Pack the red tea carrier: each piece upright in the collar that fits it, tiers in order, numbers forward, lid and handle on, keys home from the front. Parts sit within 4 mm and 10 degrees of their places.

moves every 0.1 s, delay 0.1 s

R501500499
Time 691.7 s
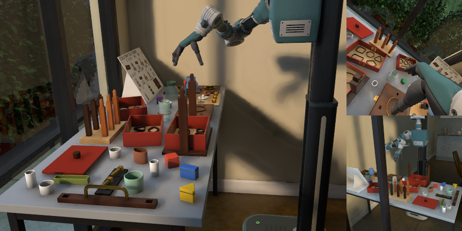C518 R515564624499600500402499519096t515488623i521606624m504606625r487607622l472604602e576542690

Rm500498500
Ri498500500m500481499r500489501l500498501
Ri496500500m500456485r500458494l502476507
Ri495500500m502445462r502437467l506446496
Rm502460457r503450448l507440468
Ri498500500m502483470l505462455
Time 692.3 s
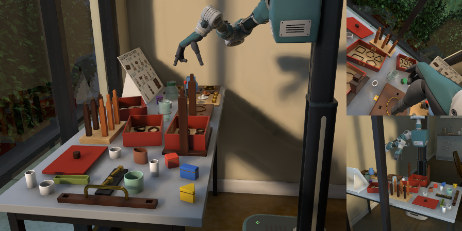C518 R515564624499600500402500519073t515488623i516604624m505547591r489542590l477549597e576542690

Rl501489465
Rm500499494l500500486
Ri500499500m500500495r500501495l500501494
R500502497500498500500t500506501i500494501
R499507496500496500500t500511501i500489501
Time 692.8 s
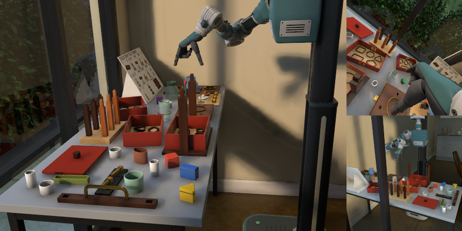C518 R515564624499600500402500518069t515489623i515603624m506543575r490540567l478538560e576542690

R498516493500492500500t500512501i500486501
R496526491501488500500t500513500i500486500
R495533488501484500500t500512500i500487500
R494536487500482500500t500513500i500487500
R494537487500481500500t500513500i500495500
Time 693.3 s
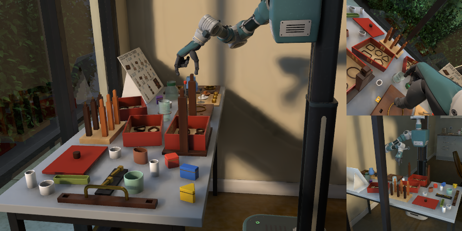C518 R512577620500600500400500497038t515509624i516581625m506543574r490540566l479539560e580546690

R494538488500481501500t500504500i500495500
R494538487499481501500t500502500
R494538487499481500500t500502500
R494537487500481500500t500503500e499503497
R494538488500481500500t500506499i500493499m500500499r500500499l500501499e496502496
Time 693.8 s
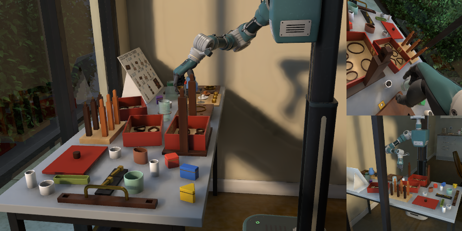C518 R508596614500600501407501464028t515517624i516576625m506543574r490540566l479539560e582549689

R494537489500482501500t500501500i500499500m501500500r500500499l500501500
R495535490499483501500t500506499i500495499m500500499l500500499
R497529492499486500500t500499500i500503500m500500501r500500501l501500500
R498520495499490500500
R499511497500494500500
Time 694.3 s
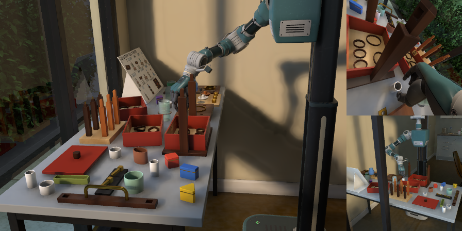C518 R505612610500600500419500441024t515520624i516574625m506543574r490540566l479539559e579551686

hold
hold
hold
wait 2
R502500498
hold
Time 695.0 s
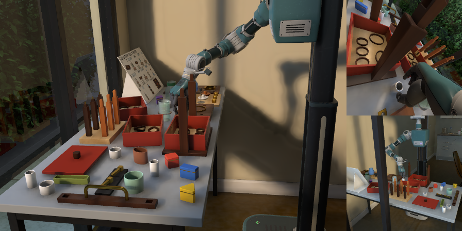C518 R505613610500600500421500439025t515519624i516575625m506543575r490540566l479539559e579551686

hold
hold
R501503498500500501500
R500508498499500502500
R500512499
R500512500
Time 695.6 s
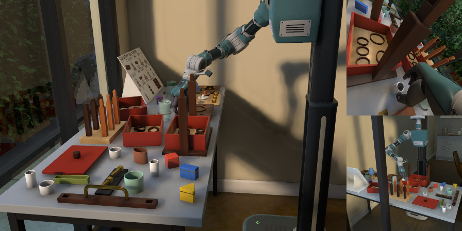C518 R505615609499600499421499439025t515519624i516575625m506543575r490540566l479539559e580552685

R501510499
R501507499
hold
R501501499
hold
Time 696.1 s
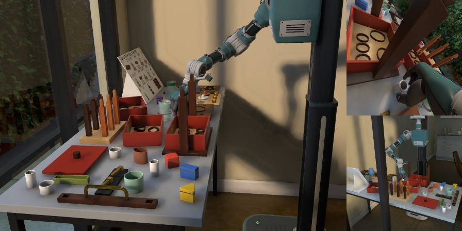C518 R505619609498600499421498439025t515519624i516575625m506543575r490540566l479539559e580553684

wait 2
Rt500505501i500496501
Rt500511501i500490501
Rt500510500i500490500
Rt500507499i500494499m500500499r500500499
Rt501513496i501487496m500500497r500500497l500500498
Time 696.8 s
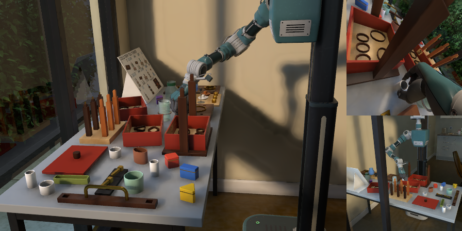C518 R505619609498600499421498439014t515527625i515568626m506543574r490540566l479539559e580554684

Rt502521493i503480493
R501496499t502521493i503479493m500500497r500500497l500500497
R501491499m500500497r500500497
R500481497500499500500m500500497r500500497l501501498
R498471495500498500500m500500497r500500497l501501498
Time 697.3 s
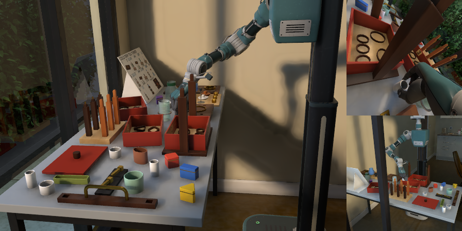C518 R505616609498600499421498439012t516529624i515567625m506544569r490540562l479540556e580552685

R496463487501497500500m500500497r500500497l500501498
R493459478501497500500
R490461466500496499500t501520494m500500497r500501497l500500498e471490486
R488466458500496499500e466493478
R490474452500496499500m500500497l500501498e467498471
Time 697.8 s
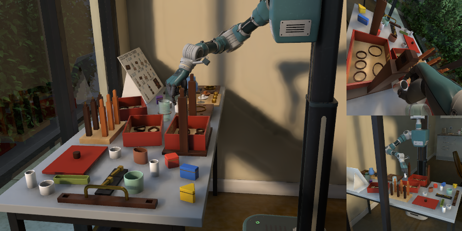C518 R501597597499600500425499434012t515529624i515567625m507544565r491541557l479540552e568548681

R495482448500496500500m500501498r499501499e470503466
R504490448500496500500e476505466
R513498449500496500500
R523504453500496501500r500502499
R532511458500496501500
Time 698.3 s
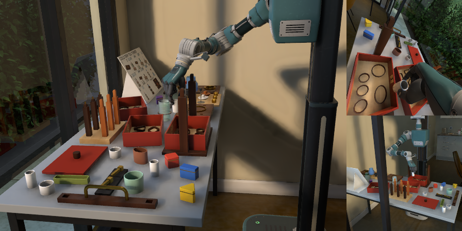C518 R503593572499600500429499429012t515529624i515567625m506545563r490542556l478542551e556551664

R538518463500496500500
R539524468500496500500
R535529474500496500500
R528532481500496500500
R517529489500497500500
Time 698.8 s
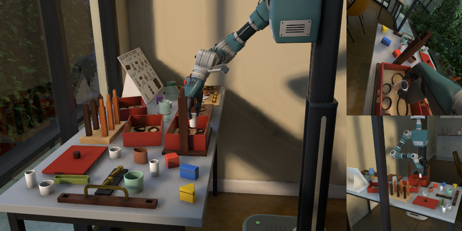C518 R519606557499600500434499425012t515529624i515567625m506545563r490543556l478542551e560561655

R509522495
R503513498500499500500
hold
hold
hold
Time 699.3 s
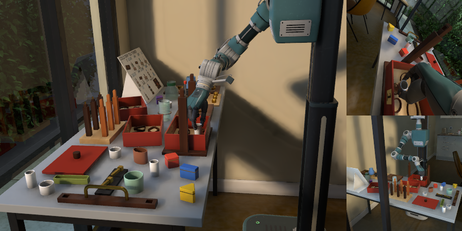C518 R521612556499600500436499423012t515529624i515567625m506545563r490543556l478542551e563564654

hold
R501502500498500502500
R501504501496500503500
R501506501497500503500e505502506
R501506499
R500506499
R501506499
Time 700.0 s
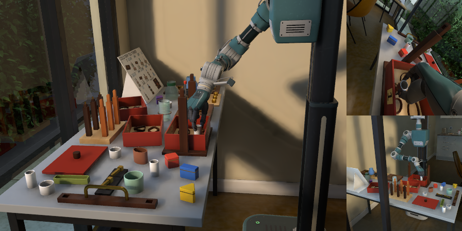C518 R521614556496600496436494423012t515529624i515567625m506545563r490543556l478542551e565565655

R501506499
hold
hold
R501501499500500500500
hold
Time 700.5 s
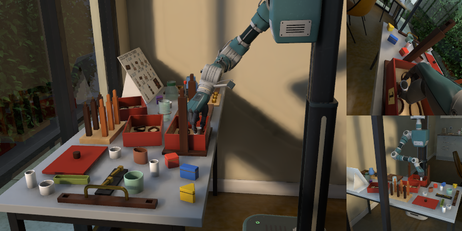C518 R521616556496600496436494423012t515529624i515567625m506545563r490543556l478542551e565565655

Rt501519494i503481494
Rt500509498i501491498
R501500499t500499500i499500500
Ri500501500
Rt500499500i500501500
Rt501498500i501502500
Rt500497500i500503500
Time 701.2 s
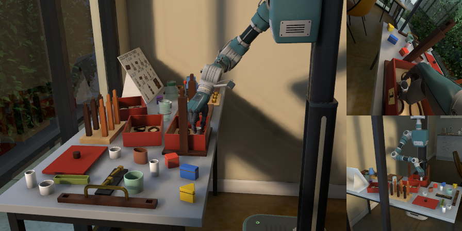C518 R521616556496600496436494423017t515526624i515570625m506545563r490543556l478542551e565565655

R500495499t500497500
R500488499t500496500m500499504r500499502l500499502
R497475502500504500500m500499507r500498506l500499503
R493464505500510499500m500499507r500499504l501497504
R484459512499516499500m500500506r500497504l501499505
R475462519499518498500m500500504r500498504e492489506
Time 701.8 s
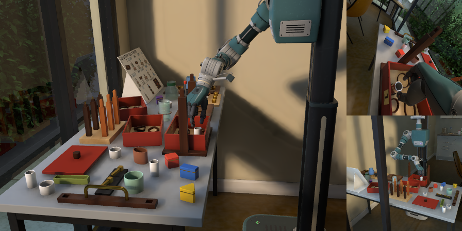C518 R519605558496600496430494429021t515521624i515572625m507543570r490541561l479539555e564563656

R468467527499519498500l500500503e491487510
R464471530499519499500m500500502e492487511
R466477534500519499500r500501502l500500501
R467480537500519499500l500500501
R471483541499520499500
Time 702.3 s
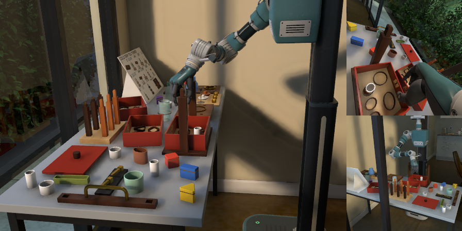C518 R503590574497600495410495456021t515521624i515572625m507543574r490540565l479539559e561558662

R474484544499520499500
R480486547499519499500
R484487550499519500500
R490490552499519500500e513491525
R495491553500519499500
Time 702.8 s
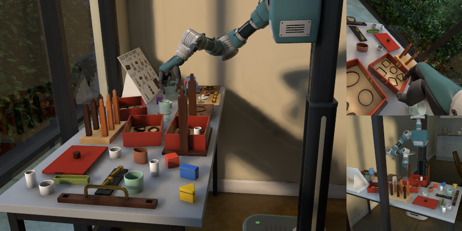C518 R493583598497600493401496489021t515521624i515572625m507543574r490540566l478539559e566554673

R499492552500519499500
R501493550499518500500
R503495541499515500500
R503497529500511500500
R502499515500506500500
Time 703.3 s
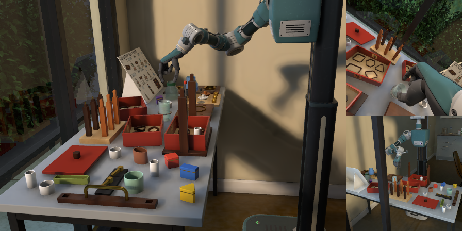C518 R493579623495600492402497519021t515521624i515572625m507543574r490540566l478539559e575552683

R501499505
hold
hold
hold
B502502503
B506508511
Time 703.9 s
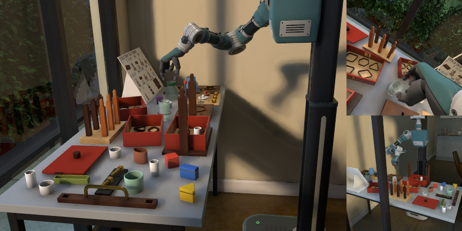C518 R494579625495600492403497522021t515521624i515572625m507543574r490540566l478539559e576551683

B512517523
B519527536
B525536547
B529544557
B533550565
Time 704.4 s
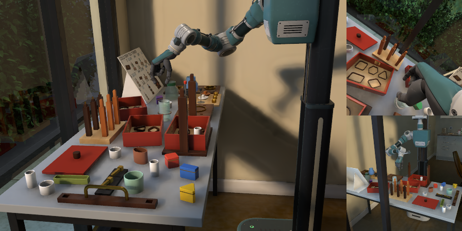C518 R479579601496600491401497511021t515521624i515572625m507543574r490540566l478539559e551552664

B535555571
B538559576
B538562579
B539562580
B538561579
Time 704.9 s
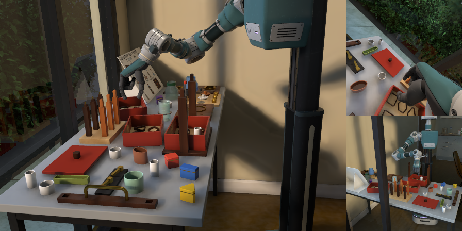C518 R457579538498600490401497485021t515521624i515572625m507543574r490540566l478539559e509551616

B538559576
B535555572
B532550565
B528543557
B524536547
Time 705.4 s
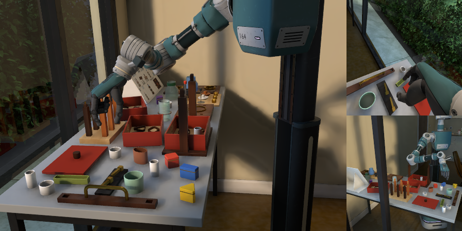C518 R452579473501600491408497461021t515521624i515572625m507543574r490540566l478539559e483551565

B519527536
B513518524
B507509512
hold
hold
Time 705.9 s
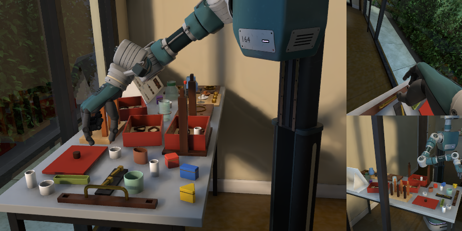C518 R454579448502600491412497452021t515521624i515572625m507543574r490540566l478539559e478551547

hold
hold
hold
hold
hold
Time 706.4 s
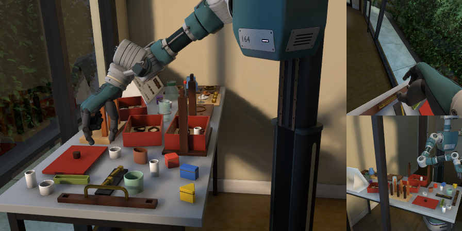C518 R454579449502600491412497452021t515521624i515572625m507543574r490540566l478539559e478551547

hold
R494498503500503500500t500499500i500501500
R485497507500507500500t500497500i500503500
R471499514499512499500
R460503519499516499500
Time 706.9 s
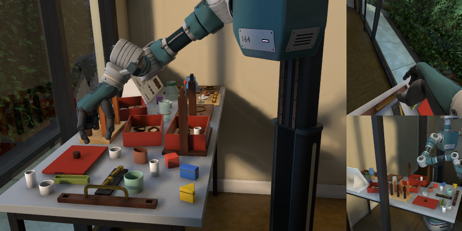C518 R448579452501599490408497460025t515519624i515575625m507543574r490540566l478539559e478551548

R453506523499519499500
R451508523499521500500
R450511524498521500500
R451513523498521500500e498498500
R452515524499521500500e498498497
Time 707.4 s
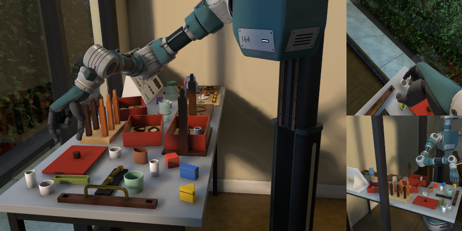C518 R423584464500599487400499494026t515518624i515575625m507543574r490540566l478539559e478550550

R452516523499521500500e498499492
R453519522499520500500e499502488
R455523521499520501500e498503485
R458528520498521501500e498504480
R460531519498521501500
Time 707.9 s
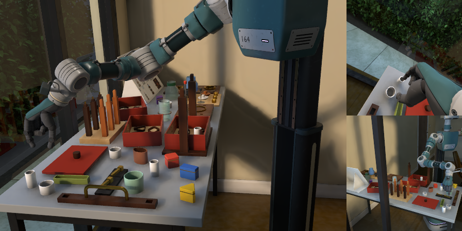C518 R399595476495599485405500530026t515518624i515575625m507543574r490540566l478539559e476551544

R466536516499520501500
R474540512499519501500
R486535507499515501500
R495524503499510501500
R500512500500505501500
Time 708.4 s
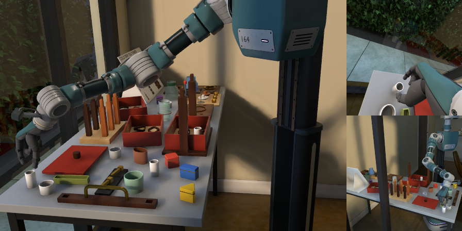C518 R387612483491598485417501555026t515518624i515575625m507543574r490540566l478539559e476553531

hold
hold
hold
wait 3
R502498500
hold
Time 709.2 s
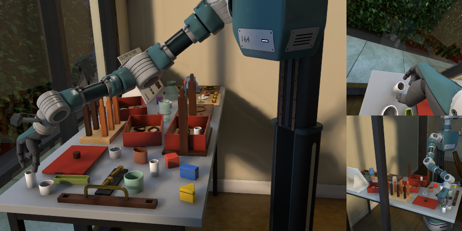C518 R387613482490598485418501557026t515518624i515575625m507543574r490540566l478539559e477553530

hold
hold
R501504501500501501500
R500508503
R501512502
R501511501
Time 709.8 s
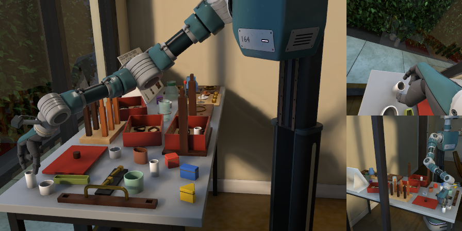C518 R387616483490598485418500557026t515518624i515575625m507543574r490540566l478539559e477554529

R501509500
R501506500
R501503500
hold
hold
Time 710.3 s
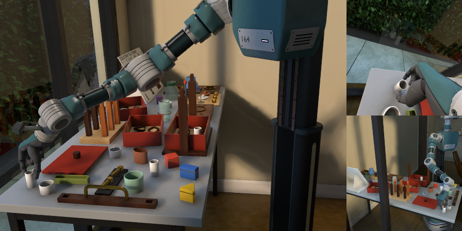C518 R387620483490598485418500558026t515518624i515575625m507543574r490540566l478539559e477555528

hold
Rt500506500i500494500
Rt500511500i500489500
Rt501506499i501495499
Rt500501500i500498500
Rt500503499i500494499
Rt501512498i502486497m500500497r500500498l501500498
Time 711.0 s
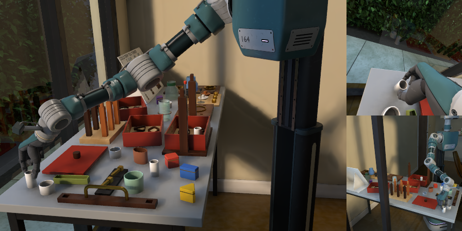C518 R387620483490598485418500557016t515525624i515568625m507543574r490540566l478539559e477555528

Rt502520495i503480494r500500497
Rt502521494i503480493m500500497l501500497
R502496500t502521494i503480493m500500497r500500497
R502491500500501500500m500500497r500500497l501500497
R504483506500503500500m500500497r500500497
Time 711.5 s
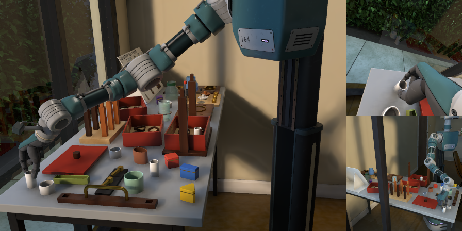C518 R387619483490598485418500557012t515527624i516565625m507543570r490540562l479539556e477554528

R507476515500507500500m500500497r500500497l500500498
R511472526500511500500m500500497r500501497l500500498e498497528
R516471536500514500500e500497534
R517473540500514500500m500500497l500501498e503497535
R517478539500513500500m500501498r499501498e504498531
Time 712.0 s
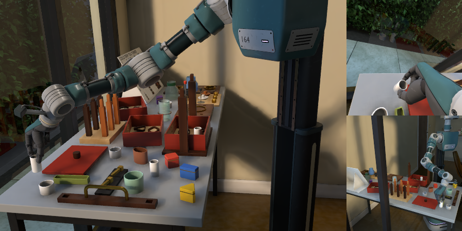C518 R392607495487598487429500570012t515527624i516565625m507543565r491541558l479539553e478554543

R514484531500511500500
R509489521500508500500
R506494511m500501499r500502499l500501499
hold
R502499501501500499500
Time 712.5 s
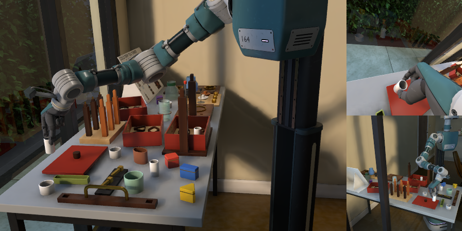C518 R397601506485598488439500579013t515527624i516565625m507545563r490542556l478541551e480553551

hold
hold
hold
Rt503521493l500501500 B494502500
B484505500
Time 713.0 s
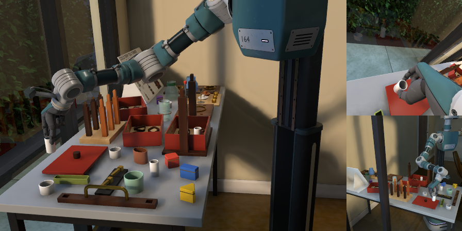C518 R397601507486598489439500579013t515527624i516565625m507545563r490543556l478542551e480553550

B471510500
B459514500
B449518500
B442520501
B437522501
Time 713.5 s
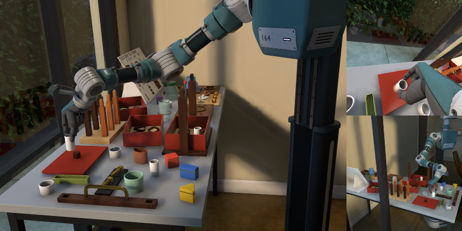C518 R419600511486598489439500579013t516528624i516566625m507545563r490543556l478542551e502553555

B435523501
B434523500
B436523500
B439521500
B445519500
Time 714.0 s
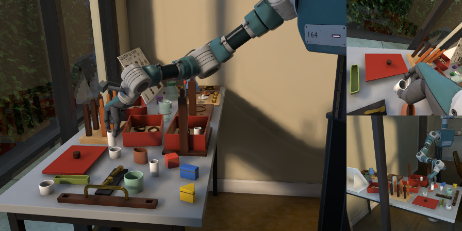C518 R453601517486598489439500579013t516528624i516566625m507545563r490543556l478542551e536553560

B454516501
B464512501
B476508500
Rt504520494 B488504500
hold
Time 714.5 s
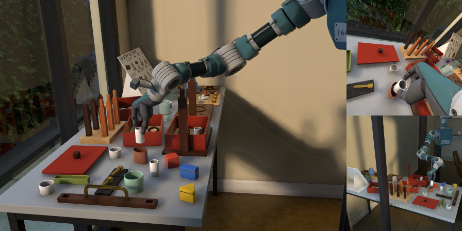C518 R470600520486598489439500579013t516528624i516566625m507545563r490543556l478542551e553553563

hold
hold
hold
hold
hold
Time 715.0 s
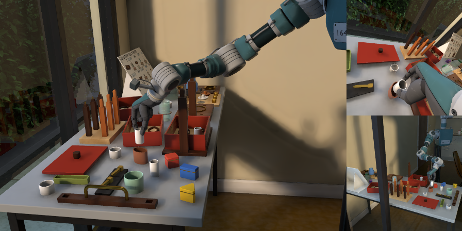C518 R470601519486598489439500579013t518527624i516565625m507545563r490543556l478542551e553553564

Rt501520493
hold
hold
hold
R502495502
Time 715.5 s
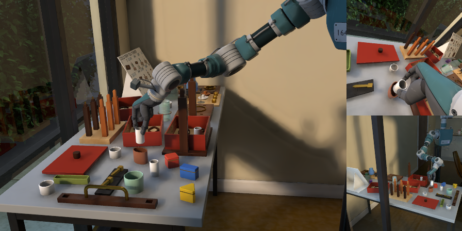C518 R470601520486598489439500579013t517527624i516566625m507545563r490543556l478542551e553553564

R504490507500501500500
R507486518500503500500
R510485530500504500500
R514485541500505500500
R519487547500505500500
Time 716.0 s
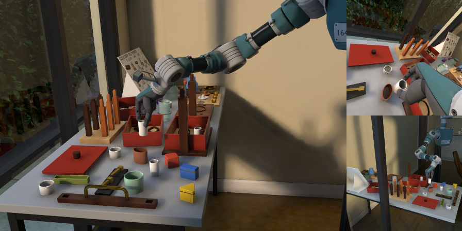C518 R474595530486598490442500582013t517527624i516566625m507545563r490543556l478542551e556551574

R523490549500505500500t500520494
R527494548500506500500e518483546
R532496545500506500500
R536499541500506500500
R542502536500505499500
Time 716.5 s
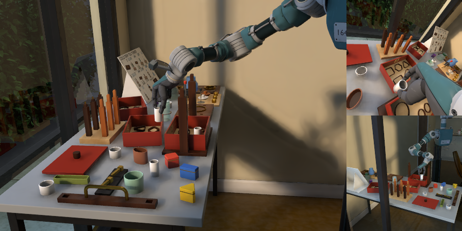C518 R488592553484598491451500587013t516527624i516565625m507545563r490543556l478542551e567543596

R546505531501506499500
R548509525501506499500e518469532
R549514521500506500500e515469526
R548520517500505500500
R546525514500505499500
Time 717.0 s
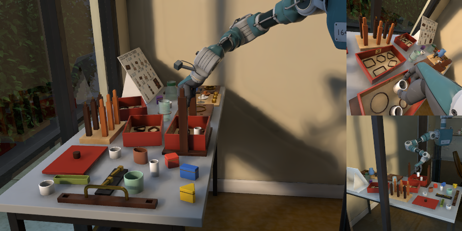C518 R512598565483598493459500591013t516527624i516565625m507545563r490543556l478542551e576529611

R536529510500505499500
R525530506500505499500
R513525503
R506517501
R502508500500501500500
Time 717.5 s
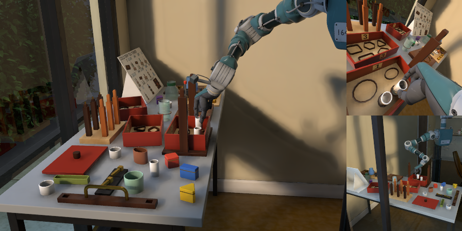C518 R523611568484598493465500594013t515527624i516565625m507545563r490543556l478542551e581533612

R502503499
Rt503520494
hold
hold
hold
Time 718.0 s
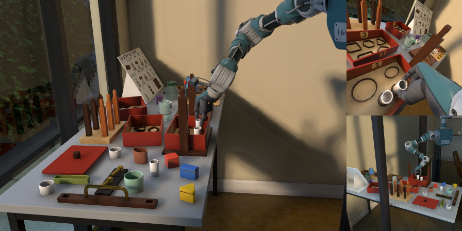C518 R523612568484598493466501594013t516527624i516565625m507545563r490543556l478542551e581534612

hold
R500499500
hold
R500499500
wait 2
R501501500
R502503500
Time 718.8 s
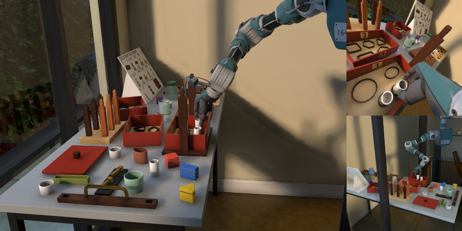C518 R523612568484598493466501594013t516527624i516565625m507545563r490543556l478542551e581534612

R502505500
R502505500
R501505500
R501505499
R501506499
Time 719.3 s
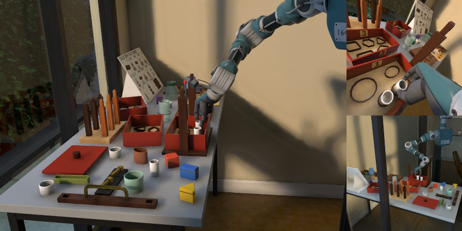C518 R523615568484598493466501594013t516527624i516565625m507545563r490543556l478542551e582536611

R501505499
R501503500
hold
hold
R501500500t501514496i501487496
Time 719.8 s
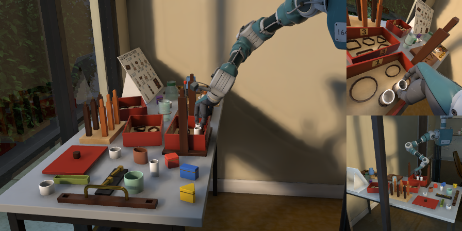C518 R523616568484598493466501594013t517527624i516565625m507545563r490543556l478542551e582537611

R501499500t500503499i500497499
Rt500499500i500501500
Rt500499500i501501500
Rt500498500i500502500
R501498499t500498500i500502500
R501491499t500497500i500503500
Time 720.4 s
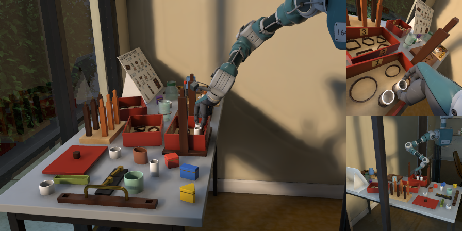C518 R523616568484598493466501594017t516524624i516568625m507545563r490543556l478542551e582537611

R500481499i500502500
R494467496501497499500m500499504r500498504l500498503e488475504
R486457491502494497500t499499500i499501500m500499506r500499504l500499503
R473457483502491495500i499501500m500500506r500498507l500499503
R463464476502491495500i499501500m500500506l501498504
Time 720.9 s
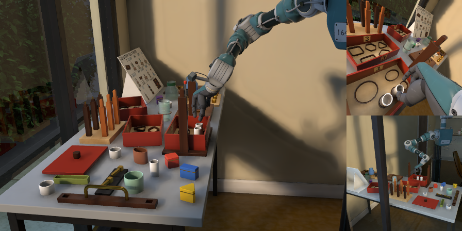C518 R519602566486599494461500592020t516522624i516571625m507544567r490542559l478541553e577529611

R456473470502491495500i500501500m500500505r500500503
R454480466503491496500i500501500m499499504r500500502l501499503
R456487462503491496500m499500502r500500502
R459491458503491496500l500500502
R464495453503490496500m500500501r500500502e471518450
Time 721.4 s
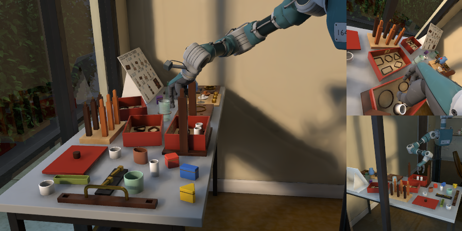C518 R497591551496600497447501585021t515522624i515572625m506544574r490541565l479539558e564544593

R469499449504490497500e472513448
R476504446504490497500e476510448
R484508443504490497500
R491511442503490498500
R497515442503490498500l501500501
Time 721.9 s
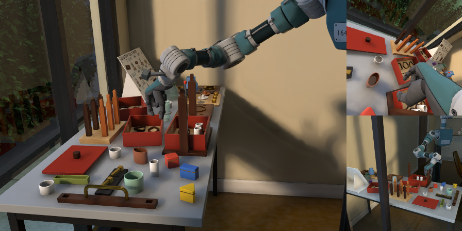C518 R482593525504600503433500574021t515522624i515572625m506543574r490541566l478539559e551550567

R501520444504491497500
R504524446504491497500
R505530451504490498500
R506534459504490498500
R504532474503493498500
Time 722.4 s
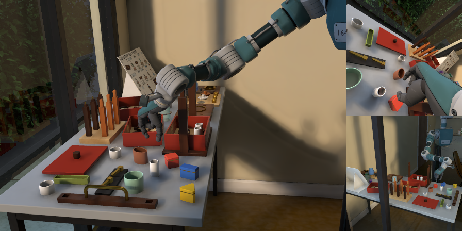C518 R482605499508599511421500562021t515522624i515572625m506543574r490541566l479539560e550554543

R503524488502495499500
R502513498
hold
hold
hold
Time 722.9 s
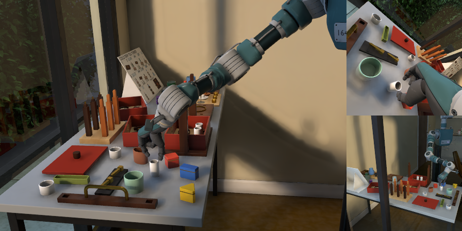C518 R482613494510599514418500557021t515522624i515572625m506543574r490541566l479539560e551555539

R501504499t500497500i500503500
R501509498
R501512498
R501511499e500499495
R501509500
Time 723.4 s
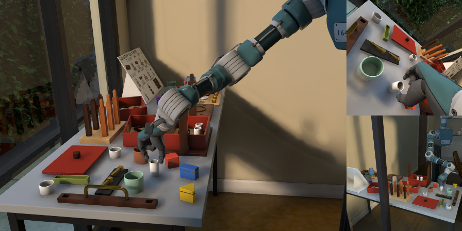C518 R482617493509599514418500557025t515519624i515575625m506543574r490541566l479539560e551556537

R501506501
hold
hold
hold
hold
Rt500505500i500495500
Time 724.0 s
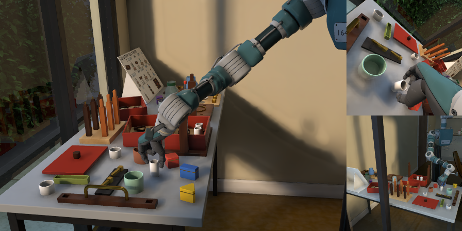C518 R482619494509599514418500557025t515519624i515575625m506543574r490541566l479539560e551556536

Rt500511500i500489500
Rt500503500i500497500r500500499l500500499
Rt501509498i501491498m500500498r500500497l500500498
Rt500501500i500496499m500500499r500499500l500501500
Rt500509499i501489498m500500498r500500499l500501499
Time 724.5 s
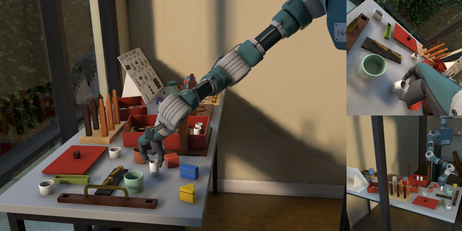C518 R482619494509599514418500557014t516526624i516567625m506544573r490540565l479539559e551556536

Rt501516496i502483495m500500497r500500497l500500498
Rt502520494i503481494m500500497r500500497l501500497
R501496500t502521494i503480494m500500497r500500497
R501491500m500500497r500500497l501501498
R501482506500501500500m500500497l500500498
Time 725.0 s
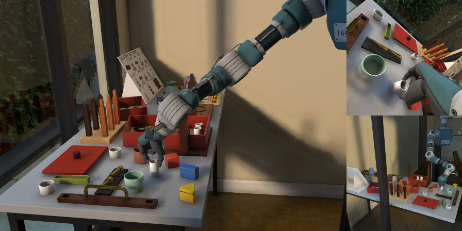C518 R482618494509599514418500557012t515527624i517565625m506544569r490540561l479540556e551555537

R501474515500503500500m500500497r500500497l500500498
R501469528500504500500
R501468540500505500500m500500497r500501497l500501498
R501470549500505500500
R503474552500506500500
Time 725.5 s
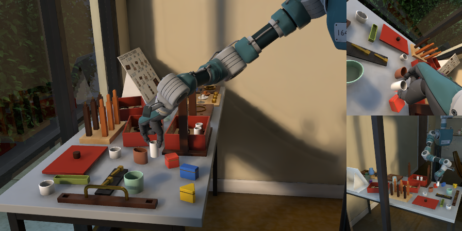C518 R482604509510599513422500562012t515527624i517565625m506544564r491541557l479541552e550553553

R505477553500506500500t503520494i502481493m500501498r499501499l500501499e502489546
R508480553500505499500e504487547
R511481554501505499500e507486547
R515483553501505500500r500501499
R519484552500506500500
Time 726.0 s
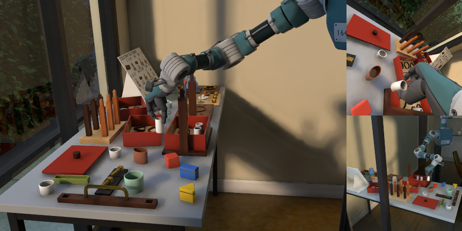C518 R487594536511599512428499569013t516527624i516565625m506545563r490542556l478542552e554547577

R524486551500506500500
R528488550500505499500
R533490548500505500500
R536492545500506500500e521463546
R539494543501506500500
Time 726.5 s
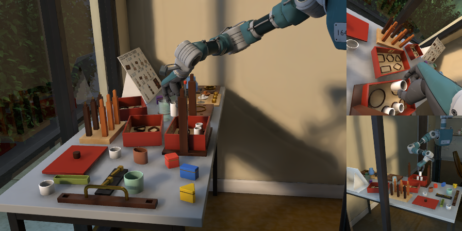C518 R503589560512599511435500576013t516527624i516565625m506545563r490542556l478542551e566534601

R541498541501505499500
R542502538500505499500
R538506532500505499500
R531511525500504499500
R521520516500503499500
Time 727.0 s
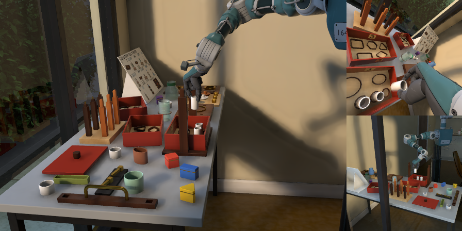C518 R522591577513599510441499581013t516527624i516565625m506545563r490542556l478542551e572505613

R511529508
R504536502500501500500
R502540501
R502536500
R502526500
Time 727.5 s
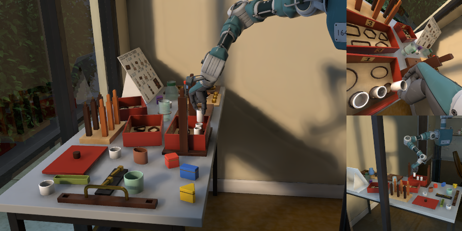C518 R525609579514599510443500582013t516527624i516565625m506545563r490542556l478542551e574519613

R501514499
hold
hold
hold
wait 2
R501501500
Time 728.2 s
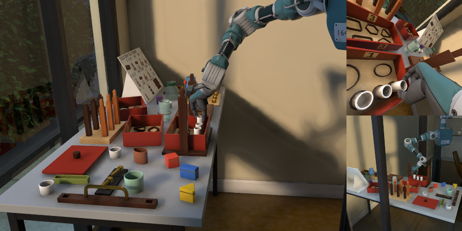C518 R525613579514599510442500582013t516527624i516565625m506545563r490542556l478542551e574523612

R501504500
R501506500
R501505500
R501505500
R501505500
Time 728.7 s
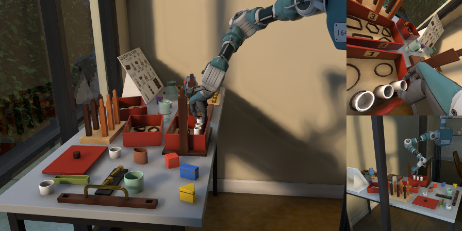C518 R524615579514599510442500582013t516527624i516565625m506545563r490542556l478542551e575525612

R501505499
hold
hold
R502500500t502518495i501484495
Rt501507498i500493498
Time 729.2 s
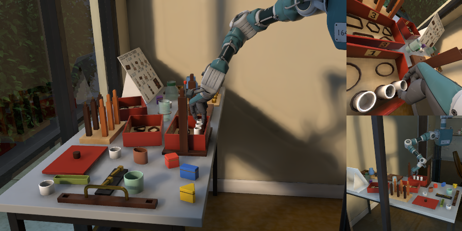C518 R524616579513599510442500582013t516527624i516565625m506545563r490542556l478542551e575526611

Rt500499500i501500500
Rt500499500i501501500
Rt500499500i501501500
R501498500t500498500i500502500
R501491500t500497500i500503500
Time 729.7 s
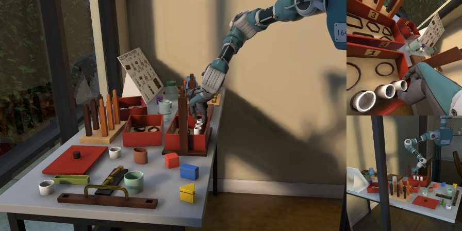C518 R524616579514599510442500582017t515525624i516568625m506545563r490542556l478542551e575526611

R501481499500499500500t500497500
R502467493500494501500m500500502r500499501l500499501
R503456486499488501500i500501500m500499506r500497503l500498504
R505453475499484501500i499501500r500498506l500499503
R507456466499483501500i499501500m500500506l501498503
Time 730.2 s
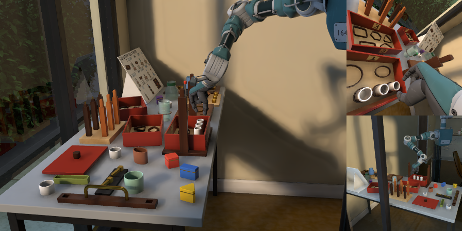C518 R525600574511599511432499573020t515522624i516571625m506544568r490540559l478540554e573510613

R507463457498483501500i499501500m500500506r500500503l501499504
R506468452498482501500m500500502r500500502
R506474448498483501500m500500502r500500502l500501503
R505477447498483501500m500500502r500500502l500500502
R503481445498483501500r500500502e494550481
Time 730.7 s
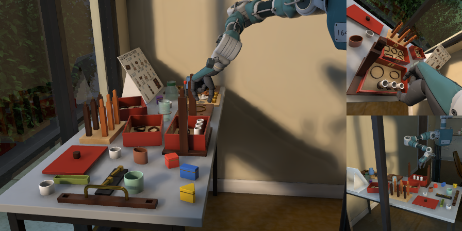C518 R526584551505599511413499550021t515522624i515572625m506543573r490540564l478539559e572520611

R501484444498483500500r500500502e489548473
R498487443498483500500e486545466
R494490443498483501500e484538463
R489492444498483501500e483530462
R484494445498484501500e482522462
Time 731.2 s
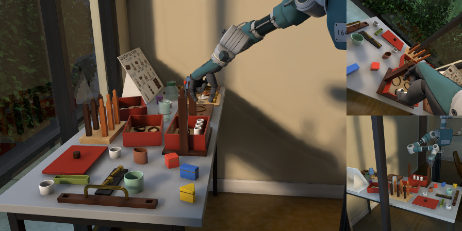C518 R523578523501600509402499522021t515522624i515572625m506543574r490540566l478539560e564542594

R479497448498484500500
R475500450498484500500
R470504453498484500500
R466506456497484501500
R462509460497484501500
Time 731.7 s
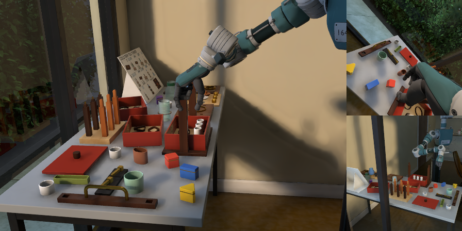C518 R507578499499600507400500494021t515522624i515572625m506543574r490540566l478539560e555549576

R460512464497484500500
R459516467498485500500
R458519469498485500500e490498475
R458523471497485500500
R459527474497485500500
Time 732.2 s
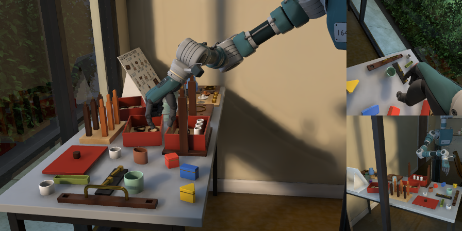C518 R485586482499600504406500467021t515522624i515572625m506543574r490540566l478539560e549549562

R462534478497485500500
R466539481497485500500
R474545486498486500500
R482546491498487501500
R491539497498491501500
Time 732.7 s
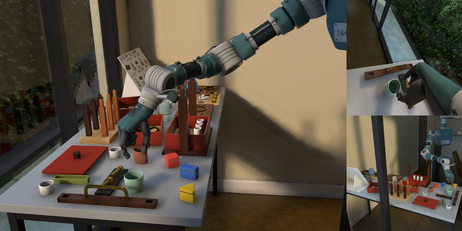C518 R469606473499600500417500444021t515522624i515572625m506543574r490540566l478539560e547550547

R497527501498494500500
R501515502
hold
hold
hold
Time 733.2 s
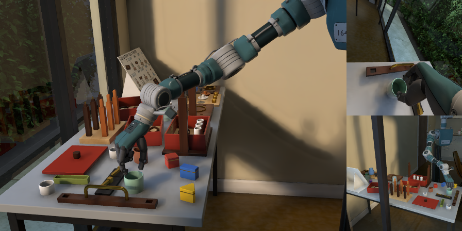C518 R468613473500600499420499439021t515522624i515572625m506543574r490540566l478539560e548551544

R501502501t500496500i500503500
R501505501t500491500i500509500
R502506500t500486500i500514500
R502505500t500486500i500514500
R502507500
R501509500
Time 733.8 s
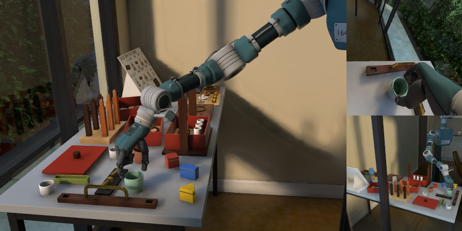C518 R468616473500600499420499440044t515507624i515588625m506543574r490540566l478539560e548552543

R502509500t500499500
R502507500
hold
hold
hold
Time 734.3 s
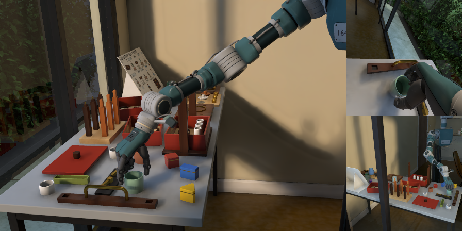C518 R468620473500600499420499440047t515504624i515589625m506543574r490540566l478539560e549553541

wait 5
Rt500506500i500494500
Rt500511500i500489500
Rt500506500i500494500
R502499500t499500500
Rt500502500i500496500
Rt500511499i501487499m500500498r500501498l500501498
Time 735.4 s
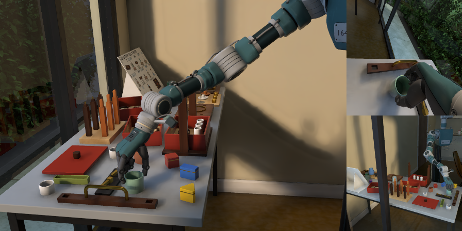C518 R468620473499600499420499440037t515511624i515582625m506543574r490540566l478539560e549553541

Rt501520497i502480497m500500497r500500497l501500497
Rt501521497i502479496m500500497r500500497l501501497
R502495500t502523497i502478496m500500497r500500497l501501497
R502490500t502521497i502479497m500500497r500500497
R501480504t502519497i502481497m500500497r500500497l500500498
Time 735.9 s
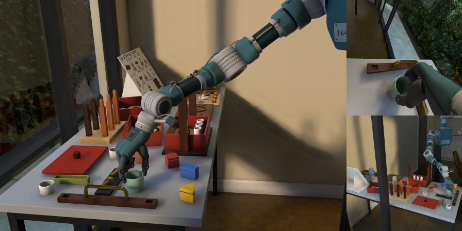C518 R468618473499600499420499440033t515513624i515579625m506544569r490540561l479540555e549553542

R501470511t501517498i501483498m500500497r500500497l500500498
R500463523500501500500t501515498i501485498m500500497l500500498e494489532
R500464536500501500500t501514498i501486498m500500497r500501497l500501498e495487541
R500468547t501513499i502487499m500500497l500501498
R502473552t501512499m500501498
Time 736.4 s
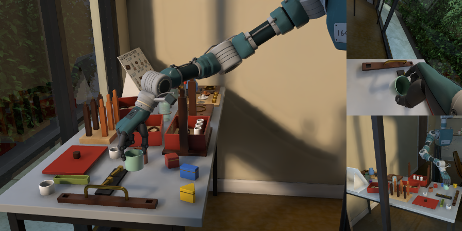C518 R468603487499600499420498440034t515513624i515579625m506544564r490541557l478541552e548548560

R504477554i501488499m500501498r499501499l500501499
R507482555500501500500m500501499
R512485556r500502499
R517488555
R522491554
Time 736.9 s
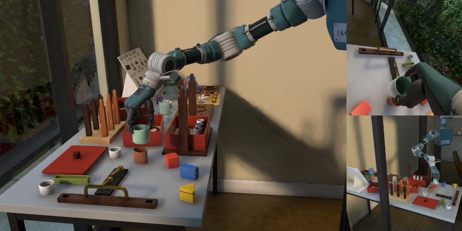C518 R473594514498600499419498441034t515513624i515579626m506545563r490543556l478542551e555541585

R527494552
R533498549500501499500
R537501546
R540505543500501500500
R541509541
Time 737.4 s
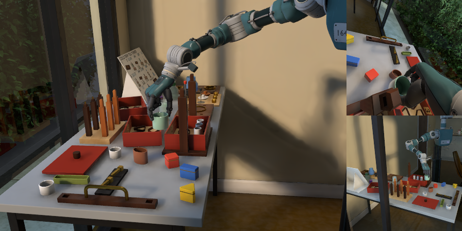C518 R490594538498600499418498442034t515513624i515579626m506545563r490543556l478542551e568522608

R539515535
R533521528
R524527518
R514532509501501499500
R507530503
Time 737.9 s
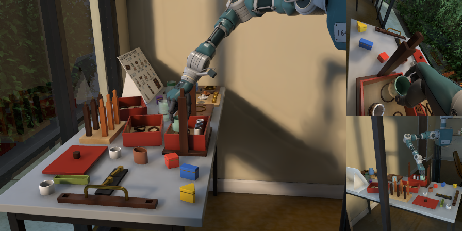C518 R504606550499600499418498443034t515513624i515579626m506545563r490543556l478542551e572510613

R503524500
R502513500
R502505499
hold
hold
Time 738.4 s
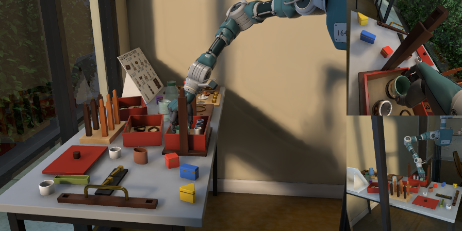C518 R505613550499600499418499443034t515513624i515579626m506545563r490543556l478542551e572516612

hold
Rt500512499
R502501500
R502503500
R502505499
R502505499
R502506499
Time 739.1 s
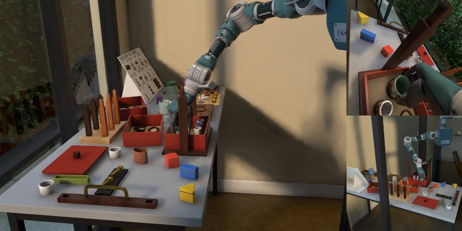C518 R505615550499600499418499443034t515513624i515579626m506545563r490543556l478542551e572518612

R502505500
R502504500
hold
hold
hold
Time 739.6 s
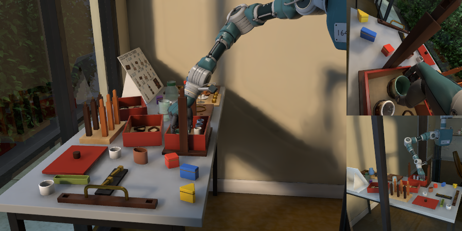C518 R505617550499600499418499443037t515511624i515581626m506545563r490543556l478542551e572520612

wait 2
Rt500507499i500493499
Rt500501500i500499500
Rt500499500i500501500
Rt500498500i500501500
Rt500498500i500502500
R502498499t500497500i500502500
R502492499t500493500i500508500m500499504r500499502l500499501
R501484499500501500500i500508500m500498507r500498506l501498505
R499472501500506500500m500498507r500499505l500499503
R494463502500512500500m500500506r500499503l501498503
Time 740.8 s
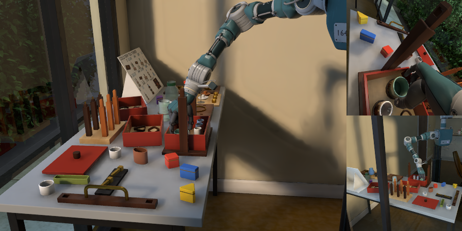C518 R504611551499600499416499446047t515504624i515590626m506543569r490541561l478540555e572515612

R485461504500516501500m500501504r500500502l500499504
R474466507500518501500m500501503
R464476510500519500500m500500502r500500502
R460486512500519500500r500500502l500500502
R458496512500518500500
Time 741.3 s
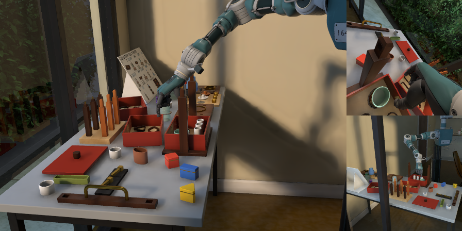C518 R490597555499600499404499473048t515503624i515590626m506543574r490541564l478539559e571513612

R458503512500518500500r500500502e491538484
R461513511500518500500l501500500
R467518509501517501500
R480520506501513501500r500499501
R491515503501508501500
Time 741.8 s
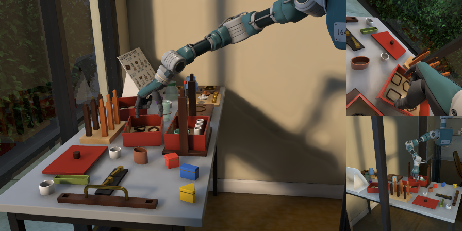C518 R472603561500600499400500502048t515503624i515590626m506543574r490541566l479539560e566531603

R499509501
R502503500500501501500
hold
hold
hold
R501499499e497497499
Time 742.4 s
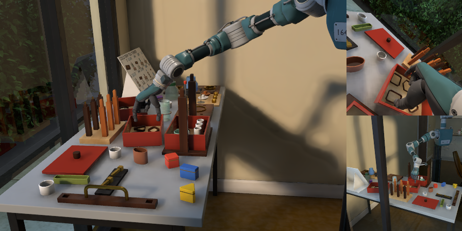C518 R472605561499600499400499505048t515503624i515590626m506543574r490540566l479539559e566533602

Re494489500
Re492485500
Re492483500
Re492484499
Re493485499
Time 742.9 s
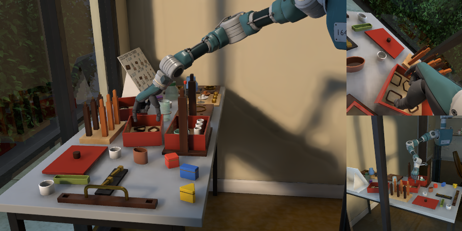C518 R471605561499600499400499505048t515503624i515590626m506543574r490540566l479539559e563526602

Re493487498
R501499500e494488498
Re493488497
R502499500e495488498
Re494489497
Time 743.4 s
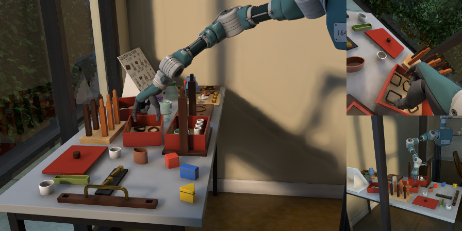C518 R471605561499600499400499505048t515503624i515590626m506543574r490540566l479539559e560520601

R502499500e495489497
Re493490495
Re493490495
Re495490496
Re494491495
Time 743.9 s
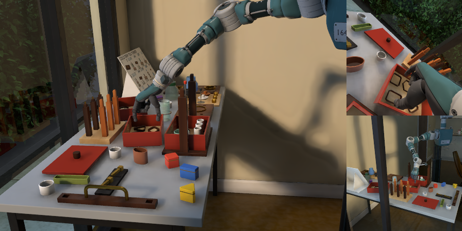C518 R471605561499600499400499505048t515503624i515590626m506543574r490540566l479539559e557514600

Re493491494
Re492490493
Re494489494
Re493489493
Re491489491
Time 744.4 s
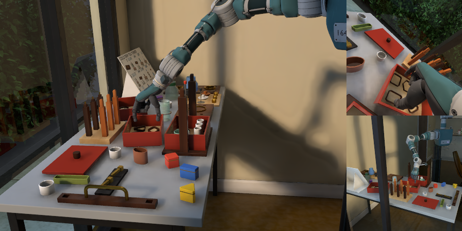C518 R471605561499600499400499505048t515503624i515590626m506543574r490540566l479539559e554509598

Re492489491
Re491488490
Re490486488
hold
hold
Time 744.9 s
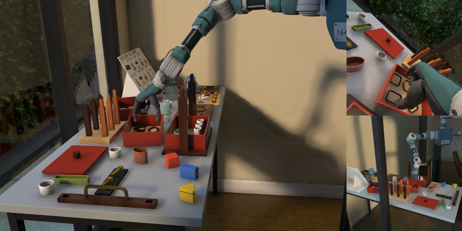C518 R471605561499600499400499505048t515503624i515590626m506543574r490540566l479539559e551502594

hold
hold
R502493496500503500500
R502487489500507500500
R502484473500512500500e494503493
R501487458500517500500
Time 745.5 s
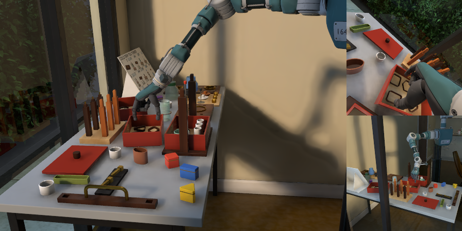C518 R471602559499600499401499511048t515503624i515590626m506543574r490540566l479539559e550502593

R501493448500520500500
R500498445500521500500
R500507446500520500500e480522454
R498514449500520500500
R499524457500520500500
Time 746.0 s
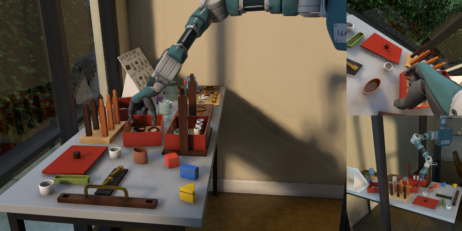C518 R470601533499600499410500544048t515503624i515590626m506543574r490540566l479539559e539509573

R498528463500519500500
R500527477501515500500
R501520489500510501500
R502510498500505501500
R502503501
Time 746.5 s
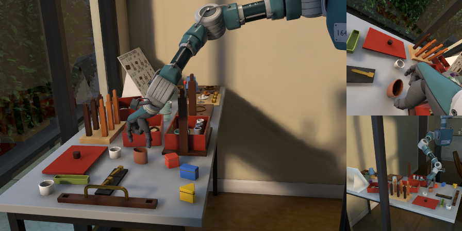C518 R468614520499600499425500566048t515503624i515590626m506543574r490540566l479539559e535519555

hold
hold
hold
hold
R501504499500498500500
R501509499500497500500
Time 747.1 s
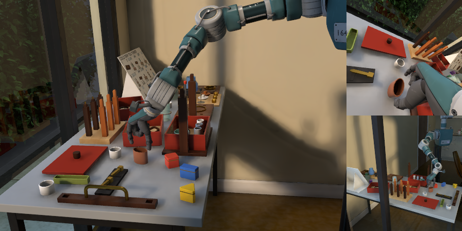C518 R468615520499600500424500566048t515503624i515590626m506543574r490540566l479539559e535519555

R501512499
R501511499
R501509499
R502507500
R501503500
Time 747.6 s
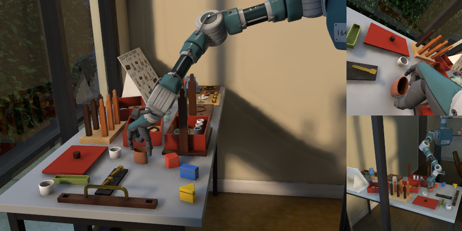C518 R468621520500600499423500564048t515503624i515590626m506543574r490540566l479539559e536523553

hold
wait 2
Rt500506500i500496500
Rt500511500i500490500
Rt500506500i500495500
Rt501505500i501495500r500500499
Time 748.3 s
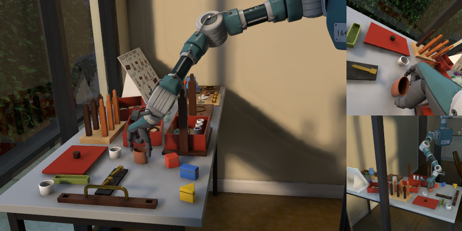C518 R468621520500600499423500564038t515510624i515584626m506543574r490540566l479539559e536524552

Rt501512499i501489499m500500497r500500497l500500498
Rt501521498i502480498
R502496500t501521497i502480497m500500497r500500497l501500497
R502490500501501500500t501523496i502478496m500500497r500500497
R504480503500505500500i502477496m500500497l501501497e498487505
R507469508500510500500i501478497m500500497r500500497e497480510
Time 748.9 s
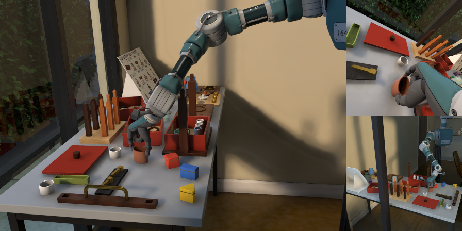C518 R468619520500600500424500565034t515513624i516582625m506543570r491540562l480539556e536521554

R513462517500515500500t502520497i501480497m500500497l500500498
R520460527500518500500t502519497i501481497m500500497r499500497l500500498
R526463536500520500500t502517498i502482498m500500497l500500498
R529468541500521500500i501483498m500500497r500501498
R531475544500521499500t501516498i501484498m500501498l500501499e510485537
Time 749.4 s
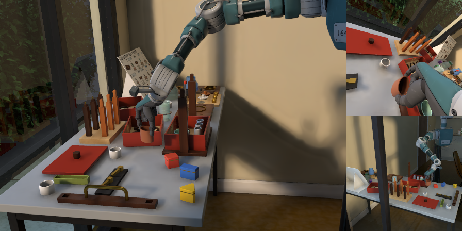C518 R477601532499600500445500583035t515513624i515582625m506543565r490540558l479540553e538510570

R532481546500520499500l500501499e513487538
R533486547500520499500t500515498i501485498m500501499r499501499
R533491549500520499500l500501499
R532498550501520499500
R532506550501520500500r500502499
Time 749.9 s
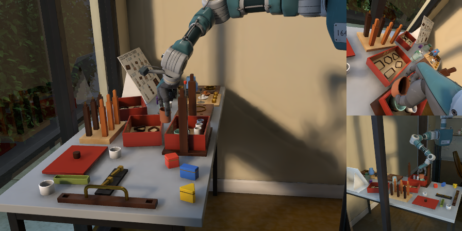C518 R493594555499600499477501597035t515513624i515582625m506545563r490541557l478541551e547506589

R530515546501519500500
R526523540500518500500e511504515
R520530531500516499500
R513534521500515500500i502486499
R508532511500512500500
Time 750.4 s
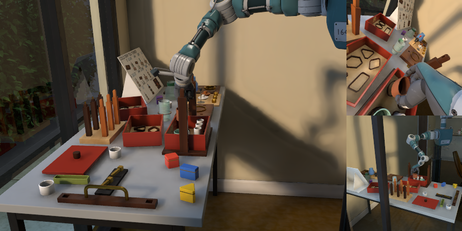C518 R506605575500600500508500600035t515513624i515582625m506545563r490543556l478542551e552509595

R504524504500508500500
R502513501i501484498
R502505500t501516498i501483498
hold
hold
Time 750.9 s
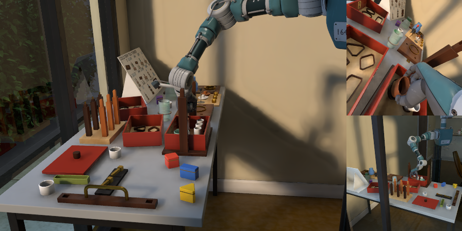C518 R507614576500600500517500598035t515513624i515582625m506545563r490543556l478542551e551512593

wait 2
R500500499
R500503498
R500505498
R501505499
R501505500
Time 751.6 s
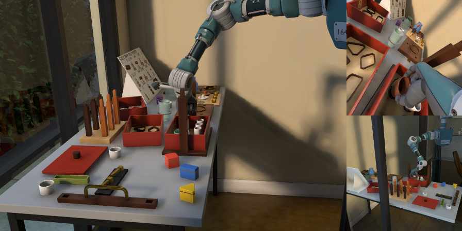C518 R507615576500600500517500598035t515513624i515582625m506545563r490543556l478542551e550513592

R502505500
R502504500
hold
hold
R501499500t501513499i500487499
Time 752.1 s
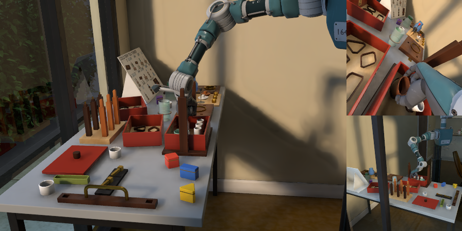C518 R507618576500600500517500599035t515513624i515582625m506545563r490543556l478542551e550514591

Rt500505500i500495500
R501498500t500499500i500501500
Rt500499500
Rt500499500i500502500
R501498499t500498500i500502500
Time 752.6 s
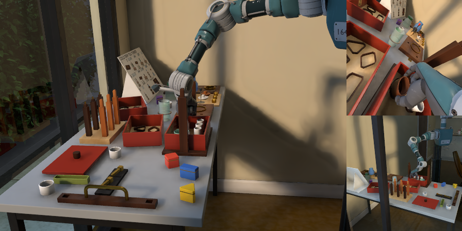C518 R507617576500600500517500599039t515511625i515584625m506545563r490543556l478542551e550514591

R501493499t500495500i500504500m500500501r500500501l500500501
R502485499500499500500i500503500m500499505r500498504l500499504
R503473496499494500500i500501500m500499506r500499503l500499503
R505465491499488500500m500500506r500498506l501498505
R508464481498484500500m500500506l500500503
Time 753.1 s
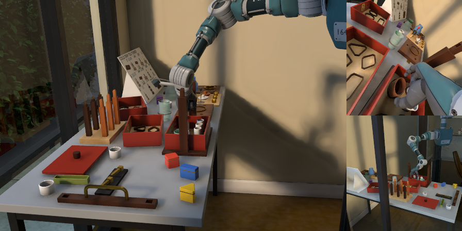C518 R507608575500600499509501600044t515506625i515587625m506544569r490541560l478540555e553510596

R511469472498482500500m500500505r500500504l500500503e506487510
R513477463498482500500r500500502l500500502
R514485459498482500500m500500502r500500502
R515494459498482499500r500500502
R514501462498484499500l501500501
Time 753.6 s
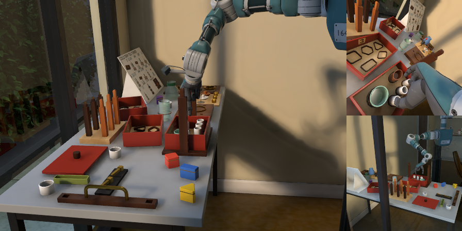C518 R513598557501600495478505597045t515506625i515587625m506544574r490540565l478540558e553507596

R511506473498488500500r500500501
R507508484499492500500l500499501
R504506495
R502502498
hold
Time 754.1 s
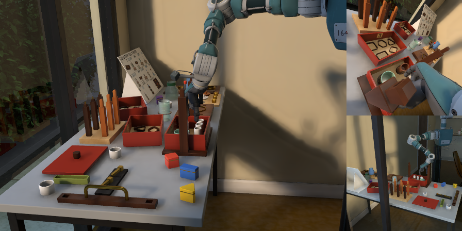C518 R515600549502600494466506594045t515506625i515587625m506544574r490540566l478539560e550508593

Rl501500500
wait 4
R500500500
hold
R501499499
hold
hold
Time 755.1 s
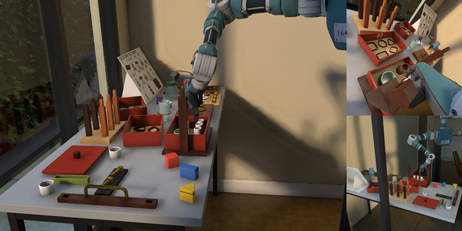C518 R515600549502600494466506594045t515506625i515587625m506544574r490540566l479539560e550508593

Ri500501500m500500501
Rt500496500i501506500m499501511r500500503l500500501
Rt500490500i503512500m498512532r499501524l501498514
Rt500485499i505515499m498541546r496527551l499509538
Rt500486498i505509499m499554537r497555550l493541546
Ri503506499m500543516r499558528l492564526
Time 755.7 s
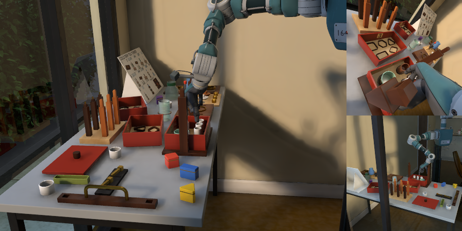C518 R515600549502600494466506594077t515493624i519602625m504568618r488552608l479541589e550508593

Rm500523501r501536505l492553504
Rm500512500r501518498l499525494
Rm500507500r500509498l501508496
Rl501504498
Rm500501500l500502499
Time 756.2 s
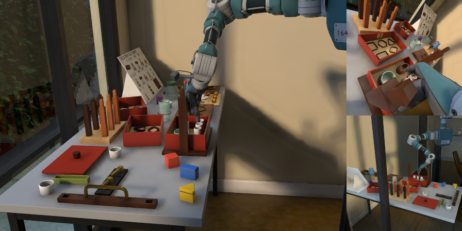C518 R515600549502600494466506594096t515488623i521605624m504606625r488606622l472603603e550508593

Rl500501500
B500499500
B500495500
B501490500
R501500501 B501484500
B501479500
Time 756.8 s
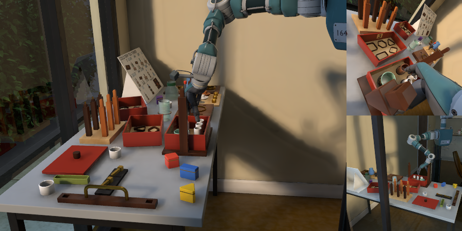C518 R514600551502600494466506594096t515488623i521605624m504606625r488607621l472603603e548508596

B501473500
B502469500
B502465500
B502461500
B502457500
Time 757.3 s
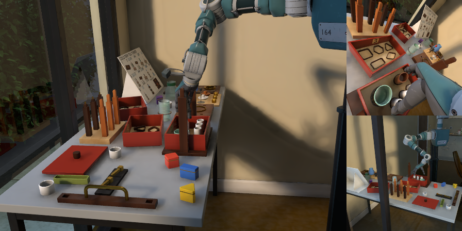C518 R505600564502600494466506594096t515488623i521605624m504606625r488607621l472603603e540508609

B503454500
B503451500
B503449500
B503448500
B503447499
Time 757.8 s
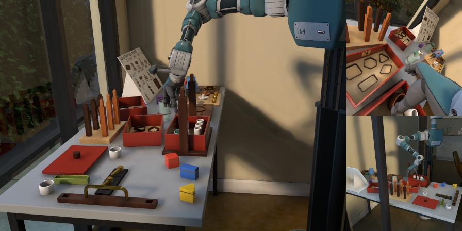C518 R492600584502600494466506594096t515488623i521605624m504606625r488607621l472603603e526508630

B503447499
B503447500
B503448500
B502449500
B502451500
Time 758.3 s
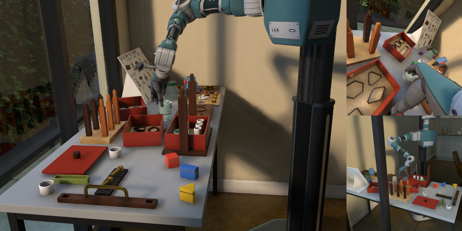C518 R478600606502600494466506594096t515488623i521605624m504606625r488607621l472603603e512508652

B502454500
B503457500
B503461500
B502465500
B501469500
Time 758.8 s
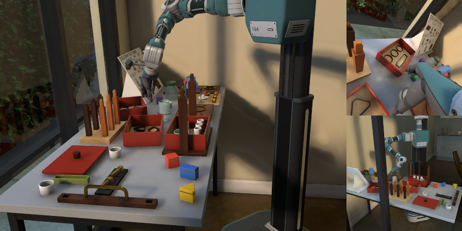C518 R466600625502600494466506594096t515488623i521605624m504606625r488607621l472603603e500508670

B501473500
B501478500
B501484500
B501490500
hold
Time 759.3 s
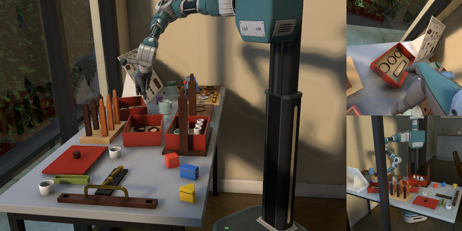C518 R459600635502600494466506594096t515488623i521605624m504606625r488607621l472603603e495508678

hold
hold
hold
hold
hold
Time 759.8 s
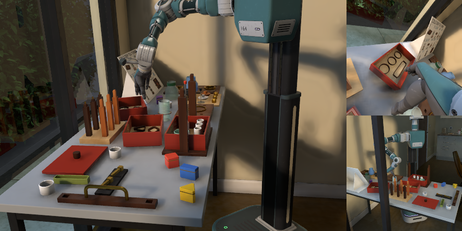C518 R459600635502600494466506594096t515488623i521605624m504606625r488607621l472603603e495508678

hold
hold
hold
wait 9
R500497500500497500500t500509502i500494501m500497500r500496500l500497502
R499494501499494500500t500515502i500489501m500491500r500490500l500493504
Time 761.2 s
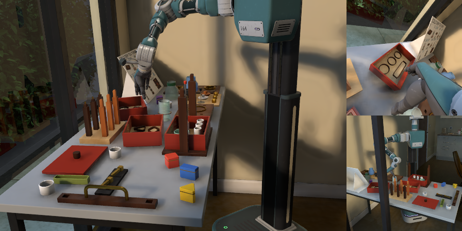C518 R459600635502600494465506594096t515489623i521604625m504606625r488605621l472602603e495508679

R494492504499489500500t500516501i500486501m500488500r500487500l500490505
R489492507498485499500t500512500i500488500m500488500r500487500l500491504
R484495509498482499500t500510500i500489500m500488500r500487500l501491503
R483497510498481499500t500512500i500489500m500488500r500487500l501489501
R483499509498481499500t500513500i500489500m500488500r500488500l500488500
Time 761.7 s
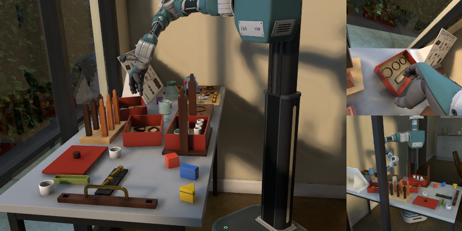C518 R453598639505600492443509581059t515511625i521583626m504586625r488584621l473586610e500507685

R483500509498481499500t500511500i500488500m500488500r500488500l500490500
R482501510499481499500t500509500i500488500m500488500r500488500l500489500
R482501510499481499500t500509500m500488500r500489500l500489500
R483502509498481499500t500503500i500494500m500495500r500495500l500496500
R483502509498481499500t500504500i500496500m500494500r500497500l500497500
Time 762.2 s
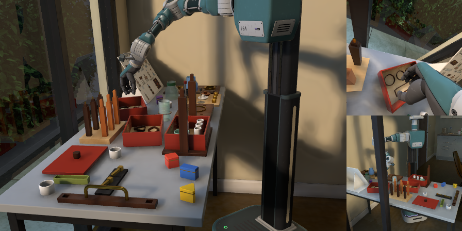C518 R444598644510599492419513558027t515526625i521567626m504569626r488567621l473569609e505506690

R483503510499481499500t501503499i500497499m500499499
R483503509499481498500t501510497i500494498m500496499
R483504509499480498500t500501500i501500500m500499500
R483504508499480498500i500502501
R484505509500481499500
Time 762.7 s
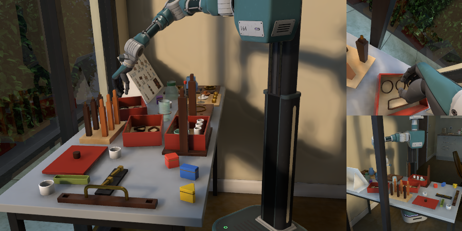C518 R435601649516598495405517527020t515530624i521564625m504566625r488566621l473568609e506506691

R484506508500481499500e494499495
R484507509500481498500e492499492
R484507508500481498500e490500490
R485508508500481498500
R486509507500480499500
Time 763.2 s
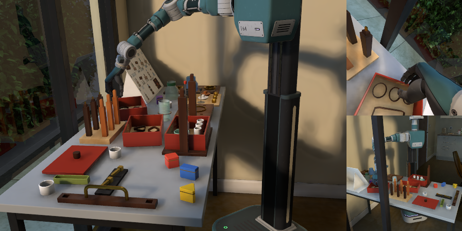C518 R426605654521598501402521494022t515528624i521565626m504566625r488566621l473568609e502507687

R487510507500481499500
R490511505501482499500
R494510503501486499500
R499507501500491500500
R502503500500496500500
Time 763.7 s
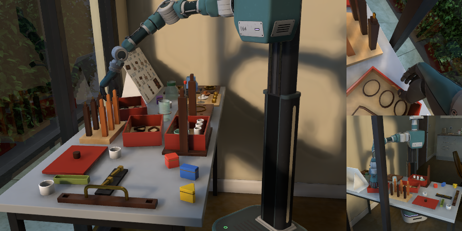C518 R421610656522597507408523469022t515528624i521565626m504566625r488566621l473568609e498510682

hold
R502499499
hold
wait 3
R503498499
R504498499
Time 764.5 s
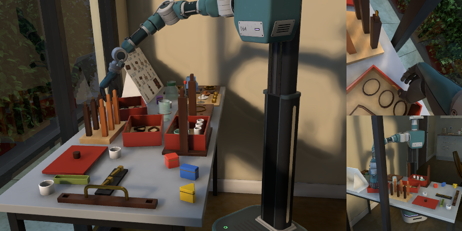C518 R421611657522597507408523468022t515528624i521565626m504566625r488566621l473568609e498511682

hold
hold
hold
R503505498500499500500
R505511498501499500500
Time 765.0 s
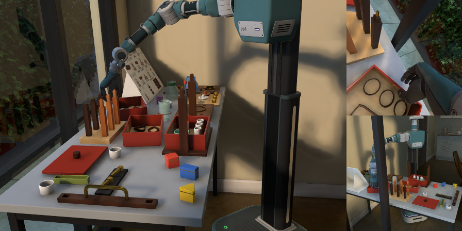C518 R422611656522597507408523468022t515528624i521565626m504566625r488566621l473568609e498511682

R505516498
R503517499
R502517499
R502516500
R502512500
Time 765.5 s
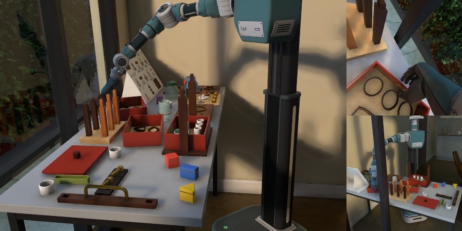C518 R422620656522597508408524468022t515528624i521565626m504566625r488566621l473568609e496515679

R502508499
R502503499
hold
hold
Rt500503500i500496500m500497500r500498500l500497500
Rt500505500i500494500m500495500r500496500l500495500
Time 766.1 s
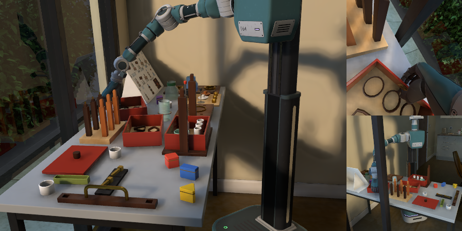C518 R422623656522597508408523468021t515529624i521564626m504565625r488566621l472567609e495517678

Rt500505500i500494500m500495500r500496500l500495500
Rt500505500i500494500m500495500r500496500l500495500
Rt500504500i500494500m500495500r500496500l500494500
Rt500505500i500493500m500495500r500496500l500494500
Rt500505500m500495500r500496500l500494500
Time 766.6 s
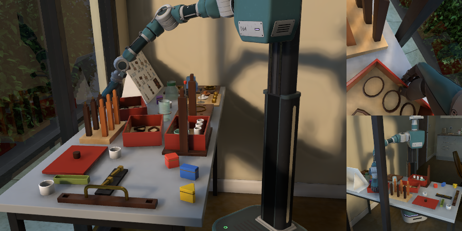C518 R422623656522597508408523468006t515535625i521556626m504557625r488559621l472558609e495517678

Rt500500499i500499499m500495500r500495500l500495500
Rt500503499i500495499m500500499r500494500l500495500
Rt501516494i499488496m500498498r500491500l500495500
Rt503529488i499481492m500495496
Rt505536482i498477489m500492496
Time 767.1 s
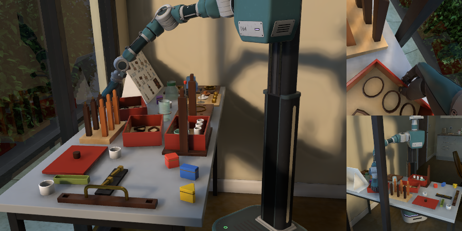C518 R422623656522597508408523468002t516537624i524554627m504553624r488550622l472550610e495517678

Rt503536482r501495497
R502494499i493480490m501496498r501494497
R502487499t503535482i496479490m501495498e500493502
R503475498500501500500i498478490e502486507
R504464497500502500500e507481513
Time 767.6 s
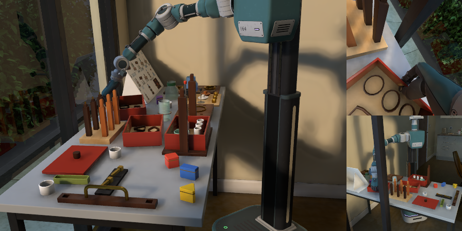C518 R422618656522597507408523468000t516538624i521555627m504552624r488548622l472550610e496513680

R507453495500503500500e513480520
R511446492500503500500i499476489e516480523
R516443487499504499500
R521444483499504499500
R525447479500504499500t502533483
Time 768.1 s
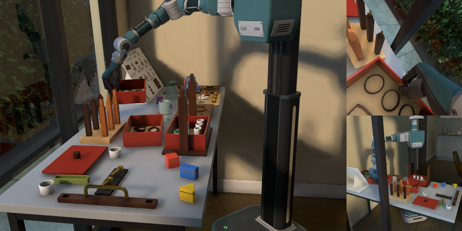C518 R428593651521598505406522473000t516538624i521555627m504552624r488548621l472550610e507504691

R529451476500503499500
R533456471500503498500
R535459468499504498500
R537463466499504499500
R539467464500504499500
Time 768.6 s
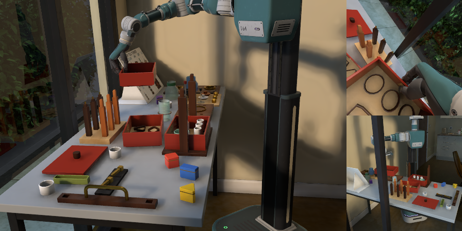C518 R443571637521598503404521480000t516538624i521555627m504552624r488548621l472550610e515504698

R541472461500503498500
R541475459500503498500
R540478457500503499500
R540480456499504499500
R540484455499504499500
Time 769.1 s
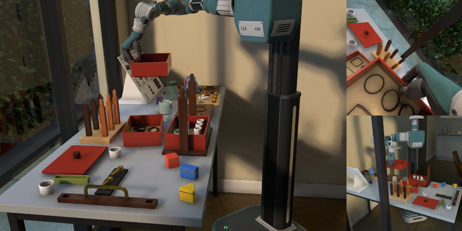C518 R461559616521598502403521486000t516538624i521555627m504552624r488548621l472550610e511502695

R539486454500504499500t501533483i498475488e473485474
R538489452500503499500e469481468
R536490451500504499500e467478461
R536493451500504498500
R535494450499504499500
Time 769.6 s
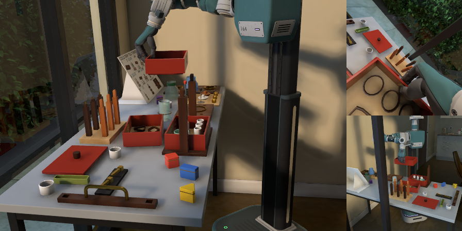C518 R479554592521598500402521492000t516538624i522554627m504552624r488548622l472550610e494493677

R535498450499504499500
R533500452500504500500
R528502458500503499500e482491443
R523504465499502499500e488495455
R515505477499502499500e493500471
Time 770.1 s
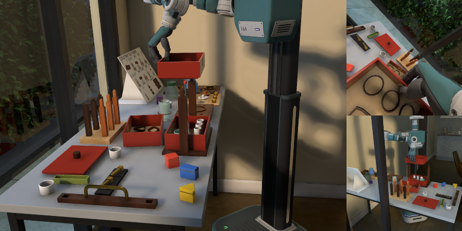C518 R492555569521598498402521498000t516538624i522554627m504552624r488548622l472550610e481488648

R509506488e497501483
R504503495t500533483e499501494
hold
hold
hold
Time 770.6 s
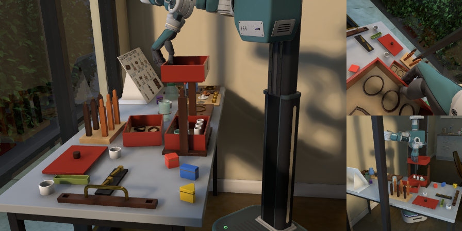C518 R494557566521598497402521499000t516538624i522554627m504552624r488548622l472550610e480488643

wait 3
R501500500
Rt500533483r501494497
hold
hold
R502500500501501499500
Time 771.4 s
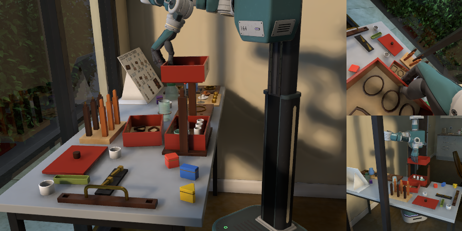C518 R494557566521598497402521499000t516538624i522554627m504552624r487548622l472550610e480488644

R501503501
R501510501
R501518500500500500500
R502528500
R502536500
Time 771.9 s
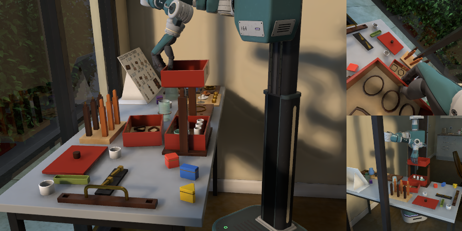C518 R494564566521598498402521500000t516538624i522554627m504552624r487548622l472550610e479492642

R502543500e497521494
R501547500
R502549500
R502548501
R502545501t499533483m500496498r502493497e501526491
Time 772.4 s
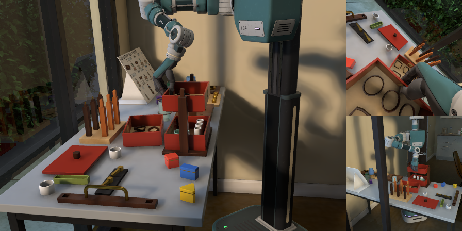C518 R494588566522598498402522500000t516538624i522554627m504552624r487548622l472550610e478505638

R501540501e501520492
R501532500
R501523499
R502512500
R502504500500500500500
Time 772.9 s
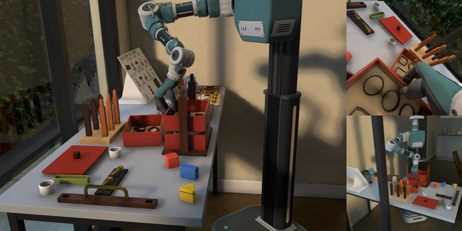C518 R494603566522598498402522500000t516538624i522554627m504552624r488548622l472550610e478514635

hold
hold
hold
hold
R502499498
R502501498500500500500
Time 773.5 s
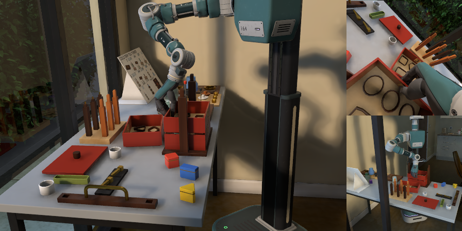C518 R494604566521598498402521500000t516538624i522554627m504552624r488548622l472550610e478514634

R502503499
R501504500
R501504500
R501504500
hold
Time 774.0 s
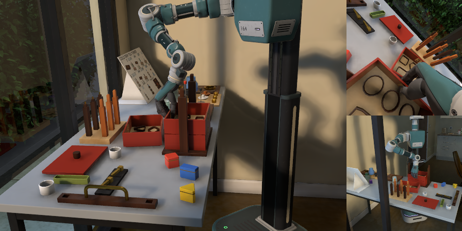C518 R494606566521598498402521500000t516538624i522554627m504552624r488548622l472550610e478515634

R501499500
hold
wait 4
R500499499t499529487i497477490m500497499
R500499499500500500500t499514495i498489496m500499499r500497498
R500499499t500499500i500501500m500501500r500501500
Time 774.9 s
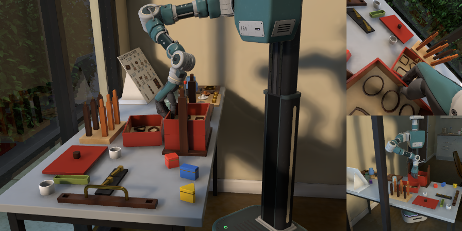C518 R494606566521598498402521500001t516537625i521554627m504552624r488548622l472550610e478515634

Rl500501500
Rt500499500i501502500m500502500r500502500l500502500
R501497500t500499500i500502500m500503500r500503500l500503500
R501491500t500497499i500504499m500504500r500504500l500505500
R501482500t500493499i500510499m500509501r501510500l500513500
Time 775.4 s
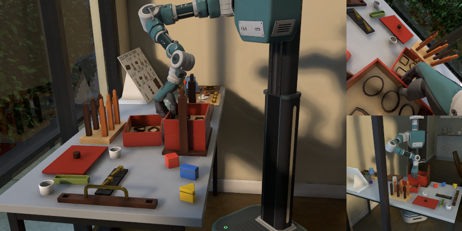C518 R494604566521598498402521500008t516533625i522557626m504556624r488552622l472553609e478515634

R500470500500498501500i500508499l500513500
R498462502500494501500t499497500i499505500m500506501r500508500l500508500e499474513
R488464510500490502500t500500501i499500500r499506500l501504500
R478474519500486502500
R466489529500483502500t500501500
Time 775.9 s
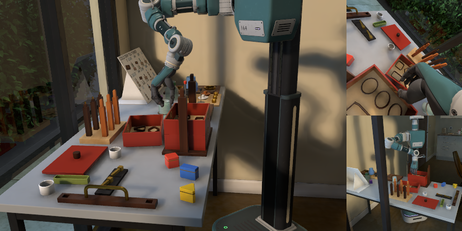C518 R489589570519598500402518488021t515528625i521564626m504564625r488564622l473566610e479504645

R459500533500481503500r500501500
R455510532500480503500
R456517530499480504500e518507546
R458524527499480503500e517511535
R462527524499481503500e514515527
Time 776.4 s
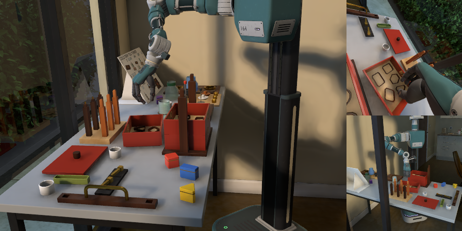C518 R467595586513599505412514455020t515529624i521564626m504564625r488564622l473566610e488504669

R473524516499485503500e508512514
R487521509499490502500
R497511502
R500504500
hold
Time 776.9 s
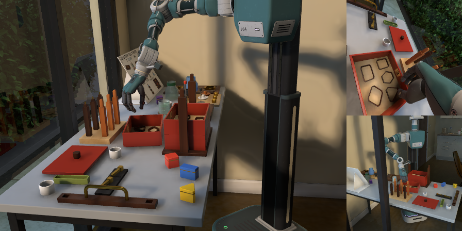C518 R459603591510599506419511442020t515529624i521564626m504564625r488564622l473566610e490508672

hold
hold
B502502502
B508507507
B517515515
B527524524
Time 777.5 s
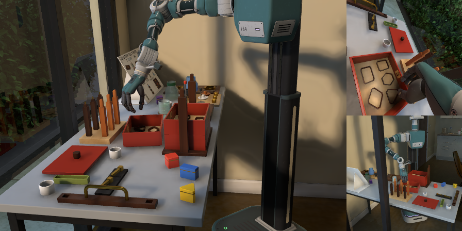C518 R458603586509599506420511441020t515529624i521564626m504564625r488564622l473566610e487508666

B536532532
B543539538
B548543543
B550546546
B551548547
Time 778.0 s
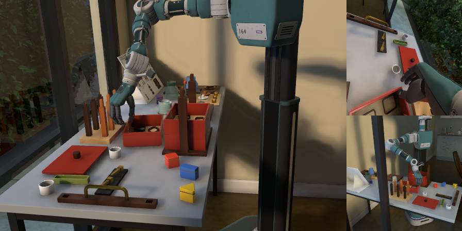C518 R453603539509599507429511431020t515529624i521564626m504564625r488564622l473566610e471508623

B551548547
B549546545
B546542542
B540537536
B534530530
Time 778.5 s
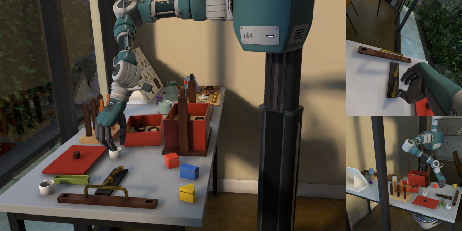C518 R455603486507599509440511421020t515529624i521564626m504564625r488564622l473566610e460508573

B525523523
B517514515
hold
hold
hold
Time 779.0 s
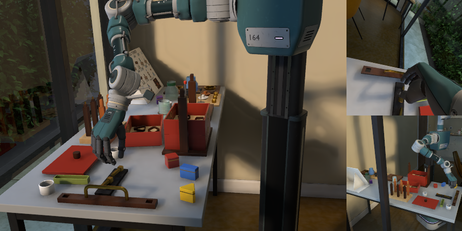C518 R457603471507599509444511418020t515529624i521564626m504564625r488564622l473566610e459508558

hold
hold
hold
hold
hold
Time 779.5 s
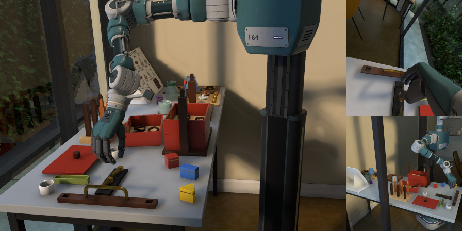C518 R457603471507599509444511418020t515529624i521564626m504564625r488564622l473566610e458508557

hold
R495502502500497500500t500501500i500499500r500498500l500498500
R488505504499494501500t500507499i500496499m500499500
R476510507498489501500t500502500i500498500e502503511
R468514511498485501500t500504499i500497499e502505509
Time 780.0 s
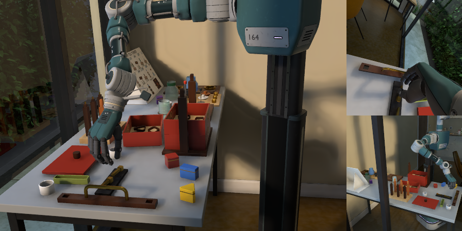C518 R452605472506599508451510414014t515533624i521561625m504563625r488563622l473564610e459508559

R466515512498485501500t501510497i500494498m500497499e502506507
R470513510497486501500t500501500i500499500m500501500e500500500
R474511508497487501500t500503499i500499500m500499500e499498495
R475509507498489502500t499493502i500504501m500500501e499501495
R477509507498490502500e501511500
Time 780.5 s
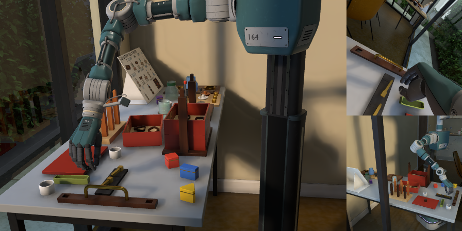C518 R437612478503600506472506404009t515537623i521559625m504562625r488563622l473564610e459509559

R479509507498490501500e503521505
R480508508498490501500e504526506
R476510509498488501500e506531505
R470512510498485501500e506535497
R471513510497485500500
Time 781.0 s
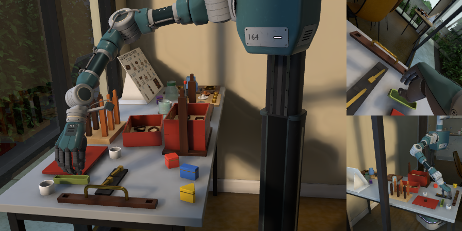C518 R423618482500600503491503400015t515532624i521562625m504562625r488563622l473564610e461522560

R478509507497489500500
R488505504498493501500
R496501502
hold
hold
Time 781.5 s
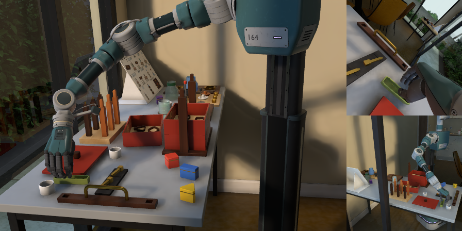C518 R417621484500600500503500400015t515532624i521562625m504562625r488563622l473564610e462528557

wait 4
R501498500
hold
hold
hold
R501503499t500501500i500499500r500497500l500497500
R502507498501500500500t501507498i500498499m500498499
R502510499t500502500i500499500m500498500r500498500
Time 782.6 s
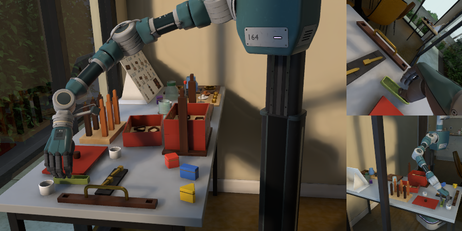C518 R416622484500600500503500400012t515534624i521561625m504561625r488560622l473562610e462529556

R502510500t500503499m500499500r500499500
R501508501t501510497i500495499m500498499
R502506500t500499500i500500501m500499500
Rt500500501i500499500m500499500
Rt500505499i500497499m500497500r500499500l500498500
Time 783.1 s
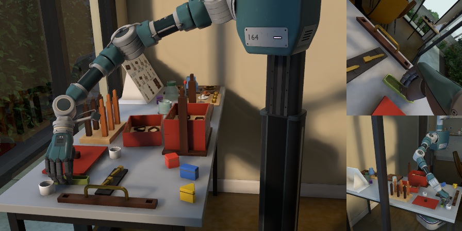C518 R416626484500600501503501400007t515538623i521559625m504559625r488559622l473561609e463532554

Rt501511497i500494498m500496499r499500500l500500499
Rt500496501i500501500m500500501
Rt499492502i500502501l500501500
Rt499491502m500502500r501500500
R501497500t500496501m500501500r501500500
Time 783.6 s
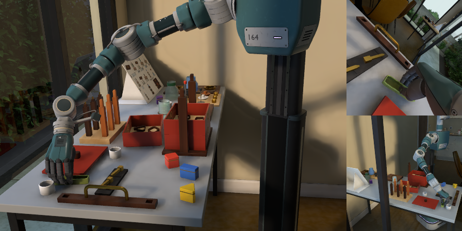C518 R416626484500600501503501400009t515535624i521559625m504558625r487559622l473561609e463532554

R501492500t500499500
R502487500t500501500
R502485500
R502487500
R501492500
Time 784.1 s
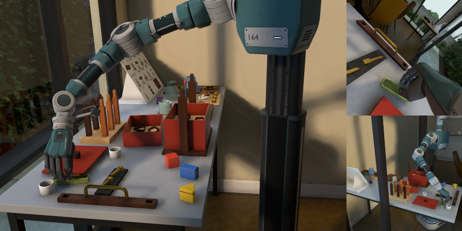C518 R416621484500600501503501400009t515535624i521559625m504559625r488559622l473561609e462529556

hold
hold
hold
R502494500500501501500
R502489501500502502500
R502486501500502503500
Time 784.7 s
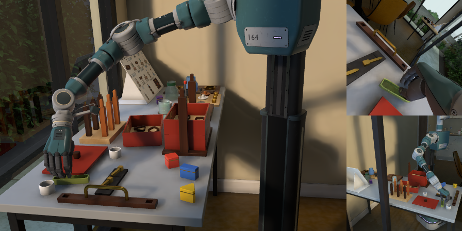C518 R416620484499600501502501400009t515535624i521559625m504559625r488559622l473561609e462527558

R502487501500502503500
R502491500
hold
R502499500500500501500
hold
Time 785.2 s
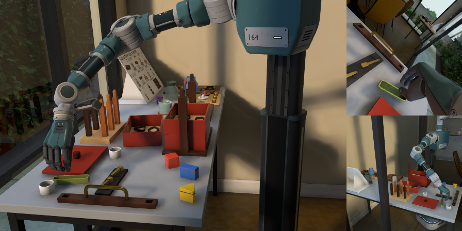C518 R416615484496600501500501400009t515535624i521559625m504559625r488559622l473561609e462524561

hold
hold
Rt500499501i500502501m500499499
Rt500489502i500514503m500493494r500496497l500499500
Rt500473502i497530502m501483475r501483483l504489494
Rt500461499i496539498m502486461r502478462l508477477
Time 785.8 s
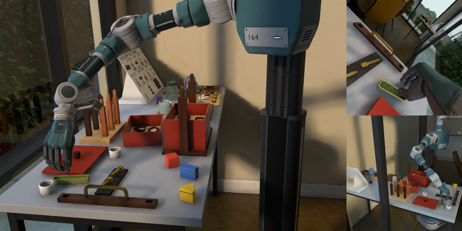C518 R416615484495600501499501400024t515523627i520574628m505549616r487552616l474558608e462524561

Rt501465496i495531495m502494460r504489457l506480462
Rm501500477r501499468l504491463
Rt500490498r499502486l500500477
Rm500501497
Rm500501498r500500498
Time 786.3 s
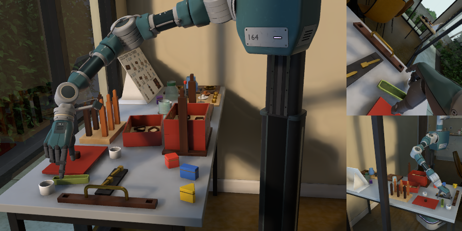C518 R416615484495600501499501400072t515488623i516605623m506543575r490540570l479538563e462524561

Rr500500498l500500498
Rr500500498
Rr500500498
Rr500500498l500500499
hold
Rl500501499
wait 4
R502501500500501501500t500505501i499497501
R503504500499503503500t500512502i499486502
R504508501500505507500t500517502i500482502e499496501
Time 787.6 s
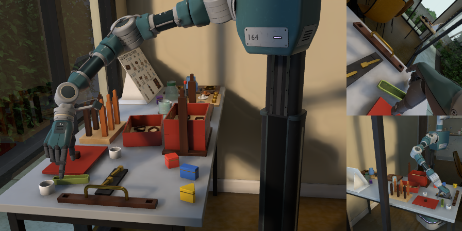C518 R416616484495600501499501400068t515490623i515603624m506544575r490540566l479539560e462524561

R504511502500507509500t500514501i500485501
R503509501500506508500t500511500i500488500
R503506500500504506500t500510500i500489500
R503502499500502503500t500511500i500489500
R503500500t500510500i500488500
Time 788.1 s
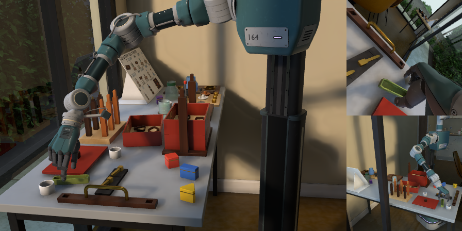C518 R417621484483599502489501401035t515511625i515579626m506544575r490540566l479539560e461522561

Rt500509500i500487500
Rt500509500i500488500
R502498500t500510500i500493500
Rt500506499i500497499
Rt501509498i502490497m500500498r500500498l500500499
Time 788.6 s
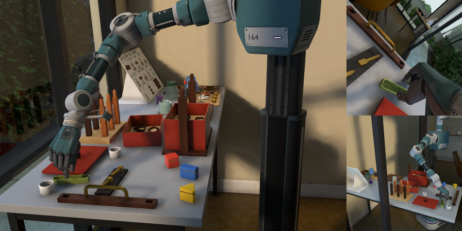C518 R417621484483599502489500401012t515526625i515563626m506544575r490540566l479539560e461522561

R502500499t500503500i501496500m500500499r500500499l500499500
R502502498t500503500l501500500
R502504497500500501500t499502500i499502501m500500501r500500501l500500501
R502504498t499504500
R503504499t500506499i501493498m500500499r500500499l500500499
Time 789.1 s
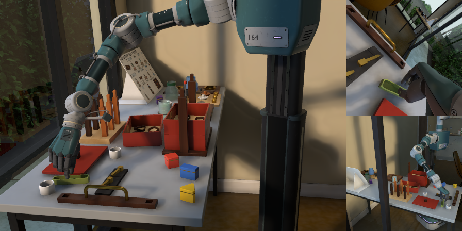C518 R417622484483598502489500401004t515532624i516559625m506543574r490540566l479539560e461523560

R503506500t500499500i500500501m500500499r500500499l500500499
R502508500t500501500i500499500m500500501r500501500
R502508500t500500501i499504501m500500501r500500501l500500501
R502505500
hold
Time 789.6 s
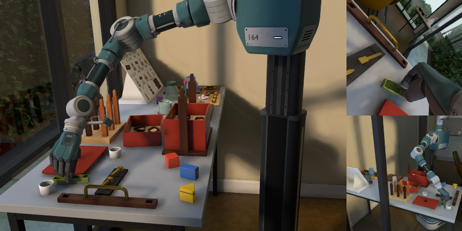C518 R417626484483598502489500401001t515535624i516558625m506544574r490540566l478539560e462526559

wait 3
Rt500502500i500498500
Rt500506500i501494500
hold
Rt500506500i501494500
Rt501505498i501494498l501500499
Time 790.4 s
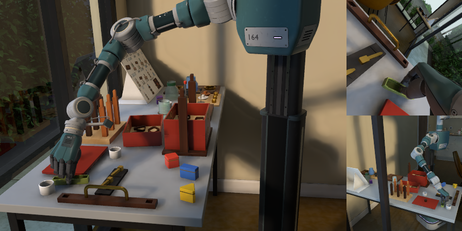C518 R417626484483598502489500401000t515539625i516555626m506544574r490540566l478539560e462526559

Rt501511496i502488496m500500497r500500498l501500498
Rt502517493i503484493r500500497l501500497
Rt502519492i502487494m500500497
Rt502518493i501489495m500500497r500500497l501500497
Ri501488494m500500497r500500497
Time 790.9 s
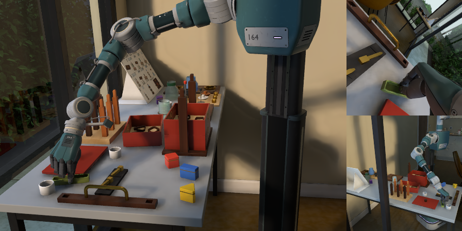C518 R417626484483598502489500401000t515540624i517552626m506544571r490540563l479539557e462526559

Ri503485493m500500497r500500497l500500498
Rm500500497r500500497l500500498
hold
Rm500500497r500501497l500501498
hold
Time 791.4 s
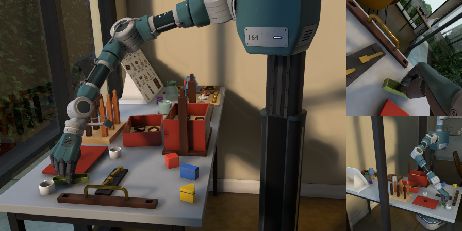C518 R417626484483598502489500401000t515541624i518553625m506544565r491540558l479540553e462526559

R503498500
Rt503514495m500501498r499501499l500501499
hold
hold
R502494500500501500500r500501499l500501499
R502488499500503500500
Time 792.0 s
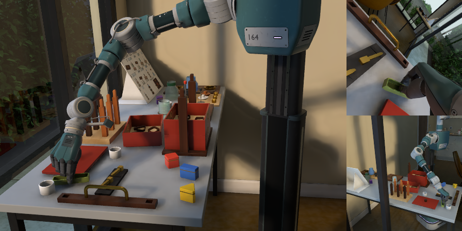C518 R417626484483598502489500401000t515541624i518553625m506545563r490541557l478541552e462525559

R503482498500506500500
R503480498500509500500r500502499
R503480498500511500500
R504482498500510500500
R507484497500509500500t504515495e498484499
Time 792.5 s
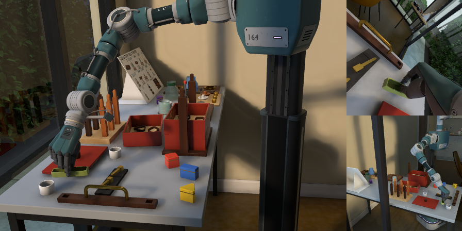C518 R417618483483599504476500403000t515541624i518553625m506545563r490543555l478542551e459513557

R507486498500508500500e502499511
R506486499499508500500e503504514
R505486499500509500500
R506479495500512500500
R508471491500517500500
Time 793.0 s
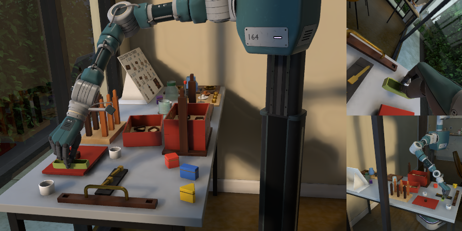C518 R419611482484599506462500408000t516541624i518553626m506545563r490543555l478542551e460513563

R509466489499520501500
R511466488499521501500
R510469489499519501500
R510473489500517500500
R508481492500512500500
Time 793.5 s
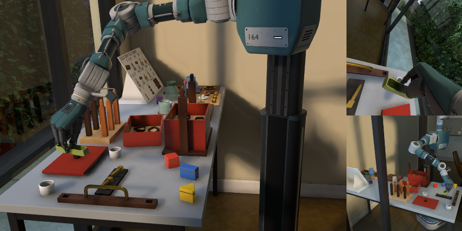C518 R423595477486599510434498425000t516541624i518553626m506545563r490543555l478542551e461512564

R506487494500508500500
R504494497500504500500
hold
hold
hold
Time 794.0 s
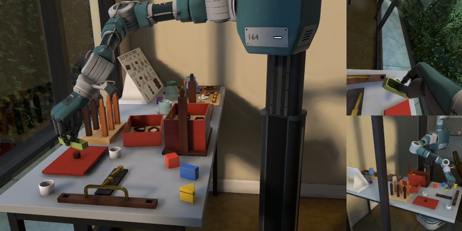C518 R424591475488599511427498432000t516541624i518553626m506545563r490543555l478542551e460511563

hold
hold
R501500501
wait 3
R502498500
R502496500e499494497
R501494500
Re500495499
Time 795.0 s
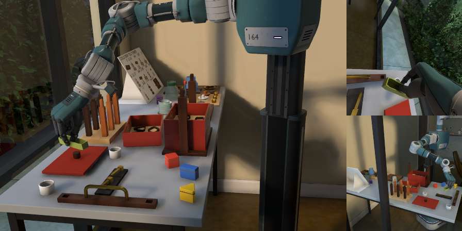C518 R424590475488599511427498432000t516541624i518553626m506545563r490543555l478542551e460510563

hold
Rt505515494
hold
R502499500
hold
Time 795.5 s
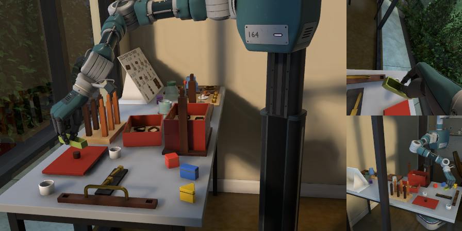C518 R424590475488599511427498432000t516541624i518553626m506545563r490543555l478542551e460509563

B497501498
B490504491
B478510479
B465517467
B454523456
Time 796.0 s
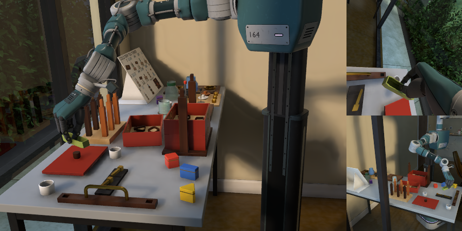C518 R427590483488599512424499435000t517541624i518553626m506545563r490543555l478542551e470509573

B446527449
B441529444
B439530443
B441530444
B446528448
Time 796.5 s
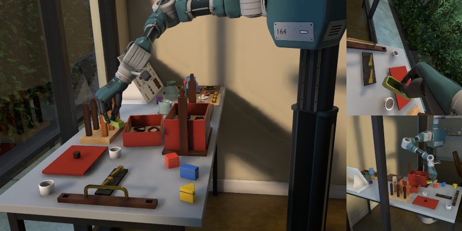C518 R452589524490599513414498450000t517541624i518553626m506545563r490543555l478542551e511509604

B453524454
B462519463
B473513474
B486507486
hold
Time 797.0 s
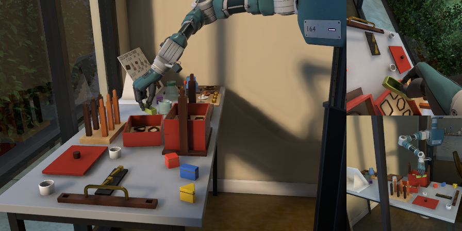C518 R475589550492599514408498462000t517541624i518553626m506545563r490543555l478542551e539509620

hold
hold
hold
hold
hold
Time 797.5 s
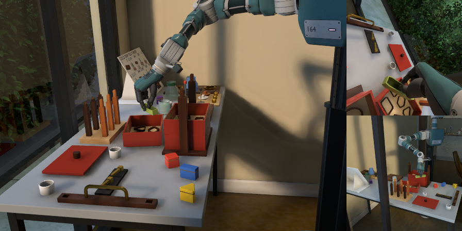C518 R474590550492599515408499462000t517541624i518553626m506545563r490543555l478542551e538509619

hold
hold
R502499500
R506497501500502500500
R511495503500505500500
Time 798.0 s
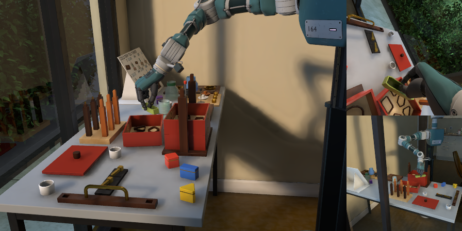C518 R474590550492599515407499462000t517541624i518553626m506545563r490543555l478542551e539509620

R522495506500509501500
R533497509500513501500
R543501512500516501500
R548504513500519500500
R550508514500520500500
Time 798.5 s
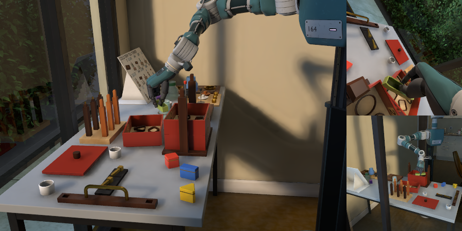C518 R489589554494599516402497482000t517541624i518553626m506545563r490543555l478542551e542510625

R550510514500520500500e503505503
R549514514501520501500e499507497
R546518513501520501500e497511494
R540523511501518500500e495514490
R531525509501516500500
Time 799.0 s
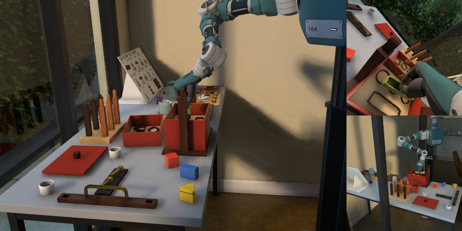C518 R513596560499599516401496516000t517541624i518553626m506545563r490543555l478542551e542515623

R519522505501512500500t503514494
R509516502500507500500
R503508500500503500500
hold
hold
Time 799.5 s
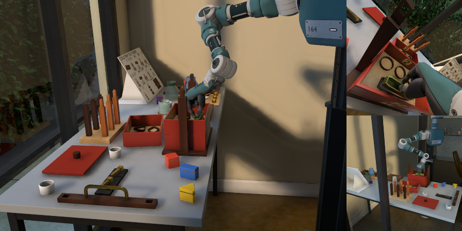C518 R519604562501599516405496531000t516541624i518553625m506545563r490543555l478542551e540519620

hold
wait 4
R501500499501499501500
R501502499503495503500
R501504499503494504500
R501505499
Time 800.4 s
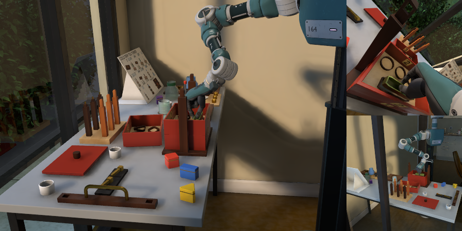C518 R519605562497598519404492526000t516541624i518553625m506545563r490543555l478542551e540520619

R501506499
R501506500
R502506500
R501504500
hold
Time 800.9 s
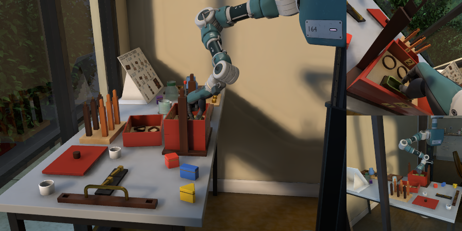C518 R519608562496598520404491525000t516541624i518553625m506545563r490543555l478542551e540522618

R501499499
hold
hold
hold
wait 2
Rt502508497i501492497
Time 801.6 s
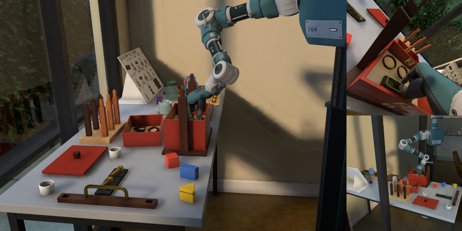C518 R519608562497598520404492525000t516541624i518553625m506545563r490543555l478542551e540522618

R501498499t500499500i500499500
Ri500501500
Rt500499500i500501500
R501499500t501499500i500502500
R500499501t501498500i500503500
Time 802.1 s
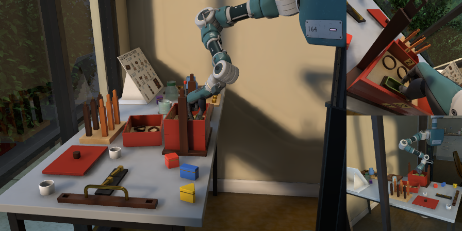C518 R519607561497598519404492525000t516538624i518555626m506545563r490543555l478542551e540521618

R499498501t500495500i499505500m500499504r500498504l500499503
R499496500m500499506
R500489500t499497500i499503500m500499504r500498507l501498506
R499482499501499500500i499501500m500498504r500500504l500499503
R493473498501494499500m500499504r500500504l500500503
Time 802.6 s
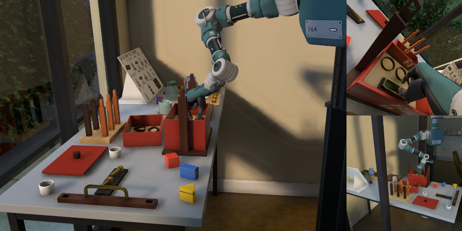C518 R518603562497598520404492525003t516534624i516560626m507543569r490541562l478540556e540520619

R484469494502490499500l500500502
R469472490502487499500m500500502r500500502
R457480486503485499500m500501502r500500502
R449490484503484498500l500500501e495490495
R447498482503484498500r500499501e491493489
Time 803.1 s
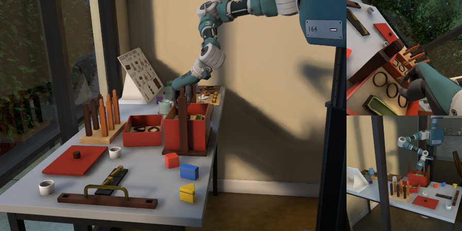C518 R501592558495597523400494502003t515533624i516560626m507543573r490541565l478540558e540513622

R447504480502484499500m500501501e489497484
R449508479502484500500l501499501
R451511478502484500500
R452515476503484500500
R454518475503484500500e485508467
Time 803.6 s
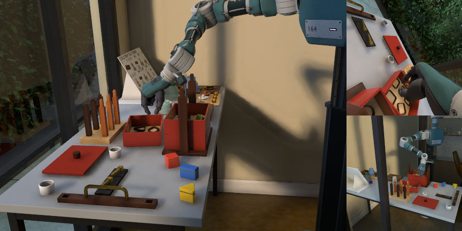C518 R473596548490596526403497475004t515533624i516560626m507544574r490540566l479539560e533514611

R455520474503484501500e486509464
R457523474503484501500e488511461
R459527474503484501500e489516455
R463532475502484501500e492520452
R469533478502485501500
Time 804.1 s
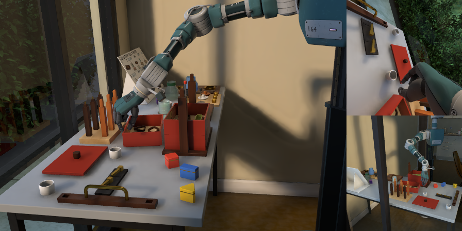C518 R450609536483595527414499449004t515533624i516560626m507544574r490540566l479539560e526520590

R481529486502489501500
R491522493501493501500
R499512498500496501500
hold
hold
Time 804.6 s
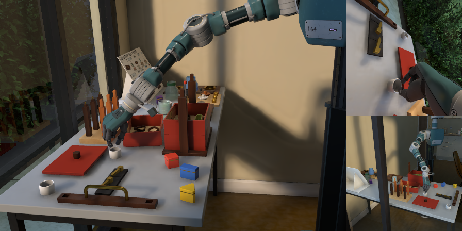C518 R444618532479594527421500439004t515533624i516560626m507544574r490540566l479539560e526526580

hold
hold
R503500500
R504501500
hold
hold
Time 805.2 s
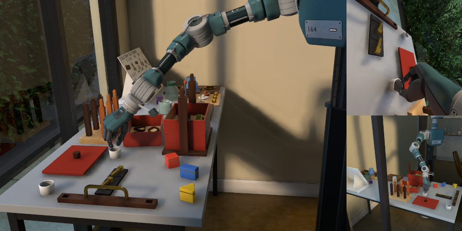C518 R444619532479594526421499439004t515533624i516560626m507544574r490540566l479539560e526527580

hold
R502501500t500494500i499505499
R502503500t500489500i499511499
R502504499t499484500i499516500
R502502499t500483500i500517500
R502501500t500488500
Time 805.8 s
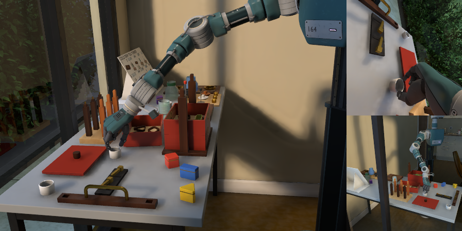C518 R444620532479594526421500439027t515518624i515576625m507544574r490540566l479539560e526528579

R502502501i500506500
R502506500
R502509500
R502510500
R502507500
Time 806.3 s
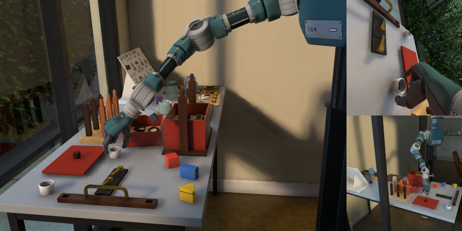C518 R444624532479594527421500439037t515511624i515582625m507544574r490540566l479539560e527531577

R502503499
hold
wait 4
R503498501
hold
R502498501
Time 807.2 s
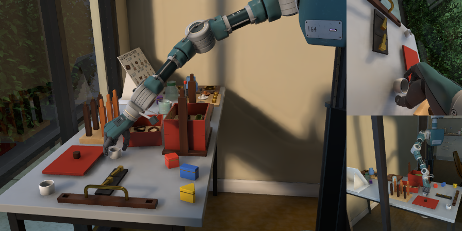C518 R444625532479594526421499439037t515511624i515582625m507544574r490540566l479539560e527531576

R502498500
hold
hold
Rt500506500i500494500
Rt500511500i500489500
Rt500506500i500495500
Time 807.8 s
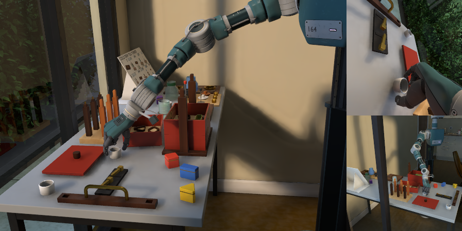C518 R444625532479594526421499439032t515514624i515579625m507544574r490540566l479539560e527531576

Rt500499500
Rt500500499i500498500
Rt501509498i501489498m500500498r500500498l500501498
Rt501518497i502481496m500500497r500500497l500500497
Rt501521496i502479495m500500497l501500497
R503496500m500500497r500500497l501500497
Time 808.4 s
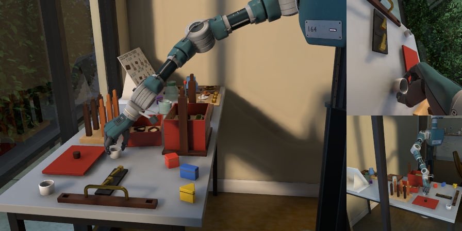C518 R444625532479594526421499439023t515520624i515572625m507544571r490540563l479539557e527531576

R503490500t502521496i503479495m500500497r500500497
R504480501i503480495m500500497l500500498
R506468502t501519496i503481495m500500497r500500497l500500498e494478518
R512459506500501500500t501518496i502482496m500500497l500500498e495471528
R520453510t500516497i502484497m500500497r499501497l500501498e498469538
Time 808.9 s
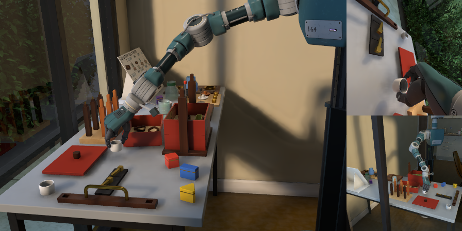C518 R446613533479594526420499439023t515520624i515572625m507544567r491540559l479539553e526523585

R528454514t501515497i502485497m500500497l500501498e503472544
R533456518t501513498i502486497e507474545
R537461521500501500500t501512498i502487497m500501498r500501499l500501499e511477544
R540466523t500511498i501488497
R543471525501501499500t500511498i501489498r500501499l500501499
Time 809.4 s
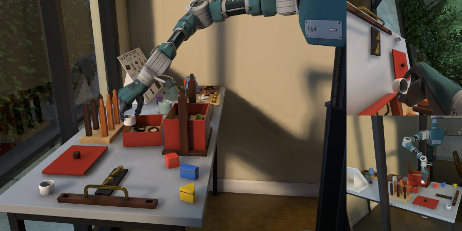C518 R462593542478594526420498440024t515519624i515572625m507545563r490541557l478541551e531510608

R544474528t501512498r500501499
R545478531t501513497i502488497
R545484534r500501499
R544489536500501499500t501513498i501487497
R544494537t501516497i501484496
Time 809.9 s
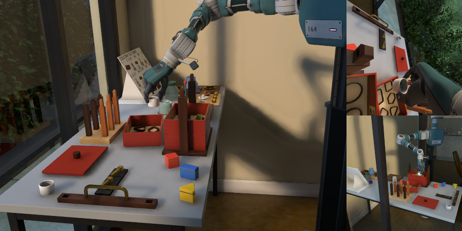C518 R484583557479594527419499441024t515520624i516572625m507545563r490543556l478542551e546506629

R543500539t502520496i502480495
R541507540
R537516538
R532525533501501500500i502481496
R525533525t501519496i502482496
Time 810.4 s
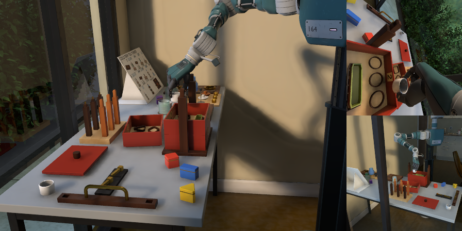C518 R504588576479594527419499442023t515520624i515572625m507545563r490543556l478542551e565504644

R517536517t501518496i502483496
R510532510t501516497i503484496
R505524504t501514497i502486497
R503513500t501513498i502487497
R502505500
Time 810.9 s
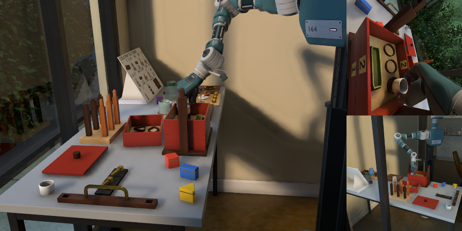C518 R509602580479594528418499442024t515520624i515572625m507545563r490543556l478542551e563505642

hold
hold
Rt501515497i501487497
R501499499
hold
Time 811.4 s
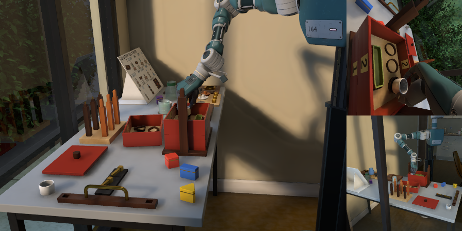C518 R509602580479594528418499442024t515519624i515572625m507545563r490543556l478542551e563505642

R500500498
hold
R500499499
hold
hold
hold
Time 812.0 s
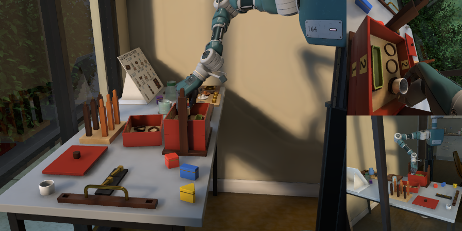C518 R508602580479594528418499442024t515520624i515572625m507545563r490543556l478542551e562505642

R501501499
R500502499
R500504499
R501505499
R501506499
R501505500
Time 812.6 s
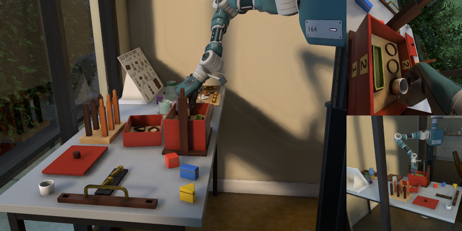C518 R508605580479594528418499442024t515520624i515572625m507545563r490543556l478542551e561506641

R501505500
hold
R502501499
hold
hold
hold
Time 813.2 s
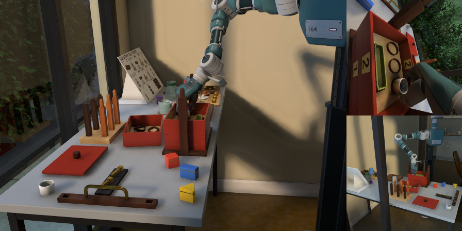C518 R508606580479594528418499442024t515520624i515572625m507545563r490543556l478542551e560507640

R501499500t501513498i501488498
Rt501505499i501495499
Rt500499500i500501500
hold
Rt500498500i500501500
R501498499t500498500i500502500
R501490499t500496500i500505500m500500501r500500501
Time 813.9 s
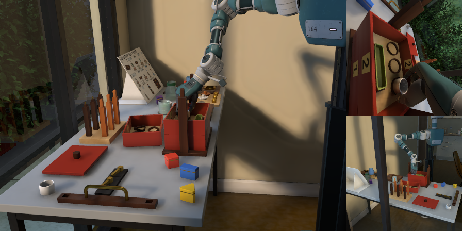C518 R508606580479594528418499442028t515517624i515575625m507545563r490543556l478542551e560507641

R501480499t500493500i500508500m500499505r500497503l500499501
R502465500t500495500i500506500m500498507r500498506l500498505
R502453500m500498508r500499504l500499504e527490516
R501444499m500500506r500500506l501499506
R500443499500501500500
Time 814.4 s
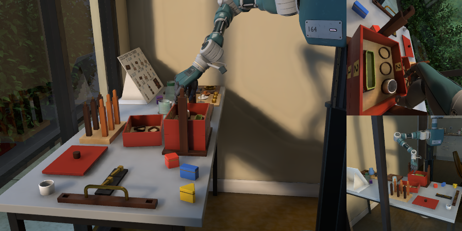C518 R508588580479594528418499442036t515511624i515582625m507543572r490540562l478540556e570502646

R495448503499506499500m500501502r500500504l501499504
R489457509497511498500l500500502
R477468519496515497500
R466477529495517497500
R460486536495519497500
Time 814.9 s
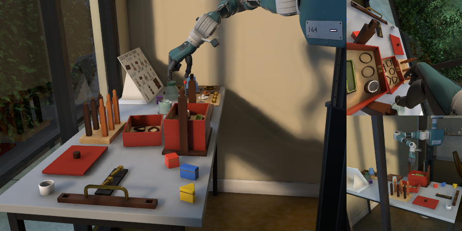C518 R500568587488596526409499459037t515511624i515582625m507544574r490540566l479539560e577500649

R459493540494520498500
R461500541494520499500
R463504543494520499500
R467508546494519499500
R471510548494519500500
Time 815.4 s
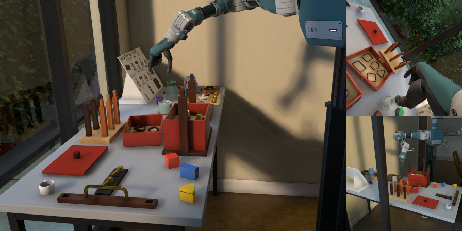C518 R481568609499599517400500492037t515511624i515582625m507544574r490540566l478539560e574500648

R477514551495520501500
R483516552495520501500
R490519554494520501500
R495520554494519502500
R501522554495519502500
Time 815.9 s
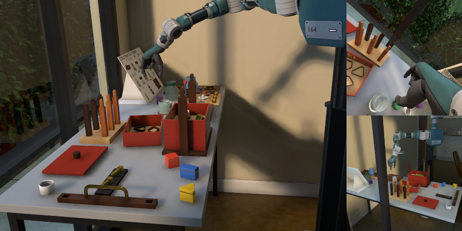C518 R474577635502600506403500526037t515511624i515582625m507544574r490540566l478539560e573500648

R506524553495520503500
R511526552495520503500
R514527550495520503500
R516529548495519503500
R517531546495519504500
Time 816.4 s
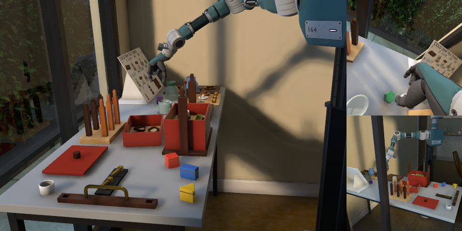C518 R479591661498600496418500557037t515511624i515582625m507544574r490540566l478539560e573500648

R518535544495520504500
R517538539496520505500
R515541533497519505500
R512542525497517505500
R508536514498514504500
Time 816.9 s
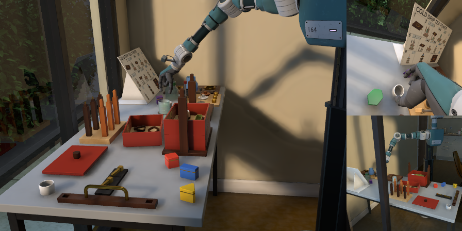C518 R487612680488599491441500580037t515511624i515582625m507544574r490540566l478539560e564506643

R505526506499510502500
R504513500500505501500
hold
R503499498
hold
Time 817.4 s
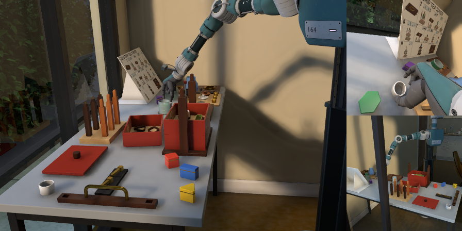C518 R487619681485598491448500585037t515511624i515582625m507544574r490540566l478539560e559510640

hold
R503504498
R503509497
R503512497
R503512498
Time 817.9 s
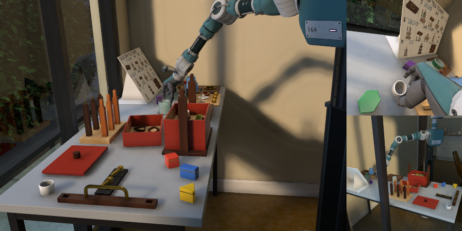C518 R488622681485598491448500585037t515511624i515582625m507544574r490540566l478539560e558513638

R503510499500501500500
R503508498
hold
hold
hold
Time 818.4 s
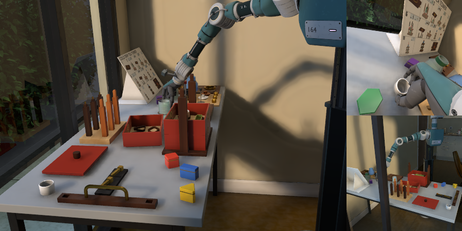C518 R487626681485598491449500586037t515511624i515582625m507544574r490540566l478539560e556516636

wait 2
Rt500506500i500494500
Rt500511500i500489500
Rt501505500i501495500
Rt501500500i500499500
Rt500502499i500495499
Rt500511498i501486497m500500498r500500498l500500498
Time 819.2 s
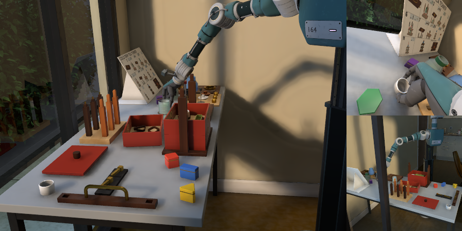C518 R487626681485598491449500586027t515517624i515575625m507544574r490540566l478539560e556516636

Rt501519496i502480495m500500497r500500497l501500497
Rt502521496i503480495m500500497
R504496498t502521496i503480495m500500497r500500497l501501497
R504490497m500500497r500500497
R505480493t501521495m500500497l500500498
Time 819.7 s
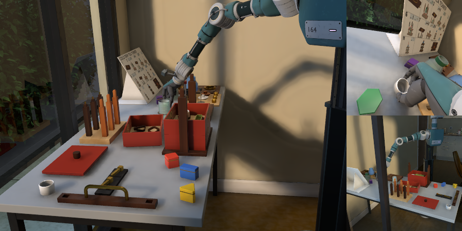C518 R488625682485598491449500586023t516519624i516571625m507544570r490540562l479540556e556515637

R506469485m500500497r500500497l500500498
R508463474500499500500
R509462462m500500497r500501497l500501498
R509464453
R509468448499499500500t502519496i502480495m500500497l500501498
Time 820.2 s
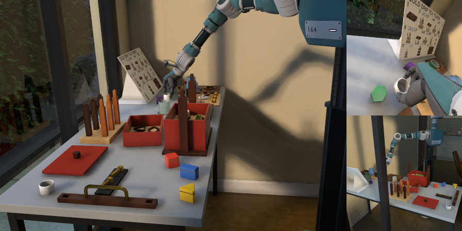C518 R489609670485598491448499585023t515520624i516572625m507544565r490541558l479541553e570501647

R509472446m500501498r499501499
R509475444
R510478443500499499500t501518496i502482495r499501499
R510480442i503483496r500501499
R509482442499499500500t501517497i503483496
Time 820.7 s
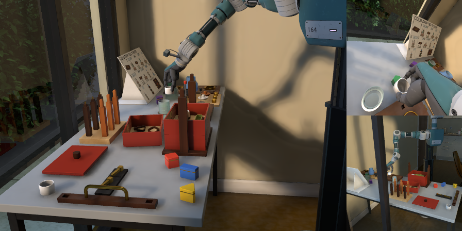C518 R493595643485598491447499585024t516519624i514571625m507545563r490542556l478541551e576497649

R509484442499499500500
R509486441
R510487441500499499500r500501500
R510488440
R509490440500499500500
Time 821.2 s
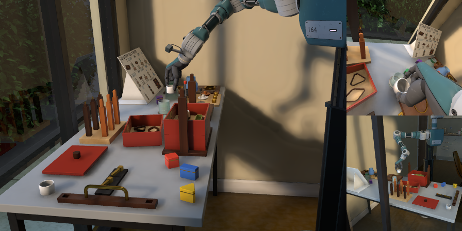C518 R496587614485598491446500584024t516519624i516572625m507545563r490543556l478541551e569500646

R509492440
R509494440499499500500
R510496440499499500500
R510499440500499500500e464515469
R510502440
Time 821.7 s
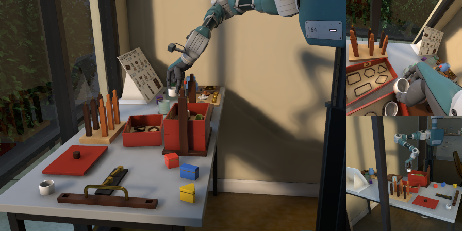C518 R499584584485598490444500583024t516519624i516572625m507545563r490543556l478541551e553509635

R509505441500499500500
R510513443
R509520446500499500500
R508527455500499500500
R506532467e486520467
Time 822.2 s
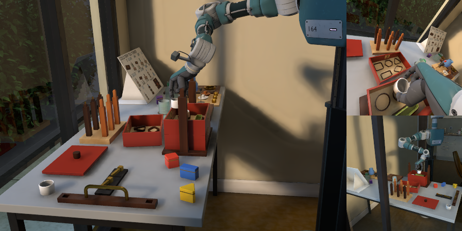C518 R502590555485598490443500582024t516519624i516572625m507545563r490543556l478541551e536520614

R504530481e492514478
R503523491
R502514497
R502505499500499500500
hold
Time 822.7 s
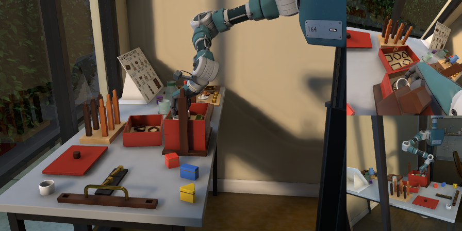C518 R503602547486598490443500582024t516519624i516572625m507545563r490543556l478541551e534525607

hold
hold
R501500500
R501502501
R501504501i501484496
R501505501
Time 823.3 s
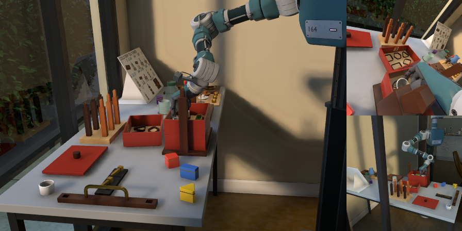C518 R503603548486598490442500582024t516519624i515572625m507545563r490543556l478541551e534525607

R502506500
R502506499
R502505499t501516497i502485497
hold
R502502500
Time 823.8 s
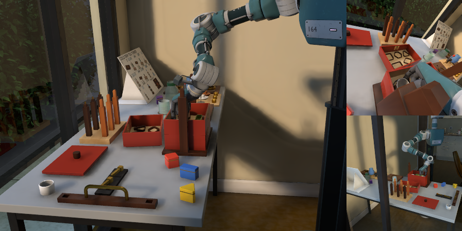C518 R503606548486598490442500582024t516520624i514572625m507545563r490543556l478541551e534526607

Rt500514497
Rt500513497i503485497
Ri502486497
Rt500507499i501492499
R501499499t500501500i499499500
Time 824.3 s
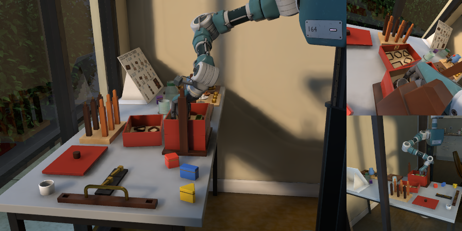C518 R503606548486598490442500582025t516519624i514573626m507545563r490543556l478541551e534527607

Rt500499500i500501500
Rt500499500i500501500
R501499500t500498500i500502500
Rt500497500i500502500
R501495500t500496500i500505500m500499504r500499502l500499502
R502487499t499497500m500498507r500498506l500498505
R500475499501497499500t499499500m500498507r500499504l500499504
R497464499502490498500m499500506r500497504
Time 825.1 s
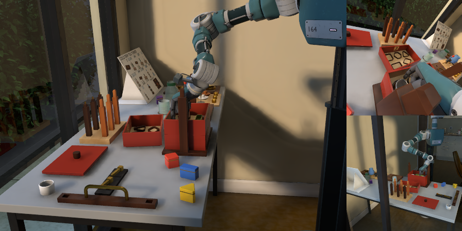C518 R503601548486599490441500581032t516514624i514579625m507543569r490541561l478540555e534525608

R491457500503484497500i501500500m499501504r500498504l501500502e501473516
R482456500504481496500m500501503
R471462498505480496500l500500502
R460475496505479496500m500500501r500501502l500500502
R453492495505479497500
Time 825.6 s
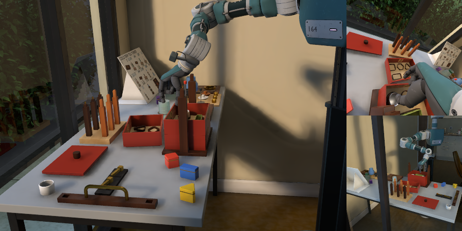C518 R491583548496600494419500558032t515514624i515579625m506544574r490540565l478540558e535514614

R451508494505480498500
R454522492505480498500l500500501
R460533491505480499500e492510480
R467542491505480499500e492512478
R476549493505480500500e494517478
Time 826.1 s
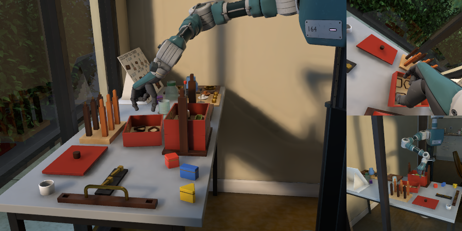C518 R469594545501600503404500527032t515514624i515579625m506544574r490540566l478540559e531516606

R485547495505482500500e497518482
R494537498504487501500
R499523499502492501500
R502511500
hold
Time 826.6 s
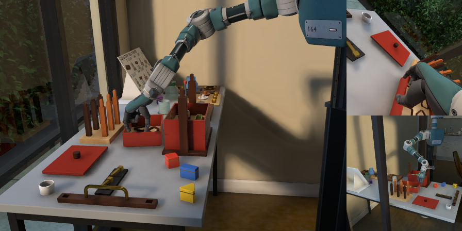C518 R464610544500600508400500507032t515514624i515579625m506544574r490540566l478540559e530522601

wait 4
R502500500
hold
hold
hold
B501501500
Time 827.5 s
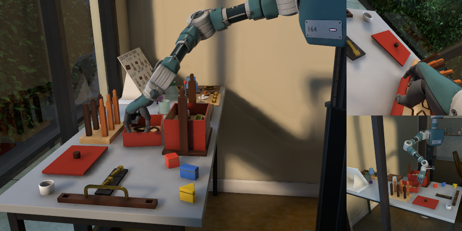C518 R464610544500600508400499507032t515514624i515579625m506544574r490540566l478540559e530522601

B506503500
B513506500
B522510500
B529513501
B536517501
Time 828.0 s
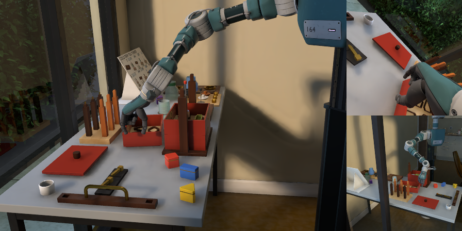C518 R460610538500600508400499507032t515514624i515579625m506544574r490540566l478540559e525523593

B542519501
B547522501
B550523501
B553525501
B554525501
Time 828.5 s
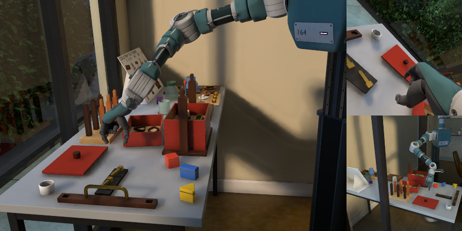C518 R444610516500600508400499507032t515514624i515579625m506544574r490540566l478540559e510523572

B555526501
B555525501
B554525501
B551523501
B546522501
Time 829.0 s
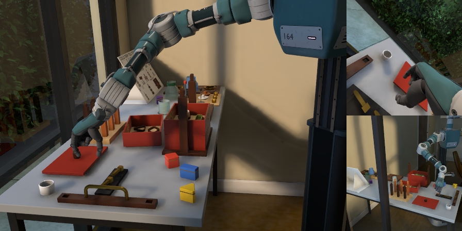C518 R427610491500600508400499507032t515514624i515579625m506544574r490540566l478540559e493522547

B541519501
B536517501
B530514500
B523511500
B515507500
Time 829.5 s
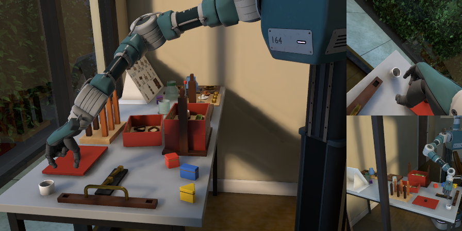C518 R416610475500600508400499506032t515514624i515579625m506544574r490540566l478540559e482522532

hold
hold
hold
hold
hold
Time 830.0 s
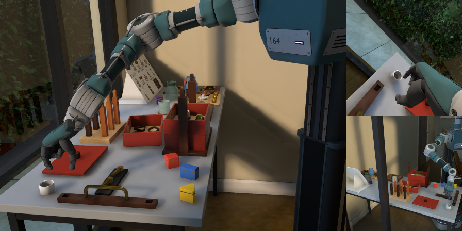C518 R415610474500600508400499507032t515514624i515579625m506544574r490540566l478540559e481522530

hold
hold
hold
hold
R498500499501498500500t500497500i500503500
R493501499502495500500
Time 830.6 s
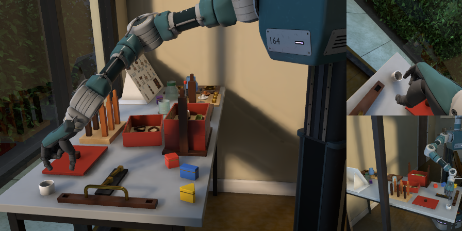C518 R415610473500600508400499506032t515514624i515579625m506544574r490540566l478540559e481523530

R485504497503490500500
R479508497504487500500
R477512497504485501500
R480514498504485501500
R488513499503488501500
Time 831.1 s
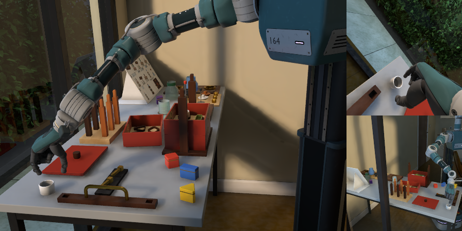C518 R405615473498599514401500487036t515512624i515582625m506544574r490540566l478540559e479525523

R495510499502492501500
hold
hold
hold
hold
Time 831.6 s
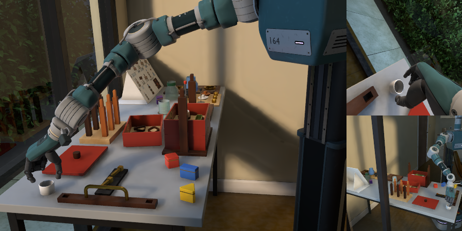C518 R403618473496599516403500477036t515512624i515582625m506544574r490540566l478540559e479526522

R501504501
R500509502500501500500
R501512501
R501511500
R502509499
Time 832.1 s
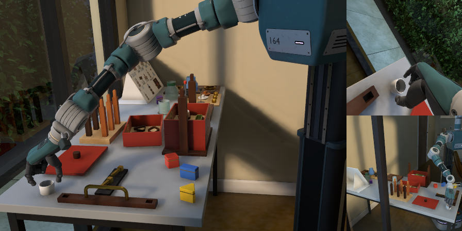C518 R402623473496599516402500478036t515512624i515582625m506544574r490540566l478540559e479529519

R502506500
R502503500
hold
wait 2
Rt500506500i500495500
Ri500489500
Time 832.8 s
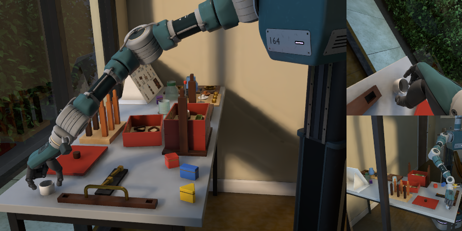C518 R402625473496599516402500478036t515512624i515582625m506544574r490540566l478540559e479530519

hold
Rt500504500i500495500
Rt500499500i500499500
Rt500506499i500492498m500500499r500500499
Rt501515497i502484496m500500497r500500497l501500498
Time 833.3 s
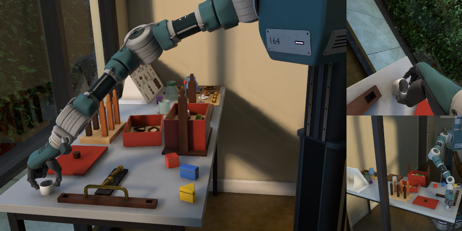C518 R402624473496599516402500478027t515517624i515573626m506544574r490540566l478540559e479530519

Rt501522495i502479494
R502496500m500500497r500500497l501500497
R502490500t502521496i503479495m500500497r500500497
R505480503m500500497r500500497l500500498e497486510
R510470507500499500500m500500497r500500497l500500498
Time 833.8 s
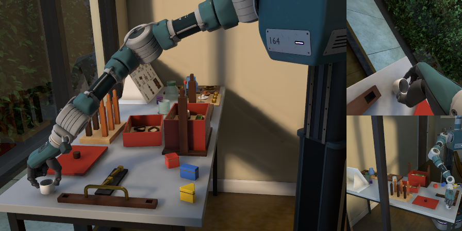C518 R402622473496599516402500478024t515519624i516571625m506544569r490540562l479540556e479528521

R517463513t502520496i501480495m500500497r500500497l500500498
R526460521500499500500t502518496i501482495m500500497l500501498
R533462528500499500500t502516497i501484496m500500497r500501498l500501498
R537466531500498500500t502514498i502486497l500501498
R539471533t501513498i501487497m500501498r499501498l500501498
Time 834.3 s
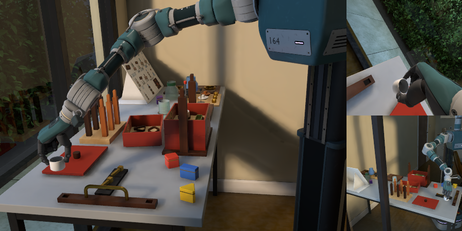C518 R414604483495599516403499476024t515519624i515571625m506544564r490541558l479541553e485516543

R541474534500499499500t501512498r499501499
R542478535500499499500i501488497
R542480536500498499500t501512498r500502499
R543482538t501511498i502489497
R543483538t501512498i502489498
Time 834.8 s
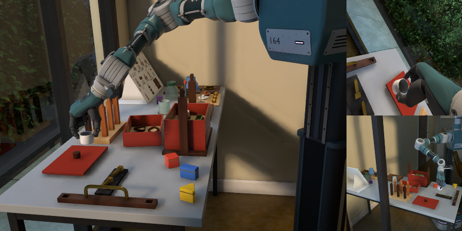C518 R434593499494599516404499474025t515518624i515571625m506545563r490543556l478542551e502508565

R543485538500498500500t501514498i502488498
R543487538t501517497i502484496
R543489539t501517497e551484531
R543490539501499499500t501517497i501483496
R543491539500498499500
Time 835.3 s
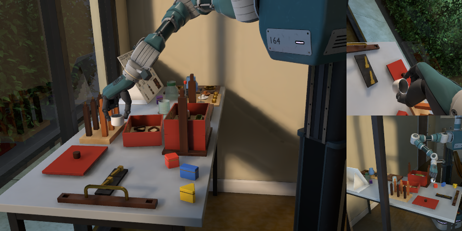C518 R456586518494599516404498472024t515518624i515571625m506545563r490543556l478542551e528499580

R543493540
R542495540500499500500t501515498i502485497
R542497540500499500500t501514498i503486497e559478507
R542499541500498500500t501513498i503487497
R542501541t501511498i502489498
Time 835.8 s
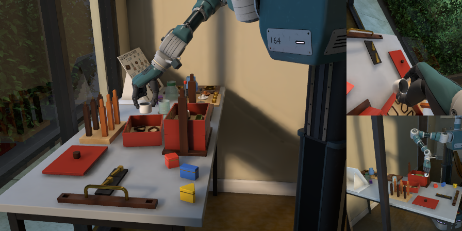C518 R478583538493599516405498469025t515518624i515571626m506545563r490543556l478542551e558488584

R542505541500499499500
R541510540500499499500
R538516538
R534522534500499500500
R527528526500498500500
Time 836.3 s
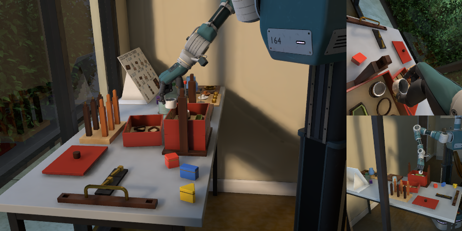C518 R499588557493599515406498467025t515518624i515571626m506545563r490543556l478542551e580483580

R518533517
R509531508
R503523502
R501513499
hold
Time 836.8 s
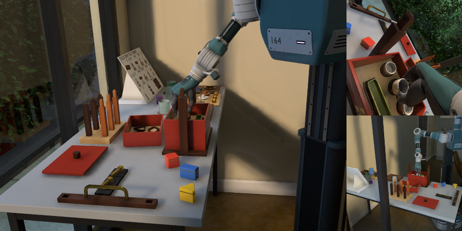C518 R505602564492599515406498466025t515518624i515571626m506545563r490543556l478542551e585494580

hold
hold
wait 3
R499500499
R498500499
hold
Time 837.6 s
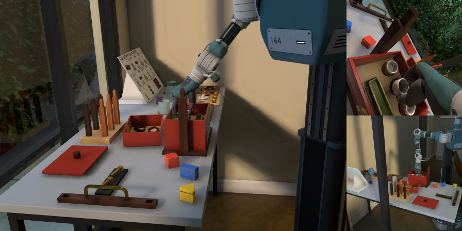C518 R505603564493599515406498466025t515518624i515571626m506545563r490543556l478542551e584494580

hold
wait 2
R498501498
R497503499
R497505499
R499506499
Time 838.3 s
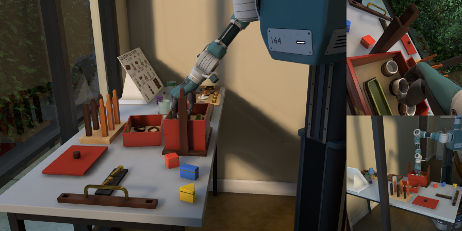C518 R504604564493599515406498466025t515518624i515571626m506545563r490543556l478542551e584495581

R499506498
R500505499
R500504499
hold
hold
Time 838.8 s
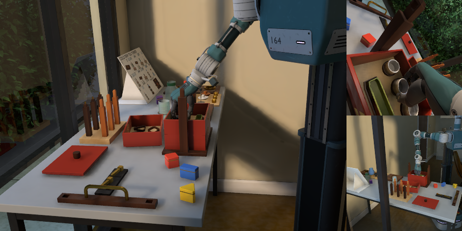C518 R504606564493599515406498466025t515518624i515571626m506545563r490543556l478542551e584498581

R500500499t501510499i501490498
R500499499t500504499i500496499
Rt500499500i500501500
Rt500499500i500501500
Rt500498500i500501500
R500498498t500498500i500502500
R499491498t500496500i500505500m500500501
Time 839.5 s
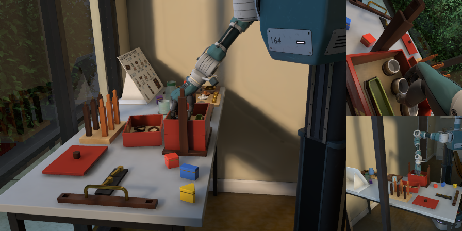C518 R504606564493599515406498466028t515516624i515574626m506545563r490543556l478542551e584497581

R499482499i500506500m500499505r500499502l501498503
R500472499t500499500i500504500m500500506r500498506l501498506
R500467498t500501500m500500506r500499504
R500469498m500500506r500497504l500500502
R499475499m500499505r500498504l500500502
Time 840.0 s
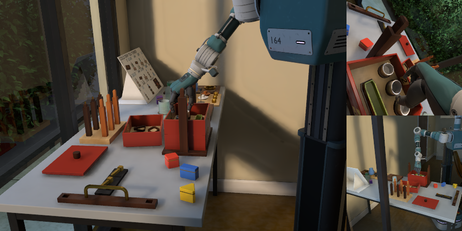C518 R504594564493599515406498466033t515514624i515579626m506544570r490541561l479539556e583484579

R499485499
hold
Rr500501501l500500502
Rr500501501
Rr500501501
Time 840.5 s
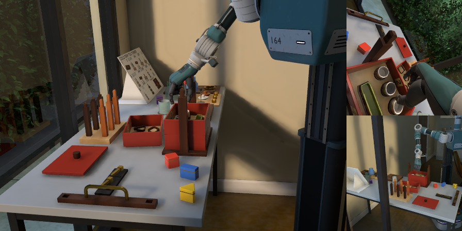C518 R504589564493599515406498466032t515514624i515579626m506543574r490540565l478539559e583480578

R498500497r500500501
R487502493500501501500
R471505485500501502500e483525509
R457506475501501501500e475534513
R454504469e470536512
R461500469500499499500e471531508
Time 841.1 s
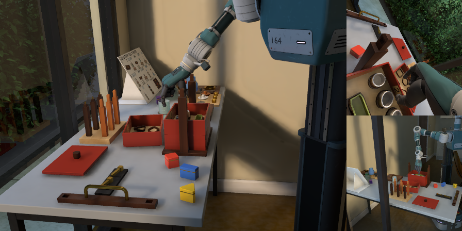C518 R492591558492598516406497467032t515514624i515579626m506543574r490540566l478539560e574492583

R476499478500499499500e480521504
R491498489e490510501
R499499496e495502500
R501499499500500500500e498499500
hold
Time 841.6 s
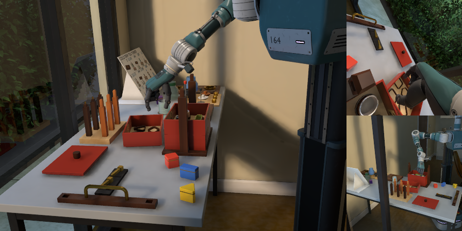C518 R483591551493598516406498466032t515514624i515579626m506543574r490540566l478539560e570497584

R500500499
Rt500499500i500501500m500500501
Rt500494501i501508501m500501512r500499505l501499501
Rt500484501i503517500m499511532r499502527l502497513
Rt500478499i505519499m498539546r497527550l499509538
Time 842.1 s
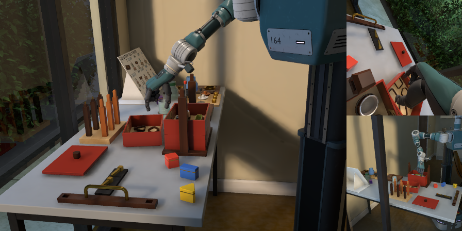C518 R483591551493599516406499466044t515507625i516588627m506544589r490538575l480537563e570497584

Rt500480498i505517498m498559537r497561547l493541546
Ri503511498m499550517r499558526l492565527
Ri501505499m500523501r500539504l492552505
Rm500509499r500516498l500523495
Rl501509496
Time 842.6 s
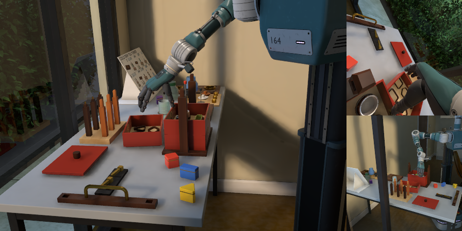C518 R483591551493599516406499466096t515488623i521606624m504603625r488604622l471600605e570497584

Rm500503500l501505497
B498500500
B492500500
B480501500
B467503500
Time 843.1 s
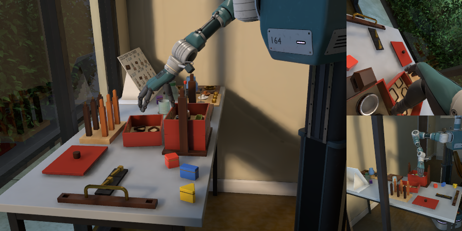C518 R485591552493599516406499466096t515488623i521606624m504606625r487607621l472605602e572497585

B456504500
B449504499
B445504499
B446504500
B451503500
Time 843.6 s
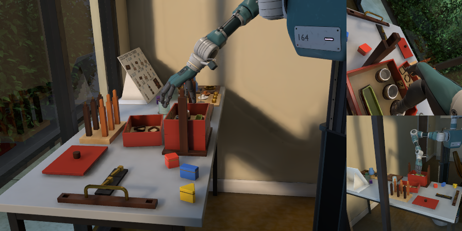C518 R509591564493599516406498466096t515488623i521606624m504606625r487607621l472605602e595497596

B458503500
B468502500
B480502501
hold
hold
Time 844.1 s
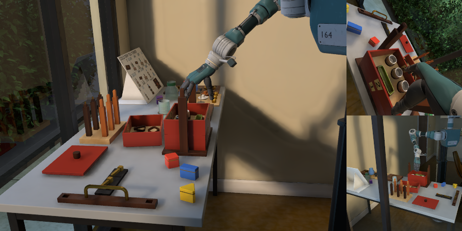C518 R522591570493599515406498466096t515487623i521606624m504606625r487607621l472605602e608497603

hold
hold
hold
hold
hold
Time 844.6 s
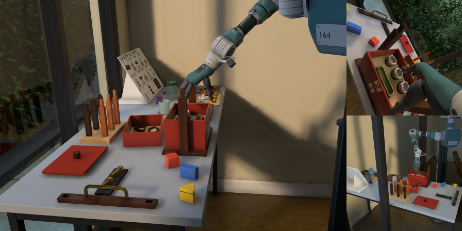C518 R521591570493599516406498466096t515487623i521606624m504606625r487607621l472605602e608497602

hold
hold
R492500499501501499500t500509501i500496501m500496500r500495500l500497502
R483501500t500515501i500491501m500490500r500490500l500493504
R467502501502502498500t500516501i500488501m500487500r500487500l501492504
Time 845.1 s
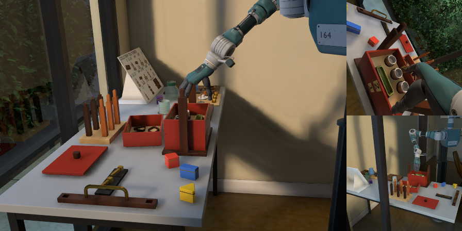C518 R518591570494598516406500467090t515496624i521601625m504602625r487601621l472602604e604497603

R455503502503504496500t500514500i500488500m500487500r500487500l501491504
R447504502504505495500t500514500i500488500m500488500r500487500l500491504
R444504502504505495500t500513500i500489500m500488500r500487500l500493503e441504492
R444503502504504496500t500513500i500488500m500488500r500488500l500490501e446508489
R444502502504504496500t500511500i500488500m500488500r500488500l500488500
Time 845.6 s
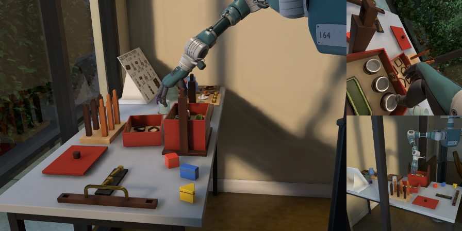C518 R493593573503598521404509474049t515518624i521581626m504581625r487580621l472587610e577499601

R445503503504505496500t500509500i500488500m500488500r500488500l500490499
R444503503504505496500t500507500i500488500m500488500r500489500l500490500
R444504503504504496500t500502500i500497500m500499500r500496500l500492500
R445503503504504496500t501514496i500492498m500497499r500497500l500491500
R447504503503504496500t500502500i500497500m500497500l500497500
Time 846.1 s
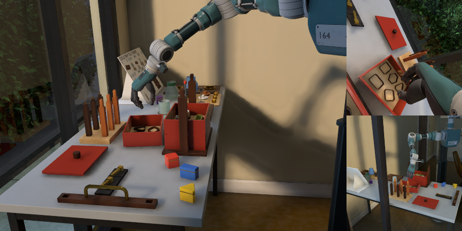C518 R465595576514596526403519482024t515529624i521567625m504570625r487567621l472570609e551504591

R451503503503504497500t501506499i500494499m500496500l500497500
R463503503503503498500t500495502i500501501m500500501
R476502502502502499500t500501500i500499500m500499500e476506475
R490500502t500496501i500502501
Ri500501500
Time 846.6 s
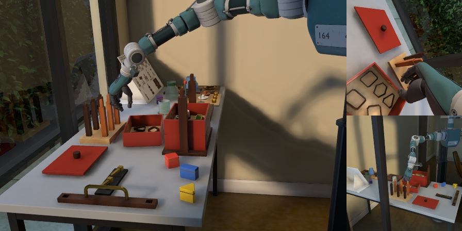C518 R447597577520594528404524487018t515531624i521564625m504566625r487566621l472568609e535508578

hold
hold
hold
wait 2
R503498499
hold
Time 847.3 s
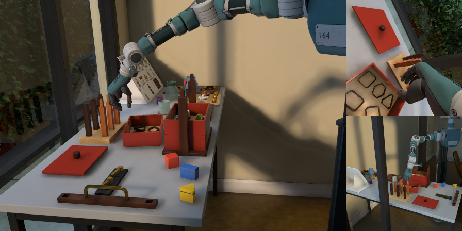C518 R448597578519594528404524487021t515529624i521565625m504565625r487566621l472568609e535508578

hold
R503499500
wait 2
R501511499
R500524500
R500535500501500500500
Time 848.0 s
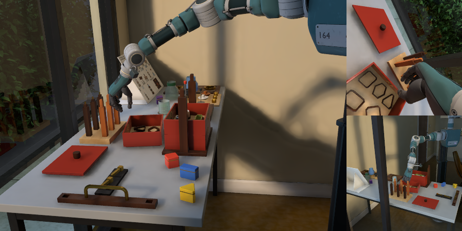C518 R448602578519594528404524487021t515529624i521565625m504565625r487566621l472568609e534510577

R501538500
R502539499
R503535499
R502527499
R502518499
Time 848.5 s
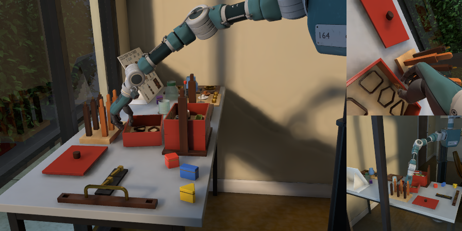C518 R447620578520594528404524488021t515529624i521565625m504565625r487566621l472568609e529520568

R502509500
R503502499
hold
hold
hold
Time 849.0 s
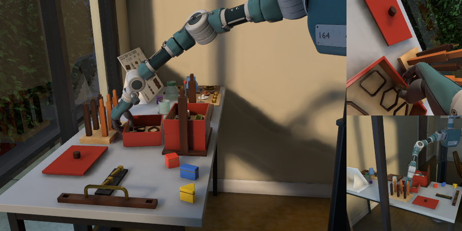C518 R447623578520594528404524488021t515529624i521565625m504565625r487566621l472568609e528522567

hold
hold
R503497498
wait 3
Rt500502500i500498500m500498500r500497500l500497500
Rt500505500i500495500m500495500r500495500l500495500
Rr500495500l500495500
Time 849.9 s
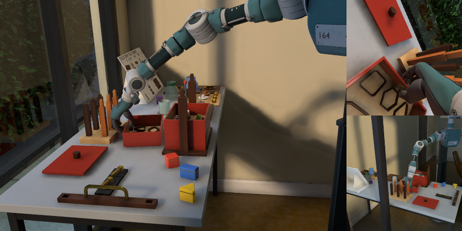C518 R447623578520594528404524488019t515530624i521564625m504564625r487564621l472566609e528522567

Rt500504500i500495500m500495500r500495500l500495500
Rt500504500i500495500m500495500r500495500l500495500
Rt499504500i500495500m500495500r500495500l501495500
Rt499500500i500495500m500495500r500495500l501495500
Ri500495500m500495500r500495500l500495500
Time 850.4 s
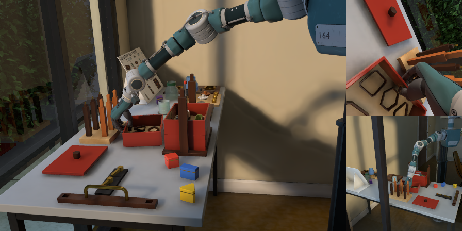C518 R448623578520594528404524488006t515535625i521556626m504556625r487556622l472558609e528522567

Ri500499500m500495500r500496500l500496500
Rt501515495i500493497m500498498r500496500l500496500
Rt503528489i499488494m500496497
Rt505536482i499482491m501494495
R502497499t504533484
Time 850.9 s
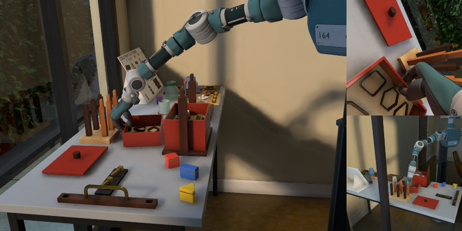C518 R448623578520594528404524488001t515538624i521555625m504553625r487550622l472552609e528522567

R502493499i501480491m501491495r501495498
R502487499m500491496r501494497
R503477499
R503466498500501500500t502531484r501497499e503479512
R505454498500502500500i502479490r500500501
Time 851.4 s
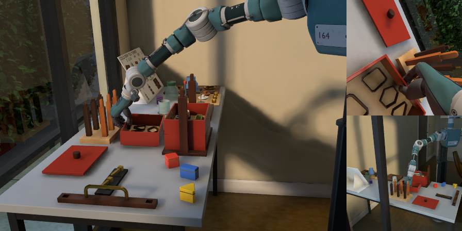C518 R447617578519594528404523488000t518539624i518555625m504552624r488546620l472551609e530516571

R506446498499502500500t499530484m500494497r500499500
R509442498499502499500r500500499
R511441497499502499500r500501500
R513441495500502499500
R516442495500503499500t498530485i501478490m501495497r500499500
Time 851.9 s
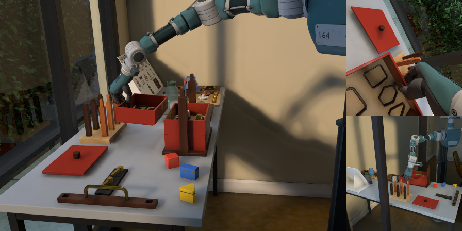C518 R450590577519594527403522491000t518539624i519556625m504551624r488546620l472551609e541505584

R520443494499503499500
R525445493
R532449491499502499500t496530485
R537454490
R543461488499502499500e529503516
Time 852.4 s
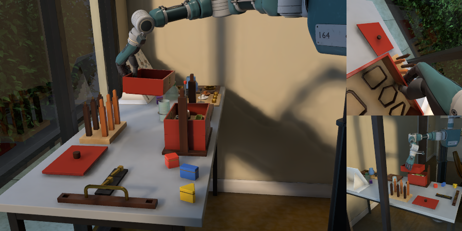C518 R462563574519595526403522494000t518539624i520555626m504552624r488546620l472551609e556502594

R548469486499502499500e531506515
R552480486499502499500e533507515
R552490486500502499500e530505512
R546501487t495530484
R537508489499501498500
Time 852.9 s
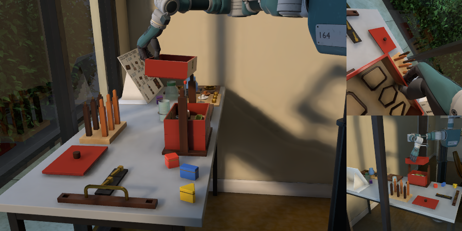C518 R486552567519595525402520498000t518539624i520555626m504552624r488546620l472551609e572505600

R523511493499501498500
R513510496
R505506497
hold
R501499499t494530484m500495498r501498499
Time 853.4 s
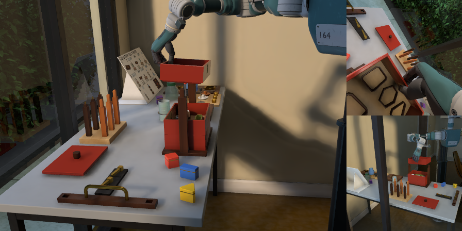C518 R494557564520595524402521499000t517539624i520555626m504552624r488546620l472551609e576505601

hold
hold
Rr500496498
hold
R500500499
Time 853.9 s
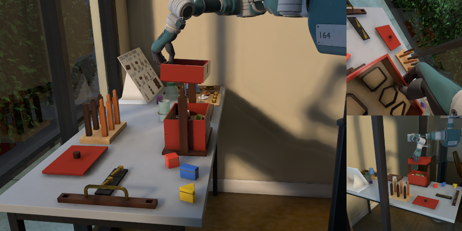C518 R494557564520595524402521499000t517539624i520555626m504552624r488546620l472551609e576505601

Rt494530485r501498499
hold
hold
R501501500502499497500t493530484m501496498r501496498
R500503500503499495500
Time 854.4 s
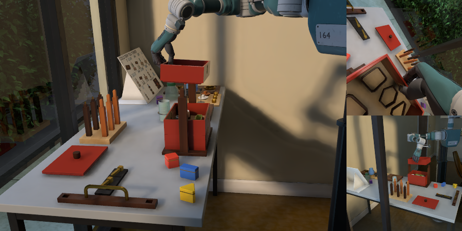C518 R494557565521595524402522499000t516538624i520555625m504552624r488547621l472551609e575505601

R499504500504498494500
R500506500504498494500
R501513500503499496500
R501521500
R502533500
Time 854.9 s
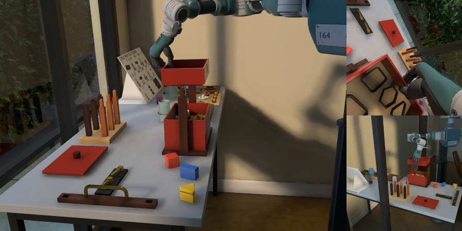C518 R493562565528591530405530498000t516538624i520555625m504552624r488546621l472551609e571504600

R502541500e495500498
R502546500t492530484r501495497e492501496
R501545499e490501496
R502538499
R502529499
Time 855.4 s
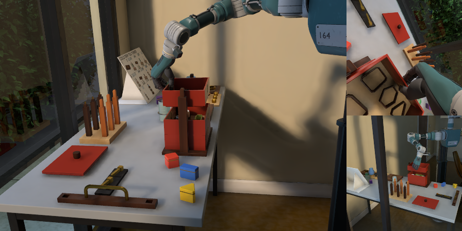C518 R493583565528591530405530498000t516538624i520555625m504552624r488546620l472551609e566504598

R502515500
hold
hold
hold
hold
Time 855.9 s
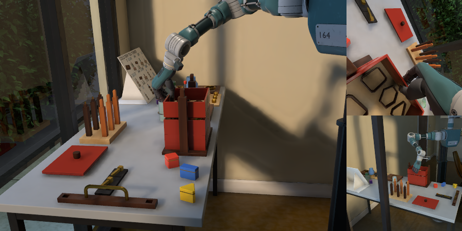C518 R494589565528591530404530498000t516538624i520555625m504552624r488546620l472551609e565503598

R501499499
R501499498501501500500m500497499
R501501498
R501503498
R501504500
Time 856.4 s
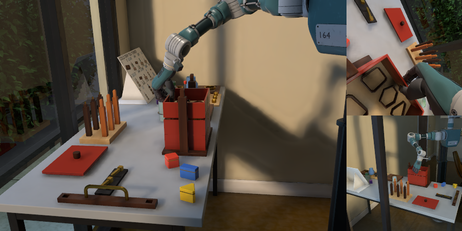C518 R493590565528591530404529499000t516538624i520555625m504552625r488546620l472551609e564503597

R501505500
hold
R501501499
hold
hold
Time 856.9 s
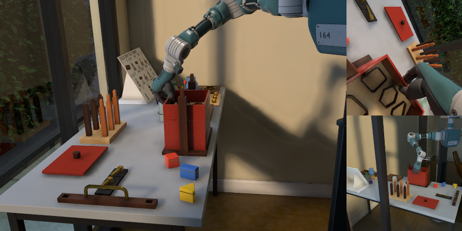C518 R493592565528591530404529499000t515538624i520555625m504552625r488546620l472551609e563503597

R501500499t495516494i500489496m500498499r500497498
Rt501500500i500499500m500499500r500499500
R501499499t500499500i500501500m500501500r500501500l500501500
Rt500499500i500502500m500502500r500502500l500502500
Rt499499500i500502500m500503500r500503500l500503500
R501498499t499498499i500503500m500503500r500503500l500504500
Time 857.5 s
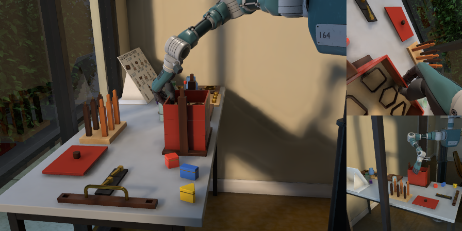C518 R493592565528591530405530499006t516535625i520558626m504554625r488548620l472553609e563503597

R501491499t499493499i500507499m500509500r500513501l500510500
R501480499i501506500
R501465499t500496501i501504500m500507501l500507500
R501455499r500506501l500506500
R501458500l500504500
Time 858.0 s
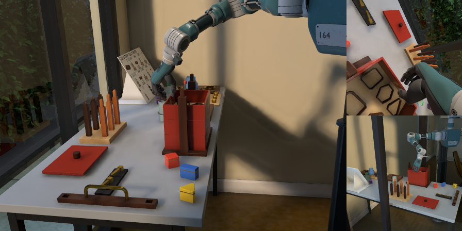C518 R493580565528591530404529499020t515529625i521564626m504564625r488562621l472564609e567503599

R501470500t500501500e509505503
R501485499e504503502
Re500501500
hold
hold
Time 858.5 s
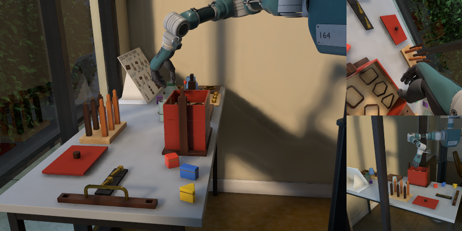C518 R493572565528591530404530499020t515529625i521564625m504564626r488564622l472567609e569504599

hold
Rt500499500i500502500m500499499
Rt499490501i499512502m500492494r500496497l501499500
Rt499476502i497527502m501481477r501482484l504487494
Rt500466500i495534499m502483463r502476466l507474479
Rt501469497i496528496m502491461r502482453l506474460
Rm501497477r501495464l502487460
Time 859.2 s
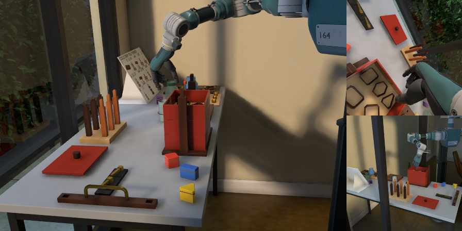C518 R493572565528591530405530499055t514500626i517596627m506544593r489541595l478545595e569504599

Rm500498491r500500484l500499477
Rm500500495r500502495l499503492
Rr500500498l500501497
R499499496500501501500t500505501i499495501m500501497r500501497l500500497
R496500488498502502500t500511501i499489501
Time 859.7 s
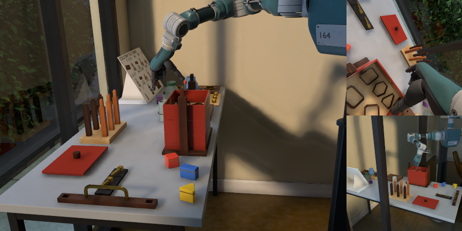C518 R493572565528591530404530499071t515488623i516605624m506544575r490540567l478539561e569504599

R492502475496504503500t500513501i500489501
R487505460494506505500t500513500i500488500
R487509449493508507500t500504501i500495501
R490513444492510508500t500515500i501483500m500500498r500500498l501500498
R498517445491510508500t500501500i500499500m500499500r500499500l501500500
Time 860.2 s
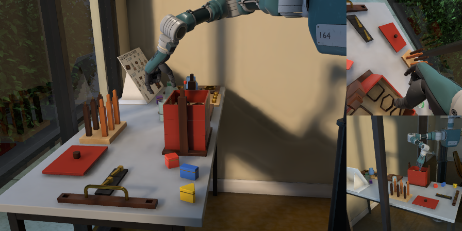C518 R487575548523595520403522506047t515504625i515589626m506544574r490540566l478539560e556503594

R506522447490511509500t500513499i500489499m500500499r500500499l500500499
R515528451490511510500t500496500i500505500m500500501r500500501l500500501
R519533455491511511500t500497500i500504500
R521539461491511512500i500506500
R521545466491512512500e470513471
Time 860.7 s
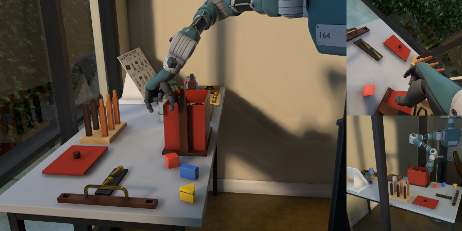C518 R490588522508600502403507522041t515509625i515585626m506544574r490540566l479539560e541506584

R520549474491513513500e470518467
R515551482492513513500e473525465
R511547490493511512500e481529470
R507535495495508509500e488523478
R504520499497505506500
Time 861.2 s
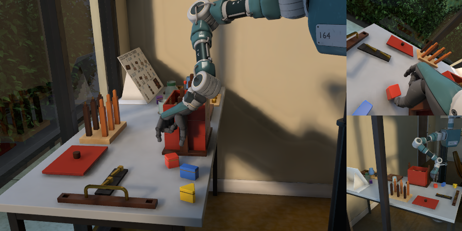C518 R496613511486598490409491541042t515507625i515586626m506544574r490540566l479539560e529517569

R502508500
hold
hold
R501499499
R501500499
R501505500500499500500
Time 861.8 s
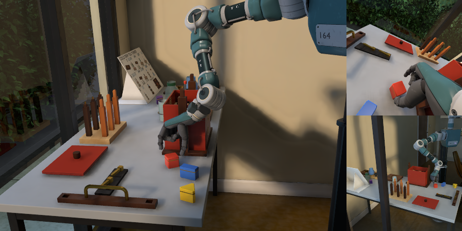C518 R496616511482598489411489544042t515507625i515586626m506544574r490540566l479539560e528519567

R501510500500497500500
R501513500e503509501
R500513500
R501511501
R501508500
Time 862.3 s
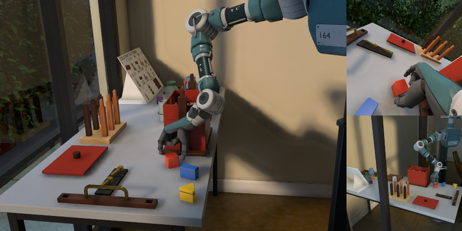C518 R496622511483598489410489542042t515507625i515586626m506544574r490540566l479539560e528523566

hold
R501501499
hold
hold
Rt500504500i500495500
Rt500509500i500489500
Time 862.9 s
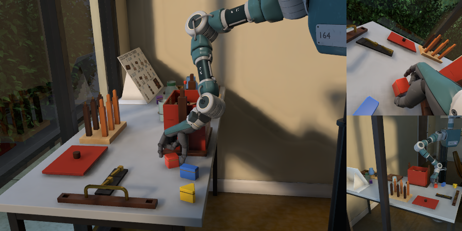C518 R496624511483598488410489542041t515508625i515585626m506544574r490540566l479539560e528523566

Rt500510500
Rt500504499i500496499
Rt500510498i501490498m500500497r500500498l500500498
Rt501518497i502481497r500500497l501500497
R502496500t501520497i502481497m500500497r500500497
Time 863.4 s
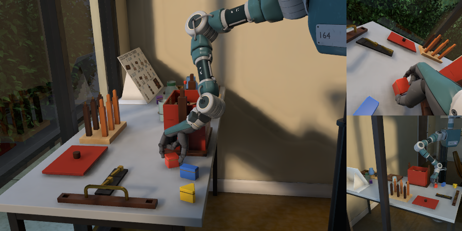C518 R496624511483598488410489542031t515515624i515577625m506544572r490540564l479539558e528523566

R502491500t502522496i502478496m500500497r500500497l501501497
R501481500t502523496m500500497r500500497
R501470499m500500497r500500497l500500498
R501458500t502522496m500500497r500500497l500500498
R501450500500499500500t502521496i502480496m500500497l500500498
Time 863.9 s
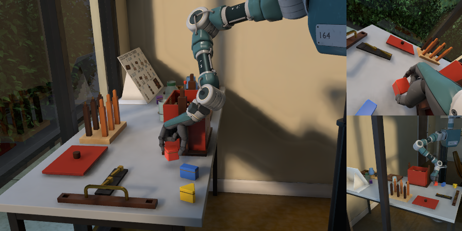C518 R496612511483598488410489542031t515515624i515576625m506544567r490540560l479540554e531518571

R499445501500495500500i502481496m500500497r500501497l500501498
R497445505500489500500t502520497m500500497l500501498
R493446511500483500500t501519497i502482497m500501498
R489449518499481500500r499501499l500501499
R485453524499480500500
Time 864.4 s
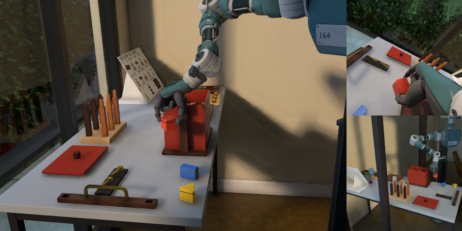C518 R493586515486598485403489523031t515515624i515577625m506545563r490541557l478541552e547505588

R484458529500480500500t501518497i502483497m500501499r500502499
R486464532500481500500e551489528
R491470536500481500500e550490522
R500478537499482500500
R510487537500482501500
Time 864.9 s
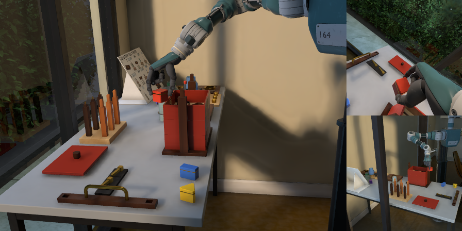C518 R488569532492598481401490490032t515515624i515577625m506545562r490543556l478542551e572498600

R518498533500483501500
R522507528500483500500
R522515523500483500500e512473499
R518521517500485501500e505489499
R514525513500486501500e507511503
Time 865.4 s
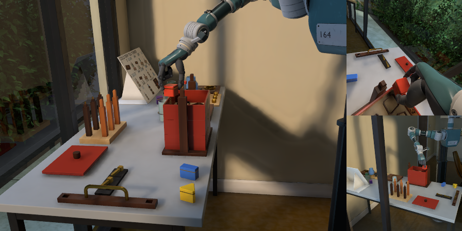C518 R498573545496598479408489463032t515515624i515577625m506545562r490543556l478542551e583487601

R511527507500486500500e506526505
R509528503500485499500e502533504
R506525500500487500500
R503519499500491500500
R501511498500495500500
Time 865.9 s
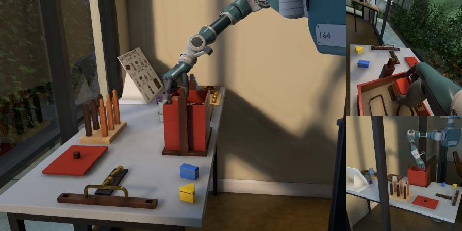C518 R502586548501598478418488444032t515515624i515577625m506545562r490543556l478542551e584499603

R501505498
hold
hold
hold
R501500499501499500500
R500502499500498500500
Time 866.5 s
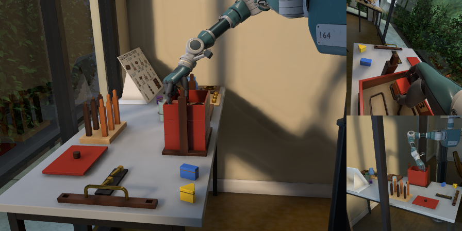C518 R502587548501598479419489442032t515515624i515577625m506545562r490543556l478542551e584501603

R500504499
R500505499
R501505499
R501505499
R501505499
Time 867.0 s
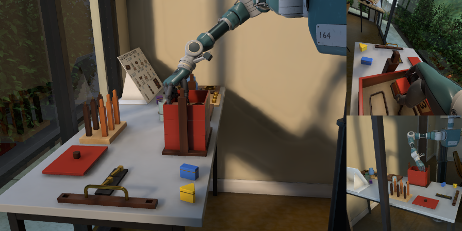C518 R502590548501598478420488441031t515515624i515577625m506545562r490543556l478542551e583503602

R501504499
hold
hold
Rt500511499i501489499
R501499499t500502500i500498500
Rt500499500i500501500
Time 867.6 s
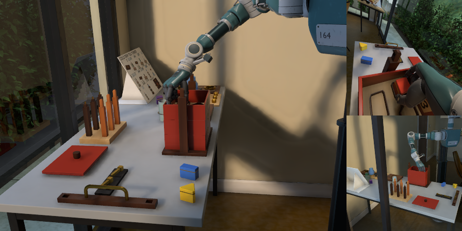C518 R502591548502598478420488441032t515515624i515578626m506545562r490543556l478542551e582503602

Rt500498500i500501500
Rt500498500i500501500
R501498499t500497500i500502500
R501491499t500496500i500504500
R500482498t500497500i500503500
R498473495501503500500t500499500m500499505r500498503l500499503
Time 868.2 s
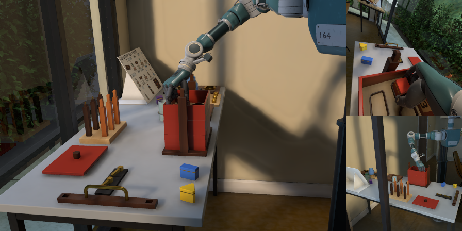C518 R502589548501598478420488441039t515510624i515582626m506545562r490543556l478542551e583502603

R494468491502506500500m500498507r500498506
R489473484502508500500t500501500m500498507r500498506l501497504
R484481478502510500500m500500506r500500502l501499504
R482487474501510500500m500500505r500500502l501499504e474484492
R482490471501510500500r500500502e476499493
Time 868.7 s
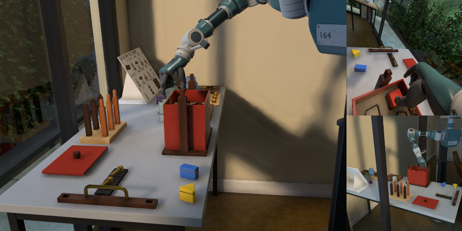C518 R496577542499598481413490451038t515510624i515583626m506544572r490541562l479539557e576490600

R482493469502511500500l500500502
R482495468502512500500r500500502
R483497464502513500500r500500502l500500501
R484501456503516500500
R491506447503518500500
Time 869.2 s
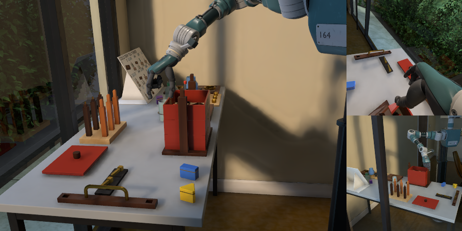C518 R486574527497599485405492469038t515510624i515583626m506543574r490540565l479539559e562498596

R503512445504519500500
R518519449504520499500
R531524456503520499500
R538528463503520499500
R540532469503520499500
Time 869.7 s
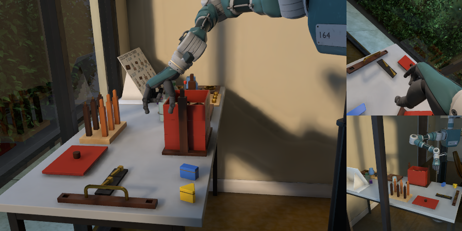C518 R491583502495599491400495501038t515510624i515583626m506543574r490540565l479539559e538510580

R538537474503521498500e467532453
R535542478503521497500
R529545483503520497500
R523549488503519497500
R515545493503517498500
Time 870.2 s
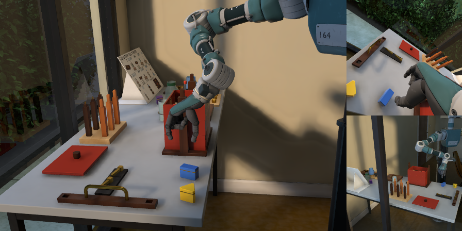C518 R507603490497600497407498535038t515510624i515583626m506543574r490540565l479539559e525528558

R509534496502513498500e498522476
R504521498501508499500e499511486
R501509500
R501503500500501500500
hold
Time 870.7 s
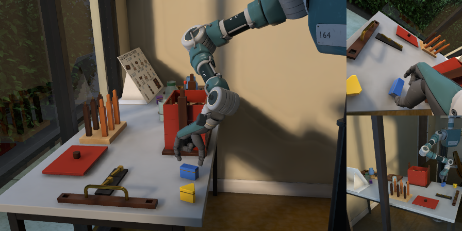C518 R510616489499600500414500550038t515510624i515583626m506543574r490540565l479539559e524535551

hold
R501504500t500498500i500502500
R500509501t500496500i500504500
R500512501
R501512500t500498500
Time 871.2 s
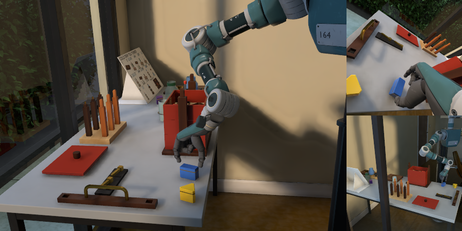C518 R510619489499600500414500550042t515508624i515586626m506543574r490540565l479539559e525536551

R501510500
R501507500
R501503500
hold
hold
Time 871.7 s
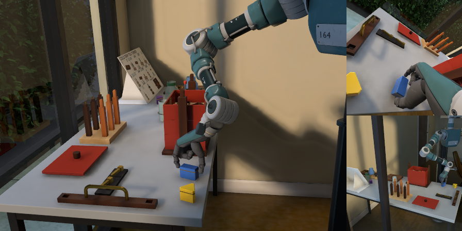C518 R510623489499600500414500550044t515506624i515587626m506543574r490540565l479539559e525538550

Rt500503500i500498500
Rt500508500i500492500
Rt500501500i500499500
Rt500507500i500494500m500500499l500500499
Rt500501500i500498500m500500501l501500500
Rt500503500i500496500m500500501l500500501
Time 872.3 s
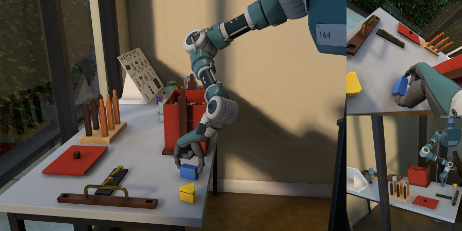C518 R510622489499600500414500550034t515513624i515580626m506543574r490540565l479539559e525538550

Rl500500501
Rt500509499i501490499m500500498r500500499l500500499
Rt501518498i502482497m500500497r500500497l501500497
Rt501521497i502479496m500500497
Rm500500497r500500497l501500497
R501494499500499500500t501523496i502478496m500500497r500500497
R501486500500497500500t502522496m500500497l500500497
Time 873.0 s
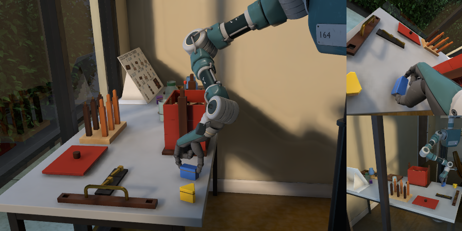C518 R510622489500600500413500550031t515514625i515578625m506543570r491540561l479539556e525537550

R500475500500492500500t502521496i503480496m500500497r499500497
R500466502500488500500t501519497i502481497m500500497l500500498e497477518
R499457503500484500500t501518497i502482497m500500497r500501497l500501498e498469524
R497451506500482500500t501517497i501483497m500500497r500501498
R495448509500481500500
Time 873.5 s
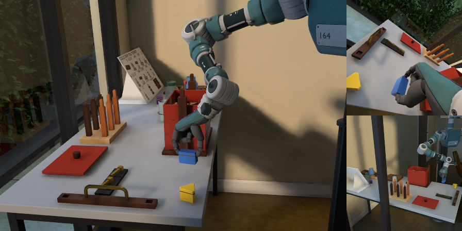C518 R509604490499600500405500530031t515515624i515578625m506544565r490541558l479540552e525526560

R494449512500480500500t501516497m500501498r500501499l500501499
R492450514500480500500t501516498i502484498
R490452516500480500500m500501499r500501499l500501499
R489453519500480500500r499501499l500501499
R489454522500480500500
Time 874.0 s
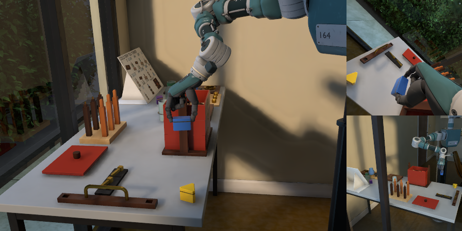C518 R504580498499600500400499496032t515515624i515578626m506545563r490542556l478541551e537509580

R489456525500480500500
R489457527499480500500
R489460530499480500500
R491462533500480500500t501515498i501485497r500501500e548488527
R496465536500480500500e548493522
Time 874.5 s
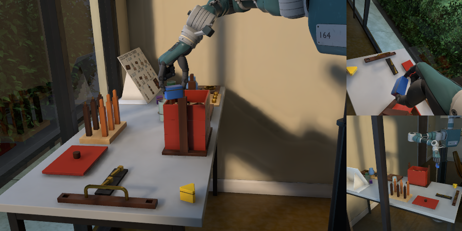C518 R499559513500600500408500462032t515515624i515578626m506545563r490543556l478542551e560500596

R500469539500480500500e549494520
R508476542500480500500t501516498i501484498e550495517
R515484543500480500500t502517497i502483497e549496513
R523496541500480500500e550498511
R527507539500479500500e547502508
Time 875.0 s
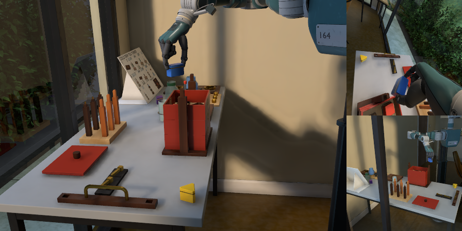C518 R504549534499600499426499433032t516515624i515578625m506545563r490543556l478542551e585497603

R528520534500479500500t501517497e538507504
R526529528500479500500
R522538522501480500500t500518497i501482497
R518542517501480500500
R513546511500479500500i502482497
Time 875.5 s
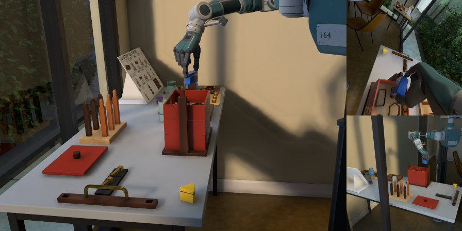C518 R517564547499600499453499412032t515515624i514578625m506545563r490543556l478542551e599501603

R510547507500480500500
R506542504501482500500
R504534502501485500500
R502525500500489500500e484510498
R501519500500492500500e490509499
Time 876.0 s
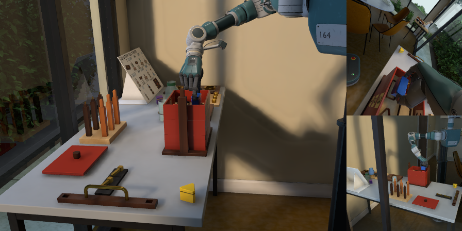C518 R519583550499600499480499402032t515515624i515578625m506545563r490543556l478542551e592506603

R501510499
R501504499
hold
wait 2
R500500499
R500502499
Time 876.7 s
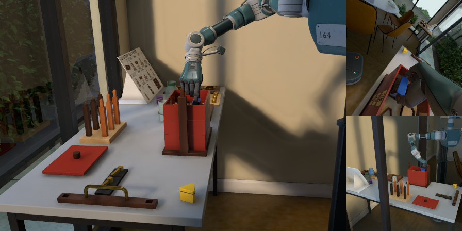C518 R519586550499600499484499401032t515515624i515578625m506545563r490543556l478542551e590507603

R500504499
R500505499
R500506499
R500506499
R501505499
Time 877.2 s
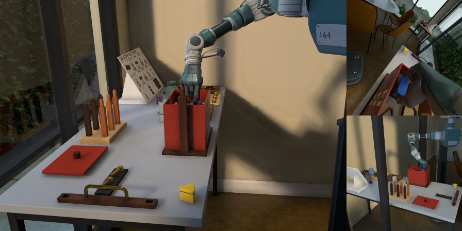C518 R519589550500600499484499401032t515515624i515578625m506545563r490543556l478542551e588507603

R501503499
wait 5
R500500499
hold
hold
Rt502518497
hold
Rt502514498i501486498
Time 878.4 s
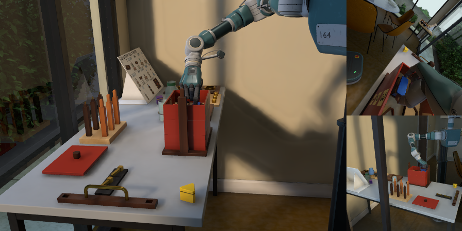C518 R519590550499600499484499401032t515515624i515578625m506545563r490543556l478542551e588507603

Rt500505500i500495500
Rt499500500i500501500
Rt499499500i500501500
Rt499498500i500502500
Rt500498500i500502500
R500498499t500496500i500504500
R500491499t500497500m500500502r500499501l500499501
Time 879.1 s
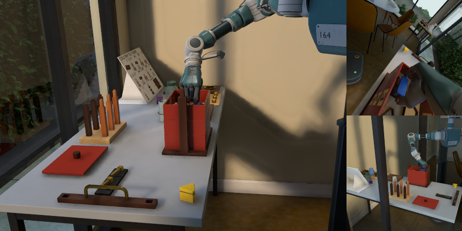C518 R519590550499600499484499401038t515511624i515582625m506545563r490543556l478542551e588507603

R501482499m500499505r500500503
R501467499m500500506r500498506l501498505
R501455498500501500500m500500506r500499503l501499504
R499453495500507500500m500500506r500497504
R497459490500514501500t500501500r500498504l501499503e515496501
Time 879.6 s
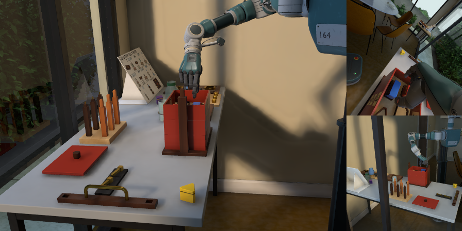C518 R519573549499600499481499402040t515509624i515584625m506544571r490541561l478540555e594504603

R493469482500519501500
R490477475501520501500m500500501l501499502
R488486469501520501500r500501501l500500502
R487492466501521501500r500501501
R487497464501521501500
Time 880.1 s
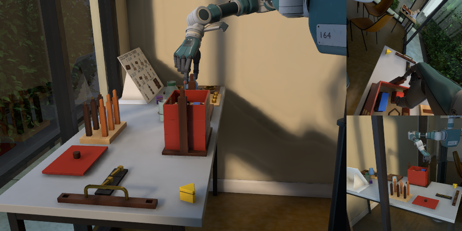C518 R513563538497600501449500414040t515509624i515584625m506544574r490540565l479539559e592499603

R488500464501521501500e472497497
R489502464500520501500
R490504464500520501500
R491506463501521501500
R492508463501521502500
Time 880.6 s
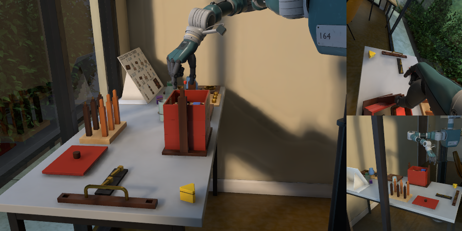C518 R507564521497600504422500437040t515510624i515584625m506544574r490540566l479539559e574500601

R493509464501521502500
R495510465502521501500
R496511465502521501500
R498512464501521501500
R500513465501521501500e447507456
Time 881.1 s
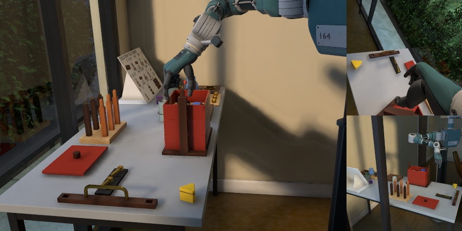C518 R503570503498600507405500469040t515510624i515584625m506544574r490540566l479539559e546504588

R501514466502521501500e450508452
R502515467502521501500e454508446
R504517467502521501500e460512446
R504516468502520501500
R505518469502520500500
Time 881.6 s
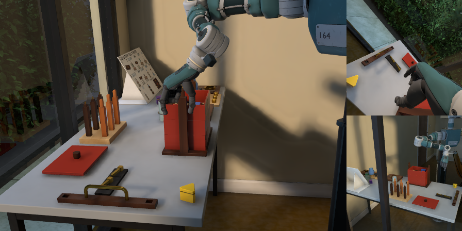C518 R503578487500600510400499504040t515510624i515584625m506544574r490540566l479539559e522509562

R506519470501521500500
R507520470501521500500
R507521471502520500500
R507522472502520499500e493519452
R507523474501520499500
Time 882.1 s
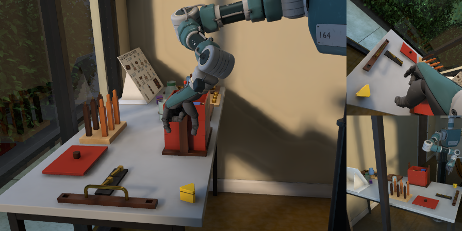C518 R505588472505599512408500539040t515510624i515584625m506544574r490540566l479539559e514520536

R508524475501520500500e499515457
R508527477502520500500e501513458
R506527478502520500500e504515461
R506529481501521499500e508521467
R506530484501521499500
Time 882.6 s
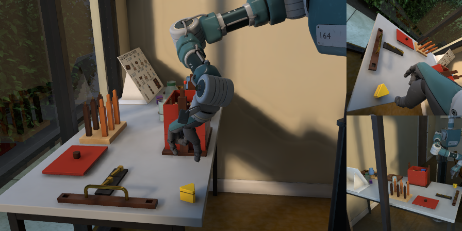C518 R508602460510599511428500569040t515510624i515584625m506544574r490540566l479539559e515528515

R504531488501520499500
R503530492501518499500
R502525495500514500500
R502517498500510500500
R502509499
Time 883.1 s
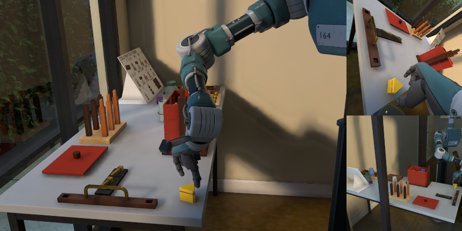C518 R509615456515598509450500587040t515510624i515584625m506544574r490540566l479539559e519538506

hold
R501500500
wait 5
R502499500
hold
hold
R501499500
hold
R501501500
R501506500500499501500t500507500i500493500
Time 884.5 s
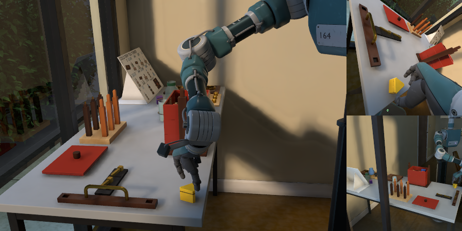C518 R509616456515598509451500587040t515510624i515584625m506544574r490540566l479539559e520539506

R501511500499498501500t500501500i500499500
R502513500t500505500i500495500
R502511500t500499500i500501500
R502509499
R501506499t500499500i500501500
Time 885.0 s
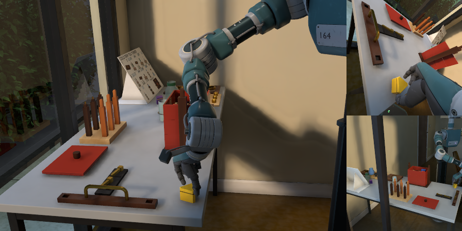C518 R509621456514599508449500586034t515513624i515580626m506544574r490540566l479539559e521541506

hold
hold
hold
Rt500505500i500495500
Rt500511500i500489500
Rt500505500i500496500
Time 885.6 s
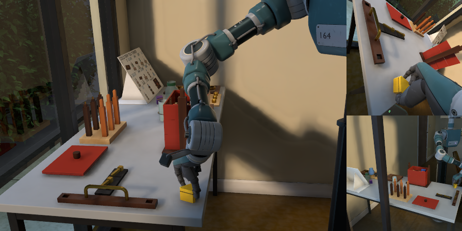C518 R509623456514599508449500586028t515517624i515576626m506544574r490540566l479539559e521542505

Rt500500499i500498500
Rt500503499i500494499
Rt501512498i502485497m500500498r500500498l500501498
Rt502520496i503479495m500500497r500500497l501500497
Rt502522495i503480494m500500497r500500497l501501497
R501497500i502480494m500500497r500500497l501501497
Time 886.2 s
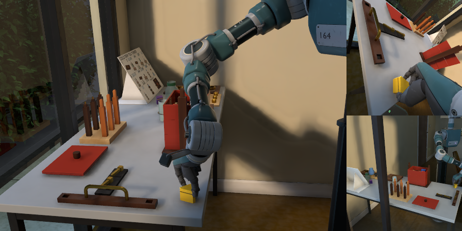C518 R509623456514599508449500586022t515520624i516571625m506544571r490540563l479539557e521542505

R501491500m500500497r500500497e496492499
R500481502500501500500t502522495m500500497r500500497l500500498e493488504
R498470507m500500497r500500497l500500498
R494461514500501500500
R489457524501502500500m500500497r500501497l500501498e485472527
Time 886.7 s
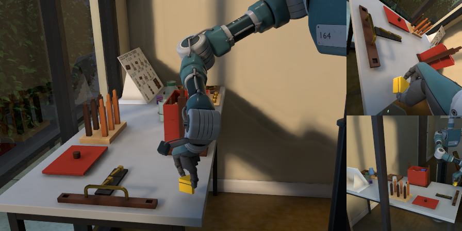C518 R508612459514599508450500587022t515520624i515571625m506544566r490540559l479540553e518536510

R485457532e483461530
R483460538501502500500e484455533
R483464542500502500500m500501498r500501499l500501499e489459539
R483468545500502500500e494463542
R483471547500502499500e499469544
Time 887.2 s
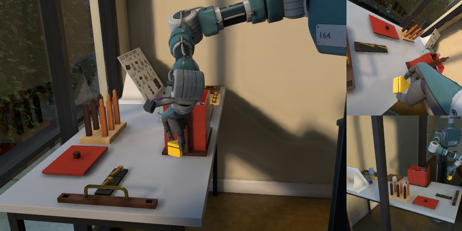C518 R500593479514599507453500588023t515520624i515571625m506545563r490542556l478542551e512516529

R484473548501502499500r499502499
R485474550501502500500
R487476551501502500500
R490478553500502500500
R493480554500502500500
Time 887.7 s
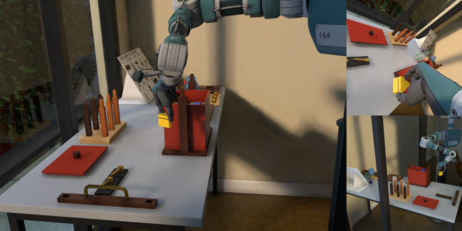C518 R493581505515599507456500590023t515520624i515571625m506545563r490543556l478542551e518507554

R496482555501502500500
R499483555501502500500e526490545
R502485555
R506486556500502500500
R509489556
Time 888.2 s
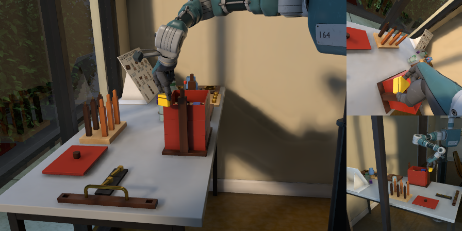C518 R493573533515599507459500591023t515520624i515571625m506545563r490543556l478542551e534503577

R512491556501502500500
R515493556501502500500
R517495555500502500500
R519499555500502501500
R520504554501502500500
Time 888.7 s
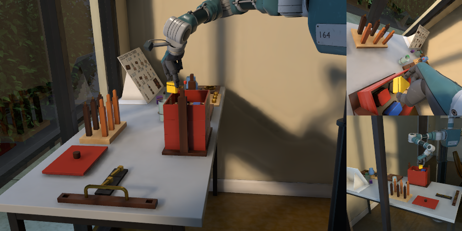C518 R501570561516599506462500592023t515520624i515571625m506545563r490543556l478542551e558503595

R519509549501502500500e544501519
R516515540500502500500
R512522528
R507528515
R503529505
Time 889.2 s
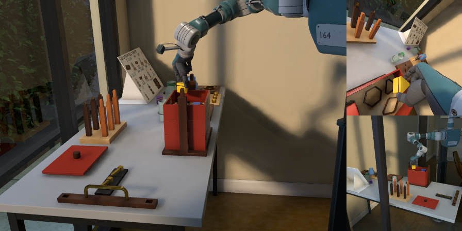C518 R509579579516599506464500593023t515520624i515571625m506545563r490543556l478542551e572502600

R501523500
R501514499
hold
R501501499
hold
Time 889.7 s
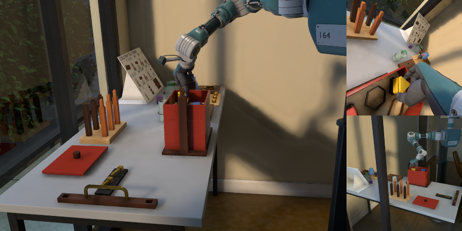C518 R509586579516599506464500593023t515520624i515571625m506545563r490543556l478542551e569502599

hold
R501500500
R501502501
R501504501
R501505500
R501505499
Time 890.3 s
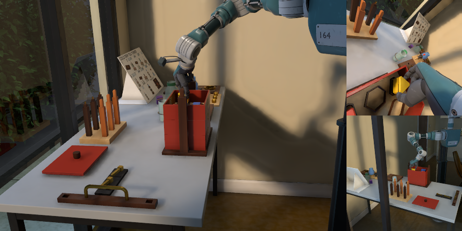C518 R509588580516599506464500593023t515520624i515571625m506545563r490543556l478542551e569502599

R501505499
R501505499
R501504499
hold
Rt501522494i503481495
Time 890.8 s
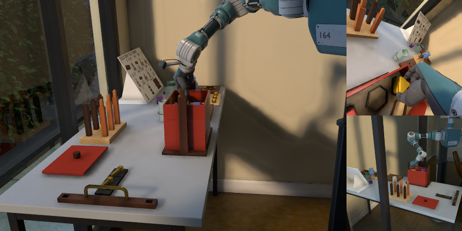C518 R509590579516599506464500593023t515520624i515571625m506545563r490543556l478542551e567502599

hold
hold
Rt501515497i501486497
R501498500t501504499i500495499
Rt501499500i499500500
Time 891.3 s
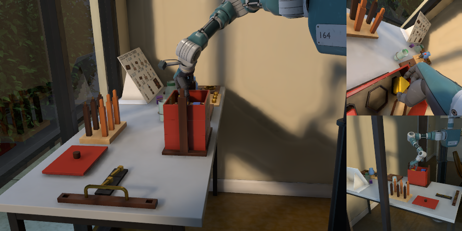C518 R509590580516599506464500593023t515520624i516572625m506545563r490543556l478542551e568502599

Rt500498500i500501500
Rt500498500i500501500
R500498499t500498500i501502500
R500491499t500497500i501503500
R501482498500499500500t500498500i500502500
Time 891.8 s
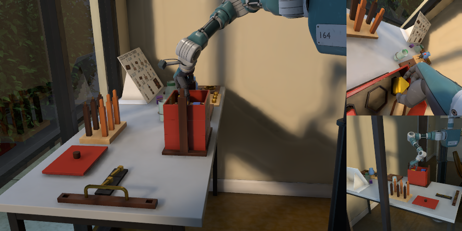C518 R508589580516599506464500593028t515517624i516575625m506545563r490543556l478542551e568502599

R501468496500493501500i499502500m500499505r500498504l501498502e520500506
R500457492500486501500i499502500m500499506r500499503l500499503e527501510
R499452485499481501500m500500506r500498507l501498506
R497454476499480501500m500500506r500500504l500500504
R494460467499479501500m500499505r500500504l500500502
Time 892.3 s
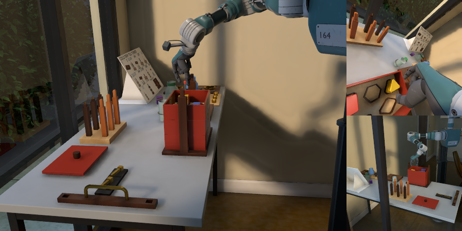C518 R508569574512599508444500583030t515516624i515577625m506544570r490541562l478540556e578502602

R491466460499479501500r500500502l500500502
R490472455499479501500m500500502r500500502
R490478452499480501500
R490484450499480501500r500499501l501500501
R490488449498480501500r500499501
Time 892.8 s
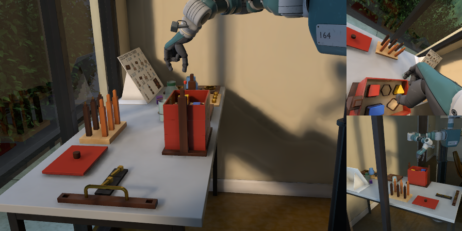C518 R502555553507599511418499557030t515516624i515577625m506544574r490541565l478540558e570502599

R490493448498479501500
R490497448498479501500r500500501l500499501
R490501448498480500500
R490503448498480500500
R490506449498479500500
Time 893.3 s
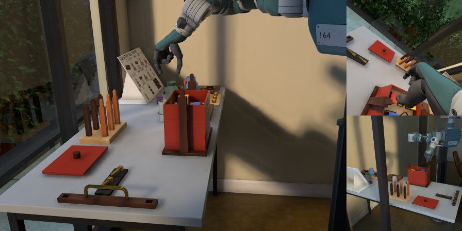C518 R495554527503599510403500525030t515515624i515577625m506544574r490540566l478539560e553502592

R491509449498479501500
R491512450498480501500
R491515451498480501500
R491519453498480500500e476501479
R492523455498479500500e478501478
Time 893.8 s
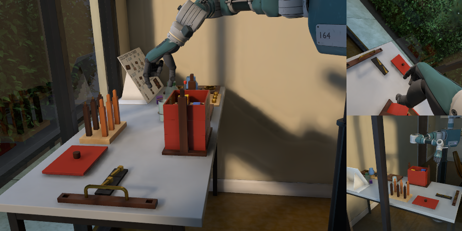C518 R488561502499600508401500489030t515515624i515577625m506544574r490540566l478539560e538503581

R492527458498479500500
R493532462498480500500
R494537469498480500500
R496540476498481500500
R498534487498486501500
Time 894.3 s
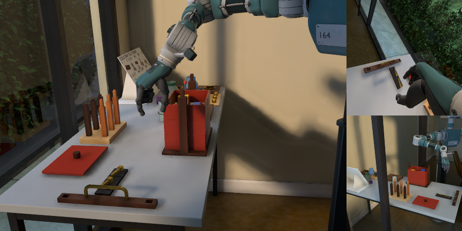C518 R483578484498600505411500455030t515515624i515577625m506544574r490540566l478539560e529507571

R500524494498491501500
R501512500499495500500
hold
hold
R502499499
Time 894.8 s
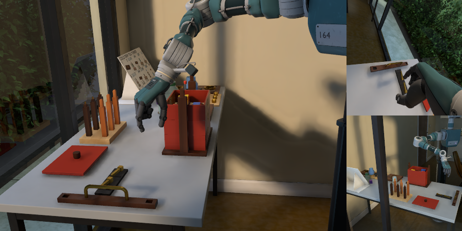C518 R483584483497600503415499448030t515515624i515577625m506544574r490540566l478539560e528509570

hold
B500499499
B501496496
B501491492
B502485487
B502480483
B503475478
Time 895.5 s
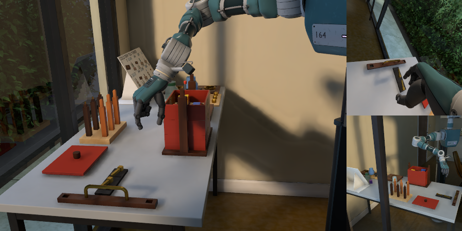C518 R480584491497600503413499450030t515515624i515577625m506544574r490540566l478539560e528509577

B503470474
B503466470
B503463467
B503459464
B504456461
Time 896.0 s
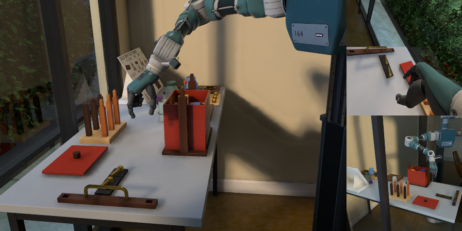C518 R471585522498600504408500460030t515515624i515577625m506544574r490540566l478539560e528509602

B504452458
B504450456
B504448455
B504447453
B504446452
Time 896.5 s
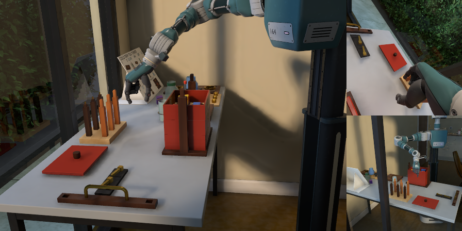C518 R464585567498600504403500474030t515515624i515577625m506544574r490540566l478539560e533509638

B504445452
B504445452
B504446452
B504447453
B504448454
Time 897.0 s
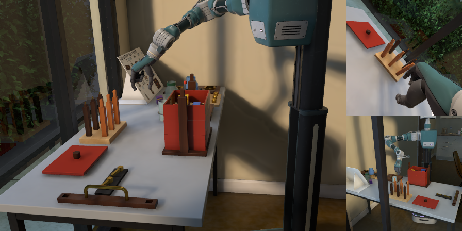C518 R465585617499600504400499491030t515515624i515577625m506544574r490540566l478539560e544509675

B504450456
B504453458
B504456461
B503459464
B503462467
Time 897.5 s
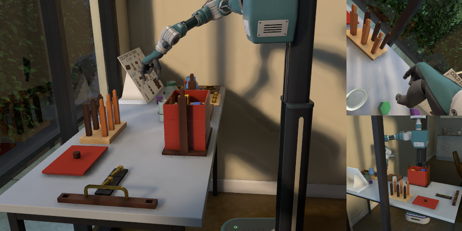C518 R472584659500600504400499505030t515515624i515577625m506544574r490540566l478539560e559509705

B503466470
B503471474
B503476478
B502480483
B502485487
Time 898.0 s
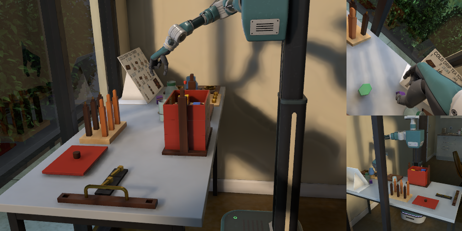C518 R480584684500600504401499514030t515515624i515577625m506544574r490540566l478539560e570509722

B501490491
hold
hold
hold
R501503494500498500500t500497501i500503500
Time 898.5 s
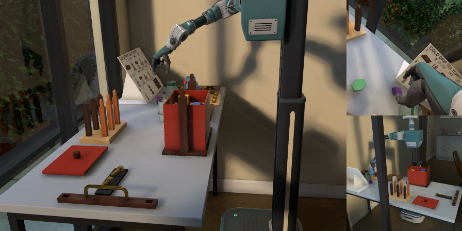C518 R481584688500600504401499516030t515515624i515577625m506544574r490540566l478539560e572509725

R502507488500494500500
R504515478499489500500t500498500i500503500
R505521469499485500500
R505527463499483500500
R504529462499481500500
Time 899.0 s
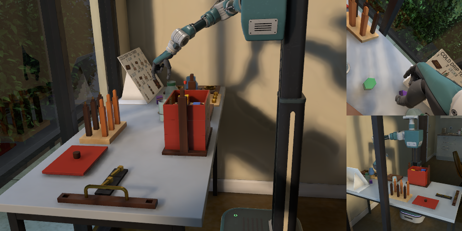C518 R482593676499600503400500496034t515513624i515581625m506544574r490540566l478539560e567513723

R504533465498481500500
R504535468498481500500e482513491
R504537473498482500500e481512490
R503535479499483500500
R503529487499487500500
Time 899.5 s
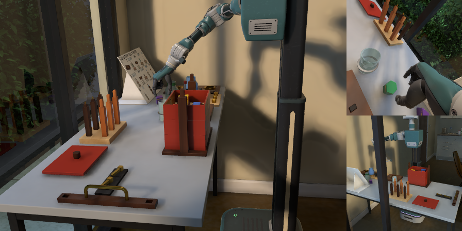C518 R482610662499600500406500465035t515513624i515581625m506544574r490540566l478539560e558520719

R502520493499491500500
R501509498
hold
R501499499
hold
hold
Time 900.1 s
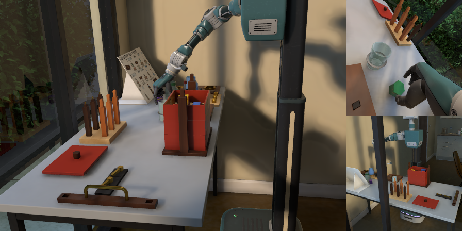C518 R483616660499600499409499458035t515513624i515581625m506544574r490540566l478539560e555522717

hold
hold
R501500499
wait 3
R502504500
R502510501
R502513501
R501512500
R501510499
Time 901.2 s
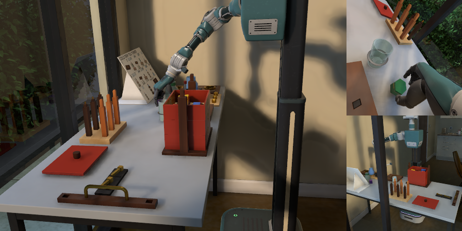C518 R483620661500600499409499458035t515513624i515581625m506544574r490540566l478539560e555524717

R501508499
R501504499
hold
hold
hold
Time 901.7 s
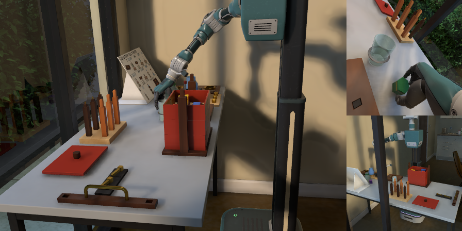C518 R483623661499600499409499458035t515513624i515581625m506544574r490540566l478539560e555526716

Rt500506500i500494500
Rt500511500i500489500
Rt500506500i500495500r500500499
Rt500499500i500499500r500499500
Rt500503500i500494499
Rt501513498i502485497m500500497r500500498l501501498
Rt502521495i503479494r500500497
Rt502521495i503480495m500500497r500500497l501500497
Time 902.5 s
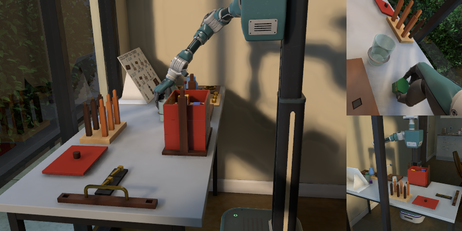C518 R483623661499600499409499458023t515520624i516571625m506544573r490540565l479539559e555526716

R501496499t502522495i502479495m500500497r500500497l501500497
R501491498m500500497r500500497
R501481497500499500500i502479494m500500497r500500497l500500498
R502470495500497500500t501521495m500500497r500500497l500500498
R503459489501496500500t501519496i502481495m500500497l500500498e500472507
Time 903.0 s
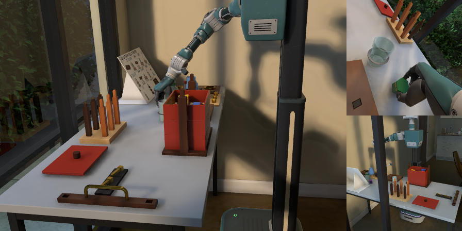C518 R483618661499600499410499457022t515520624i515571625m506544568r490540560l479539555e556521718

R506453482500495500500t501518496i502482496m500500497r500501497l500501498e499470506
R508452474500494500500i502483496m500500497l500501498e498473504
R510454468500494500500t502517496m500501498e497479502
R512457462500494500500t502516497i502484496m500501498r500501499l500501499e492483498
R513461458500494500500
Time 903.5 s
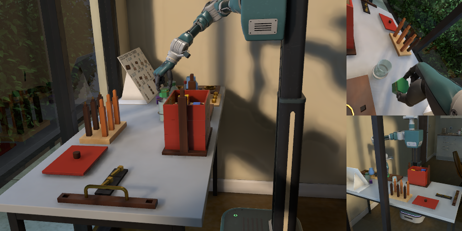C518 R486595650499600500414499449023t515520624i515571626m506544563r490540557l478540552e555510719

R514465455500494499500t501515497i502485496r500502499l500501499
R514469453500494499500
R515472451500494500500
R515475449500494500500t501517496i501484496
R515478448500495500500t501519496i502482496e467497475
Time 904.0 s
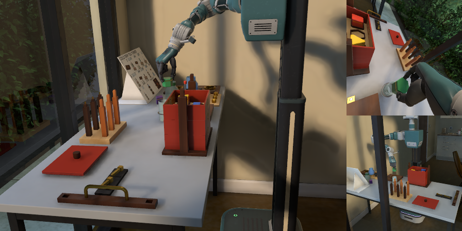C518 R492579627499600500420499440023t515520624i516571625m506545563r490542556l478542551e543507713

R515481447500495500500e465496472
R515484446500494500500e464497467
R515486445500494500500t501518496e464498463
R515490445500494500500t501517497i501483496
R514493444500495500500t501516497i501484496
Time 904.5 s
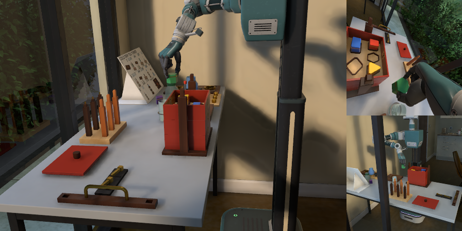C518 R498570600499600500426499432023t515520624i516571626m506545563r490542556l478542551e524506696

R514499445500495500500t501515497i501485496
R514504444499495501500e474510449
R513512448499495501500t501514497i502486497
R512519454500495500500i502487497
R510526465500495500500
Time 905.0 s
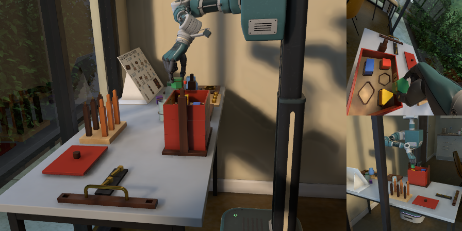C518 R503573573499600499433499426023t515520624i515571625m506545563r490542556l478542551e510512671

R507530477500496500500t501515497i502486497
R504529488500497501500t501516496i502484496
R502523496t501517496e501512495
R501513499e501506499
R500505500i503483496
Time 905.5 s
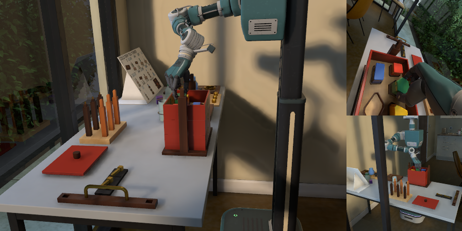C518 R505586565499600500437499423023t515520624i514571625m506545563r490542556l478542551e510520665

R501501499t501518496
hold
Ri502482495
Rt502519496
R500501499
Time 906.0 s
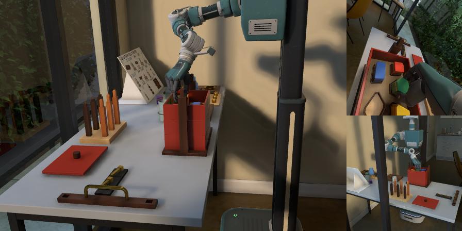C518 R505586565499600500437499423023t515520624i515571625m506545563r490542556l478542551e510521665

R500504499500501500500i502481495
R500506499
R501506499
R501506499
R501506499t501518496i503483496
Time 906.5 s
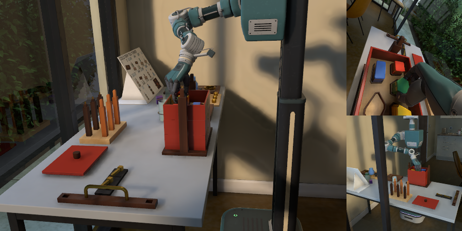C518 R505589565499600500436499423023t515520624i515571625m506545563r490542556l478542551e510523665

R501504499
R501502499
hold
hold
hold
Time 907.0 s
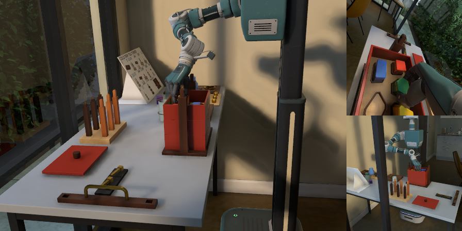C518 R505590564499600500436499423023t515520624i516571625m506545563r490542556l478542551e510524664

hold
Rt501513497i501487497
R501499499t500504499i500496499
Rt500499500i500501500
Rt500499500i500501500
Rt500498500i500502500
R501498500t500498500i500502500
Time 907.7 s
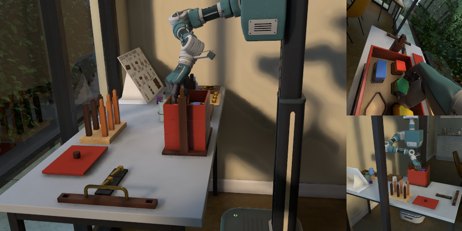C518 R505590564499600500436499423026t514518624i515573625m506545563r490542556l478542551e510524664

R501491499t500496500i500504500
R501483501t500498500m500499503r500499502l500499501
R499476507m500499507r500497503l501497503
R496474518500499500500m500498507r500498506l501498505e501476520
R491479534500498500500m500500506r500499504e507474536
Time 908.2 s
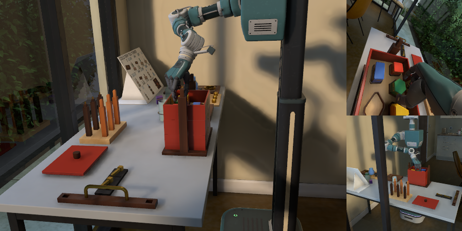C518 R505583566499600500436499423030t514515624i515577625m506544567r490540559l478539553e510517669

R488487547500497500500m500500505r500500503l500500502e515477551
R487497556500497500500r500500502l500501503e522480556
R487502557500497500500t501500500r500500502e527482556
R486505557500497500500m500500501r500500502
R486507556500497499500r500500502l500500501
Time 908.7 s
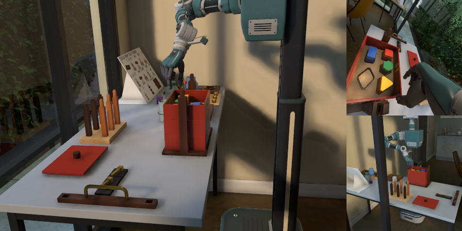C518 R499579592498600499440498420030t515515624i515577625m506543574r490540564l478540558e522508694

R487510555501497499500
R486511555501497500500r500500502l500499501e530483533
R486512555
R486513555500498500500
R487514555500497500500e528490522
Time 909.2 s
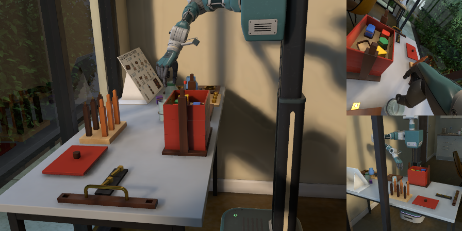C518 R493584621499600499443499418030t515515624i515577625m506543574r490540566l478539559e539500710

R487514555500497500500
R487515555501497500500e529511521
R487516555501497500500e529519518
R489518554500496500500
R488517554500496500500
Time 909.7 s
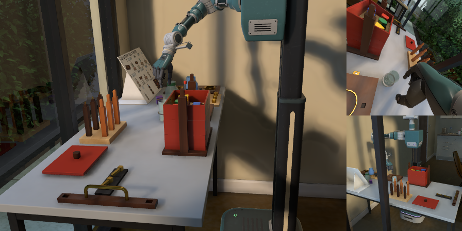C518 R487592649499600499448499415030t515515624i515577625m506543574r490540566l478539559e553504719

R488518553500497500500
R487517553501497500500
R488519553501497500500e506515501
R488519553501496500500e500515498
R488520553e497518496
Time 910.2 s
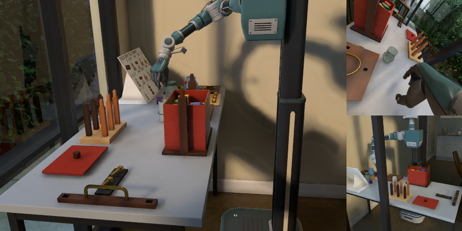C518 R482601677500600499452499412030t515515624i515577625m506543574r490540566l478539559e558514720

R487521552500497501500e492520492
R488523550500497501500
R489523546501497500500
R493521534501498500500
R496515520501498500500
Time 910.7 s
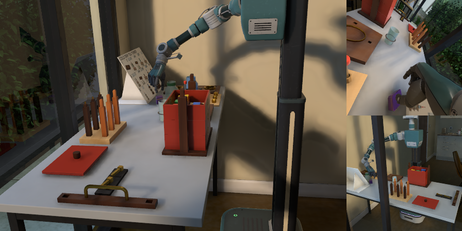C518 R476613703500600498457498410030t515515624i515577625m506543574r490540566l478539559e552524715

R499508508
R500502502
hold
hold
R502502499t500495500i500506500
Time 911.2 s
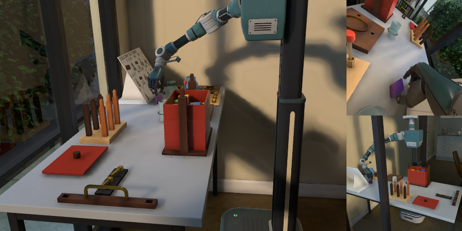C518 R475616707499600499458499409030t515515624i515577625m506543574r490540566l478539559e550526713

R502505499501499500500t500489500i500512500
R502506498t500488500i500512500
R501504498500499500500t500492500
R501506498
R501509499
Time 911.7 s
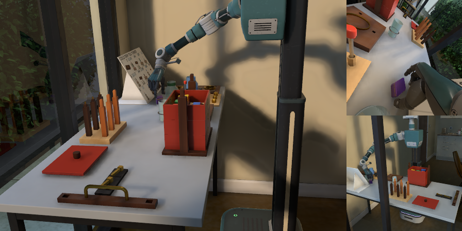C518 R475619707500600499459499409049t515503624i515590625m506543574r490540566l478539559e549528712

R501510499
R501507499
R501503498
hold
hold
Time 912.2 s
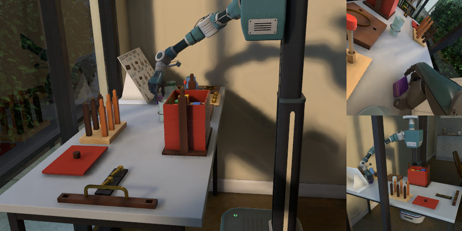C518 R475623707500600499459499409049t515502624i515591625m506543574r490540566l478539559e548531710

hold
hold
hold
R502498499
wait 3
Rt500504500i500497500
Rt500510500i500492500
Rt500503500i500498500
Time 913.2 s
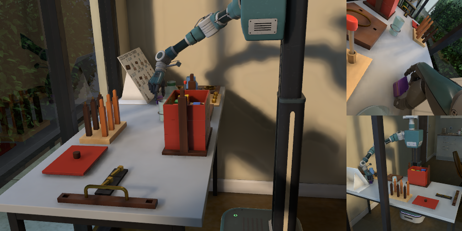C518 R476622707500600499459499409044t515507624i515587625m506543574r490540566l478539559e548531711

Rt500509500i500491500m500500499r500501498l501500499
Rt501517499i501483499m500500497r500500497l501500497
Rt501523497i502478497
R501498499m500500497r500500497l501500497
R501493499t501523497i502478497m500500497r500500497
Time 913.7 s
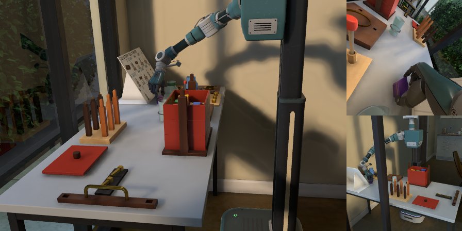C518 R476622707500600499459499409036t515512624i516582625m506543571r491540563l479539556e548531711

R501484498m500500497l500500498
R501472495500499500500m500500497r499500497l500500498
R500461491500498500500t502522497m500500497l500500498
R499452483500498500500i501479497m500500497r500501497l500501498
R499449475500498500500
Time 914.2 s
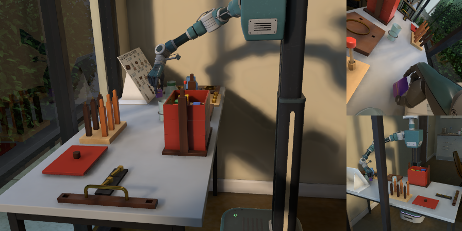C518 R475608704500600499461499408036t515512624i515582625m506543566r490540559l479540553e553522716

R498450467500497500500t502521497i501480497m500501497r500501498l500501499
R498454461500497500500t502520497r500501498l500501499
R498459455500497500500i502481497e499480503
R498463452i502481498m500501499r499501499l500501499e494483500
R499467449500498500500t501519498i502482498r499502499e492485498
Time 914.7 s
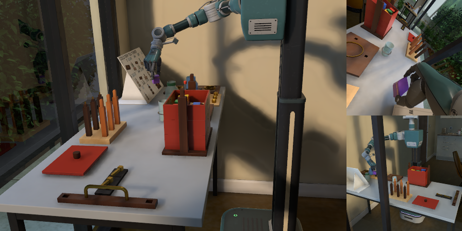C518 R473586684499600500465500406037t515512624i515582625m506545563r490541556l478541551e555511719

R500470447499497500500e490488496
R502473446499497500500e486488494
R503475445499497500500
R506478444
R509479443500498500500
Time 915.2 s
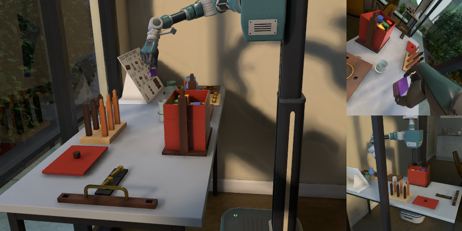C518 R473573658499600499469499405037t515512625i515583625m506545562r490543556l478542551e549505717

R512481443500497500500
R514483443e481489488
R517485443500498500500e481488487
R521487444500498500500
R526489445499497500500e482488485
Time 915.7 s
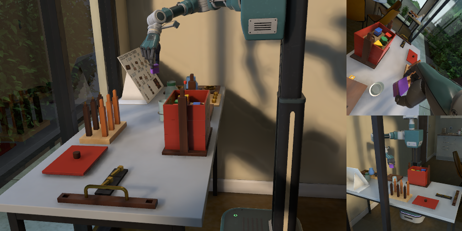C518 R479565629500600500473500404037t515512625i515583625m506545562r490543556l478542551e539499711

R529491447499497500500e482486484
R531492449500497501500
R534493450
R537496451500498500500
R539497453499498500500e480487474
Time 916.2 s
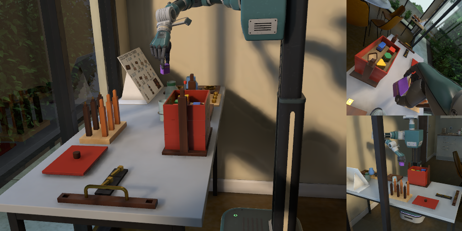C518 R494561604499600500477500403037t515512625i515583625m506545562r490543556l478542551e528492701

R540500455499497500500
R542502456500497500500
R543505457
R543508458500498500500
R539513463499498500500
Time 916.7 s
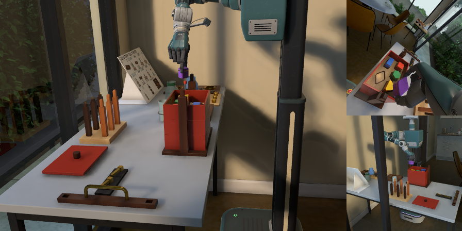C518 R514563581499600500482500402037t515512625i515583625m506545562r490543556l478542551e516491684

R533518470499498500500
R522525481
R511530490500499500500
R504537497
R502539499e500528498
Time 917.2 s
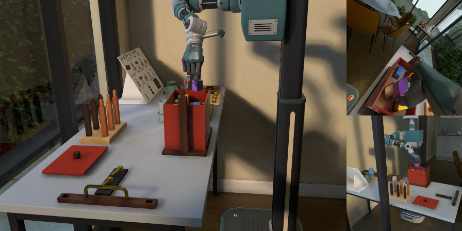C518 R523576572499600499484499401037t515512625i515583625m506545562r490543556l478542551e511505675

R501533500e501522499
R501521500e502515499
R501510499e501507500
Re501504500
hold
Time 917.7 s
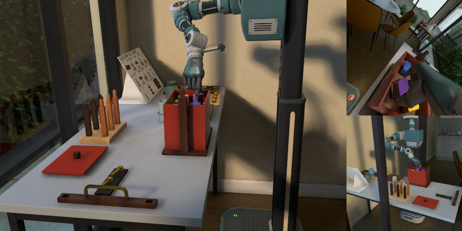C518 R523586573499600499484499401037t515512625i515583625m506545562r490543556l478542551e511513674

hold
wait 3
R500501499
hold
hold
hold
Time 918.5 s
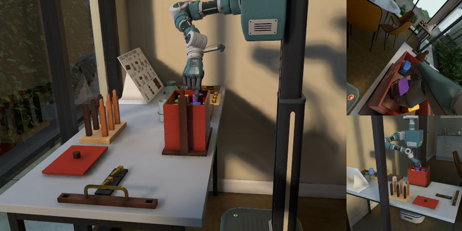C518 R523586573499600499484499401037t515512625i515583625m506545562r490543556l478542551e511513674

R501501499
R501503500
R501505500
R501506500
R501506499
R501506499
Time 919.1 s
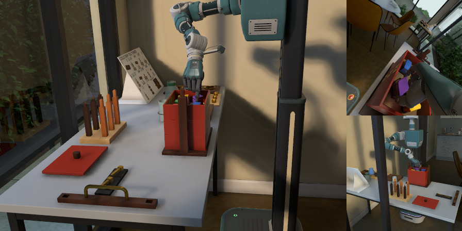C518 R523589573499600499484499401037t515512625i515583625m506545562r490543556l478542551e512515675

R501506499
hold
R501502499
R501500499
hold
hold
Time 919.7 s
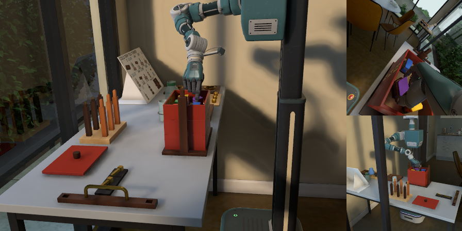C518 R523590573499600499484499401037t515512625i515583625m506545562r490543556l478542551e512516674

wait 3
R501500500t500510499i501490499
R501499500t500501500i500499500
Rt500499500i500501500
Rt500498500i500501500
Rt500498500i500501500
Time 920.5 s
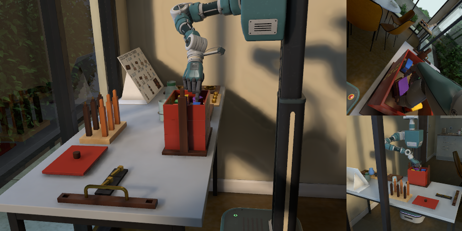C518 R523589573499600499484499401040t515510625i515585625m506545562r490543556l478542551e512516675

R500499499t500497500i500502500
R500492499t500496500i500504500
R500482499t500497500i500503500
R501467498i500501500m500499504r500499504l500499503
R500456499i500499500m500498507
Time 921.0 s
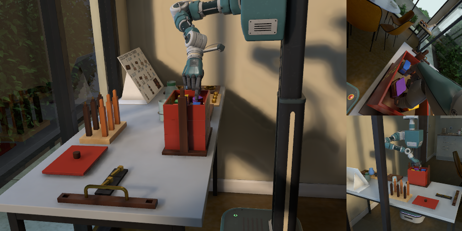C518 R522583573499600499484499401046t515506625i515589625m506545563r490543557l478541552e512510675

R497452505500504500500m500498507r500498507l501498506
R494455514500509500500m500500506l500499503e508464519
R488464527500513500500m500500505r500501503l500500503
R482473539501514500500r500500502l500500502
R479483547501514499500r500500502
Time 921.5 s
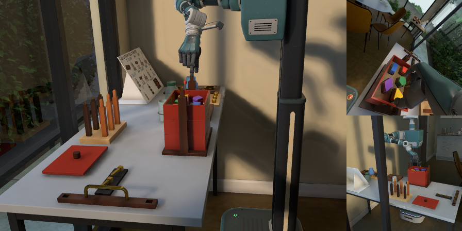C518 R518563584498600499469499405045t515506625i515588625m506543573r490542564l478540558e518494687

R479490550500514499500
R481498552500514500500r500499501l501500501
R483502552501514500500r500499501e542499544
R485506553501514500500e545502540
R486509553501514500500e547504537
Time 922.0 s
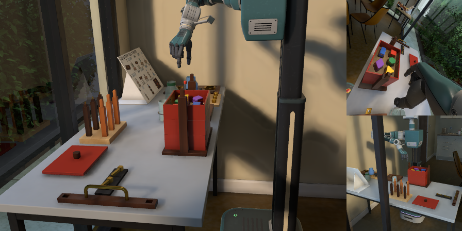C518 R509561611499600499447499415045t515506625i515588625m506543574r490540566l479540559e539493710

R490513553501514500500e549510534
R492516553501514500500e550509531
R495519552500514500500
R497522551500514500500
R499526549501515500500
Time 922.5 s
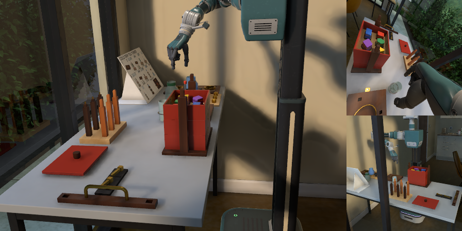C518 R506570638499600499428498431045t515506625i515588625m506543574r490540566l479540559e564498723

R500530548501515500500
R502534544501514500500
R502538540501514500500
R502543532501514500500
R502544524500513500500
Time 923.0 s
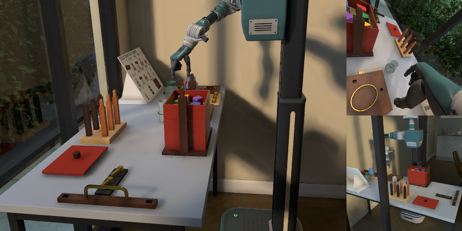C518 R507587660499600500413499452045t515506625i515588625m506543574r490540566l479540559e580505726

R502537513500510500500
R501525505501507501500e496509499
R501512500501504501500e496504499
hold
hold
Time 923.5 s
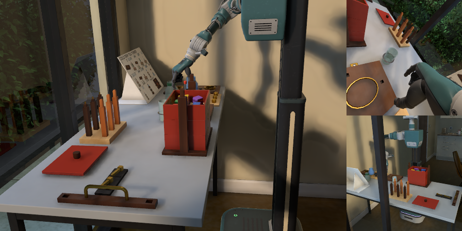C518 R507599664499600500408499462045t515506625i515588625m506543574r490540566l479540559e579509726

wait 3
R500499498
hold
hold
R501500498
hold
hold
R501497499
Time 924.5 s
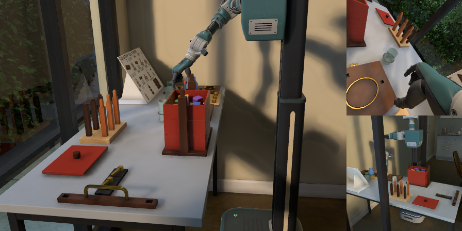C518 R507599663499600500408499462045t515506625i515588625m506543574r490540566l479540559e578510726

R501492499e501491500
R501483499e500482500
R500476499e501477500
R500471498e504475501
R501472499e503474501
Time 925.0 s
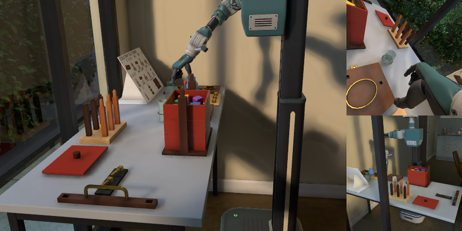C518 R507591663499600500408499462045t515506625i515588625m506543574r490540566l479540559e579501726

R501476499e502478500
R501480499e501479500
R501478499e501477500
R501479499e499477499
R501485499e498481499
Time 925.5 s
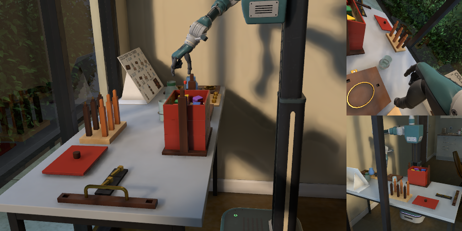C518 R507579663499600500408499462045t515506625i515588625m506543574r490540566l479540559e579490726

hold
hold
R501500498
hold
hold
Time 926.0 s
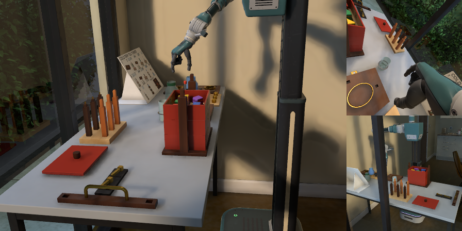C518 R507577663499600500408499462045t515506625i515588625m506543574r490540566l479540559e578487726

hold
B501503502
B502509507
B504518514
B505527522
B507535529
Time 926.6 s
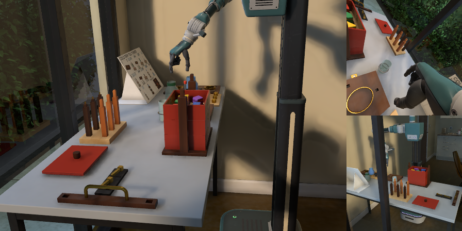C518 R503577655499600500409499459045t515506625i515588625m506543574r490540566l479540559e571488720

B508543536
B509550541
B510557546
B511562550
B512567554
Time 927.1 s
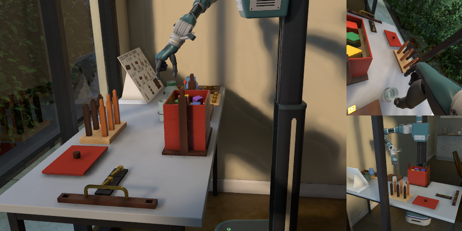C518 R487577616499600500416499446045t515506625i515588625m506543574r490540566l479540559e545488690

B512570558
B512573560
B512575562
B512576562
B512575561
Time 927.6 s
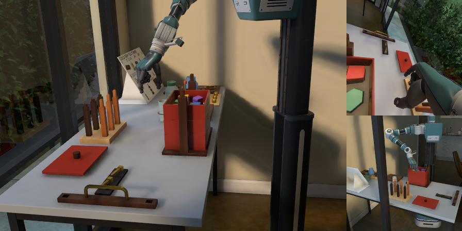C518 R475577557499600500429499429045t515506625i515588625m506543574r490540566l479540559e517487642

B512573560
B512570558
B511567555
B511563551
B510557546
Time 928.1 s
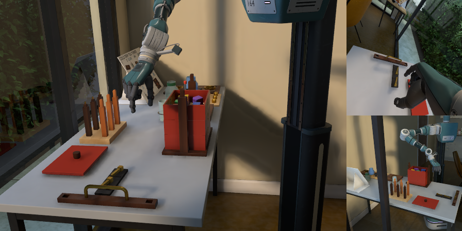C518 R475577499499600499445499417045t515506625i515588625m506543574r490540566l479540559e499487591

B509551542
B508544536
B507536530
B506527522
B504519516
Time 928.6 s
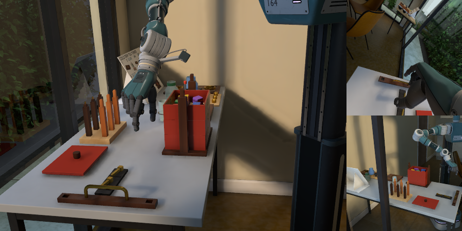C518 R481577465499600499455499411045t515506625i515588625m506543574r490540566l479540559e494487560

B503510509
hold
hold
hold
hold
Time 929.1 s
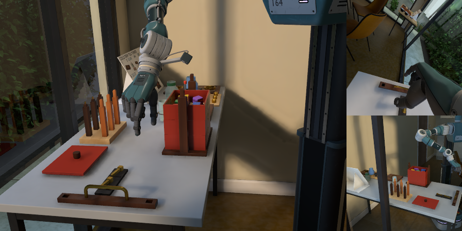C518 R481577462499600499456499410045t515506625i515588625m506543574r490540566l479540559e493487556

hold
R496503503500502500500t500501500i500497500
R488507511500505500500t500507500i500491500
R476513522500510500500t500511500i500488500
R468517529500514500500t500510500i500489500
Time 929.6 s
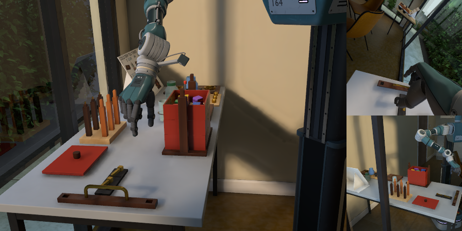C518 R476580466499600499451499413034t515512625i515579625m506543574r490540566l479540559e494488557

R462521533500517501500t500509500i500495500
R460522534500517501500t500501500i500496500
R459522534500517501500t501512498i502485497m500500498r500500498l500500499
R459521534500517500500t500502500i500499500m500500501r500500501l500499501
R460522535500517500500r500500501
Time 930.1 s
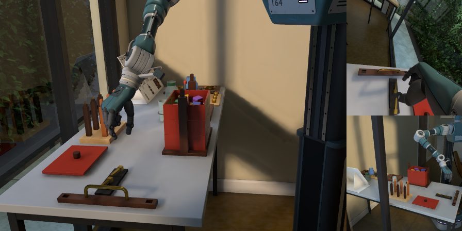C518 R456591483499600499427499431015t516524624i516565624m506543573r490540565l479539559e498490560

R460521534500517501500r500500501e497505496
R460522535501518501500
R459521534501518501500
R459521535500517500500
R459521534500517500500
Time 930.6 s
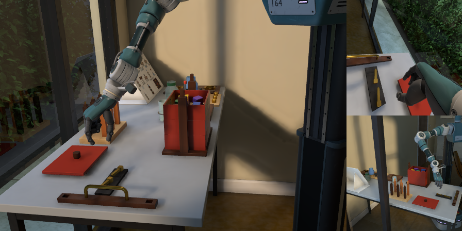C518 R436603502500600499410499456022t515521625i515573625m506543575r490540566l478539560e495494557

R459521534500517501500
R460521533501517501500
R461520534501517501500
R463519531500516501500
R472515524500512501500
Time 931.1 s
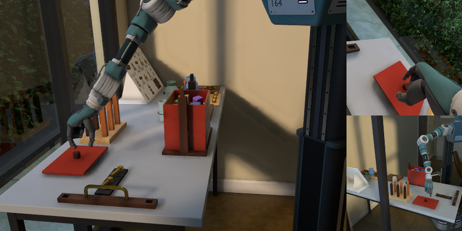C518 R416614520500600499401500484022t515521625i515573625m506543575r490540566l478539560e490503547

R482509515501508501500
R492502507501504501500
hold
hold
R502500500500500500500
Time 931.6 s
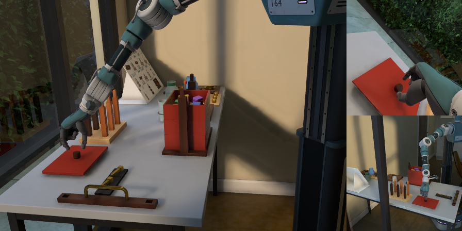C518 R411616524499600500400499491022t515521625i515573625m506543575r490540566l478539560e488506542

hold
hold
hold
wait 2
R504498501
hold
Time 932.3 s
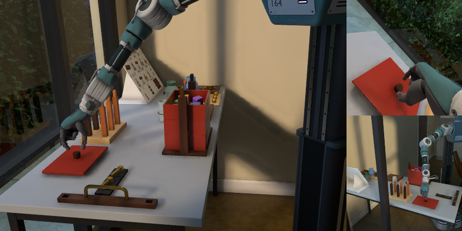C518 R410616524499600499400499491022t515521625i515573625m506543575r490540566l478539560e488506542

hold
hold
R502505501500500499500
R500510502
R500513501
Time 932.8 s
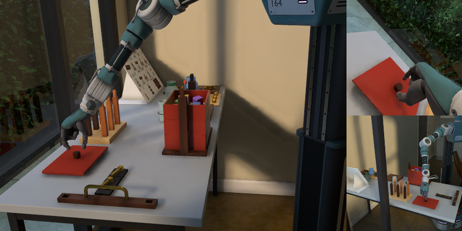C518 R411618525500600499400500491022t515521625i515573625m506543575r490540566l478539560e487507540

R502513500
R503511500
R503509500
hold
R503501499
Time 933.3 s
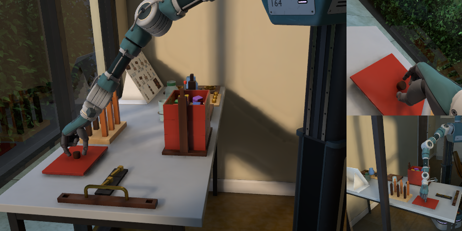C518 R410624525500600499400500491022t515521625i515573625m506543575r490540566l478539560e487512536

hold
hold
Rt500507500i500495500
Rt500513500i500489500
Rt500512500i500488500
Rt500504499i500497499m500500499l500500499
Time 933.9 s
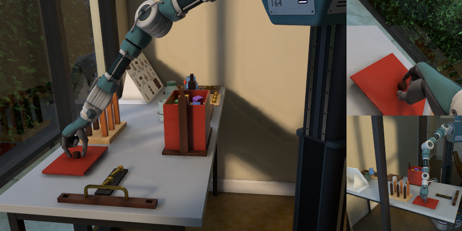C518 R410624525500600499400500491011t515528625i515566626m506543575r490540566l478539560e487512536

Rt500509497i501493497m500500498r500501498l501501498
Rt501516494i502486494m500500497r500500497l501500497
Rt502519493i503482494m500500497r500500497l501501497
Rm500500497r500500497
R503496499t502519494i503482494m500500497r500500497l501500498
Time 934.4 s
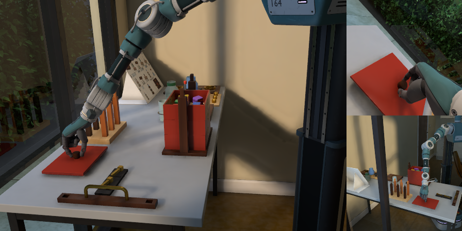C518 R410624525500600499400500491009t515530624i516565625m507543571r490540563l479540556e487513536

R503492499m500500497r500500497l500500498
R506486501m500500497r500500497l500500498
R511480502
R519473504m500500497r500501497l500501498e506476529
R527468505
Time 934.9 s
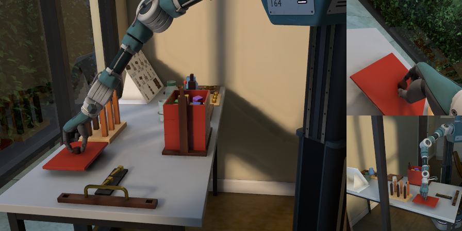C518 R413617526500600500400500491009t515530624i515565625m507543567r490540559l479540553e490506545

R533464506m500500497l500501498
R538464507
R539464508m500501498r500501499l500501499
R539467508
R534471507500500500500
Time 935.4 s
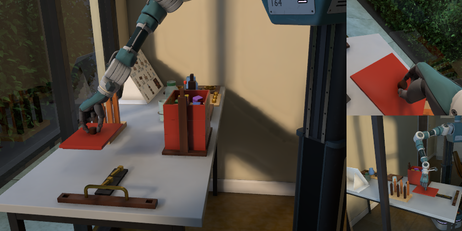C518 R431599529500600500400499491009t515530624i515565625m507544563r490542557l478542551e502490564

R529477505m500501500r499501499
R522483504
R515489503
R509494501
R504497500
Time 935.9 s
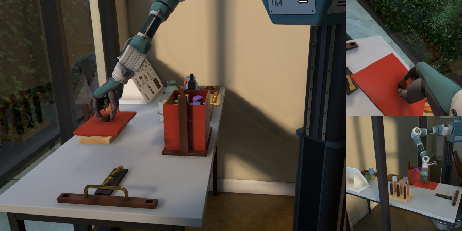C518 R440592531499600500400499491010t515530624i515565625m507545563r490542556l478542551e509484570

hold
hold
hold
hold
hold
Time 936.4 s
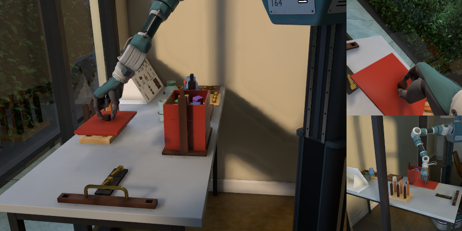C518 R440592531500600500400500491010t515530624i515565625m507545563r490542556l478542551e510484571

hold
R501499499
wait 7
R501498500
hold
hold
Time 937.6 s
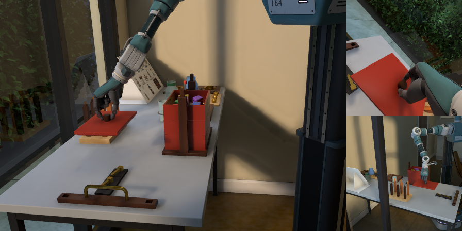C518 R440592531500600500400500491010t515530624i515565625m507545563r490542556l478542551e509484570

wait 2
Re500500500
Re500501500
Re500501500
R501498499e500500499
Re499500499
R502499499t501518494i503481494r500501500e499500499
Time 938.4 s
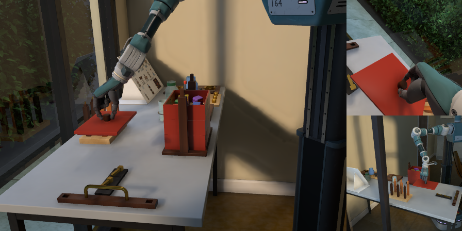C518 R440592531500600500400500491010t515530624i515565625m507545563r490542556l478542551e509484570

R502499499e500501500
Re500501500
Re500500500
Re500500499
R502499499e500501499
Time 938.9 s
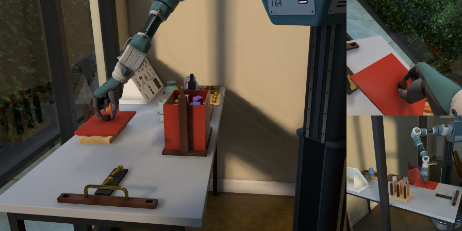C518 R440592531500600500400500491010t515530624i515565625m507545563r490543556l478542551e509484570

Re500501499
Re500501500
R501498499e521525511
Re527533514
R503499502500500500500e535541517
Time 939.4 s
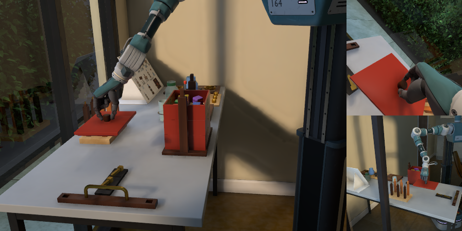C518 R439592529499600500401499490010t515530624i515565625m507545563r490543556l478542551e509485570

Re545548521
Re554555523
Re558550525
hold
hold
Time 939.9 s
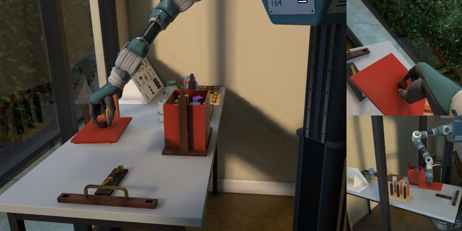C518 R439594518501600497401500484010t515530624i515565625m507545563r490543556l478542551e514498571

R502489546
hold
hold
R499491496
R499484497
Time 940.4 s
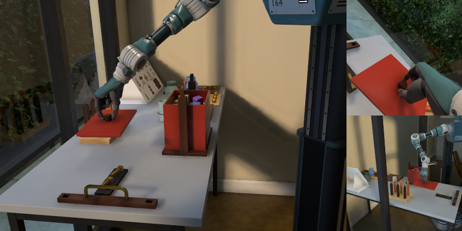C518 R441592531500600499400499491010t515530624i515565625m507545563r490543556l478542551e524501575

R502475499
R505468501e512491508
R509457504e530506511
R514450509e543521510
R522448515e552529507
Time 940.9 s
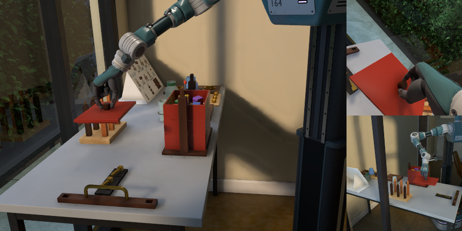C518 R442577532499600500400499491010t515530624i515565625m507545563r490543556l478542551e535502579

R529452520e554533502
R536459525e557536496
R541467528e557538489
R546477529e558539482
R549484529e556539475
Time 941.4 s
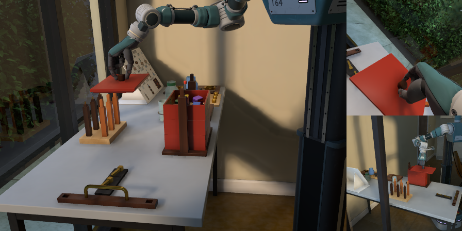C518 R459556544499600500400499491010t515530624i515565625m507545563r490543556l478542551e564520575

R551491528e555533472
R553496526e553528468
R554502523e553518469
R555505521500500500500e551517464
R555509518e550509464
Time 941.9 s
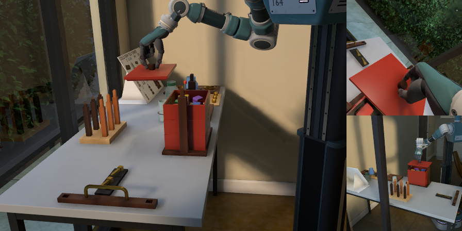C518 R486553557499600500400499491010t515530624i515565625m507545563r490543556l478542551e591532557

R552510516e548501466
R545510512
R537510510
R525508506
R515505504
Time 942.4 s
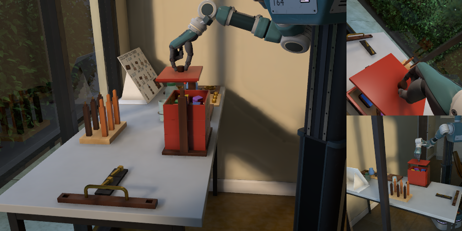C518 R510559563498600500400498491010t515530624i515565625m507545563r490543556l478542551e610531542

R506501500
R502500499
hold
hold
hold
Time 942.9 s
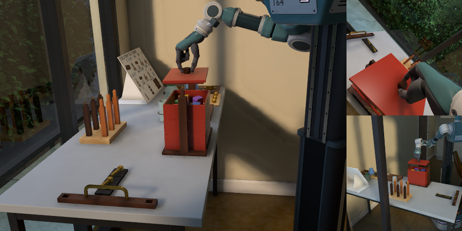C518 R512560564499600500400499491010t515530624i515565625m507545563r490543556l478542551e611530541

hold
R499499497
R498499497
hold
hold
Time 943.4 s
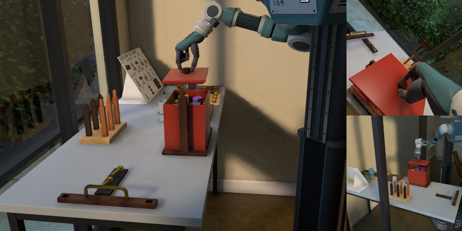C518 R512560563499600500400499491010t515530624i515565625m507545563r490543556l478542551e611530541

hold
R501500499500501501500
R501500499499502501500
R501501499499503501500
R500502499499503501500
R500509499
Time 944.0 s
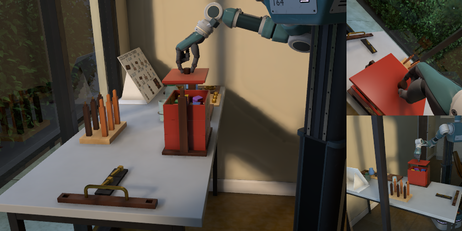C518 R512560564497600499400497494010t515530624i515565625m507545563r490543556l478542551e612531539

R500517499
R500527498
R500532498e501505492
R500530498e503498499
R500523499t503518495e503497501
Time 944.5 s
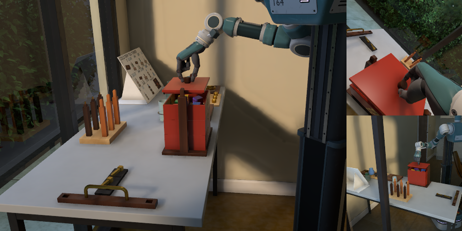C518 R512572564497600499400497495010t515530624i515565625m507545563r490543556l478542551e612533536

R500513499
hold
R500499498
hold
hold
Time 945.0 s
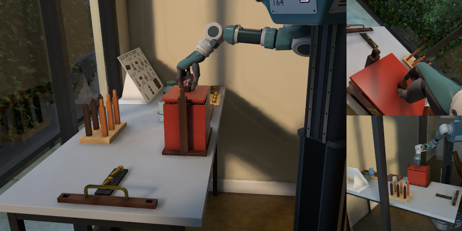C518 R512577564497600499400497495010t515530624i515565625m507545563r490543556l478542551e613533535

hold
hold
R500499499501499500500
R500500499501498500500
R500502498501498500500
R500504498
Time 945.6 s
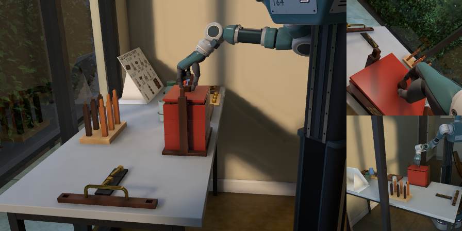C518 R512577564497600500400497493010t515530624i515565625m507545563r490543556l478542551e613533536

R500506498
R500506499e500496505
Re501495507
hold
hold
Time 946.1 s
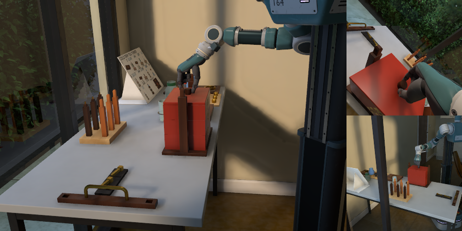C518 R512579564497600500400497493010t515530624i515565625m507545563r490543556l478542551e613532537

hold
R499500498t501511497i502489497
R498500498t500502500i500498500
Rt500499500i500501500
Rt500499500i500502500
R499500499t500499500i500502500
R499498499t500498500i500503500
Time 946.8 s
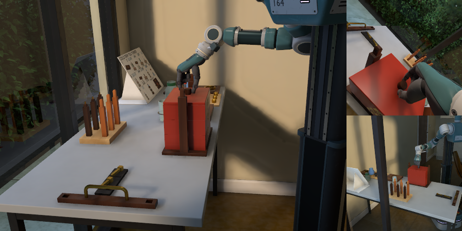C518 R512580564497600500400497493014t515527625i515567625m507545563r490543556l478542551e613532537

R500492499t500498500i500502500
R499485498t500498499i500501500
R497481496t501498500m500500501r500500501l500500501
R493481492t500498500m500499505r500498503l501498503
R481486484t500499500i500501500m500500506r500499503l500499503
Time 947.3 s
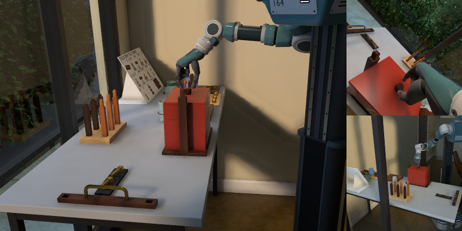C518 R511573563497600500400497493018t515524625i515569625m507545565r490542558l478541552e613530539

R469494476m500500506r500498506l501498505
R459502471m499500505l500500503
R458506472m499500502r500500504l500500503
R467506479501500500500m500500502r500500502l500500502
R480505487m500500502r500500502
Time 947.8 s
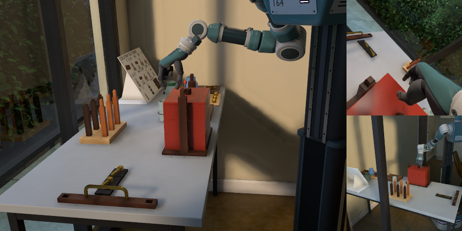C518 R493573552497600500400497493019t515524624i515570625m506544571r490541564l478540558e598539545

R491503494
R497502497500500500500r500500501l501500501
R500500499m500499501
hold
Rl500499501
Rt500499500i500502500m500500501
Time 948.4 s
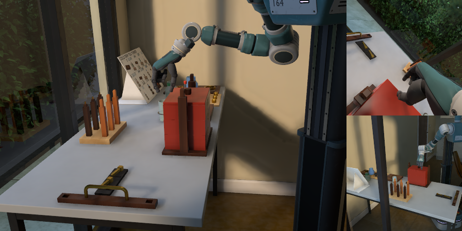C518 R491574551497600500400497493018t515524624i515570625m506543574r490541566l479539560e596541545

Rt499491501i500511502m499501511r500500503l500499501
Rt499479502i500521502m499510532r499501525l502497513
Rt500471500i503529499m498538547r497526551l499510537
Rt501474497i505523497m499559537r495559550l494541546
Ri504513497m499551517r499558528l491561529
Ri503505498m500526502r500540504l495550506
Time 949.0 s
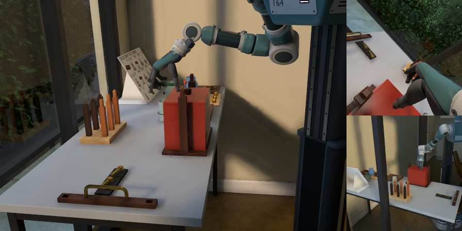C518 R491574551497600500400497493089t515492624i519603625m504589626r486580623l475562607e596541545

Rm500509499r501517498l499525494
Rl500511494
Ri500503499
hold
hold
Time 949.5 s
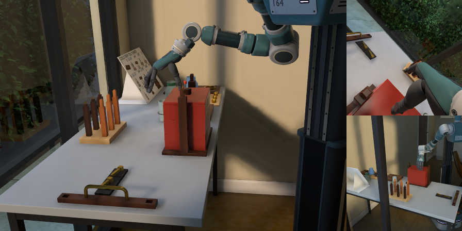C518 R491574551497600500400497493096t515488623i521603625m504606625r487607622l472600604e596541545

hold
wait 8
R497499491500497500500t500508501i500498500m500497500r500498500l500497502
R494499482500494500500t500513501i500492500m500492500r500492500l500492504e491504501
R488498467500489500500t500516501i500489500m500487500r500489500l500490504
R484497455500485500500t499514500i500491499m500488500r500489500l500490503
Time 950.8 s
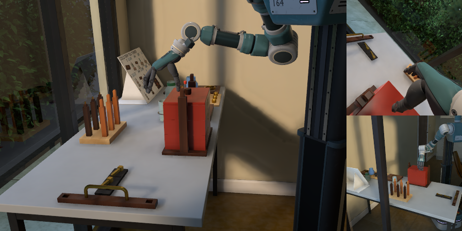C518 R489574547497600500401497488086t515498624i521597626m504600625r487601622l472596607e593542545

R481497447500482500500t500514500i500490500m500488500r500489500l500490502
R480499445500481499500t500513500i500488500m500488500r500489500l500493501
R480500445500481499500t500506500i500487500m500488500r500489500l500495500
R480501445500481500500t500504500i500494500m500490500r500489500l500496500
R481502445500481500500i500495500m500495500r500495500l500496500
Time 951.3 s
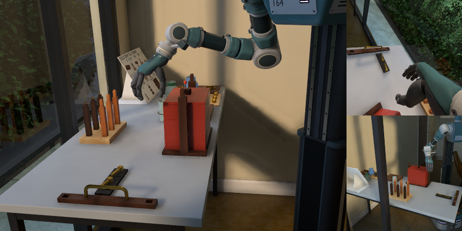C518 R478573521498600500410498457049t515516624i521579625m504580625r487583622l472582609e575546550

R481503445500481500500t500502500i500498500m500501500r500495500e454509497
R481505445499481500500t501511499i500493500m500499500
R480507446499482500500t500501500i500499500m500499500
R480509447500482500500t500508499i500495499m500495499
R481512447500482500500t499495501i500502500m500499500
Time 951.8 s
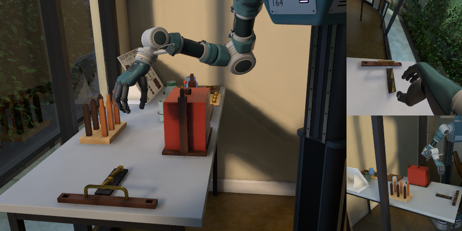C518 R467576495499600500428499431039t516522624i521574625m504577625r487577622l472579609e551549548

R481515448499482500500e457506477
R482518449499482500500e460506472
R483523451499482500500e464506470
R484529453499482500500
R486535459499483500500
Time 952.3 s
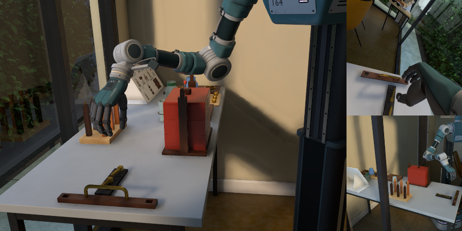C518 R456585470500600500454500411043t515518625i521576625m504576625r487577622l472579609e530552536

R488541465499483501500
R492546475499483501500
R496547484499485501500
R499538493499490500500
R501527497
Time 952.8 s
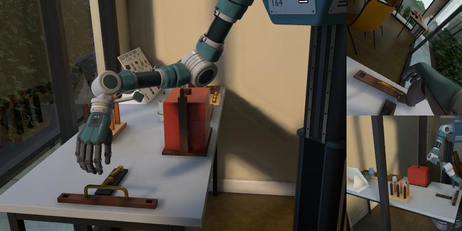C518 R450607456500600499480499402043t515518625i521576625m504576625r487577622l472579609e521553524

R501512500500499501500
R502505500
R502500500
hold
hold
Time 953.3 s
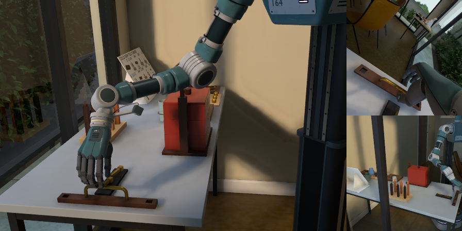C518 R450612456499600499482499402043t515518625i521576625m504576625r487577622l472579609e521553523

hold
R502499500
R503499501
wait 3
R501506500t500503500i500497500m500498500r500496500l500498500
R501514501499500500500t501505499i500498500m500499500l500496500
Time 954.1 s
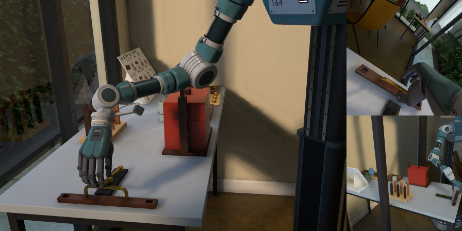C518 R450612456499600499482499402043t515518625i521576625m504576625r487577622l472579609e521553523

R501522501t501512498i500495500m500497500
R501524500t500502500i500499500m499500500
R501524499t500506499i500496499m500498499
R501521500t500495501i500501500m500499500
R501516500
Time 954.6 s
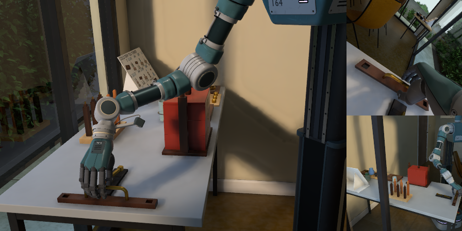C518 R450623457500600498482498402030t515526624i521571625m504573625r487573622l472575609e521554519

R502511500
R502506500
hold
hold
R501499500
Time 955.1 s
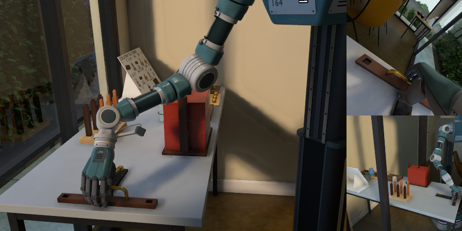C518 R450627457499600498482498402036t515522625i521572625m504573625r487573622l472575609e521555517

hold
Rt500506500i500495500m500495500r500494500l500495500
Rt500511500i500489500m500489500r500489500l500489500
Rt500505499i500498500m500499500r500495500l500494500
Rt501514496i500494498m500499499r501496499
Rt503528490i500489496m500497498r501499499
Rt503534486i500484495m500493497r501494498
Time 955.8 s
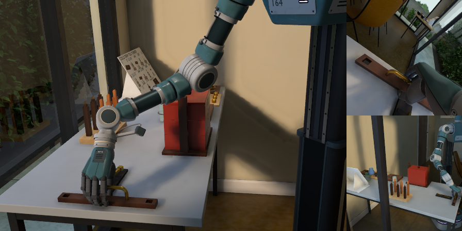C518 R450628457499600498482498402025t516528624i521568625m504569625r488568622l472568610e521554517

R501496499t503531487m500492497
R501490499t503532487i499481494m500490497l500497500
R501481499
R501472500t501532487i499480494
R501460500m501491497
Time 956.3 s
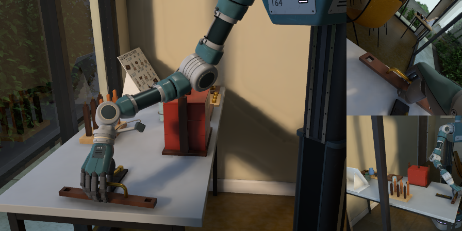C518 R450621457499600498482498402024t518529624i520568625m503567625r488566622l472565610e521554520

R501451499e498495513
R502448501500502500500e500495514
R504450505500507499500e503496516
R507454515500512499500e509497523
R511457526500516500500t499532487e517497529
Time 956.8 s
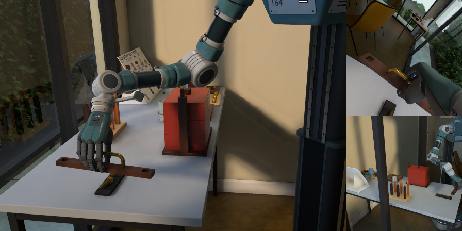C518 R451597459500600498474498403024t518529624i520568625m504568625r488566622l472565610e524552529

R515460536501518500500
R519463542501518500500
R520468546500518500500
R522472548500518499500e538493531
R522476550500519499500
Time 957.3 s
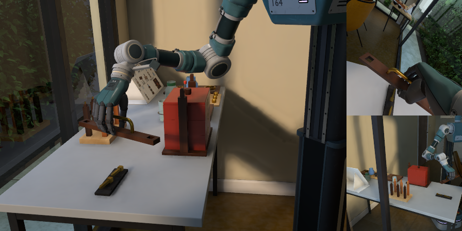C518 R461580481499600499445498416024t517529624i520568625m504568625r488566622l472565610e540549546

R523478550501519499500
R524480551501519500500
R525482551501519500500
R527484552500519500500e551493509
R528485552500519499500e551492504
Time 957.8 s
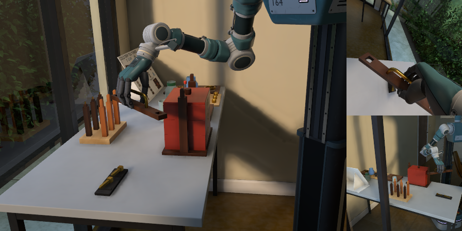C518 R474570506499600499421498439024t517529624i520568625m504568625r488566622l472565610e564545554

R528487552500519499500e551491500
R528488551501519499500t498532487
R530490551501519500500
R531490551501519500500
R532492551500519499500
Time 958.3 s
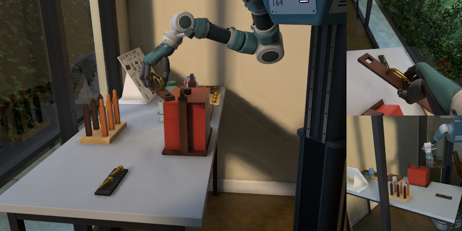C518 R489564532499600500405499469024t516529624i520568625m504568625r488567622l472565610e590539551

R531493550500519499500
R531495549501519500500
R532496548501519500500
R530498543500517500500e528491482
R525501537500515499500
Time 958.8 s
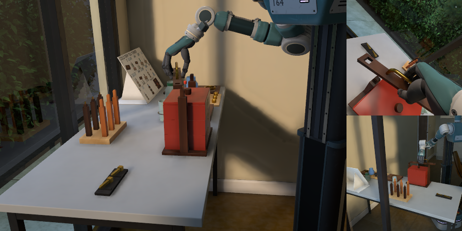C518 R506562556499600499400499500024t516529624i520568625m504568625r488567622l472565610e609532542

R518504527501511499500
R510506516501507500500
R505506506501504500500
R502503501
hold
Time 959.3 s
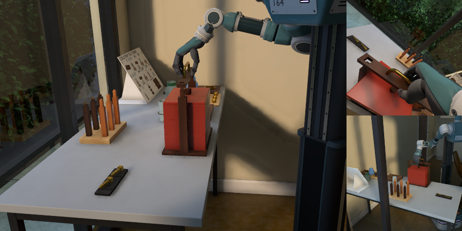C518 R512564564499600500401499513024t516529624i520568625m504568625r488567622l472565610e613532537

hold
hold
hold
R498499497
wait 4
R500500498499500501500
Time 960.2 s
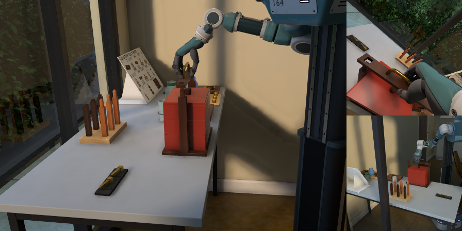C518 R512564564500600500401499513024t516529624i520568625m504568625r488567622l472565610e613532537

R501501499498501502500
R501503499
R501505499
R500506498e501498502
R500506498e501496503
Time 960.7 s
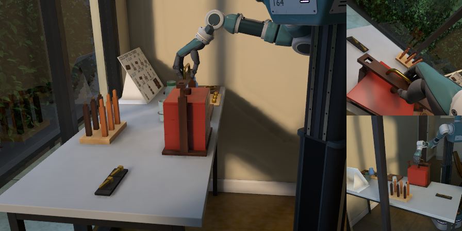C518 R512566564498600498401498513024t516529624i520568625m504568625r488567622l472565610e613532536

R499505498e501495504
R500505499e501495504
R500505499e502495505
R500505499e502495505
R500505498e501494504
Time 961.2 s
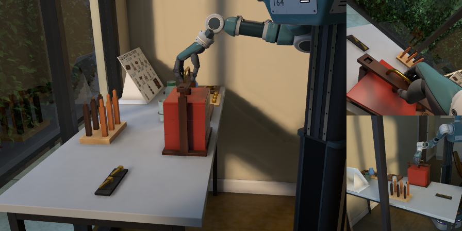C518 R512569564498600498401498513024t515529624i520568625m504568625r488567622l472565610e615530537

R500505498e501495503
R500505498
R499505498
R500506498
R500506499
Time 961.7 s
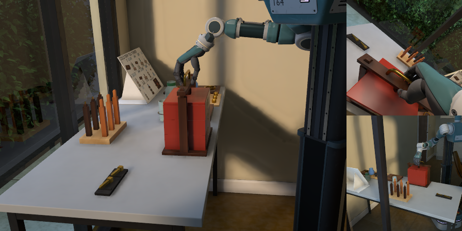C518 R512572563498600498401498513024t515529624i520568625m504568625r488567622l472565610e615529537

R500506499e500497504
R499504499e501495506
R500499499e499501501
Re498504498
hold
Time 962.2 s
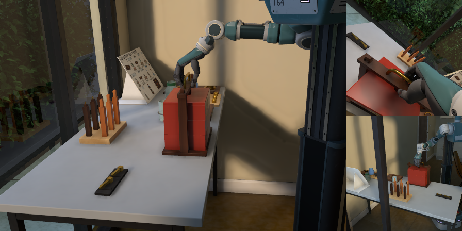C518 R512574564498600498401498513024t515529624i520568625m504568625r488567622l472565610e615529537

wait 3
Rt500529488i500483494m501492497r500495498
Rt499514496i500492498m500496499r500498499
Rt500499500i500501500m499500500r500501500
Rm500501500l500501500
Rt500499500i500502500m500502500r500502500l500502500
R500498499t500499500i500502500m500502500r500502500l500503500
R500492499t500497500i500504500m500504500r500504500l500505500
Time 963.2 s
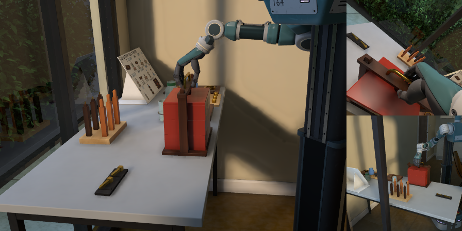C518 R512574564498600498401498513029t516526624i521570625m504570625r487569622l472566610e615529537

R499483499t500492500i500505500m500506500r500506500l500510500
R499471499t500494500i500503500m500503500e496501504
R498462497r500502500e491510501
R493465494501500500500e484516501
R486475490l501500500e480513508
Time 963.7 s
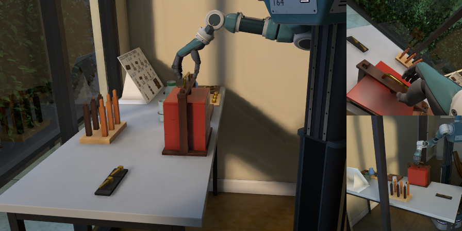C518 R512561564497600499401498514040t515519624i521575626m504574625r487575622l472576610e613531538

R473489483503501499500e472515514
R462499475504502499500e464516519
R457509468504502500500e460517517
R458515465504501500500
R462520463505501499500
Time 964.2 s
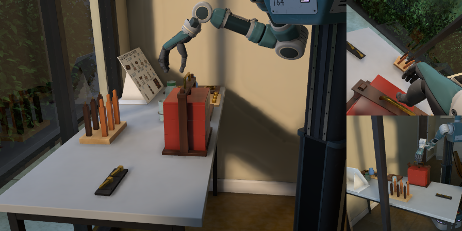C518 R496559554499600504401498516040t515519624i521575626m504574625r487575622l473576610e596539546

R466524462505502499500
R470528461505502500500
R473532461505502500500
R478535465505501500500
R483537471504501500500e484512486
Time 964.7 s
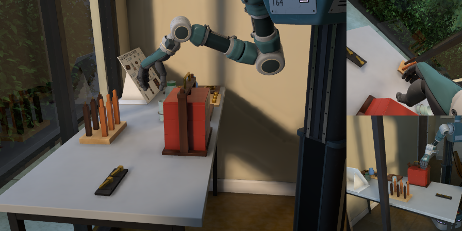C518 R479573536500599512402498519040t516519624i521575626m504574625r487575622l473576610e579552539

R490531481503501500500e491503499
R496522491502501500500e495499504
R499512498
R501504499
R501500499
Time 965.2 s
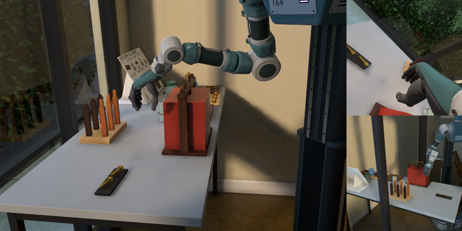C518 R474585530501599516402498520040t516519624i521575626m504574625r487575622l473576610e577553538

hold
hold
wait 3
R502499500
hold
R501500499
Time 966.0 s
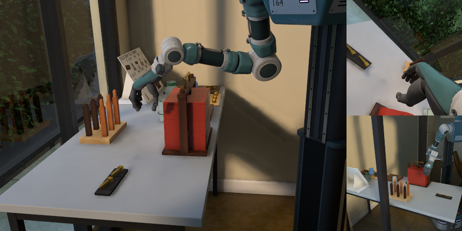C518 R475584531501599516402498520040t516519624i521575626m504574625r487575622l473576610e578552538

hold
hold
Re497495510
Re494487525
Re490479536
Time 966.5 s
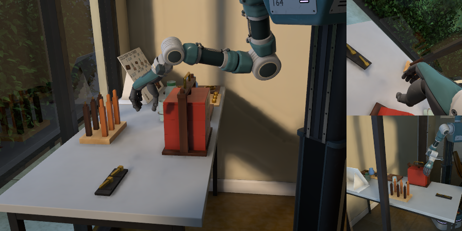C518 R475585530501599516402498520040t516519624i521575626m504574625r487575622l473576610e577550542

Re487475539
R501499500e485473538
Re483472536
Re481470534
Re484476525
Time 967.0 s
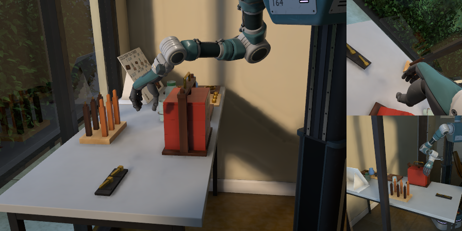C518 R475584531501599516402498520040t516519624i521575626m504574625r487575622l473576610e570537561

hold
hold
hold
Rt499499500i500502500m500499500
Rt499492501i499510501m500489494r500494498l500498499
Rt499481501i497521501m501475477r501477485l503483495
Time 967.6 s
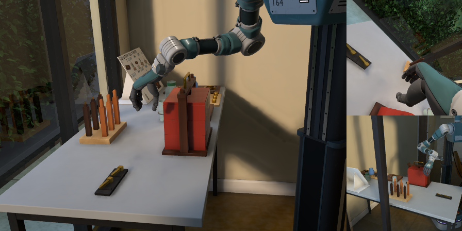C518 R475584530501599515402498520042t515517625i520578626m504571624r487573621l473576609e569534564

Rt500475500i495525499m502472458r502467464l506467480
Rt501477497i496519497m503483461r502475451l505468462
Ri498510497m501497478r501490463l503483459
Rm500498492l500497476
Rm500500495l501500492
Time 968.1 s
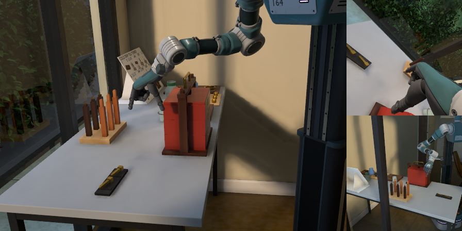C518 R475584531501599515402498520071t516489623i516605624m506544578r490540568l478539564e569534564

Rr500500498l501500498
hold
Rl500500498
Rl500500498
hold
Rl500500498
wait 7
R500504491502501499500t499506502i499494502
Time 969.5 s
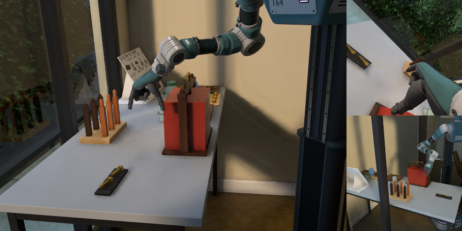C518 R475584531501599515402498520072t515488623i516606624m506544574r490540566l478539560e569534564

R499510482505502499500t499514502i499487502
R496520468508503498500t500517501i500483501l501500500
R493526457511505498500i500488500
R489530450513505497500t500510500i500491500
R487532448513505497500t500512500i500489500
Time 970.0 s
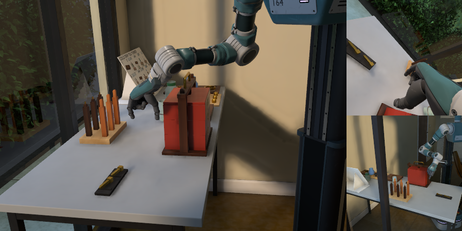C518 R472593518506596527403499525045t515505624i515588625m506544574r490540566l479539560e556548550

R483533450513505496500t500514500i500489500
R479533452513506496500t500511500i500489500
R473532455513506496500t500509500i500488500
R470532458513505496500t500508500i500494500
R469530463512505496500t500502500i500494500
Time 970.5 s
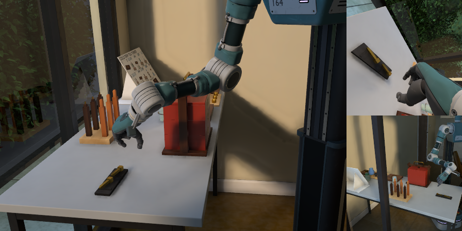C518 R461609495517587547406500535020t515522624i515570626m506544574r490540566l479539560e535560518

R470528467511505496500t500503500
R475522474509504497500t500503499i500494499
R483516482506502498500t500501500i500499500
R492508492503501500500t500502500
R498503498
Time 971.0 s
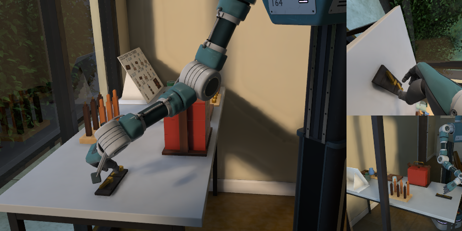C518 R447620482526577559409500541013t515526624i515565625m506544574r490540566l479539560e519555494

Rt500501500
hold
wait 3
R502499500
hold
R502499501
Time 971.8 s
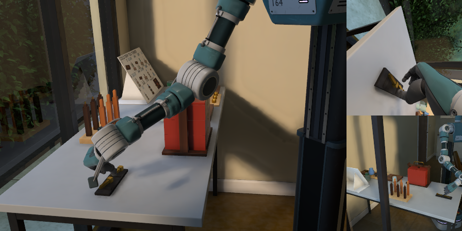C518 R447621482526577559409500541012t515528624i515566626m506544574r490540566l479539560e519555494

hold
hold
hold
R502503500
R502507500499500500500
R502510500
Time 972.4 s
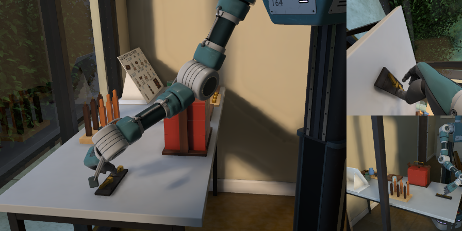C518 R447622482526577559409500541012t515528624i515566626m506544574r490540566l479539560e519555494

R501510500
R501508500
R501505500
R501502500
hold
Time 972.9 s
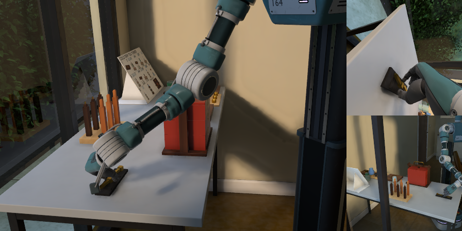C518 R447626482526577558409500541012t515528624i515566626m506544574r490540566l479539560e519555492

hold
Rt500502500i500496500
Rt500504500i500494500
Rt500504500i500493500
Rt500504500i501493500
Rt500504500i501493500
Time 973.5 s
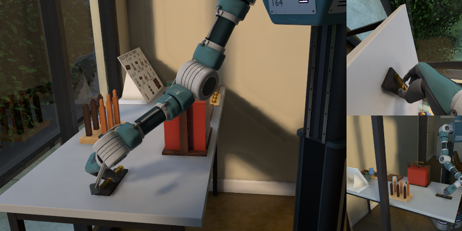C518 R447626482526577558409500541006t515531624i515560626m506544574r490540566l479539560e519555492

Rt500504500i501496499
Rt500504499i501494498
Rt501509497i502490496m500500497r500500497l500500498
Rt501513496i502486495
R501495499t501513496m500500497r500500497l501500497
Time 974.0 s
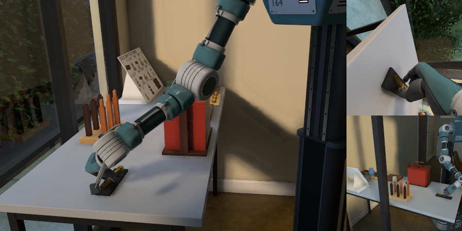C518 R447626482526577558409500541003t515532624i516557626m506544572r490540565l479539559e519555492

R501490499t501514496i502486495m500500497r500500497
R501482500m500500497l501501497
R502477500m500500497r500500497e500501512
R502478500
R501485500m500500497r500501497l500500498
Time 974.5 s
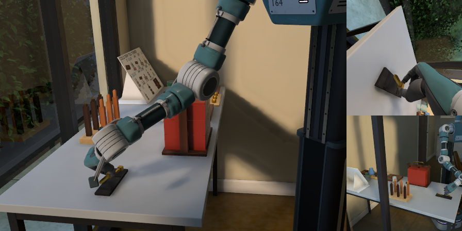C518 R447619482526577558409500541003t515533624i516557626m506544568r490540561l479540555e519556496

R501492500
hold
Rm500500497r500501498l500501498
hold
R501499499
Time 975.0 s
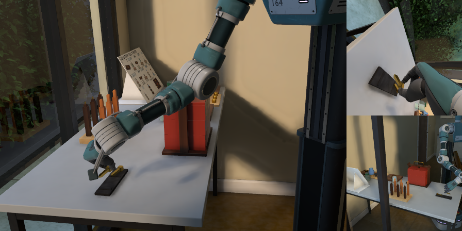C518 R447616482526577558409500541003t515533624i516557626m506544564r490541557l478541552e519556497

Rt502513496m500501499r500501499l500501499
hold
R501499499
Rr499502499
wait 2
Re494497503
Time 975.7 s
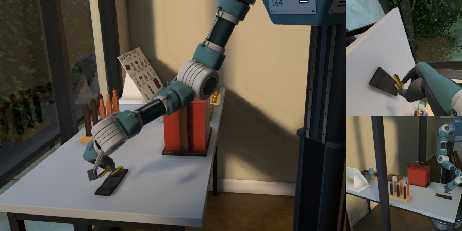C518 R447616482526577558409500541003t515533624i516556626m506545563r490543555l478542551e519556497

Re487493509
R500499500e481490513
Re479488514
Re479487512
Re479486511
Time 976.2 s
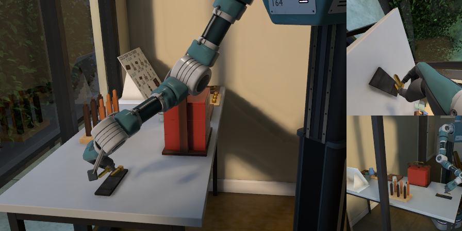C518 R447616482525577558409500540003t515533624i516556626m506545563r489543555l478542551e511551503

Re479485509
Re479484508
R501498500e480483506
Re481483504
R501499500e481482502
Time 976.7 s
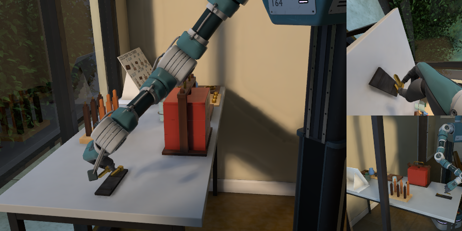C518 R447616482525577558409500540003t515533624i516556626m506545563r489543555l478542551e502544507

Re482483500
R501499500
hold
hold
R501498500
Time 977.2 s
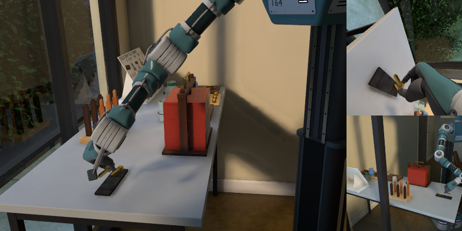C518 R447616482526577558409500541003t515533624i516556626m506545563r489543555l478542551e497539507

hold
hold
R501497502
R501494505500501500500
R500489513500502500500t502514495i502487495
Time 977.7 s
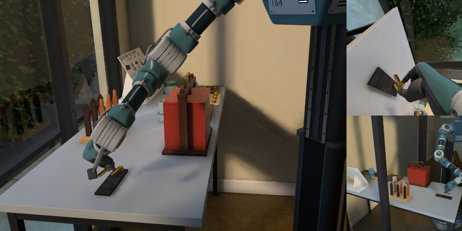C518 R447615483526577558409500541003t515533624i516556626m506545563r489543555l478542551e497539508

R500485523500504501500
R499481534500506501500
R499478543500507500500
R498476549500508499500e496481542
R499476552500509500500e498479542
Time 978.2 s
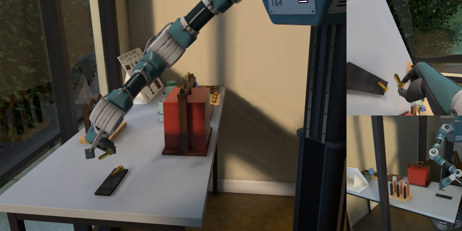C518 R447606500531578555413500550003t516533624i516557626m506545563r489543555l478542551e496533525

R501476553500510500500
R502476553500511500500
R504475553500512500500
R506474552500512500500
R511473550500512500500
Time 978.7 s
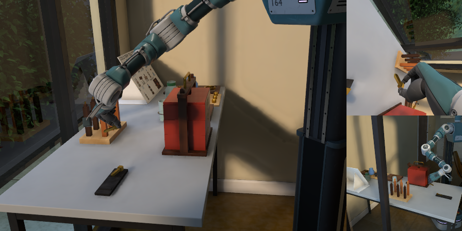C518 R449594527541578547424500565003t516533624i516557626m506545563r489543555l478542551e499522546

R515472548500513500500
R521471544500514500500
R527470539500514500500
R535470530500514500500
R542471521500514500500
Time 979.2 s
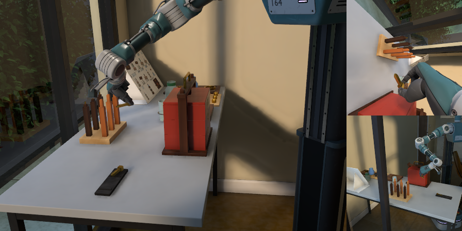C518 R462580547550579536441500581003t516533624i516557626m506545563r489543555l478542551e506505563

R548473510500515500500
R551474502500517500500
R553477495500518500500
R554480490500518499500
R554483485499518499500
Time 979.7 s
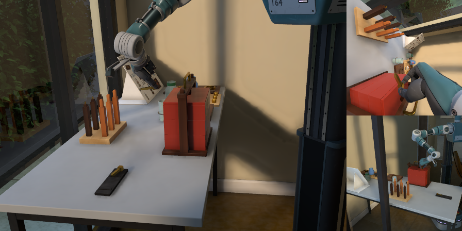C518 R487568547557579521465500594003t516533624i516557626m506545563r489543555l478542551e509487570

R554484483499519500500
R554487481500520500500
R554489479500521500500
R551493478500520499500
R547496480499519500500
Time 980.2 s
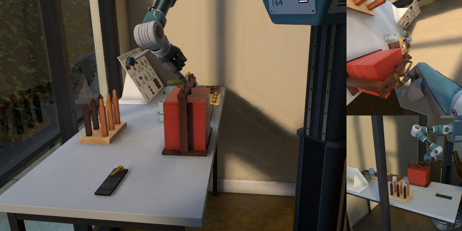C518 R512562536560580502498500600003t516533624i516557626m506545563r489543555l478542551e510476571

R538502483499516500500
R528507488500513500500
R517515492500508499500
R509521496500504499500
R503521498
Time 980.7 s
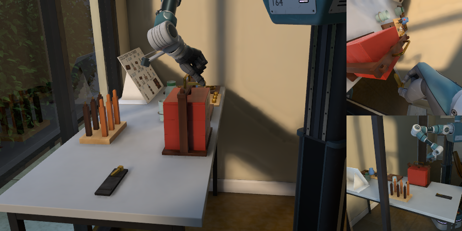C518 R524567530560579490516500599003t516533624i516557626m506545563r489543555l478542551e510479571

R501517499
R501509499
hold
hold
hold
R500500500
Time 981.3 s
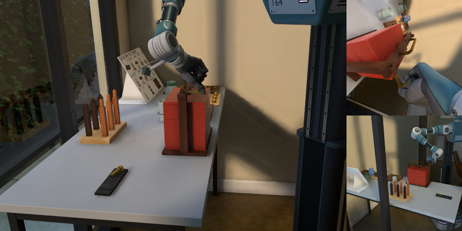C518 R524571530560579490517500599003t516533624i516557626m506545563r489543555l478542551e510484571

R499499500501500499500
R498499500
R496499500
R495499501
R495499501
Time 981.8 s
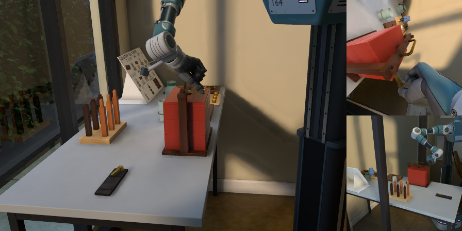C518 R522571530561579490517499599003t516533624i516557626m506545563r489543555l478542551e510484571

R495500500
R496500500
hold
hold
hold
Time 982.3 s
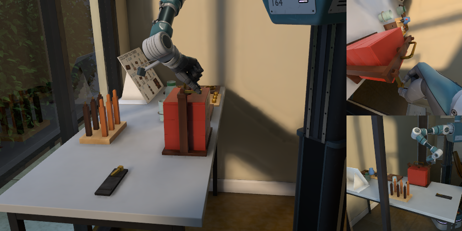C518 R521571531561579490517499599003t516533624i516557626m506545563r489543555l478542551e510484571

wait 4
R501500500
R500500500
R498499500
R496499500
R495499500
R495500500
R495500500
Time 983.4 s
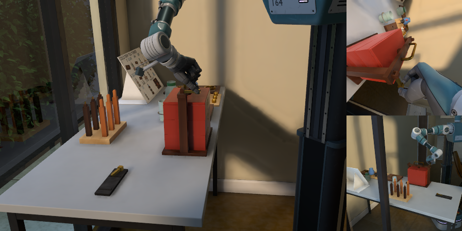C518 R519571531561579490517499599003t516533624i516557626m506545563r489543555l478542551e510485571

R495500500
R495499500
R496500500
R496500500
R495500500
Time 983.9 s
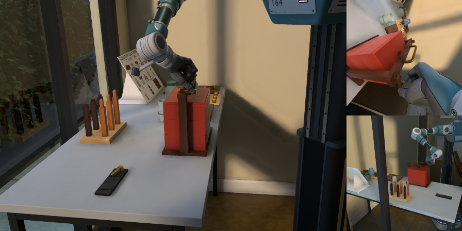C518 R516571531561579490516499599003t516533624i516557626m506545563r489543555l478542551e510485571

R495500501
R495500501
R495499500
R495499500
R497500500
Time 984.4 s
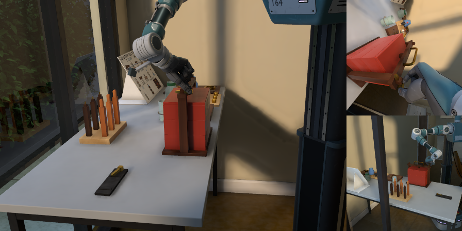C518 R512571532561579490516499599003t516533624i516557626m506545563r489543555l478542551e510486570

hold
hold
R501499499t502512497i502488496
Rt501505499i501495499
Rt500499500i500501500
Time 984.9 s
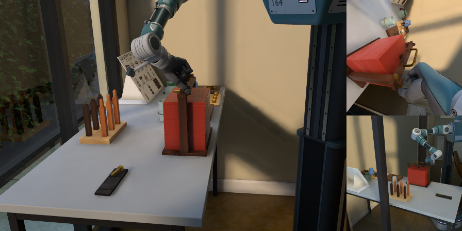C518 R512571532561579490517499599003t516533624i516557626m506545563r489543555l478542551e510486570

hold
Rt500498500i500501500
R501498500t500498500i500502500
R501491500t500496500i499504500
R500484500500499501500t500495500i499508499m500498503r500498504l501498503
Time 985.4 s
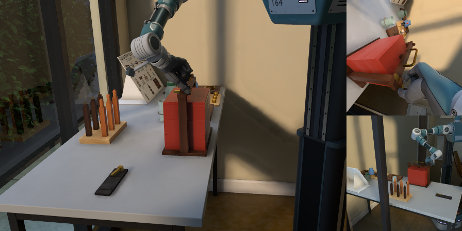C518 R512571532561579490517499599007t515530624i516559626m506545563r489543555l478542551e510485571

R494480502500495502500t500497500i499506499m500499504l500499503
R485481506500491503500t500499500m500499507r500498507l501498505
R471487512500487505500t500501500i500501500m500500504r500500504l500499503
R460494516500484506500m500498504r500500502
R453502516500482507500m500499504r500500502l500500502
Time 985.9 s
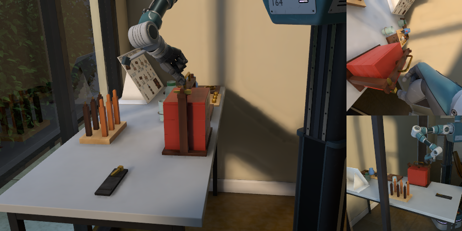C518 R503563536557582499503500600013t515527624i515567625m507544569r490541562l478540556e510479571

R453509513500481507500
R454516504499481507500r500500502
R457521494499481507500m500501502r500500502l501500502
R463525480498481507500e493539489
R471528468497481507500e492543484
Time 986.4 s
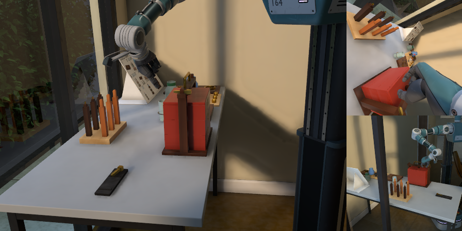C518 R479570541546588514471499596012t515527624i515567625m507543573r490541565l478540559e508492568

R481529459497481507500r500499501e493543482
R489529455497482507500
R494529454496481507500
R497531454495481506500
R499534458495481506500
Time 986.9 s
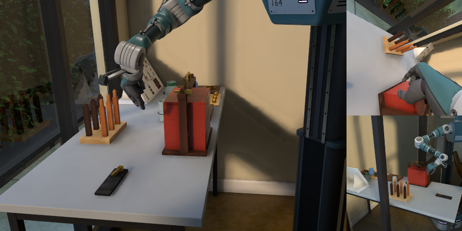C518 R469584521530593522443499582013t515527624i515567625m507543574r490540566l479540559e505513558

R500537464495483505500
R501540477496487504500
R502541489498492502500
R503534497
R503524499499499501500
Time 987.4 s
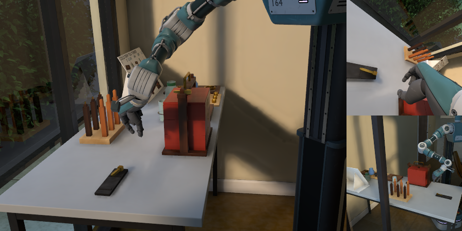C518 R467603509520595522426499567013t515527624i515566625m507543574r490540566l479540559e506525551

R501512500
hold
hold
R502499499
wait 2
Re496496500
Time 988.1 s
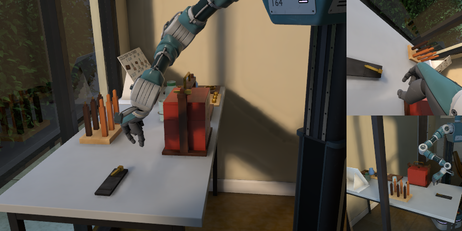C518 R467608509519596522426499567013t515527624i515566625m507543574r490540566l479540559e507526551

Re491491498
Re486485497
Re484483496
Re484483496
Re485484495
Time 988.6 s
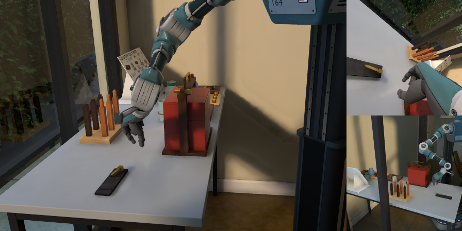C518 R467608509518596522426499567013t515527624i515566625m507543574r490540566l479540559e501520549

Re485484494
R501499500e486485493
Re486485492
Re487485492
Re487485491
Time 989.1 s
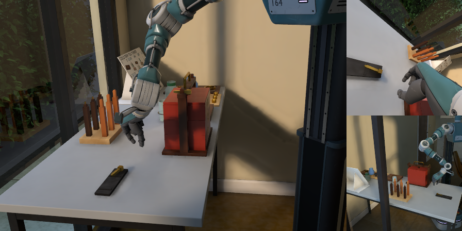C518 R467608509518596522426499567013t515527624i515566625m507543574r490540566l479540559e493512546

Re488486491
hold
hold
hold
hold
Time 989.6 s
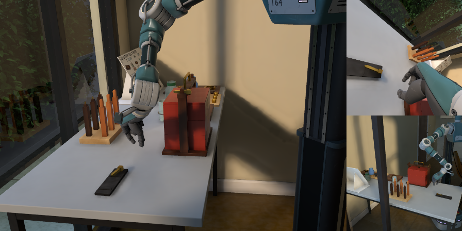C518 R468608509519596522426499567013t515527624i515566625m507543574r490540566l479540559e490509544

R498502498499498501500
R493507495498494501500
R486513491497489502500
R480518488496485503500
R477521486495483504500
R478521486494483503500e498505492
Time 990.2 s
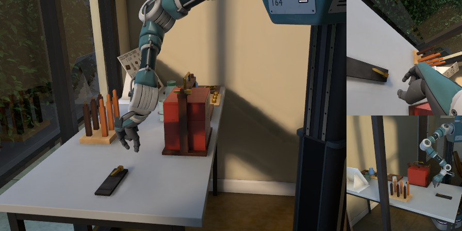C518 R460614505512597520416500554013t515527624i515566625m507543574r490540566l479540559e490511541

R483516489495487502500
R489509493497491502500
R496504496
R500501499499498501500
hold
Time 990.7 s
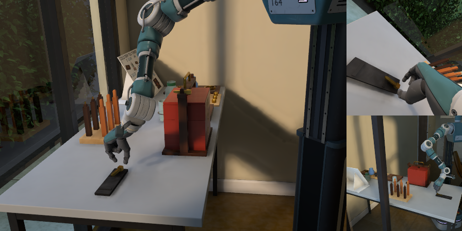C518 R453620501506598516408500539013t515527624i515566625m507543574r490540566l479540559e489513539

hold
hold
R500503500500501500500
R500508501
R500511501
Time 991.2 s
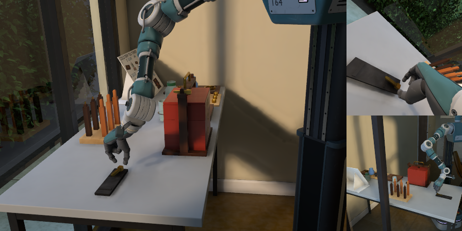C518 R453622501506599515408500539013t515527624i515566625m507543574r490540566l479540559e489513539

R501510501500500500500
R501508500
R501506500
R501503500
hold
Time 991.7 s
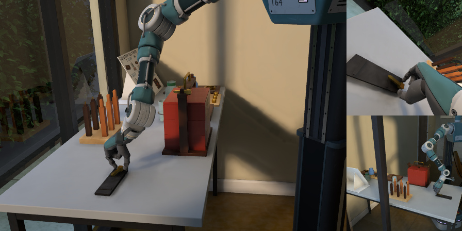C518 R453626501507599515408500539013t515527624i515566625m507543574r490540566l479540559e490516537

hold
Rt500502500i500498500
Rt500505500i500496500
Ri500495500
Rt499504500i500495500
Rt500504500i501495500
Rt500504500i501495500
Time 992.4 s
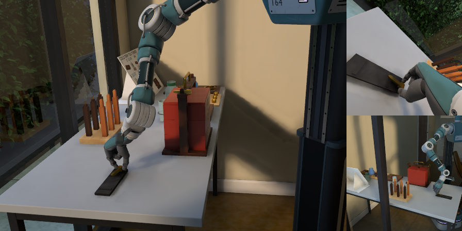C518 R453626501507599515408500539005t515532624i515561625m507543574r490540566l479540559e490516537

Rt500499500
Rt500504498i500495498r500500499
Rt501509497i501491497m500500497r500500497l500500498
Rt502514496i502489496
Rt501513496m500500497r500500497l501500497
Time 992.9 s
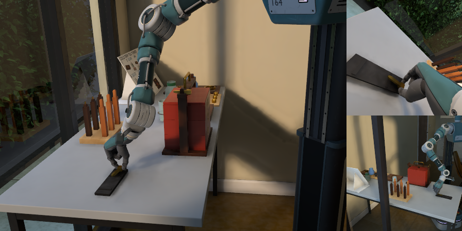C518 R453626502507599515408500539002t515534624i516558625m507543572r490540564l478540558e490516537

R501495499t501513496i502489496m500500497r500500497
R500489499500501500500m500500497l501501498
R496479498500503500500m500500497r500500497l500500498
R493469496500505500500
R488459494500507501500m500500497r500501497l500500498e494479507
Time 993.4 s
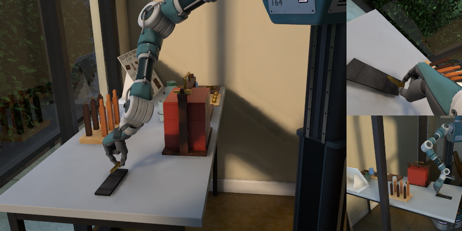C518 R451619501507599515410500543002t515534624i516558625m507544568r490540560l479540555e489512539

R484451493500509501500e493476507
R483448492500510500500m500500497r500501498l500501498e495477508
R483448492499510500500e496480506
R485455493500508500500t502512496m500501498r500501498l500501498e496483503
R488463494500507500500
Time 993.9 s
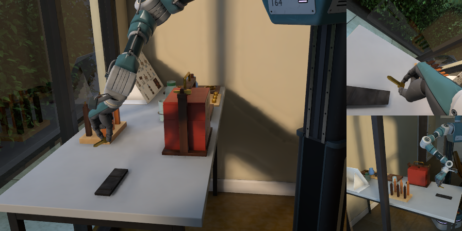C518 R442594498508599513417500556002t515534624i516558625m507544564r490541557l478541552e487502542

R492475496500505500500
R496484498500503500500m500501499r500502499
R499492499
hold
hold
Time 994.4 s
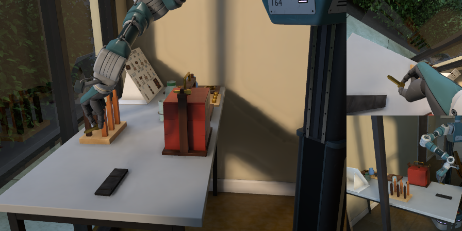C518 R440587497509599513420500560002t515535624i516558625m507545563r490543556l478541551e486499543

hold
B498499496
B491496484
B482493466
B472489449
B464487436
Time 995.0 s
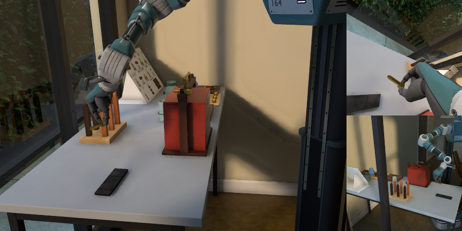C518 R446587513511599512425500566002t515535624i516558625m507545563r490543556l478541551e496499556

B460485429
B459485427
B462486431
B467488441
B475491455
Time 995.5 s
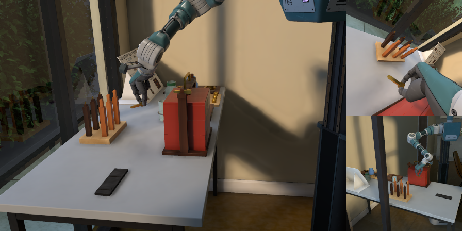C518 R475587563513599509443500582002t515535624i516558625m507545563r490543556l478541551e532499591

B485494472
hold
hold
hold
hold
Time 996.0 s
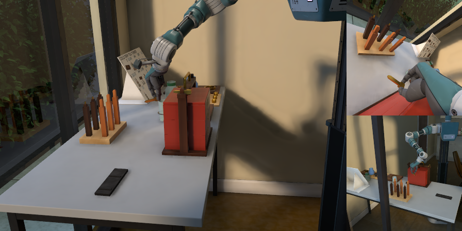C518 R481587571513599509447500585002t515535624i516558625m507545563r490543556l478541551e540499597

hold
hold
hold
hold
hold
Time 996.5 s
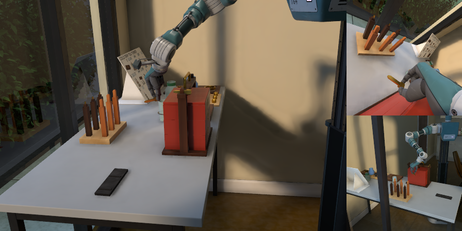C518 R481587572513599508447500585002t515535624i516558625m507545563r490543556l478541551e541499597

R501495499500501500500
R502489501500502500500
R505481504500505501500
R510474507500508501500
R518468514500511500500
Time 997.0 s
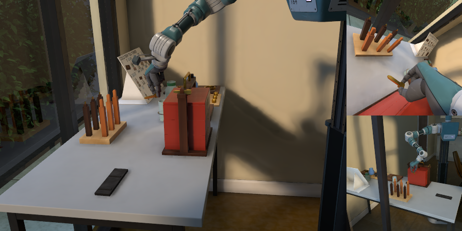C518 R483581573513599508452500588002t515535624i516558625m507545563r490543556l478541551e543497600

R525467521500513500500
R533469526500515500500
R538472528500516501500
R543476526500516500500
R547480523500516500500
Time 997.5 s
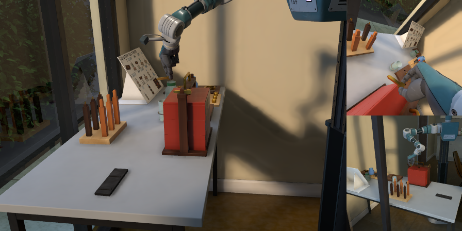C518 R499566585514599504476500597002t515535624i516558625m507545563r490543556l478541551e557488610

R550484518500516500500
R552488514500516500500
R553493508500516500500
R552498504500516500500
R545505501500514500500
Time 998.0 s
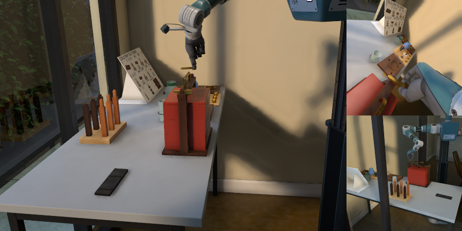C518 R525561590513599500504500600002t515535624i516558625m507545563r490543556l478541551e574481615

R536510500500511500500
R523516499500508500500
R513518499500506500500
R505517498
R502512499
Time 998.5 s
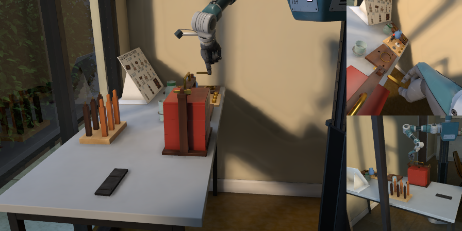C518 R536569590513599498517500599002t515535624i516558625m507545563r490543556l478541551e576480616

R500506499
hold
hold
hold
R501500499501501500500
R499500499502503499500
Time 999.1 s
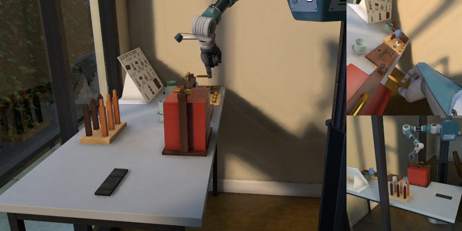C518 R535571590513599498517500598002t515535624i516558625m507545563r490543556l478541551e575481616

R497500499503503498500
R496500500
R495500500t503511497i502488496
R495499500
R495499500
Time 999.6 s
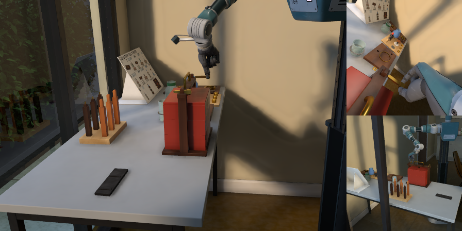C518 R533571591515599500520497598003t516534624i517558625m507545563r490543556l478541551e572483615

R496499500
R497499500
R499499499
hold
hold
hold
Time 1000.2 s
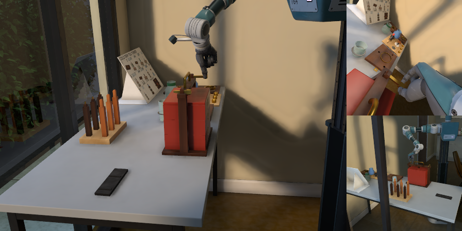C518 R531571591515599500520497598003t517534624i517558625m507545563r490543556l478541551e571483615

hold
R499499500
R497499500
R496499500
R496500500
R495500500t501512496
R495499500
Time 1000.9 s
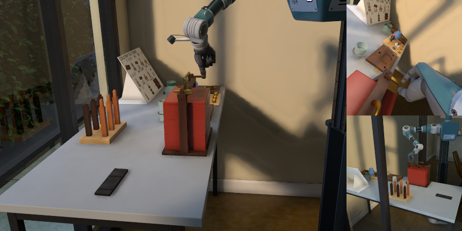C518 R529571591515599500520497598003t517534624i517558625m507545563r490543556l478541551e570484614

R495499500
R495499500
R495500499
R495500499
R496500500
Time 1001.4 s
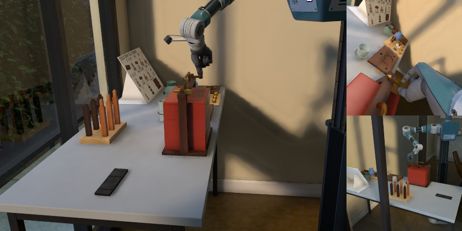C518 R526571592515599500520497598002t516534624i517558625m507545563r490543556l478541551e568485614

R495499500
R495499500
R496499500
hold
hold
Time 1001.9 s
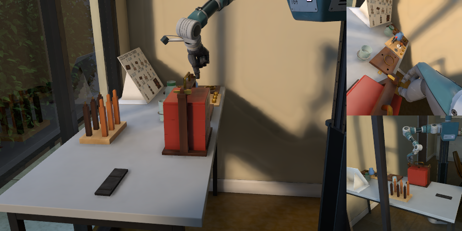C518 R523571592515599500520497598002t516534624i517558625m507545563r490543556l478541551e567486614

hold
R501499499t500507498i500492497
Rt500501500i500499500
Rt500499500i500501500
Rt501499500i501502500
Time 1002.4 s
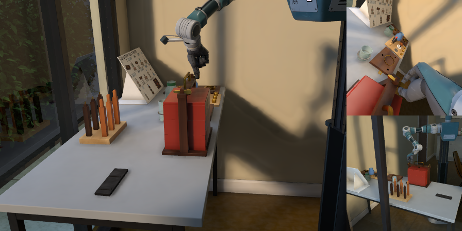C518 R523571592515599500520497598004t516533624i516560626m507545563r490543556l478541551e567486613

Rt500498500i500502500
R502498499t500498500i500502500
R502492499t499493500i499507500m500499503r500498502l500499501
R505486498t499488500i499512500m500499504r500499504l500499503
R516479497t499487500i499514500m499500506r500498507l501497504
R529475495m499500506l501499505
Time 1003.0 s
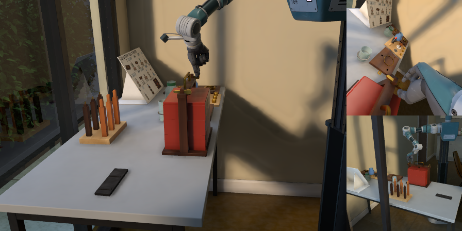C518 R524567592515599500520497598019t515523624i516570626m507544566r490542559l478540553e570483614

R539474494m500500506r500500504
R543478494t500498500m500499505r500500502l500500502e532484508
R536484494r500500502l500500502e527489506
R524490496
R511495497r500500502l501500502
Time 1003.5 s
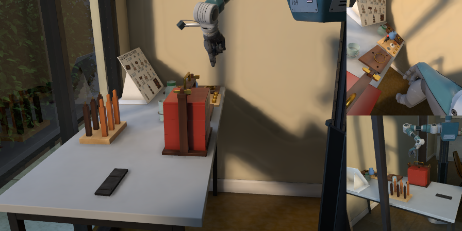C518 R542557589514599500520497598029t515517624i515577626m506544574r490541564l478539558e583477617

Rr500499501
R501500499
hold
R501500499
hold
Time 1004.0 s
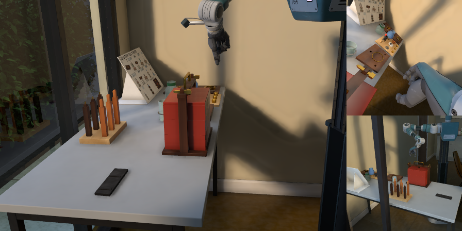C518 R543556589515599500520497598029t515517624i515577626m506544574r490540566l479539559e584476617

hold
hold
hold
hold
hold
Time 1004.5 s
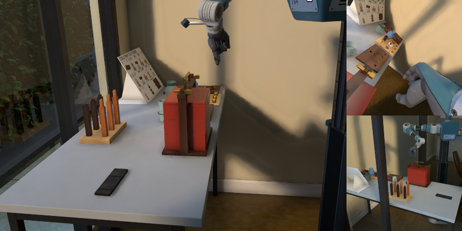C518 R543556589515599500520497598029t515517624i515577626m506544574r490540566l479539559e584477617

hold
hold
hold
hold
hold
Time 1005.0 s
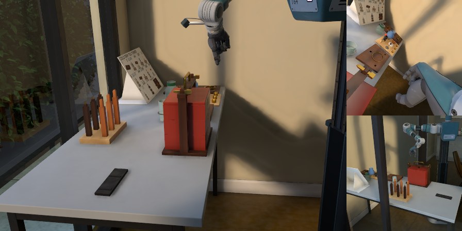C518 R543556589515599500520497598029t515517624i515577626m506544574r490540566l479539559e584477617

done
